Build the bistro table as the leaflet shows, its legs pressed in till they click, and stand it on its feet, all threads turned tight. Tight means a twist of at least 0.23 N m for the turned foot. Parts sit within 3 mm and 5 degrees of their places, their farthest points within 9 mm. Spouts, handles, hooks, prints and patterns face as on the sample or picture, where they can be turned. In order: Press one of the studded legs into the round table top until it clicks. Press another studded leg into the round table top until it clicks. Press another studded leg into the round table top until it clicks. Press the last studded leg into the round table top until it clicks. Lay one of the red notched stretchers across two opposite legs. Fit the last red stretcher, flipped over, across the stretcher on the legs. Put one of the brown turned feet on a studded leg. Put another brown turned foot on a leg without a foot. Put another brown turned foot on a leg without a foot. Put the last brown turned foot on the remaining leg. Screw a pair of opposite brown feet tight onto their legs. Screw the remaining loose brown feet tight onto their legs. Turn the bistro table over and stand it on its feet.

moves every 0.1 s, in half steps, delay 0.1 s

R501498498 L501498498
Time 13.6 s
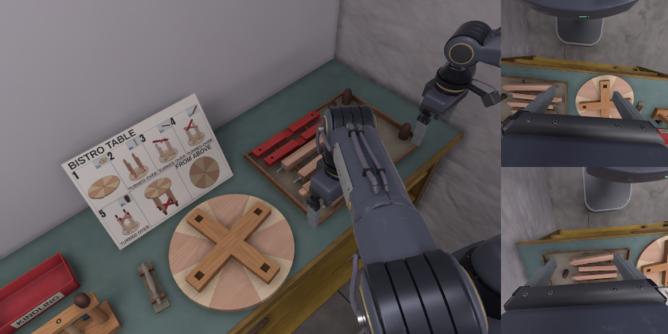C551 R597666410500600500423500437110e656591361 L531666358500600500423500436110e532590281

R501494498 L501494498
R501480498e500482500 L499480497e500482500
R499462497e500464500 L499462497e500464500
R499450497e500454500 L501450498e500454500
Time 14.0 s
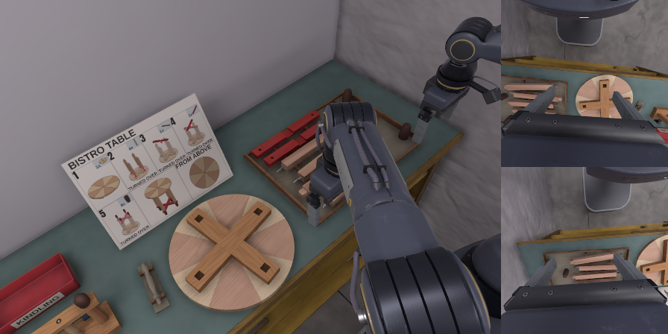C551 R597663410500600500423500437110e656590361 L531662358500600500423500436110e532589281

R502450497e501458498 L502450497e501458498
R501452498e501458498 L501452498e501458498
R501462498e499460502 L499462497e499460502
R501478498e498464503 L499478497e498464503
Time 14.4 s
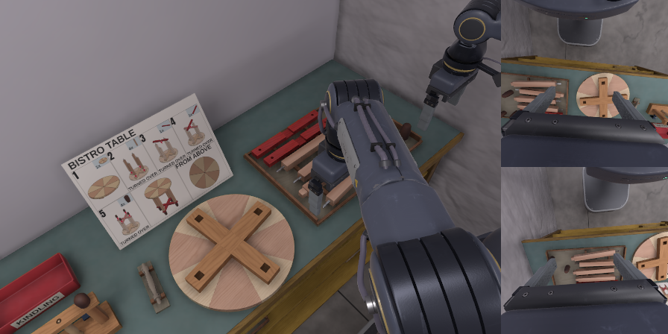C551 R597653410500600500423500437110e656581361 L531652358500600500423500436110e532579281

hold
hold
hold
R499496497
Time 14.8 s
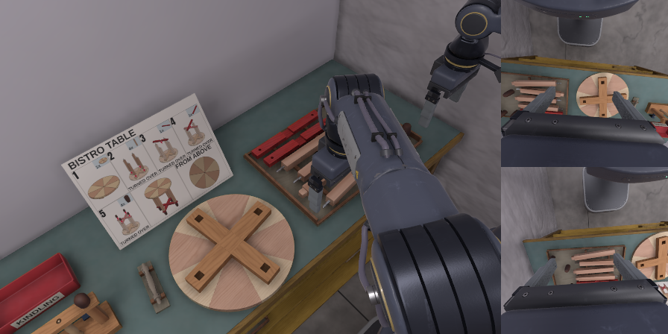C551 R597652410500600500423500437110e656576361 L531651358500600500423500436110e532575281

hold
B502503500
B509510499
B518520499
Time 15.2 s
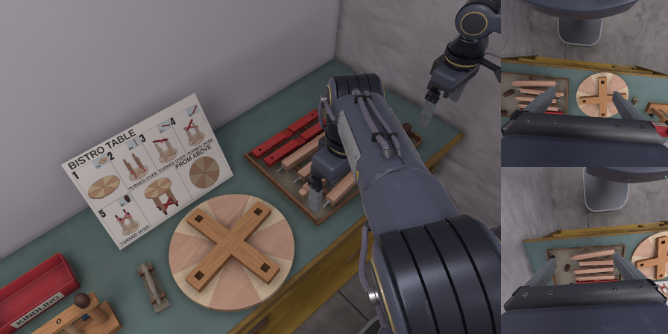C551 R597651410500600500423500437110e656576361 L531650358500600500423500436110e531575281

B527531498
B533539498
B538544497
B539545497
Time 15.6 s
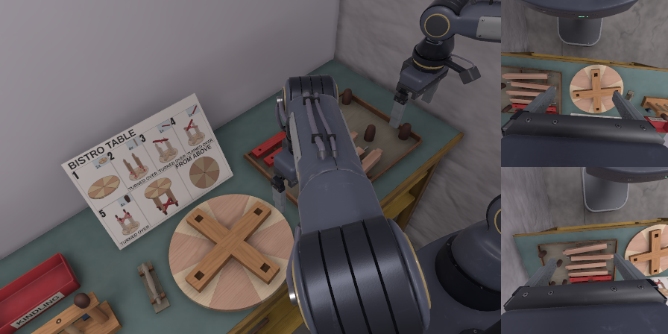C551 R578651410500600500422500437110e640576361 L511650358500600500422500437110e515575282

B538543497
B534539498
B529533498
B522525499
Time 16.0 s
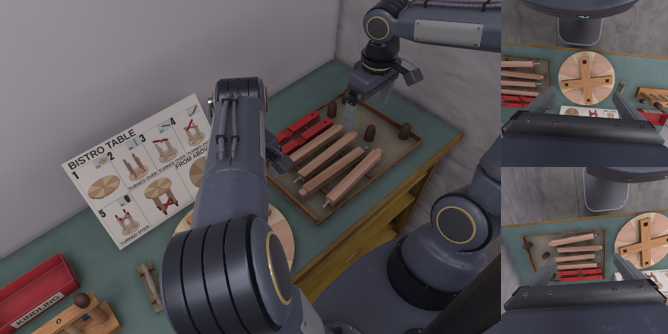C551 R552651411500600500422500438110e611576362 L485651360500600500422500438110e485575284

B513515499
L507498500
hold
hold
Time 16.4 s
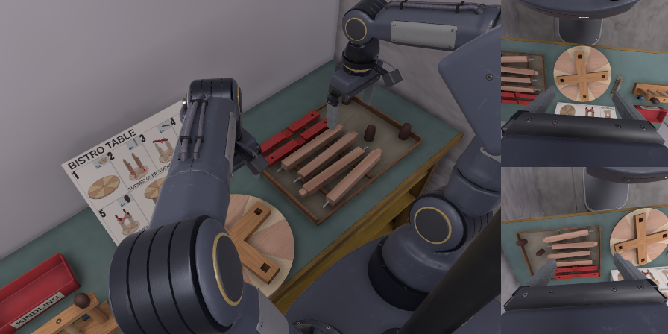C551 R547651411500600500422500438110e606576361 L480651360500600500422500438110e480575284

hold
hold
hold
hold
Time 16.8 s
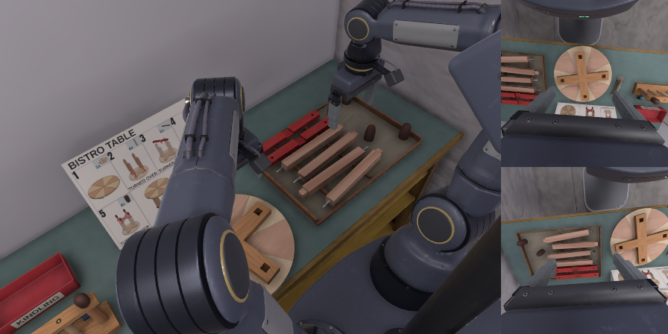C551 R548651412500600500422500438110e606576362 L481651361500600500422500438110e480575284

hold
R500504500500504500460 L500510500500502500500
R499512502497508501460 L496524502500506500500
R498526503494516501460 L492544509500510500500
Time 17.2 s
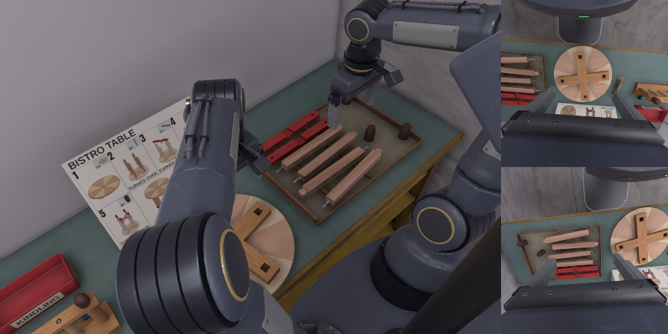C551 R547653412500600499420499440110e605576363 L480653361500600500420500439110e480575285

R498536503492524502500 L491562513500514500500
R496546507489530502500 L489584517500520500500
R496552507487534501500 L485596519502524501500
R494554508487534501460 L484602521502524501500
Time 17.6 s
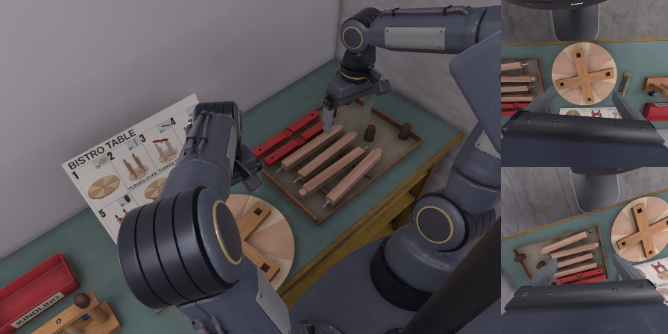C551 R547661414498600492410495456099e603577367 L478668364500600499414500449110e478576292

R494556508488536504460 L484604521500524500500
R494556508488536504463 L484606521500524500500
R493554507486534503500 L485602519503524499500
R493556507487536501500 L484604521503524499500
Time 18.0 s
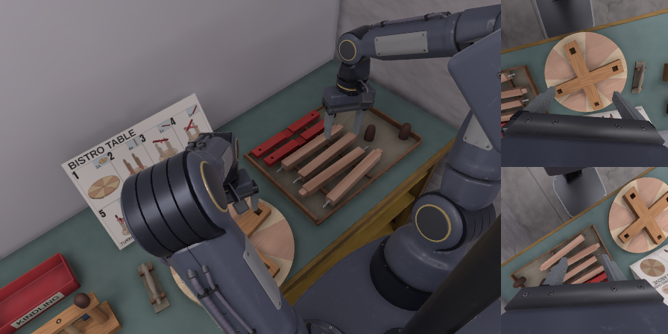C551 R545675416492598482402490486052e597579378 L474694370500600500405500468110e472584311

R493554510489536502500 L484602521502524501500
R492554509488536504500 L484602521502524501500
R493554510486536503500 L486596517500522500500
R492554509487534501500 L488580514500516500500
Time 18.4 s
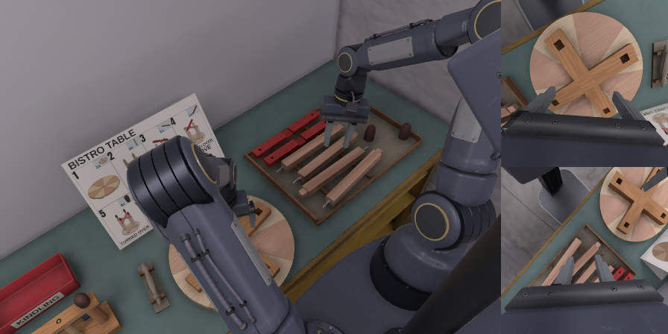C551 R543688419485596475402488514040e593583387 L471717375500600499401500486110e467596327

R493554510489534502500 L492564509502512501500
R493554510489536502500 L495544504
R493554510487536501500 L499524502
R492554509486534503500 L500508500
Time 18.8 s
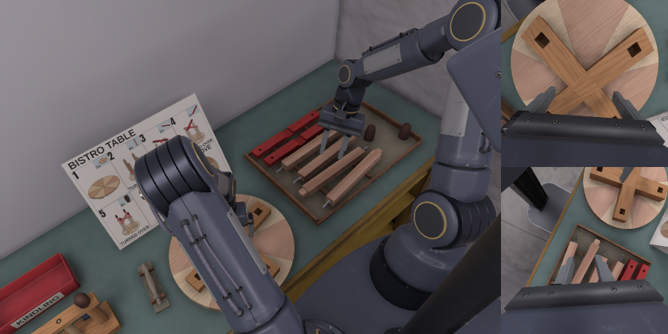C551 R542698421478593472408490538040e591588393 L469727376500600500400500491110e466602333

R491554511488536504500 L501500498500502500500
R492552512489536502500 L501498498
R492554512489536502500
R492556512489534502500
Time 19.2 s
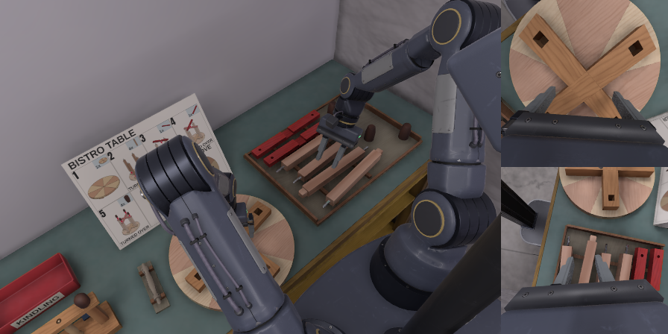C551 R540711424468590470421493562040e589595402 L469727377500600500400500492110e466603334

R493554510489532502500
R493548507490526501500
R494542506494520501500
R498530503497512501500
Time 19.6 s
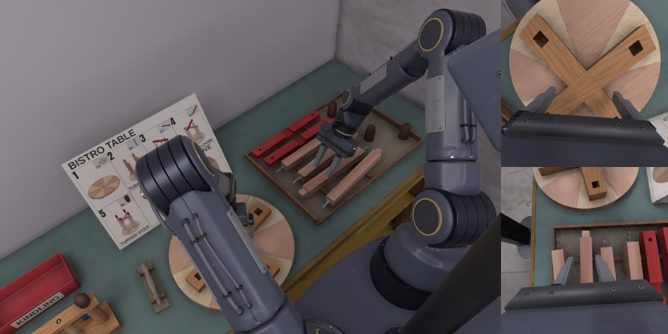C551 R538724427460587471438498579040e588606412 L469727377500600500400500492110e466603334

R499516497499504502500
R499508497
hold
hold
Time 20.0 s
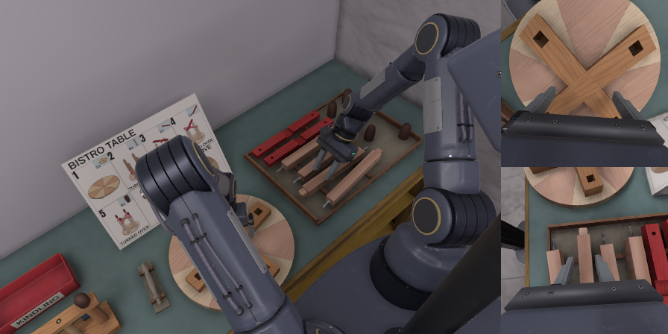C551 R538726427459587471440498580040e588608413 L469727377500600500400500492110e466603334

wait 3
R501496496 L501498496
hold
R499496497
L499498497
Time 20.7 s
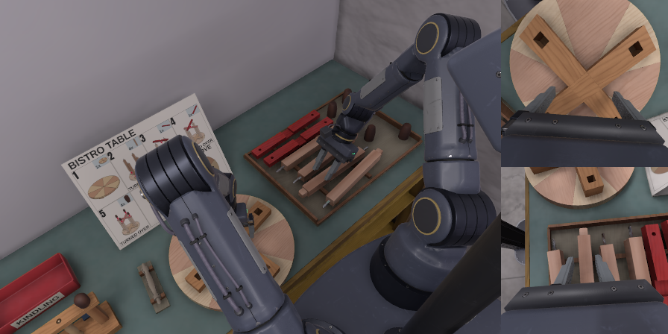C551 R538726427459587471440498580040e588608413 L470727376500600500400500492110e466603334

R499498497
hold
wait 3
R501510498 L498510499
R500524500 L498524499
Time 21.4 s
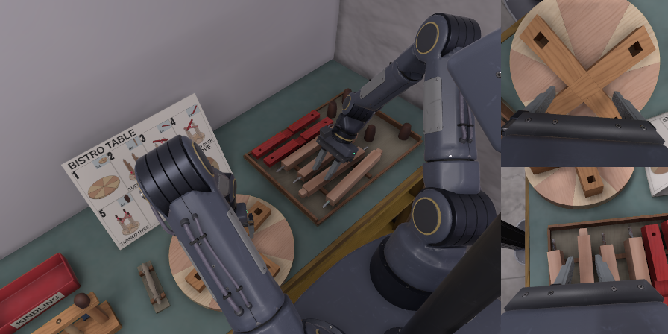C551 R538726426459587471440498580040e588608413 L469727376500600500400500492110e466603334

R499538502 L498540499501498498500
R497546501 L498548499
R499540497 L498542496
R501524498 L499526497
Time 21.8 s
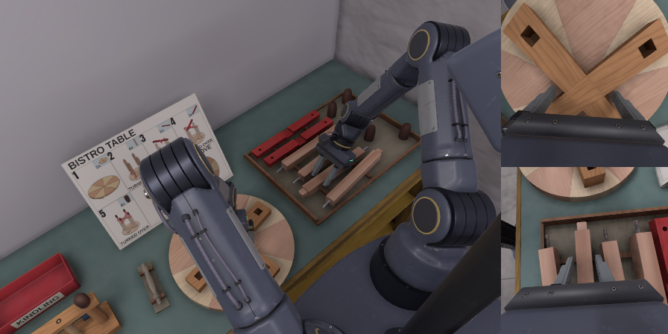C551 R538736427459586471440499580040e587615418 L469737377501600500400501491110e465609339

R501510498501502498500 L501512498
R499502497
R499498497500500500500 L499498497
hold
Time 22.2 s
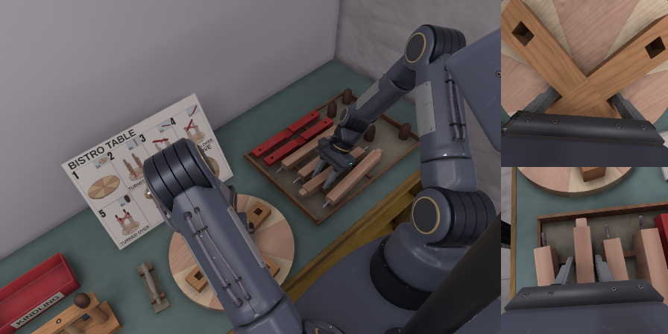C551 R538737427460587471440499580040e587616418 L469739377500600500400501491110e465611340

hold
R499498497500500500484 L499498497500500500472
hold
hold
hold
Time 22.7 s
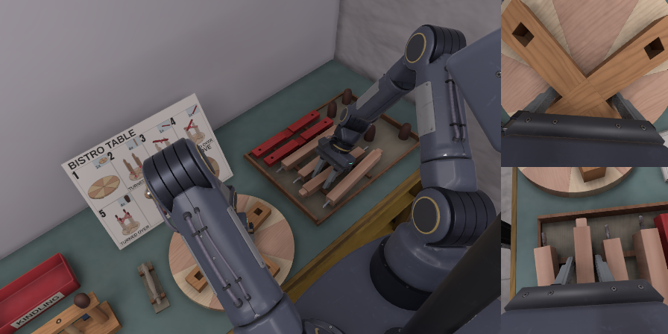C551 R538737427459587471440499580035e587617418 L469739376500600500400500491110e465611340

L501500498
hold
hold
R499498497500500500490
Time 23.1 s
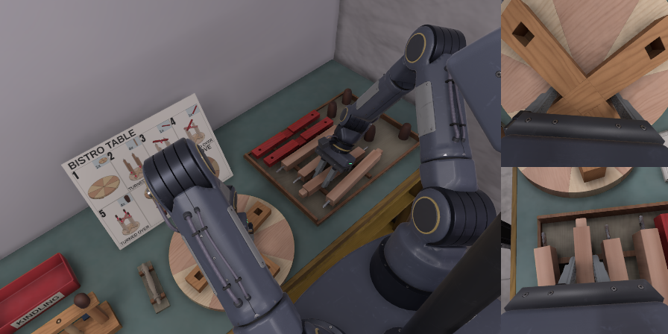C551 R538737427459587471440499580030e587617418 L469739377500600500400500491099e465611340

hold
hold
hold
hold
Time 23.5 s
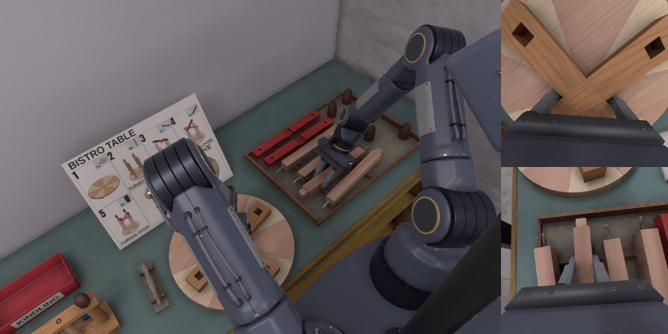C551 R538737427459587471440499580030e587617418 L469739376500600500400500491093e465611340

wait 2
L501494498
L502490501500498500500
L509482511500492500500
L519480522502486501500
L526482529502484501500
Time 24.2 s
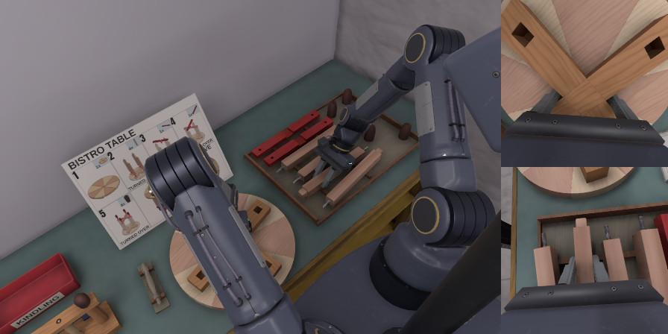C551 R538737427459587471440499580030e587617418 L470738378500600500401500487093e466610341

L526482527501484498500
L518490517501490498500
L507498507502496501500
L500500500
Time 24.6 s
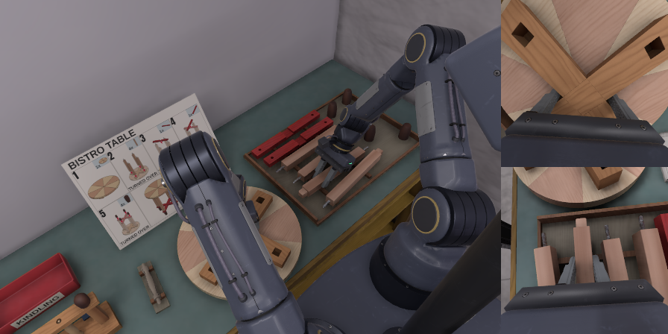C551 R538737427459587471440499580030e587616418 L475738383500600500403500477093e470611344

L500496500
hold
hold
hold
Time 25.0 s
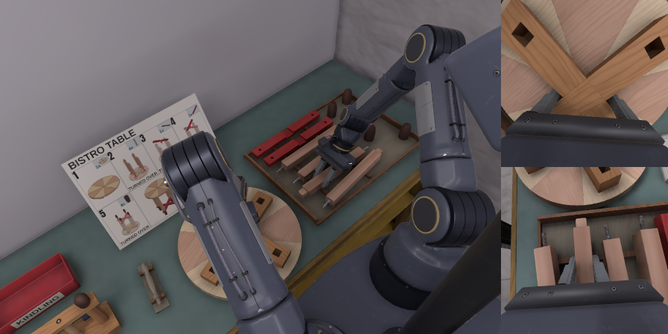C551 R538737427459587471440499580030e587616418 L475739383500600500403500477093e471612345

L499500497500498500513
hold
hold
hold
hold
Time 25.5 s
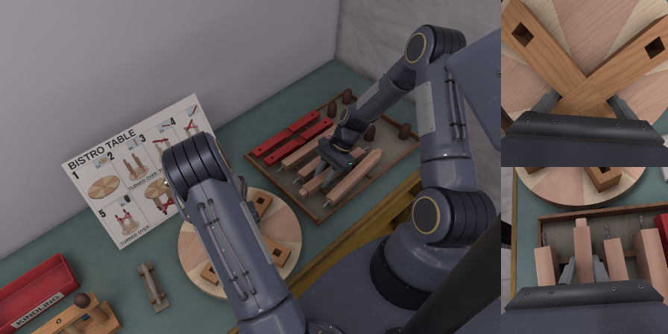C551 R538737427459587471440499580030e587617418 L475739383500600500403500476102e471612345

L501500496500500500500
hold
hold
L499498497
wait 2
R501490498 L499488497
R499478497e506486492 L499472497
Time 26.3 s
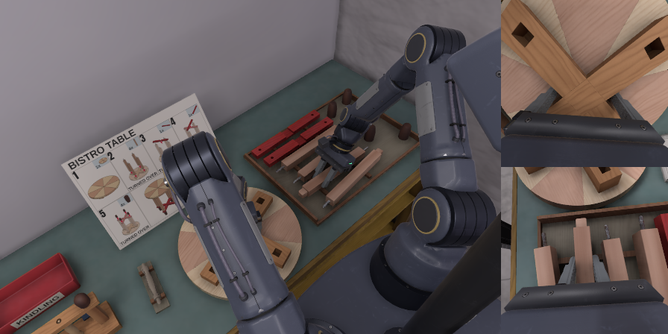C551 R538737427459587471440499580030e587617418 L475739383500600500403500476106e471612345

R495462497503498499500e506472484 L499450494
R492450494507496500500 L495428489503502499500
R483446493512490501500 L488410485504504501500
R475450491517486499500 L482400476504506501500
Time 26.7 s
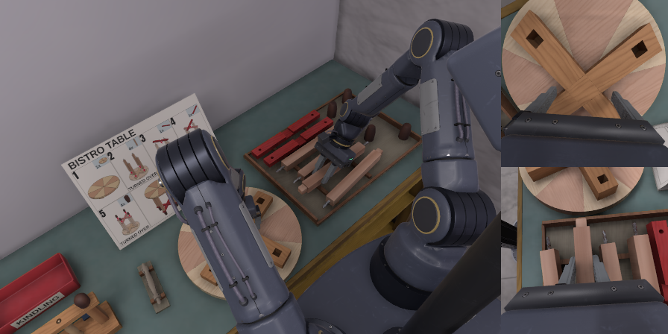C551 R537730427460587472439497579030e588611415 L474729383500600501403500477106e470605339

R464462488522482500500 L476402467506508499500
R457474486526478501500 L468408457507510500500
R452482485529476500500 L461418447506510502500
R452482485531476501500 L455424441506510502500
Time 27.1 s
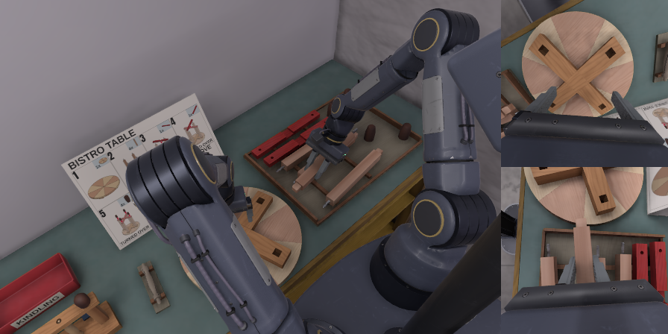C551 R530722425462591481429485569030e584603409 L469708376500600506402501483106e468591320

R452482485529478503500 L453428437507508500500
R451482484529478503500 L452428435506508499500
R451482484531476501500 L451428433506510499500
R452482485529476500500 L451430433506510502500
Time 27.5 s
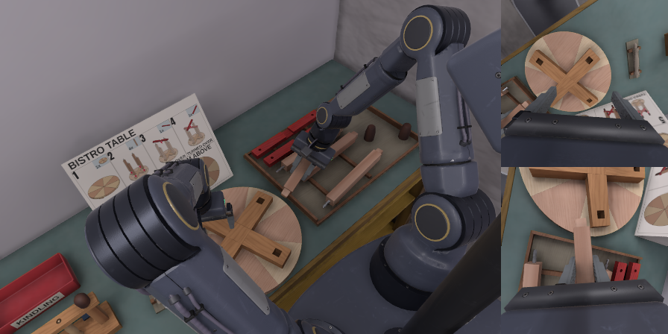C551 R519719422463593495419471550030e576598405 L459692363500599511401501489106e467582297

R452482485529476500500 L451430433506508502500
R451482487531476501500 L452428435507508500500
R451482487531476501500 L451428436507510500500
R452482485531476501500 L451430436504510501500
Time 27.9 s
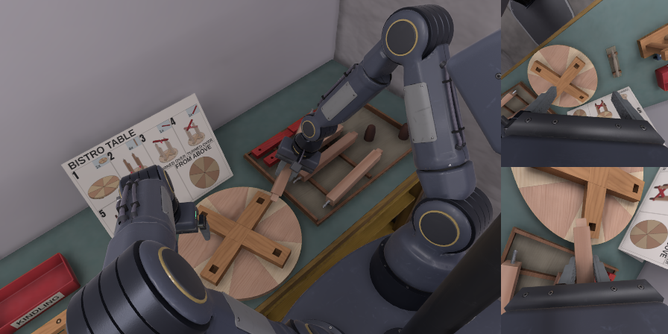C551 R506715418462592511411461523030e562592395 L447674347501599517400501497106e474577272

R451482484531476501500 L451428433504508501500
R450482486531476501500 L452426432507508500500
R450484486531476501500 L452428432507510500500
R451486484529476503500 L453432437506510502500
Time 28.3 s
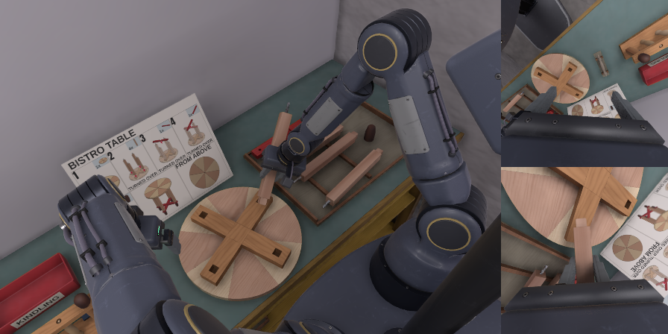C551 R496712416459589522409458501030e551590386 L437660334502598521400501503106e481576263

R448490485529476503500 L457436442506508502500
R450492486529478500500 L467446452504506501500
R450492486531476501500 L477462466502504501500
R448492485529476503500 L487476479502504501500
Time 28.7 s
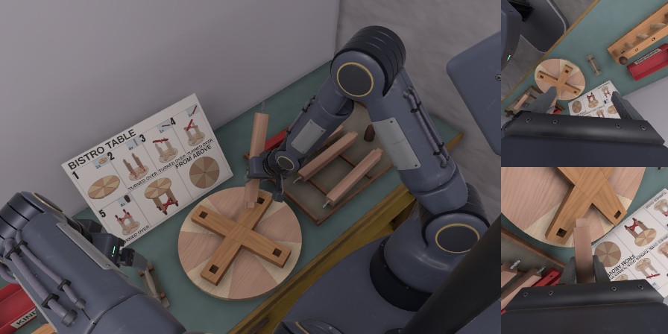C551 R485710412453582533412460475030e538591374 L427647322503597526400501510106e486576259

R449494483529476503500 L495488489
R449494483531476501500 L499496497
R447492482531476501500
R447492482529476503500
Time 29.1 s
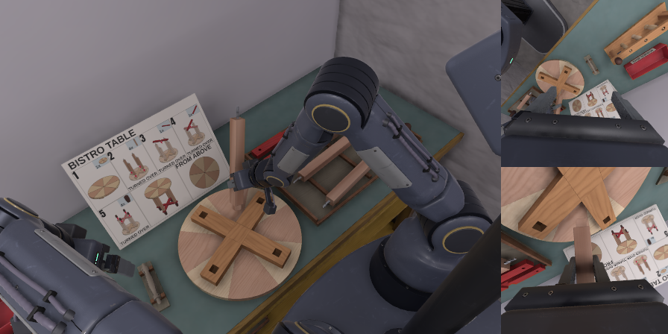C551 R472709409445572542420469449030e524597357 L425644319503596526401500511106e487576259

R447492482529476503500
R449492483531476501500e462538438
R449492483531476501500e465540441
R450494481528476502500e469542446
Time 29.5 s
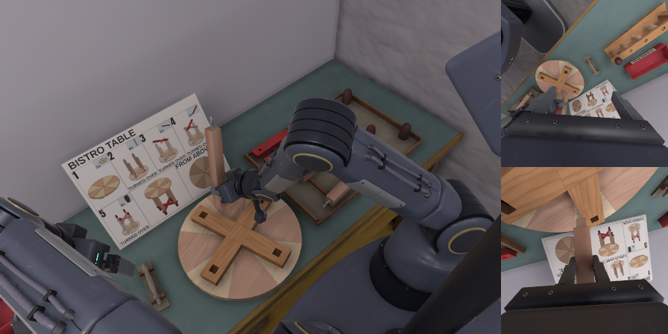C551 R461708405437563545430480431030e518602347 L425644319503596526401500511106e487576259

R453498483527478503500
R459502485525480502500
R467506488519484501500
R478508490513490502500
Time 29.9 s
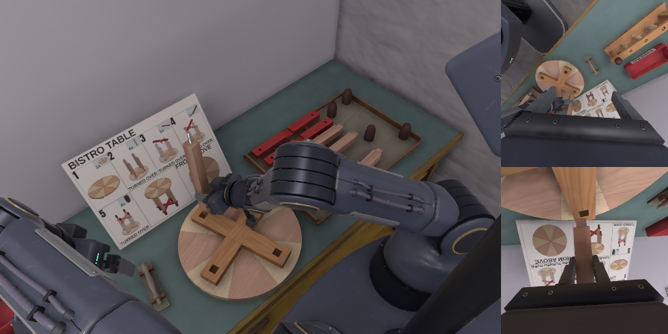C551 R449708401428552546445496417030e511613335 L425644319503596526401500511106e487576259

R492510494
R499508497502498501500
hold
R502500501
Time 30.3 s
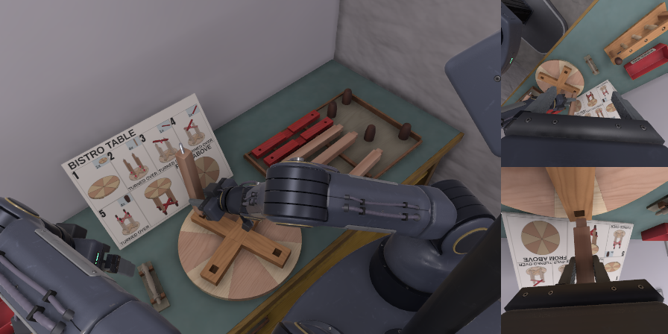C551 R447710400426550545448500415030e509617334 L425644319503596526401500511106e487576259

hold
hold
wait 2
R506498502 L504498501
L506498502
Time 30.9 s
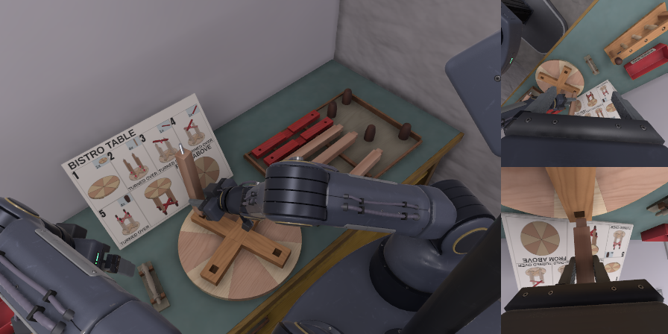C551 R446711400426550545448500415030e509617334 L425644319503596526401500511106e487576259

R506498502
hold
hold
hold
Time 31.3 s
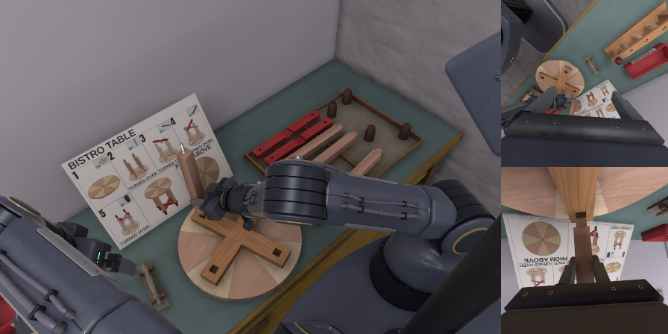C551 R447711401426550545448500415030e509617334 L425644319503596526401500511106e487576259

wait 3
R501500498
R501506498
R502514501
R502522501500498500500
R503528499
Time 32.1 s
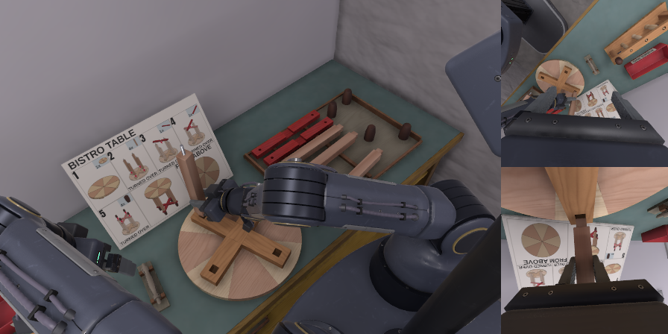C551 R447713401426550545448500415030e508618334 L425644319503596526401500511106e487576259

R503530499501500498500
R501530498499500497500
R503528499
R503528499498500496500
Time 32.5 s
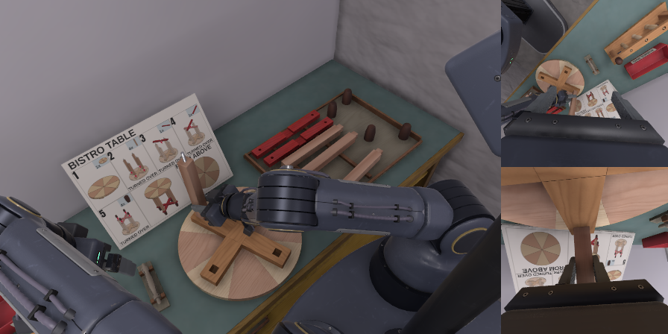C551 R447719401426550545448500414030e506623335 L425644319503596526401500511106e487576259

R503532499
R503522499498500496500
R503510499498500496500e499506494
R503500499499500497500e502500494
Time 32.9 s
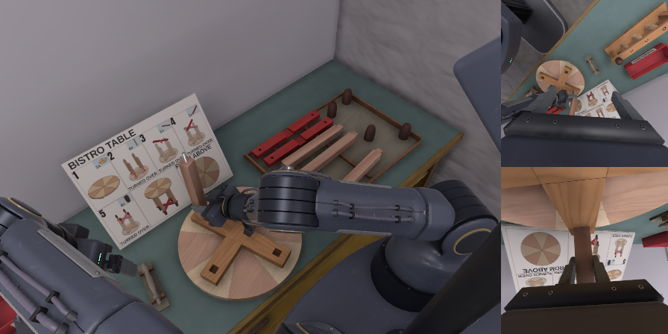C551 R447719401426550545448500415030e505624335 L426644319503596526401500511106e487576259

R503492499500500500500e503492499
R503490499e503492499
L506496499
hold
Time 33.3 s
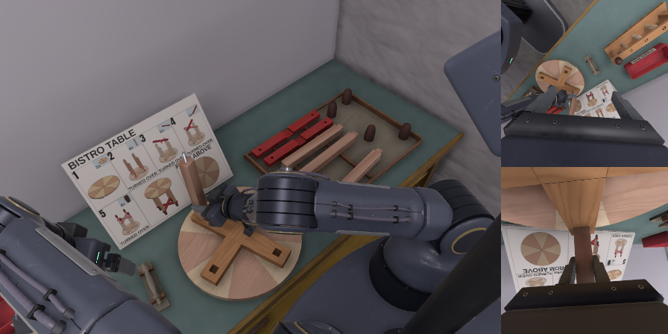C551 R447719401426550545448500415030e506624334 L425644319503596526401500511106e487576259

hold
R501494498500500500512
R501498498
hold
R503498499
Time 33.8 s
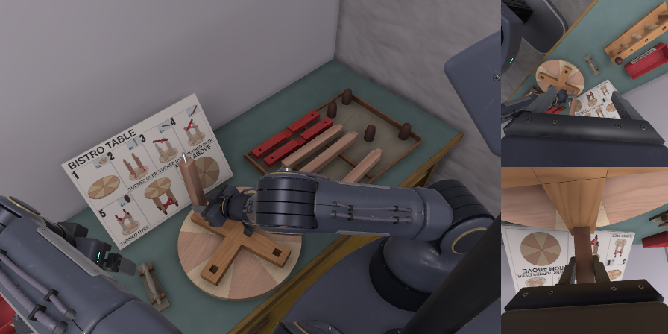C551 R447719401426550545448500414030e506624334 L425644319503596526401500512106e487576259

hold
hold
hold
hold
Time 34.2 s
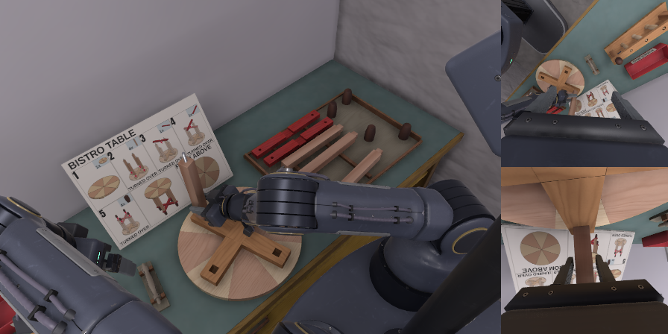C551 R446719401426550545448500415042e506624334 L425644319503596526401500511106e487576259

hold
R513492494
R525484488
R541478482498498496500
R556476484494498491500
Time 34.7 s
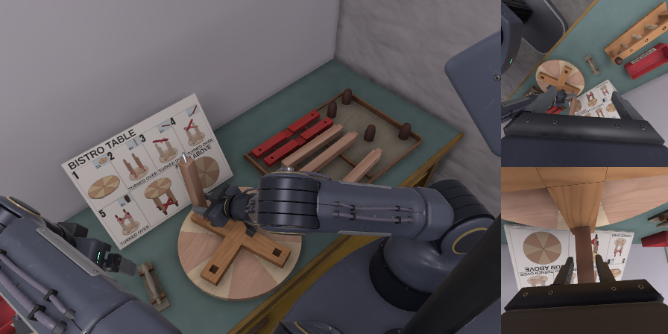C551 R450717399426550545448500414042e508619333 L425644319503596526401500511106e487576259

R564484497489500483500
R567496511488498475500
R569504522484498470500
R569508527481498468500
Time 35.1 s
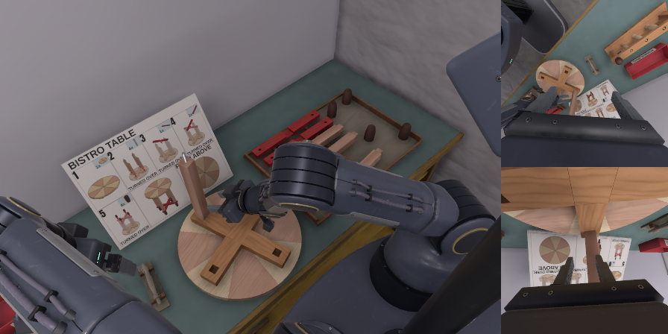C551 R464714399434564539450501414042e515606344 L425644319503596526401500511106e487576259

R568510528482498466500
R569510529482496466500
R570508528480496465500
R569508529482498466500
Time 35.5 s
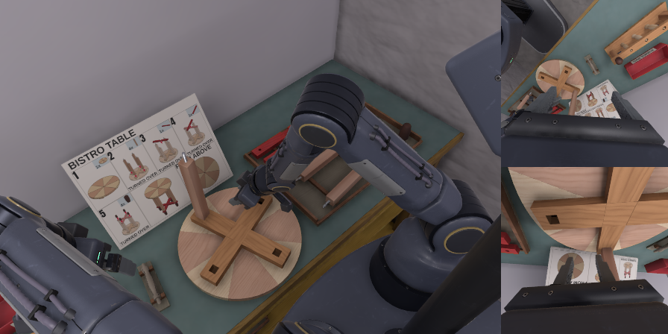C551 R476717404450581529451501413042e525597362 L425644319503596526401500511106e487576259

R568506531482498466500
R568506531482498466500
R568504535482498466500
R565506536481496468500
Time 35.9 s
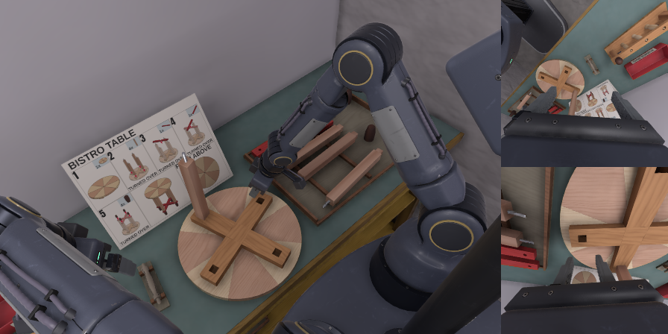C551 R491718411472595517453502412042e545595389 L425644319503596526401500511106e487576259

R560506540481496468500
R556506542485494468500
R554504545490486472500e519532537
R552502549494478477500
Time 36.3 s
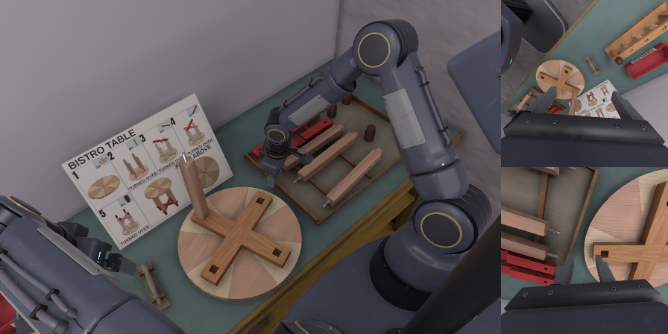C551 R505720422498600503458501409042e556603404 L425644319503596526401500511106e487576259

R552504552499472480500
R549504552502468482500
R549502552502468482500
R548502554502466482500
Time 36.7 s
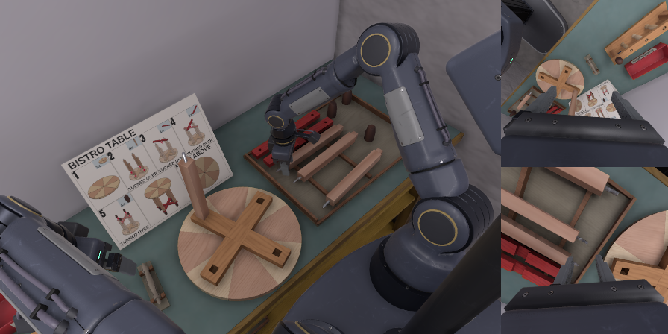C551 R515720432511599502476505403042e558606407 L426644319503596526401500511106e487576259

R548502554504466483500
R550504555504466483500
R548502554504466483500
R548502554504466483500
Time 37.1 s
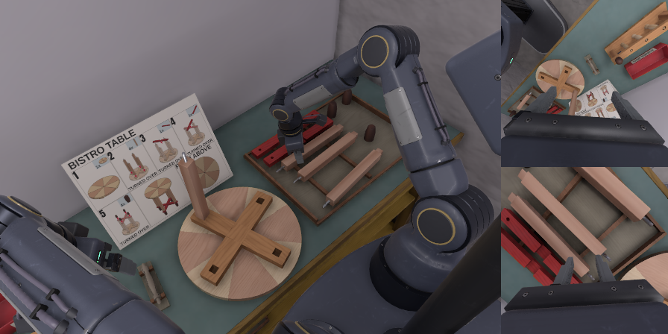C551 R525721444522597508502508400042e560609410 L426644319503596526401500511106e487576259

R548500554502466482500
R547502555503466481500
R547502555504466483500
R547500555504466483500
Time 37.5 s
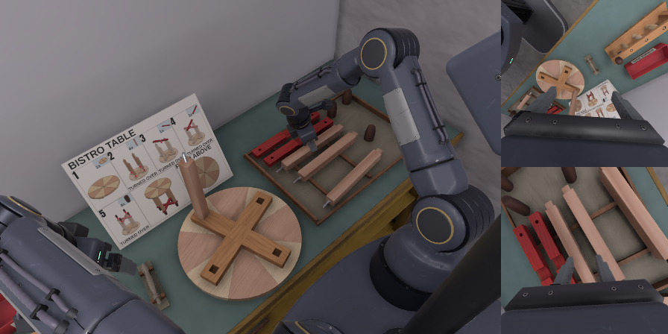C551 R535722456532593517529507404042e561612412 L426644319503596526401500511106e487576259

R547500553504468483500
R545504552503468485500
R538510544502472487500
R527514532502480489500
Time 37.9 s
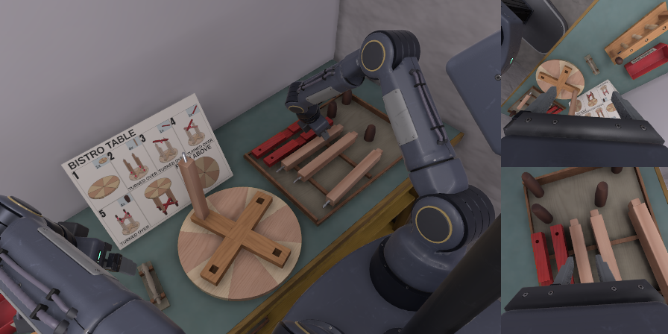C551 R546723469538588528555504416042e563615415 L426644319503596526401500511106e487576259

R517516518502488494500
R507514507501494498500
hold
hold
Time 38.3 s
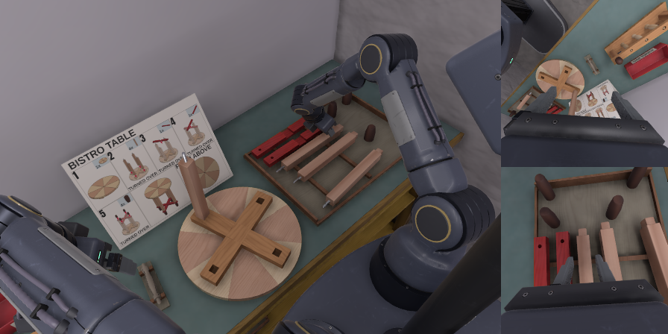C551 R549726473539586532561502421042e562617416 L426644319503596526401500511106e487576259

R501498498
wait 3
R499498497
hold
hold
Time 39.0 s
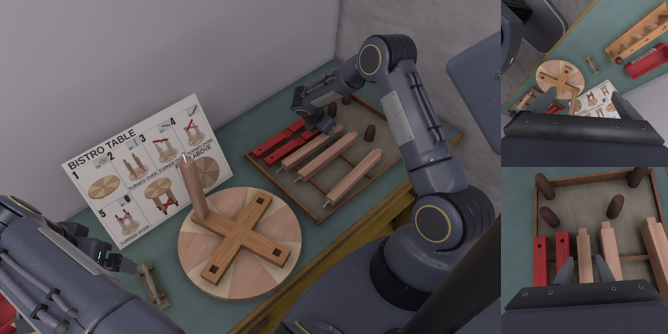C551 R549726473539586532561502421042e562617416 L426644319503596526401500511106e487576259

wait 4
R501510498
R500524500
R500538500
R498546499
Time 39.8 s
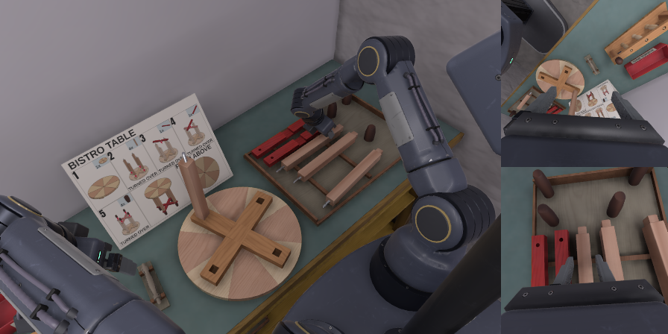C551 R549729473539586532561502421042e561619416 L426644319503596526401500511106e487576259

R501538498
R501524498
R501510498
hold
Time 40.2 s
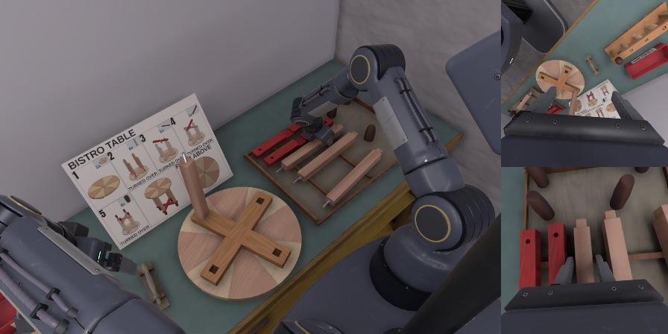C551 R548737473539586532561502421042e559625418 L426644319503596526401500511106e487576259

hold
R501498498500500500482
hold
hold
hold
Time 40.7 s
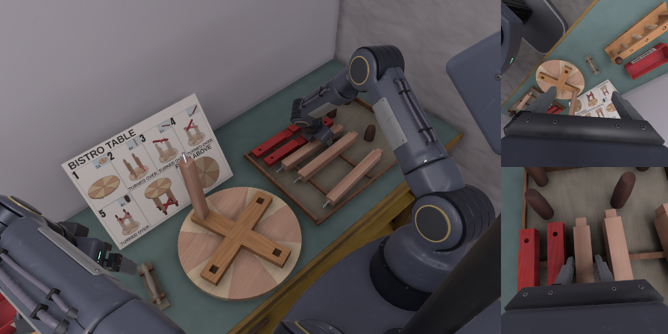C551 R548737473539586532561502421032e559625418 L426644319503596526401500511106e487576259

hold
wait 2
R501498498502500501490
hold
hold
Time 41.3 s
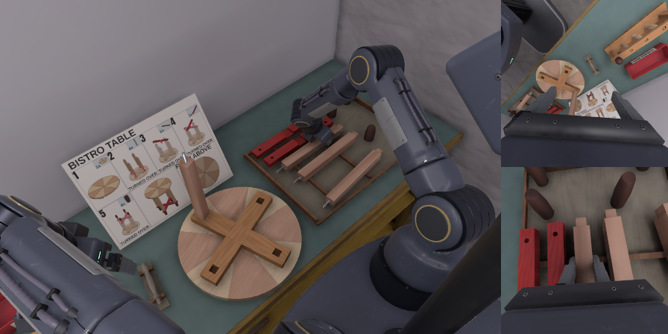C551 R548737473539586533562502421030e559625418 L426644319503596526401500511106e487576259

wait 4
R502484501e509494501
R499468497e514482497
R491448489496500502500
R479436477491498506500
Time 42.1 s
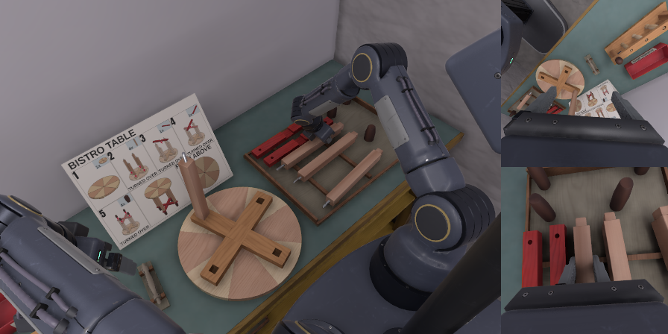C551 R548734473539586533561502421030e560623418 L426644320503596526401500511106e487576259

R457442457487496513500
R438460437481496518500
R423472425474494521500
R419476420473492523500
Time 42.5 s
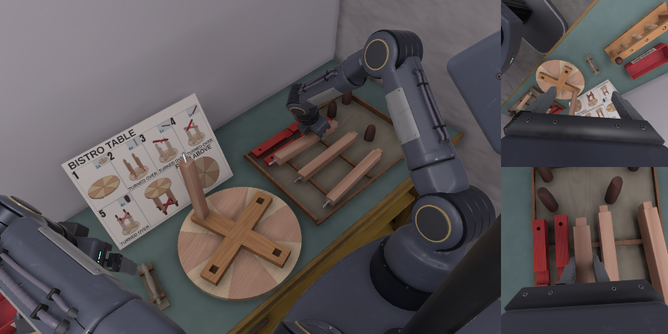C551 R540723464531592525563500422030e565614414 L426644319503596526401500511106e487576259

R418478417472494524500
R417480416472494524500
R416478417472494524500
R417478416472494524500
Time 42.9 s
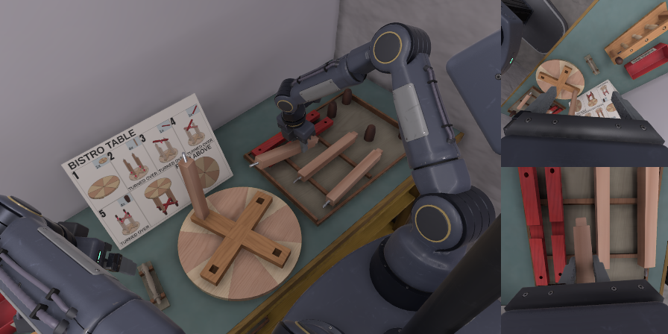C551 R522719447513599507567496426030e567611413 L426644319503596526401500511106e487576259

R415476415472494524500
R418478417473494526500
R421478414473494526500e503522514
R425480411472494524500e499526516
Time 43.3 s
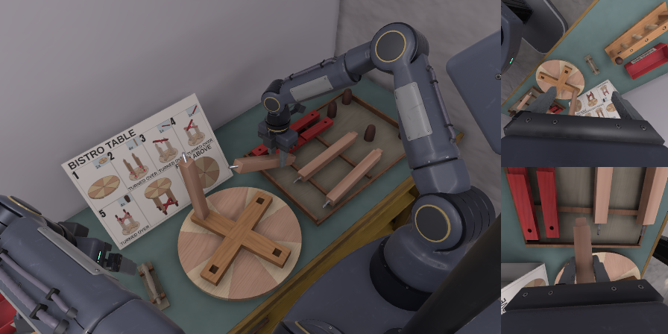C551 R503714429496599487572494431030e567612414 L425644319503596526401500511106e487576259

R431484406472492524500e496526514
R437488400472492524500e496528514
R440492395472494524500e494534516
R442490399473494526500e489540517
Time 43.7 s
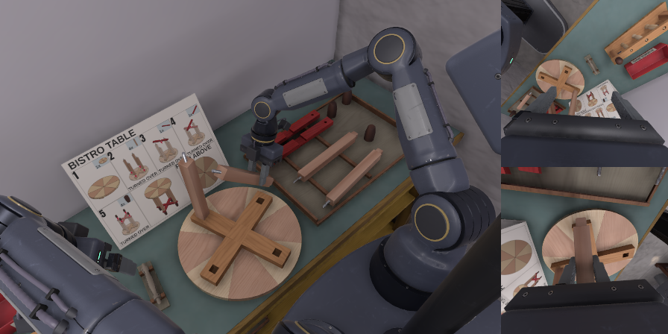C551 R488711409480592467577493436030e566617417 L425644319503596526401500511106e487576259

R443492397472494524500e488546518
R443490395472494524500e483554518
R445490399474494524500
R445490399473494526500
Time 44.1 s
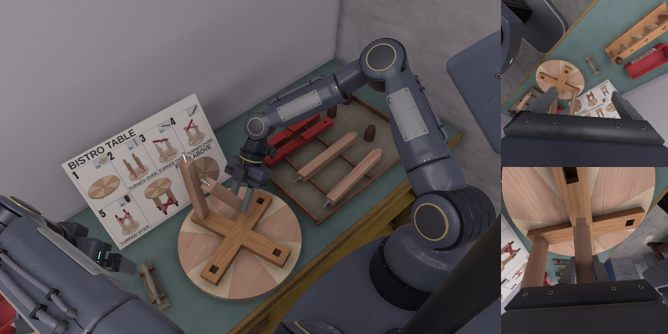C551 R475709386467579448581495441030e563626420 L425644319503596526401500511106e487576259

R445490399472494524500
R447490402473494523500
R456498418478494519500
R467508435483496515500
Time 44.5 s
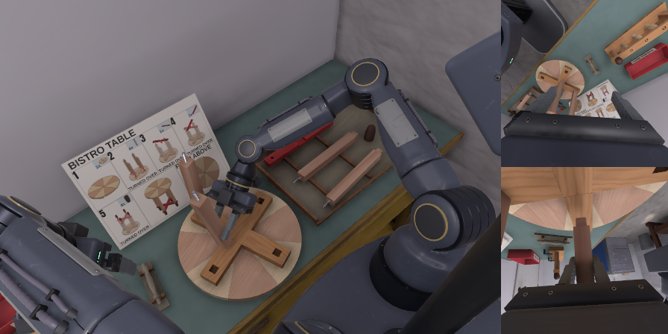C551 R463707365458560432584498446030e557641422 L425644319503596526401500511106e487576259

R482514462491498511500
R494514484
R499506497499500502500
R503500499
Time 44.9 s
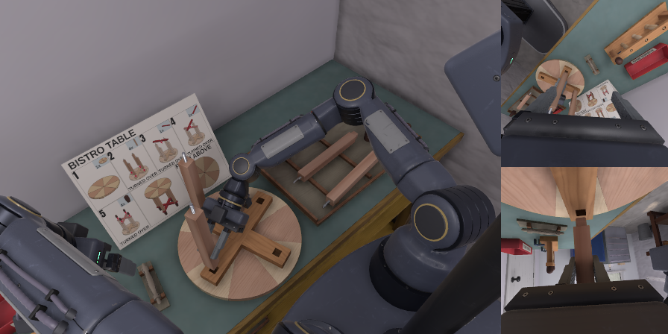C551 R457710355455551427585500448030e553651422 L425644319503596526401500511106e487576259

hold
hold
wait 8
R503502499
R503506499
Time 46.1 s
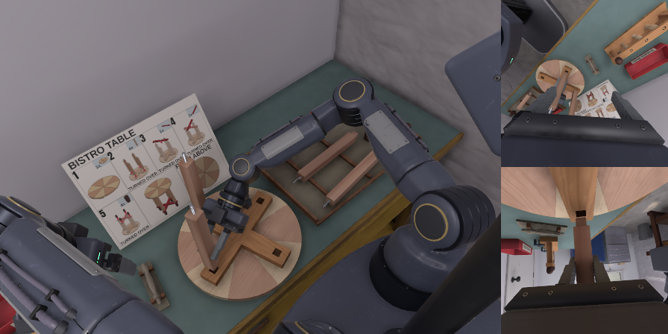C551 R458710355455551426585500448030e553651422 L425644319503596526401500511106e487576259

R503514499
R503522499
R503528499
R503530499
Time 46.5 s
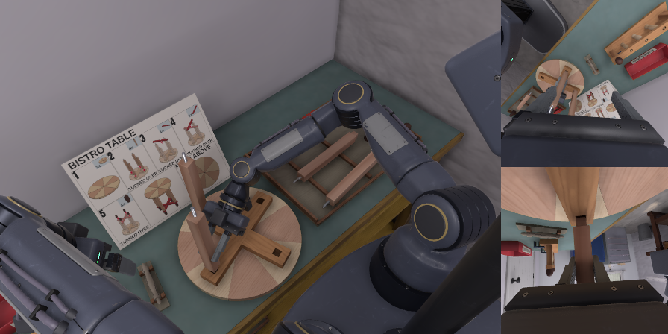C551 R458714355455550426585500448030e552655422 L425644319503596526401500511106e487576259

R503532499501500498500
R502530501504500498500
R503530502
R503532502
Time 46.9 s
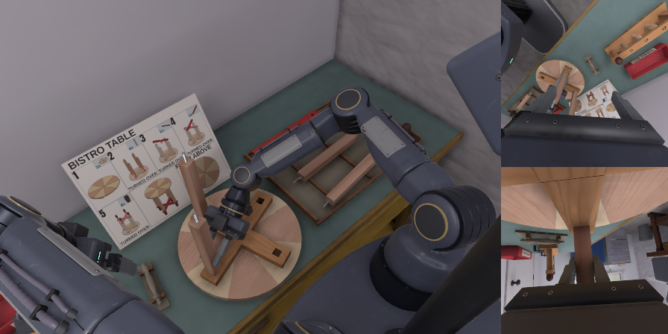C551 R458719355455550426585500448030e552658422 L426643319503596526401500511106e487576259

R503524502
R504514501502500497500
R504502501501500498500
R504494501
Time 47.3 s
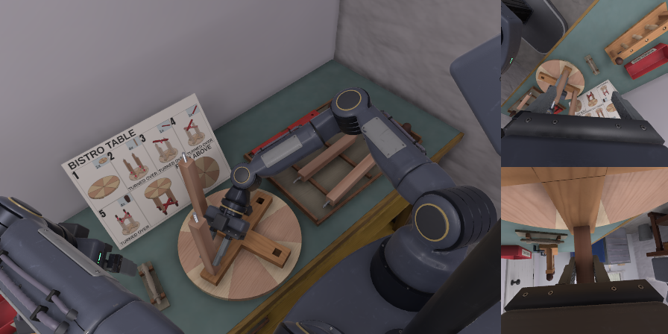C551 R458719355455550426585500448030e552658422 L425644319503596526401500511106e487576259

R504492501500500500500
hold
R503490499
hold
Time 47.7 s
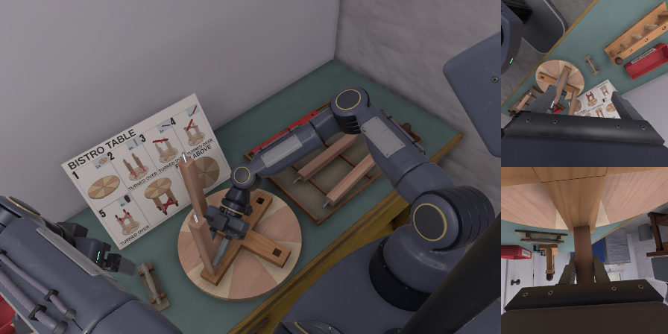C551 R458719355455550426585500448030e552658422 L425644319503596526401500511106e487576259

R503492499500500500512
R502496501
R502498501
R504502501
hold
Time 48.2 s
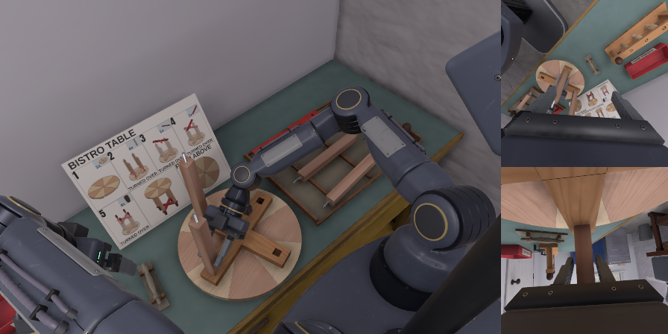C551 R457718355455550426585500448042e552658422 L426644319503596526401500511106e487576258

hold
hold
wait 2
R509492511
R518484524
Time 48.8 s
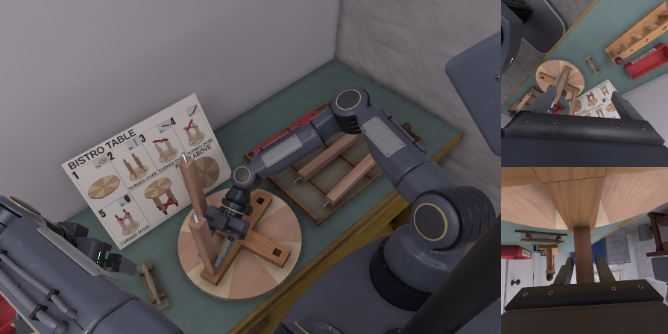C551 R458719355455550426585500448042e553658422 L425644319503596526401500511106e487576259

R535476545504500498500
R552474563510502492500
R568486572516504487500
R575500574522504481500
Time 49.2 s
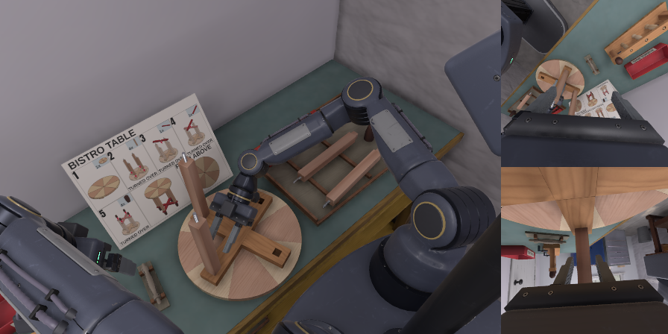C551 R465714365456554428585500447042e560651424 L425644319503596526401500511106e487576259

R583508577527504477500
R586510576530504477500
R588512578530504477500
R589512579531504475500
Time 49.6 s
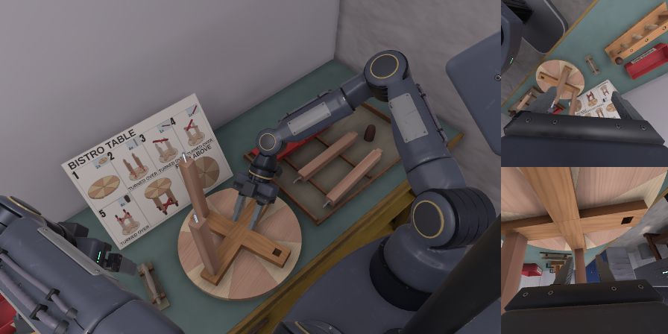C551 R482715381463572442583497444042e570633424 L425644319503596526401500511106e487576259

R588510578531504475500
R588510578530504477500
R589510579530504477500
R588508573530504477500
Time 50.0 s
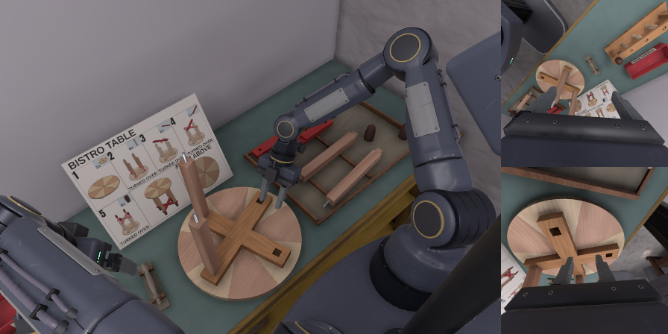C551 R503718401478590464580496440042e578615417 L426644319503596526401500511106e487576259

R593508569531504475500
R598508563531504475500
R600506555530506477500
R605506551530506477500
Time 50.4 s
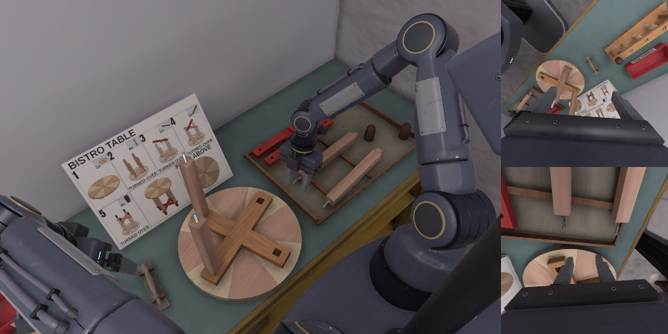C551 R521720414492598483577495436042e580607412 L426644319503596526401500511106e487576259

R607506549530504477500
R607504549531504475500e498472477
R605502548531504475500
R607504549531504475500
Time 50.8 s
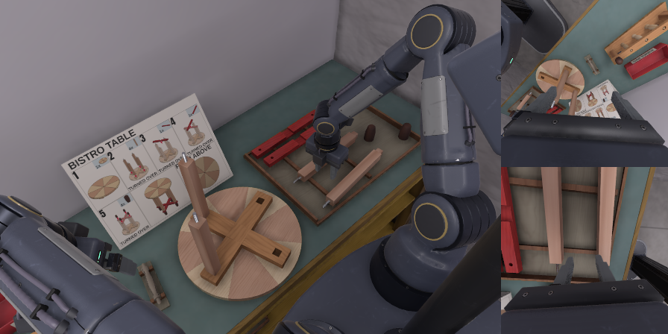C551 R544721425509599505574497432042e581599406 L426644319503596526401500511106e487576259

R605504548530506477500
R605502548530506477500
R589508543526504479500
R570514532521502483500
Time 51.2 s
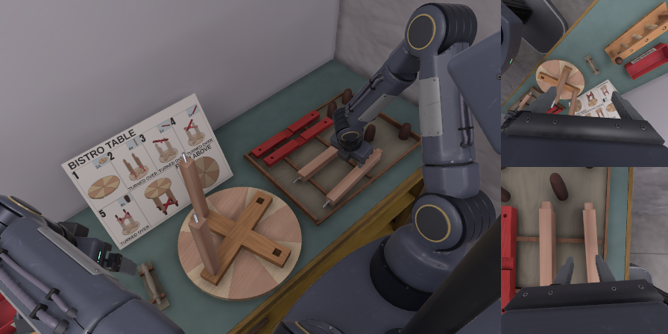C551 R569722437529591529570500429042e577597404 L426644319503596526401500511106e487576259

R543516519514502490500
R519514508
R507510500501500498500
hold
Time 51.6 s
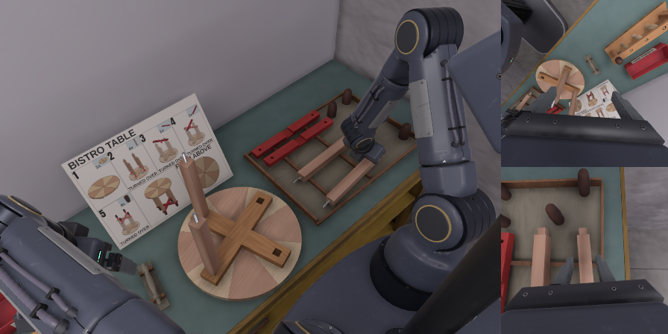C551 R577726441535587535570502428042e574600406 L426644319503596526401500511106e487576259

hold
hold
hold
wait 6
R500510500
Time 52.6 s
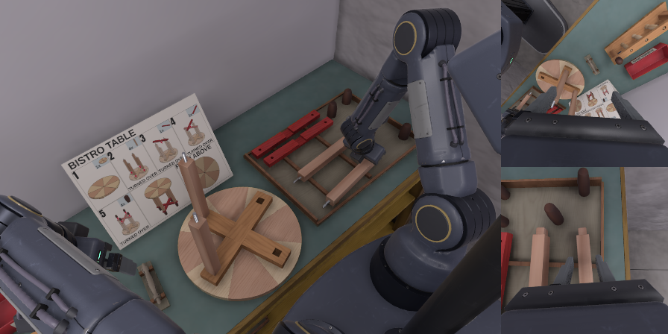C551 R577726441535587535570501428042e574600406 L426644319503596526401500511106e487576259

R498524499
R500538500
R500546500
R501540498502500501500
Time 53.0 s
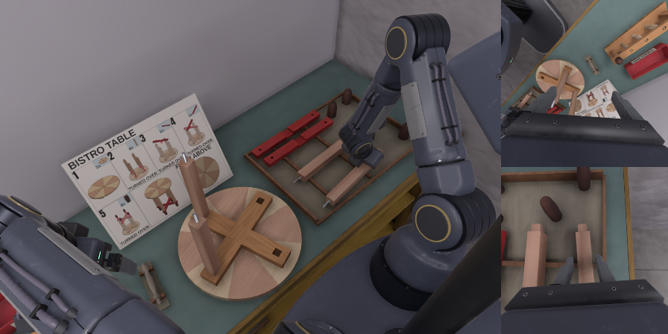C551 R577734441535587535570501428042e571606411 L426644319503596526401500511106e487576259

R501526498
R500510500
hold
hold
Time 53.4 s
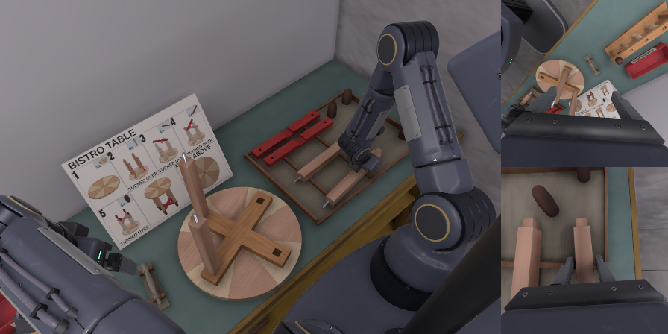C551 R577737441535587536570502428042e570610413 L426644319503596526401500511106e487576259

hold
R501498498500500500482
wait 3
R501500498
R501500498
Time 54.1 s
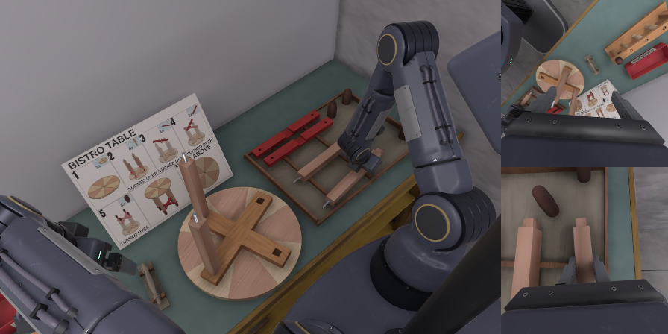C551 R577737441535587536570502428030e570609413 L426644319503596526401500511106e487576259

hold
hold
R501500498500500500490
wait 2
R501484498
R499466497
R494444491498500503500
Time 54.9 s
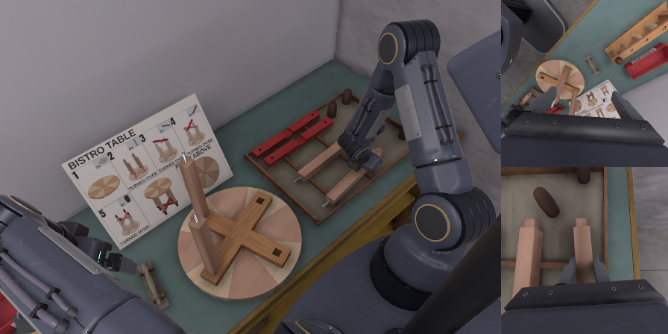C551 R577735441535587536570502428030e570609412 L426644320503596526401500511106e487576259

R483434482491498506500
R466446465482496512500e543448461
R448460448475496519500
R442472440473496523500
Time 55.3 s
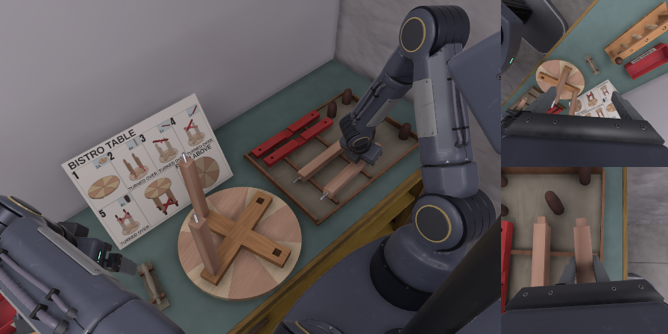C551 R571723436528592528571500430030e576597404 L426644319503596526401500511106e487576259

R438478437470496523500
R437480436469496525500
R437478436469496525500
R438476435469494525500
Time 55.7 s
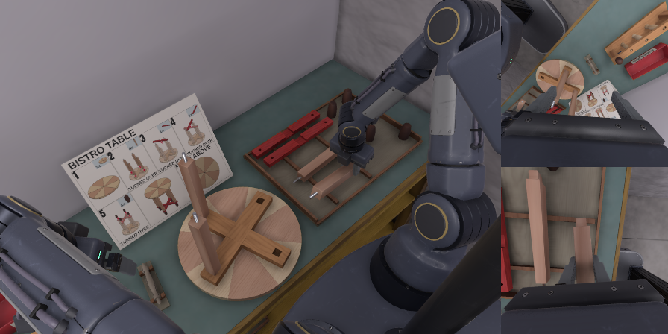C551 R557719422511599508573498432030e585593400 L426644319503596526401500511106e487576259

R438476435469494525500
R437476436467496524500
R437476436467496524500
R437480436469496525500
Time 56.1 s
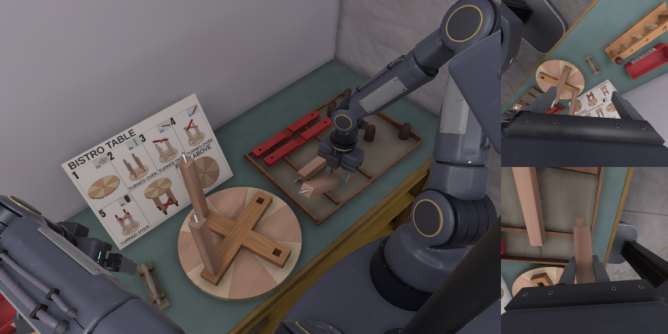C551 R544713409493599485577496436030e592593400 L426644319503596526401500511106e487576259

R436486433469496525500
R436490433470494523500
R438492435470494523500
R436492433467496524500
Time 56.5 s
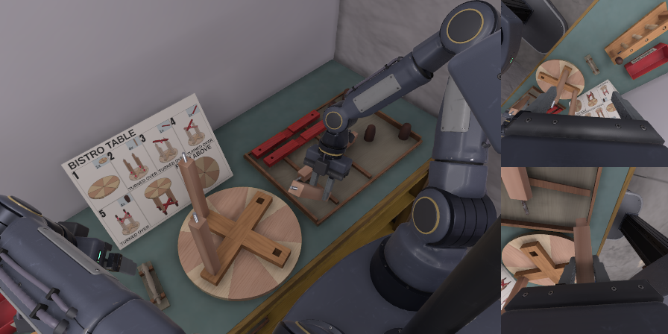C551 R529711395478591464580496440030e595599405 L426644319503596526401500511106e487576259

R436490433467496524500
R437490436469496525500
R438490435469496525500
R440490436470496523500
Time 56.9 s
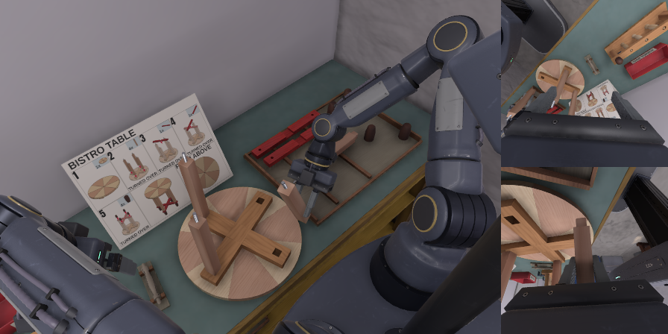C551 R515709381465574443583497444030e595612415 L426644319503596526401500511106e487576259

R440490436470496523500
R446496445474496521500
R459506456479496517500
R476512472488498511500
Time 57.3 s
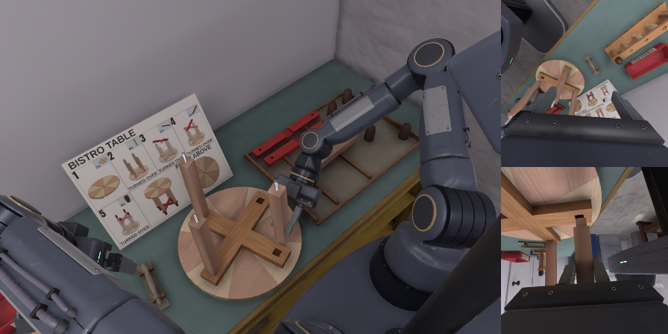C551 R503708368457555429585499448030e592630423 L426644319503596526401500511106e487576259

R492514490495500504500
R501508496
R501502498
hold
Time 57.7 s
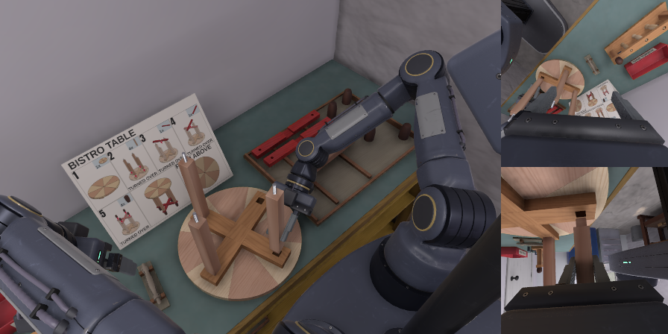C551 R501710366455550426585500448030e591638426 L426644319503596526401500511106e487576259

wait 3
R501498498499500502500
hold
hold
R503502499
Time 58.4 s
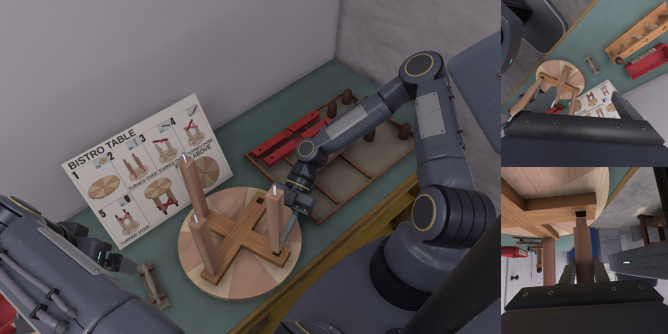C551 R501711366455550426585500448030e591639426 L426644319503596526401500511106e487576259

R503506499
R501514498
R502524497
R501530498
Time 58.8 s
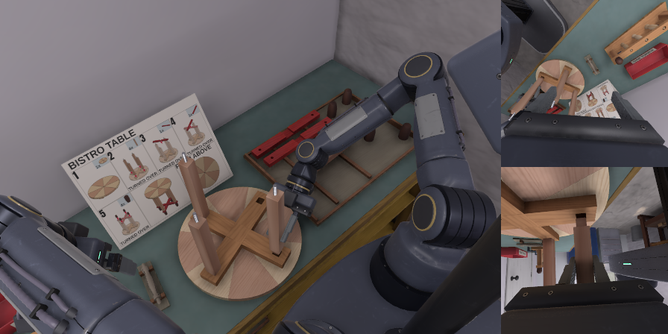C551 R501712366455550426585500448030e590640426 L426644319503596526401500511106e487576259

R501530498503500499500
R501530498
R501530498504500498500
R501528498
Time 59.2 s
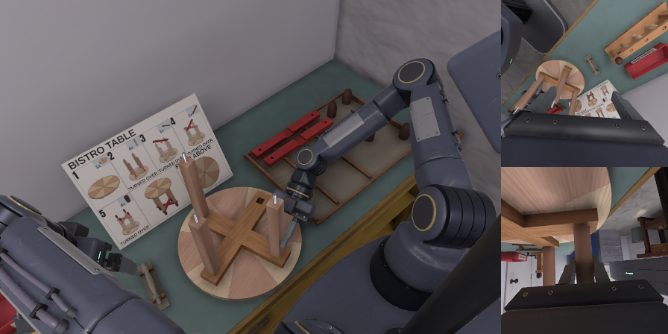C551 R501719366455550426585500448030e589645427 L426644319503596526401500512106e487576259

R501532498
R501524498
R501508498504500498500
R501496498501500498500
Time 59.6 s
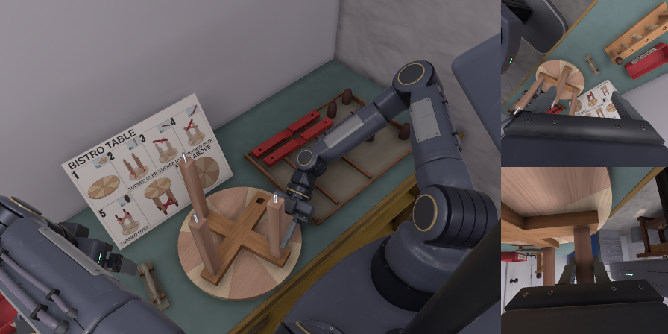C551 R501719366455550426586500448030e589646427 L426644319503596526401500511106e487576259

R501488498500500500500
R501486498
hold
hold
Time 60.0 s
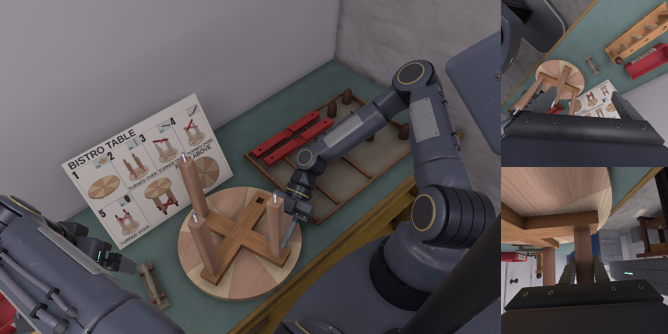C551 R500719366455550426585499448030e589645427 L425644320503596526401500511106e487576259

hold
R503496499501500503511
R503498499
R503498499
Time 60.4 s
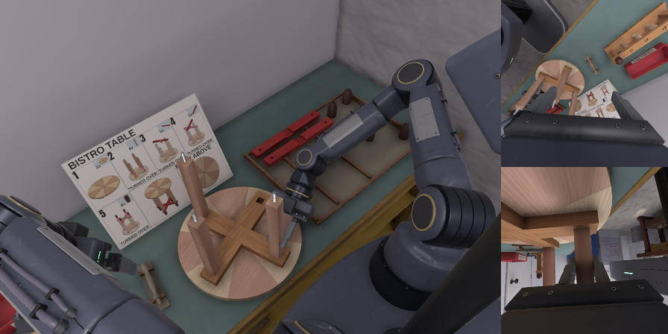C551 R500719366455550426585500448030e589645427 L426644319503596526401500511106e487576258

hold
hold
hold
hold
hold
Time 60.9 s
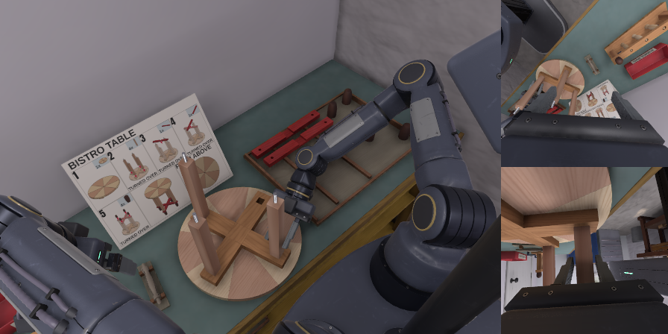C551 R501719366455550426585500448041e589645427 L426644319503596526401500511106e487576259

R508492510
R517482526501500498500
R529476546505500496500
R540476563510502492500
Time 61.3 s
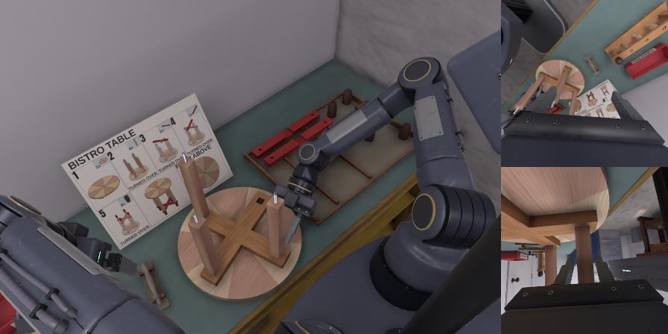C551 R503716370455551426585500448041e592643427 L426644319503596526401500511106e487576259

R544488570516504487500
R544500568522504481500
R543508569527506477500
R543512569528506476500
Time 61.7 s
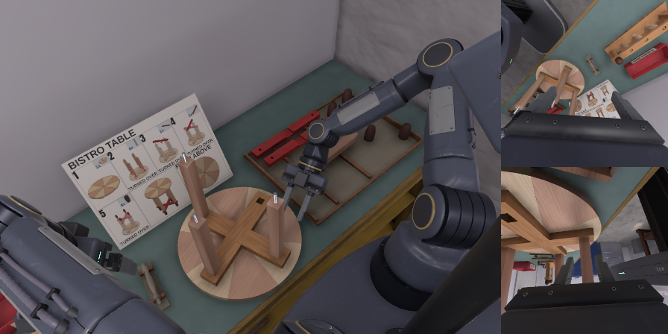C551 R512715385460566436584498445041e597630423 L426644319503596526401500511106e487576259

R544512570528506476500
R543512572530506477500
R544510570531506475500
R546510572529506474500
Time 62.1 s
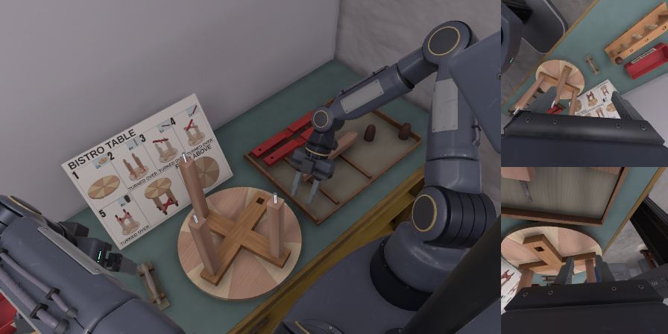C551 R522717401471584454580495440041e595616417 L426644319503596526401500511106e487576259

R545508573528506476500
R545508573530506477500
R544508570530506477500
R546508572528506476500
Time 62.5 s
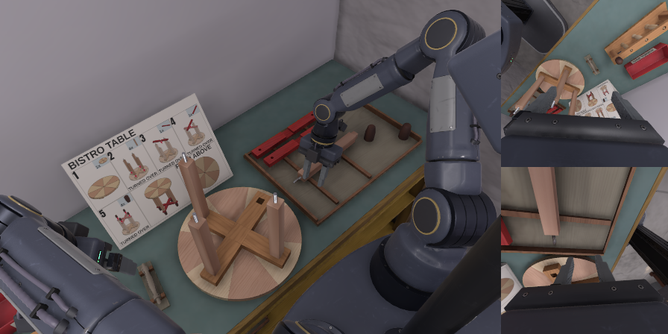C551 R531719417486596475576494435041e590607412 L426644319503596526401500511106e487576259

R548506573529506474500
R547506570529506474500
R546504572530506477500
R546504572530506477500
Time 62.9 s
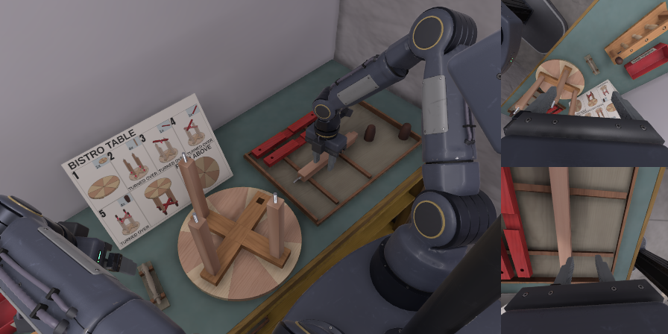C551 R542721433504600497572495431041e583603409 L426644319503596526401500511106e487576259

R546504572531506475500
R546504572528506476500
R546502572528506476500
R547502570530506477500
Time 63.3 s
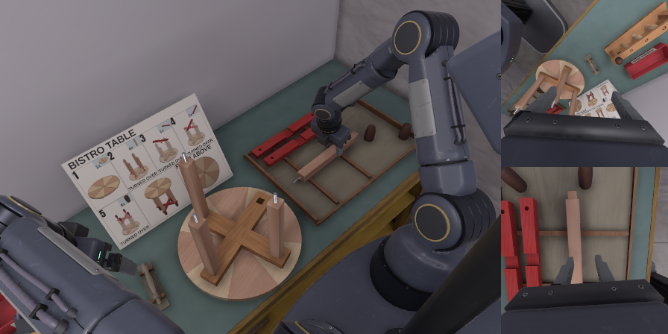C551 R553722451524595520567498426041e572603409 L426644319503596526401500511106e487576259

R539508560526506479500
R533514548521506483500
R521516530515502488500
R511516512506500494500
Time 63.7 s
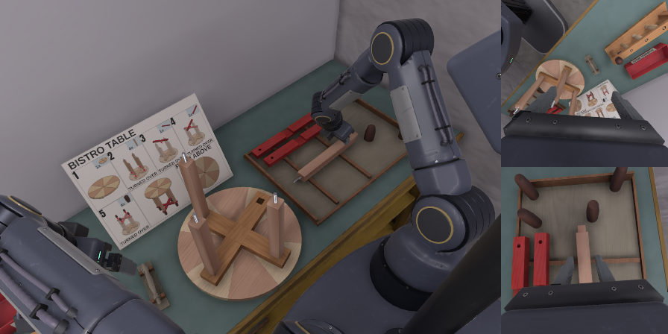C551 R559724462536587532565501424041e565606410 L426644319503596526401500511106e487576259

R503510502
hold
hold
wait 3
R501510498
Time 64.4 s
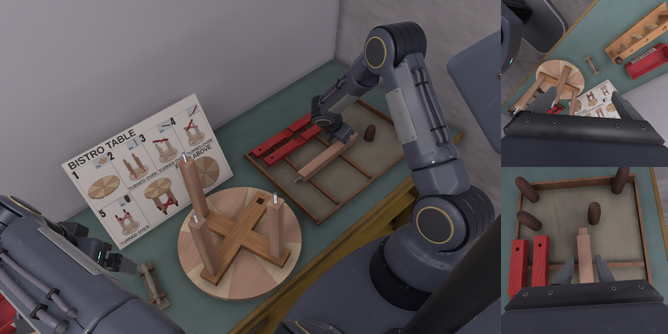C551 R560726463537586534565502424041e563608411 L426644319503596526401500511106e487576259

R502524497
R501538498
R500546500502500501500
R501538498
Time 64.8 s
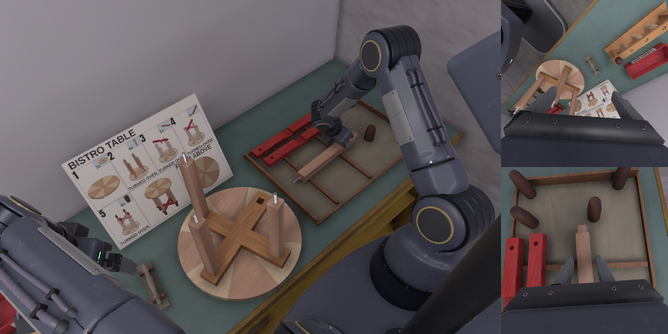C551 R560733463537587533565502424041e560614413 L426644319503596526401500511106e487576259

R501524498
R501510498
hold
hold
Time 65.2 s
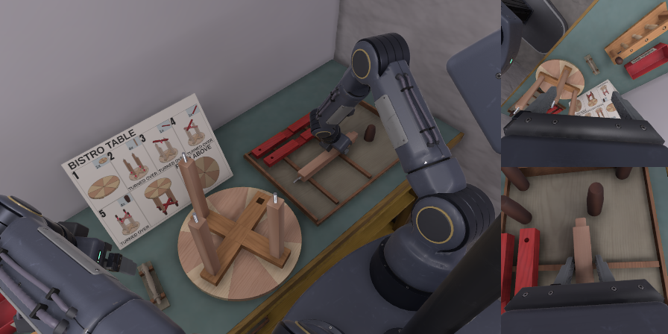C551 R560737463537586534565502424041e558616414 L426644319503596526401500511106e487576259

R501498498500500500483
hold
hold
hold
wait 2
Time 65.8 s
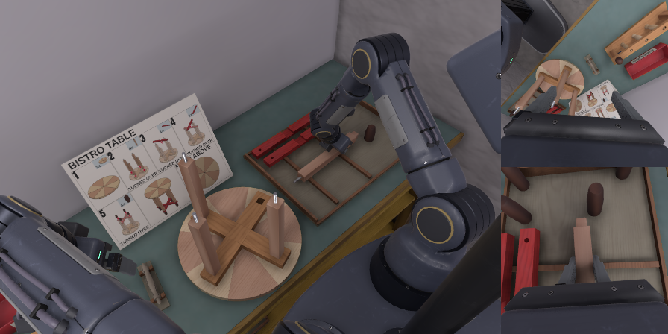C551 R560737463537586534565502424030e558616414 L426644319503596526401500511106e487576259

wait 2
R501490498500500500492
R499478497
R495462497498500503500
R489452491494500506500
R481450482489498509500
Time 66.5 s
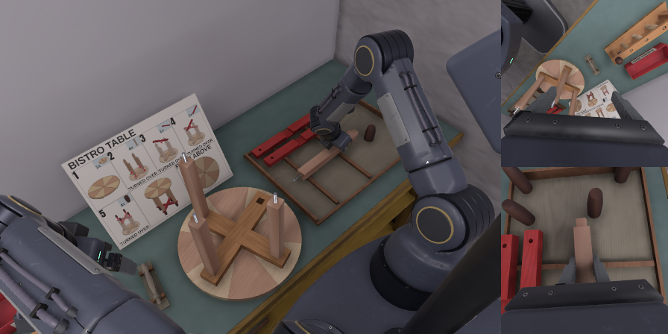C551 R559733462537587534565502424030e560613413 L426644319503596526401500511106e487576259

R467456473484496513500
R457466467479496517500
R448478458473494523500
R443486455472494524500
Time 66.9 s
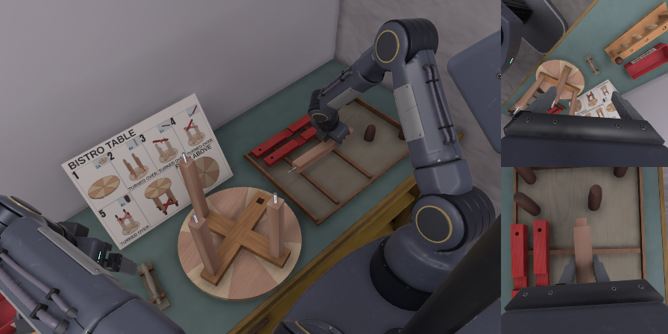C551 R553724457528593524567499425030e569606410 L426644319503596526401500511106e487576259

R442488454472494524500
R442488454472494524500
R442486454469494525500
R442486454469494525500
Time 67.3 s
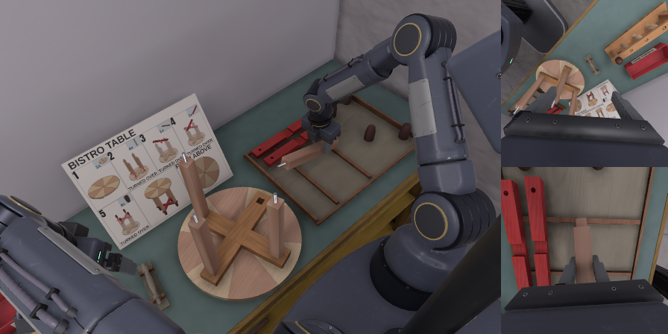C551 R540721447510599504571496429030e577606412 L426644319503596526401500511106e487576259

R443486452471494526500
R443486452472494524500
R443484455472494524500
R443482455470494523500
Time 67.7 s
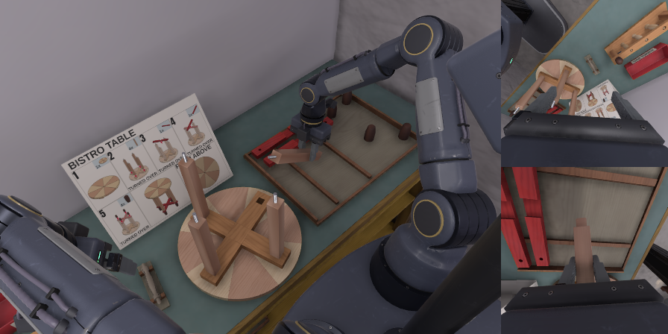C551 R527719437491598482575494434030e582611415 L426644319503596526401500511106e487576259

R443482452469494525500
R443482452471494526500
R446482455472494524500
R445480453472494524500
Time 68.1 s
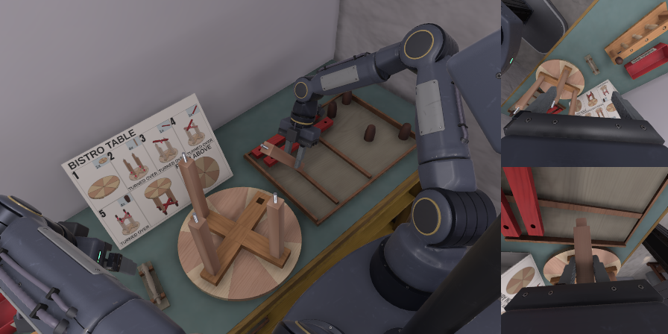C551 R514715428476589460579494439030e585618419 L426644319503596526401500511106e487576259

R445480453472494524500
R445478453469494525500
R445480456470494523500
R448484458473494523500
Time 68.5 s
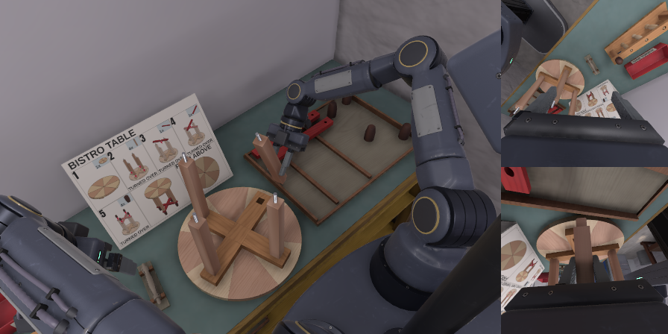C551 R500710417462570439583496444030e583632424 L426644319503596526401500511106e487576259

R455490463476496522500
R465496470482496517500
R476502479488498511500
R487506487493498507500
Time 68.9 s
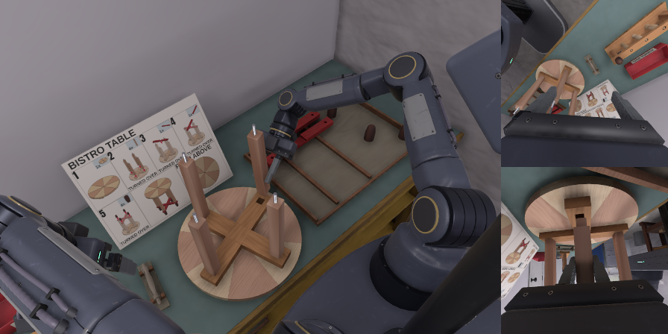C551 R492709410456554428585499447030e581640426 L426644319503596526401500511106e487576259

R497508493
hold
R501500498500500500500
hold
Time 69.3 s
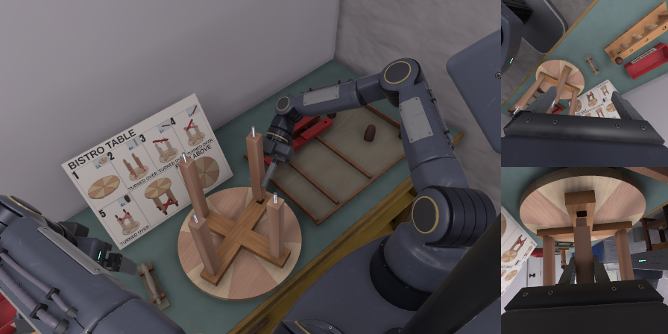C551 R490711409455550426586500448030e580644427 L426644319503596526401500511106e487576259

hold
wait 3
R504502498
R504506498
R504514498
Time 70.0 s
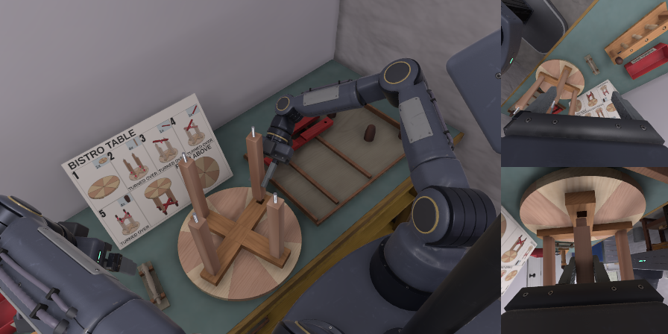C551 R490711409455550426586500448030e580644427 L426644319503596526401500511106e487576259

R502522497
R501528498500502500500
R501530498
R501532498503500499500
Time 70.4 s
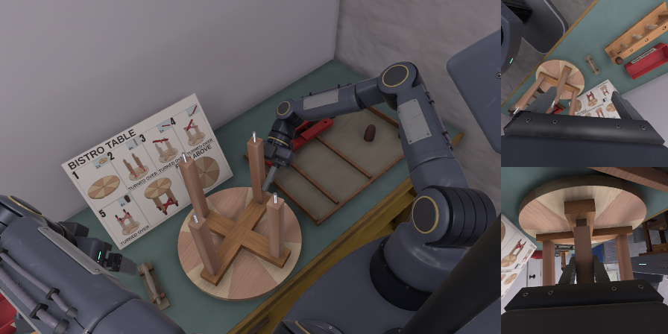C551 R490716408455550426585500448030e580647427 L426644319503596526401500511106e487576259

R503530499504500498500
R503528499
R503532499505500496500
R503524499504500498500
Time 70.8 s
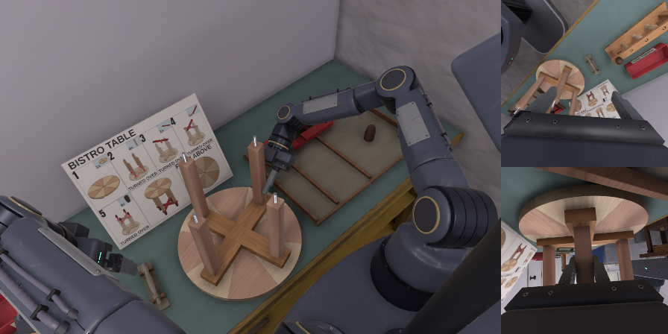C551 R490719408455550426585500448030e579649428 L426643319503596526401500512106e487576259

R501510498
R501498498501500498500
R501488498500500500500
hold
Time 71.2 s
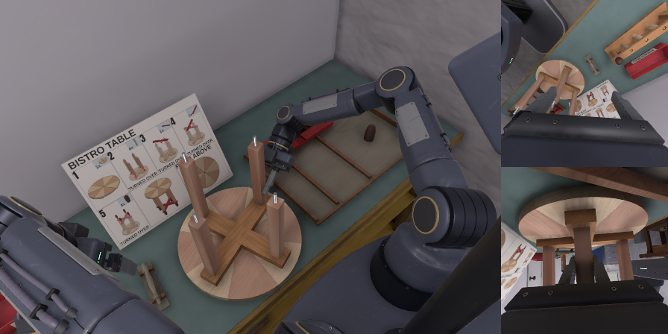C551 R490719408455550426585500448030e579649428 L425644319503596526401500511106e487576259

R501486498
hold
hold
R503494499499500502511
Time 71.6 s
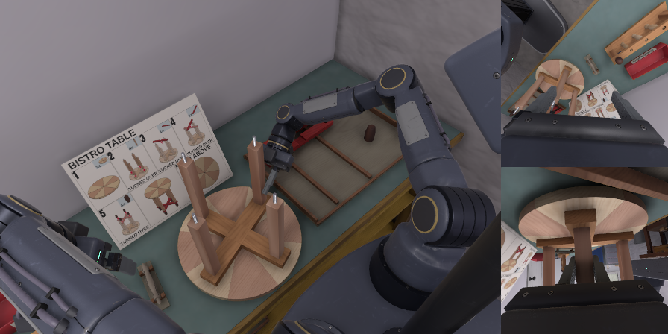C551 R490719408455551427585500448030e580648428 L426644319503596526401500511106e487576258

R503498499
hold
R501496498
hold
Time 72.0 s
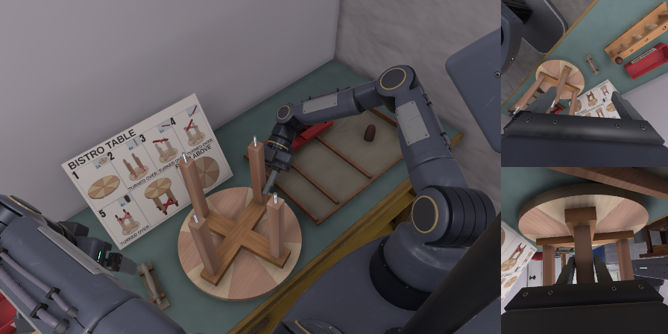C551 R490718408455550426585501448041e580648428 L426644319503596526401500511106e487576258

hold
hold
hold
hold
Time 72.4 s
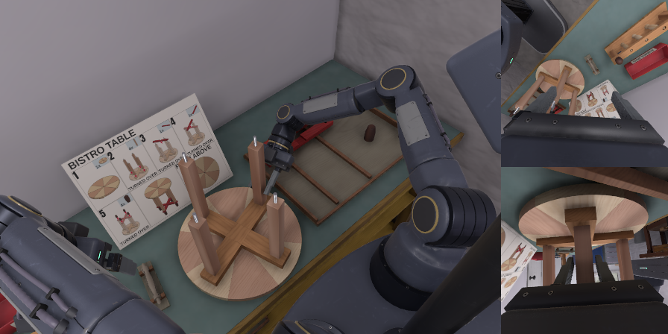C551 R490718408455550426585500448041e580649428 L426644319503596526401500511106e487576259

R507494507
R514486519
R525480538502502497500
R536478555507504493500
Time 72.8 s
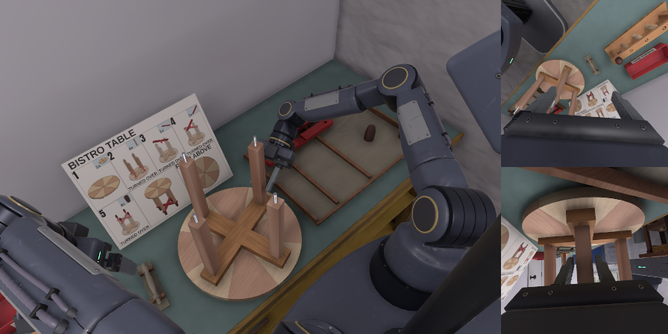C551 R493716413455551427585500447041e581647427 L426644319503596526401500511106e487576259

R542486567513506487500
R546496569518508483500
R546506572523510479500
R548514573527510477500
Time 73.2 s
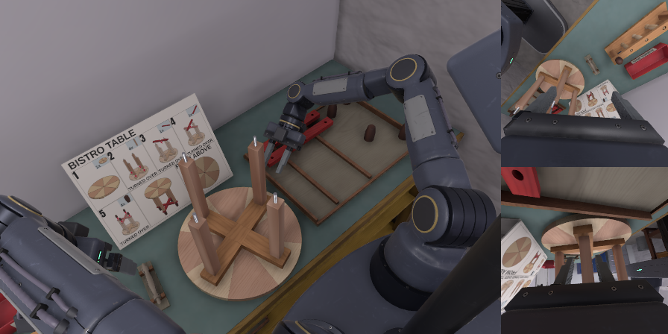C551 R501715426457563435582497443041e584641427 L426644319503596526401500511106e487576259

R546516572527510477500
R547516574528512476500
R548514575528512476500
R549514574527510474500
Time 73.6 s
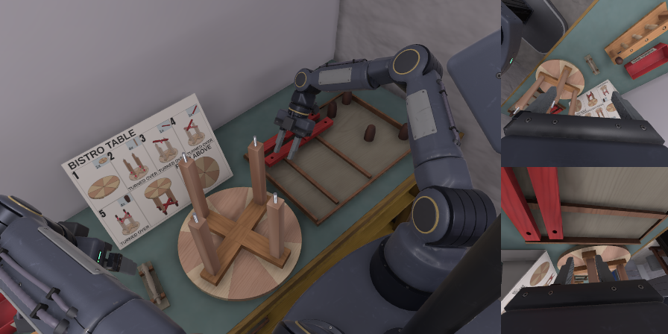C551 R511718443466582454576496436041e584633425 L426644319503596526401500511106e487576259

R549514574527512474500
R549514574528512476500
R549512574528512476500
R548512573528510476500
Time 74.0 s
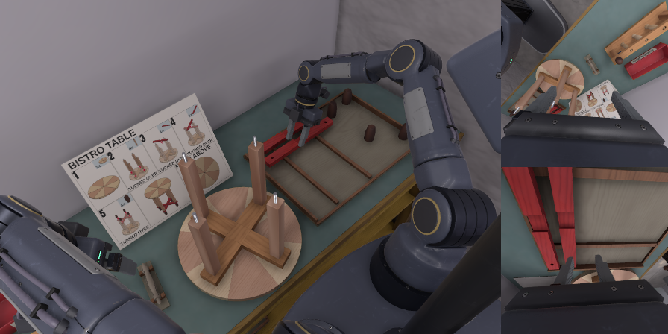C551 R524722461481595476569496427041e580628423 L426644319503596526401500511106e487576259

R548512573528510476500e484500499
R548514568524510478500
R541518558522510481500
R530520542517508485500
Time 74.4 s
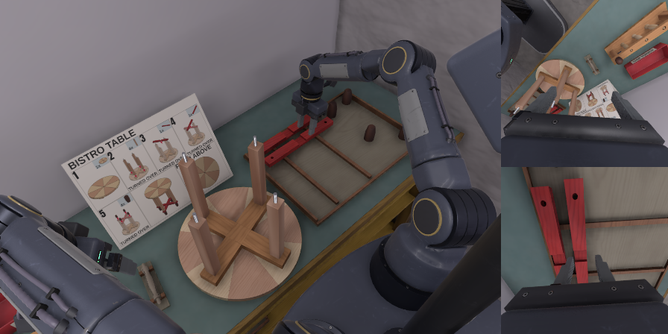C551 R532725475494600493563499423041e578629423 L426644319503596526401500511106e487576259

R518518524510504492500
R509514508505500496500
hold
R499500497
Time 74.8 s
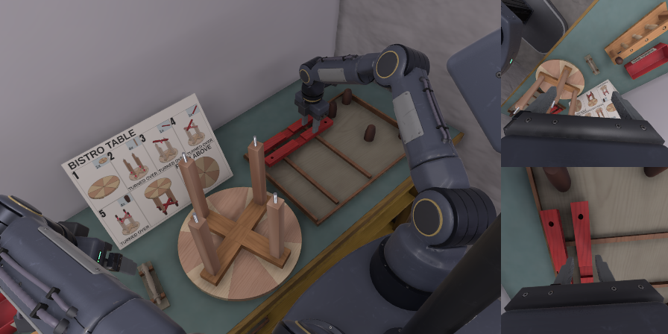C551 R536729479500600500561500421041e575631424 L426644319503596526401500511106e487576259

hold
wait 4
R501508498
R501520498
R501534498
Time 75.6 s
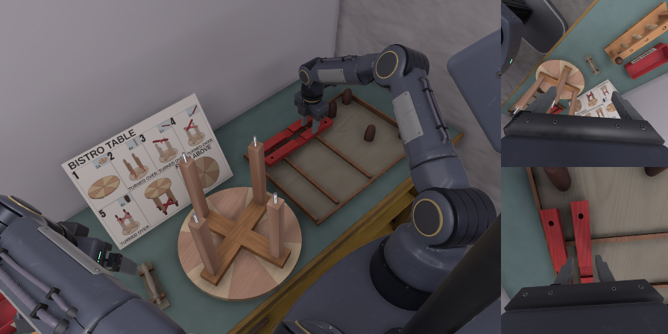C551 R535730479500600500561500421041e575631424 L426644319503596526401500511106e487576259

R501542498
R501534498
R501520498
R501508498
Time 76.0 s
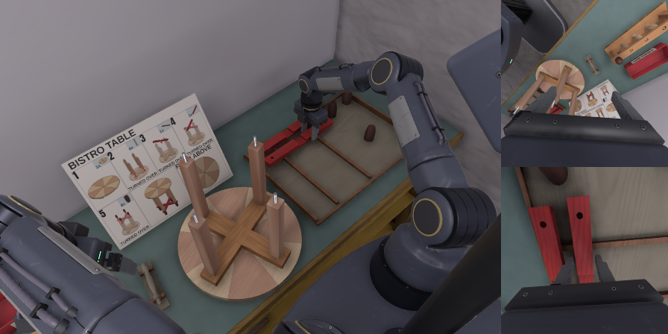C551 R535738479500600500562500421041e574637425 L426644320503596526401500511106e487576259

hold
hold
hold
R501498498500500500485
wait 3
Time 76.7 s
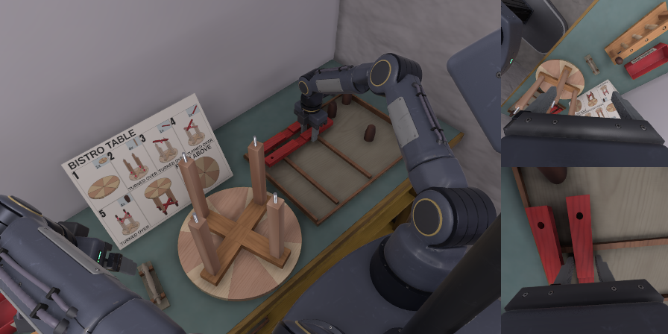C551 R536739479500600500562500421041e573637425 L426644319503596526401500511106e487576259

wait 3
R501498498500500500492
hold
hold
R501484498
R499466497
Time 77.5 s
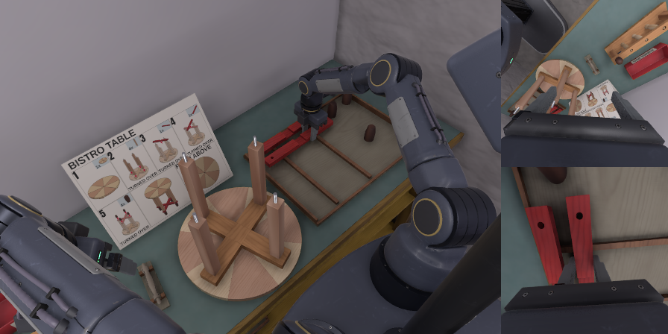C551 R535739479500600500562500421032e573637425 L426644319503596526401500511106e487576259

R493438493
R484418487501498503500
R469408477499496502500
R460410466500494500500
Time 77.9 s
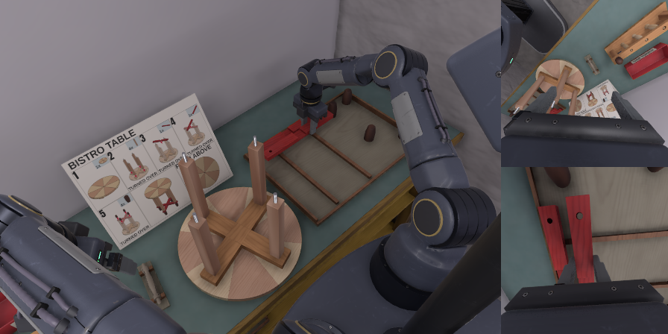C551 R534727478500600501562501421032e574629423 L426644320503596526401500511106e487576259

R449412461500492500500
R446414459500492500500
R443414455498492499500
R443414455497492501500
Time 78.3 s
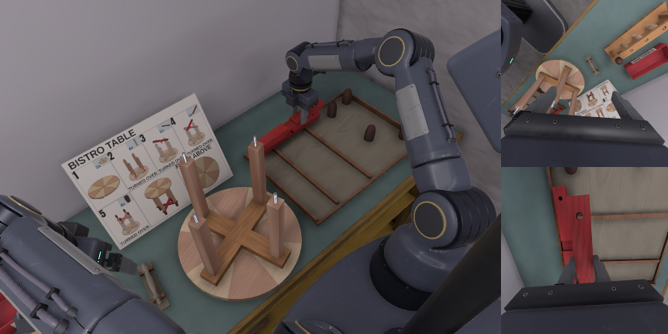C551 R523708471500600501566501425032e572616418 L426644319503596526401500511106e487576259

R443412455499492502500
R447414457500492500500
R447416457500492500500
R442414457500492500500
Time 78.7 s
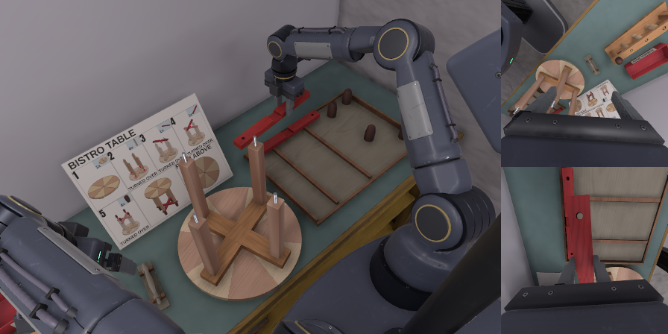C551 R511690461500600500570500429032e567608411 L426644319503596526401500511106e487576259

R442414457500492500500
R447416457499492502500
R450422452499492502500
R452432442500492500500
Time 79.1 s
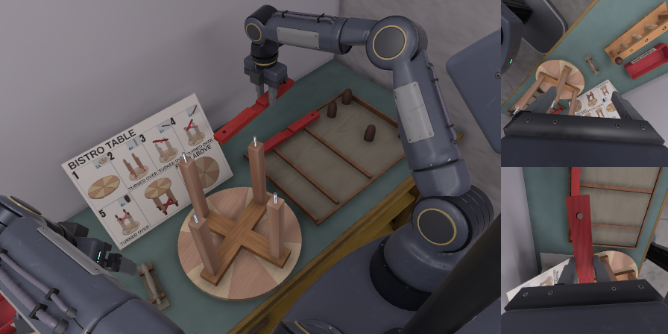C551 R497669451500600500575501434032e560602404 L425644319503596526401500511106e487576259

R461450426500492500500
R471466411500492500500
R477478401499492502500
R482484394499492502500
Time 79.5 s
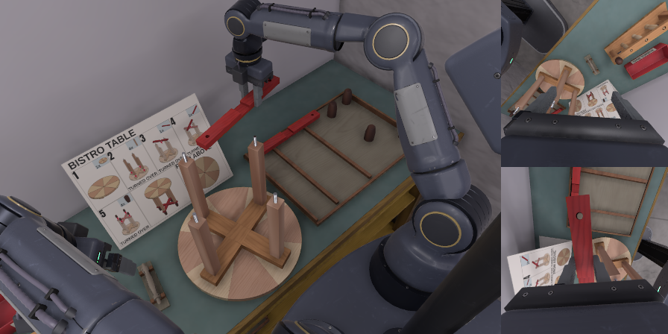C551 R489660437500600501579501438032e558597399 L425644319503596526401500511106e487576259

R482488390500492500500
R482488394498492499500
R482488394497492501500
R483490400499492502500e497488479
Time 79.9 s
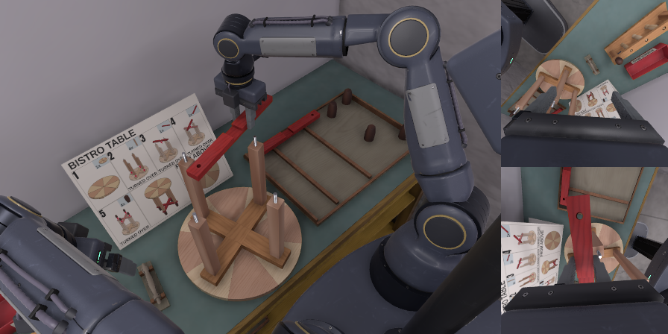C551 R484658413500600501582500443032e560590392 L425644319503596526401500511106e487576259

R486500413500494500500
R490510436498496499500
R496514463
R500514486499498502500
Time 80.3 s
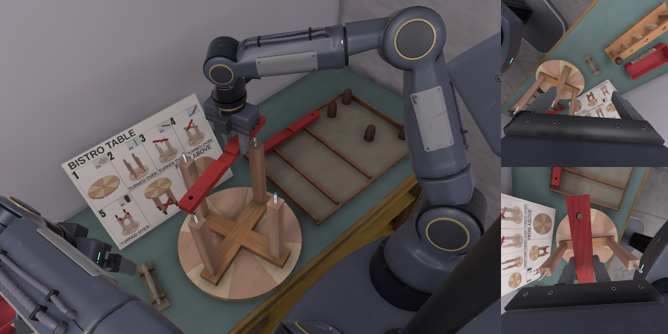C551 R481658395500600501585500447032e558588387 L425644319503596526401500511106e487576259

R503508495
hold
R503498499
hold
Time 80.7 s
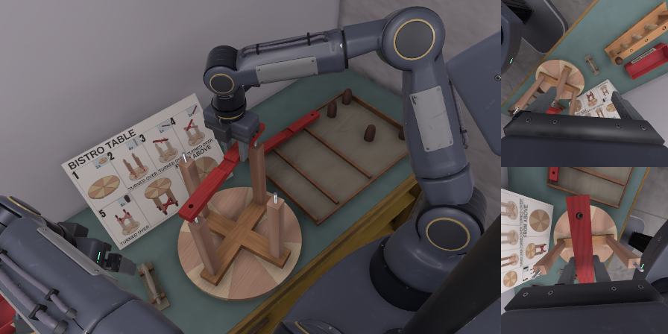C551 R481660393500600500585500448032e558588387 L425644319503596526401500511106e487576259

hold
hold
hold
R504498501
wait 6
R503500499
R503504499
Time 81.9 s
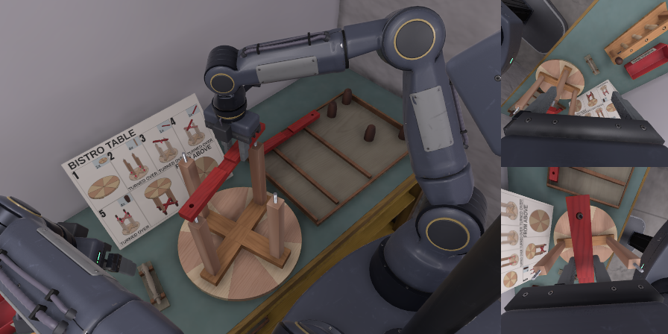C551 R481660393500600500585500448032e558588387 L425644319503596526401500511106e487576259

R503510499
R503514499
R503522499
R503528499
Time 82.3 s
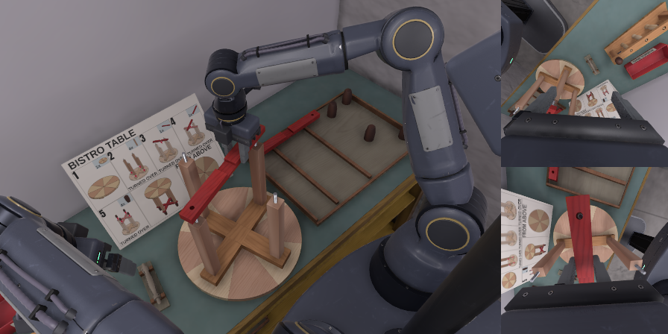C551 R481663393500600500585500448032e557589388 L425644319503596526401500511106e487576259

R503530499
R503528499
R503520499
R503510499
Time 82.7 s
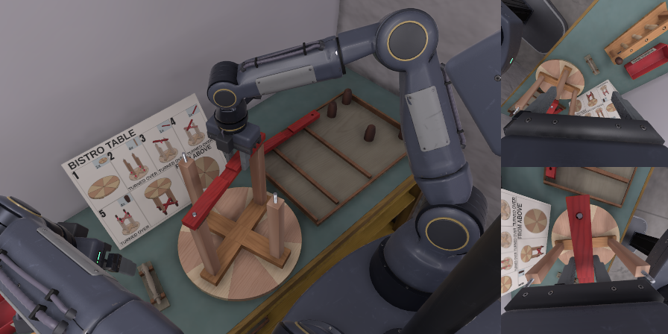C551 R481669393500600500585500448032e556590389 L425644319503596526401500511106e487576259

hold
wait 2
R503500499500500500512
hold
hold
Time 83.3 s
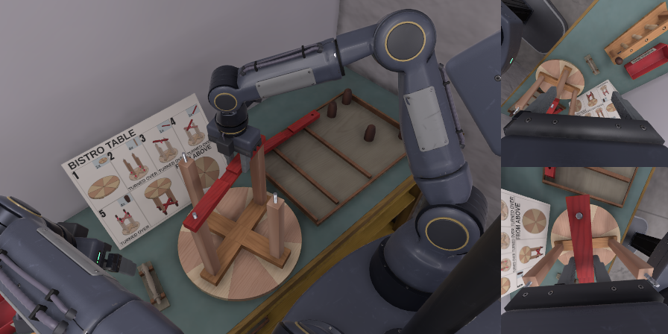C551 R481671393500600501585500448032e556590389 L425644319503596526401500511106e487576259

hold
hold
hold
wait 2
R503484499
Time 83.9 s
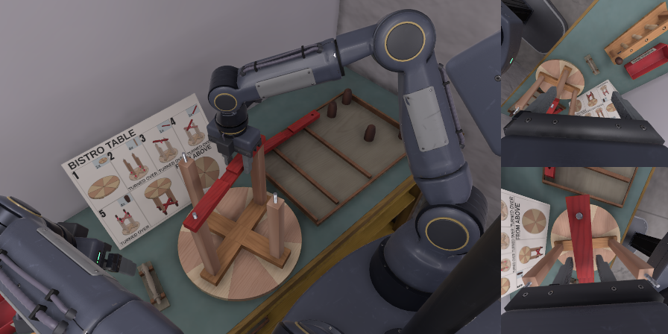C551 R481671393500600500585500448044e556590389 L425644319503596526401500511106e487576259

R502466501
R499454512501502498500
R494454530502504497500
R488476557506506494500
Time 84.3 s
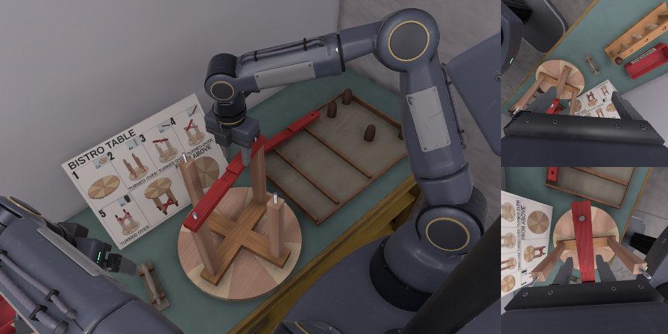C551 R480664395501600501585500447044e557589388 L425644319503596526401500511106e487576259

R481502583510506492500
R479522597510508492500
R478528601510508492500
R486534601511508491500
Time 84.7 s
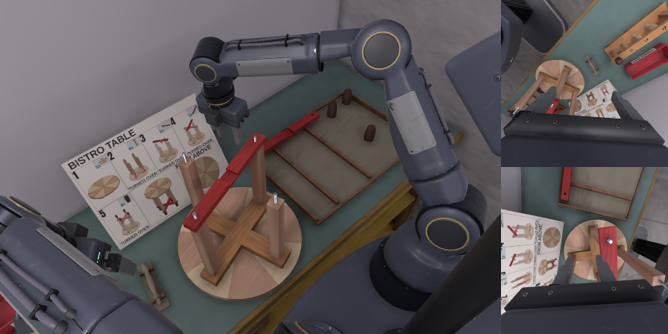C551 R475666416507599508581498442044e546598392 L425644319503596526401500511106e487576259

R495540595511510491500
R515550582513510492500
R534560575513508492500
R548566568510508492500
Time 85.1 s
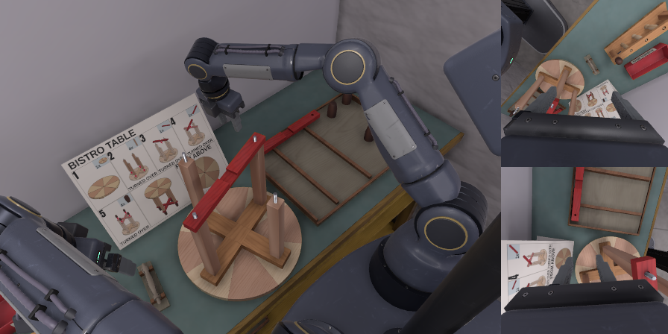C551 R476675433515598514577497437044e540605396 L425644319503596526401500511106e487576259

R552570566510508492500
R553572564513508492500
R553572564513510492500
R555572565511510491500
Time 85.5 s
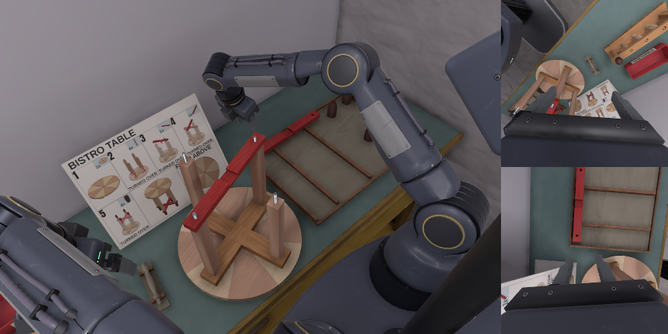C551 R488693450523595522572498431044e541613402 L425644319503596526401500511106e487576258

R555572565511508491500
R553570564510508492500
R553570564510510492500
R555572565511510491500
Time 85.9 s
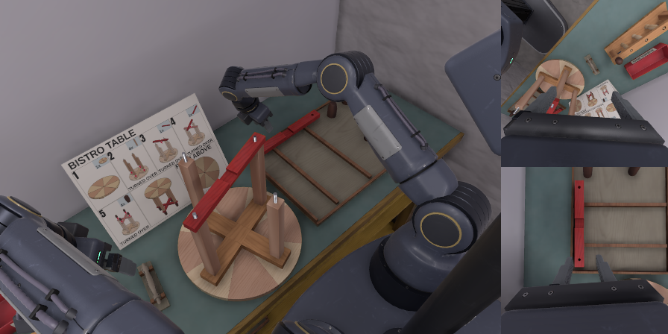C551 R500709464531591526567498426044e540622408 L425644319503596526401500511106e487576258

R553570562511508491500
R545566552510506492500
R537560542508506496500
R522544524
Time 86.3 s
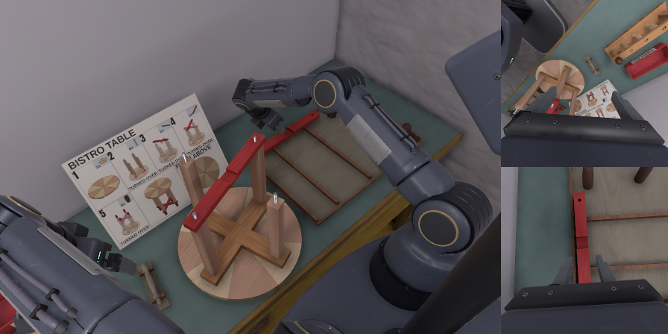C551 R509722475538587530563499422044e539632411 L425644319503596526401500511106e487576258

R511528512503500499500
R503512502
hold
hold
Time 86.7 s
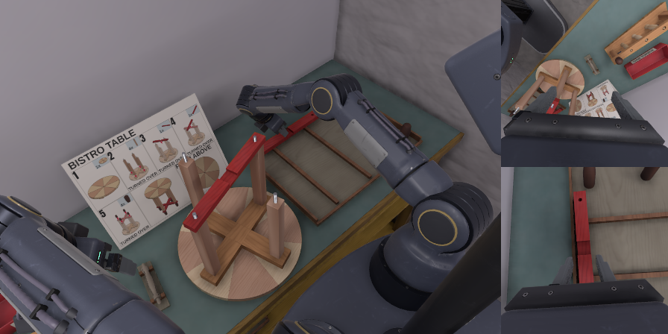C551 R511728478539587531563500422044e538638413 L425644319503596526401500511106e487576258

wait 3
R501498498
hold
hold
R501498498
hold
hold
R503508499
R503520499501500498500
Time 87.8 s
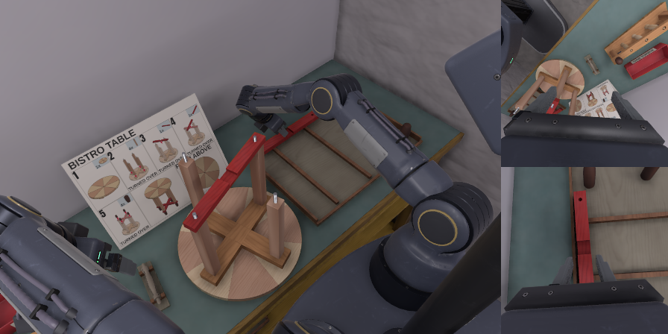C551 R510728478539587531563500422044e538638413 L425644319503596526401500511106e487576258

R503534499
R501542498
R503534499
R501522498
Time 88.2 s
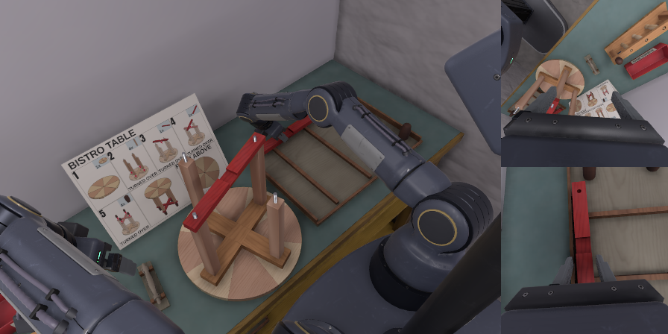C551 R510736478540586532563500422044e536645413 L425644319503596526401500511106e487576258

R501510498
hold
hold
hold
R500498500500500500482
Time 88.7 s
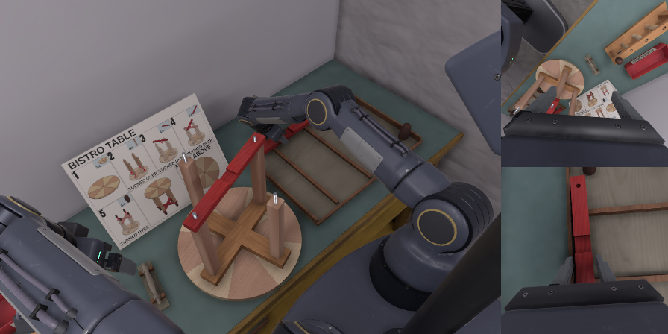C551 R510738478539586532563500422044e536646413 L425644319503596526401500511106e487576258

hold
hold
hold
hold
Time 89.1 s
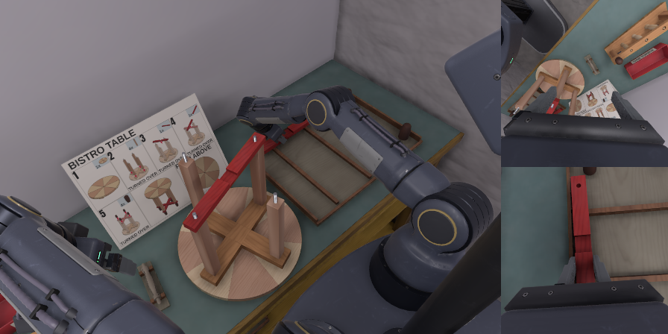C551 R510738478540586532563500422032e536647413 L425644319503596526401500511106e487576258

hold
R503498499500500500492
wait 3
R501486498 L513498509504502498460
R502470497e512480503 L527498521508508496460
R501444491498500503500e521454504 L551498539513514492460
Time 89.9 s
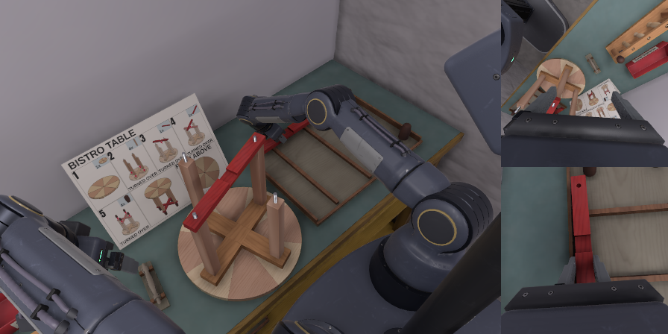C551 R510736478540586532563500422032e536646413 L427644321505596528401501513106e487576258

R503428481494502508500e525432502 L569496555518520491500
R501414467490500515500 L583494567522524488460
R500410450484500521500 L589496571525526488460
R502410436480500523500 L589496569526526486471
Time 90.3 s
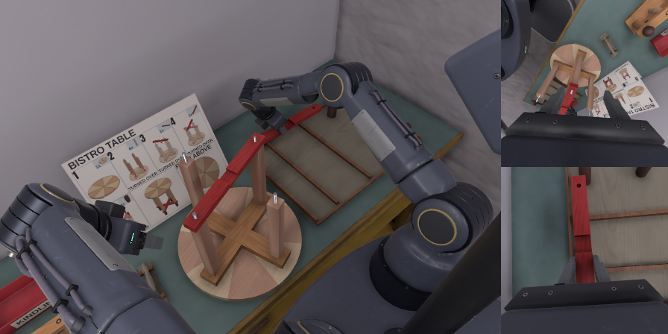C551 R510720473532591527563501422032e543631413 L442643333517591539404506528068e488576257

R500410428477500528500 L592494571526526486500
R499414425476500529500 L588494570524526485500
R499414425474502528500 L588494570524526485500
R499412425474500528500 L589494572526526486500
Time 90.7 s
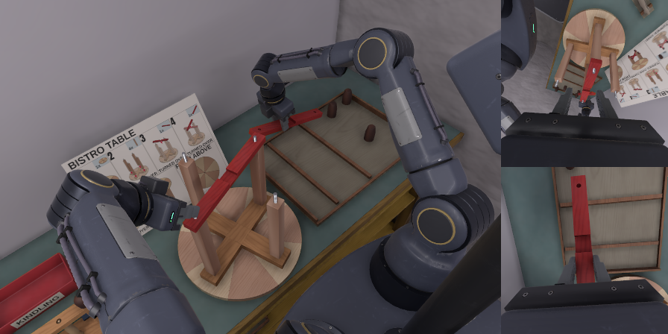C551 R510701457512599511562501422032e558611411 L461642349535579550413508548046e486576258

R499414425476500529500 L587494568526526486500
R498410424476500529500 L590494567526526486500
R498408424476500529500 L590494567526526486500
R499408425476500529500 L587492568526526486500
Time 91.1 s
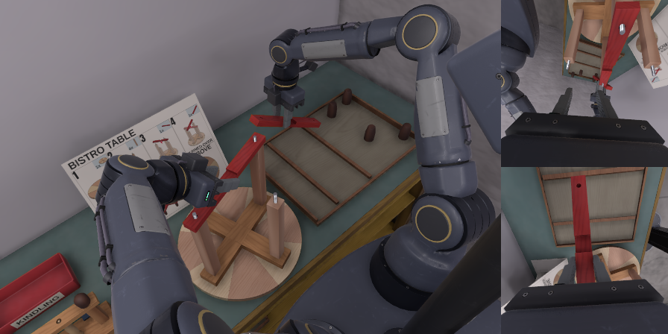C551 R509683441491599493562501422032e574599405 L480641364553565555425506566046e481576264

R499408425475500531500 L584494565523524487500
R498406424475500531500 L577494558518518491500
R499406425476500529500 L564496548512512493500
R499408425474500528500 L541496529507506497500
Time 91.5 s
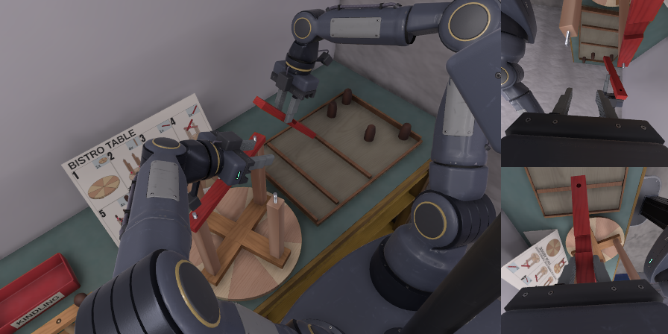C551 R509661423467591474562501422032e591589395 L499640379567551553437501578046e473577278

R499406425474500528500 L523498516
R498404424474500531500 L511498505
R499406422476500532500
R500408421475500531500
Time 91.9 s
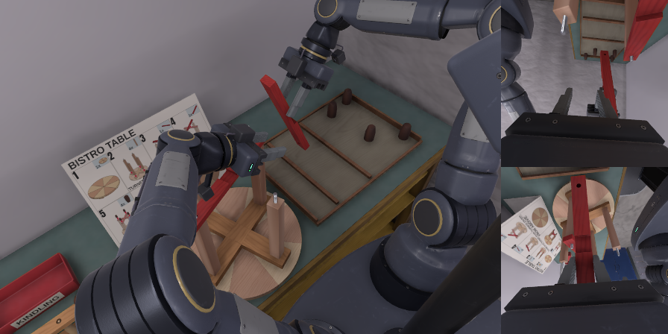C551 R509643409450577461562500421032e598585387 L502640382568551553438500578046e473577280

R499412418476500529500
R500422421478500526500
R502436429482500524500
R503454449486498517500
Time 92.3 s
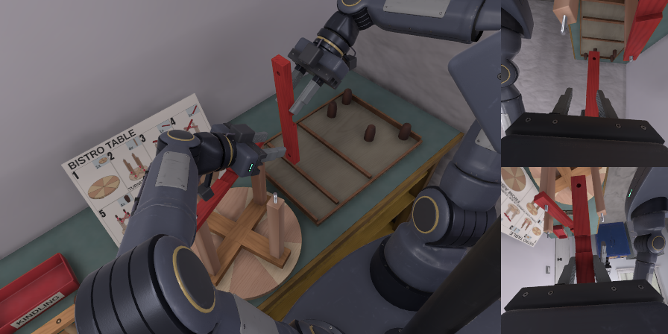C551 R509626392436558450561500421032e604579373 L502640382568551554438500578046e473577280

R503472471491498511500
R502486487
hold
hold
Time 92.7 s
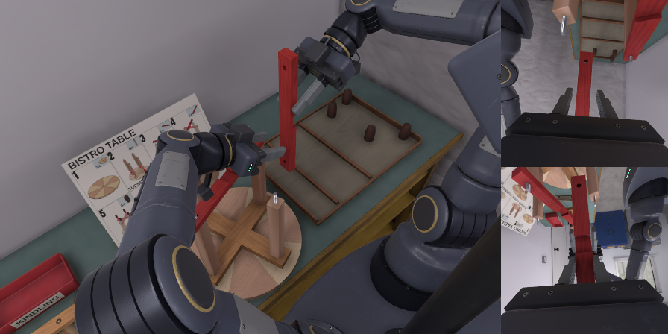C551 R509621387433551446562499422032e606577367 L502640382568551554438500578046e472577280

hold
L501498498501500498500
hold
hold
hold
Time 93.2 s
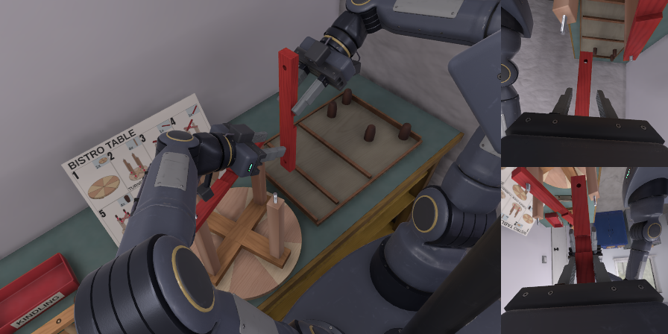C551 R509621387433551446562499422032e606577367 L502640382568550554438501578046e472577280

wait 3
L499500497
hold
hold
L501498496
hold
hold
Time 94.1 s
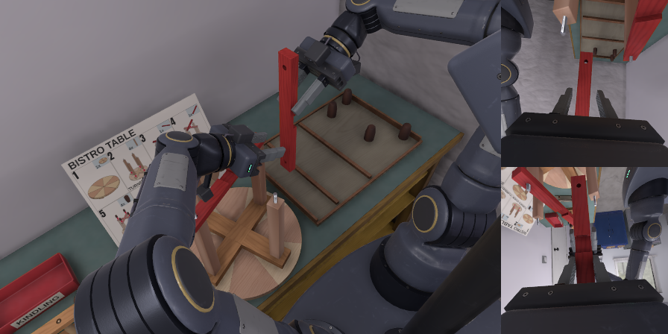C551 R509621387433551446562499422032e606577367 L502640381568550554438501578046e472577280

hold
hold
hold
hold
hold
R501498496
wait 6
L509500504499500502500
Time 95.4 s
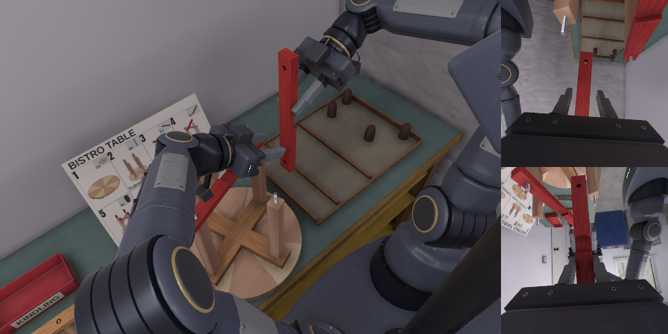C551 R509621387433551446562499422032e606577367 L502640381568550554438501578046e472577280

L521500512
L533500519
L537500524
L532500521
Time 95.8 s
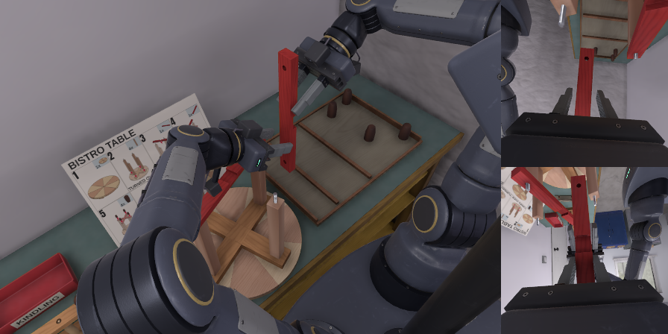C551 R509621387433551446562499422032e606577367 L508641386568551553438501578046e472578283

L523500516
L512498508500500500500
hold
L502498497
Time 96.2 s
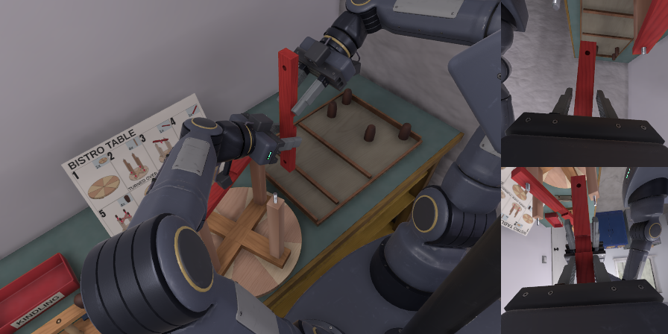C551 R509621387433551446562499422032e606577367 L511641388568551553438501578046e472578286

hold
L499498497500500500480
hold
hold
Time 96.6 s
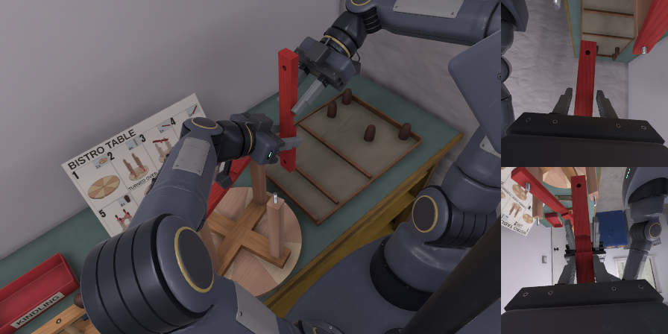C551 R509621387433551446562499422032e606577366 L511641388568551553438501578045e472578286

hold
R502500497
hold
L501498498500500500492
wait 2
R502498497500500500514
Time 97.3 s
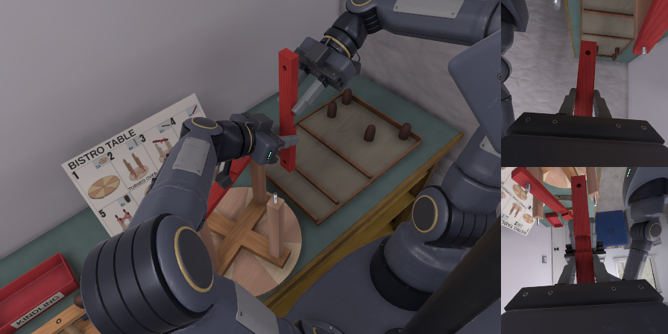C551 R509621387432551446562500421032e606577366 L511641388568551553438501578031e472578286

hold
hold
L501498498500500500500
hold
hold
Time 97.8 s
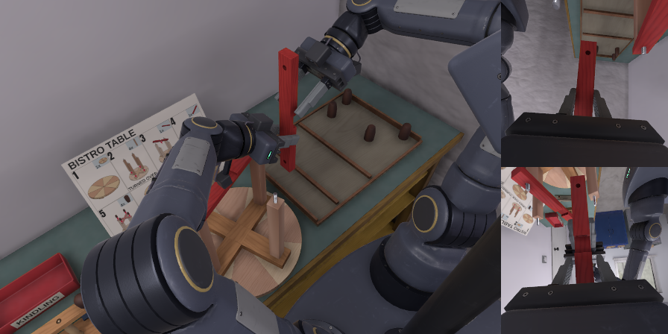C551 R509621387432551446562500421046e606577366 L511641388568551553438501579031e472578286

hold
R499500497
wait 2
R501498498
R508498503 L496500492
R518498512 L486500486
R534502528500502500500 L476496479497498501500
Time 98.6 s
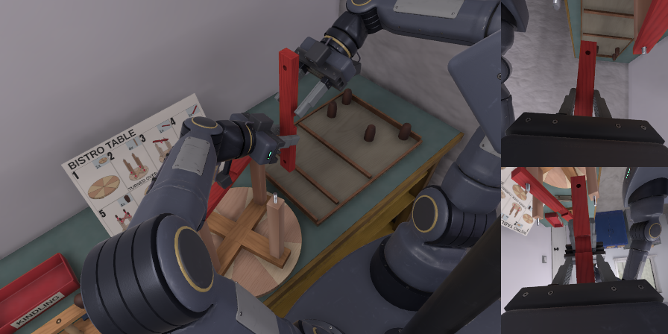C551 R510621388432551446562500422046e606577366 L510641387568551553438501579031e472578285

R553510547499506497500 L466496475493494500500
R556526564499512494500 L465494477486488500500
R543544572498520489500 L471492486479482498500
R533558577496528485500 L478492493474478499500
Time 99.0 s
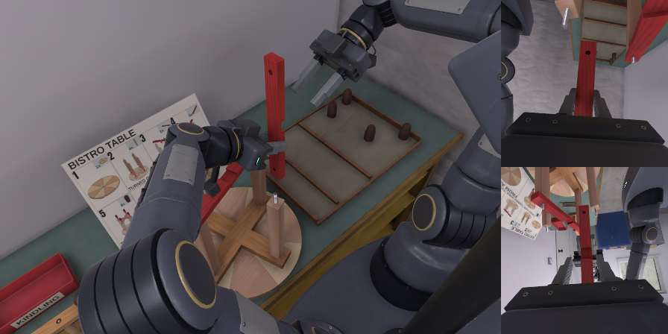C551 R520625399430552451556497417046e606578367 L503640383564555553433507574031e474577280

R529566579497532483500 L481492497472476498500
R526570580498532482500 L485490497472476498500
R526570580498534482500 L483490496471476497500
R526572580498536482500 L483490496469476499500
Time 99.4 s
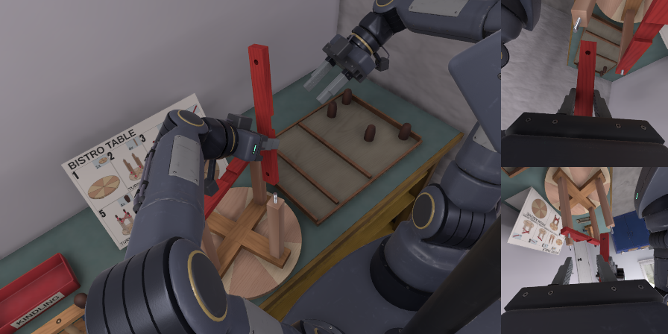C551 R525638415428559464538490408046e606579372 L499639383557564551423520560031e475576279

R526570580498534482500 L483490496469476499500
R526568580498534482500e506522542 L486492496472476498500
R528570581498534482500 L484494494472474498500
R528568577498534482500 L486496496472476498500
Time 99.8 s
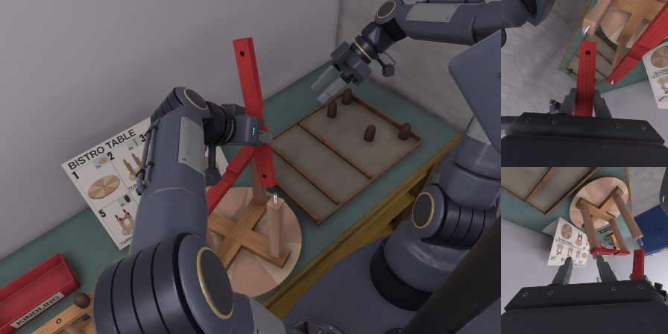C551 R531654433429568481511484402046e607583381 L495637382549575545414533539031e477576280

R527570578498534482500 L487502494469476499500
R527570578498534482500 L487508494469476499500
R529570579498534482500 L490514493472476498500
R527568578498534482500 L492516494472476498500
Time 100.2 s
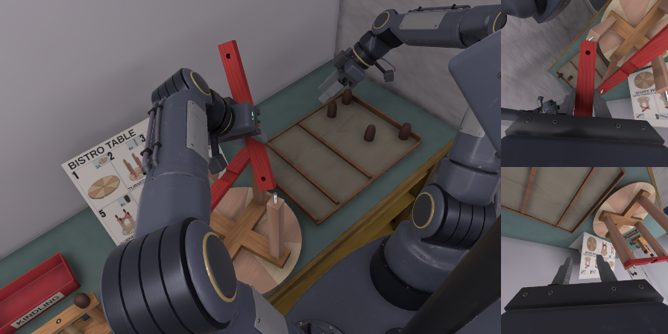C551 R537669451436577496484481403046e606589390 L492638382542584536409539514031e477576284

R528566577498534482500 L493516493472476498500
R530568578498534482500 L491516492472476498500
R530570578498534482500 L491518492469474499500
R530568578498534482500 L492516494469476499500
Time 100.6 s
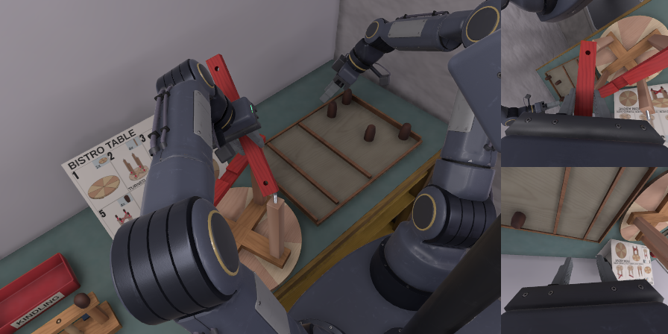C551 R544685468448585509458483411046e602596401 L491642381537590524409541489031e478576289

R529566575498534482500 L493516493472476498500
R531568576498536482500 L491516492472476498500
R531564573497534483500 L491514492472476498500
R531566576498534482500 L491514492472476498500
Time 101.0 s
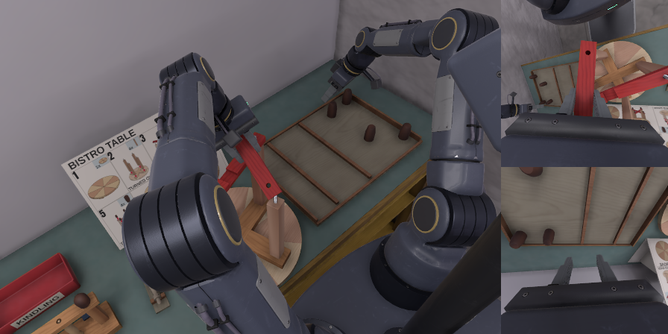C551 R551702488465592518432489428046e590609414 L489646380535593509415536460031e478577299

R531568576498534482500 L493514493472476498500
R528566569497530483500 L493514493471476500500
R526564558498528484500 L494514491469476499500
R517552540499520490500 L494514491471476497500
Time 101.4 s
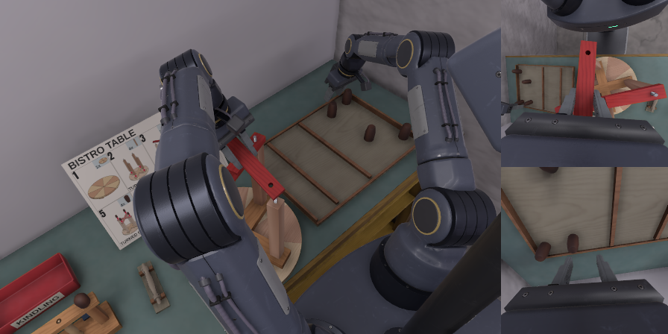C551 R557715502480596522417496444046e582622421 L487649379535593496424527441031e479579305

R507534519501510496500 L491514492472476498500
R505516503 L494514491472478498500
L494514491472478498500
R499500497 L494518494477478499500
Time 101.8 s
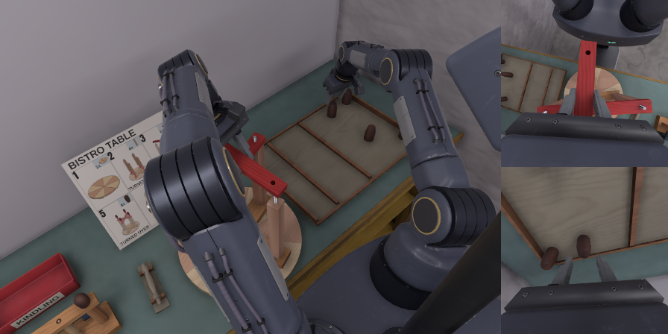C551 R559724508487597523412500452046e578633425 L486653378539590482436512424031e479582313

L496522495483484501500
L496524495487490501500
L498520496
L499512497498498499500
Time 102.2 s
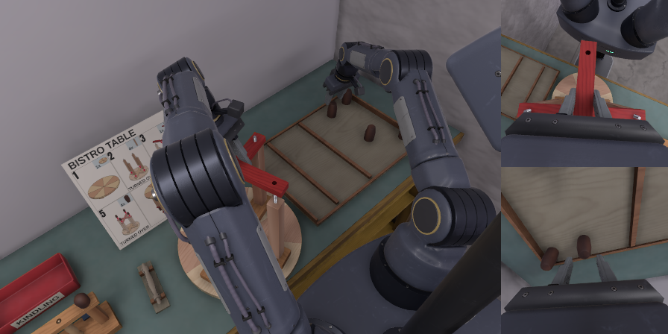C551 R559724508487596523412500452046e578633425 L485657377542587474447500415031e478585319

hold
hold
hold
L501498496
hold
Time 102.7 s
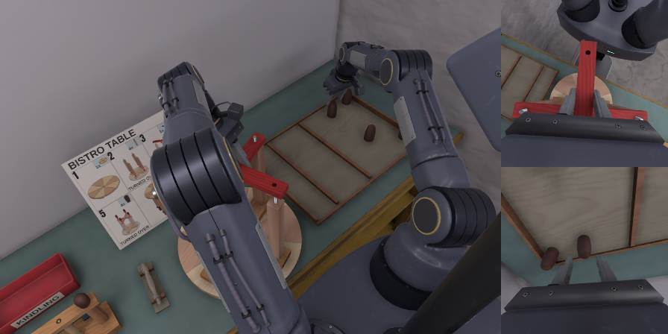C551 R559724508487596523412500452046e578633425 L485659377543587474448500415031e478585320

R499496497
hold
hold
R499496497
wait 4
L498498496
hold
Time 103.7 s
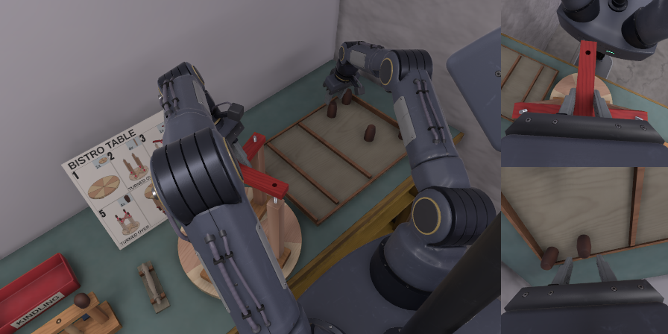C551 R559724508487596523412500452046e578633425 L485659377543587474448500415031e478585319

hold
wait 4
R501506496 L501500496
R501516496501502498500 L501502496
R499534494 L502506497
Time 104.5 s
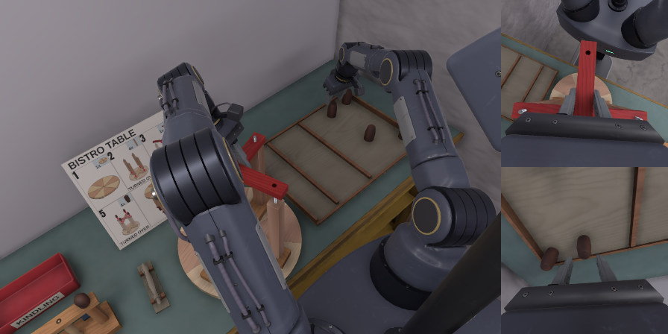C551 R559725508487597523412500452046e578634425 L485659377543587474448500415031e478585319

R498546496 L501512498
R501554496 L501516498
R501548498500500500500 L501520496
R499534497 L501524496
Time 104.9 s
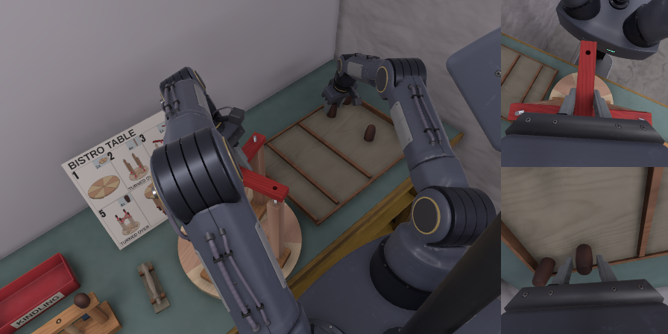C551 R559736508488597523412500453046e577640426 L485663377543587474448500415031e478586320

R499520497 L499528497
R499506497 L499522497
L499514497
L497504498
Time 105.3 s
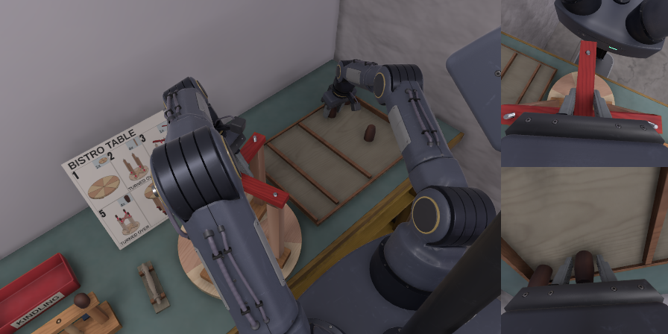C551 R559740508488597523412500453046e577644427 L485668377543587474448500415031e477587322

L497500498
L498498496
L499498494
L502498494
L503500495
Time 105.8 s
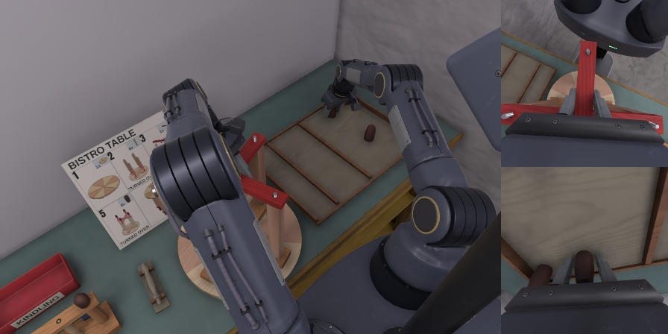C551 R559740508488597523412500453046e577644427 L485668377543587474448500415031e477587322

L504500498
L502500501
L500502500
L498506496
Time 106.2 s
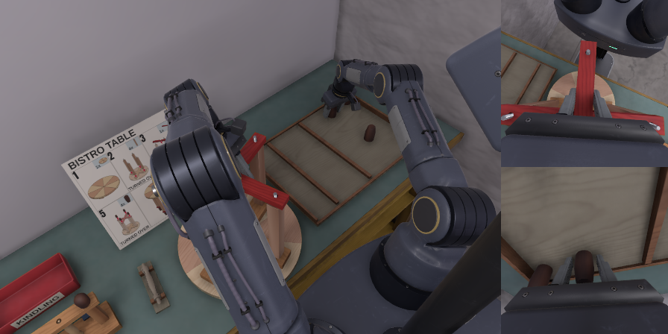C551 R559740508488597523412500453046e577644427 L485669377542587474448500415031e477587322

L498508496
L498506496
hold
hold
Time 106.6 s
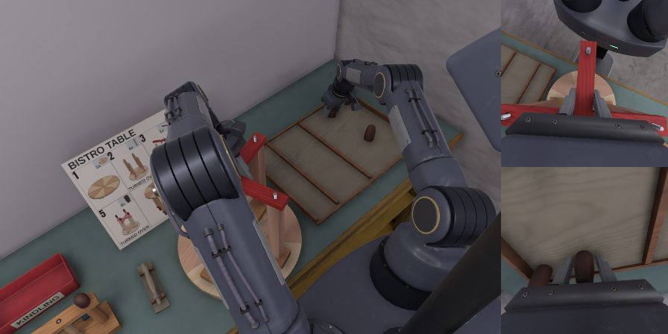C551 R559740508488597523412500453046e577644427 L485670377543586473448500415031e477587322

L499500497502500501500
hold
R499498497500500500482 L501500496502500501513
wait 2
L499500497
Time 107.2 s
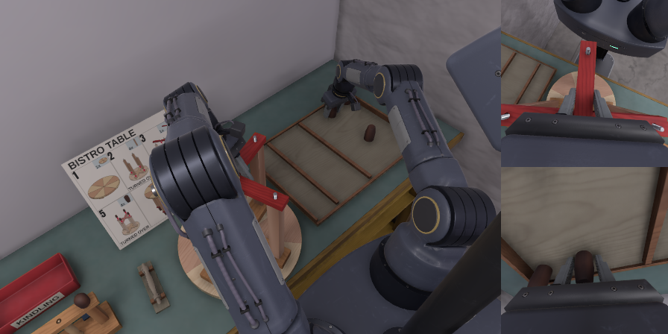C551 R559740508488597523412500453035e577644427 L485671377543586474448500415040e477587322

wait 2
R499496497500500500493
hold
R501498496500500500504
hold
R501496498
hold
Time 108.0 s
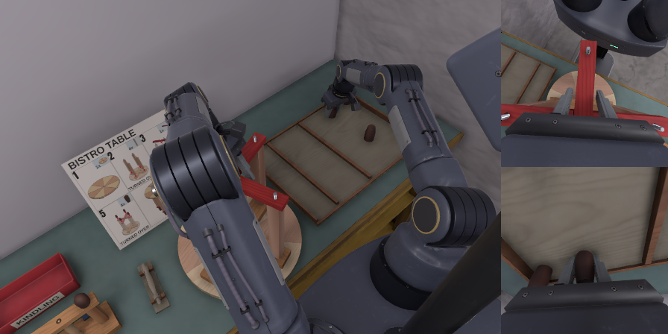C551 R559740508488597523412500453033e577644427 L485671377543587474448500415044e477587322

hold
hold
hold
R499482497 L499484497
R499462497 L498468496
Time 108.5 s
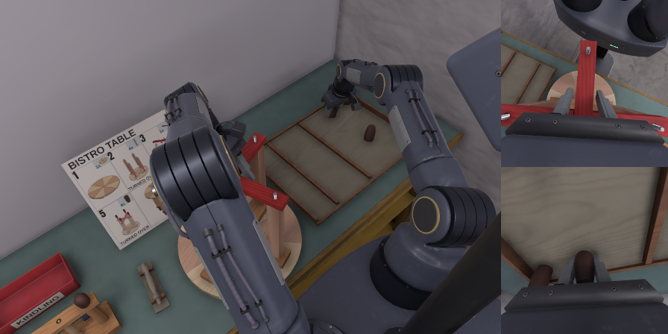C551 R559739508488597522412500453033e577644427 L485669377543587474448500415044e477587322

R497432493 L493452488502504501500
R494414484 L484442480506508502500
R483412465500496500500 L468450465513516506500
R470424444500494500500 L453466452516522508500
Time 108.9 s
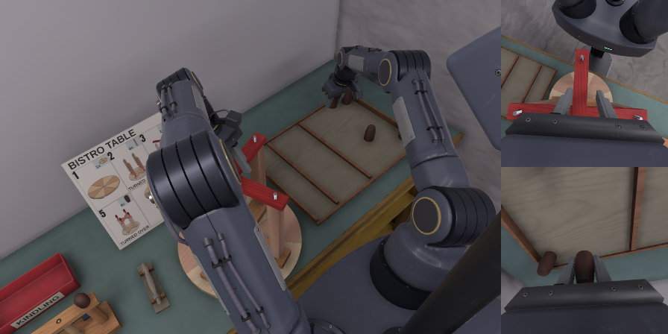C551 R558723505488597523412500452033e578629423 L481659373539589475442503418044e477583315

R459432427500494500500 L444476443518528509500
R456442418500494500500 L441484441521530509500
R456444415500494500500 L441486441522530510500
R454444414498494499500 L442486440521530512500
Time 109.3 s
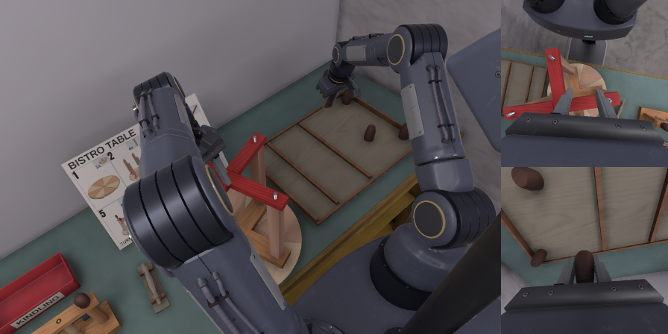C551 R549712490486596523414500448033e576613416 L470655363530594481428509432044e476579303

R454444414498492499500 L442486440519530511500
R452444413500492500500 L441486441519530511500
R454444414500492500500 L441484441521530512500
R454444414498494499500 L442484440521530512500
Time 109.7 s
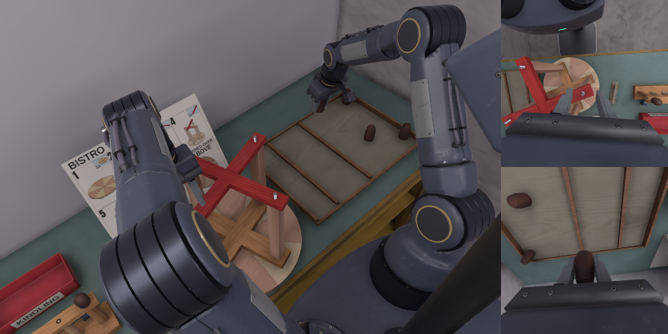C551 R539700472486596522417501444033e574597404 L457652350519598491413512451044e476576287

R454442414498494499500 L441484441521530512500
R454444417500492500500 L443484445519530511500
R453446416500492500500 L444484443519530511500
R456446415500494500500 L444484443521530512500
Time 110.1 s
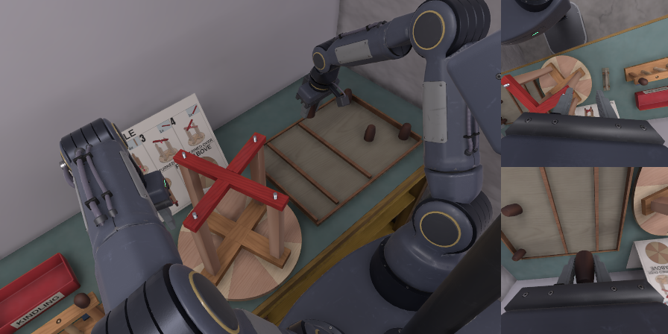C551 R529688454485597521421501439033e575586391 L445649338510599503404511474044e478576272

R454444414500494500500 L443484441521530512500
R456444415499492502500 L447484443519530511500
R456444415497492501500 L448484448519530511500
R454446417498492499500 L453484455518526509500
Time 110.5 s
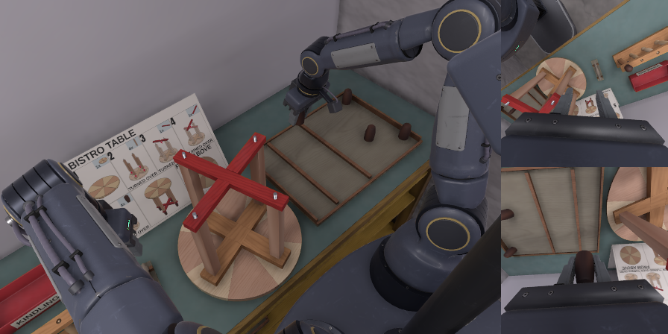C551 R519675435483596520424500435033e577579379 L432646326505598517400505498044e483576261

R454446417500494500500 L466488465513518506500
R454444414500494500500 L479492477508512506500
R457446416500492500500 L493496488
R454448417500492500500 L501498496502502501500
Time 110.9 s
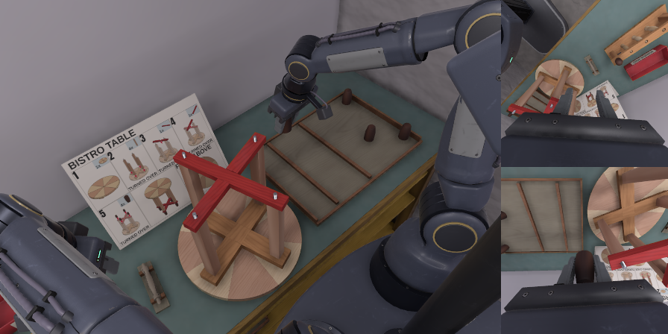C551 R508664417483597520427501432033e581576371 L425644319503597526401500511044e485577257

R449454418499494502500
R443464416499494502500
R436478419500492500500
R430484417500492500500
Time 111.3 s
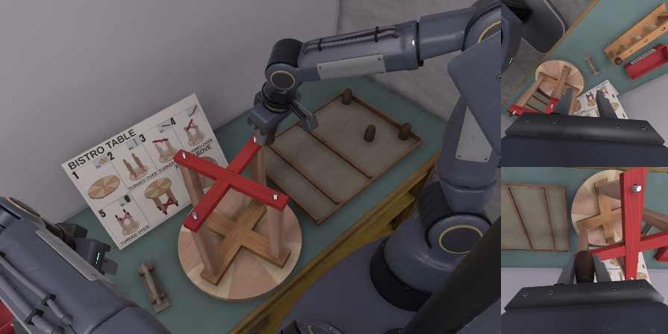C551 R496655399481596518431500428033e580574367 L425644319503597526401500511044e486577257

R429488419498492499500
R427490418500492500500
R427490418499494502500
R429490419499494502500
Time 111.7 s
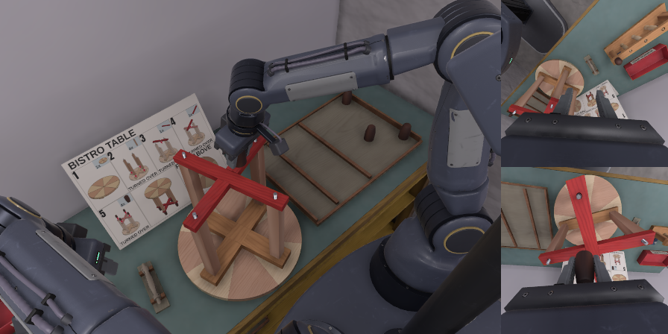C551 R478652379481597517435501424033e565575362 L425644319503597526401500511044e486577257

R427488418499492502500
R429490419500492500500
R436496426500494500500
R449502440501494503500
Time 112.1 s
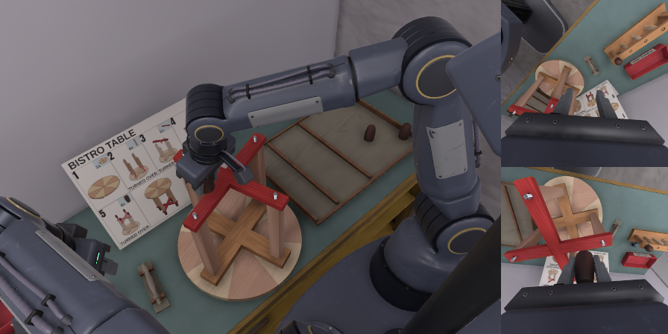C551 R464651364481597516439501421033e554577357 L425644319503597526401500511044e486577257

R469508463
R486510481
R496506495500500500500
hold
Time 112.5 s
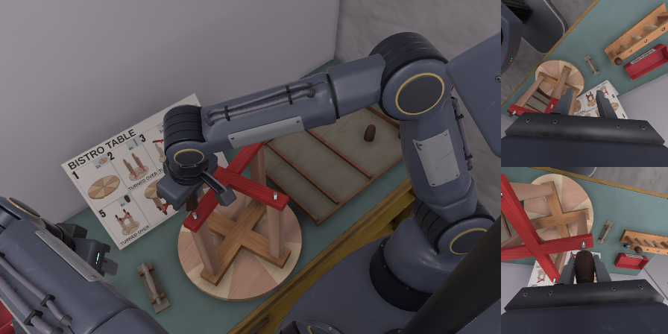C551 R457653357479597516440501420033e547580354 L425644319503597526401500511044e486577257

hold
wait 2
R504498501
R508500503 L505498503
hold
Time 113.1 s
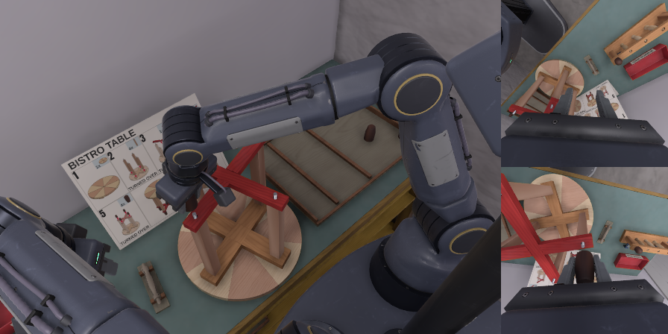C551 R458653357480597516441501420033e546580353 L425644319503597526401500511044e486577257

L506498502
hold
hold
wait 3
R504502501
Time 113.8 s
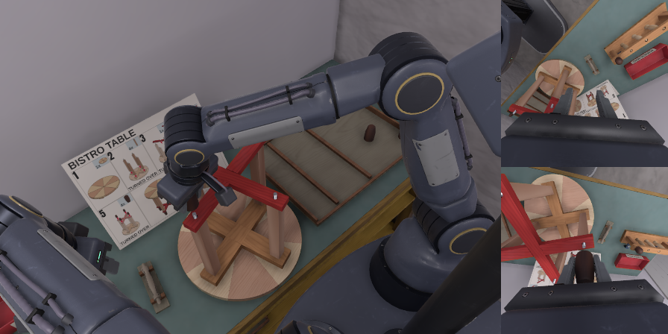C551 R458653357480597516440501420033e546580354 L425644319503597526401500511044e486577257

R504510501
R503520499
R503530499
R503532499
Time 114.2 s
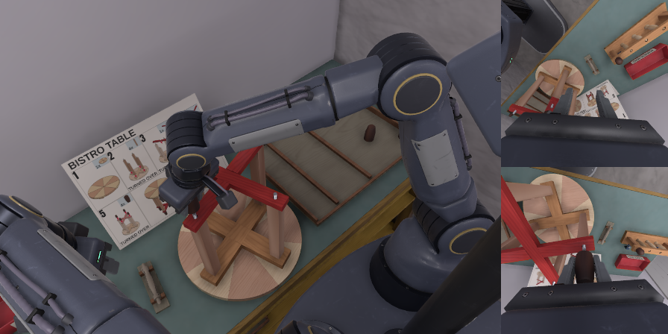C551 R458656357480597516440501420033e546580354 L425644319503597526401500511044e486577257

R504528501
R504520501
R503514499
R503510499
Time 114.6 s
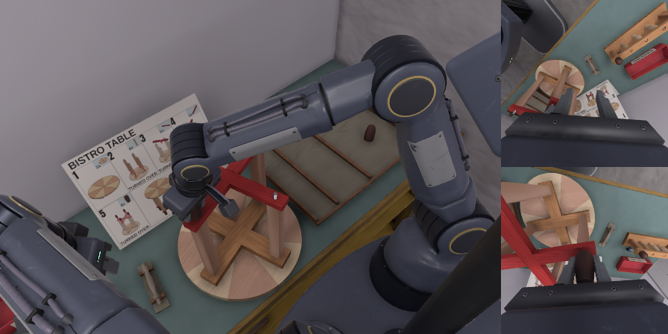C551 R458662357480597516440501420033e545581354 L425644319503597526401500511044e486577257

R503506499
hold
R503502499
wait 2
R503500499500500500512
R503498499
hold
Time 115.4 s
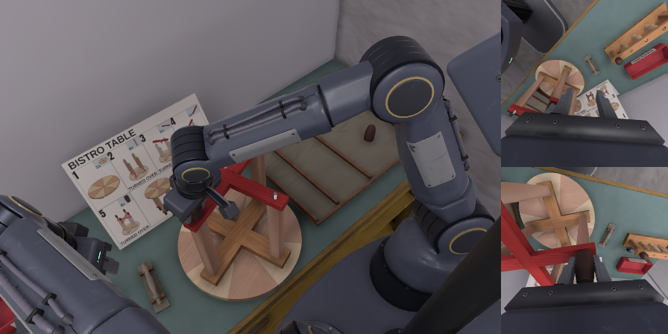C551 R458663357480597516440501420033e544581354 L425644319503597526401500511044e486577257

hold
hold
hold
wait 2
R504484501
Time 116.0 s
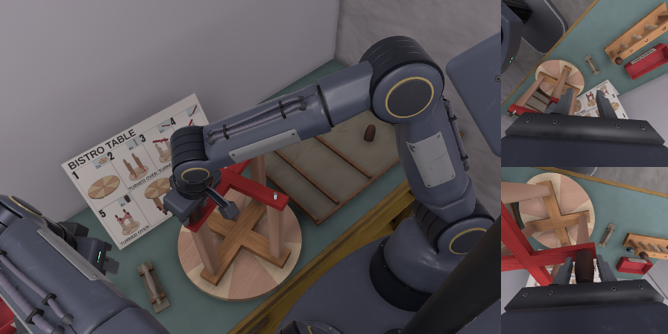C551 R458663357480597516440501420045e544581354 L425644319503597526401500511044e486577257

R503468499
R503440499
R504418501
R513416506500502500500
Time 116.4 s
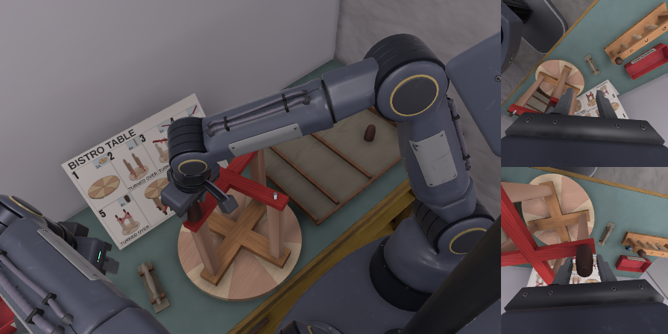C551 R458654357480597516440501420045e547580354 L425644319503597526401500511044e486577257

R523430516500506500500
R546462533500514500500
R564496548500520500500
R578520557500524500500
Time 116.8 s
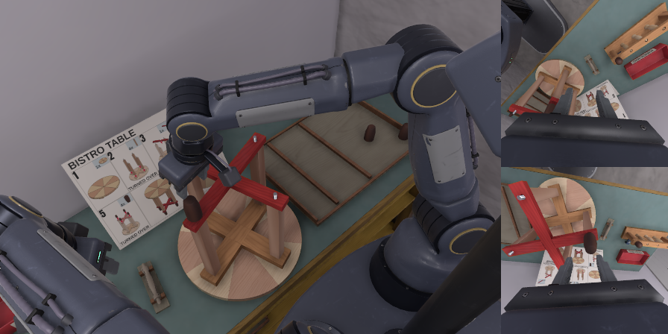C551 R465643362481597517435501424045e556577356 L425644319503597526401500511044e486577257

R584530561500526500500
R588534563500528500500
R588536563500528500500
R588536563500528500500
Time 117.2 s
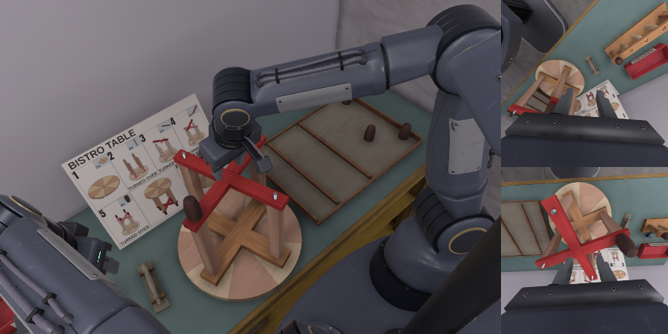C551 R480648374484597520423500436045e566574358 L425644319503597526401500511044e486577257

R588534563500528500500
R588534563500528500500
R586534562501526498500
R586534562501526498500
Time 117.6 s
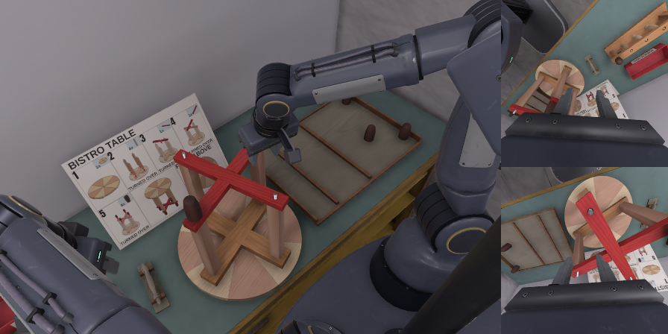C551 R498656388488597523411500454045e578573361 L425644320503597526401500511044e486577257

R588534563500528500500
R587534560500528500500
R586536562500528500500
R584534561500526500500
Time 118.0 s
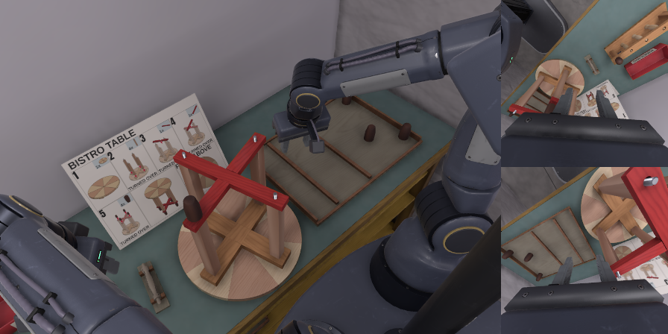C551 R517664402493597525404500473045e588573363 L426644320503597526401500511044e486577257

R586536562501526498500
R585536559503526499500
R585540559502528501500
R583542560500528500500
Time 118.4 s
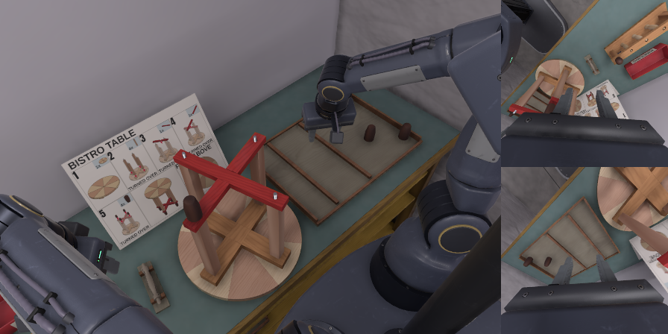C551 R535673416498597526400500493045e593574365 L426644320503597526401500511044e486577257

R581544559500526500500e479502513
R582544557501526498500
R582544557501528498500
R581546559500528500500
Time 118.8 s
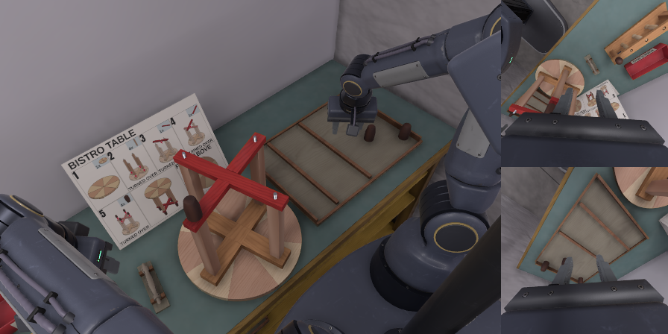C551 R553682429504597525401500514045e589575368 L426644320503597526401500511044e486577257

R581546559502528501500
R582546557502526501500
R584546558500526500500
R582544557501526498500
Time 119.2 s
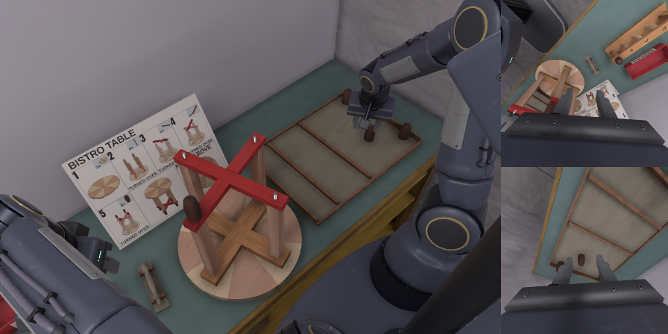C551 R571693442509597524406500534045e583578378 L426644320503597526401500511044e486577257

R582544557501528498500
R580544556502528501500
R580546556502526501500
R579546558500526500500
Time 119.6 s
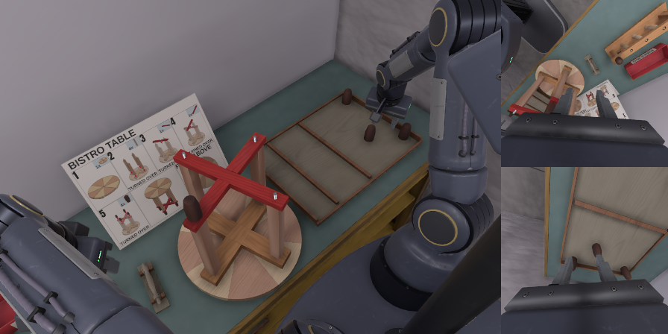C551 R591704456514597521417500555045e582589395 L426644320503597526401500511044e486577257

R578544557500526500500
R580546556502528501500
R579546555503526499500
R565544546501522498500
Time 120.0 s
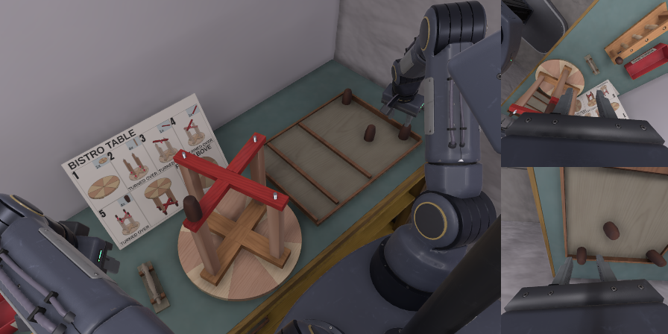C551 R606714467518597518428500569045e585598406 L426644320503597526401500511044e486577257

R549542535500516500500
R530532520502510501500
R513520506
hold
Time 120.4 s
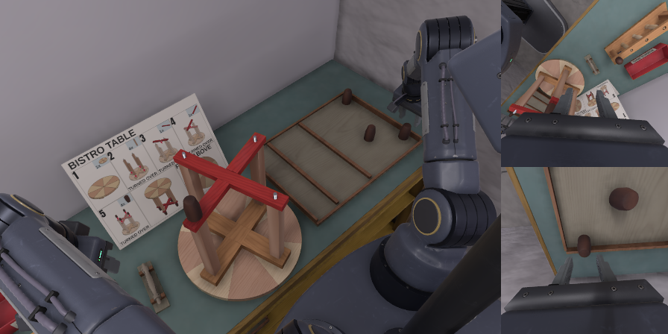C551 R618723476520597516437500578045e588610415 L426644320503597526401500511044e486577257

R501500498
R501498498
hold
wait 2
R498498496
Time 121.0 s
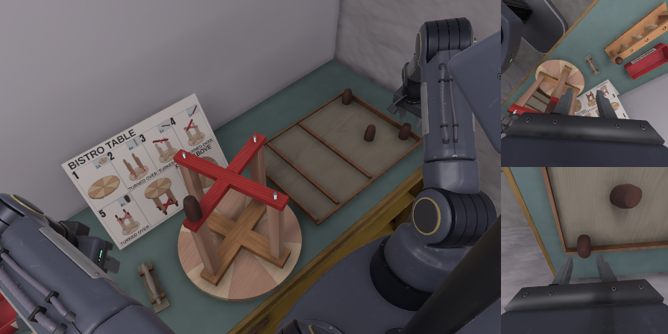C551 R618724476520597516437500578045e588611415 L426644320503597526401500511044e486577257

hold
R497496498
hold
hold
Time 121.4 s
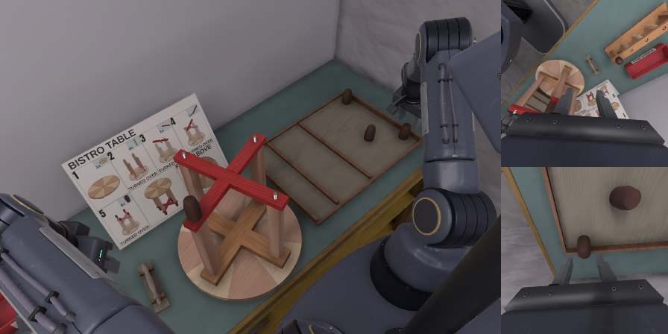C551 R617724475520597517437500578045e588610415 L426644320503597526401500511044e486577257

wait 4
R501508498500502500500
R501520498
R504534498
R503546499
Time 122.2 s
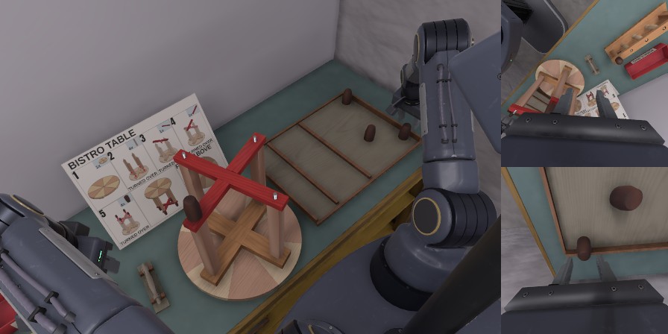C551 R617726475520597516438500578045e588612416 L426644320503597526401500511044e486577257

R502554497
R499552497
R499536497
R501520498
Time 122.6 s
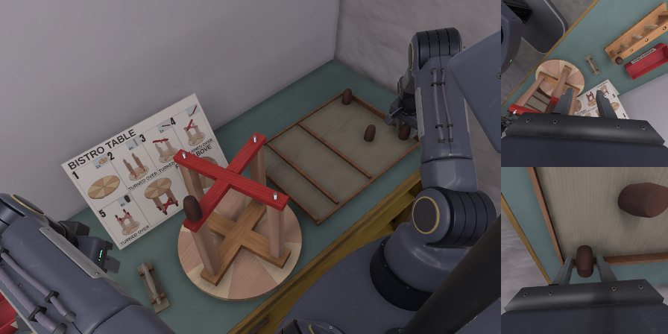C551 R617737475520597516438500578045e588620420 L426644320503597526401500511044e486577257

R501508498
hold
hold
R498498499500500500483
hold
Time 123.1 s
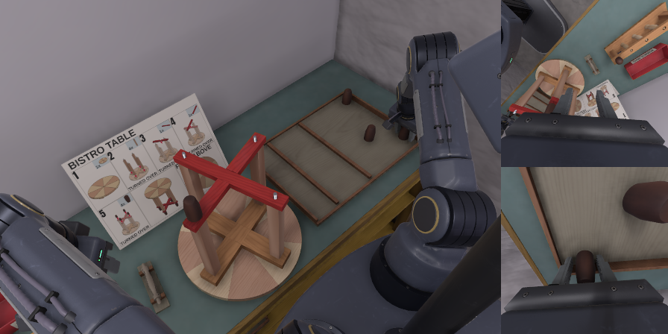C551 R617740475520597516438500578045e588622421 L426644320503597526401500511044e486577257

hold
R501498498
hold
hold
R501498498500500500493
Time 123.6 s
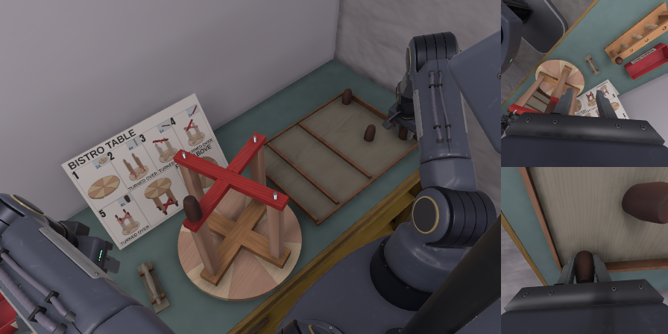C551 R617740476520597516438500578033e588622421 L426644320503597526401500511044e486577257

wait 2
R501482498500500500504
R499464497
R495438497
R488418492500496500500
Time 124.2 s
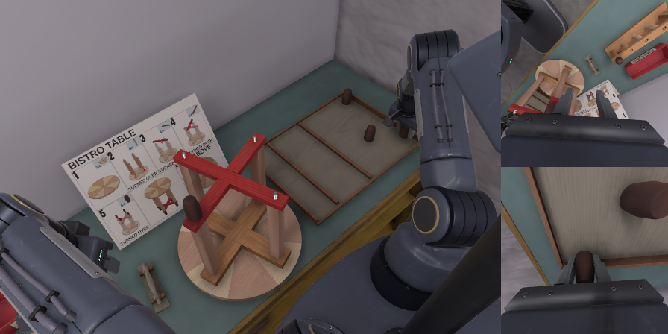C551 R617737476520597516438500578033e588619420 L426644320503597526401500511044e486577257

R468418483500490500500
R446428473500484500500
R424438466498478499500
R413446461498474499500
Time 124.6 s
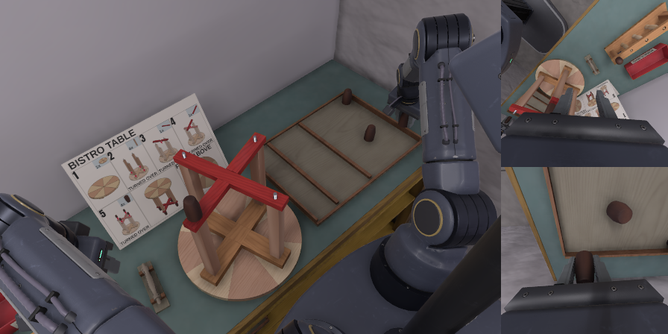C551 R608719472519597518431500572033e583602409 L426644320503597526401500511044e486577257

R410450459500472500500
R411452457500472500500
R410452459500472500500
R411452460500474500500
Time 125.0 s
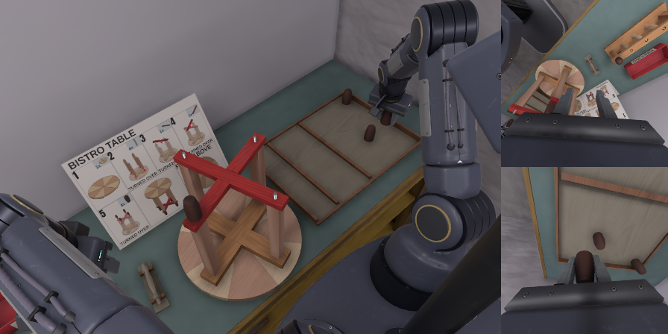C551 R588708463515597522417500556033e577591398 L426644320503597526401500511044e486577257

R410452459500474500500e493462450
R410450459500472500500e496466452
R410450459500472500500
R410452459499472502500
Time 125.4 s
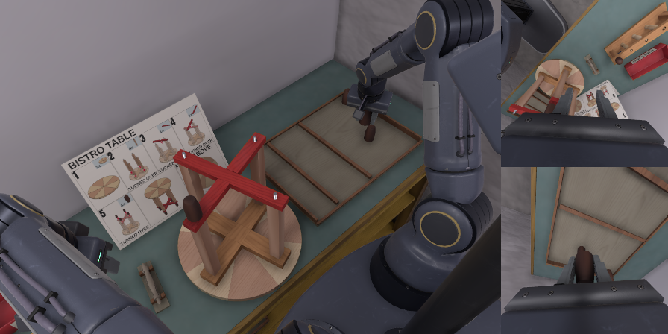C551 R569697454510596524407500538033e575583386 L426644320503597526401500511044e486576257

R408452458499472502500
R410452459500474500500
R408452458500472500500
R412452458500472500500
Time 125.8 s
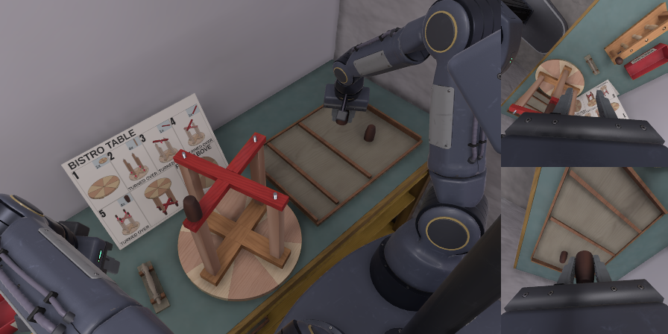C551 R551688447505596526402500520033e575580380 L426644320503597526401500511044e486576257

R410450459500472500500
R410450459500472500500
R410452459499474502500
R408452458499472502500
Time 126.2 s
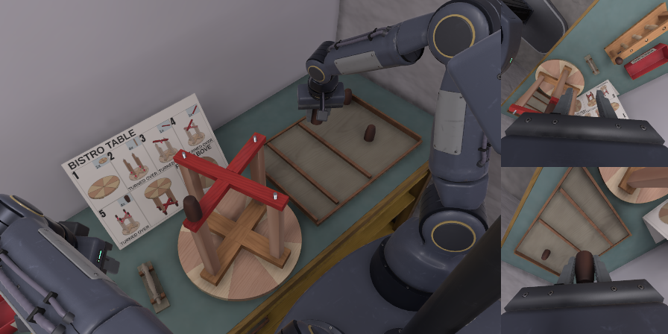C551 R531678438500596526400501499033e574577374 L426644320503597526401500511044e486576257

R411452457500472500500
R411452457500472500500
R411452457500472500500
R410450459500472500500
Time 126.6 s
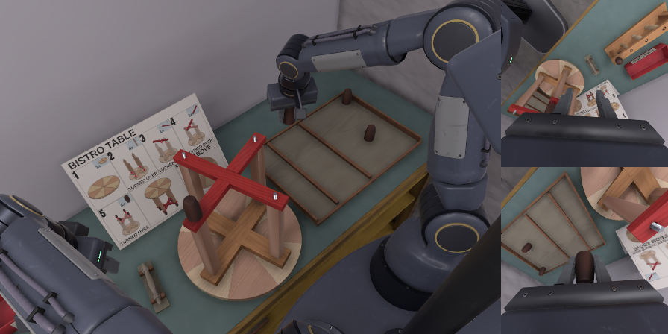C551 R511668429495597526402500479033e570577372 L426644320503597526401500511044e486576257

R408450458499472502500
R409452456499472502500
R412458458500474500500
R411466457500474500500
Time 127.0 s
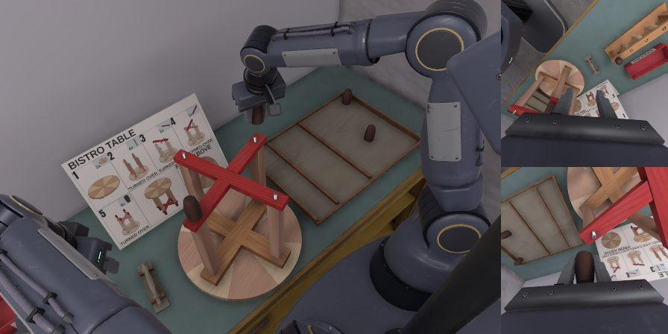C551 R490657420490597524409500458033e563578370 L425644320503597526401500511044e486576257

R405476456499472502500
R401484453501472503500
R403490455502472501500
R406492454500472500500
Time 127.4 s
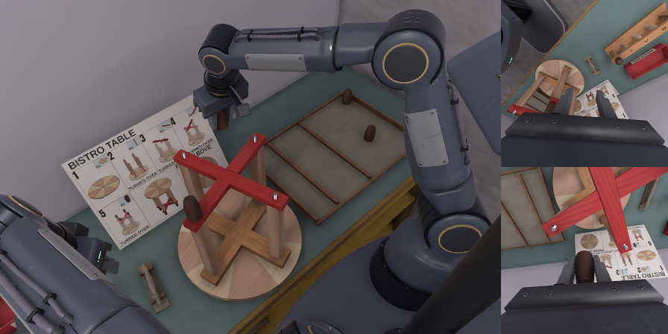C551 R466651409484597520421500439033e547584370 L425644320503597526401500511044e486576257

R415500458499476502500
R431506466501482503500
R457508478502488501500
R482510491500494500500
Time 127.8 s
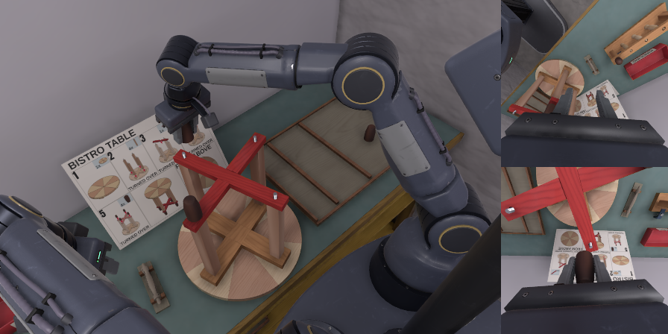C551 R449652400481597518432500426033e535591369 L425644319503597526401500511044e486576257

R497506498
hold
hold
hold
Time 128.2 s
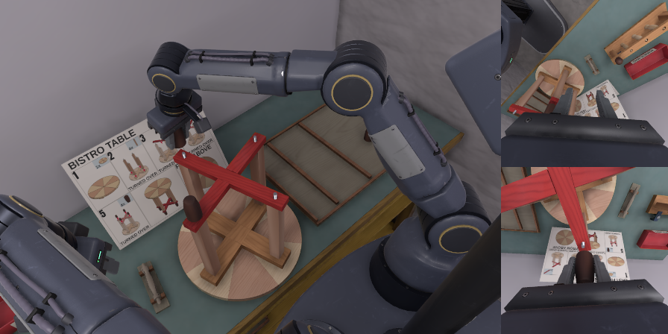C551 R447653400481597517433500425033e534592369 L425644319503597526401500511044e486576257

hold
hold
R507498500
hold
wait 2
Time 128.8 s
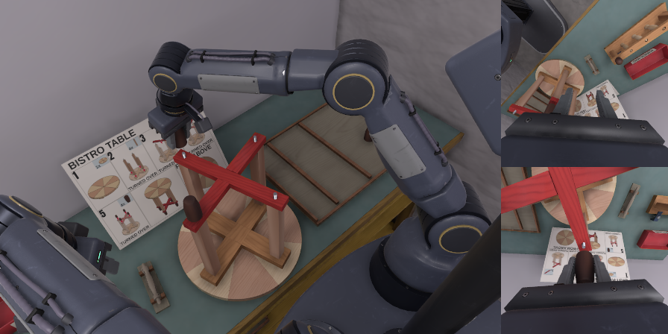C551 R448653400481597517433500426033e534591369 L425644319503597526401500511044e486576257

hold
hold
R504498501
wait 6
R503504499
R503510499
R503520499
R503530499
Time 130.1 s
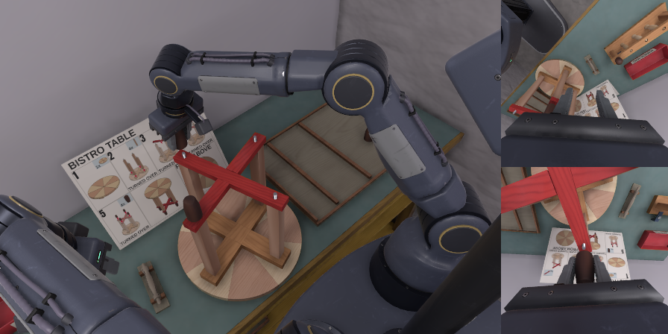C551 R448655400481597517433500425033e534592369 L425644319503597526401500511044e486576257

R504530501
R504528501
R503520499
R504516498
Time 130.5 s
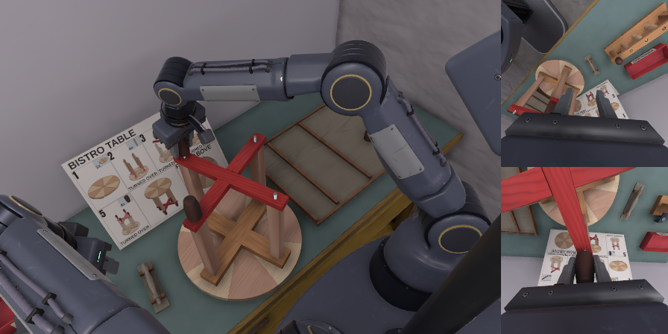C551 R448662400481597517433500426033e534592370 L425644319503597526401500511044e486576257

R503510499
R503506499
hold
hold
R503500499500498500512
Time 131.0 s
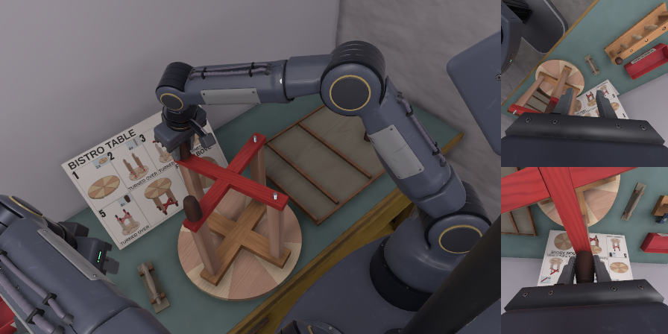C551 R448664400481597517433500426033e533592370 L425644319503597526401500511044e486576257

hold
R503498499
hold
hold
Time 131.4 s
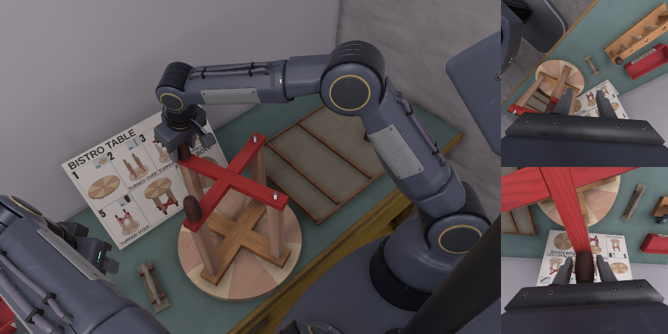C551 R448664400481597517434500425045e534593370 L425644319503597526401500511044e486576257

hold
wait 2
R503488499
R503474499
R503450499
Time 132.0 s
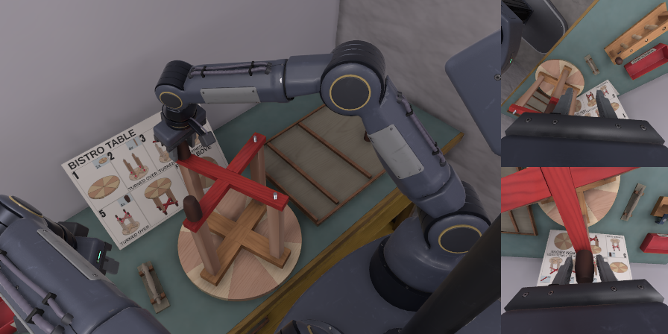C551 R448661400481597517434500425045e534592370 L425644319503597526401500511044e486576257

R504430501
R511418505502502501500
R523424513502506501500
R540446527502510501500
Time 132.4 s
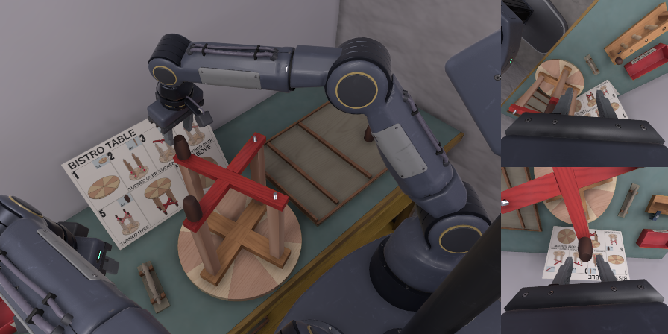C551 R449647401481596518433500426045e535591369 L425644319503597526401500511044e486576257

R557472540504514501500
R574500552504518501500
R587518560504522501500
R590526563507522500500
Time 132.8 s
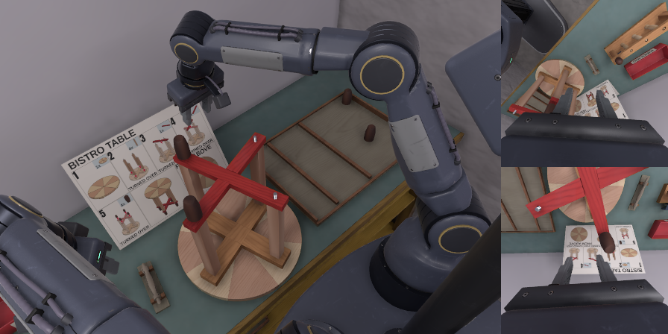C551 R464644412483596523423502436045e548584370 L425644319503597526401500511044e486576257

R590526563507522500500
R589524562506522502500
R594524565506522502500
R592526564506522502500
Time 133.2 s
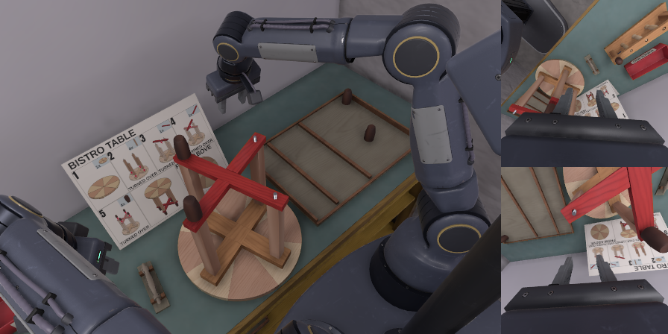C551 R484650426487594531414504450045e559579372 L425644319503597526401500511044e486576257

R588528563507522500500
R584532565507524500500
R580536568506524502500
R572544569504522501500
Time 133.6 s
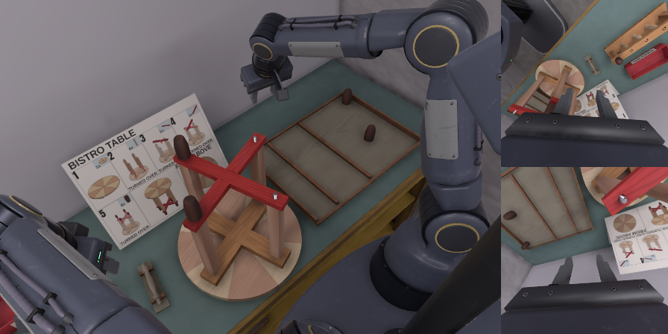C551 R499656439491593536407505464045e565578373 L426644319503597526401500511044e486576257

R569550573506522499500
R568552574507522500500
R566552570506522502500
R568552572506522502500
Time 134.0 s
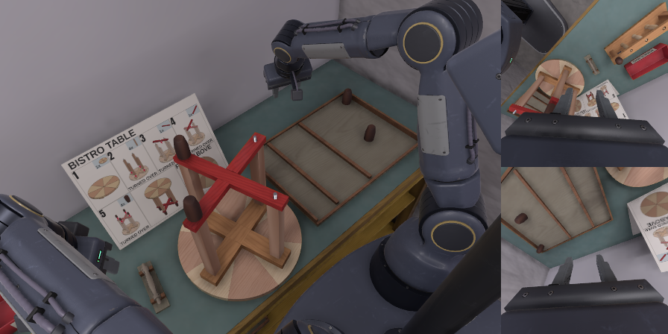C551 R514667455497591541402506480045e565580378 L425644320503597526401500511044e486576257

R565550572507522500500
R567550573507522500500
R565552572506522502500
R568554572508522503500
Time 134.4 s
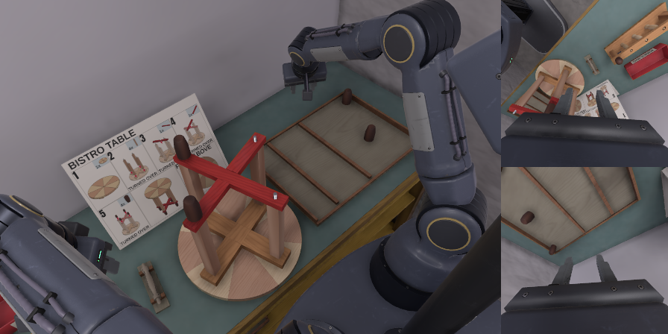C551 R530680473505589545400506499045e560587388 L426644320503597526401500511044e486576257

R568552572509522501500
R565550572507522500500
R565552572506522502500
R565554572506522502500
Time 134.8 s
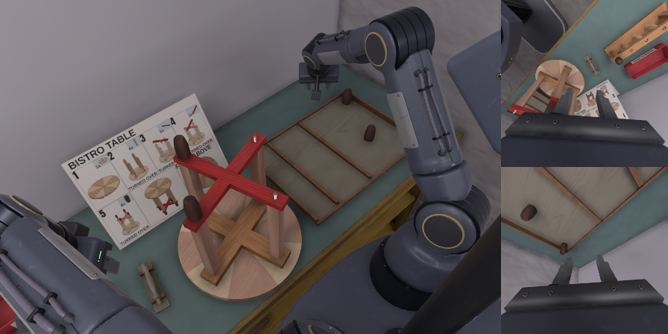C551 R542691487512587548401506514045e558594396 L426644320503597526401500511044e486576257

R566550570506522502500
R568552572507522500500
R564550569507522500500
R566552570508522503500
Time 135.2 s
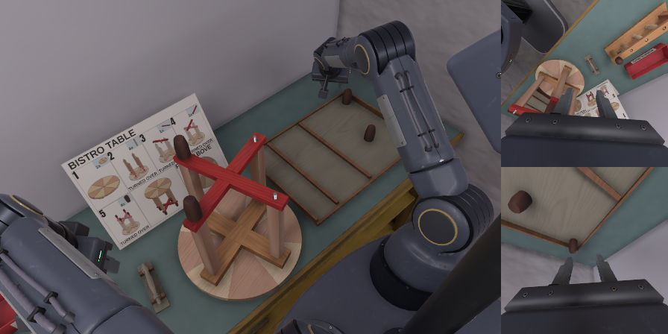C551 R557703503519585549405504530045e557607408 L426644320503597526401500511044e486576257

R566552570508522503500
R563552568507522500500
R556550561507520500500
R547546548504514501500
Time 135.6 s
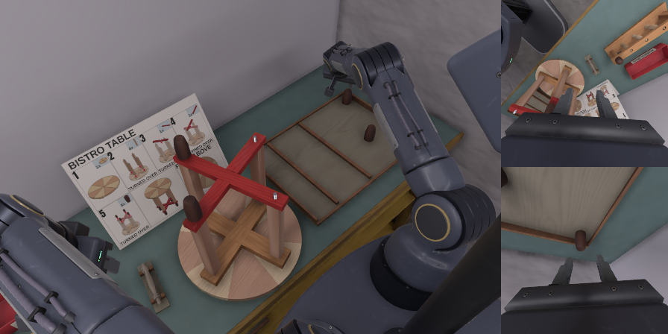C551 R570714518527583549411502546045e560626419 L426644320503597526401500511044e486576257

R536540536504510501500
R520528521504506501500
R507516507
hold
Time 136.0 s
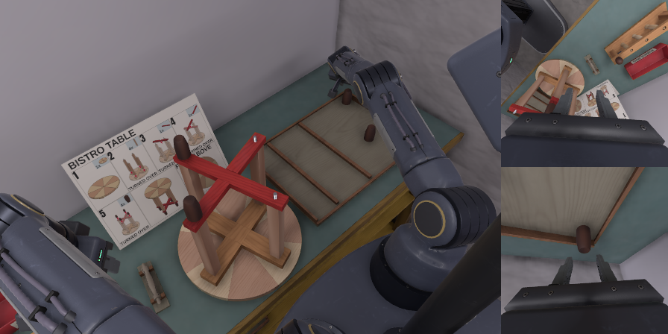C551 R577723525530582549415500552045e564642425 L426644320503597526401500511044e486576257

R501500498500500500500
hold
hold
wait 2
R498496496
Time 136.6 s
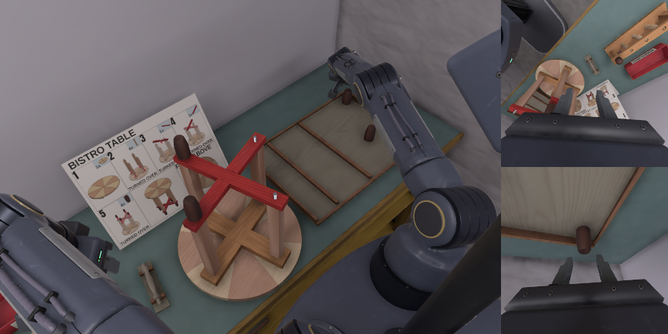C551 R577723525530582549415500552045e565643425 L426644320503597526401500511044e486576257

R495496497
hold
hold
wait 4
R502506497
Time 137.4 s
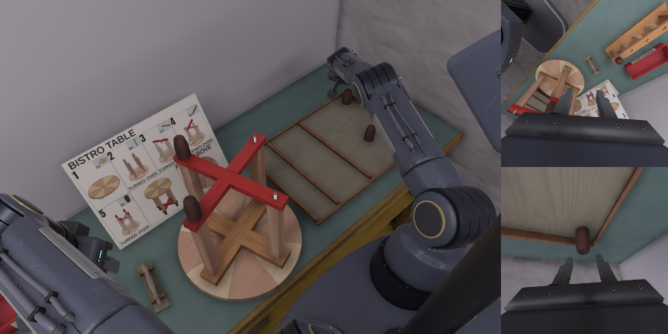C551 R576723525530582549415500552045e564643425 L426644320503597526401500511044e486576257

R502518497
R504534498
R504546498
R502554497
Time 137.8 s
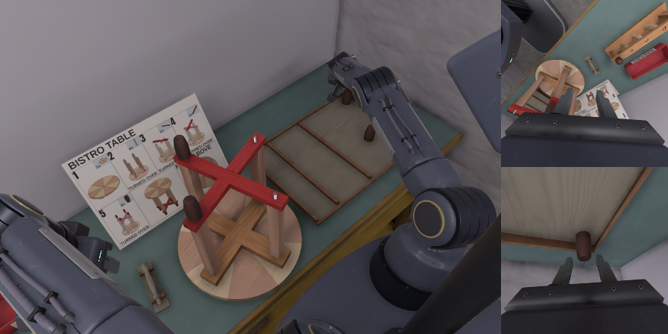C551 R577729525530582549415500552045e564646425 L426644320503597526401500511044e486576257

R499550497
R499538497
R501520498500500500500
R501506498
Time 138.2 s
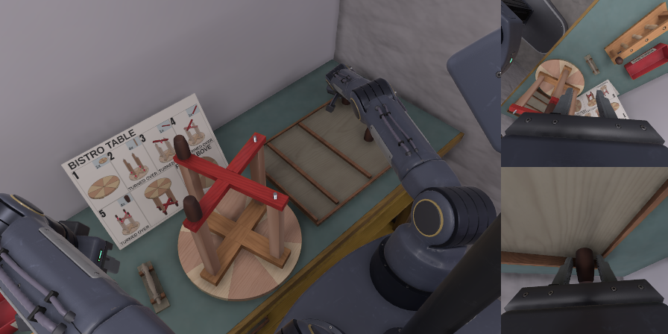C551 R577738525530582549415500552045e565655426 L426644320503597526401500511044e486576257

hold
hold
hold
R501498498500500500483
hold
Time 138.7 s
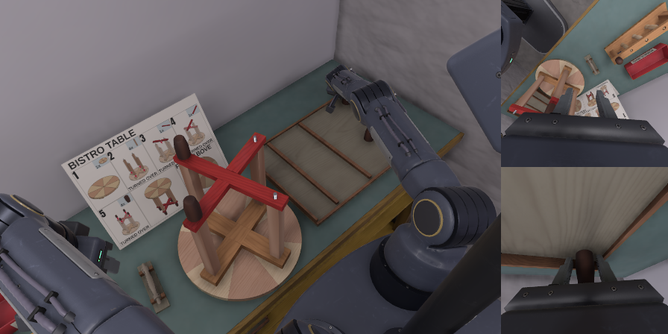C551 R577739525530582549415500552045e565657426 L426644320503597526401500511044e486576257

hold
hold
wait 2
R501498498500500500493
R501498498500500500504
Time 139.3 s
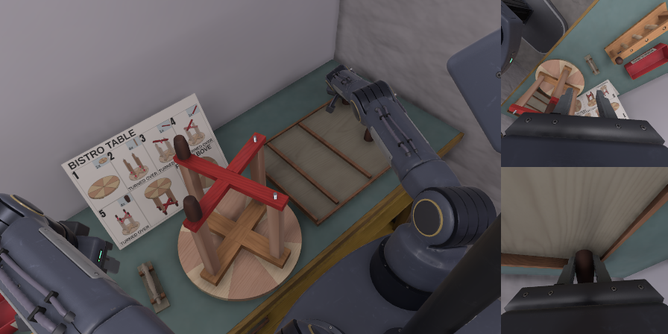C551 R577739525530582549415500552033e565657426 L426644320503597526401500511044e486576257

hold
hold
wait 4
R499484497
R501466496
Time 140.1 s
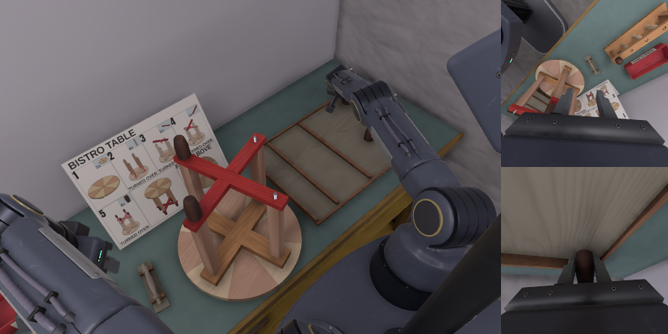C551 R577739525530582549415500552033e565657426 L426644320503597526401500511044e486576257

R499440494
R496420488500498500500
R485416468500492500500
R475428447500488500500
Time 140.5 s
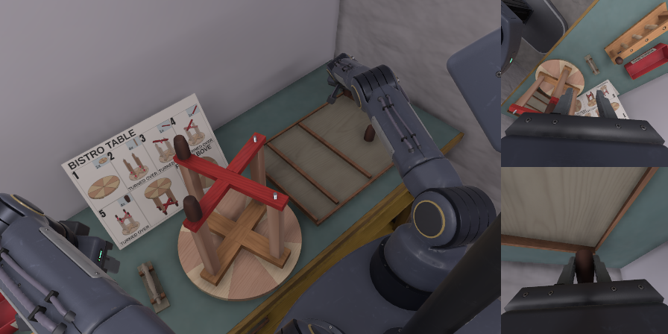C551 R576725523529582550414500551033e564645425 L426644320503597526401500511044e486576257

R465442426500484500500
R458452412499480502500
R458456405498478499500
R458458405498478499500
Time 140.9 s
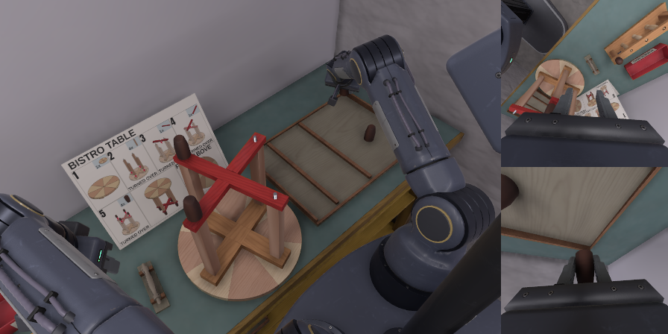C551 R568713507522582553408499539033e558620416 L426644320503597526401500511044e486576257

R455458405498478499500
R458460407498478499500
R458460407500478500500
R455458405499478502500
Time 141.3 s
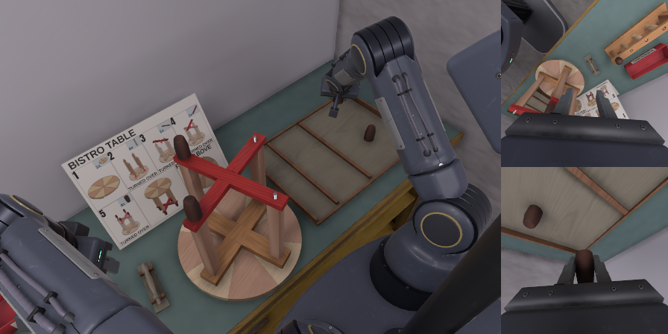C551 R558704487513582556403500522033e553602401 L426644320503597526401500511044e486576257

R457458409498478499500
R458458407498478499500
R457458406500478500500
R457458409500480500500
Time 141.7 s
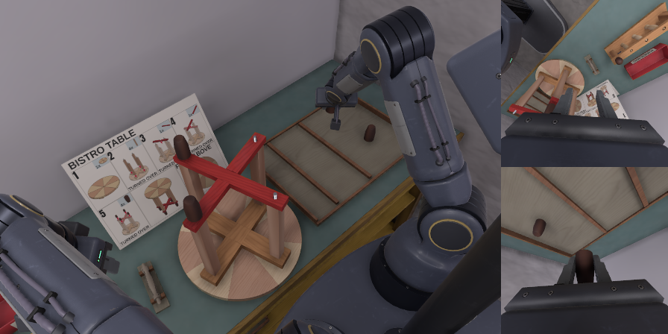C551 R548695467503582557400500506033e553588385 L426644320503597526401500511044e486576257

R456458408500478500500
R458458407500478500500
R457458406500478500500
R457458406498478499500
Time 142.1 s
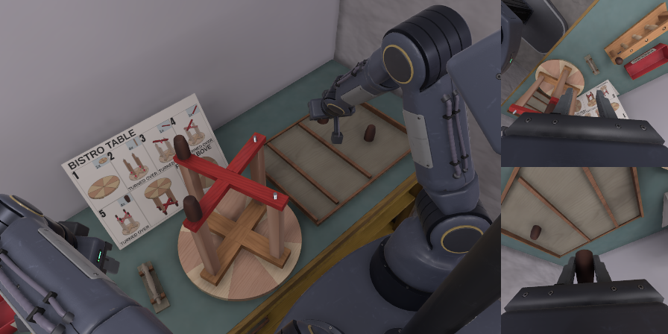C551 R538686446493582557401499489033e556579366 L426644320503597526401500511044e486576257

R455456405498478499500e553472427
R459458410500478500500e559478433
R457458409500478500500e563484438
R457456406500478500500e567488446
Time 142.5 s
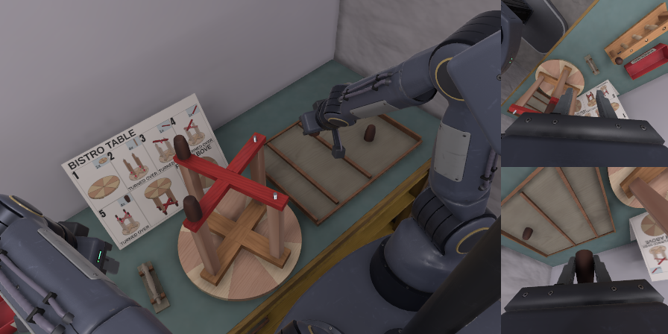C551 R529677426484582555404500472033e566573350 L426644319503597526401500511044e486576257

R455456405500478500500e572492457
R456458404500478500500
R456456404500478500500
R457456406500478500500
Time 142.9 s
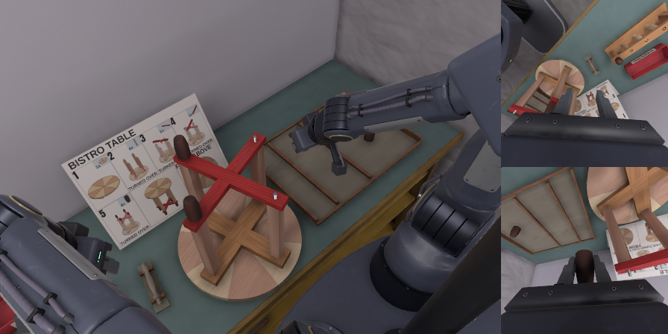C551 R519668405475582552410500457033e581571340 L426644319503597526401500511044e486577257

R457458406500478500500
R455458405499478502500
R456456408499478502500
R457458406500476500500
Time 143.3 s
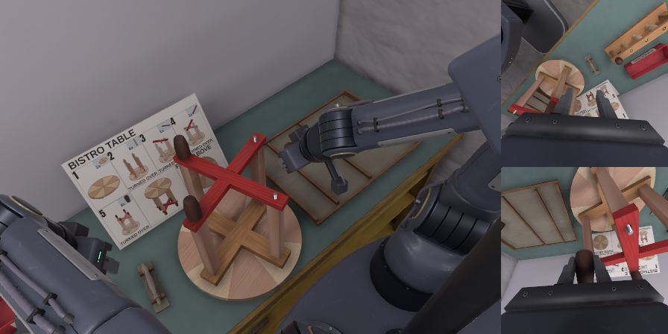C551 R509659385467582547418500443033e593572338 L426644319503597526401500511044e486577257

R464470421500480500500
R471482435499484502500
R483496460499490502500
R493502481
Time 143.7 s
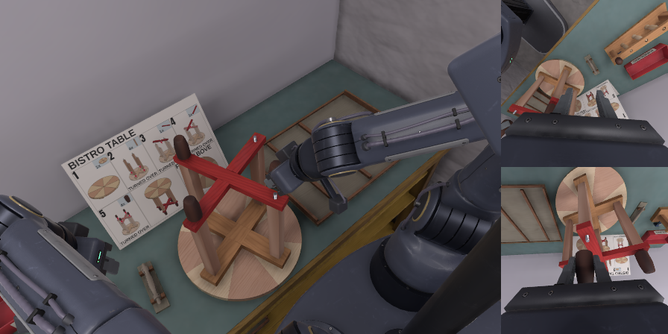C551 R501653368460582542427500432033e595572336 L426644319503597526401500511044e486577257

R499504494
hold
hold
hold
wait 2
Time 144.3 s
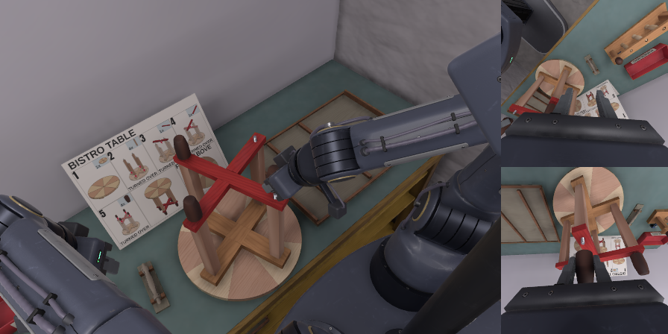C551 R501654368460582541427499431033e594572335 L426644319503597526401500511044e486577257

R503500502
hold
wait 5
R503508499
R504516498
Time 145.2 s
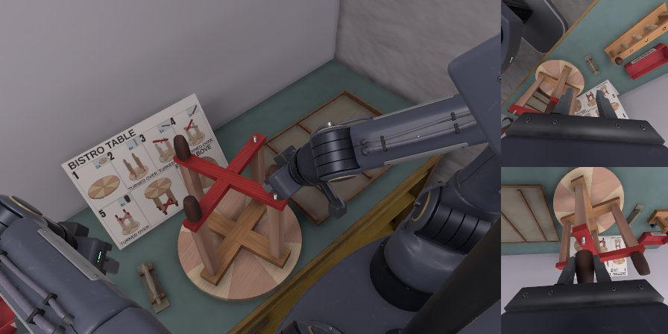C551 R501654368460582541427499431033e594572336 L426644319503597526401500511044e486577257

R502524497
R503528499
R502524501
R503518499
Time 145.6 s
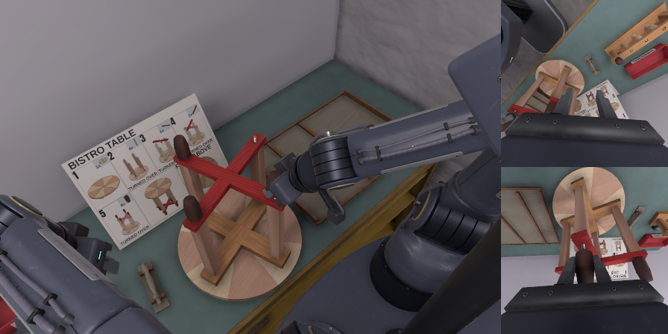C551 R501659368460582542427499432033e591572332 L426644319503597526401500511044e486577257

R503514499
R503510499
hold
R503502499
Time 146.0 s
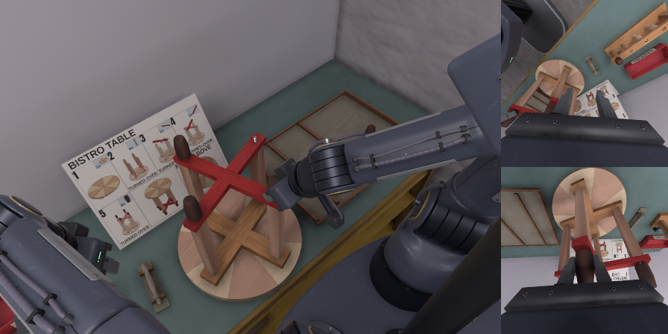C551 R501662368460582542427500431033e589572330 L426644319503597526401500511044e486577257

hold
hold
R503500499500500500512
hold
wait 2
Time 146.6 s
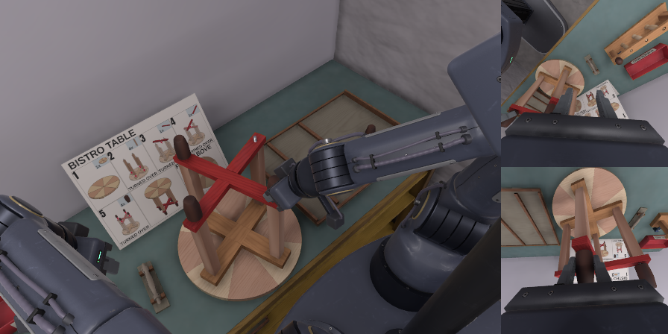C551 R501662368460582542427500431040e589572330 L426644319503597526401500511044e486577257

hold
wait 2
R503486499
R503472499
R502448501
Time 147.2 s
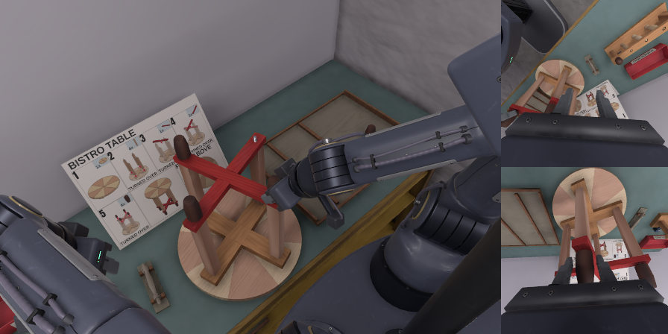C551 R501661367460582542427500431045e590572331 L425644319503597526401500511044e486577257

R503430502498500499500e541498554
R509426508497502498500e541500575
R516434516497506498500e535506581
R528462533491512496500e528510577
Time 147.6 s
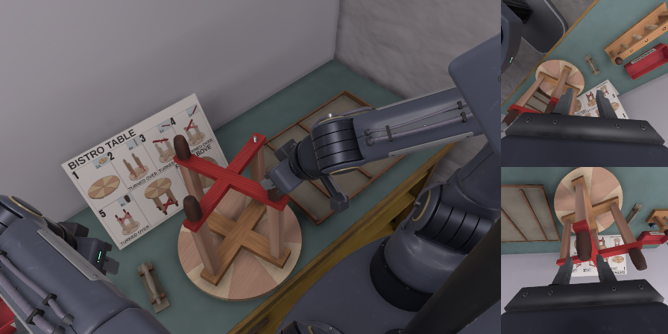C551 R501648368461583541427499432045e598572342 L426644319503596526401500511044e486576257

R540498548486516496500e523510566
R553528562483522493500e521510555
R561548567479524491500
R563556571478526490500
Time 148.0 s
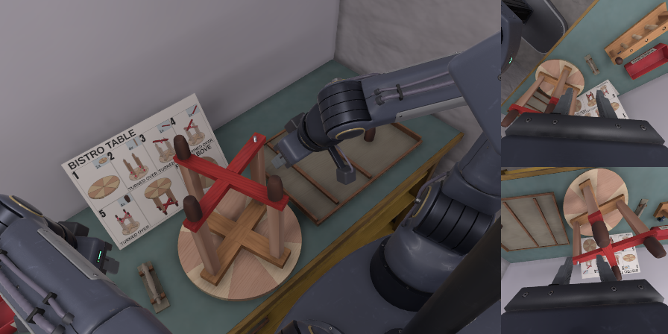C551 R509646378469588537419496441045e603574357 L426644320503597526401500511044e486576257

R562556570478526490500
R563558571478526490500
R564558569478526490500
R563556568478526490500
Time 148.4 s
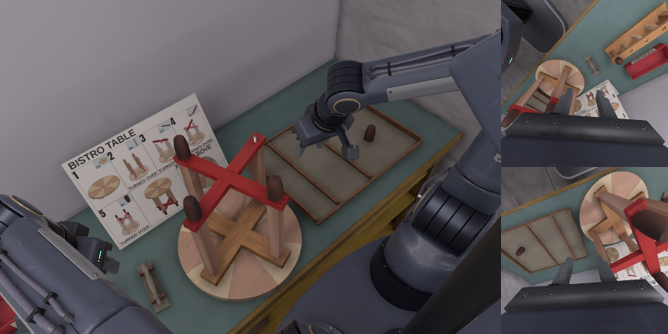C551 R523659394482595525409493459045e604575360 L426644320503597526401500511044e486576257

R562556570478526490500
R561554572479526491500
R562554573479526491500
R561554572479522491500
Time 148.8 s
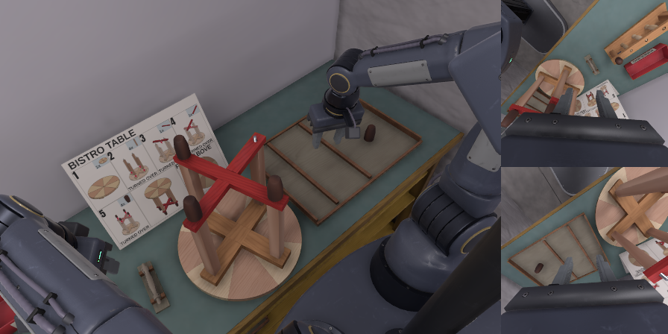C551 R536671409492599511403495478045e588572356 L426644319503597526401500511044e486576257

R564556574481518492500
R561554572487506494500
R565556572491494496500
R562554573497482498500
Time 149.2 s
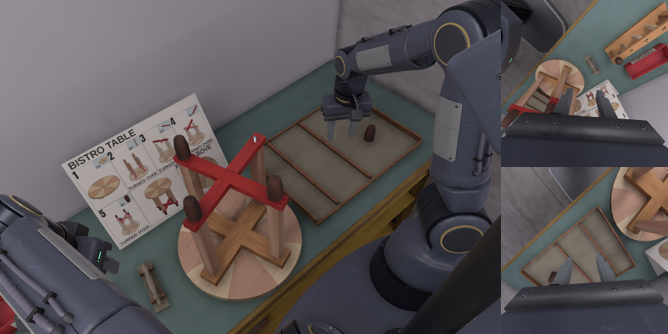C551 R548683425499600498400499490045e571576368 L425644320503597526401500511044e486576257

R559552573500472500500
R560554576502466501500e491542575
R562554577503464499500
R559554573504464501500
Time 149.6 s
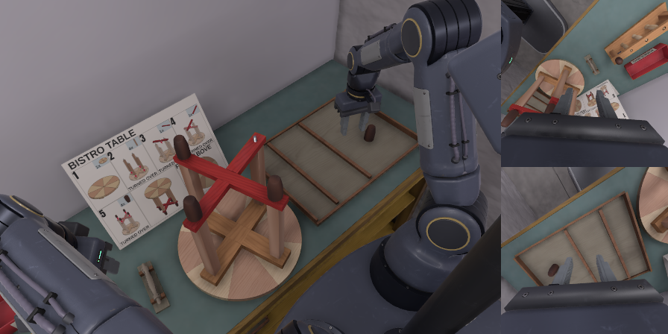C551 R563697443500600496405499469045e567587390 L426644320503597526401500511044e486576257

R560554576503464502500
R558554575502464501500
R558554575503464499500
R557554574504466501500
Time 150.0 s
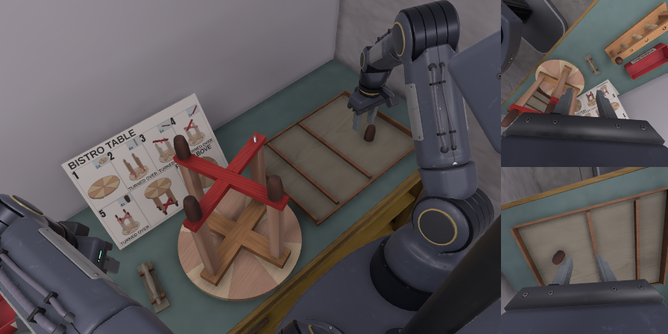C551 R574707458500600497415499447045e571596402 L426644320503597526401500511044e486576257

R554552567503468502500
R544550556503474502500
R531542540503480499500
R519530522503488499500
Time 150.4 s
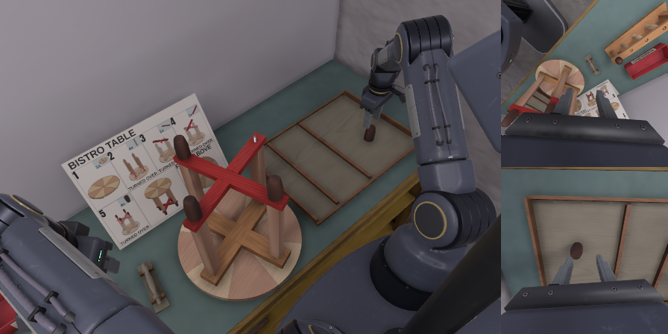C551 R586721474500600499431499428045e578612416 L426644320503597526401500511044e486576257

R509518508
hold
R498500499500500500500
hold
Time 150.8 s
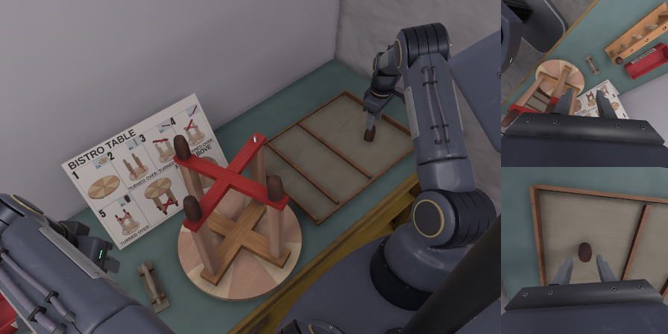C551 R588724476500600500434500425045e579614417 L426644320503597526401500511044e486576257

hold
hold
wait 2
R501498496
hold
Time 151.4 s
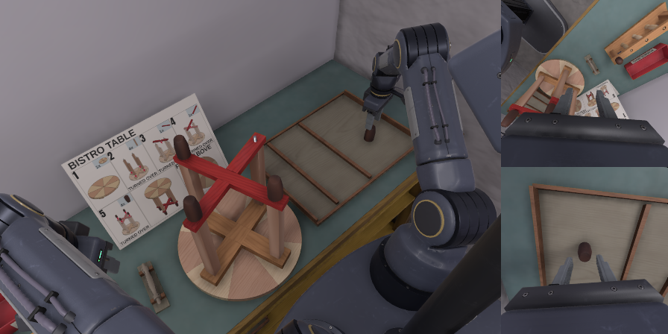C551 R587724476500600499434499425045e579615417 L426644320503597526401500511044e486576257

R499498497
hold
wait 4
R501506498
R501516498
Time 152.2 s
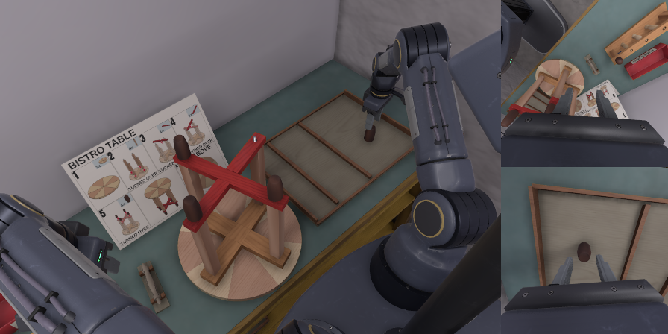C551 R587724476500600499434499425045e579614417 L426644320503597526401500511044e486576257

R501534498
R501548498503500499500
R501552498
R501550498
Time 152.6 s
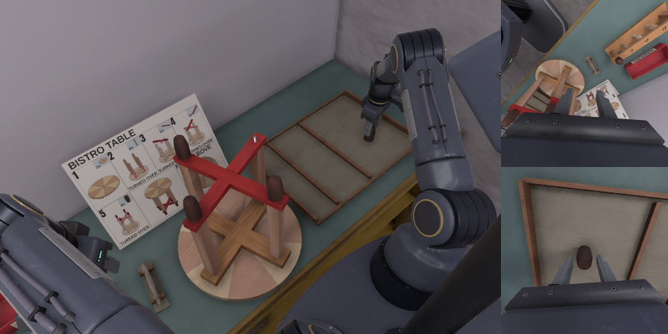C551 R587734476500600500434500425045e579620420 L426644320503597526401500511044e486576257

R501538498
R500520500
R501506498
hold
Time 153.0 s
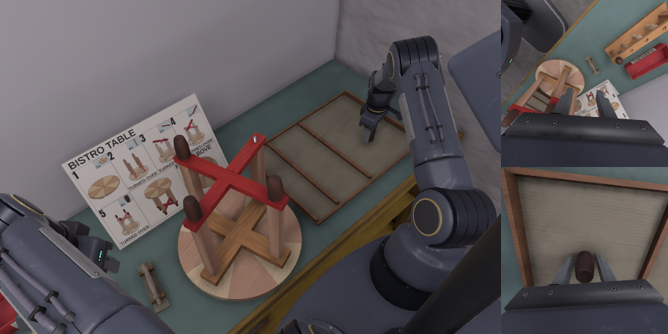C551 R587740476500600500434500425045e579624422 L426644320503597526401500511044e486576257

hold
hold
R500498500500500500483
hold
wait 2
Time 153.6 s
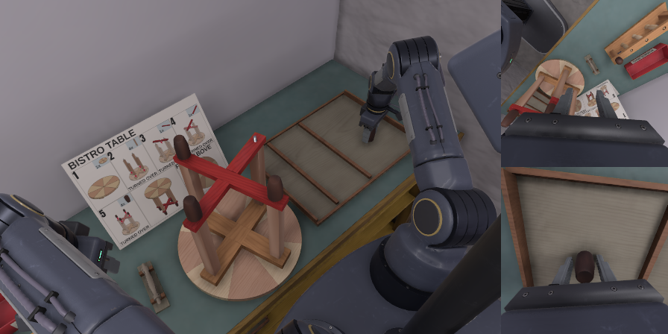C551 R587740476500600500434500425045e579625422 L426644320503597526401500511044e486576257

hold
hold
R499498497500498500493
hold
hold
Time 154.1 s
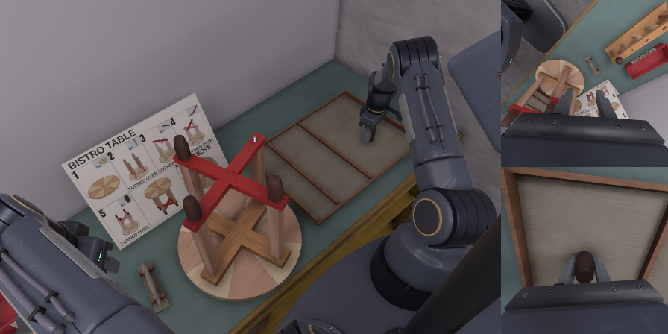C551 R587740476500600500434500425033e579625422 L426644320503597526401500511044e486576257

R501498498
R501498498500502500504
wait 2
R501488498 L503500499498496499500
R501476498e494486494 L507500504498490499500
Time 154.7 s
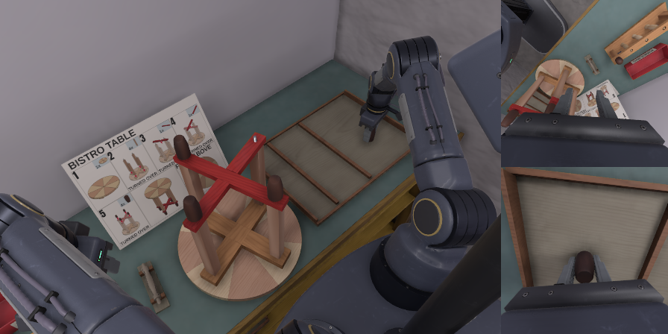C551 R587740476500600500434500425033e579624422 L426644320503597526401500511044e486576257

R499456497500498500500e493472488 L512500511499480497500
R494438494500496500500e494458479 L516498516498472496500
R484426487500490500500e494446472 L520498521496466495500
R474424481500484500500e491442467 L520500521496464495500
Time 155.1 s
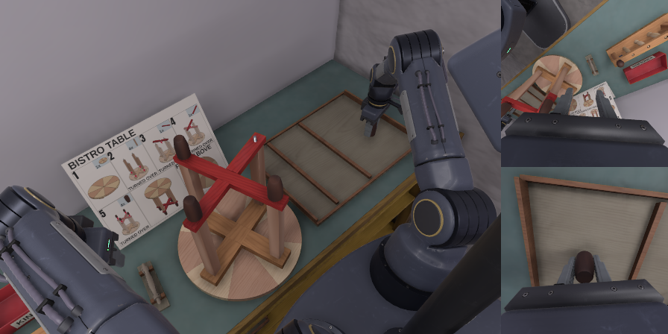C551 R586730475500600500435500424033e578615417 L428644323501597524400502494044e486577257

R461426472500476500500 L521500523498462496500
R451436462500470500500 L522500522498462496500
R441444458500466500500 L522500522496464495500
R438446456499462502500 L522500522496464495500
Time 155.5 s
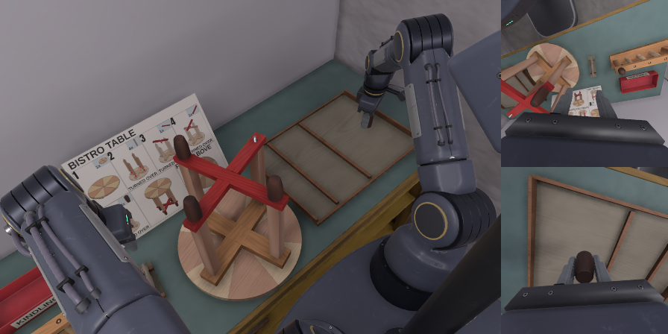C551 R579716470500600501449501414033e576605411 L432644328498598522405505469044e486577257

R436448455497462501500 L522500522496462495500
R437448453498462499500 L522500522496462495500
R437448453500462500500 L522500522496462495500
R438448456500462500500 L522500522498462496500
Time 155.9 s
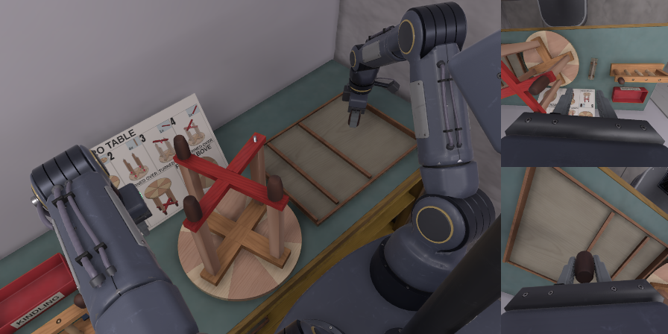C551 R563704459500600500479500402033e574593399 L437644333496598517420507441044e484576259

R436448455500462500500 L523500523498462496500
R436448455500462500500 L523500523496462495500
R439448455499462502500 L522500522496462495500
R441448456497464501500 L522500522498464496500
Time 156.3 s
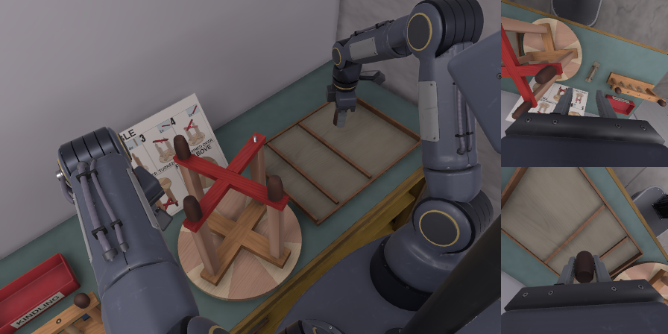C551 R549692450500600501508501400033e574586391 L442644339494599513440507420044e482576263

R439448455500462500500e493480467 L523498523498462496500
R435448454500462500500 L523498523496462495500
R436448455500462500500 L524500521496462495500
R436446455500462500500 L524500521496462495500
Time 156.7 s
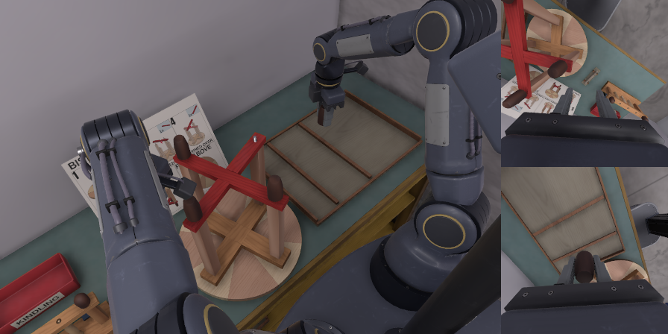C551 R535681440500600500536500407033e574582384 L447644344495599508465506406044e480576268

R439448455500462500500 L523500523498462496500
R439448455500462500500 L523500523498462496500
R436448455499462502500 L523500523497462493500
R438448456499462502500 L524500521497464493500
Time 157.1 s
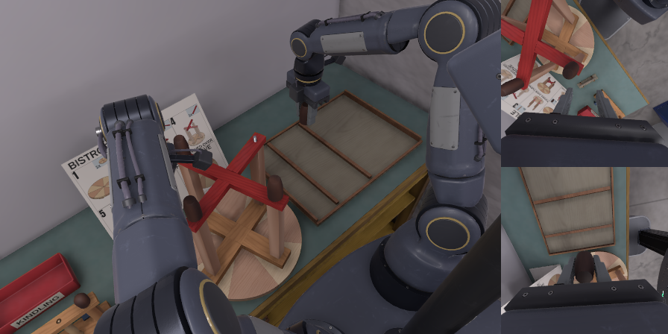C551 R523671432500600500558500419033e573580381 L451645349496600505490505401044e479576272

R438448456500462500500 L523500523496462495500
R437448453500462500500 L523500523498462496500
R437448453500462500500 L521504519498468496500
R441450456500464500500 L517508514498476496500
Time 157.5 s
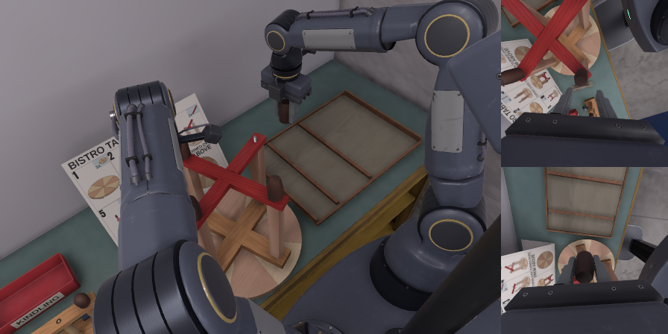C551 R507659421500600500581500441033e569580378 L456645355499600502521502402044e477575279

R441452456500464500500 L513510509498484499500
R445460461498466499500 L507510504500492500500
R456472468500474500500 L503506499500496500500
R468484476499480502500
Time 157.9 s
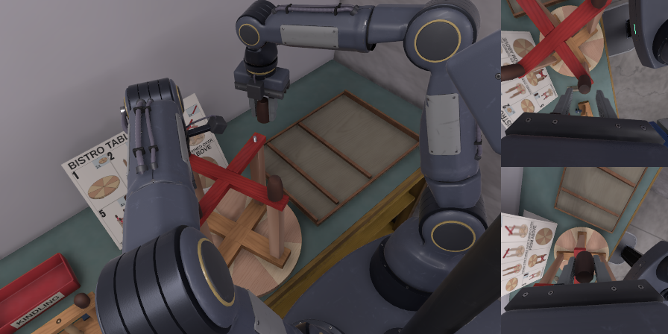C551 R495650412501600500593499464033e563581377 L458647356500600500531500405044e477576281

R484494484499488502500
R493500493500494500500
hold
R501500498
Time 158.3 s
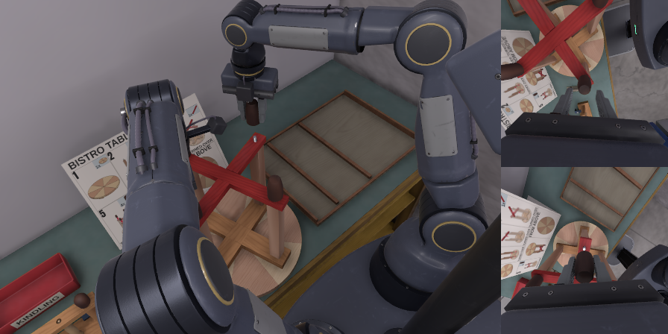C551 R491649410500600500596500472033e562581377 L458647356500600500532500405044e477576281

hold
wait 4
R504500498
hold
R503498499
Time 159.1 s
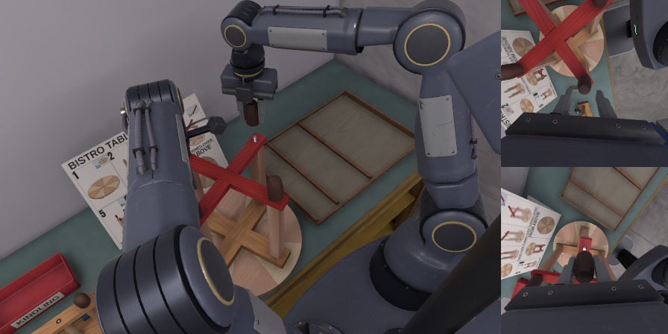C551 R491649410501600500596499472033e562581377 L458647356500600500532500405044e477576281

hold
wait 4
R503506499 L502506497
R501514498 L502516497
R501524498 L501532498
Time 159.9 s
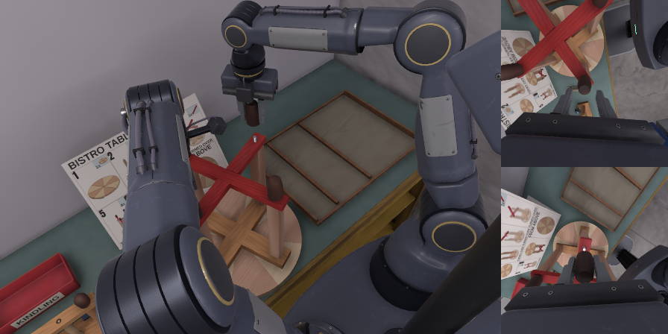C551 R491650410501600500596499472033e562581377 L458649356500600500532500405044e477576281

R501532498 L503548499
R503538499 L503556499
R503538499 L501552498
R503532499e491502499 L501538498
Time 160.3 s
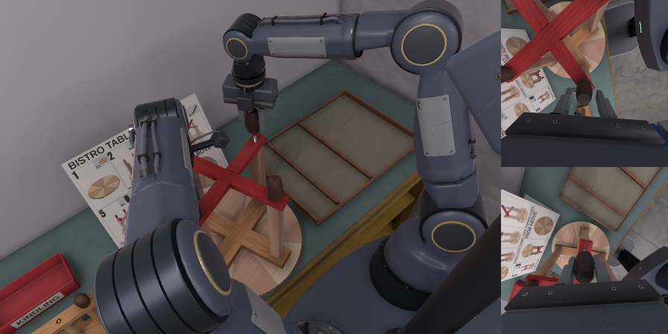C551 R491656410501600500596499472033e561582378 L458658356500600500532500405044e476576283

R502524497 L501522498500500500500
R502514497
R501508498 L503500499
hold
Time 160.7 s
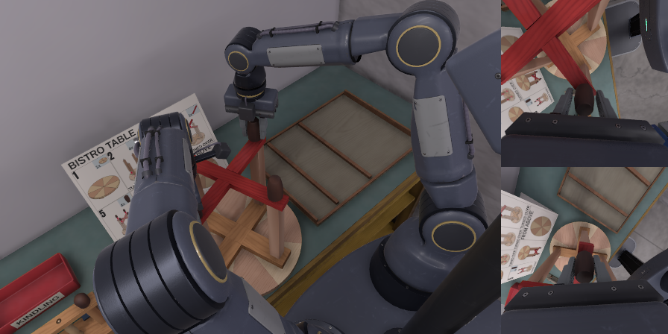C551 R491662410501600500596499472033e560582378 L458664356500600500532500405044e475576285

hold
hold
R503498499499456502500 L501498498500460500500
R503498499499412502500 L501498498500420500500
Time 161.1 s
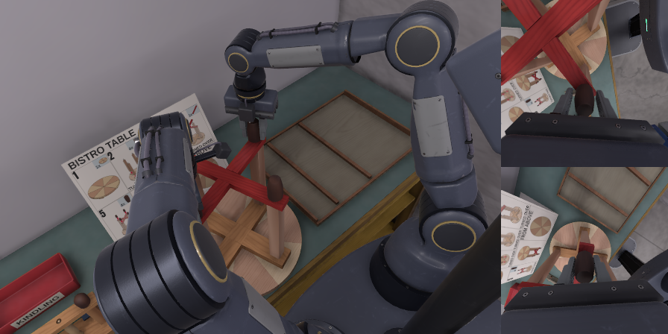C551 R491663410500600500597499476033e559582378 L458663356500600500535500406044e475576285

R503498499500398500500 L503498499500406500500
R501498498500396500500 L501500498500404500500
R502498497499394502500 L501500498500404500500
R504498498499402502500 L504498498500406500500
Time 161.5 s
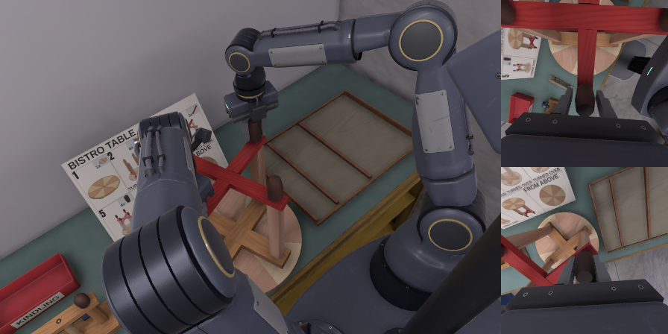C551 R491663410500600499581500558033e562584384 L458664356500600500591500459044e477576286

R503498499500434500500 L504498498500416500500
R501498498500468500500 L501498498500426500500
R499500497500488500500 L501500498499440502500e524494514
R501504498 L501500498499458502500e539492521
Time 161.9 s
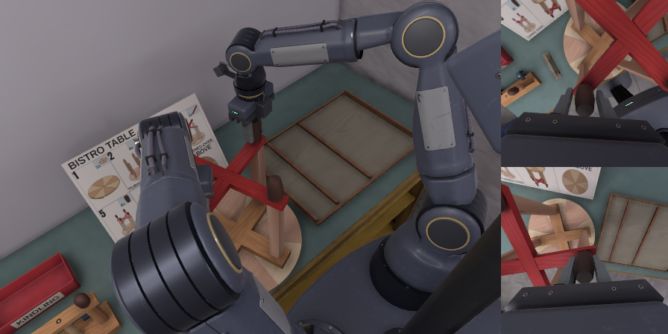C551 R491663410501600499559500581033e563585386 L458664356500600500600500509044e479575286

R503508499 L503498499500476500500e538492518
hold
R501502498500500500500
hold
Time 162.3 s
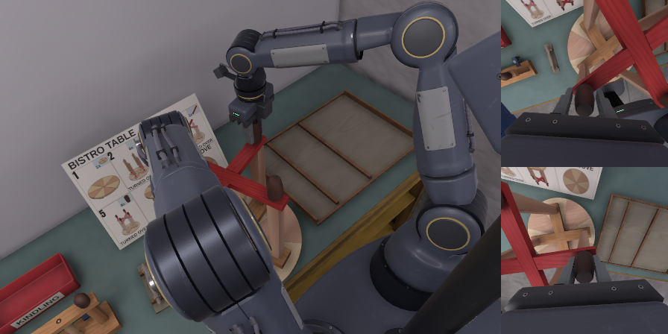C551 R491663410501600499558500581033e563585386 L458663356500600500597500525044e485574289

hold
L501498498502500501485
hold
L501498498500500500500
hold
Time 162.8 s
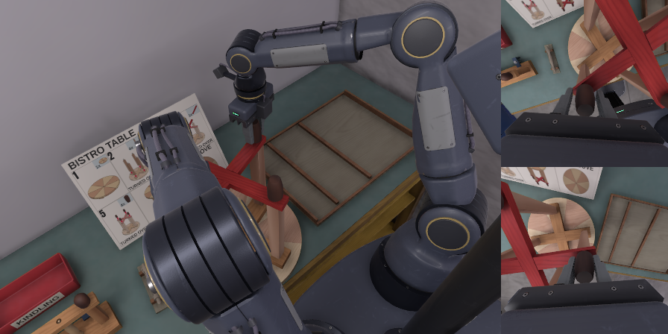C551 R491663410501600499558500581033e563585386 L458663356500600500597500525044e485574289

hold
hold
R501502498500510500500 L501500498500510500500
R501502498500550500500 L501500498500550500494
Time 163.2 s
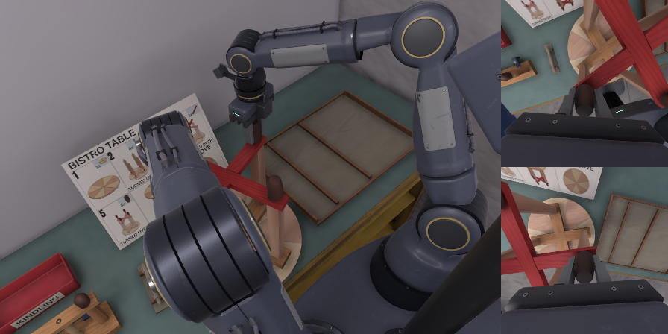C551 R491663410501600499559500581033e563585386 L458663356500600500597500524033e485574289

R501502498500592500500e488490478 L501500498500590500500
R501502498500608500500 L501500498500606500500
R501502498501610498500 L501500498500610500500
R501502498501614498500 L501500498500614500500
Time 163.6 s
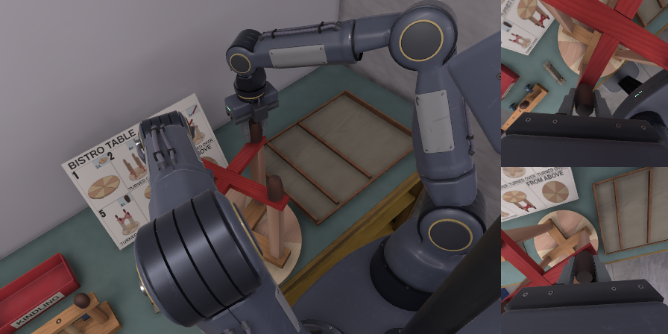C551 R491663410500600499592500539033e561584382 L458663356500600500595500470033e483574289

R503502499501614498500 L501500498500612500500
R503502499501614498500 L501500498500612500500
R503502499501612498500 L501500498500610500500
R503502499501612498500 L501500498500610500500
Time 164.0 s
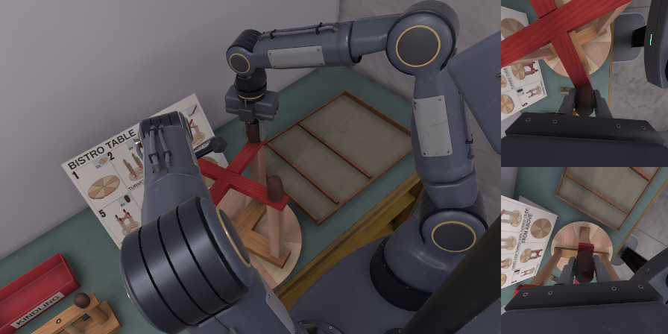C551 R491663410499600499586500449033e559582377 L458664356500600500531500405033e480575287

R503502499501614498500e478496471 L501500498500612500500
R503502499501616498500 L501500498500612500500
R504502498499612497500 L502500497500610500500
R504502498499610497500 L502500497500608500500
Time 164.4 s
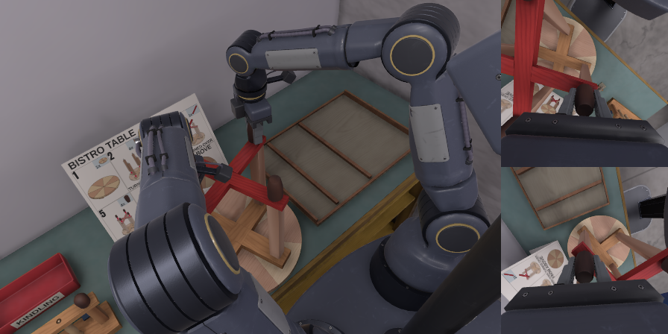C551 R491663410499600500529500404033e556581372 L458664357500600500459500409033e478576286

R504502498499614497500 L502500497500612500500
R504502498499612497500 L502500497500610500500
R504502498499616497500 L502500497500612500500
R504502498499614497500e471502471 L501500498500612500500
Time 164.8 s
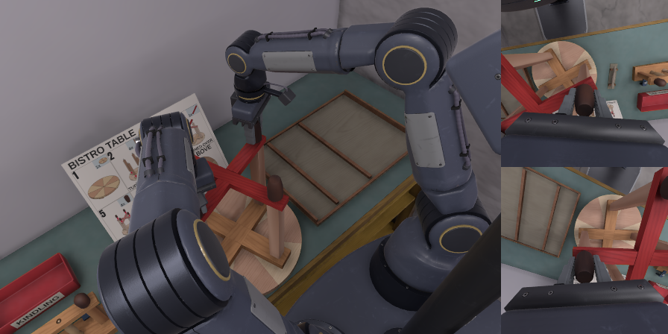C551 R491664410500600500440500420033e552581366 L458664357500600500402500479033e475576285

R502502497499610497500 L501500498500610500500
R502502497499614497500 L502500497500612500500
R502502497500614500500 L502500497500612500500
R502500497501612498500 L499500497500610500500
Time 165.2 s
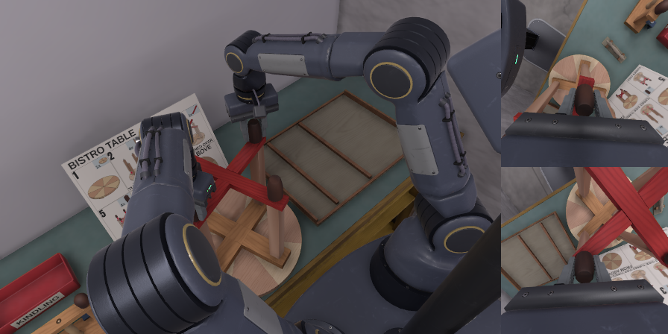C551 R491664410500600500402500480033e548581362 L458664357500600500413500549033e474577285

R502500497499612497500e468512469 L499500497500610500500
R502500497501610498500 L501500498500610500500
R502500497501610498500 L499500497500610500500
R501500498499612497500 L499500497500610500500
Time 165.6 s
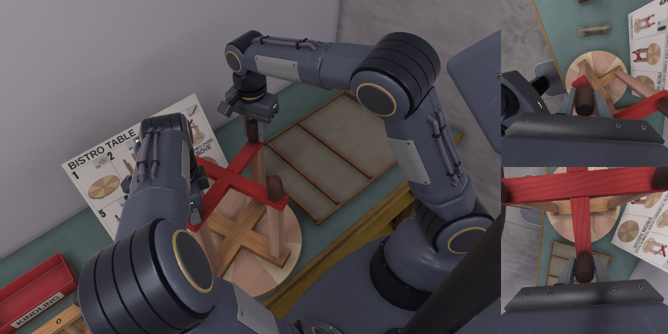C551 R491664410500600500427500568033e541583354 L458664357500600500488500599033e471578284

R501500498499610497500 L501500498500610500500
R502500497499612497500e463522468 L501500498500612500500
R502500497499608497500 L501500498500610500500
R501500498498610499500 L501500498500610500500
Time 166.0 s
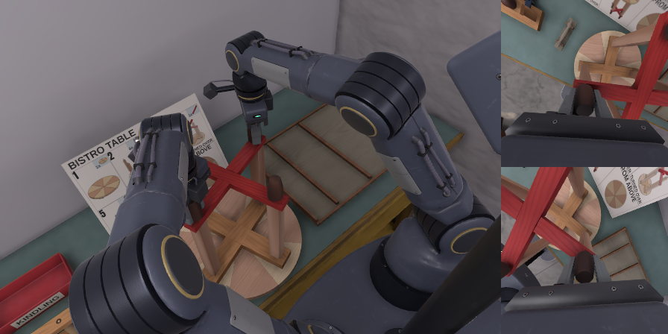C551 R491664410500600500491500600033e536586349 L458664356500600500557500582033e470579283

R501500498500602500500 L501500498500602500500
R501500498500572500500 L501500498500572500500e473512497
R501500498498542499500 L501500498500544500500e449526490
R501500498498528499500 L501500498500530500500e431540488
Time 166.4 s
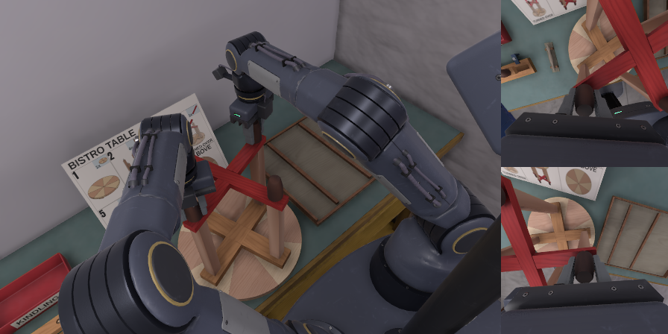C551 R491664410500600500561500579033e530590343 L458664356500600500598500521033e463582282

R501500498500522500500 L501500498500522500500e437540490
R501500498500512500500 L501500498500510500500
hold
hold
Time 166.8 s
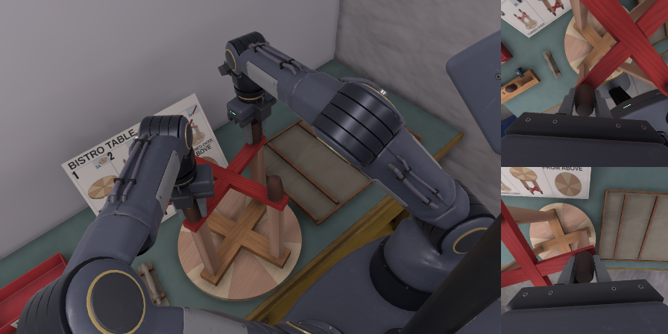C551 R491664410500600500571500571033e529591343 L458664356500600500600500508033e455587280

R501500498500500500510 L501500498500500500510
R501500498500500500508 L501500498500500500508
hold
hold
R504498501500482500500 L503498499500482500500
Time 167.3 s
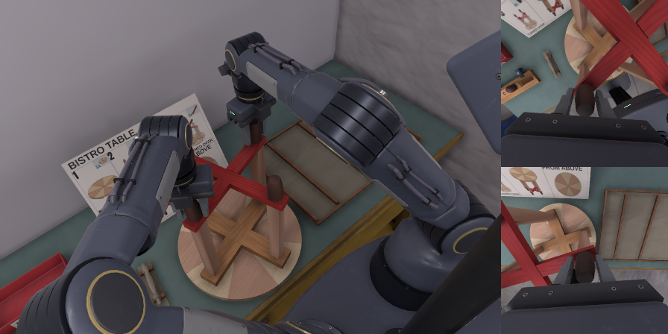C551 R491664410500600500571500571043e529591343 L458664356500600500600500508041e455587280

R504498501500440500500 L503498499500440500500
R503498499499404502500e522484522 L504498501500404500500
R503498499499392502500 L506498499499392502500
R503500499500390500500 L503498499499390502500
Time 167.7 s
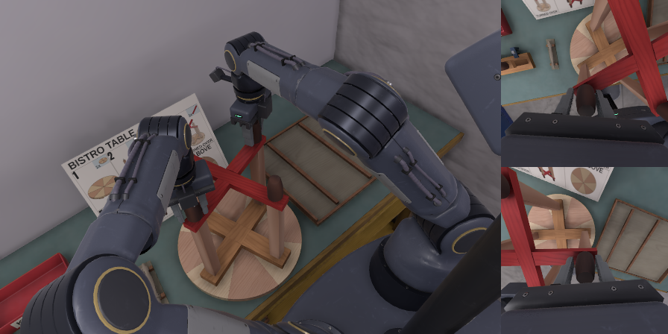C551 R491664410500600499538501593041e532588345 L458664356501600500588499547041e457585280

R503498499500388500500 L503498499500388500500
R503498499500386500500 L503498499500386500500
R503498499499388502500 L503498499500388500500
R504498498499390502500 L501498498500390500500
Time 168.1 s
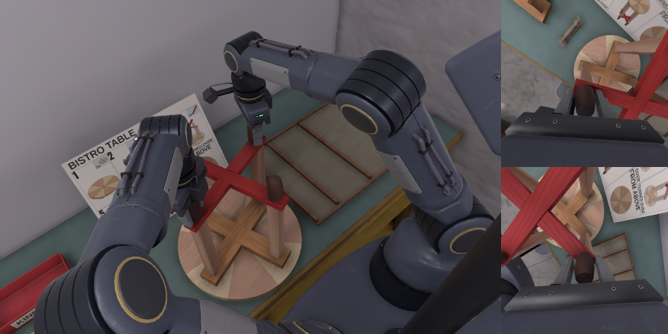C551 R491664410501600500456501590041e539584351 L458664356500600500525500597041e462583281

R503498499500388500500 L501498498500388500500
R503500499500392500500 L503498499499392502500
R503500499500390500500e518494527 L503498499499388502500
R503498499499388502500 L503498499500388500500
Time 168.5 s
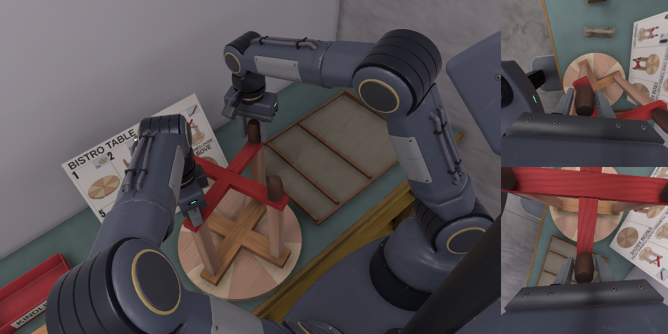C551 R491664410501600500402501519041e546581359 L458664356500600500437500578041e465581282

R501498498499388502500 L504500498500388500500e503498502
R503498499500392500500 L503500499500390500500
R503500499500388500500 L501500498500388500500
R503498499500390500500 L501498498500390500500
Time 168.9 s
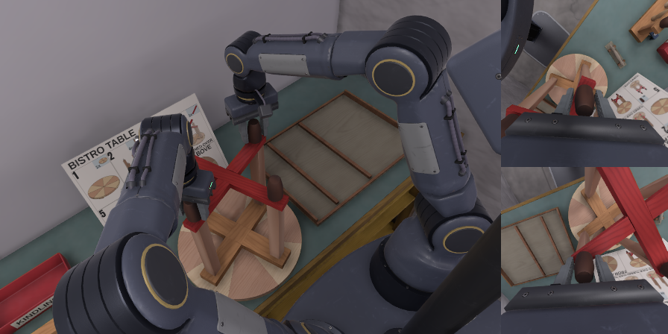C551 R491664410501600500421501439041e551581366 L458664356500600500400500505041e467580283

R504498498500390500500 L503498499500390500500
R502498497500388500500e512502522 L503498499500388500500
R501500498498390499500 L503498499500390500500
R501500498500390500500 L501500498500390500500
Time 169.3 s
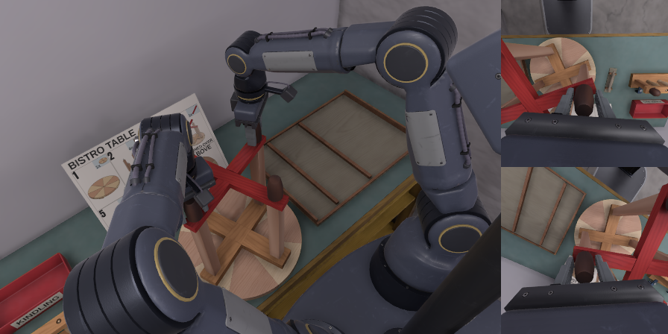C551 R491664410500600500482500402041e554581370 L458664356500600500422500437041e469579283

R503498499499390502500 L501500498500390500500
R503498499499388502500 L502498497500388500500
R503498499500390500500 L503498499500388500500
R501500498500388500500 L503498499500388500500
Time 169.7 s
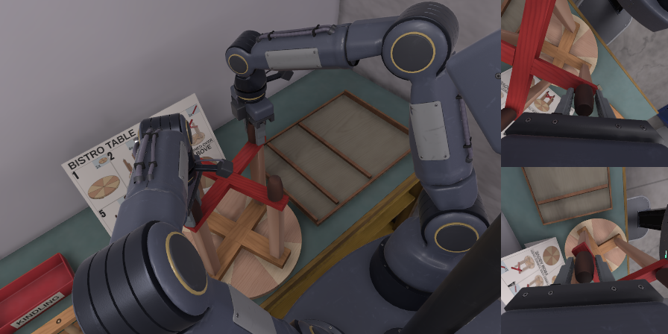C551 R491664410500600500560500420041e558581375 L458664356500600500493500400041e471578284

R501500498499388502500e508506517 L501498498500388500500
R501498498499390502500 L501498498500388500500
R502498497500390500500 L501500498500390500500
R503498499500388500500 L503500499500388500500
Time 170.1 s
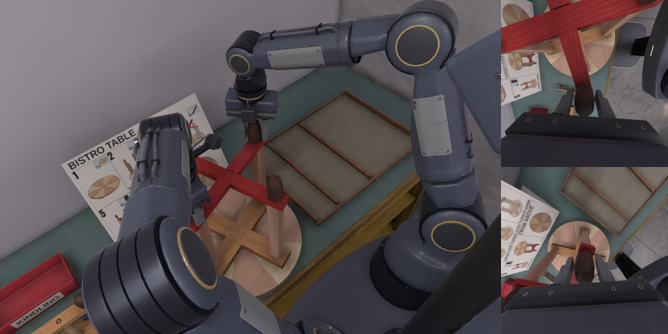C551 R491664410500600499600500490041e560583379 L458664356500600500570500428041e473577284

R503500499499388502500 L503498499499388502500
R501498498499402502500 L501498498499402502500
R501498498500436500500 L501500498500436500500e514496507
R501498498500462500500 L502500497500462500500e533490515
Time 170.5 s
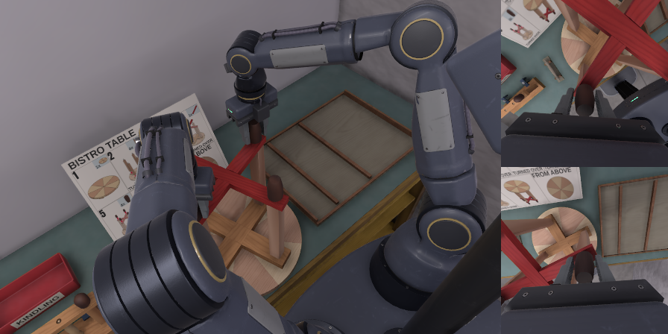C551 R491664410500600499577500564041e562585384 L458664356500600500600500500041e475576285

R503500499500474500500 L504500498500474500500e549486523
R503500499500478500500 L503498499500478500500e551488524
L500496500500488500500
hold
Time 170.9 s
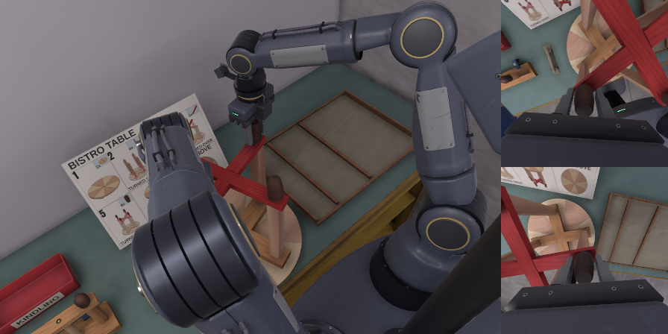C551 R491664410501600499558500581041e563585386 L459664356500600500597500524041e485574290

hold
hold
R502498497500500500488 L502500497502500501488
hold
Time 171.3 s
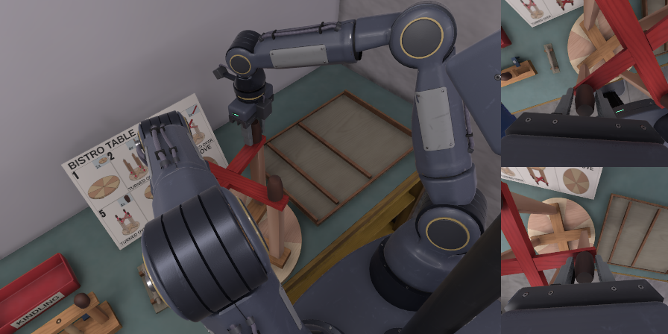C551 R491664410501600499558500581041e563585386 L458664357500600500597500525041e485574290

hold
hold
hold
hold
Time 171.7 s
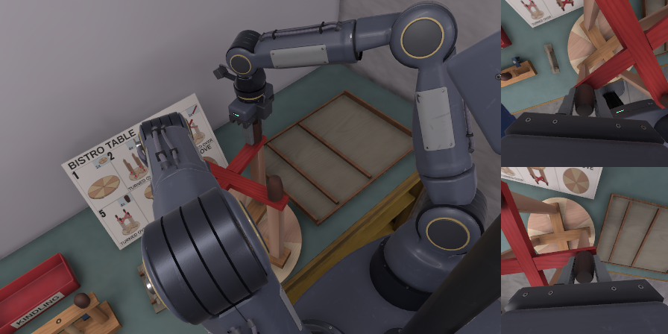C551 R491664410501600499558500581033e563585386 L458664356500600500597500525033e485574289

R501498498502510501494 L501498498500510500494
R501498498502550501500 L501498498500550500500
R501500498502590501500 L501498498500590500500
R501500498502606501500 L501498498500608500500
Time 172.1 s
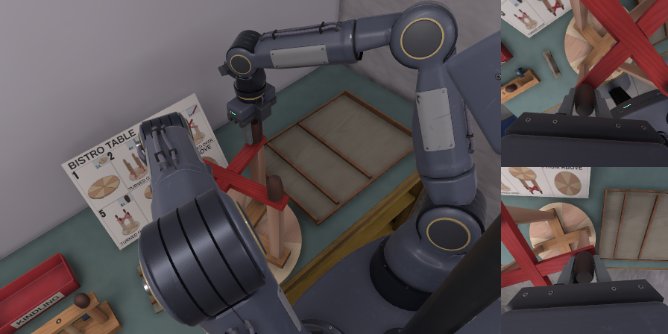C551 R491664410500600499577500564033e563585385 L458664356500600500600500499033e484574289

R501500498500610500500e485490476 L501498498500610500500
R501500498501612498500 L501498498500612500500
R501500498501610498500 L501498498500610500500
R503500499501610498500 L501498498500610500500
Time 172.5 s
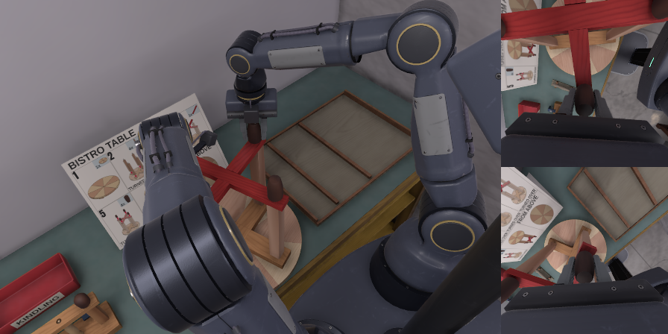C551 R491664410500600499597500477033e560582379 L458664356500600500559500419033e481575287

R503500499501612498500 L501498498500612500500
R503500499501610498500 L501498498500610500500
R503500499501608498500 L502498497500608500500
R503500499501610498500 L502498497500610500500
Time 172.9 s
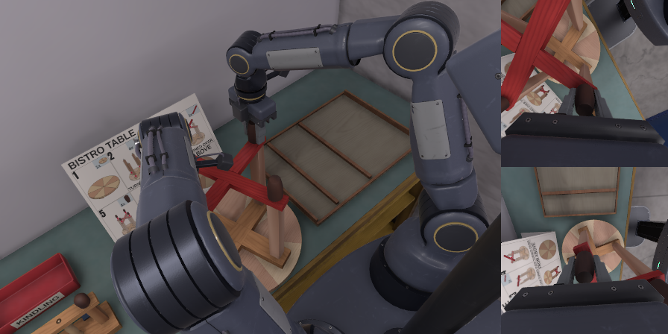C551 R491664410499600500557500418033e558581376 L458664356500600500490500400033e479575287

R504500498499612497500e477498473 L502498497500612500500
R504500498499610497500 L502498497500610500500
R504500498499612497500 L502498497500614500500
R504500498499612497500 L502498497500614500500
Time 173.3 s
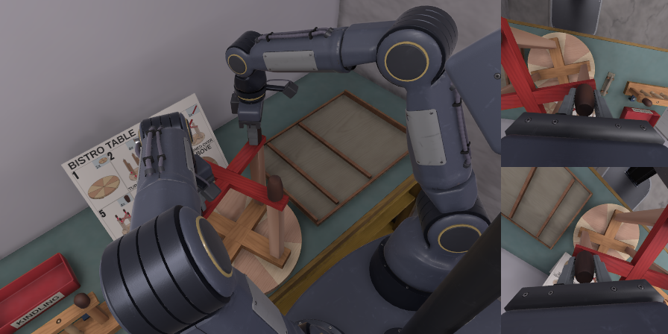C551 R491664410500600500478500403033e554581370 L458664357500600500420500440033e477576286

R504500498499612497500 L502498497500612500500
R504500498499612497500 L502498497500610500500
R502500497501612498500e472504470 L501498496500612500500
R502500497501612498500 L501498496500612500500
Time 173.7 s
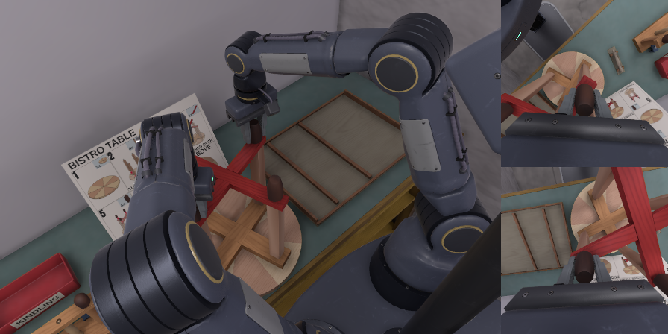C551 R491664410500600500413500451033e551581365 L458664357500600500402500519033e474577285

R502500497501610498500 L501498496500610500500
R502500497501612498500 L501498496500612500500
R502500497499612497500 L499498497500612500500
R502500497499610497500e465512470 L499498497500612500500
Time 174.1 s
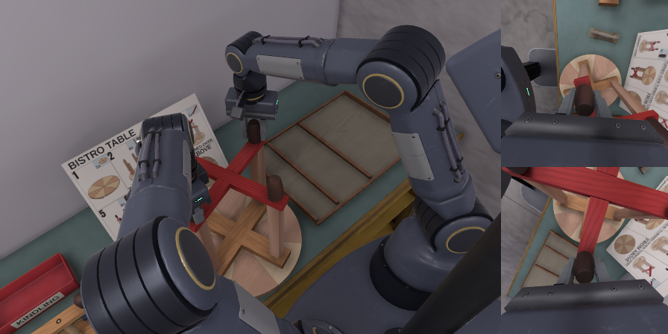C551 R491664410500600500406500533033e546581359 L459664357500600500449500586033e473577284

R502500497499610497500 L499498497500610500500
R502500497499610497500 L499498497500610500500
R502500497499612497500 L499498497500612500500
R501500498499612497500 L499498497500612500500
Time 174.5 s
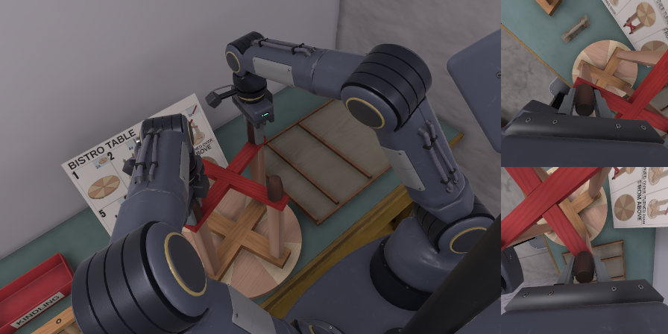C551 R491664410500600500470500595033e538584350 L459664356500600500539500592033e470578283

R501500498498610499500 L499498497500610500500
R501500498498612499500e463526473 L501498498500612500500
R501500498498604499500 L501500498500604500500
R501500498500574500500 L501500498498574499500e475514498
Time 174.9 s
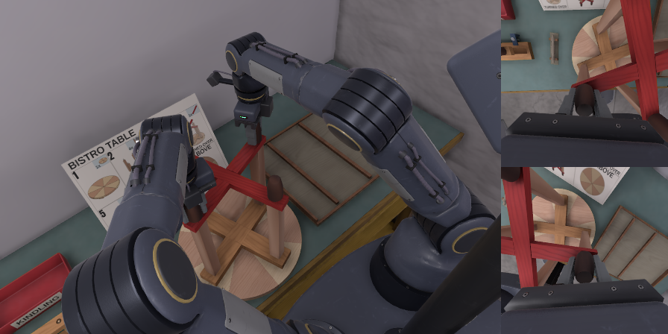C551 R491664410500600500549500587033e531589344 L458664356500600501594500535033e468579283

R501500498500540500500 L501500498497542501500e450528493
R501500498498528499500 L501500498500530500500e433540489
R501500498500524500500 L501500498500522500500e437540489
L501498498500510500500
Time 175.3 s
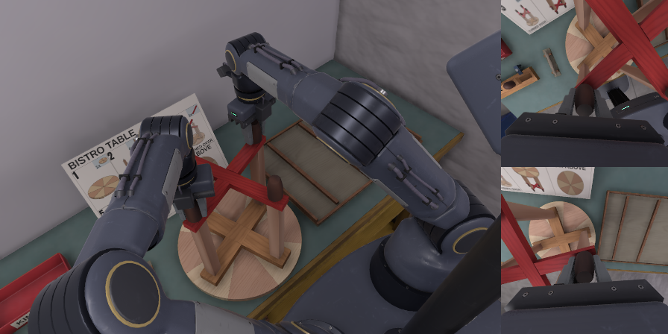C551 R491664410500600500569500573033e529591343 L458664356500600500599500511033e459584281

hold
hold
R501498498500500500510 L501498498500500500510
R501498498500500500508 L501498498500500500508
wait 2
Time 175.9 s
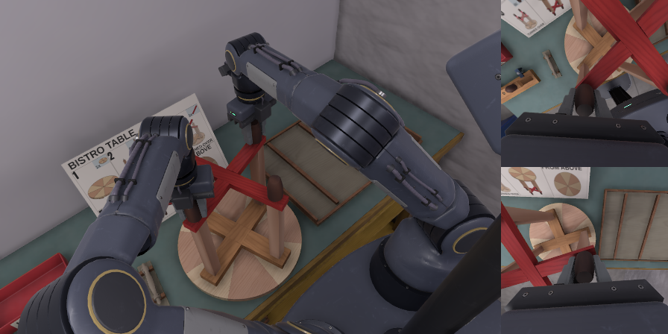C551 R491664410500600500571500570033e529591342 L458664356500600500600500508033e455587280

R503500499
hold
R504498501500482500500 L504500501500482500500
R504498501500440500500 L504500501500440500500
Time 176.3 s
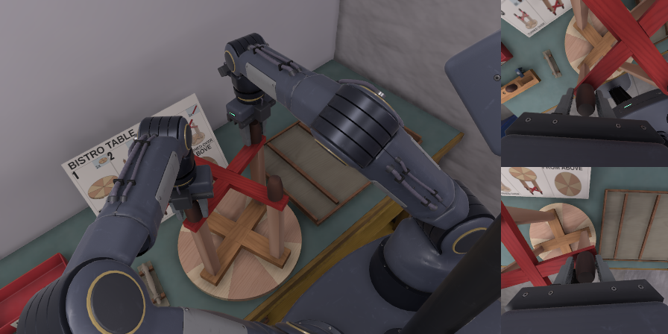C551 R491664410500600500571500571041e529591342 L458664356500600500600500508041e455587280

R503498499499404502500 L503498499500406500500
R503498499499390502500 L503498499500392500500
R503498499500388500500 L503498499499388502500
R503498499500392500500 L503498499499390502500
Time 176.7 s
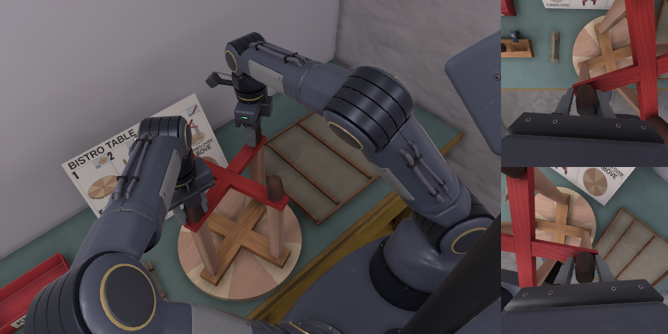C551 R491664410500600499506501600041e536586349 L458664356500600500570500572041e460584281

R503498499499392502500e523488527 L503498499500390500500
R503500499499388502500 L503498499500388500500
R502500497500388500500 L503498499500388500500
R503498499500390500500 L503498499500390500500
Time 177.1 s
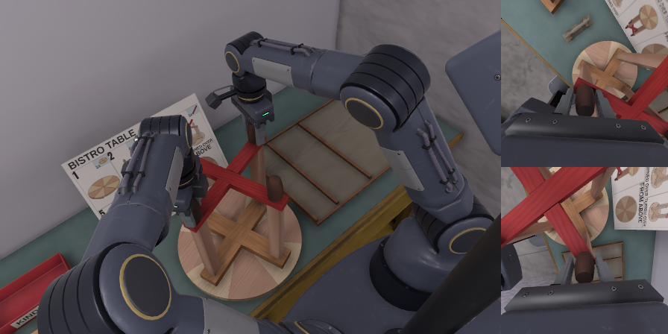C551 R491664410500600499438501579041e540584353 L458664356500600500504500600041e462582282

R503498499500388500500 L503498499500388500500
R503498499499390502500 L501498498499390502500
R503498499499390502500 L502498497500390500500e505496503
R503498499500390500500 L503500499500388500500
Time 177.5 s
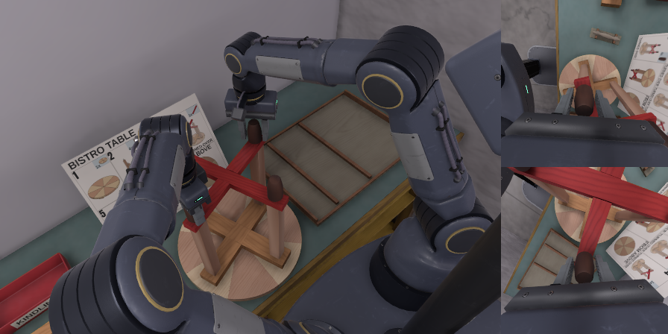C551 R491664410501600500400501508041e546581360 L458664356500600500429500571041e465581282

R501500498500390500500 L501500498500388500500
R503500499500388500500 L503498499500390500500
R503498499500390500500e514502522 L503498499500390500500
R504498498500390500500 L503498499500388500500
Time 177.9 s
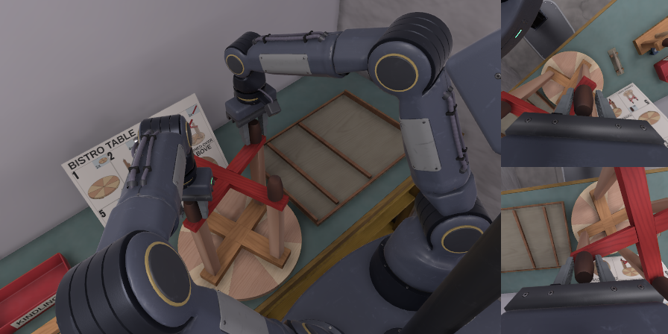C551 R491664410501600500427501431041e551581366 L458664356500600500400500495041e467580283

R501498498500388500500 L501498498500388500500
R503498499499388502500 L503498499500388500500
R503500499497390501500 L503500499500390500500
R503500499500390500500 L503498499500390500500
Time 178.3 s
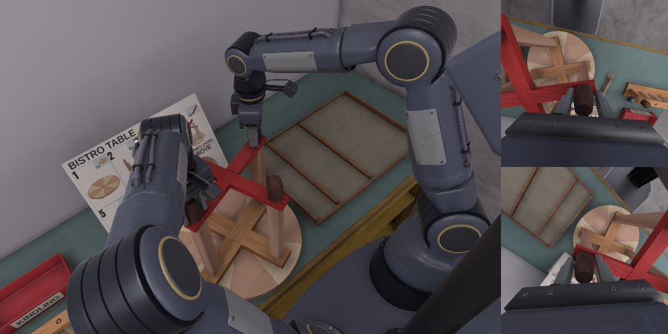C551 R491664410500600500502500400041e555581371 L458664356500600500437500422041e470579283

R501498498500388500500 L501498498500388500500
R501498498500390500500e508504517 L502498497500390500500
R501498498499390502500 L502500497500390500500
R502498497499388502500 L503500499500388500500
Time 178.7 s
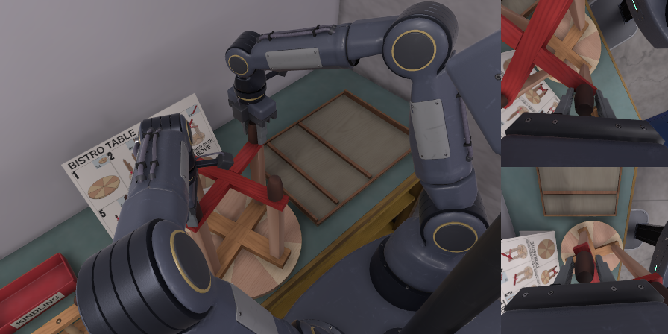C551 R491664410501600500575499434041e558582376 L458664356500600500515500401041e472578284

R503500499500388500500 L503498499500388500500
R503500499500392500500 L503498499500390500500
R501498498499392502500 L501498498500390500500
R501498498499388502500 L501498498500390500500
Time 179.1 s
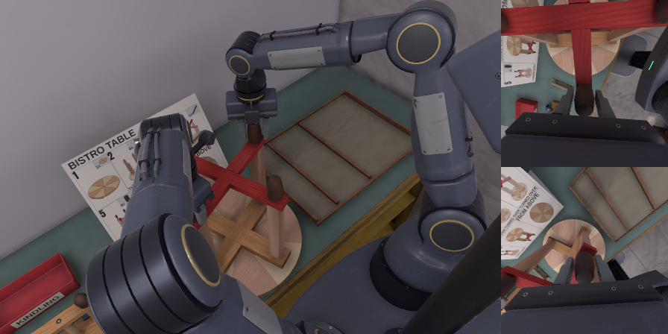C551 R491664410501600500599499511041e561583381 L458664356500600500583500445041e474577285

R501498498499402502500 L501498498500402500500
R501500498500436500500 L503500499500436500500e513496509
R501500498500464500500 L503500499499464502500e532490517
R503498499500474500500 L504500498499474502500e548486525
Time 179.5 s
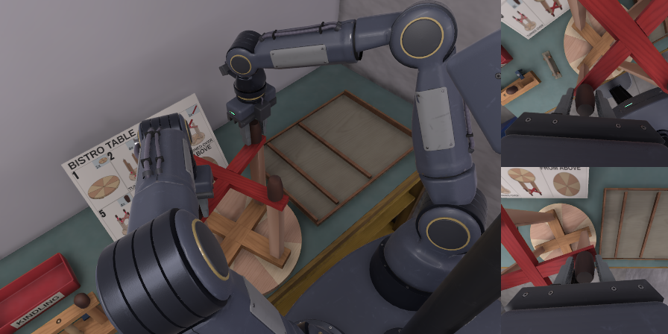C551 R491664410500600499570500571041e563585385 L458664356501600500600499509041e476576286

R503498499500480500500 L501498498500478500500e549488523
R501498498500488500500
R501500498
hold
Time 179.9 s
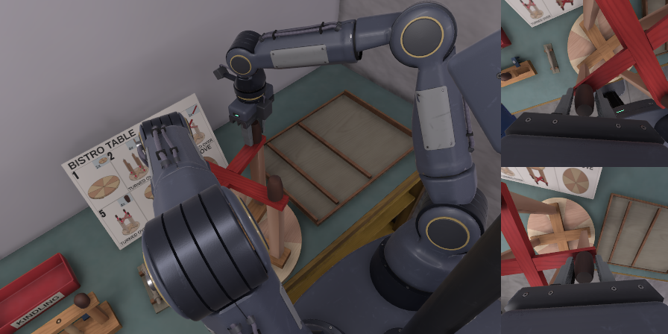C551 R491664410501600499558500582041e563586386 L459664357500600500597500524041e485574290

L501498498
R502498497502500501488 L503498499502500501488
hold
R501498498
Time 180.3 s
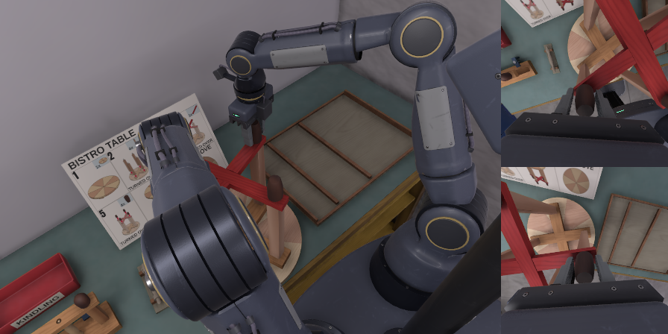C551 R491664410500600500558500582041e563585386 L458664357500600500597500525040e485574289

hold
hold
L501498498500500500494
R501498498500510500494 L501498498500510500500
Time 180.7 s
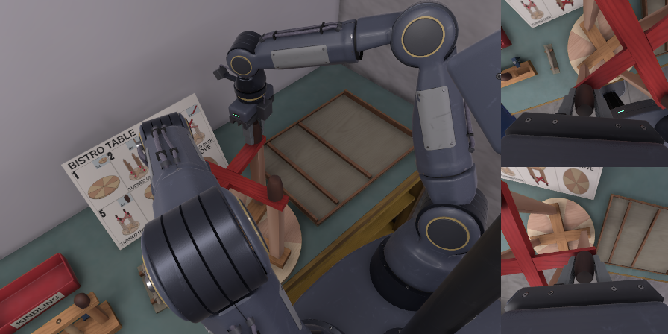C551 R491664410500600500558500582033e563585386 L458664357500600500597500525033e485574289

R501498498500550500500e492494487 L501498498500550500500
R501500498500592500500 L501500498500590500500
R501500498500608500500 L501500498500606500500
R501500498500612500500 L501500498500612500500
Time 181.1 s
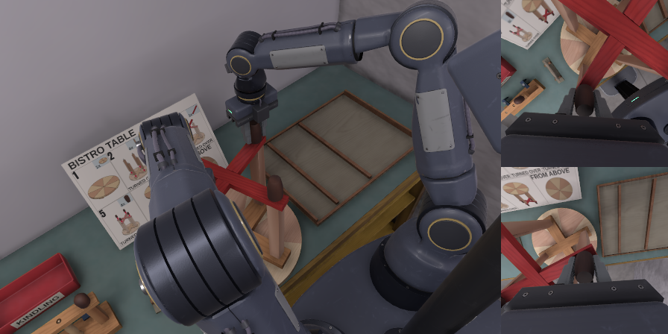C551 R491664410500600500593500538033e561584383 L458664357500600500595500469033e483574289

R501498498500610500500 L501500498500612500500
R501498498500610500500 L501498498500610500500
R503498499501612498500 L501498498500612500500
R503498499501612498500e482494473 L501500498500612500500
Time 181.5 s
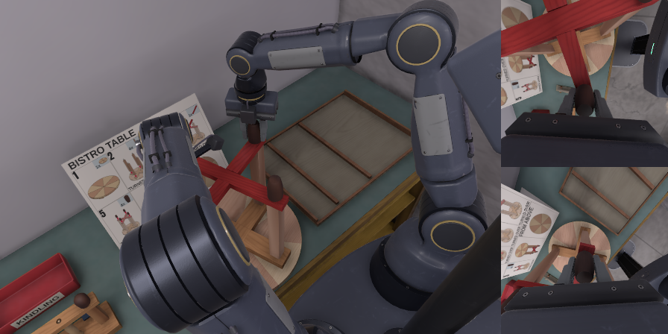C551 R491664410500600500594500466033e560583380 L458664357500600500550500413033e480575288

R503500499501610498500 L501500498500610500500
R503500499501612498500 L501500498500614500500
R503500499501612498500 L501500498500612500500
R503500499501610498500 L501500498500610500500
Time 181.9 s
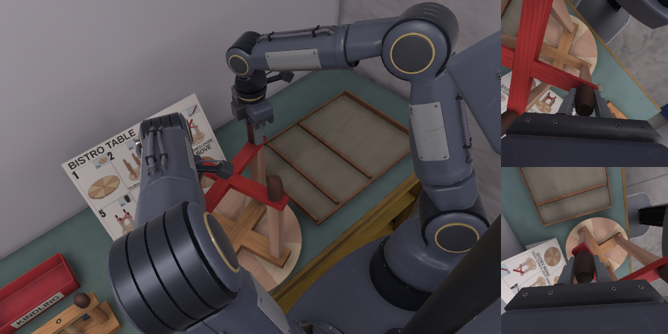C551 R491664410500600500538500408033e557581374 L458664357500600500469500405033e478575287

R504500498501610498500 L501500498500610500500
R504500498499612497500e476500472 L501500498500612500500
R504500498499610497500 L501500498500612500500
R502500497499612497500 L501498498500612500500
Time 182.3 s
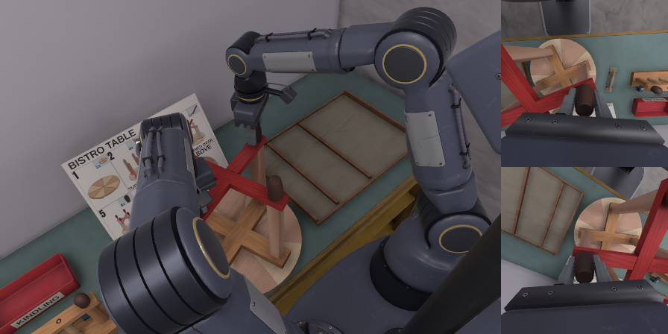C551 R491664410500600500457500410033e554581369 L458664357500600500409500459033e476576286

R504500498501610498500 L501498498500608500500
R504500498501610498500 L501498498500610500500
R502500497499612497500 L502498497500612500500
R502500497499610497500e469506470 L501500498500610500500
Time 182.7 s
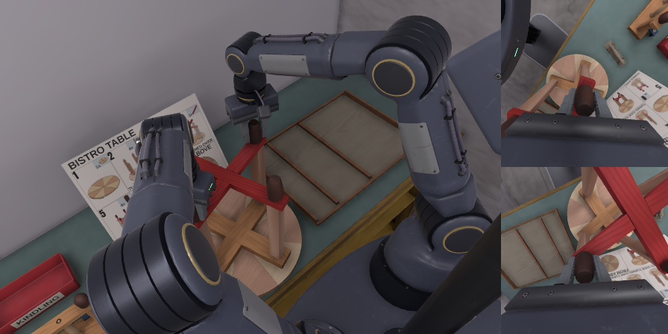C551 R491664410500600500405500470033e549581363 L458664356500600500408500539033e474577285

R502500497499612497500 L501500498500612500500
R502500497499610497500 L501500498500610500500
R502500497499608497500 L501500498500610500500
R502500497499608497500 L501500498500610500500
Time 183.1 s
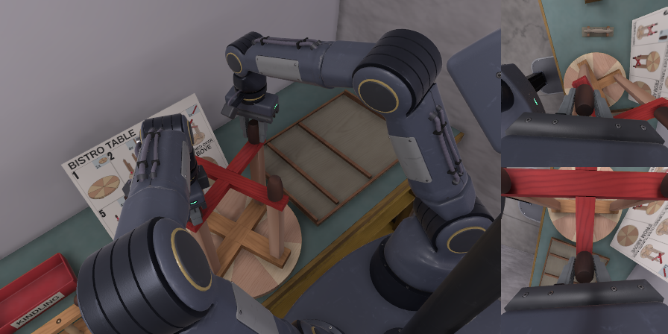C551 R491664410500600500414500552033e544582357 L458664357500600500468500595033e472578284

R502500497499610497500e465518470 L501500498500610500500
R502500497499612497500 L501500498500612500500
R501500498499612497500 L501500498500612500500e494502501
R501500498499610497500 L501498498500612500500
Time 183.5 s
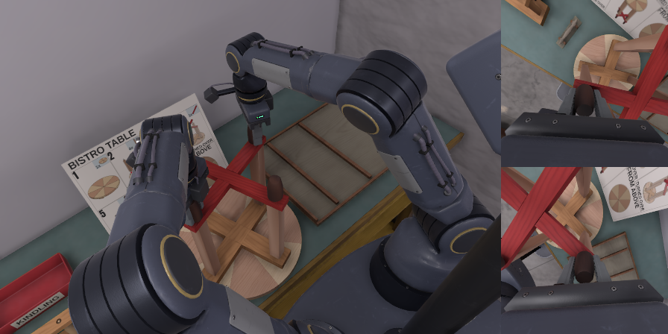C551 R491664410500600500480500598033e538585350 L458664357500600500548500588033e470579283

R501500498498610499500 L501498498500610500500
R501500498500604500500 L502500497500604500500
R501498498500572500500 L502500497500572500500e472516496
R501498498500542500500 L502500497498542499500e446530491
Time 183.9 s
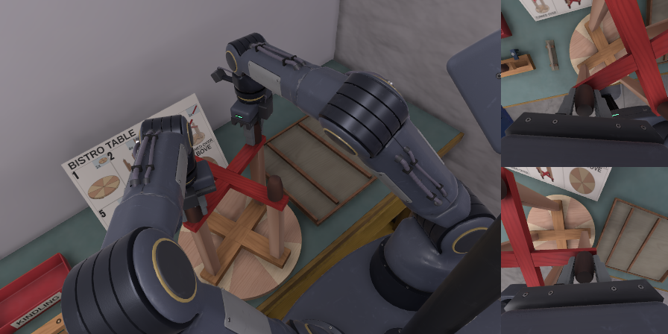C551 R491664410500600499554500584033e532589345 L458664356500600500596500529033e468579283

R501498498500528500500 L502500497498530499500e432540491
R501498498500522500500 L501500498500524500500e436540491
R501498498500512500500
L501498498500502500500
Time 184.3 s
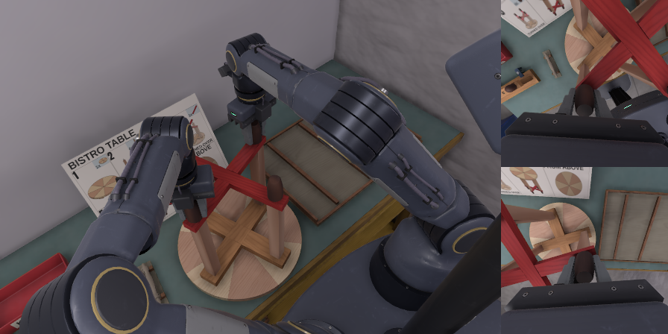C551 R491664410500600500570500571033e530590343 L458664356500600500600500508033e456586280

hold
hold
R501498498500500500510 L501498498500500500510
R501498498500500500508 L501498498500500500508
hold
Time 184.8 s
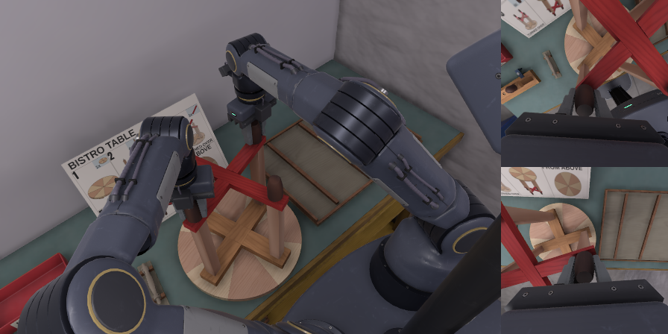C551 R491664410500600499571501571036e529590343 L458664356500600500600500508035e455587280

R503500499
R504500501500482500500 L503500499500482500500
R504500501500440500500e511492512 L503500499500440500500
R504498501500406500500 L504498498500404500500
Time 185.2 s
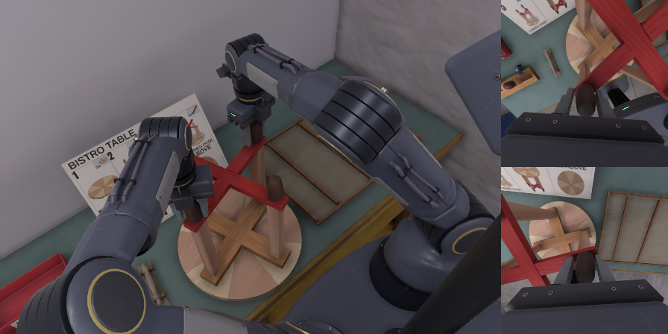C551 R491665410500600499562500579041e530590343 L458665356500600500598500520041e456587280

R503498499500392500500 L506498499500392500500
R503498499499390502500 L504498501500390500500
R503498499499392502500 L503498499500392500500
R503498499500390500500 L501498498499390502500
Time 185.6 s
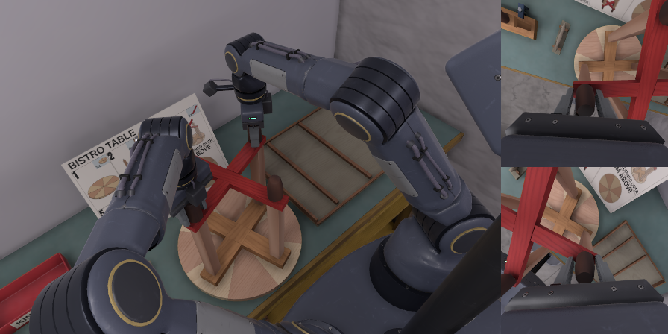C551 R491664410500600499475501597041e538585350 L458664356500600500544500590041e461583281

R503498499500390500500 L503498499500390500500
R503498499499390502500e523490527 L503498499500390500500
R503498499499392502500 L503498499500390500500
R504500498500392500500 L503498499500390500500
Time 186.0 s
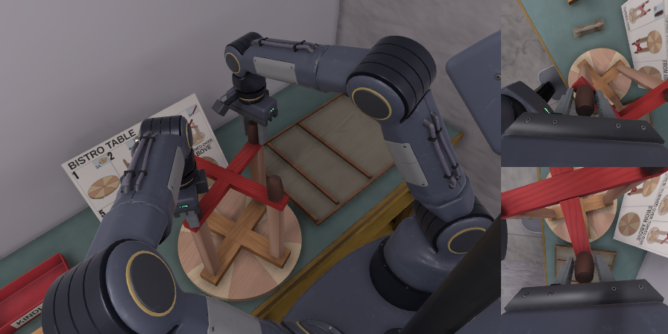C551 R491664410501600499417501556041e542583355 L458664356500600500473500596041e463582282

R501500498500390500500 L501500498500390500500
R501498498500388500500 L501500498500388500500
R503498499499388502500 L503498499500388500500
R503498499499390502500 L503498499500390500500
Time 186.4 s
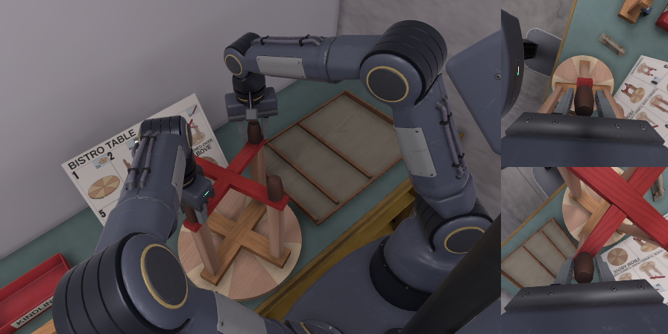C551 R491664410501600500403501477041e547581361 L458665356500600500411500545041e466580282

R503500499500388500500 L503498499500390500500e502500504
R503498499500388500500 L503498499498388499500
R501498498500390500500e512502522 L501500498498388499500
R503498499500392500500 L503500499500390500500
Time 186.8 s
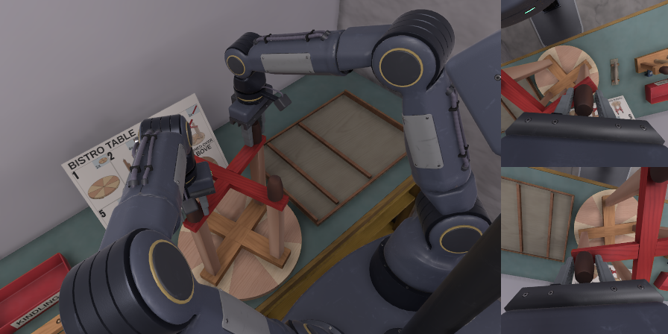C551 R491664410500600500452500412041e552581368 L458664356500600500407500464041e468580283

R502500497500390500500 L502498497500390500500
R504500498500390500500 L502498497500392500500
R503498499499392502500 L503498499500392500500
R503498499497390501500 L503498499500390500500
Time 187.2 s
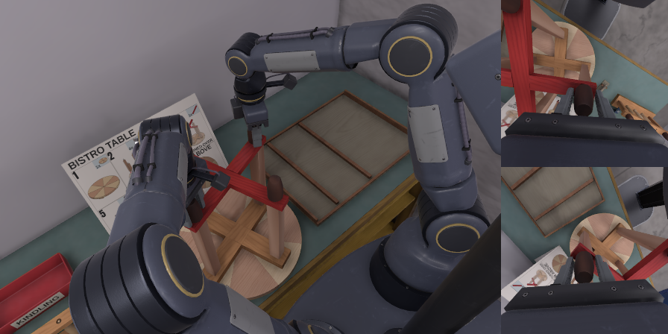C551 R491664410500600500542500409041e557581374 L458664356501600500473500404041e470578284

R501500498500390500500 L501498498499388502500
R501500498500390500500e508506517 L501500498499390502500
R501498498500388500500 L503498499500388500500
R501498498499390502500 L503498499502390501500
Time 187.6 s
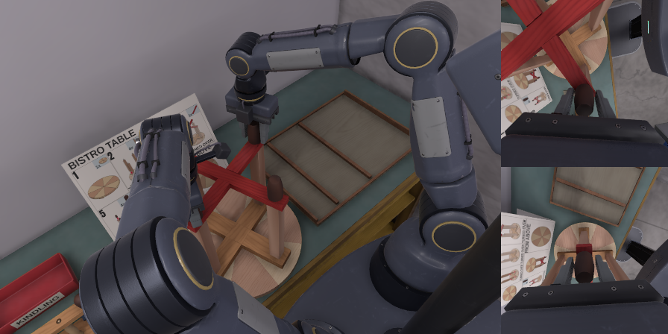C551 R491665410501600500592499461041e559582378 L458665356500600500545500410041e472578285

R503498499499390502500 L501498498502388501500
R503498499500390500500 L501500498500390500500
R501498498500390500500 L501500498500390500500
R501500498499402502500 L501498498500402500500
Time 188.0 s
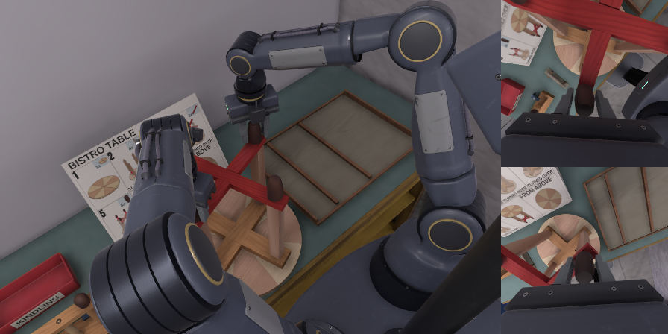C551 R491664410501600500586500550041e562585384 L458665356500600500598500482041e475577285

R503500499499434502500 L502498497500434500500e513494509
R503498499500464500500 L503500499500464500500e534490518
R502498497500474500500 L503500499500474500500e550486526
R501500498500480500500 L503498499500478500500e549488523
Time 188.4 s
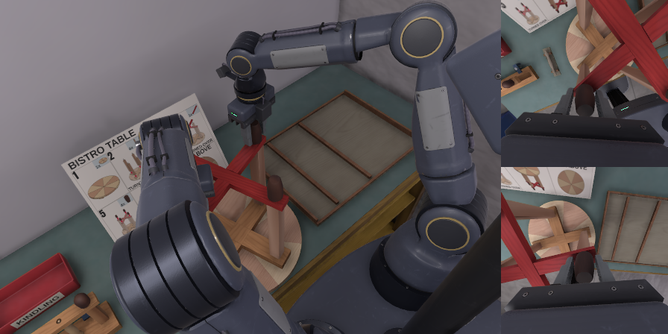C551 R491664410501600499564500577041e563585386 L458665356500600500599500517041e479575287

R501498498500488500500 L501496498
L499498497
hold
hold
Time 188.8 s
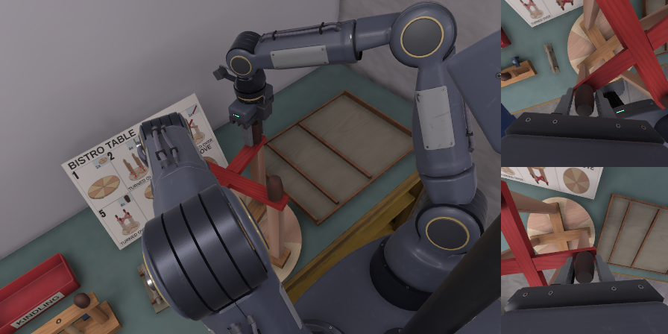C551 R491664410501600499558500582041e563586386 L458664356500600500597500525041e485574290

R503500499500500500485 L501498498500500500485
hold
hold
hold
hold
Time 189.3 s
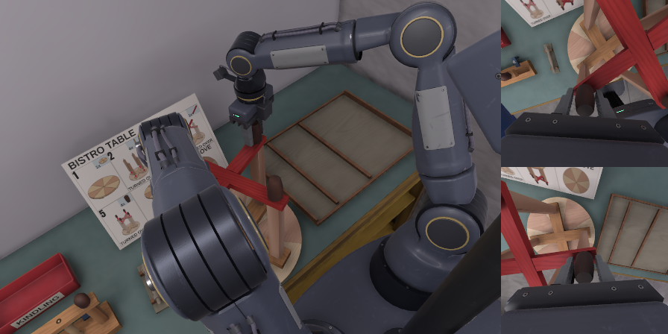C551 R491665410501600499558500582041e563586386 L458664356501600500597500525037e485574290

R501498498
R501498498502514501500 L501500498502514501500
R501498498502556501500 L501500498502554501500
R501498498500594500490e488490478 L501500498500592500490
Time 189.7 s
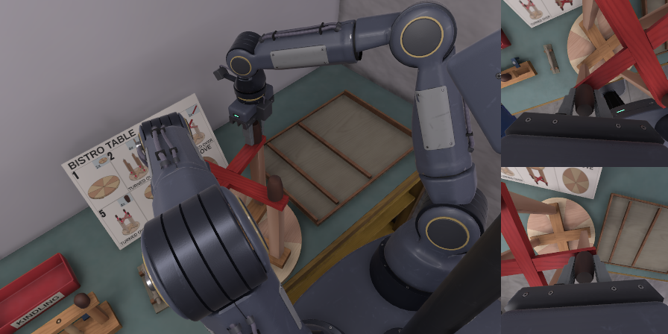C551 R491665410501600499561500579033e563585386 L458664356500600500598500521033e485574289

R501498498500606500500 L501500498500606500500
R501498498500610500500 L501500498502610501500
R501498498501610498500 L501500498502612501500
R501498498501612498500 L501500498500612500500
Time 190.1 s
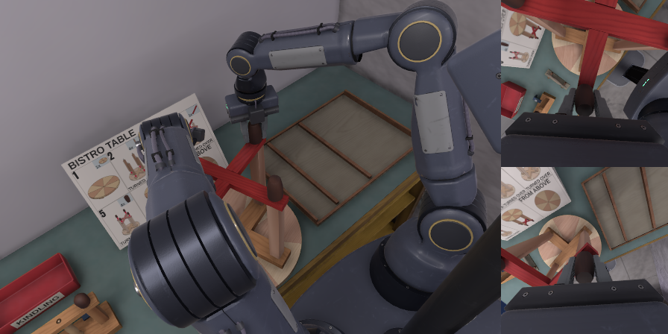C551 R491665410500600499599500517033e561583382 L458664356500600500586500450033e482574288

R503498499501610498500 L501500498500610500500
R503498499501608498500 L501500498502610501500
R503498499501612498500 L501500498500612500500
R503498499501612498500e480496472 L501500498500612500500
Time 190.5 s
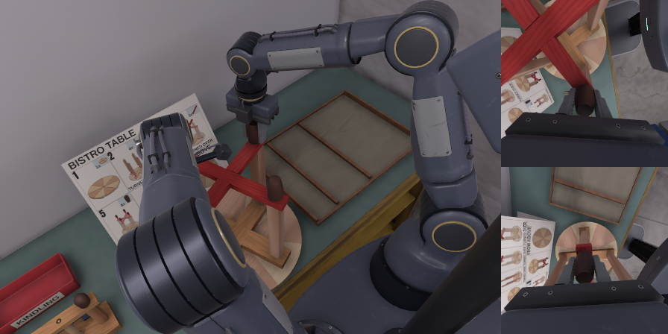C551 R491665410499600500579500439033e559582377 L458664356500600500521500402033e479575287

R504498498501610498500 L502500497500610500500
R504498498499608497500 L501500498500608500500
R503498499499608497500 L501500498501608498500
R502498497499610497500 L502500497501610498500
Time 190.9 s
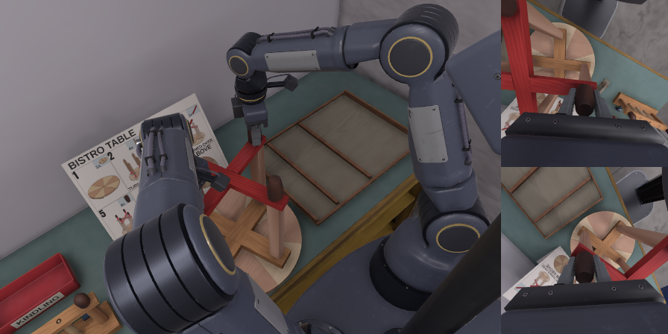C551 R491665410499600500508500400033e556581372 L458664357500600500442500419033e477576286

R502498497499610497500 L502500497500610500500
R502498497501610498500e476502472 L502500497500610500500
R501498498501610498500 L502500497500610500500
R503498499501610498500 L502500497500610500500
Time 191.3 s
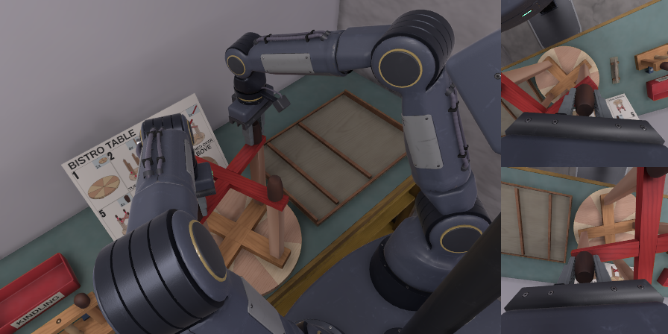C551 R491665410500600500432500427033e552581366 L458664357500600500401500488033e475577285

R504498498501608498500 L501500498498608499500
R502498497501608498500e471506471 L501500498498608499500
R501498498501610498500 L502500497500610500500
R501498498499608497500 L501500496500610500500
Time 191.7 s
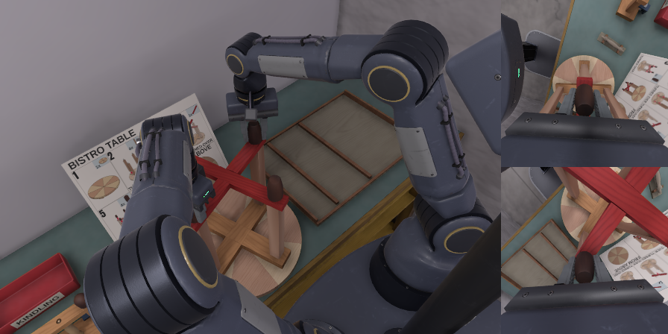C551 R491665410500600500400500501033e547581360 L458665357500600500424500565033e473577285

R502498497499608497500 L499500497498610499500
R502498497499610497500 L501500498498610499500
R503498499499612497500e463516468 L501500498500610500500
R504498498499610497500 L499500497500610500500
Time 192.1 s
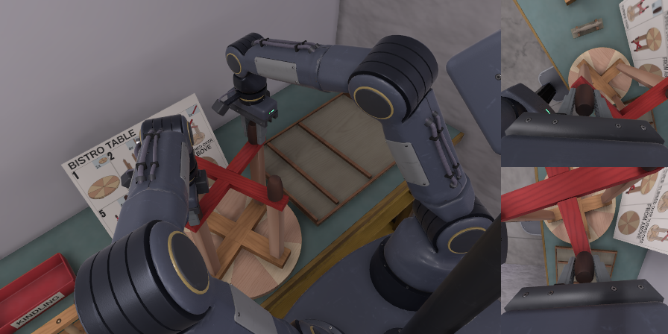C551 R491665410500600500433500574033e542583354 L458665357500600500497500600033e471578284

R502498497499610497500 L499500497500610500500
R502498497499608497500 L501500498500610500500
R501498498499610497500 L501500498500612500500
R501498498498602499500 L501500498500602500500
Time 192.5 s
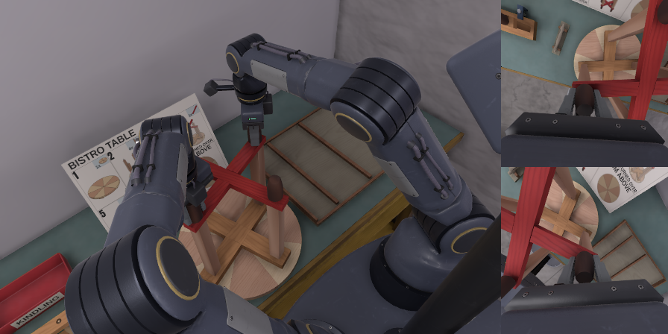C551 R491665410500600500508500600033e535586347 L458665356500600500571500571033e469579283

R501498498500572500500 L501500498500572500500
R505498496498544499500 L501502498500546500500e475512498
R504498498500534500500 L504502498500536500500e449528490
R503498499500532500500 L504502498500532500500e437538489
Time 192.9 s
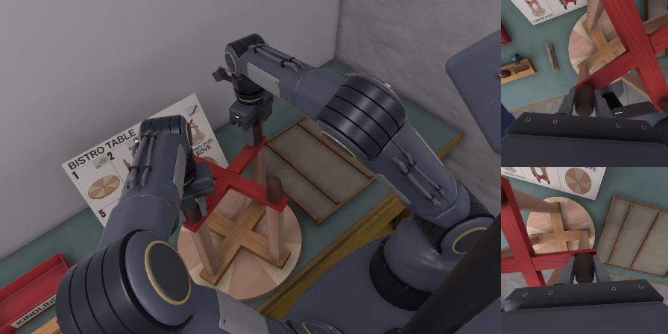C551 R491665410500600500559500581033e530590344 L458665356500600500597500523034e462582282

R503498499500526500500 L503500499500524500500e443538491
R503498499500518500500 L504500501500516500500
L504500501
hold
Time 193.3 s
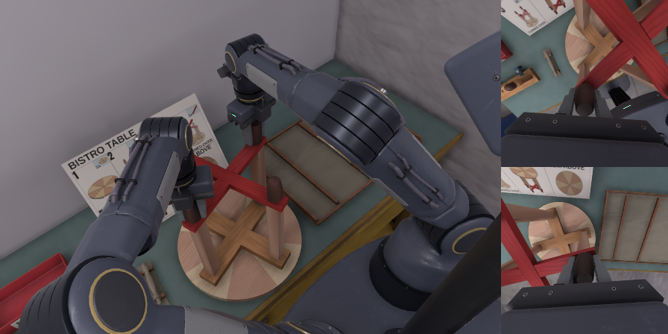C551 R491665410500600500569500573033e530591343 L458665356500600500599500510033e456587280

hold
R503498499500504500511 L504500501500502500511
hold
hold
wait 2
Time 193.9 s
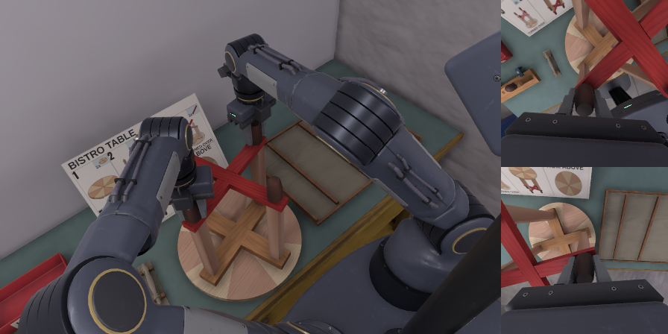C551 R491665410500600500570500572039e529591343 L458665356500600500600500509044e456587281

hold
hold
hold
R503500499499454502500 L501498498500454500500
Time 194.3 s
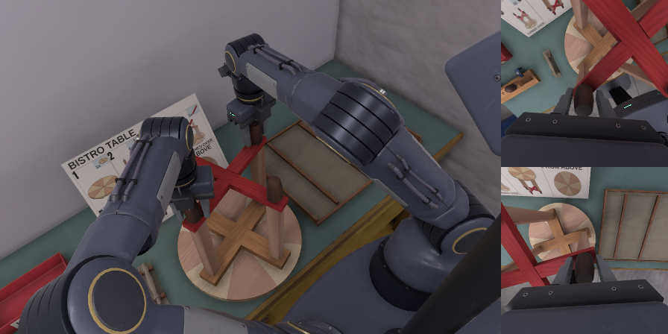C551 R491665410500600500571500571044e529591343 L458665356500600500600500508044e455587281

R503500499499412502500e518484519 L501498498500412500500
R506498499500422500500 L504498501502422501500
R504498498500450500500 L503498499502450501500
R501498498500478500500 L501498498500478500500
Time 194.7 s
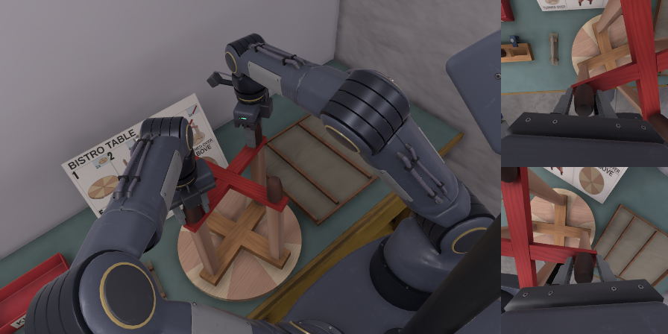C551 R491665410501600499529500596044e532588346 L458665356500600500584500554044e458585281

hold
R503500499500500500500 L503500499500500500500
hold
R503498499500500500482 L504498498500500500482
hold
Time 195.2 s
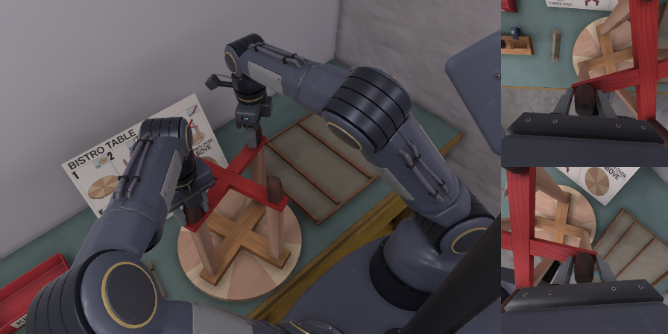C551 R491665410501600499523501597044e533588346 L458665356500600500581500559044e458585281

L503498499
hold
hold
hold
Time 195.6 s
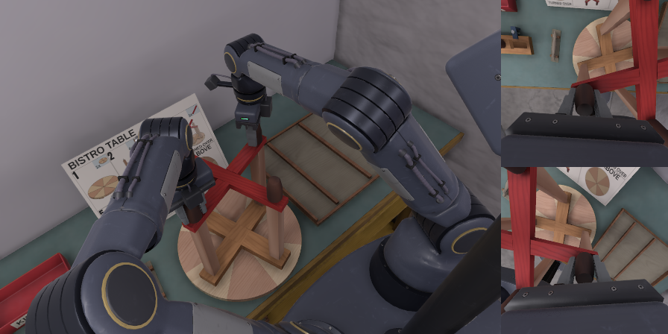C551 R491665410501600499523501597033e533588346 L458665356500600500581500559033e459585281

R504500501500506500500 L503498499500506500500
R504500501502534501490 L503498499500534500490e486510500
R503500499500566500500 L503498499500564500500
R502500501500570500500 L502498501502570501500
R502500501500556500500 L502500501502556501500
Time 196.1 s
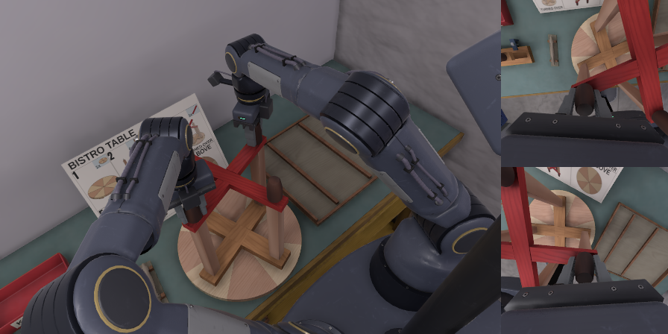C551 R491665410501600499544500590034e531589345 L458665356500600499592500540033e456586281

R504498498499540502500 L503500499500542500500
R504498498500528500500 L504498498500528500500
R503498499500518500500
hold
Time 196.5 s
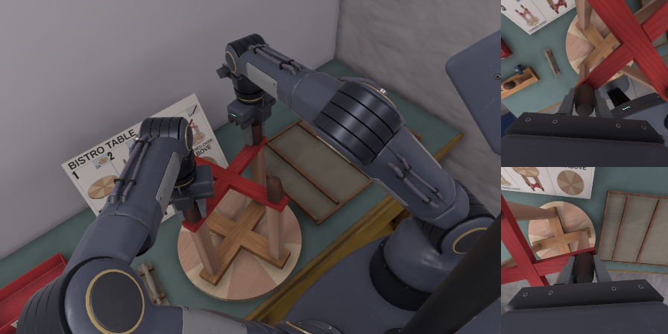C551 R491665410501600500568500573033e529591343 L458665356500600500599500510033e455587280

L504498501500504500500
hold
R503498499500504500511 L504498501500502500511
hold
hold
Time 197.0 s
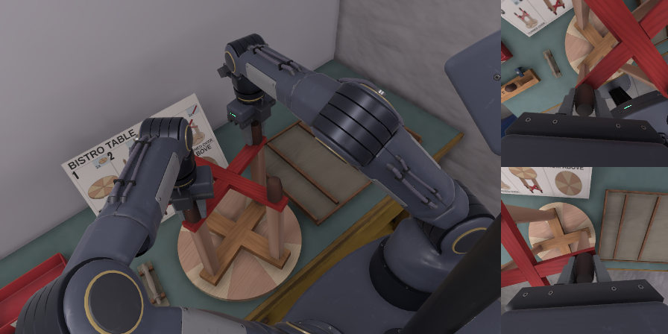C551 R491665410500600500569500572033e529591343 L458665356500600500600500509033e455587280

hold
L503500499500502500500
hold
hold
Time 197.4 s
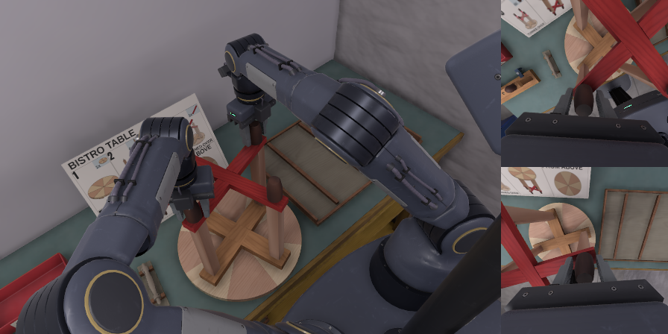C551 R491665410501600499570500571044e529591343 L458665356500600500600500509044e455587280

hold
R503484499500496500500 L503488499500498500500
R503464499500490500500 L503476499500494500500
R504434498501480503500 L503456499500486500500
R504414493501472503500 L503440499500480500500
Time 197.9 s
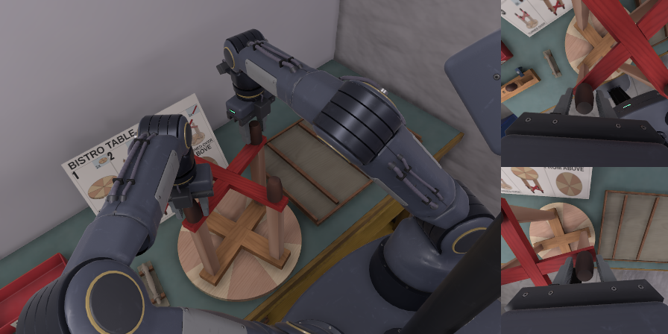C551 R491659410501600499566500575044e532588343 L458661356500600500599500512044e457586279

R510420478500466500500 L502430511500474500500
R514438457500464500500 L497430527500468500500
R519470428500464500500 L491446547499466502500
R523496407500464500500 L486466565499466502500
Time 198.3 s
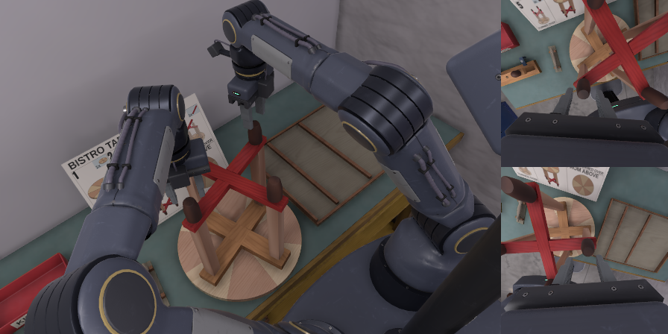C551 R492645405500600500548500588044e539584341 L458649359500600500596499529044e458585281

R527508398500464500500e559478433 L483488583500466500500
R529510392500464500500 L480502599500464500500
R529510395500466500500 L478510605500464500500
R526508407498468499500 L480510599502466501500
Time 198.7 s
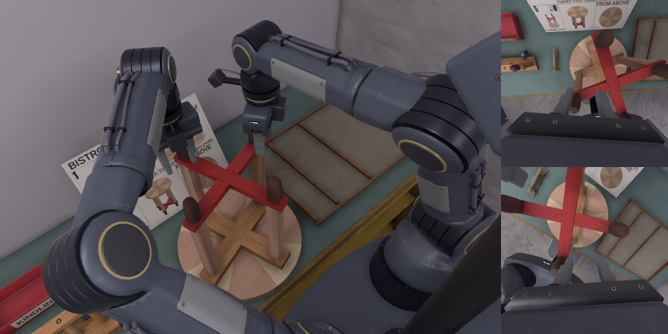C551 R497646383499600500522500597044e552578327 L453645377501600500584500554044e453591299

R522506428498476499500 L483510587502470501500
R515504452500484500500 L488506569502476501500
R507502478 L492504545501484503500
L496502528501490503500
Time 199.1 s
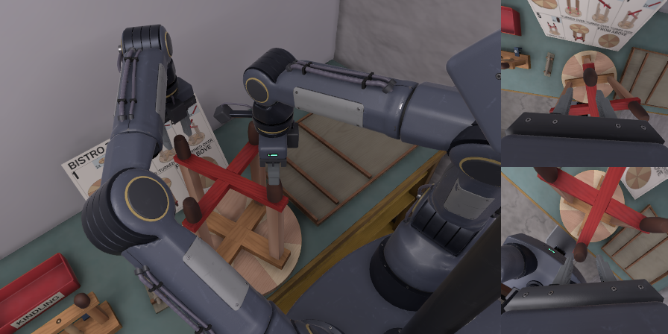C551 R502647368499600500504500600044e564576321 L449647396501600500570500571044e454599318

R501498498 L499500512
hold
L501498498
hold
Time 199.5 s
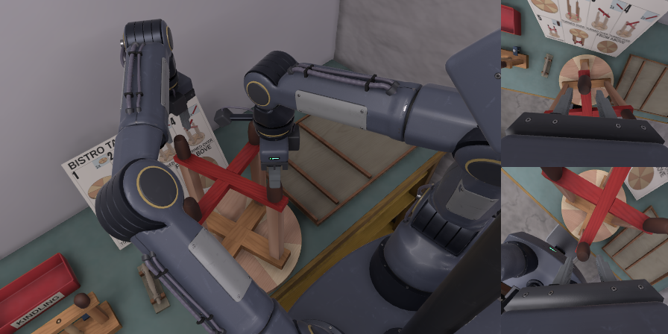C551 R502647367500600500503500600044e564576320 L448647400500600500567501574044e456601323

R503500499
hold
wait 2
R501506498 L503506499
R502516497 L503516499501500498500
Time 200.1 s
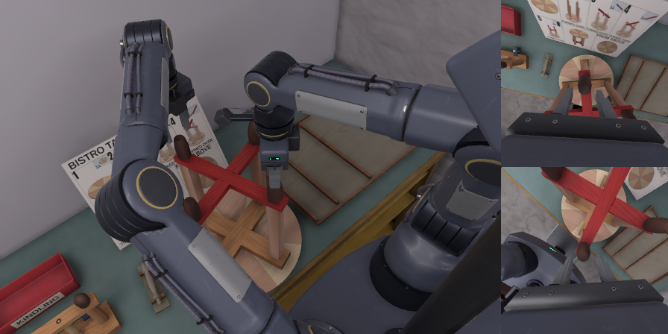C551 R502648367500600500504500600044e564576320 L448647400500600500567500574044e456601322

R502534497 L501534498
R501548496 L501548498
R499554497 L503554499
R501552498 L503552499
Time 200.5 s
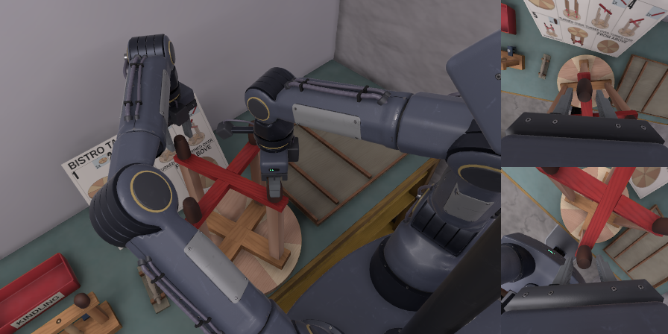C551 R501656366500600500504500600044e562577320 L448656400500600500567500574044e454602322

R503538499500500500500 L501538498
R503522499 L503522499
L503508499
hold
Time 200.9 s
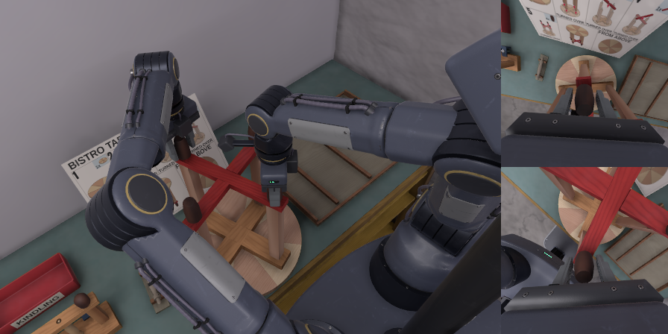C551 R501663366500600500504500600044e559578319 L448663400500600500567500574044e452604321

R503500499
hold
R501500498500492500500 L503498499500492500500
R501498498500454500500 L503498499500454500500
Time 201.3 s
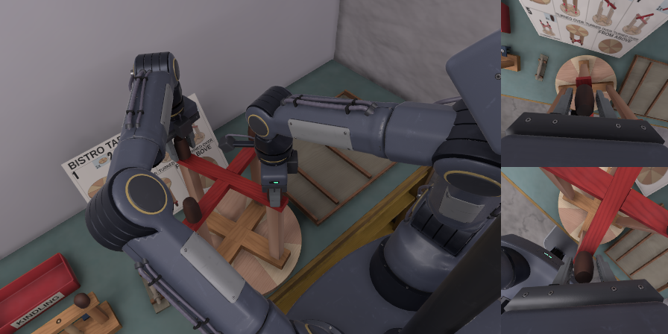C551 R501664366500600500503500600044e558578319 L448663400500600500567500574044e452604321

R503498499500412500500 L503498499500414500500e508496503
R504498501500394500500 L503498499500398500500
R503498499500390500500 L503498499500394500500
R502498497500388500500 L502498497500390500500
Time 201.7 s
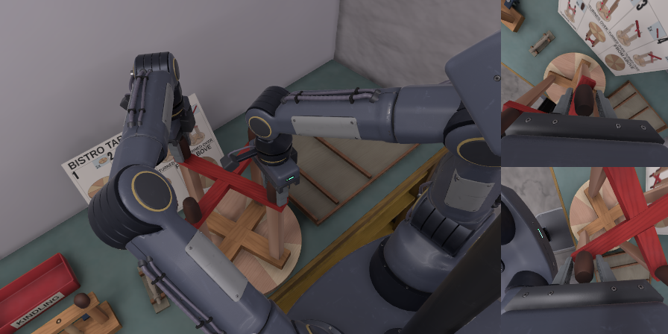C551 R501664367500600500442500581044e562575327 L448663400500600501510499600044e453602321

R503498499500392500500 L501498498500392500500
R503498499500390500500e514492540 L503498499500392500500
R503500499500390500500 L503498499498392499500
R502500497500392500500 L501498498500392500500
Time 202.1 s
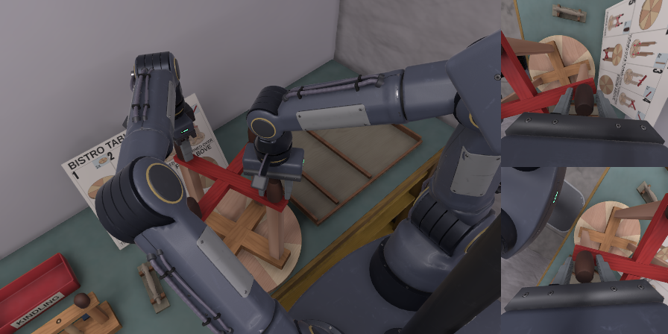C551 R501663367500600500401500512044e567573338 L448663400500600501435500576044e457599321

R501498498499388502500 L501498498500390500500
R503498499500388500500 L502498497500390500500
R503500499500388500500 L503498499500390500500
R501500498500390500500e503500524 L503500499500392500500e512496508
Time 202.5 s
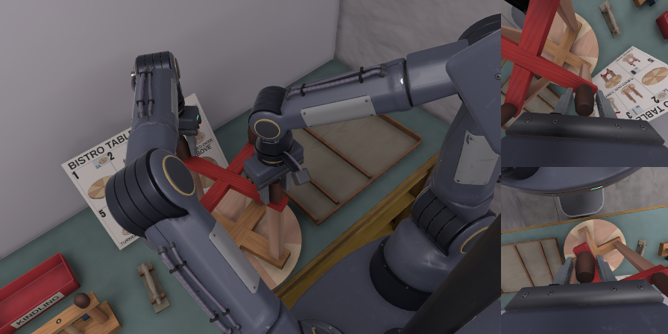C551 R501663366500600500432500427044e571572348 L448663400500600501400500493044e462595323

R501498498500392500500 L501500498500392500500
R501498498500390500500 L501498498500392500500
R503498499500390500500 L503498499500394500500
R503500499500388500500 L501498498500392500500
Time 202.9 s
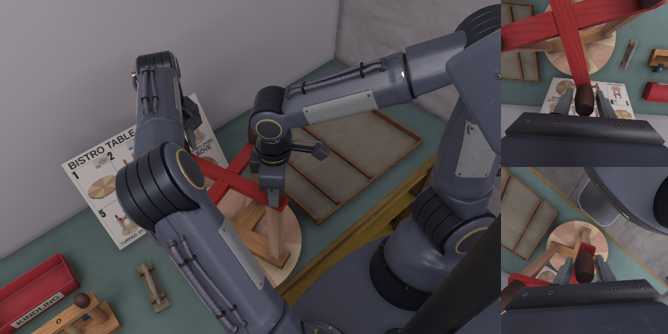C551 R501663366500600500498500400044e571572352 L448663400499600500429500429044e465594323

R501500498500392500500 L502498497500392500500
R501498498500392500500e501502517 L502498497500392500500
R501498498500388500500 L501498498500390500500
R501498498500388500500 L501498498500392500500
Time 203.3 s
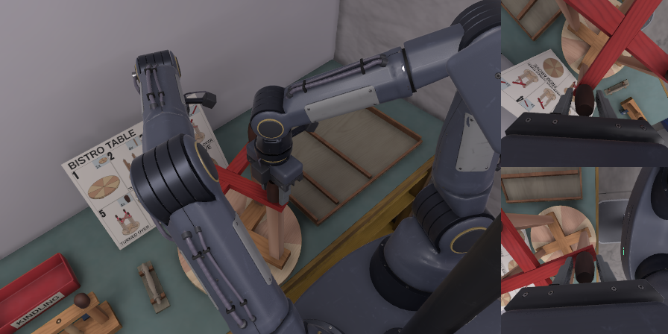C551 R501663366500600500572500431044e572573357 L448663400500600500503500400044e469593325

R501500498500388500500 L503500499500392500500
R503500499500392500500 L503500499500394500500
R504500498500390500500 L501498498500390500500
R502498497500390500500e501504513 L502498497500392500500
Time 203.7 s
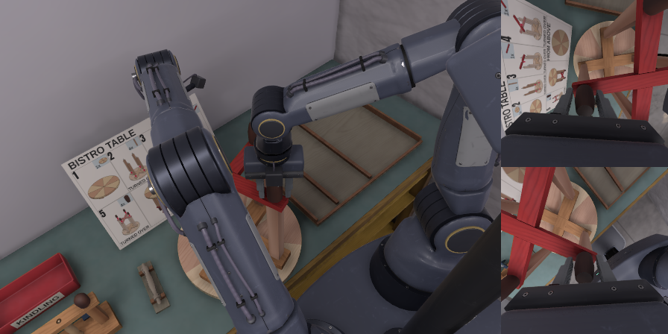C551 R501663366500600500599500517044e573574363 L448663400500600499581499441044e475591327

R501498498500386500500 L502498497500390500500
R501498498499390502500 L501498498500394500500
R501500498499394502500 L501498498500398500500
R501500498500412500500 L501500498499428502500
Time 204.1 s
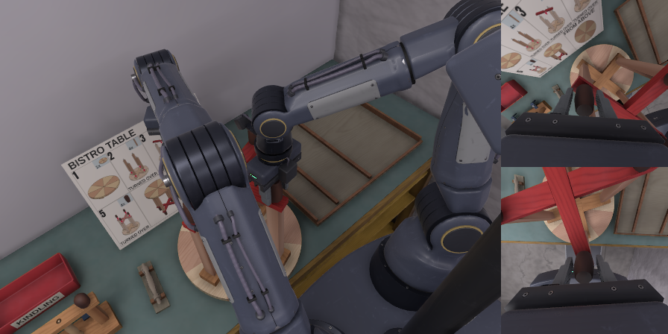C551 R501663366500600500562500578044e574574365 L448663400501600500600499508044e479591329

R501500498500438500500 L501500498499464502500e519502511
R501498498500468500500 L501498498
hold
hold
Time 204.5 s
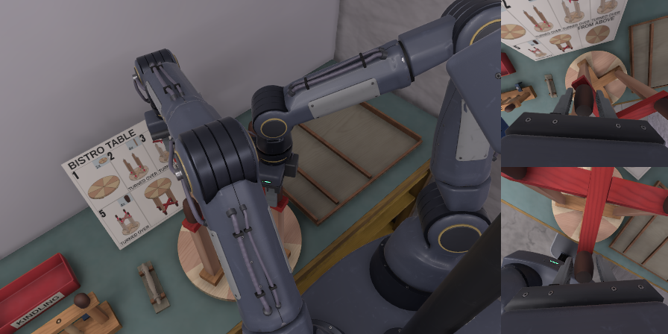C551 R501663366500600500527500596044e574575368 L448663400500600499595500533044e482591331

R501500498
hold
hold
R501498498500500500485 L501498498500500500485
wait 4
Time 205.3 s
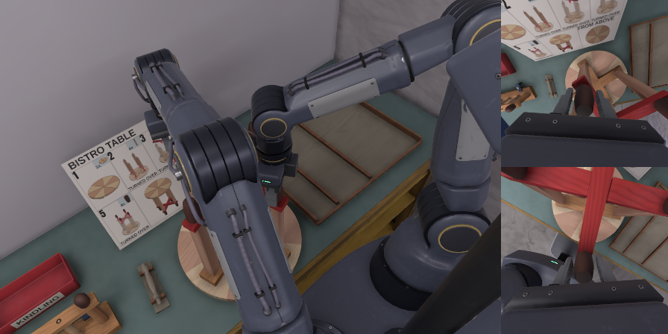C551 R501663366500600500527500596044e574575368 L448663400500600499595500532040e482591331

R503500499
hold
R503500499500500500494 L501498498500500500494
R503500499500524500500 L502500497500524500500
R503500499500566500500 L502500497502566501500
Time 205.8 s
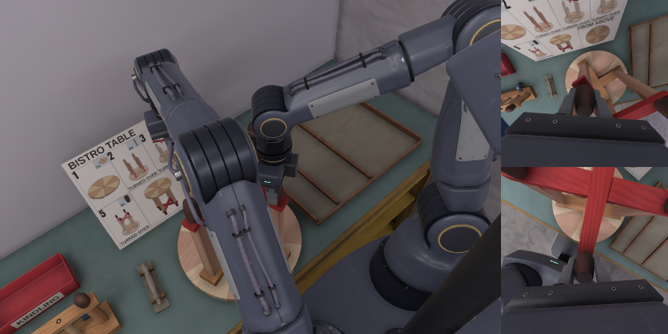C551 R501663366500600499529500596033e574575368 L448663400500600499595500530033e482591331

R503500499500598500500e496494478 L501500498500596500500
R503500499500606500500 L501500498500604500500
R503500499501608498500 L502500497500606500500
R503500499501606498500 L501500498500606500500
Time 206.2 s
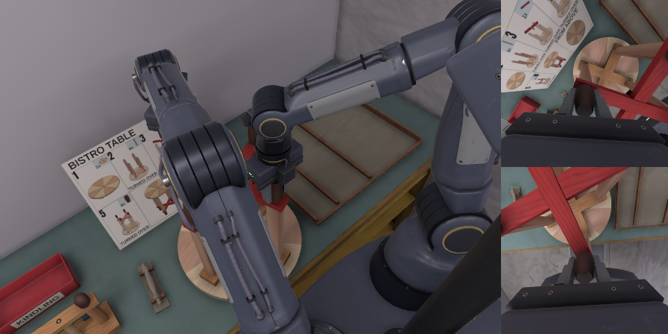C551 R501663366500600499589500545033e573574364 L448663400500600499588500452033e478591328

R503500499500606500500 L501500498500606500500
R503500499501608498500 L501500498500608500500
R503500499501610498500 L501500498500608500500
R503500499500608500500 L501500498500606500500
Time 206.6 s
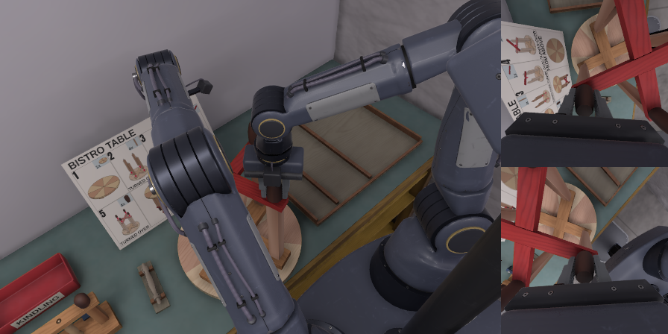C551 R501663366500600500597500477033e573573361 L448663400500600500536500407033e474591327

R503500499501606498500e492496476 L501500498500606500500
R503500499501606498500 L501500498500606500500
R503500499500608500500 L501500498500608500500
R503500499500606500500 L500500500500606500500
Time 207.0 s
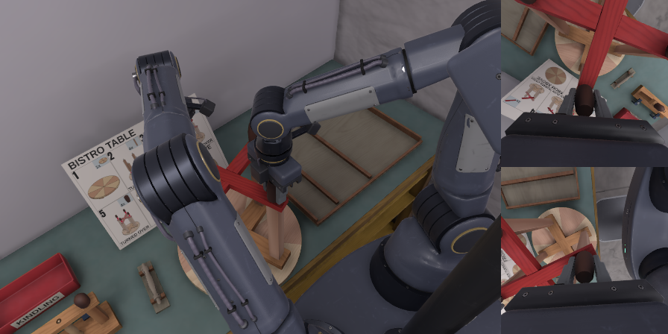C551 R501663366500600500551500414033e572573357 L448663400499600500458500409033e470592325

R503500499500608500500 L500500500500606500500
R503500499500606500500e492498473 L502500501500606500500
R503500499500606500500 L502500501500606500500
R503500499500606500500 L502500501500606500500
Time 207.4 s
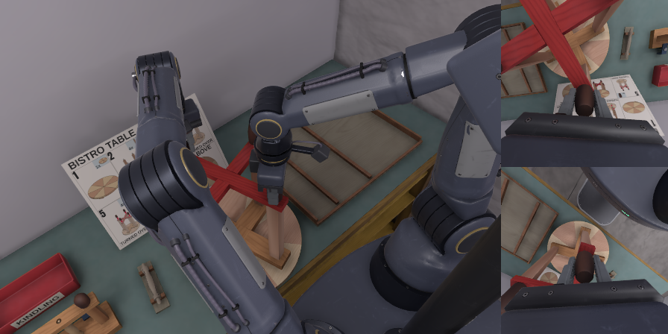C551 R501663366500600500474500404033e571572352 L448663399500600500406500467033e466594324

R503500499500608500500 L502500501500608500500
R503500499500608500500e489502466 L503500499500608500500
R503500499500606500500 L503500499500606500500
R504500498500608500500 L503500499500608500500
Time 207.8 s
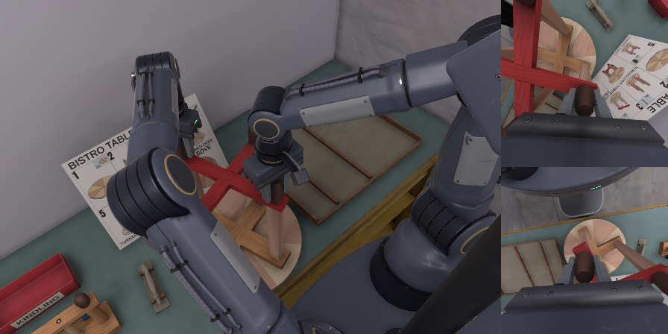C551 R501663366500600500412500452033e570572346 L448663399500600500410500544033e462596322

R503500499500608500500 L503500499500608500500
R503500499500604500500 L503500499500606500500
R503500499500608500500e479506455 L503500499500608500500
R503500499500608500500 L503500499500608500500
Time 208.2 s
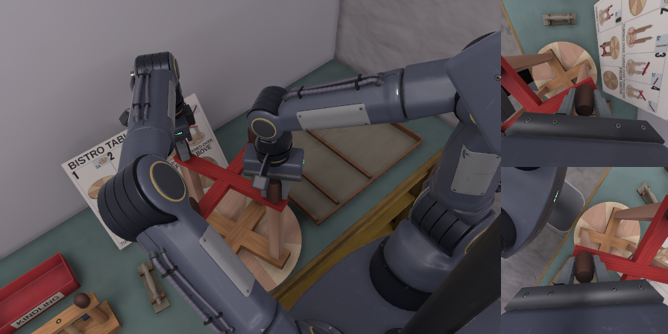C551 R501664366500600500408500540033e566573336 L448664400500600500480500598033e457599322

R503500499500608500500 L503500499500608500500
R503500499500606500500 L503500499500606500500
R503500499500606500500 L503500499500606500500
R503500499500606500500 L504500498500606500500e481520499
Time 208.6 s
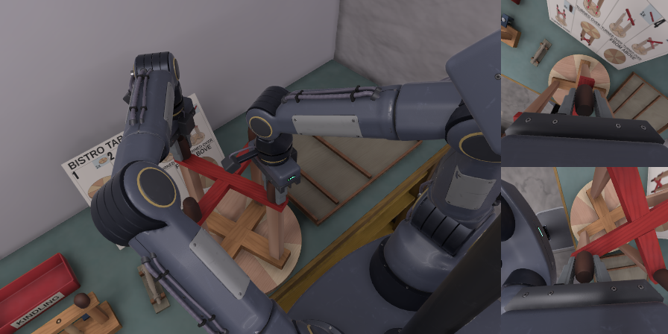C551 R501664366500600500464500593033e562576326 L448664400500600500556500583033e454602322

R503500499501608498500 L504500498500610500500
R503500499501606498500e478514468 L503500499500608500500
R503500499500584500500e491504492 L504500498500584500500e483516501
R503500499500550500500e497500501 L504500498500550500500e480522501
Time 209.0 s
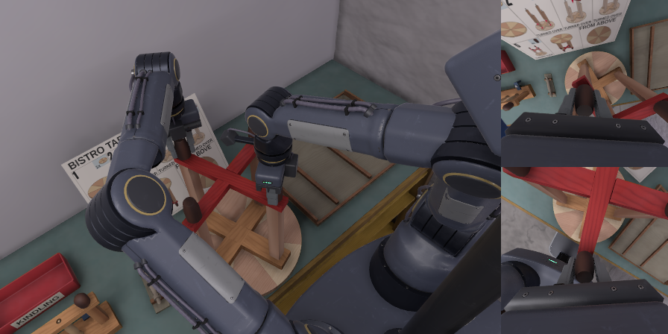C551 R501664366500600500532500595033e558579319 L448664400500600500596500528033e451605322

R503500499500522500500 L501500498500522500500
hold
hold
R503500499500500500510 L501500498500498500510
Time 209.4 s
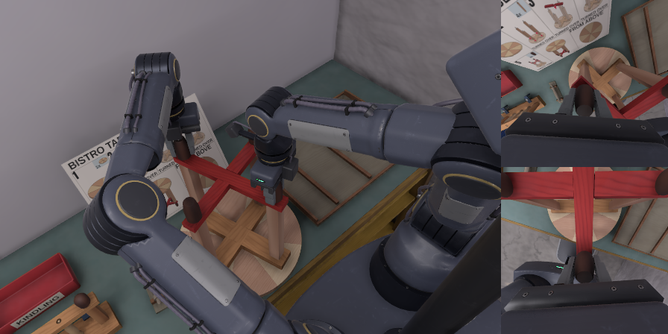C551 R501664366500600500547500588033e558579319 L448664400500600500599500512033e449607322

R503500499500500500508 L502500497500498500508
L504500498500500500500
hold
hold
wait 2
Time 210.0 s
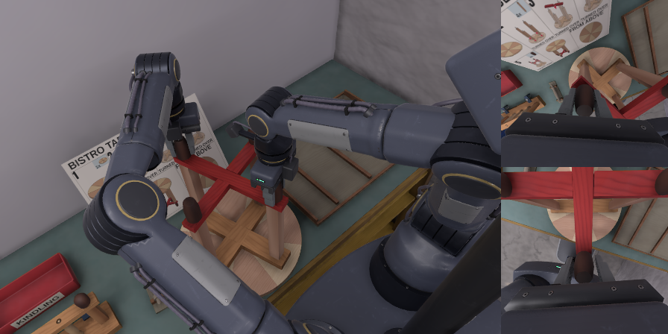C551 R501664366500600500547500588041e558579319 L448664400500600500599500512033e449607322

hold
R501498498500492500500 L503496499500492500500
R501498498500454500500e503498507 L501496498500454500500
R503500499500416500500 L503498499500416500500
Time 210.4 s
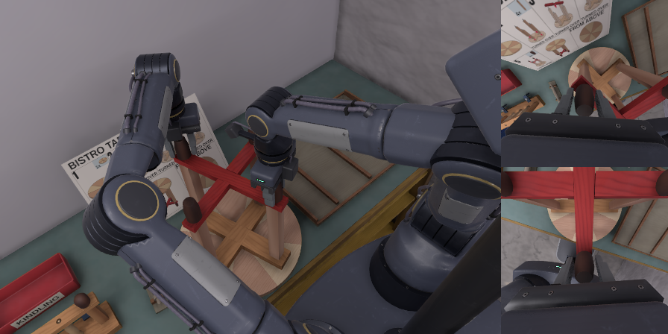C551 R501664366500600500544500590041e558579319 L448664400500600499599500515041e449607321

R503500499500398500500 L503498499500398500500e507492500
R504498501500392500500 L502498501500392500500
R503498499500394500500 L502500501500394500500
R501500498499394502500 L503498499500394500500
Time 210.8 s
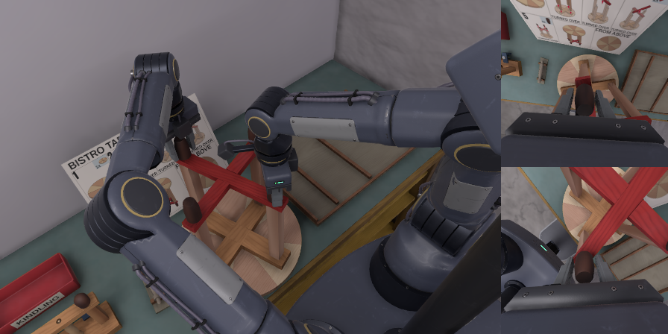C551 R501664366501600500476500597041e562575327 L448664400501600500566500575041e450605321

R501500498499392502500 L504498498499392502500
R503498499500392500500 L501498498499392502500
R503498499500394500500 L503498499500392500500
R503498499500396500500 L501498498500394500500
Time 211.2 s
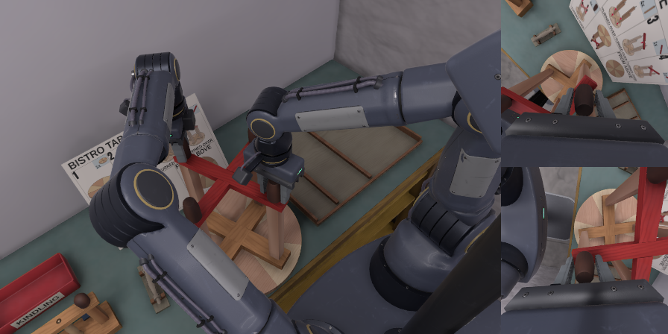C551 R501664366500600500413500549041e567573338 L448664400500600500491500600041e454601322

R503500499500394500500 L501498498500394500500e511492502
R501500498500392500500 L503498499500392500500
R501498498500396500500 L503500499500394500500
R503498499500394500500 L502498497500394500500
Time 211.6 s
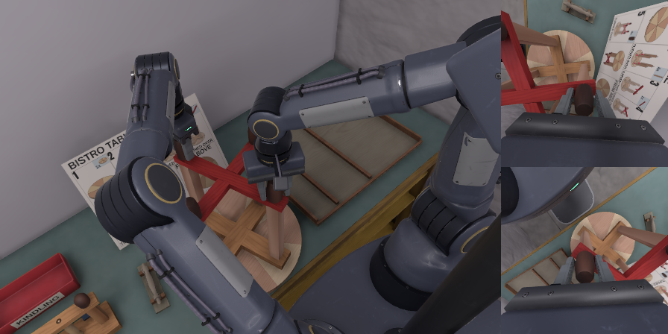C551 R501664366500600500404500472041e569572346 L448664400500600500422500563041e457599322

R503498499499392502500 L502498497500392500500
R502500497500392500500 L501498498500392500500
R502500497500394500500e502502518 L503498499500394500500
R501498498500394500500 L501498498500394500500
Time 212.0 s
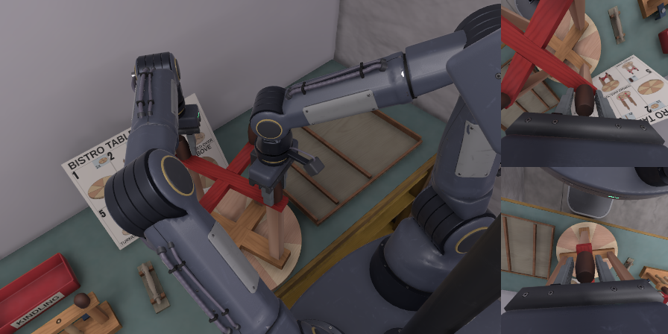C551 R501664366500600500454500411041e571572353 L448664400500600500401500488041e461596322

R501498498500394500500 L501498498500394500500
R503500499500392500500 L503498499500392500500
R503500499500394500500 L501498498500394500500e513498509
R501498498500394500500 L501498498500394500500
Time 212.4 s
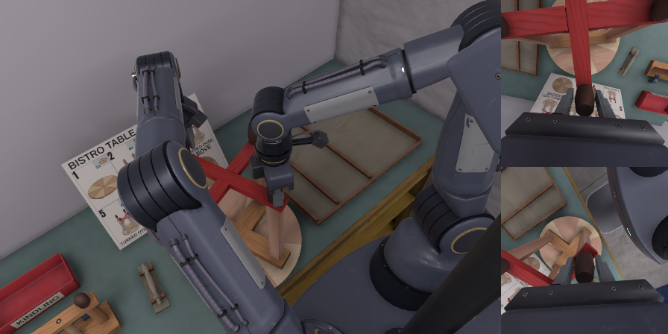C551 R501664366500600500532500405041e572573357 L448664400500600500440500420041e466594324

R499498497500392500500 L501500498500392500500
R501498498500394500500 L504500498500394500500
R503500499500394500500e501502513 L504498498500394500500
R503500499500392500500 L501498498500392500500
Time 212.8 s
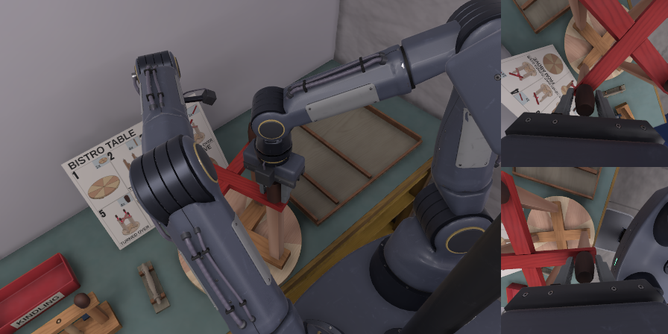C551 R501664366500600500590500456041e573574362 L448664400500600500515500401041e470593325

R502500497500392500500 L501498498500392500500
R501498498500392500500 L501500498500392500500
R501498498500394500500 L501500498500394500500
R501498498499394502500 L502498497500394500500
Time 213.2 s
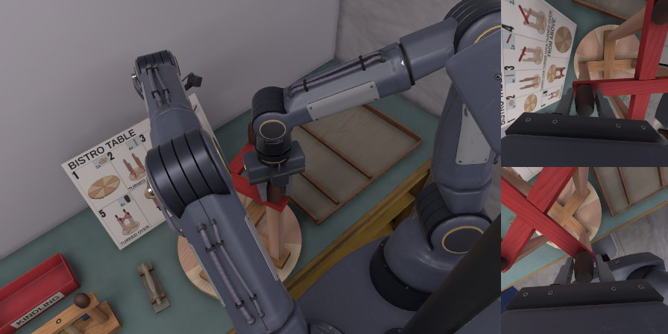C551 R501664366500600500590500544041e574575366 L448664400500600500587500451041e475592327

R501500498499392502500 L504498498500392500500
R503500499500400500500e498502511 L501498498500400500500
R501500498500430500500 L501500498500430500500
R501498496500468500500 L501498498500468500500e526502515
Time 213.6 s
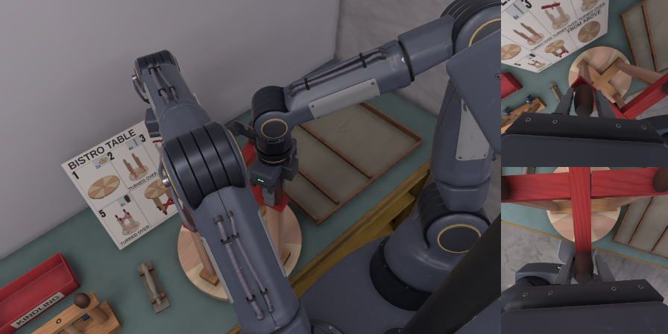C551 R501664367500600500536500593041e574575369 L448664400501600500597499524041e479591329

R502498497500488500500 L501498498500488500500
hold
hold
R501500498
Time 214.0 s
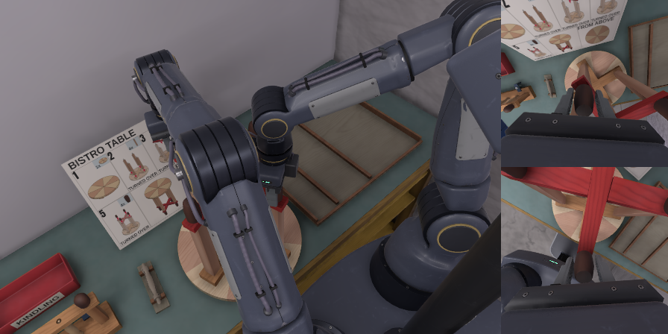C551 R501664366500600500527500596041e574575369 L448664400501600500594499533041e482591331

hold
hold
R501498498500500500488 L501498498500500500488
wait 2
R501500498
hold
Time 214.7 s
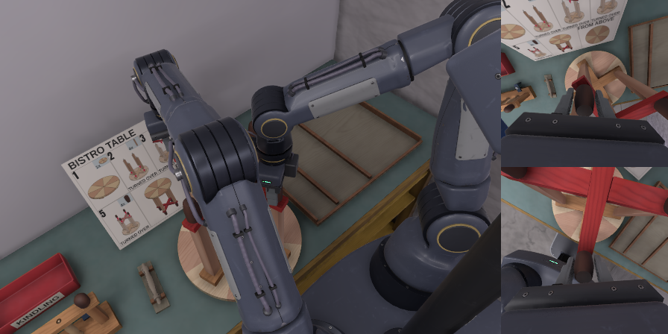C551 R501664366500600499527501596033e574576369 L448664400501600500594499533037e482591331

hold
R501500498502524501494 L502500497500524500500
R501500498502568501500 L502500497500568500494
R503500499500598500500 L501500498500598500500
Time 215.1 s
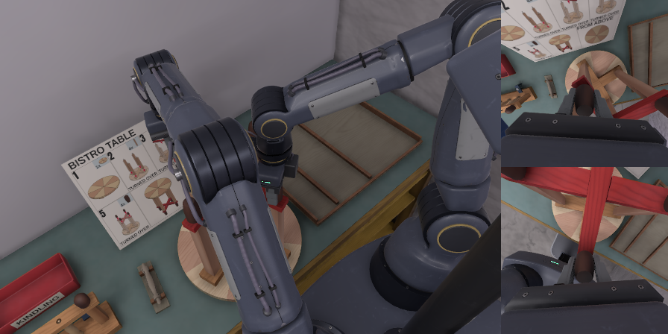C551 R501664366500600500533500594033e574575369 L448664400501600500596499527033e482591330

R502500501500606500500 L501500498500606500500
R502500501501606498500 L501500498502606501500
R502500501501606498500 L501500498502606501500
R503500499501608498500 L501500498500608500500
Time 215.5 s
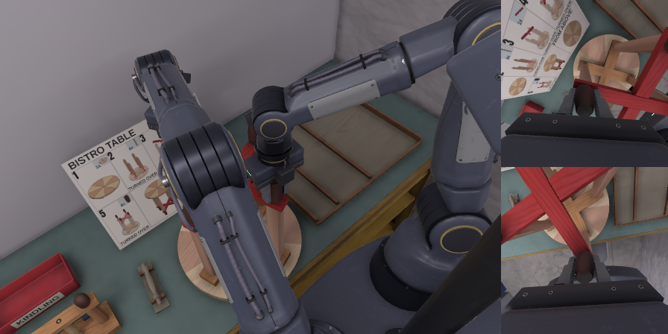C551 R501664366500600499589500546033e574575366 L448664400500600499588499453033e478591329

R503500499501608498500e494494477 L501500498500608500500
R503500499501608498500 L501500498502608501500
R503500499501606498500 L501500498502606501500
R504500501500608500500 L500500500500606500500
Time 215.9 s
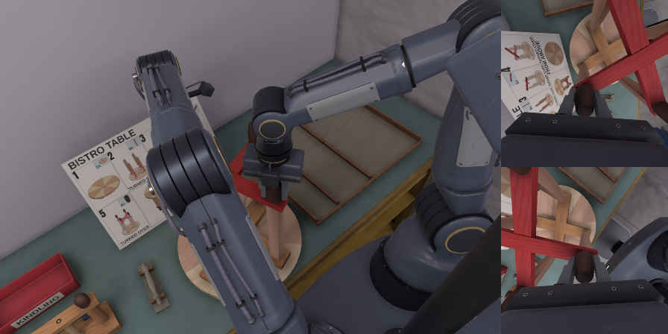C551 R501664366500600500594500467033e573573361 L448664400500600499527499404033e473592327

R504500501500606500500 L500500500501606498500
R504500501501608498500 L501500498501608498500
R504500501499606497500e492498476 L500500500500606500500
R504500501498608499500 L500500500500606500500
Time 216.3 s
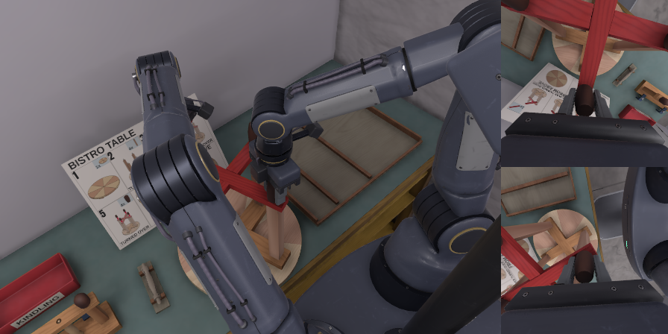C551 R501664366499600500532500405033e572573356 L448664399500600500441499420033e468593325

R506500499500606500500 L500500500501604498500
R504500498500606500500 L502500501500606500500
R504500498498606499500 L502500501500608500500
R504500498498606499500e490498472 L502500501501608498500
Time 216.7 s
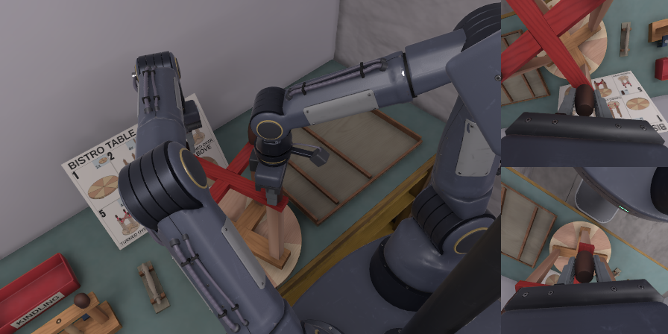C551 R501664366499600500464500407033e572572353 L448664399499600500403499476033e465595324

R504500498500608500500 L503500499501608498500
R504500498500606500500 L503500499500606500500
R504500498498606499500 L503500499500606500500
R504500498500608500500 L503500499501608498500
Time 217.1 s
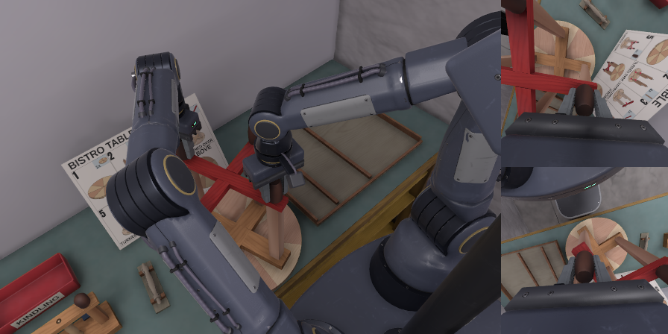C551 R501664367500600500408500461033e570572347 L448664400500600500416500554033e461596322

R504500498500608500500e485502461 L503500499501608498500
R504500498500606500500 L503500499500606500500
R502500497500608500500 L503500499500608500500
R501500498500608500500 L503500499500608500500e478520500
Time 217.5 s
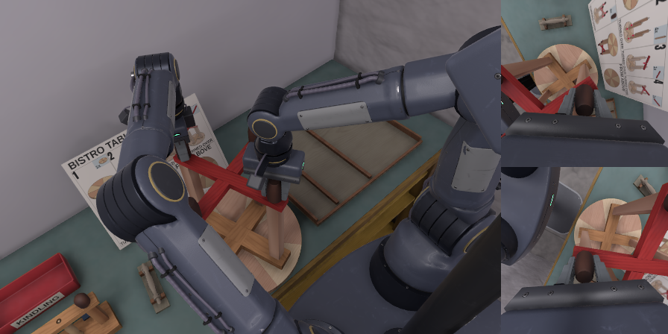C551 R501664366500600500413500549033e567573337 L448664400500600500490500600033e456599322

R501500498500606500500 L503500499500606500500
R501500498500606500500 L503500499500606500500
R503500499500604500500 L504500498500606500500
R503500499500604500500 L504500498500606500500
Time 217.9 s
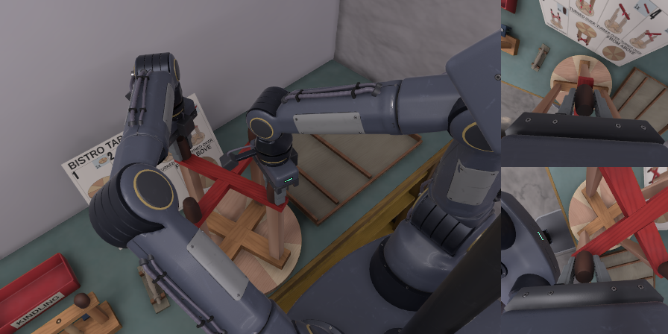C551 R501664366500600500466500594033e564574330 L448664400500600500557500582033e453602321

R501500498500606500500e465524441 L504500498500606500500
R501500498500586500500e472520455 L504500498500586500500e482520502
R501500498500550500500e488508485 L502500497500552500500e479524503
R503500499500522500500 L501500498500522500500
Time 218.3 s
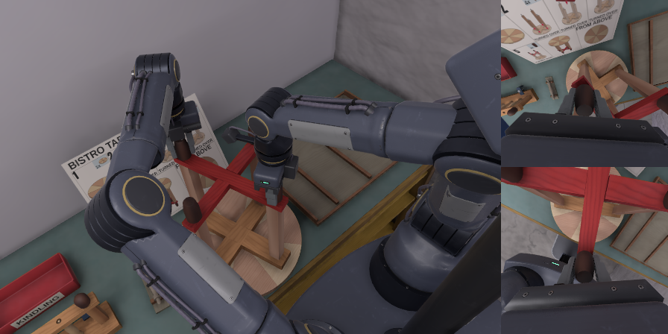C551 R501664366500600500538500593033e558578319 L448664400500600500597500522033e450605321

hold
hold
R502500501500500500510 L501500498500500500510
R503500499500500500508 L501500498500500500508
hold
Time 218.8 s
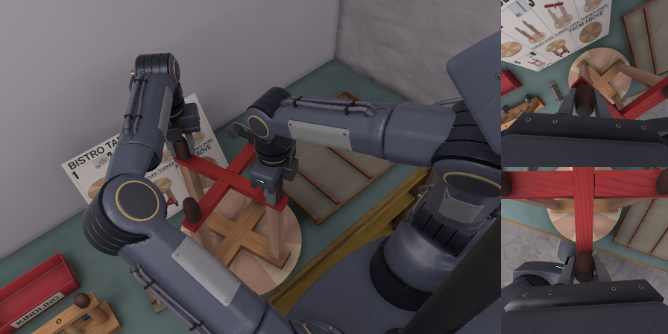C551 R501664366500600500547500588033e558579319 L448664400500600500599500512033e448607321

hold
hold
L504498498
R501498498500492500500 L504496498500492500500
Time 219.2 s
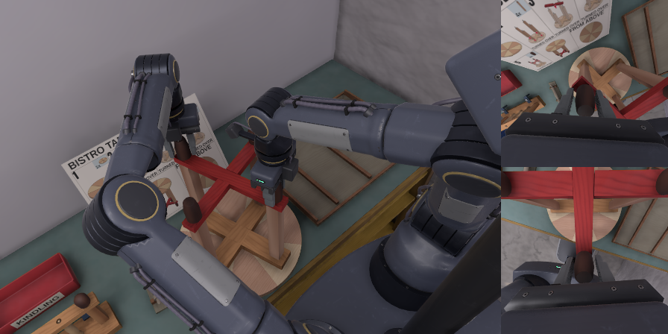C551 R501664366500600500547500588041e558579319 L448664400500600500599500512041e448607321

R501498498500454500500e501498506 L503496499500456500500
R503500499500416500500 L503498499500416500500
R503500499500398500500 L503498499500396500500e508492503
R503498499499394502500 L504498501500394500500
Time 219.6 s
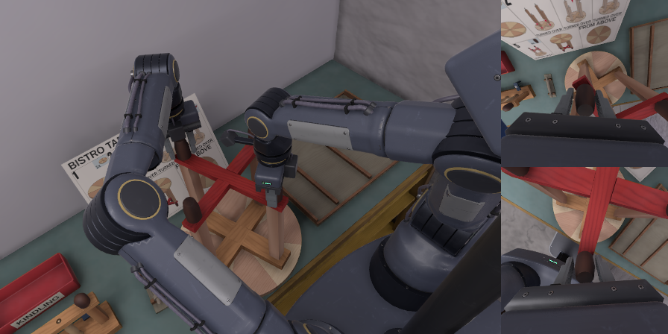C551 R501664366501600500515500599041e559578322 L448664399501600500590499544041e450606321

R502498501499392502500 L503500499500392500500
R503498499500394500500 L503498499499392502500
R503498499502394501500 L503498499500394500500
R503498499500394500500 L501498498500394500500
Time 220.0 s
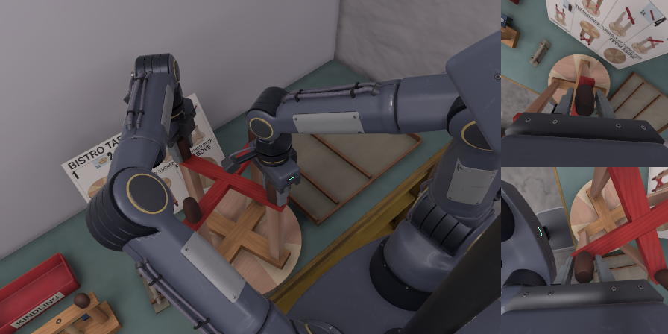C551 R501664366501600500440501580041e565574333 L448664400500600500531500595041e452603321

R501500498500394500500 L501498498500394500500
R501500498500396500500 L502498501500394500500
R504498498500394500500 L503498499500394500500e511492505
R503498499500394500500 L501498498500394500500
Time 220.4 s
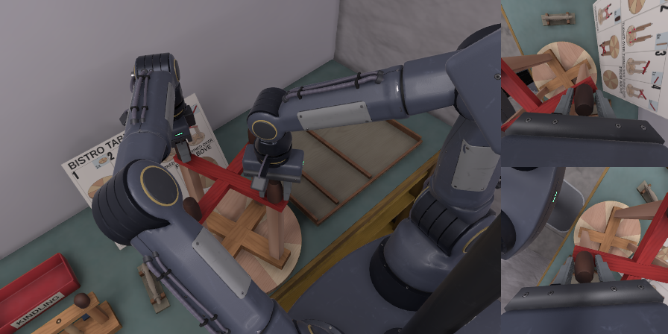C551 R501664366500600500401500512041e568572342 L448664400500600501453500588041e456600322

R501500498500394500500 L502500497500394500500
R501500498500394500500 L502498497500394500500
R503498499500392500500 L503498499500392500500
R503498499500394500500 L503498499500394500500
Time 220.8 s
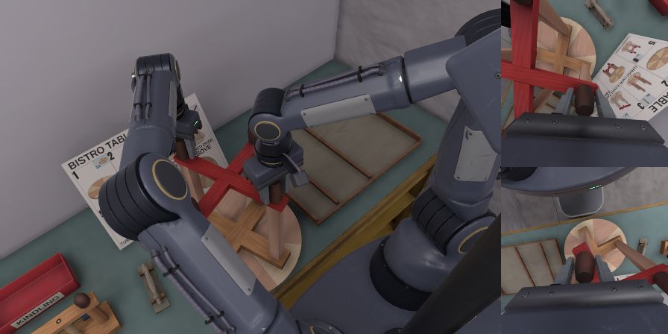C551 R501664366500600501423500437041e570572350 L448664400500600501404500528041e459597322

R501500498498396499500 L501498498500394500500
R502500497498394499500e501504517 L501498498500394500500
R501498498500394500500 L501498498500394500500
R501498498500394500500 L501498498500394500500
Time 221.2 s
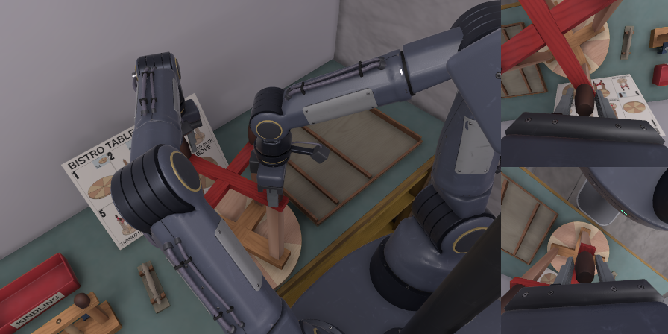C551 R501664366500600500502500400041e572573356 L448664400500600500419500441041e465595323

R501498498500394500500 L501498498500394500500
R503500499499394502500 L503500499500394500500
R503500499499392502500 L504500498500392500500e512496508
R503498499500394500500 L502498497500394500500
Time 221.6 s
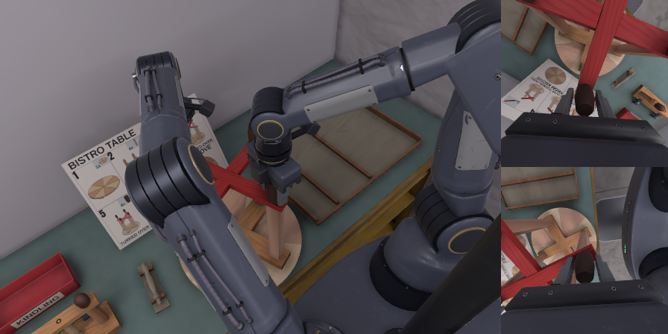C551 R501664367500600499573500432041e573573361 L448664400499600500486500401041e469593325

R502498497502394501500 L499498497500394500500
R501500498500392500500 L501498498500392500500
R501500498500396500500e498504511 L504500498500396500500
R501500498500392500500 L503500499500392500500
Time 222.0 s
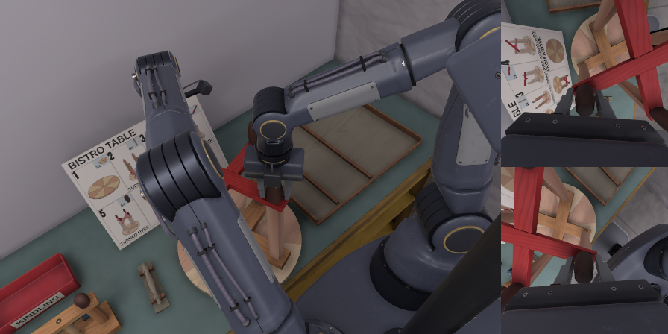C551 R501664367500600500600500506041e573574364 L448664400500600499562500421041e473592326

R502498497500394500500 L501498498500394500500
R501498498500394500500 L501498498500394500500
R501498498499392502500 L501498498500392500500
R501500498499400502500 L501498498500400500500
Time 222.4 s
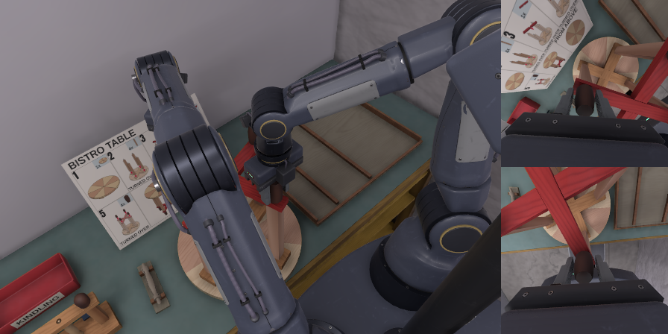C551 R501664366500600500566500575041e574575368 L448664400501600499599499489041e477591328

R501500498500430500500 L502498497499430502500e526500512
R501500498500466500500 L502500497499466502500e529500514
R501498498500488500500
hold
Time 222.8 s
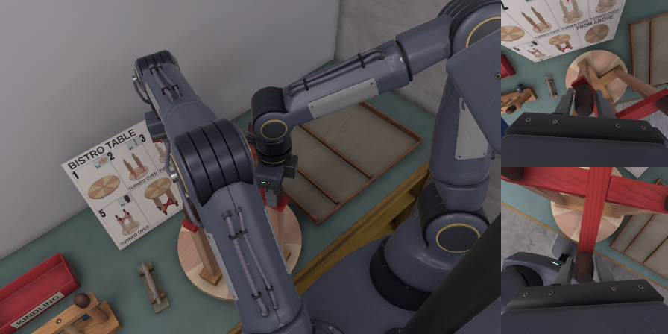C551 R501664366500600500528500596041e574576370 L448664400500600499595500532041e482591330

hold
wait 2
R501500498502500501488 L501498498502500501488
hold
R502498497500500500500
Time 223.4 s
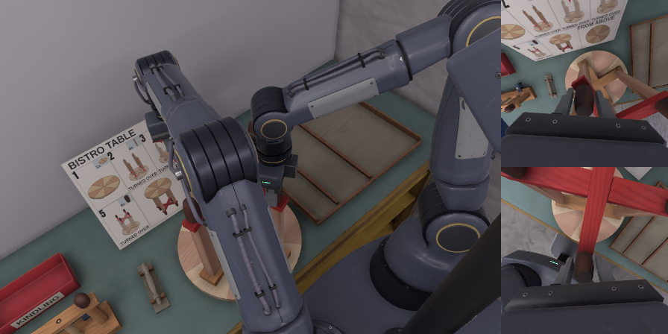C551 R501664367500600500527500596041e574576370 L448664400500600500595500532041e482591330

hold
R503498499
hold
R503498499500524500494 L503498499500524500494
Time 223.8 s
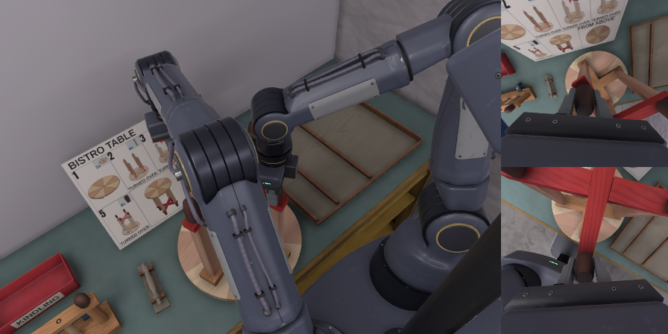C551 R501664366500600500527500596033e574576370 L448664400500600500595500532033e482591330

R503498499500568500500 L503498499500566500500
R503498499500598500500 L501498498500596500500
R503498499500608500500e496494478 L501498498500606500500
R503498499500606500500 L501498498500608500500
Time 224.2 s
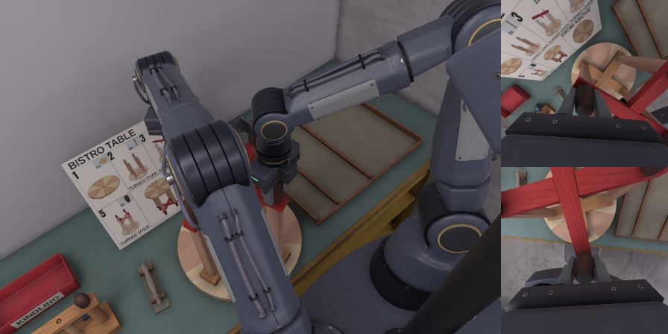C551 R501664366500600500578500562033e573575367 L448664400500600500596500472033e479591329

R503498499500608500500 L501498498500608500500
R503498499500608500500 L501498498500608500500
R503498499500608500500 L503498499500608500500
R503498499500606500500 L503498499500606500500
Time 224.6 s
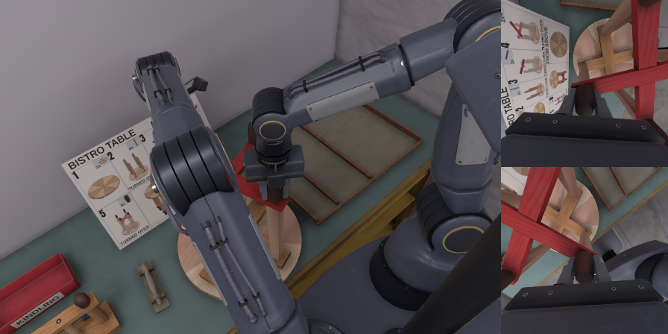C551 R501664366500600500600500497033e573574364 L448664400500600500554500416033e475591327

R503498499500608500500 L501498498500606500500
R503498499500606500500e497496476 L503498499500606500500
R503498499500606500500 L503498499500606500500
R503498499500606500500 L501498498500606500500
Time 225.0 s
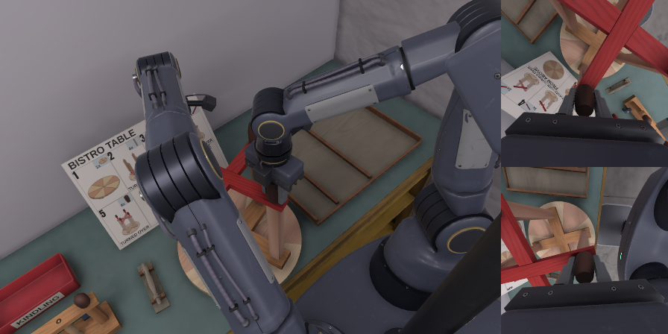C551 R501664366500600500567500426033e573573360 L448664400500600500477500403033e471592325

R503498499500606500500 L503498499500606500500
R503498499500606500500 L503498499500606500500
R503498499500608500500 L503498499500608500500
R503498499500606500500e492498473 L503498499500604500500
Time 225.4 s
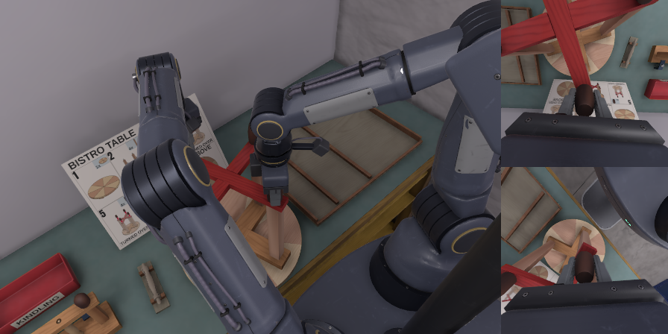C551 R501664366500600500484500401033e572573355 L448664400500600500410500457033e466594324

R503498499500608500500 L501498498500608500500
R503498499500608500500 L501498498500610500500
R503498499500606500500 L503498499500608500500
R503498499501608498500 L503498499500606500500
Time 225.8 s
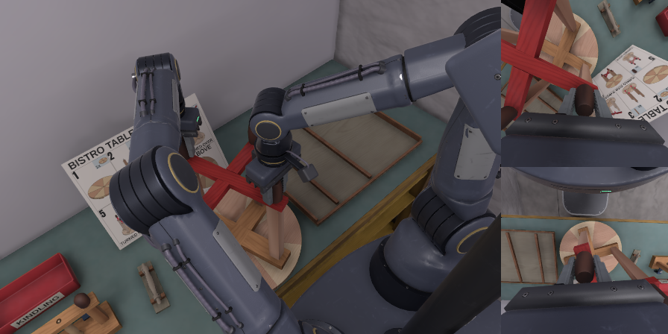C551 R501664366500600500418500443033e570572349 L448664400500600500407500536033e462596323

R503498499500608500500 L503498499500608500500
R504498498500608500500e487500465 L503498499500608500500
R503498499500606500500 L501498498500606500500
R503498499500606500500 L501498498500606500500
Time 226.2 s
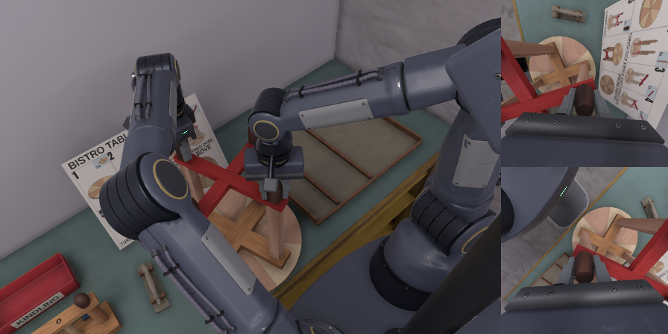C551 R501664366500600500401500511033e569572344 L448664400500600500453500588033e459598322

R503498499500606500500 L503498499500606500500
R503498499500608500500 L503498499500608500500
R503498499500608500500e477510451 L503498499500608500500e478520500
R503498499500608500500 L503498499500608500500
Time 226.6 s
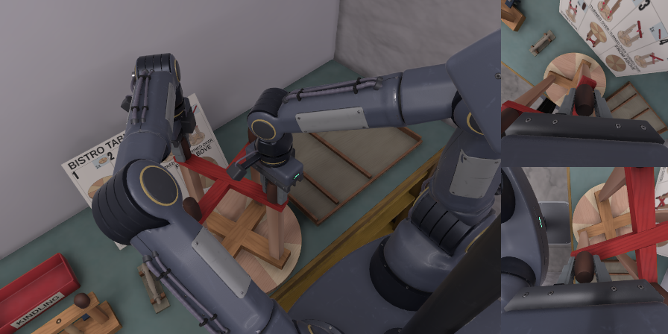C551 R501664366500600500447500585033e565573333 L448664400500600500540500592033e454601322

R503498499500606500500 L501498498501606498500
R503498499500608500500 L503498499500608500500
R503498499501606498500 L503498499500608500500
R503498499500584500500 L501498498500586500500e484520502
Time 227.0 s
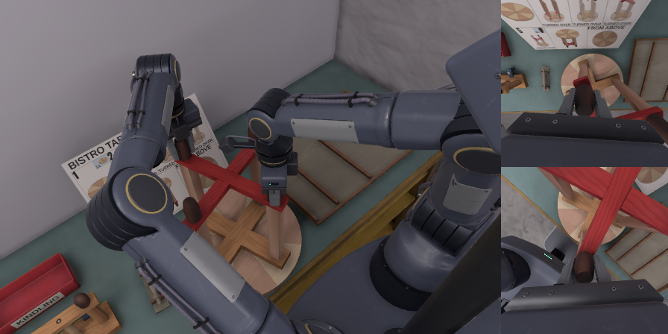C551 R501664366500600500524500597033e560577322 L448664400500600500593500536033e451604321

R503498499500550500500 L503498499500552500500e482524502
R503498499500522500500 L503498499500520500500
L503498499500506500500
hold
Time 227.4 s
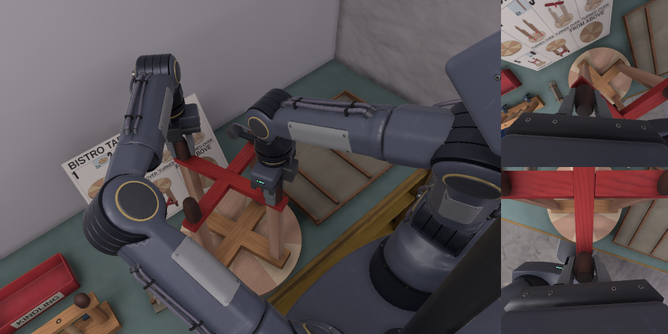C551 R501665366500600500547500588033e558579319 L448664400500600500599500513033e448607321

hold
R503498499500500500510 L503498499500500500510
R503498499500500500508 L503498499500500500508
hold
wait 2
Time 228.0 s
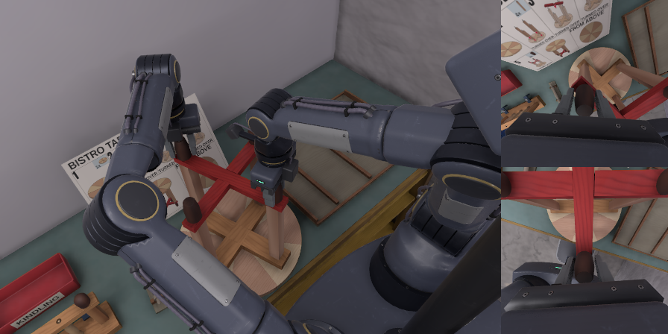C551 R501664366500600500547500588042e558579319 L448664400500600500599500513043e448607322

hold
R501498498500476500500e496500502 L501498498500476500500
R501498498500432500500e502496511 L501498498500434500500
R503500499500404500500 L503498499500404500500
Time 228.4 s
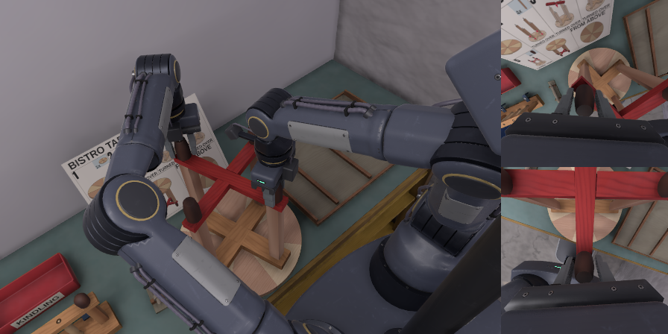C551 R501664366500600500540500592041e558579319 L448664400500600500598500520041e449607322

R504500501500394500500 L503498499500392500500
R504498501500392500500e528478562 L503498499500392500500e509490501
R503498499500394500500 L503498499500394500500
R501498498500394500500 L503498499500394500500
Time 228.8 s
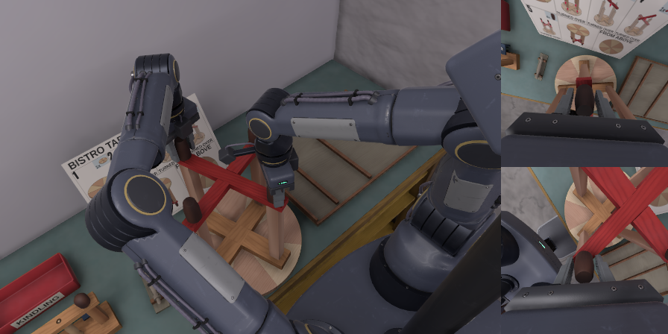C551 R501664366500600500466500594041e563575328 L448664400501600500558500582041e451604321

R502498497500394500500 L503498499500394500500
R501498498500392500500 L502498497500392500500
R503500499500396500500 L501498498500394500500
R503500499500396500500 L501498498500396500500
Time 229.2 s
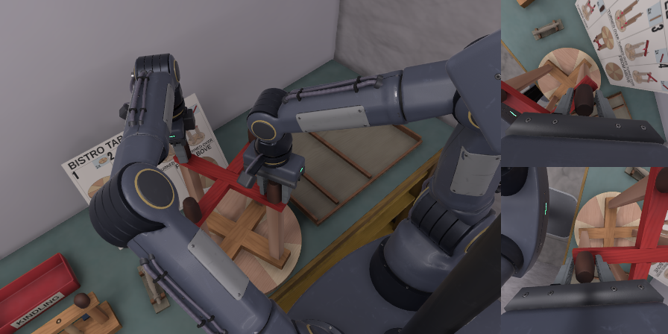C551 R501664366500600500408500540041e567573339 L448664400501600501481500598041e454601321

R503498499500394500500 L503498499500394500500
R501498498498394499500 L503498499500394500500e513494506
R501500498498394499500 L501498498498394499500
R501500498499394502500e506500523 L501498498500392500500
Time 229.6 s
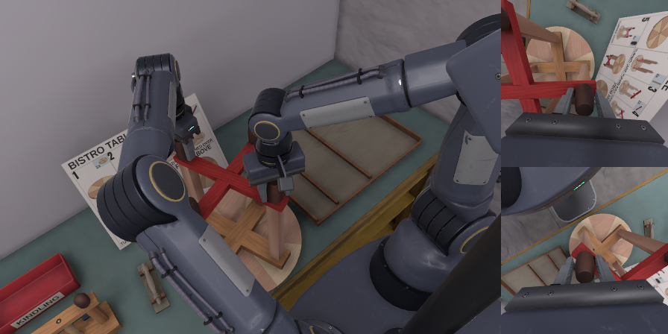C551 R501664366501600500411501454041e570572349 L448664400500600501412500547041e459598322

R503498499499394502500 L501498498499392502500
R504498498500392500500 L504498498500392500500
R501498498500392500500 L503500499500392500500
R501498498500392500500 L501498498500394500500
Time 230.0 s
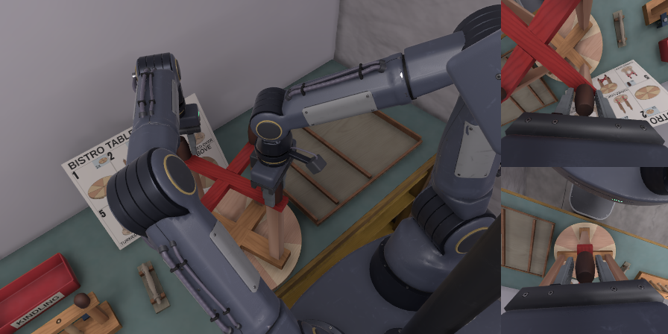C551 R501664366500600500462500407041e571572353 L448664400500600500402500478041e462596323

R501500498500392500500 L501498498500392500500
R501500498500396500500 L501498498500394500500
R501498498500394500500 L501498498500394500500
R501498498500392500500e503502514 L501498498500394500500
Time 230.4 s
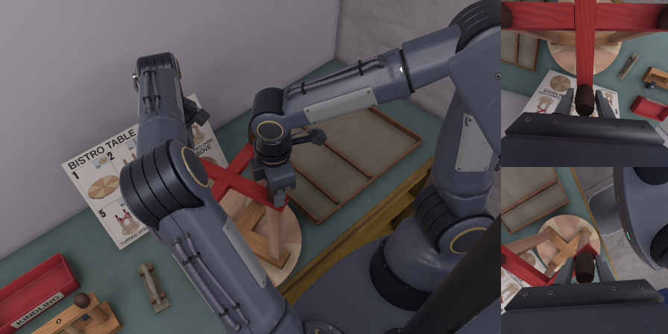C551 R501665366500600500540500409041e572573358 L448664400500600500448500414041e466594324

R503500499500394500500 L502500497500394500500
R502500497499392502500 L504500498500392500500e513496506
R501498498499396502500 L503498499500394500500
R501498498502396501500 L501498498500394500500
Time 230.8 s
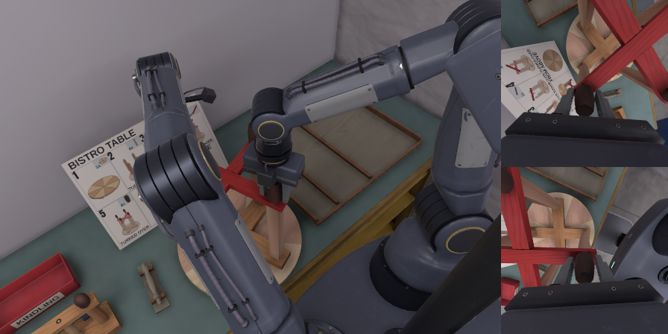C551 R501664366500600500594500467041e573574362 L448664400500600500526500403041e470593326

R503500499502394501500 L501498498500396500500
R504500498500394500500 L502498497500396500500
R501498498500392500500 L501498498500392500500
R501498498500394500500e499504512 L501500498500394500500
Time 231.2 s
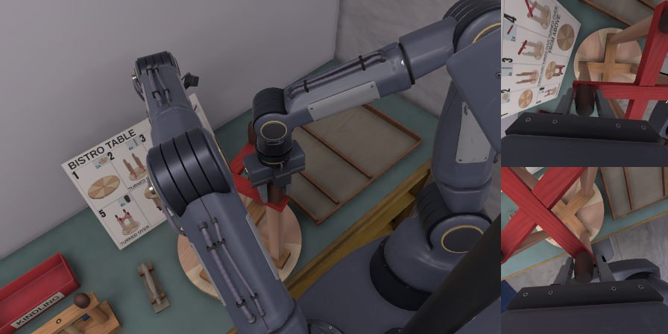C551 R501664366500600500590500544041e573574366 L448664400500600500587499452041e475591327

R501500498500394500500 L501498498499394502500
R501500498500412500500 L502498497499412502500
R501498498500450500500 L501500498500450500500e526500512
R501498498500478500500 L501500498500478500500
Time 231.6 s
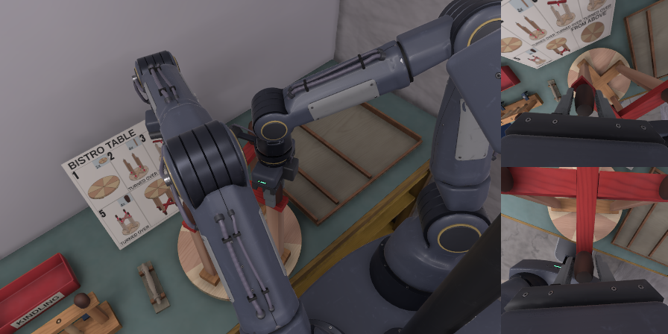C551 R501664367500600500536500593041e574575369 L448664400500600499597500523041e479591329

hold
Le507502504
L501498498
hold
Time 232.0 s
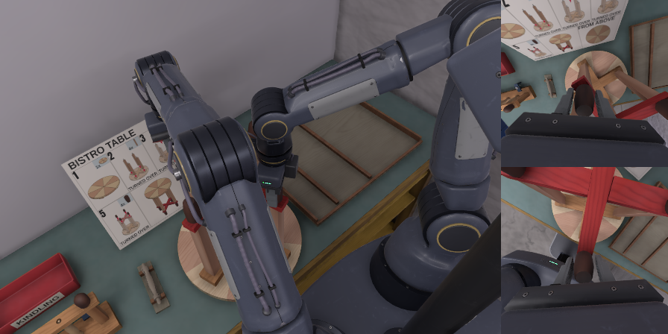C551 R501664367500600500527500596041e573575369 L448664400500600499594500533041e482591331

hold
R501498498500500500485 L501498498500500500485
hold
hold
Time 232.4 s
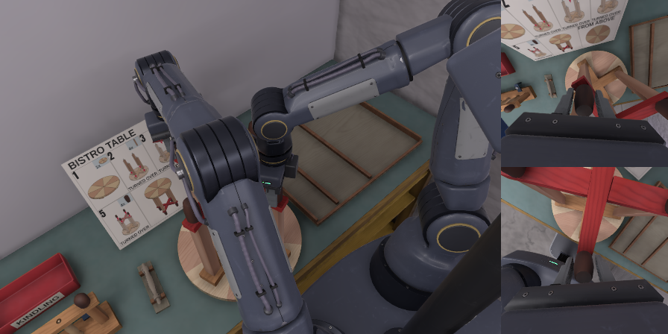C551 R501664367500600500527500596040e574575369 L448664400500600499594500533041e483591331

R501500498
hold
hold
R503500499500526500490 L501500498502526501500
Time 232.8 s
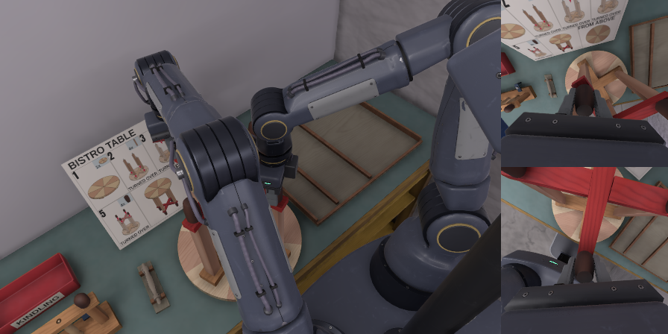C551 R501664366500600500527500596033e573575369 L448664400500600499594500533033e483591331

R503500499500570500500 L501500498502570501500
R501500498500600500500 L501500498500600500490
R503500499500608500500 L501500498500608500500
R503500499500612500500 L501500498500612500500
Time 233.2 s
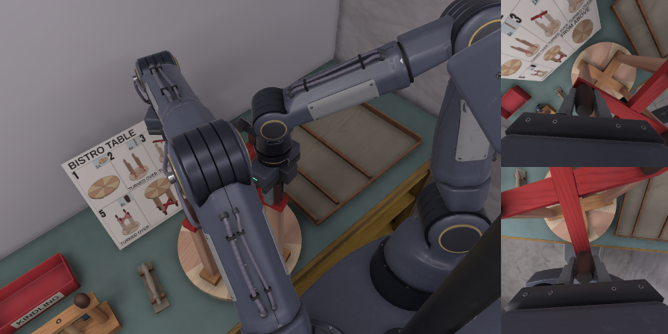C551 R501664366500600499573500568033e573575368 L448664400500600499598500478033e480591330

R503500499500610500500e497496476 L501500498500610500500
R503500499500610500500 L501500498500610500500
R503500499501610498500 L501500498500608500500
R503500499501612498500 L501500498500610500500
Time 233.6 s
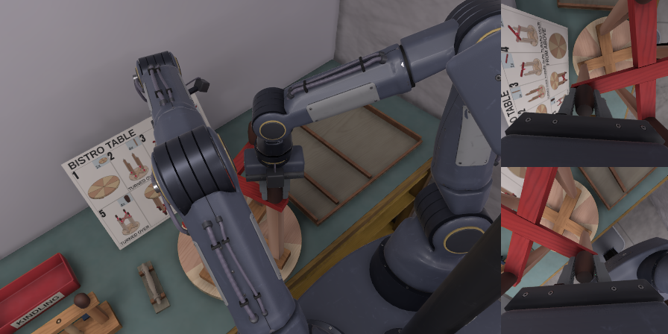C551 R501664366500600500600500492033e573574363 L448664400500600499550500413033e475592328

R503500499501610498500 L501500498500610500500
R503500499501612498500 L501500498500612500500
R503500499501612498500 L501500498500610500500
R503500499501612498500e493496474 L500500500500612500500
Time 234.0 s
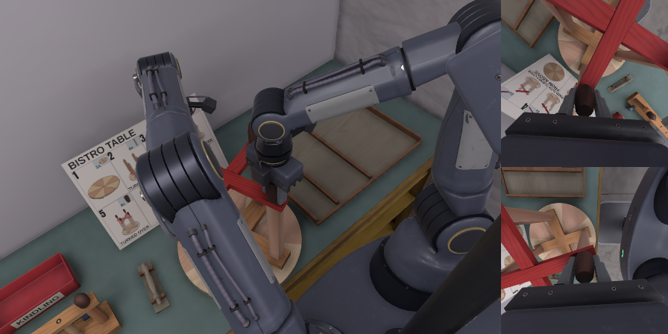C551 R501664366499600500561500420033e573573360 L448664400499600500469500405033e471592326

R503500499500610500500 L500500500500610500500
R503500499500612500500 L501500498500612500500
R503500499500610500500 L502500501500612500500
R504500498500610500500 L502500501500610500500
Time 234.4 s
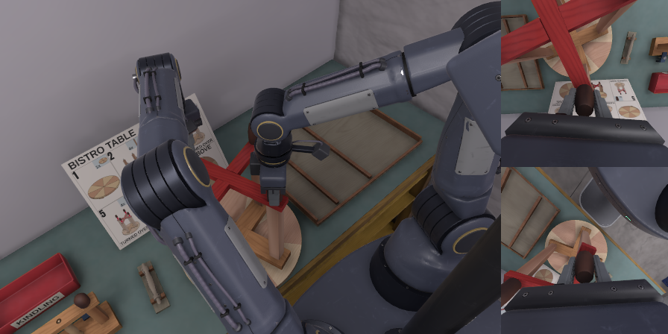C551 R501664366499600500483500402033e572573355 L448664399500600500409500458033e466594324

R504500498498612499500e489498469 L503500499500612500500
R503500499498610499500 L503500499500610500500
R504500498500612500500 L503500499500612500500
R504500498500612500500 L503500499500612500500
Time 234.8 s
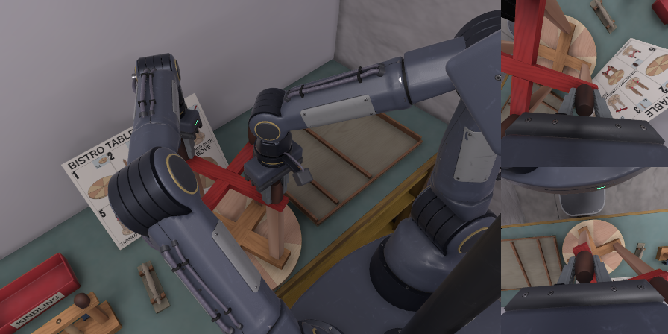C551 R501664366500600500415500447033e570572349 L448664400500600500408500540033e462596323

R503500499500610500500 L503500499500610500500
R504500498500610500500 L503500499500610500500e475518498
R504500498500610500500e482504459 L503500499500610500500
R501500498500610500500 L503500499500610500500
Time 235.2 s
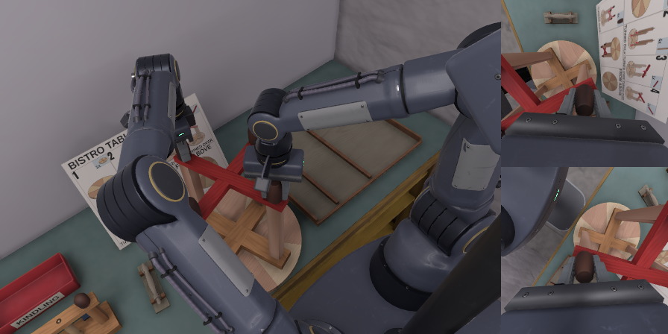C551 R501665366500600500404500527033e568572342 L448664400500600500467500594033e458598322

R501500498500612500500 L503500499500612500500
R503500499500612500500 L503500499500612500500
R503500499500612500500 L503500499500612500500
R501500498500608500500e473516446 L503500499500610500500
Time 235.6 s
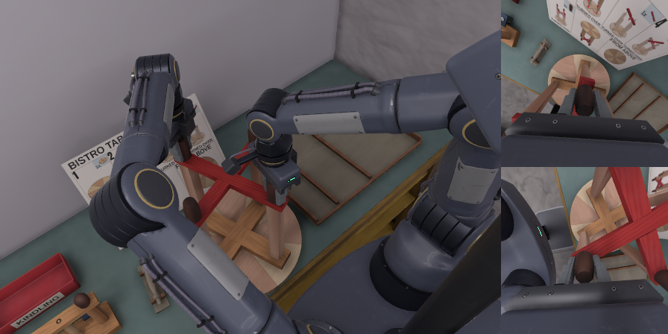C551 R501665366500600500464500593033e563574330 L448664400500600500556500583033e453602322

R501500498500612500500 L504500498500614500500
R503500499500598500500 L504500498500600500500
R503500499500576500500 L501500498500574500500
R503500499500550500490 L502500501501550498500e487516501
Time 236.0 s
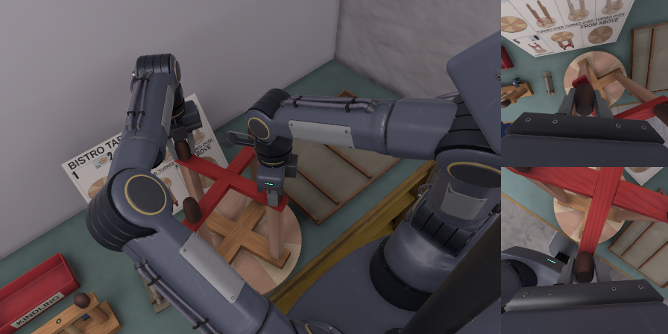C551 R501665366500600500530500595034e558578320 L449664399500600499596500529034e451605322

R503500499500534500490e491506492 L501500503502534501500e483522501
R503500499500520500490 L502500501502520501500
R503500499500512500500
hold
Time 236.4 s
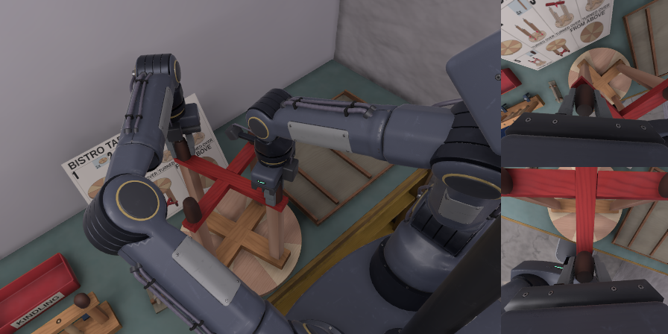C551 R501665366500600500545500590033e558579319 L448664400500600500599500514033e449607322

hold
hold
hold
R503500499500502500511 L501500498500502500512
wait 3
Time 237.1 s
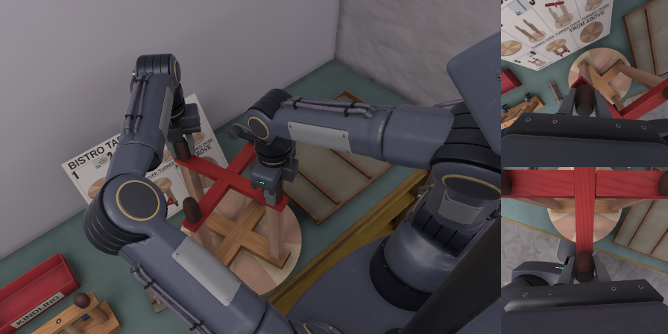C551 R501665366500600500545500589033e558579319 L448664400500600500599500514040e449607322

hold
hold
L504498498
hold
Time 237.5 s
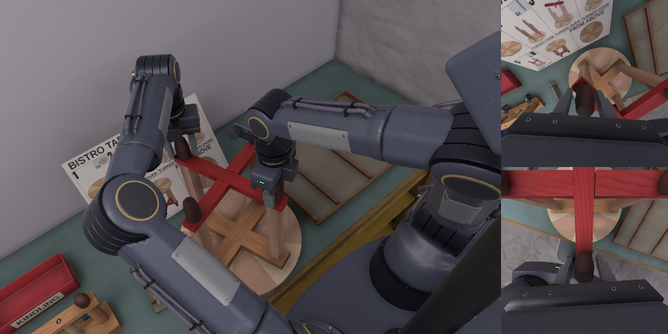C551 R501665366500600500546500589044e558579319 L448665400500600500599500513045e448607322

hold
hold
R503500499500456500506e500498507 L503498499500464500506
R503500499500412500500 L503498499500428500500
R503498499500398500500 L503498499500414500500
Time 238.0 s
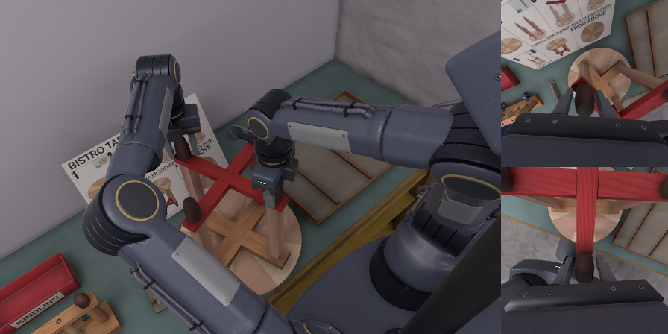C551 R501665366500600500534500594044e558579319 L448665399500600500597500523045e449607321

R503498499500396500500 L503498499500414500500
R501498498500394500500 L501500498500412500500e506494502
R501498498499402502500 L503498499500420500500
R501498498499440502500 L501498498500450500500
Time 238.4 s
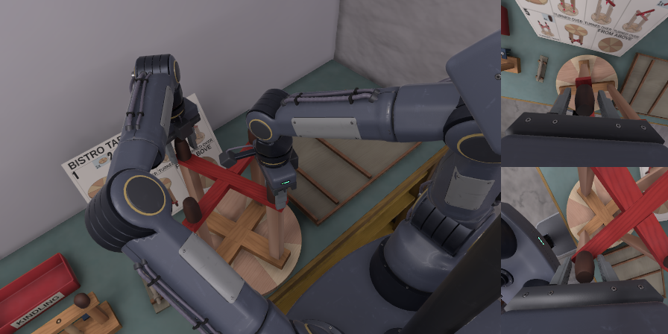C551 R501665366500600500458500591050e563575329 L448665400501600500563500577051e451605321

hold
hold
hold
R503500499500456500500 L503484499
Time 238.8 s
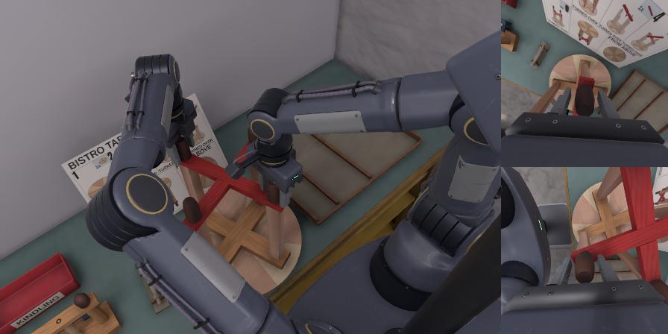C551 R501665366500600500435500576050e565574333 L448665400501600500545500589051e452604321

R503500499500412500500 L503466499
R503498499500396500500 L503436499
R503498499502394501500 L502414497
R503498499502396501500 L501414491501496498500
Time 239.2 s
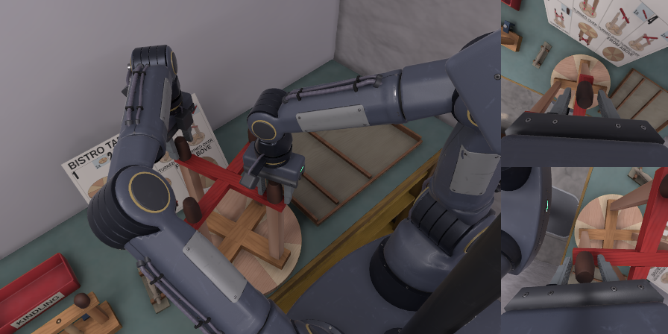C551 R501665366500600500406500534050e567573340 L448657400501600500545500589051e453602321

R503500499500396500500 L499434483502492494500
R501500498498396499500 L492472468503486485500
R501498498500398500500 L487510455506482477500
R499498497500394500500 L483530443508476474500
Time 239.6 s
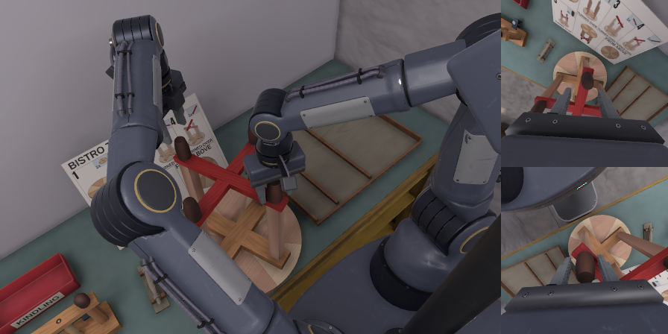C551 R501665367500600500409500458050e570572348 L448644396506600502540496592051e455599319

R502498497500404500500 L485538440508476474500
R503488499500438500500 L485542440509474472500
R503472499 L483540443509474472500
R501448498 L483538443508476474500
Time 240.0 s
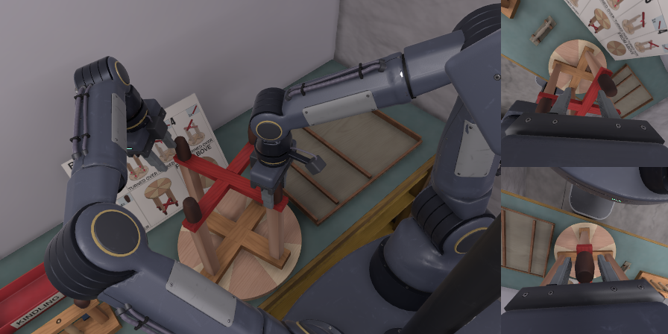C551 R501664366500600500454500411050e572572353 L443652384525596511520484597051e446598301

R503430502499500502500e524496497 L483540443506476473500e476510428
R504430515498494506500 L484542441507474471500
R504446527498490511500 L481540442509474472500
R505474547496486517500 L482538445509476472500
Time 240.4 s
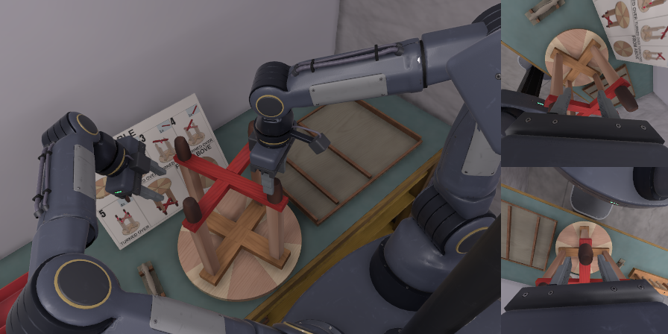C551 R501651368498600499457498410050e577572353 L439661371541588522497477597051e442599285

R507498562493480522500 L483540446507476471500
R509514569492476526500 L490542450506476473500
R510520572493476529500 L499546458508474474500
R511522574493476529500 L512552467509474472500
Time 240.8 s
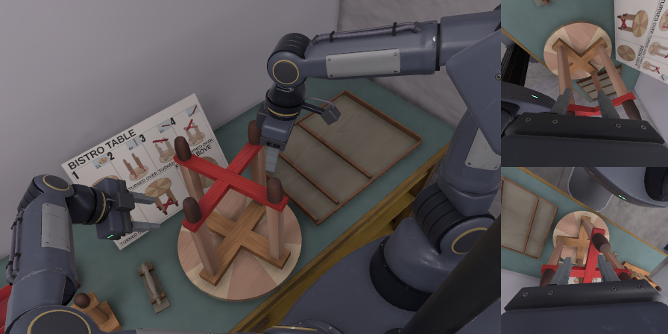C551 R502650382480598492474487404050e586573360 L435672359554575538471474592051e439603269

R509520573494474527500 L523556479508476474500
R509520573494474527500 L531560487508476474500
R509520573493474529500 L534562489508476474500
R510520572491474528500 L532562488508476474500
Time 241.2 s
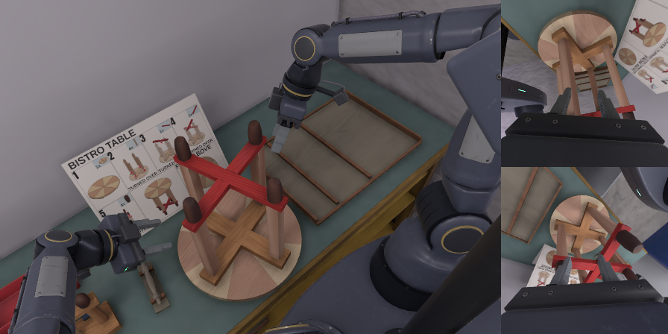C551 R504654396465592483493479402050e586574365 L439683355559562552451476584051e436609263

R511522570493474529500 L532562488507474471500
R507526562494476527500 L531560487507474471500
R505532554494474527500 L532560485508474474500
R498544535493474529500 L529560488508476474500
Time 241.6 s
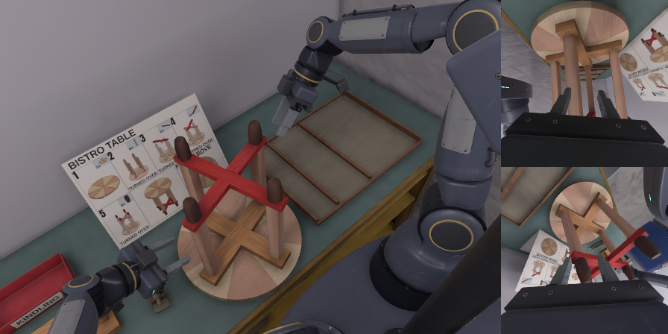C551 R505659412451582469516474405050e580577376 L446697352559546566432484571051e432622255

R494558520493476529500 L531560489508476474500
R489568509493474529500e460548567 L529556493507478476500
R488572504493474529500 L527548496506482480500
R488572499494476527500 L521532502503488488500
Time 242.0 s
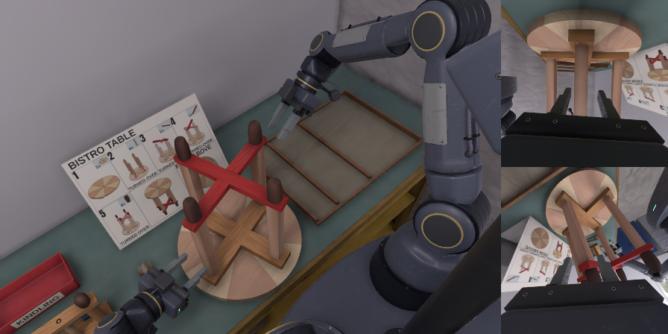C551 R503671417443568454540474412050e572586390 L452710350553531579418496557051e429641245

R488570499494476527500 L516518506502494494500
R488572499493474529500
R488572499491474528500 L504500501500500500500
R490572501491476528500
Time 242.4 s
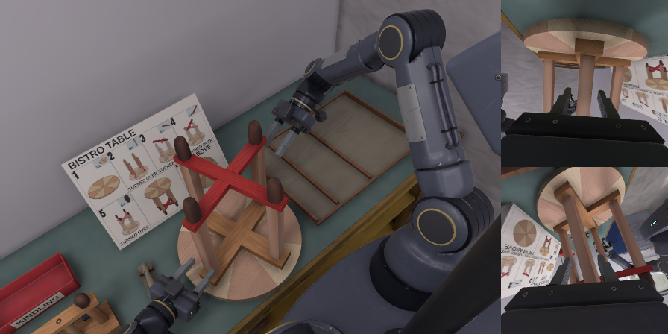C551 R500689417441551438563481425050e564606410 L455715351550526583415500552051e429650243

R490572501494476527500 L501498498
R491574499494476527500e473608547
R489570498492476526500e471610536
R491560496493480522500e476598525
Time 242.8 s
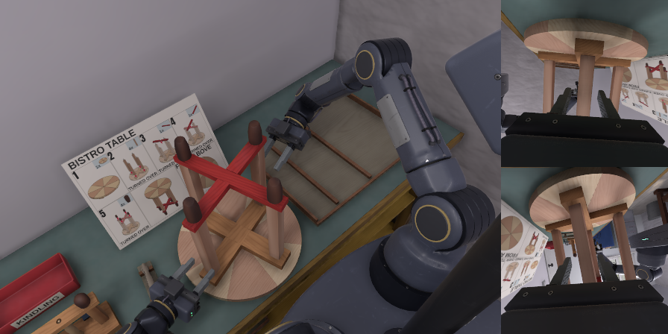C551 R498704418444537426577490437050e560624418 L455715351550526582415500552051e430649242

R491548492495486518500e480580516
R492530490497492512500
R494516491498496506500
hold
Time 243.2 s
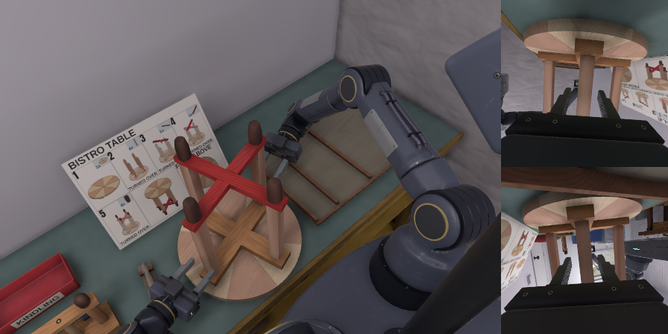C551 R495715416449525418585499447050e556642422 L455715351550526582415500552051e430649242

R502500497
hold
hold
hold
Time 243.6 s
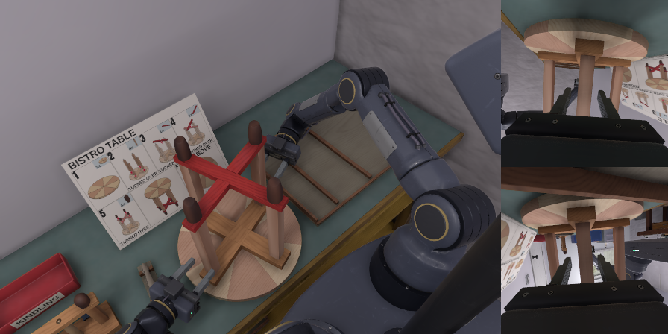C551 R495715416449525418585499447050e556642422 L455715351550526582415500552051e430649242

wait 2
R499500494 L508502510500502500500
R494504487502500501500 L514508522
R488508475 L521512533500502500500
R484508466 L525512538
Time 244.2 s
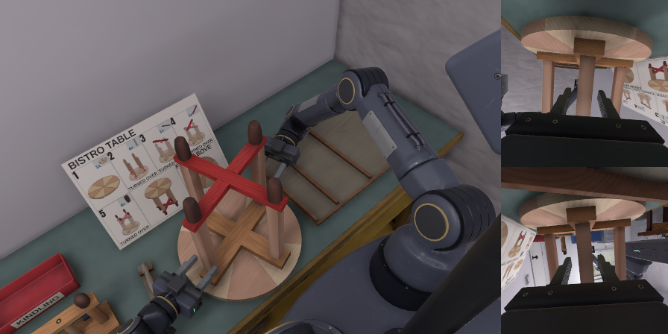C551 R493716413449526418585500447050e555641422 L457717355551526582415500553051e428653246

R481510461 L526510537
R480510465 L520506528
R484508473 L512504515
R492504483
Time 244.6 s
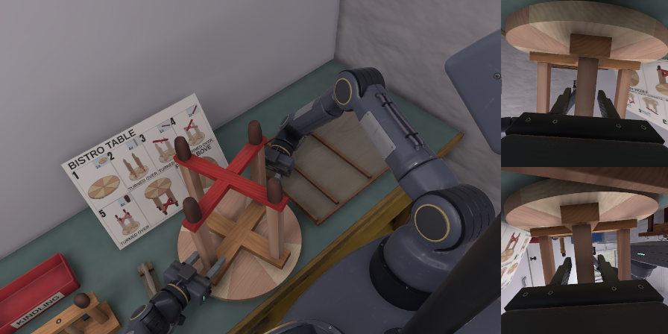C551 R489719406449526418585500447050e552641421 L461719361552526582415500553051e426657250

R498500492
hold
hold
R503500499500500500472 L501498498500500500471
hold
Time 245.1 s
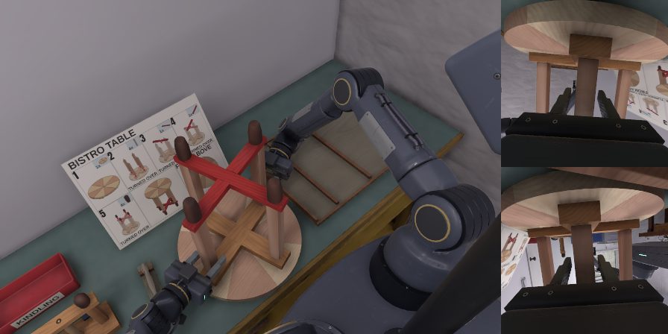C551 R488719405449526418585500447050e552641421 L461719361552526582415500553051e426657250

hold
R501498498
hold
hold
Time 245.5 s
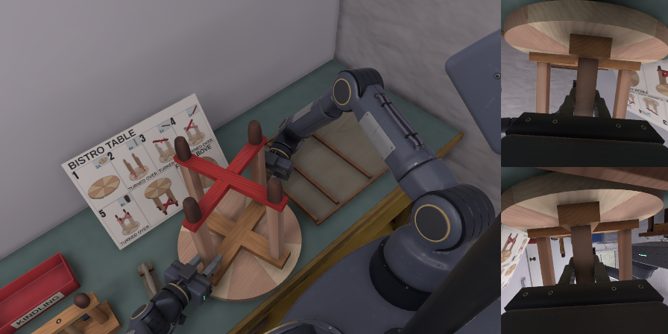C551 R489719405449526418585500447030e552641421 L461719361552526582415500553030e426657250

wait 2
R501486498 L503488499
R503474499499502497500 L503474499498500499500
R507448497493502488500 L506448499493502488500
R512428496487502479500 L511428498487502479500
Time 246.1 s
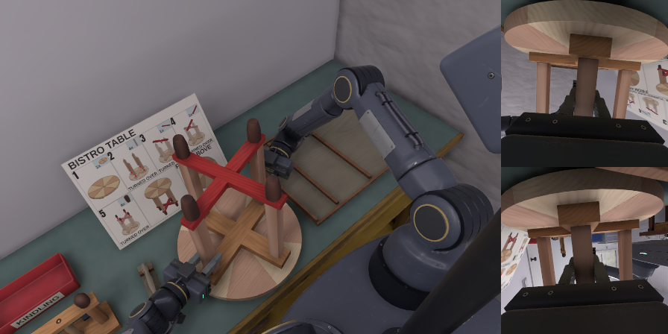C551 R488716405449526418585498447030e553639420 L461716361552526581416502554030e426656250

R515416496482504473500e499440483 L511416498482504473500
R516416494479504470500 L511416498479504470500
R516418494479504470500 L511420498479504470500e510414535
R518424495481504471500 L511426498481504471500
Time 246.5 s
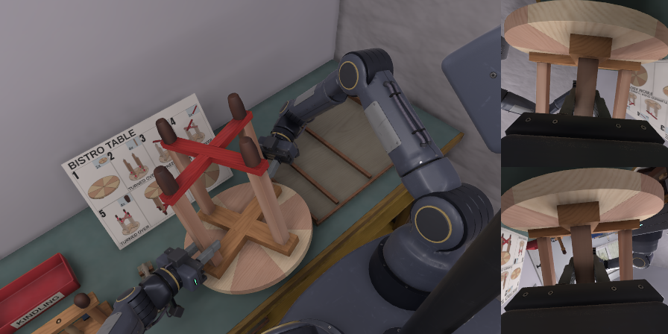C551 R491700403453525416579471447030e554626417 L463700361560525576420529553030e426638254

R515434496480504472500 L510434499480504472500
R515442496478504471500 L508440498478504471500
R516448494478504471500 L508448498478506471500
R516450494478504471500 L508450498481504471500
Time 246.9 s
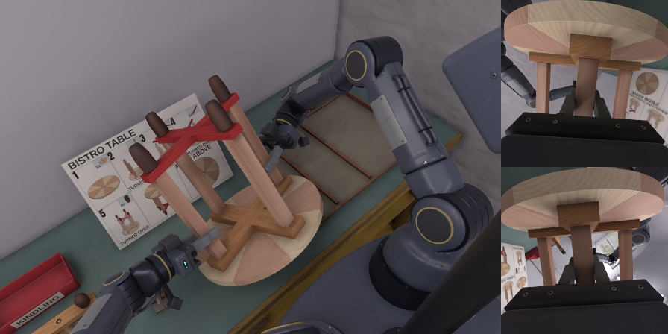C551 R495686402456521413566442452030e556616413 L465685361569522569434558547030e430621261

R513454494478502471500 L508454498480504472500
R513458494477502473500e494488491 L508458498478504471500
R516468494477504473500 L508466498478504471500
R514474493477504473500 L508472498478504471500
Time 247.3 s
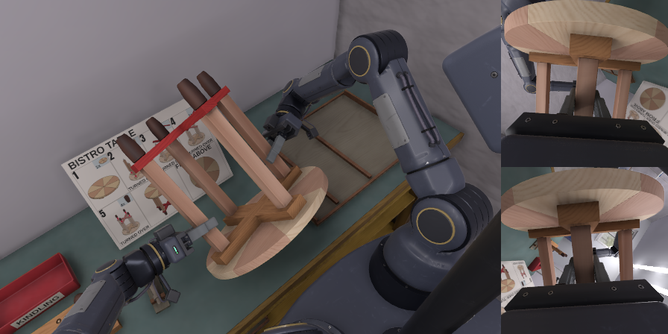C551 R497679401457516411551423461030e556613411 L466678361574518564449577538030e432616264

R513476494476504472500 L507474500478504471500
R513474494476504472500 L507474500477504470500
R513474494477504473500e513502506 L507474500478504471500
R511474495477502473500e521502509 L507474500478502471500
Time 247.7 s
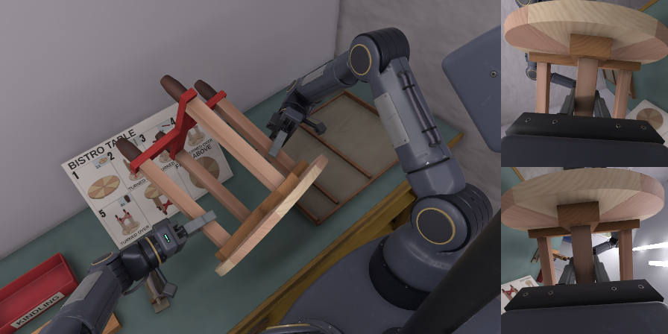C551 R499674400457509410530408476030e556611410 L467674361580511559470592524030e432615268

R511474495476504474500e526504512 L507474500478504471500
R511474495476504472500e525502509 L506474502478504471500
R511474495476504474500e527502511 L506476502478504471500
R511474495474504473500e522500507 L504476501477504473500
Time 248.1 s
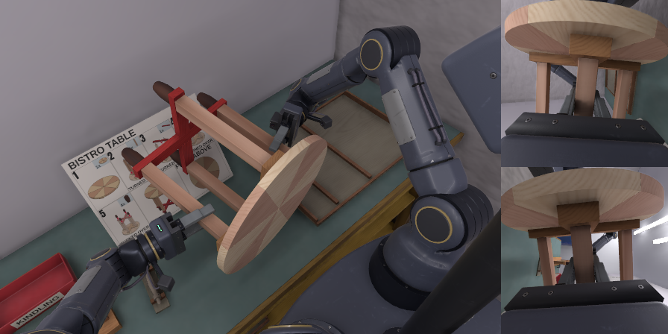C551 R501670400456502410508401494030e562611412 L467669361583504556492599506030e431614271

R509476497476504474500e517502507 L506478502477502473500
R509480497474504473500e522508510 L503480502476502472500
R508482496473504475500e518506509 L502480504474504473500
R508482498475504476500e508504506 L502480504476504474500
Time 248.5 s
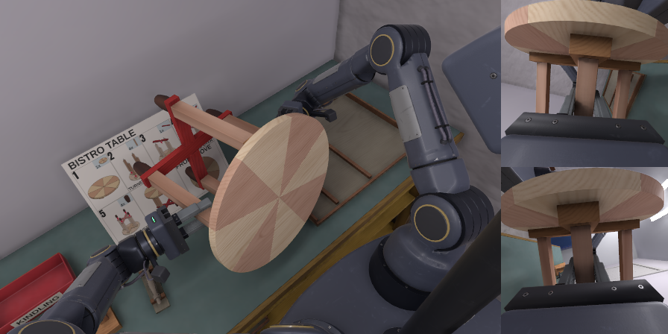C551 R503666399453495412486402513030e567611413 L468666362585496553513598486030e431615274

R507480497473504475500e517504507 L503480502476502474500
R507480497473504475500e522504507 L503482502474502473500
R508480498473504475500 L504480505474504473500
R506482499475504476500 L503484507476504474500
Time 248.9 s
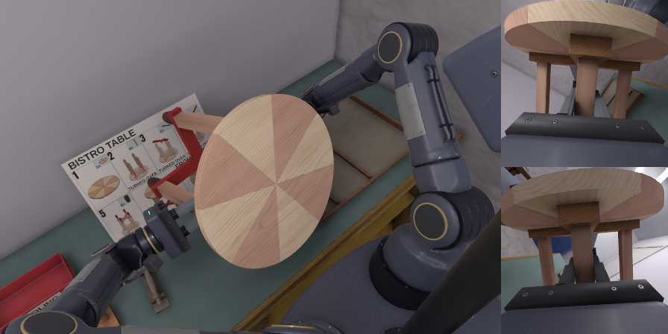C551 R504663399449487415468411533030e571611414 L468663363585489552532588466030e431614277

R506482499473504475500 L501484506474502473500
R506482499473504475500 L501484506474502473500
R506486499473504475500e518502502 L501486506474504473500
R504490501474504478500e523506506 L500492507473502475500
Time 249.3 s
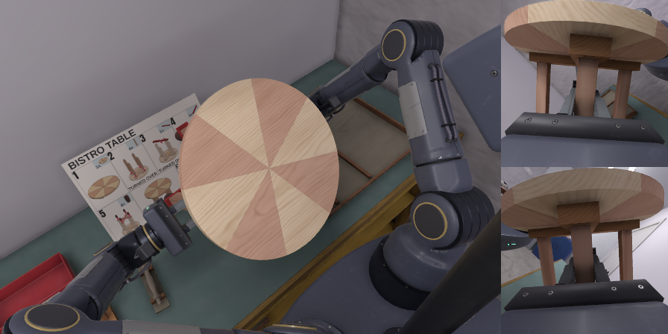C551 R505661400442481421450432553030e574609414 L467660365583482553549568446030e430615280

R504494501474504478500 L502494508473502475500
R504494501474504478500 L500496507473502475500
R503498499472504477500 L500500507473504475500
R503502499474504478500 L500504507473504475500
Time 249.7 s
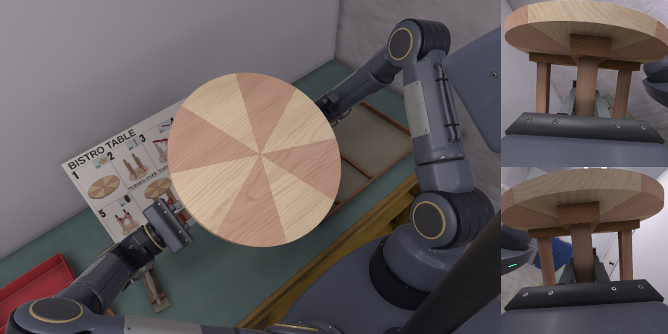C551 R505661401436477427442452566030e576609414 L467661367581477555558547434030e430616281

R504510501473504479500 L502510508472502477500
R504516501471504478500 L502516508472502477500
R503518502473504479500 L502520508472502477500
R502520501474504481500 L500522507474504478500
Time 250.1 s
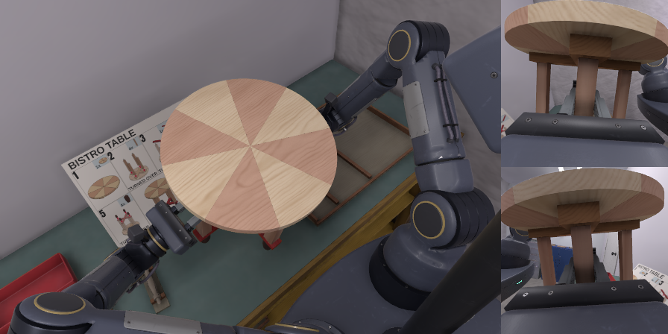C551 R506665401429474434438479575030e576611415 L466665369578475558562520425030e429619284

R503516499479504484500 L500518507478502483500
R503510499483502489500 L502510504484502487500
L502502501492500494500
L503496499
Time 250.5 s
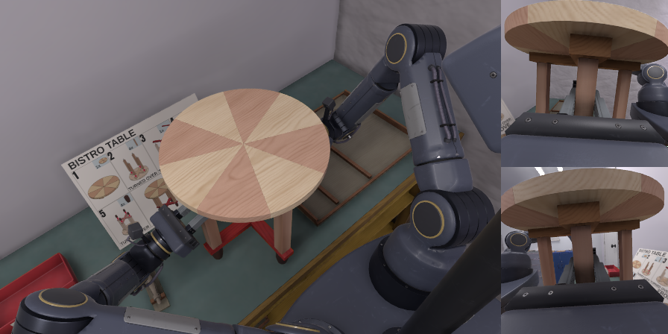C551 R506669402424474440438500578030e576613416 L466669370576474560562500422030e427622287

R501492496
hold
R501494496499500502500
hold
R502496497 L503496499
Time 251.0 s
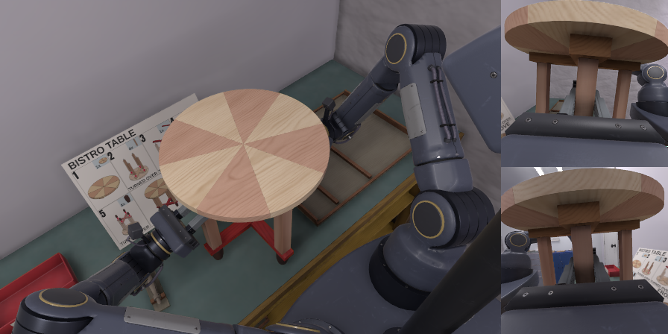C551 R506669402424474440438499578030e576613416 L466669370576474560562500422030e427622287

R502498497 L503502499
R502506497 L504510498
R501516496 L504518498498498499500
R501518496497500501500 L503520499
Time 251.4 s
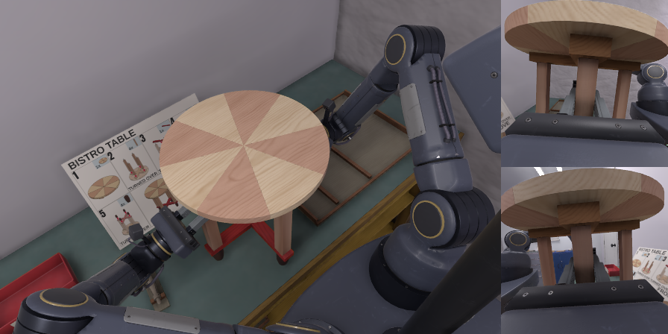C551 R506671402425474440438499578030e575616418 L466672370576474560562500422030e426625288

R502516497 L503518499
R502510497 L504512498
R501506496 L503506499
R501502496 L503504499
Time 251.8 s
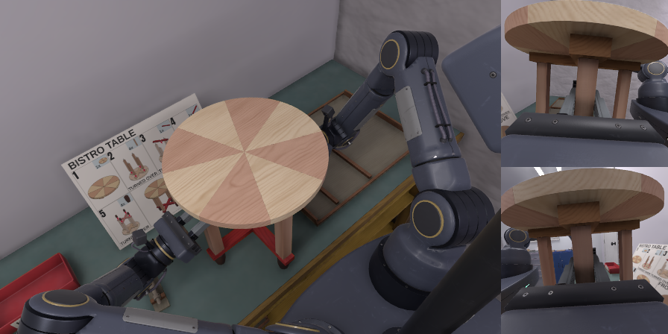C551 R506676402424474440438500578030e575619419 L466676370576474560562499422030e425628289

R501500496 L503500499
L503498499
hold
hold
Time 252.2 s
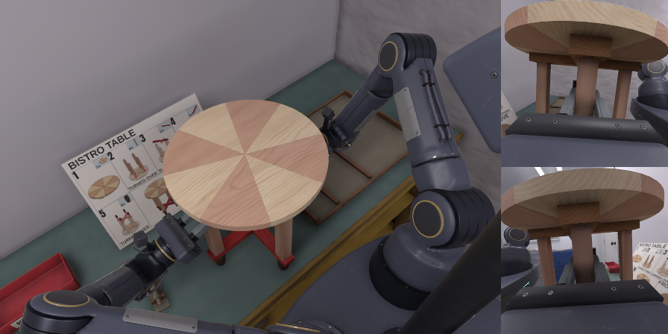C551 R506677402424474440438500578030e574620419 L466677370576474560562500422030e425629289

R501498498498500499526 L503500499498500499526
hold
L503498499
hold
hold
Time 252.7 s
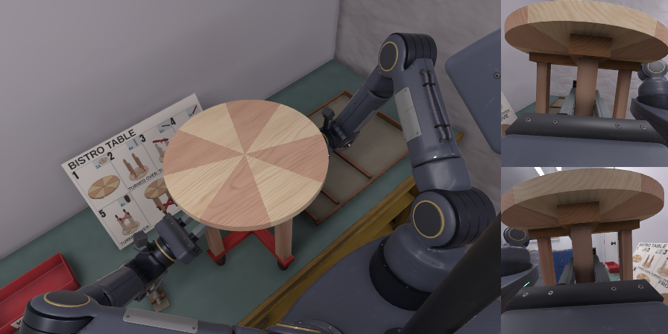C551 R506677402424474440438500578035e574620419 L466677370576474560562500421030e425629289

hold
hold
hold
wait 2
R512498508500500500540 L489498491500500500540
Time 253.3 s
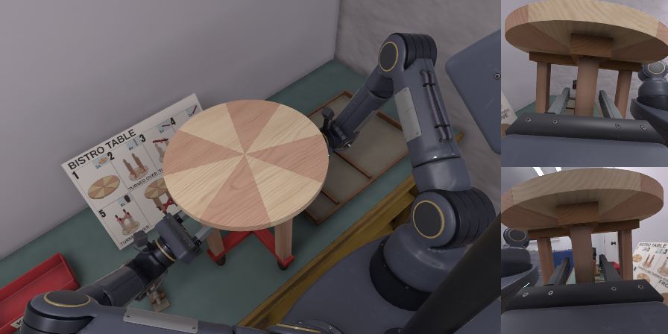C551 R506677402424474440438501578056e574620420 L466677370576474560562499422056e425629289

R527498518500502500540 L477498477500498500540
R552498530500504500540 L458498458502496501540
R573498539500508500540e560502504 L446498440502492501540
R584498537500514500539e584502501 L445498427500486500500
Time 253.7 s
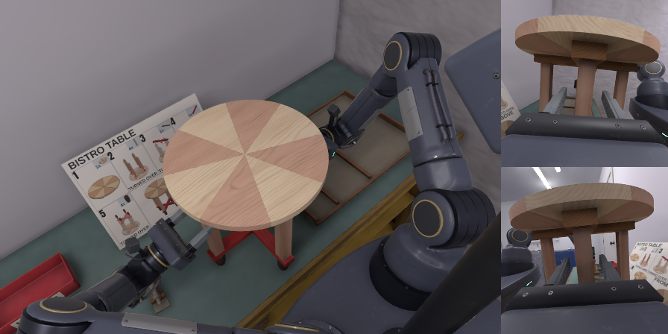C551 R512677406423474442439501579061e578620420 L461677365575474561563499422074e425628285

R584498529500518500500e585498494 L454498424500482500500
R565498517500516500500e558496493 L469498441500484500500
R542498509500510500500e532496495 L481498461500490500500
R518498505500504500500 L491498482
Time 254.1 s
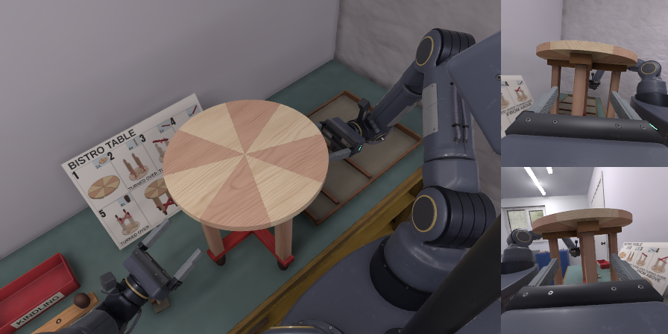C551 R529677412417474451449501586100e594619419 L451677351567474570572499430100e426625274

R506498502 L499500494500498500500
hold
hold
hold
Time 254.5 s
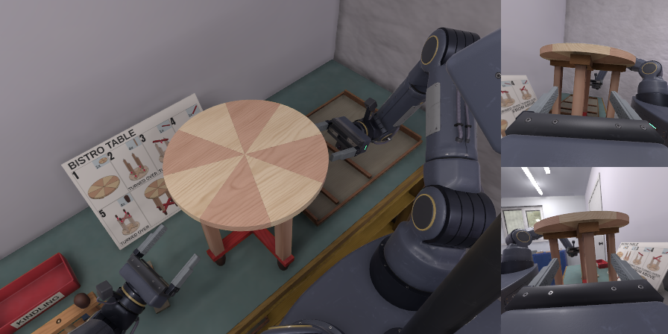C551 R531677413416474452450501587100e596619419 L449677349565474571573499432100e427624272

hold
hold
L501498498
hold
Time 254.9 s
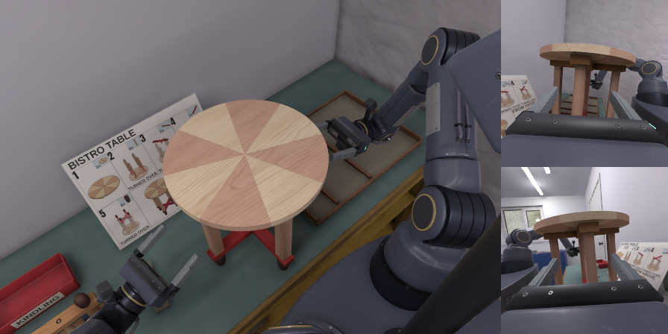C551 R531677413416474452450501587100e596619419 L450677349565474571573499432100e427624272

hold
hold
hold
hold
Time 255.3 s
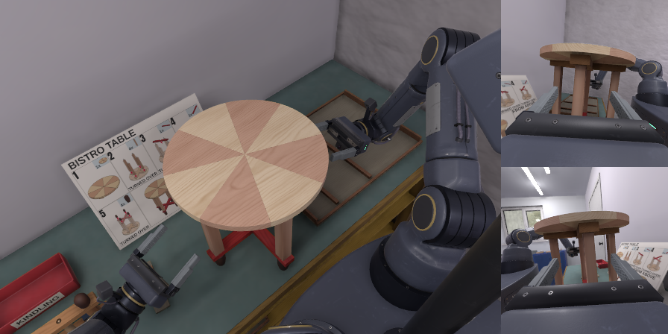C551 R531677413416474452450501587100e596619419 L449677349565474571573499432100e427624272

done
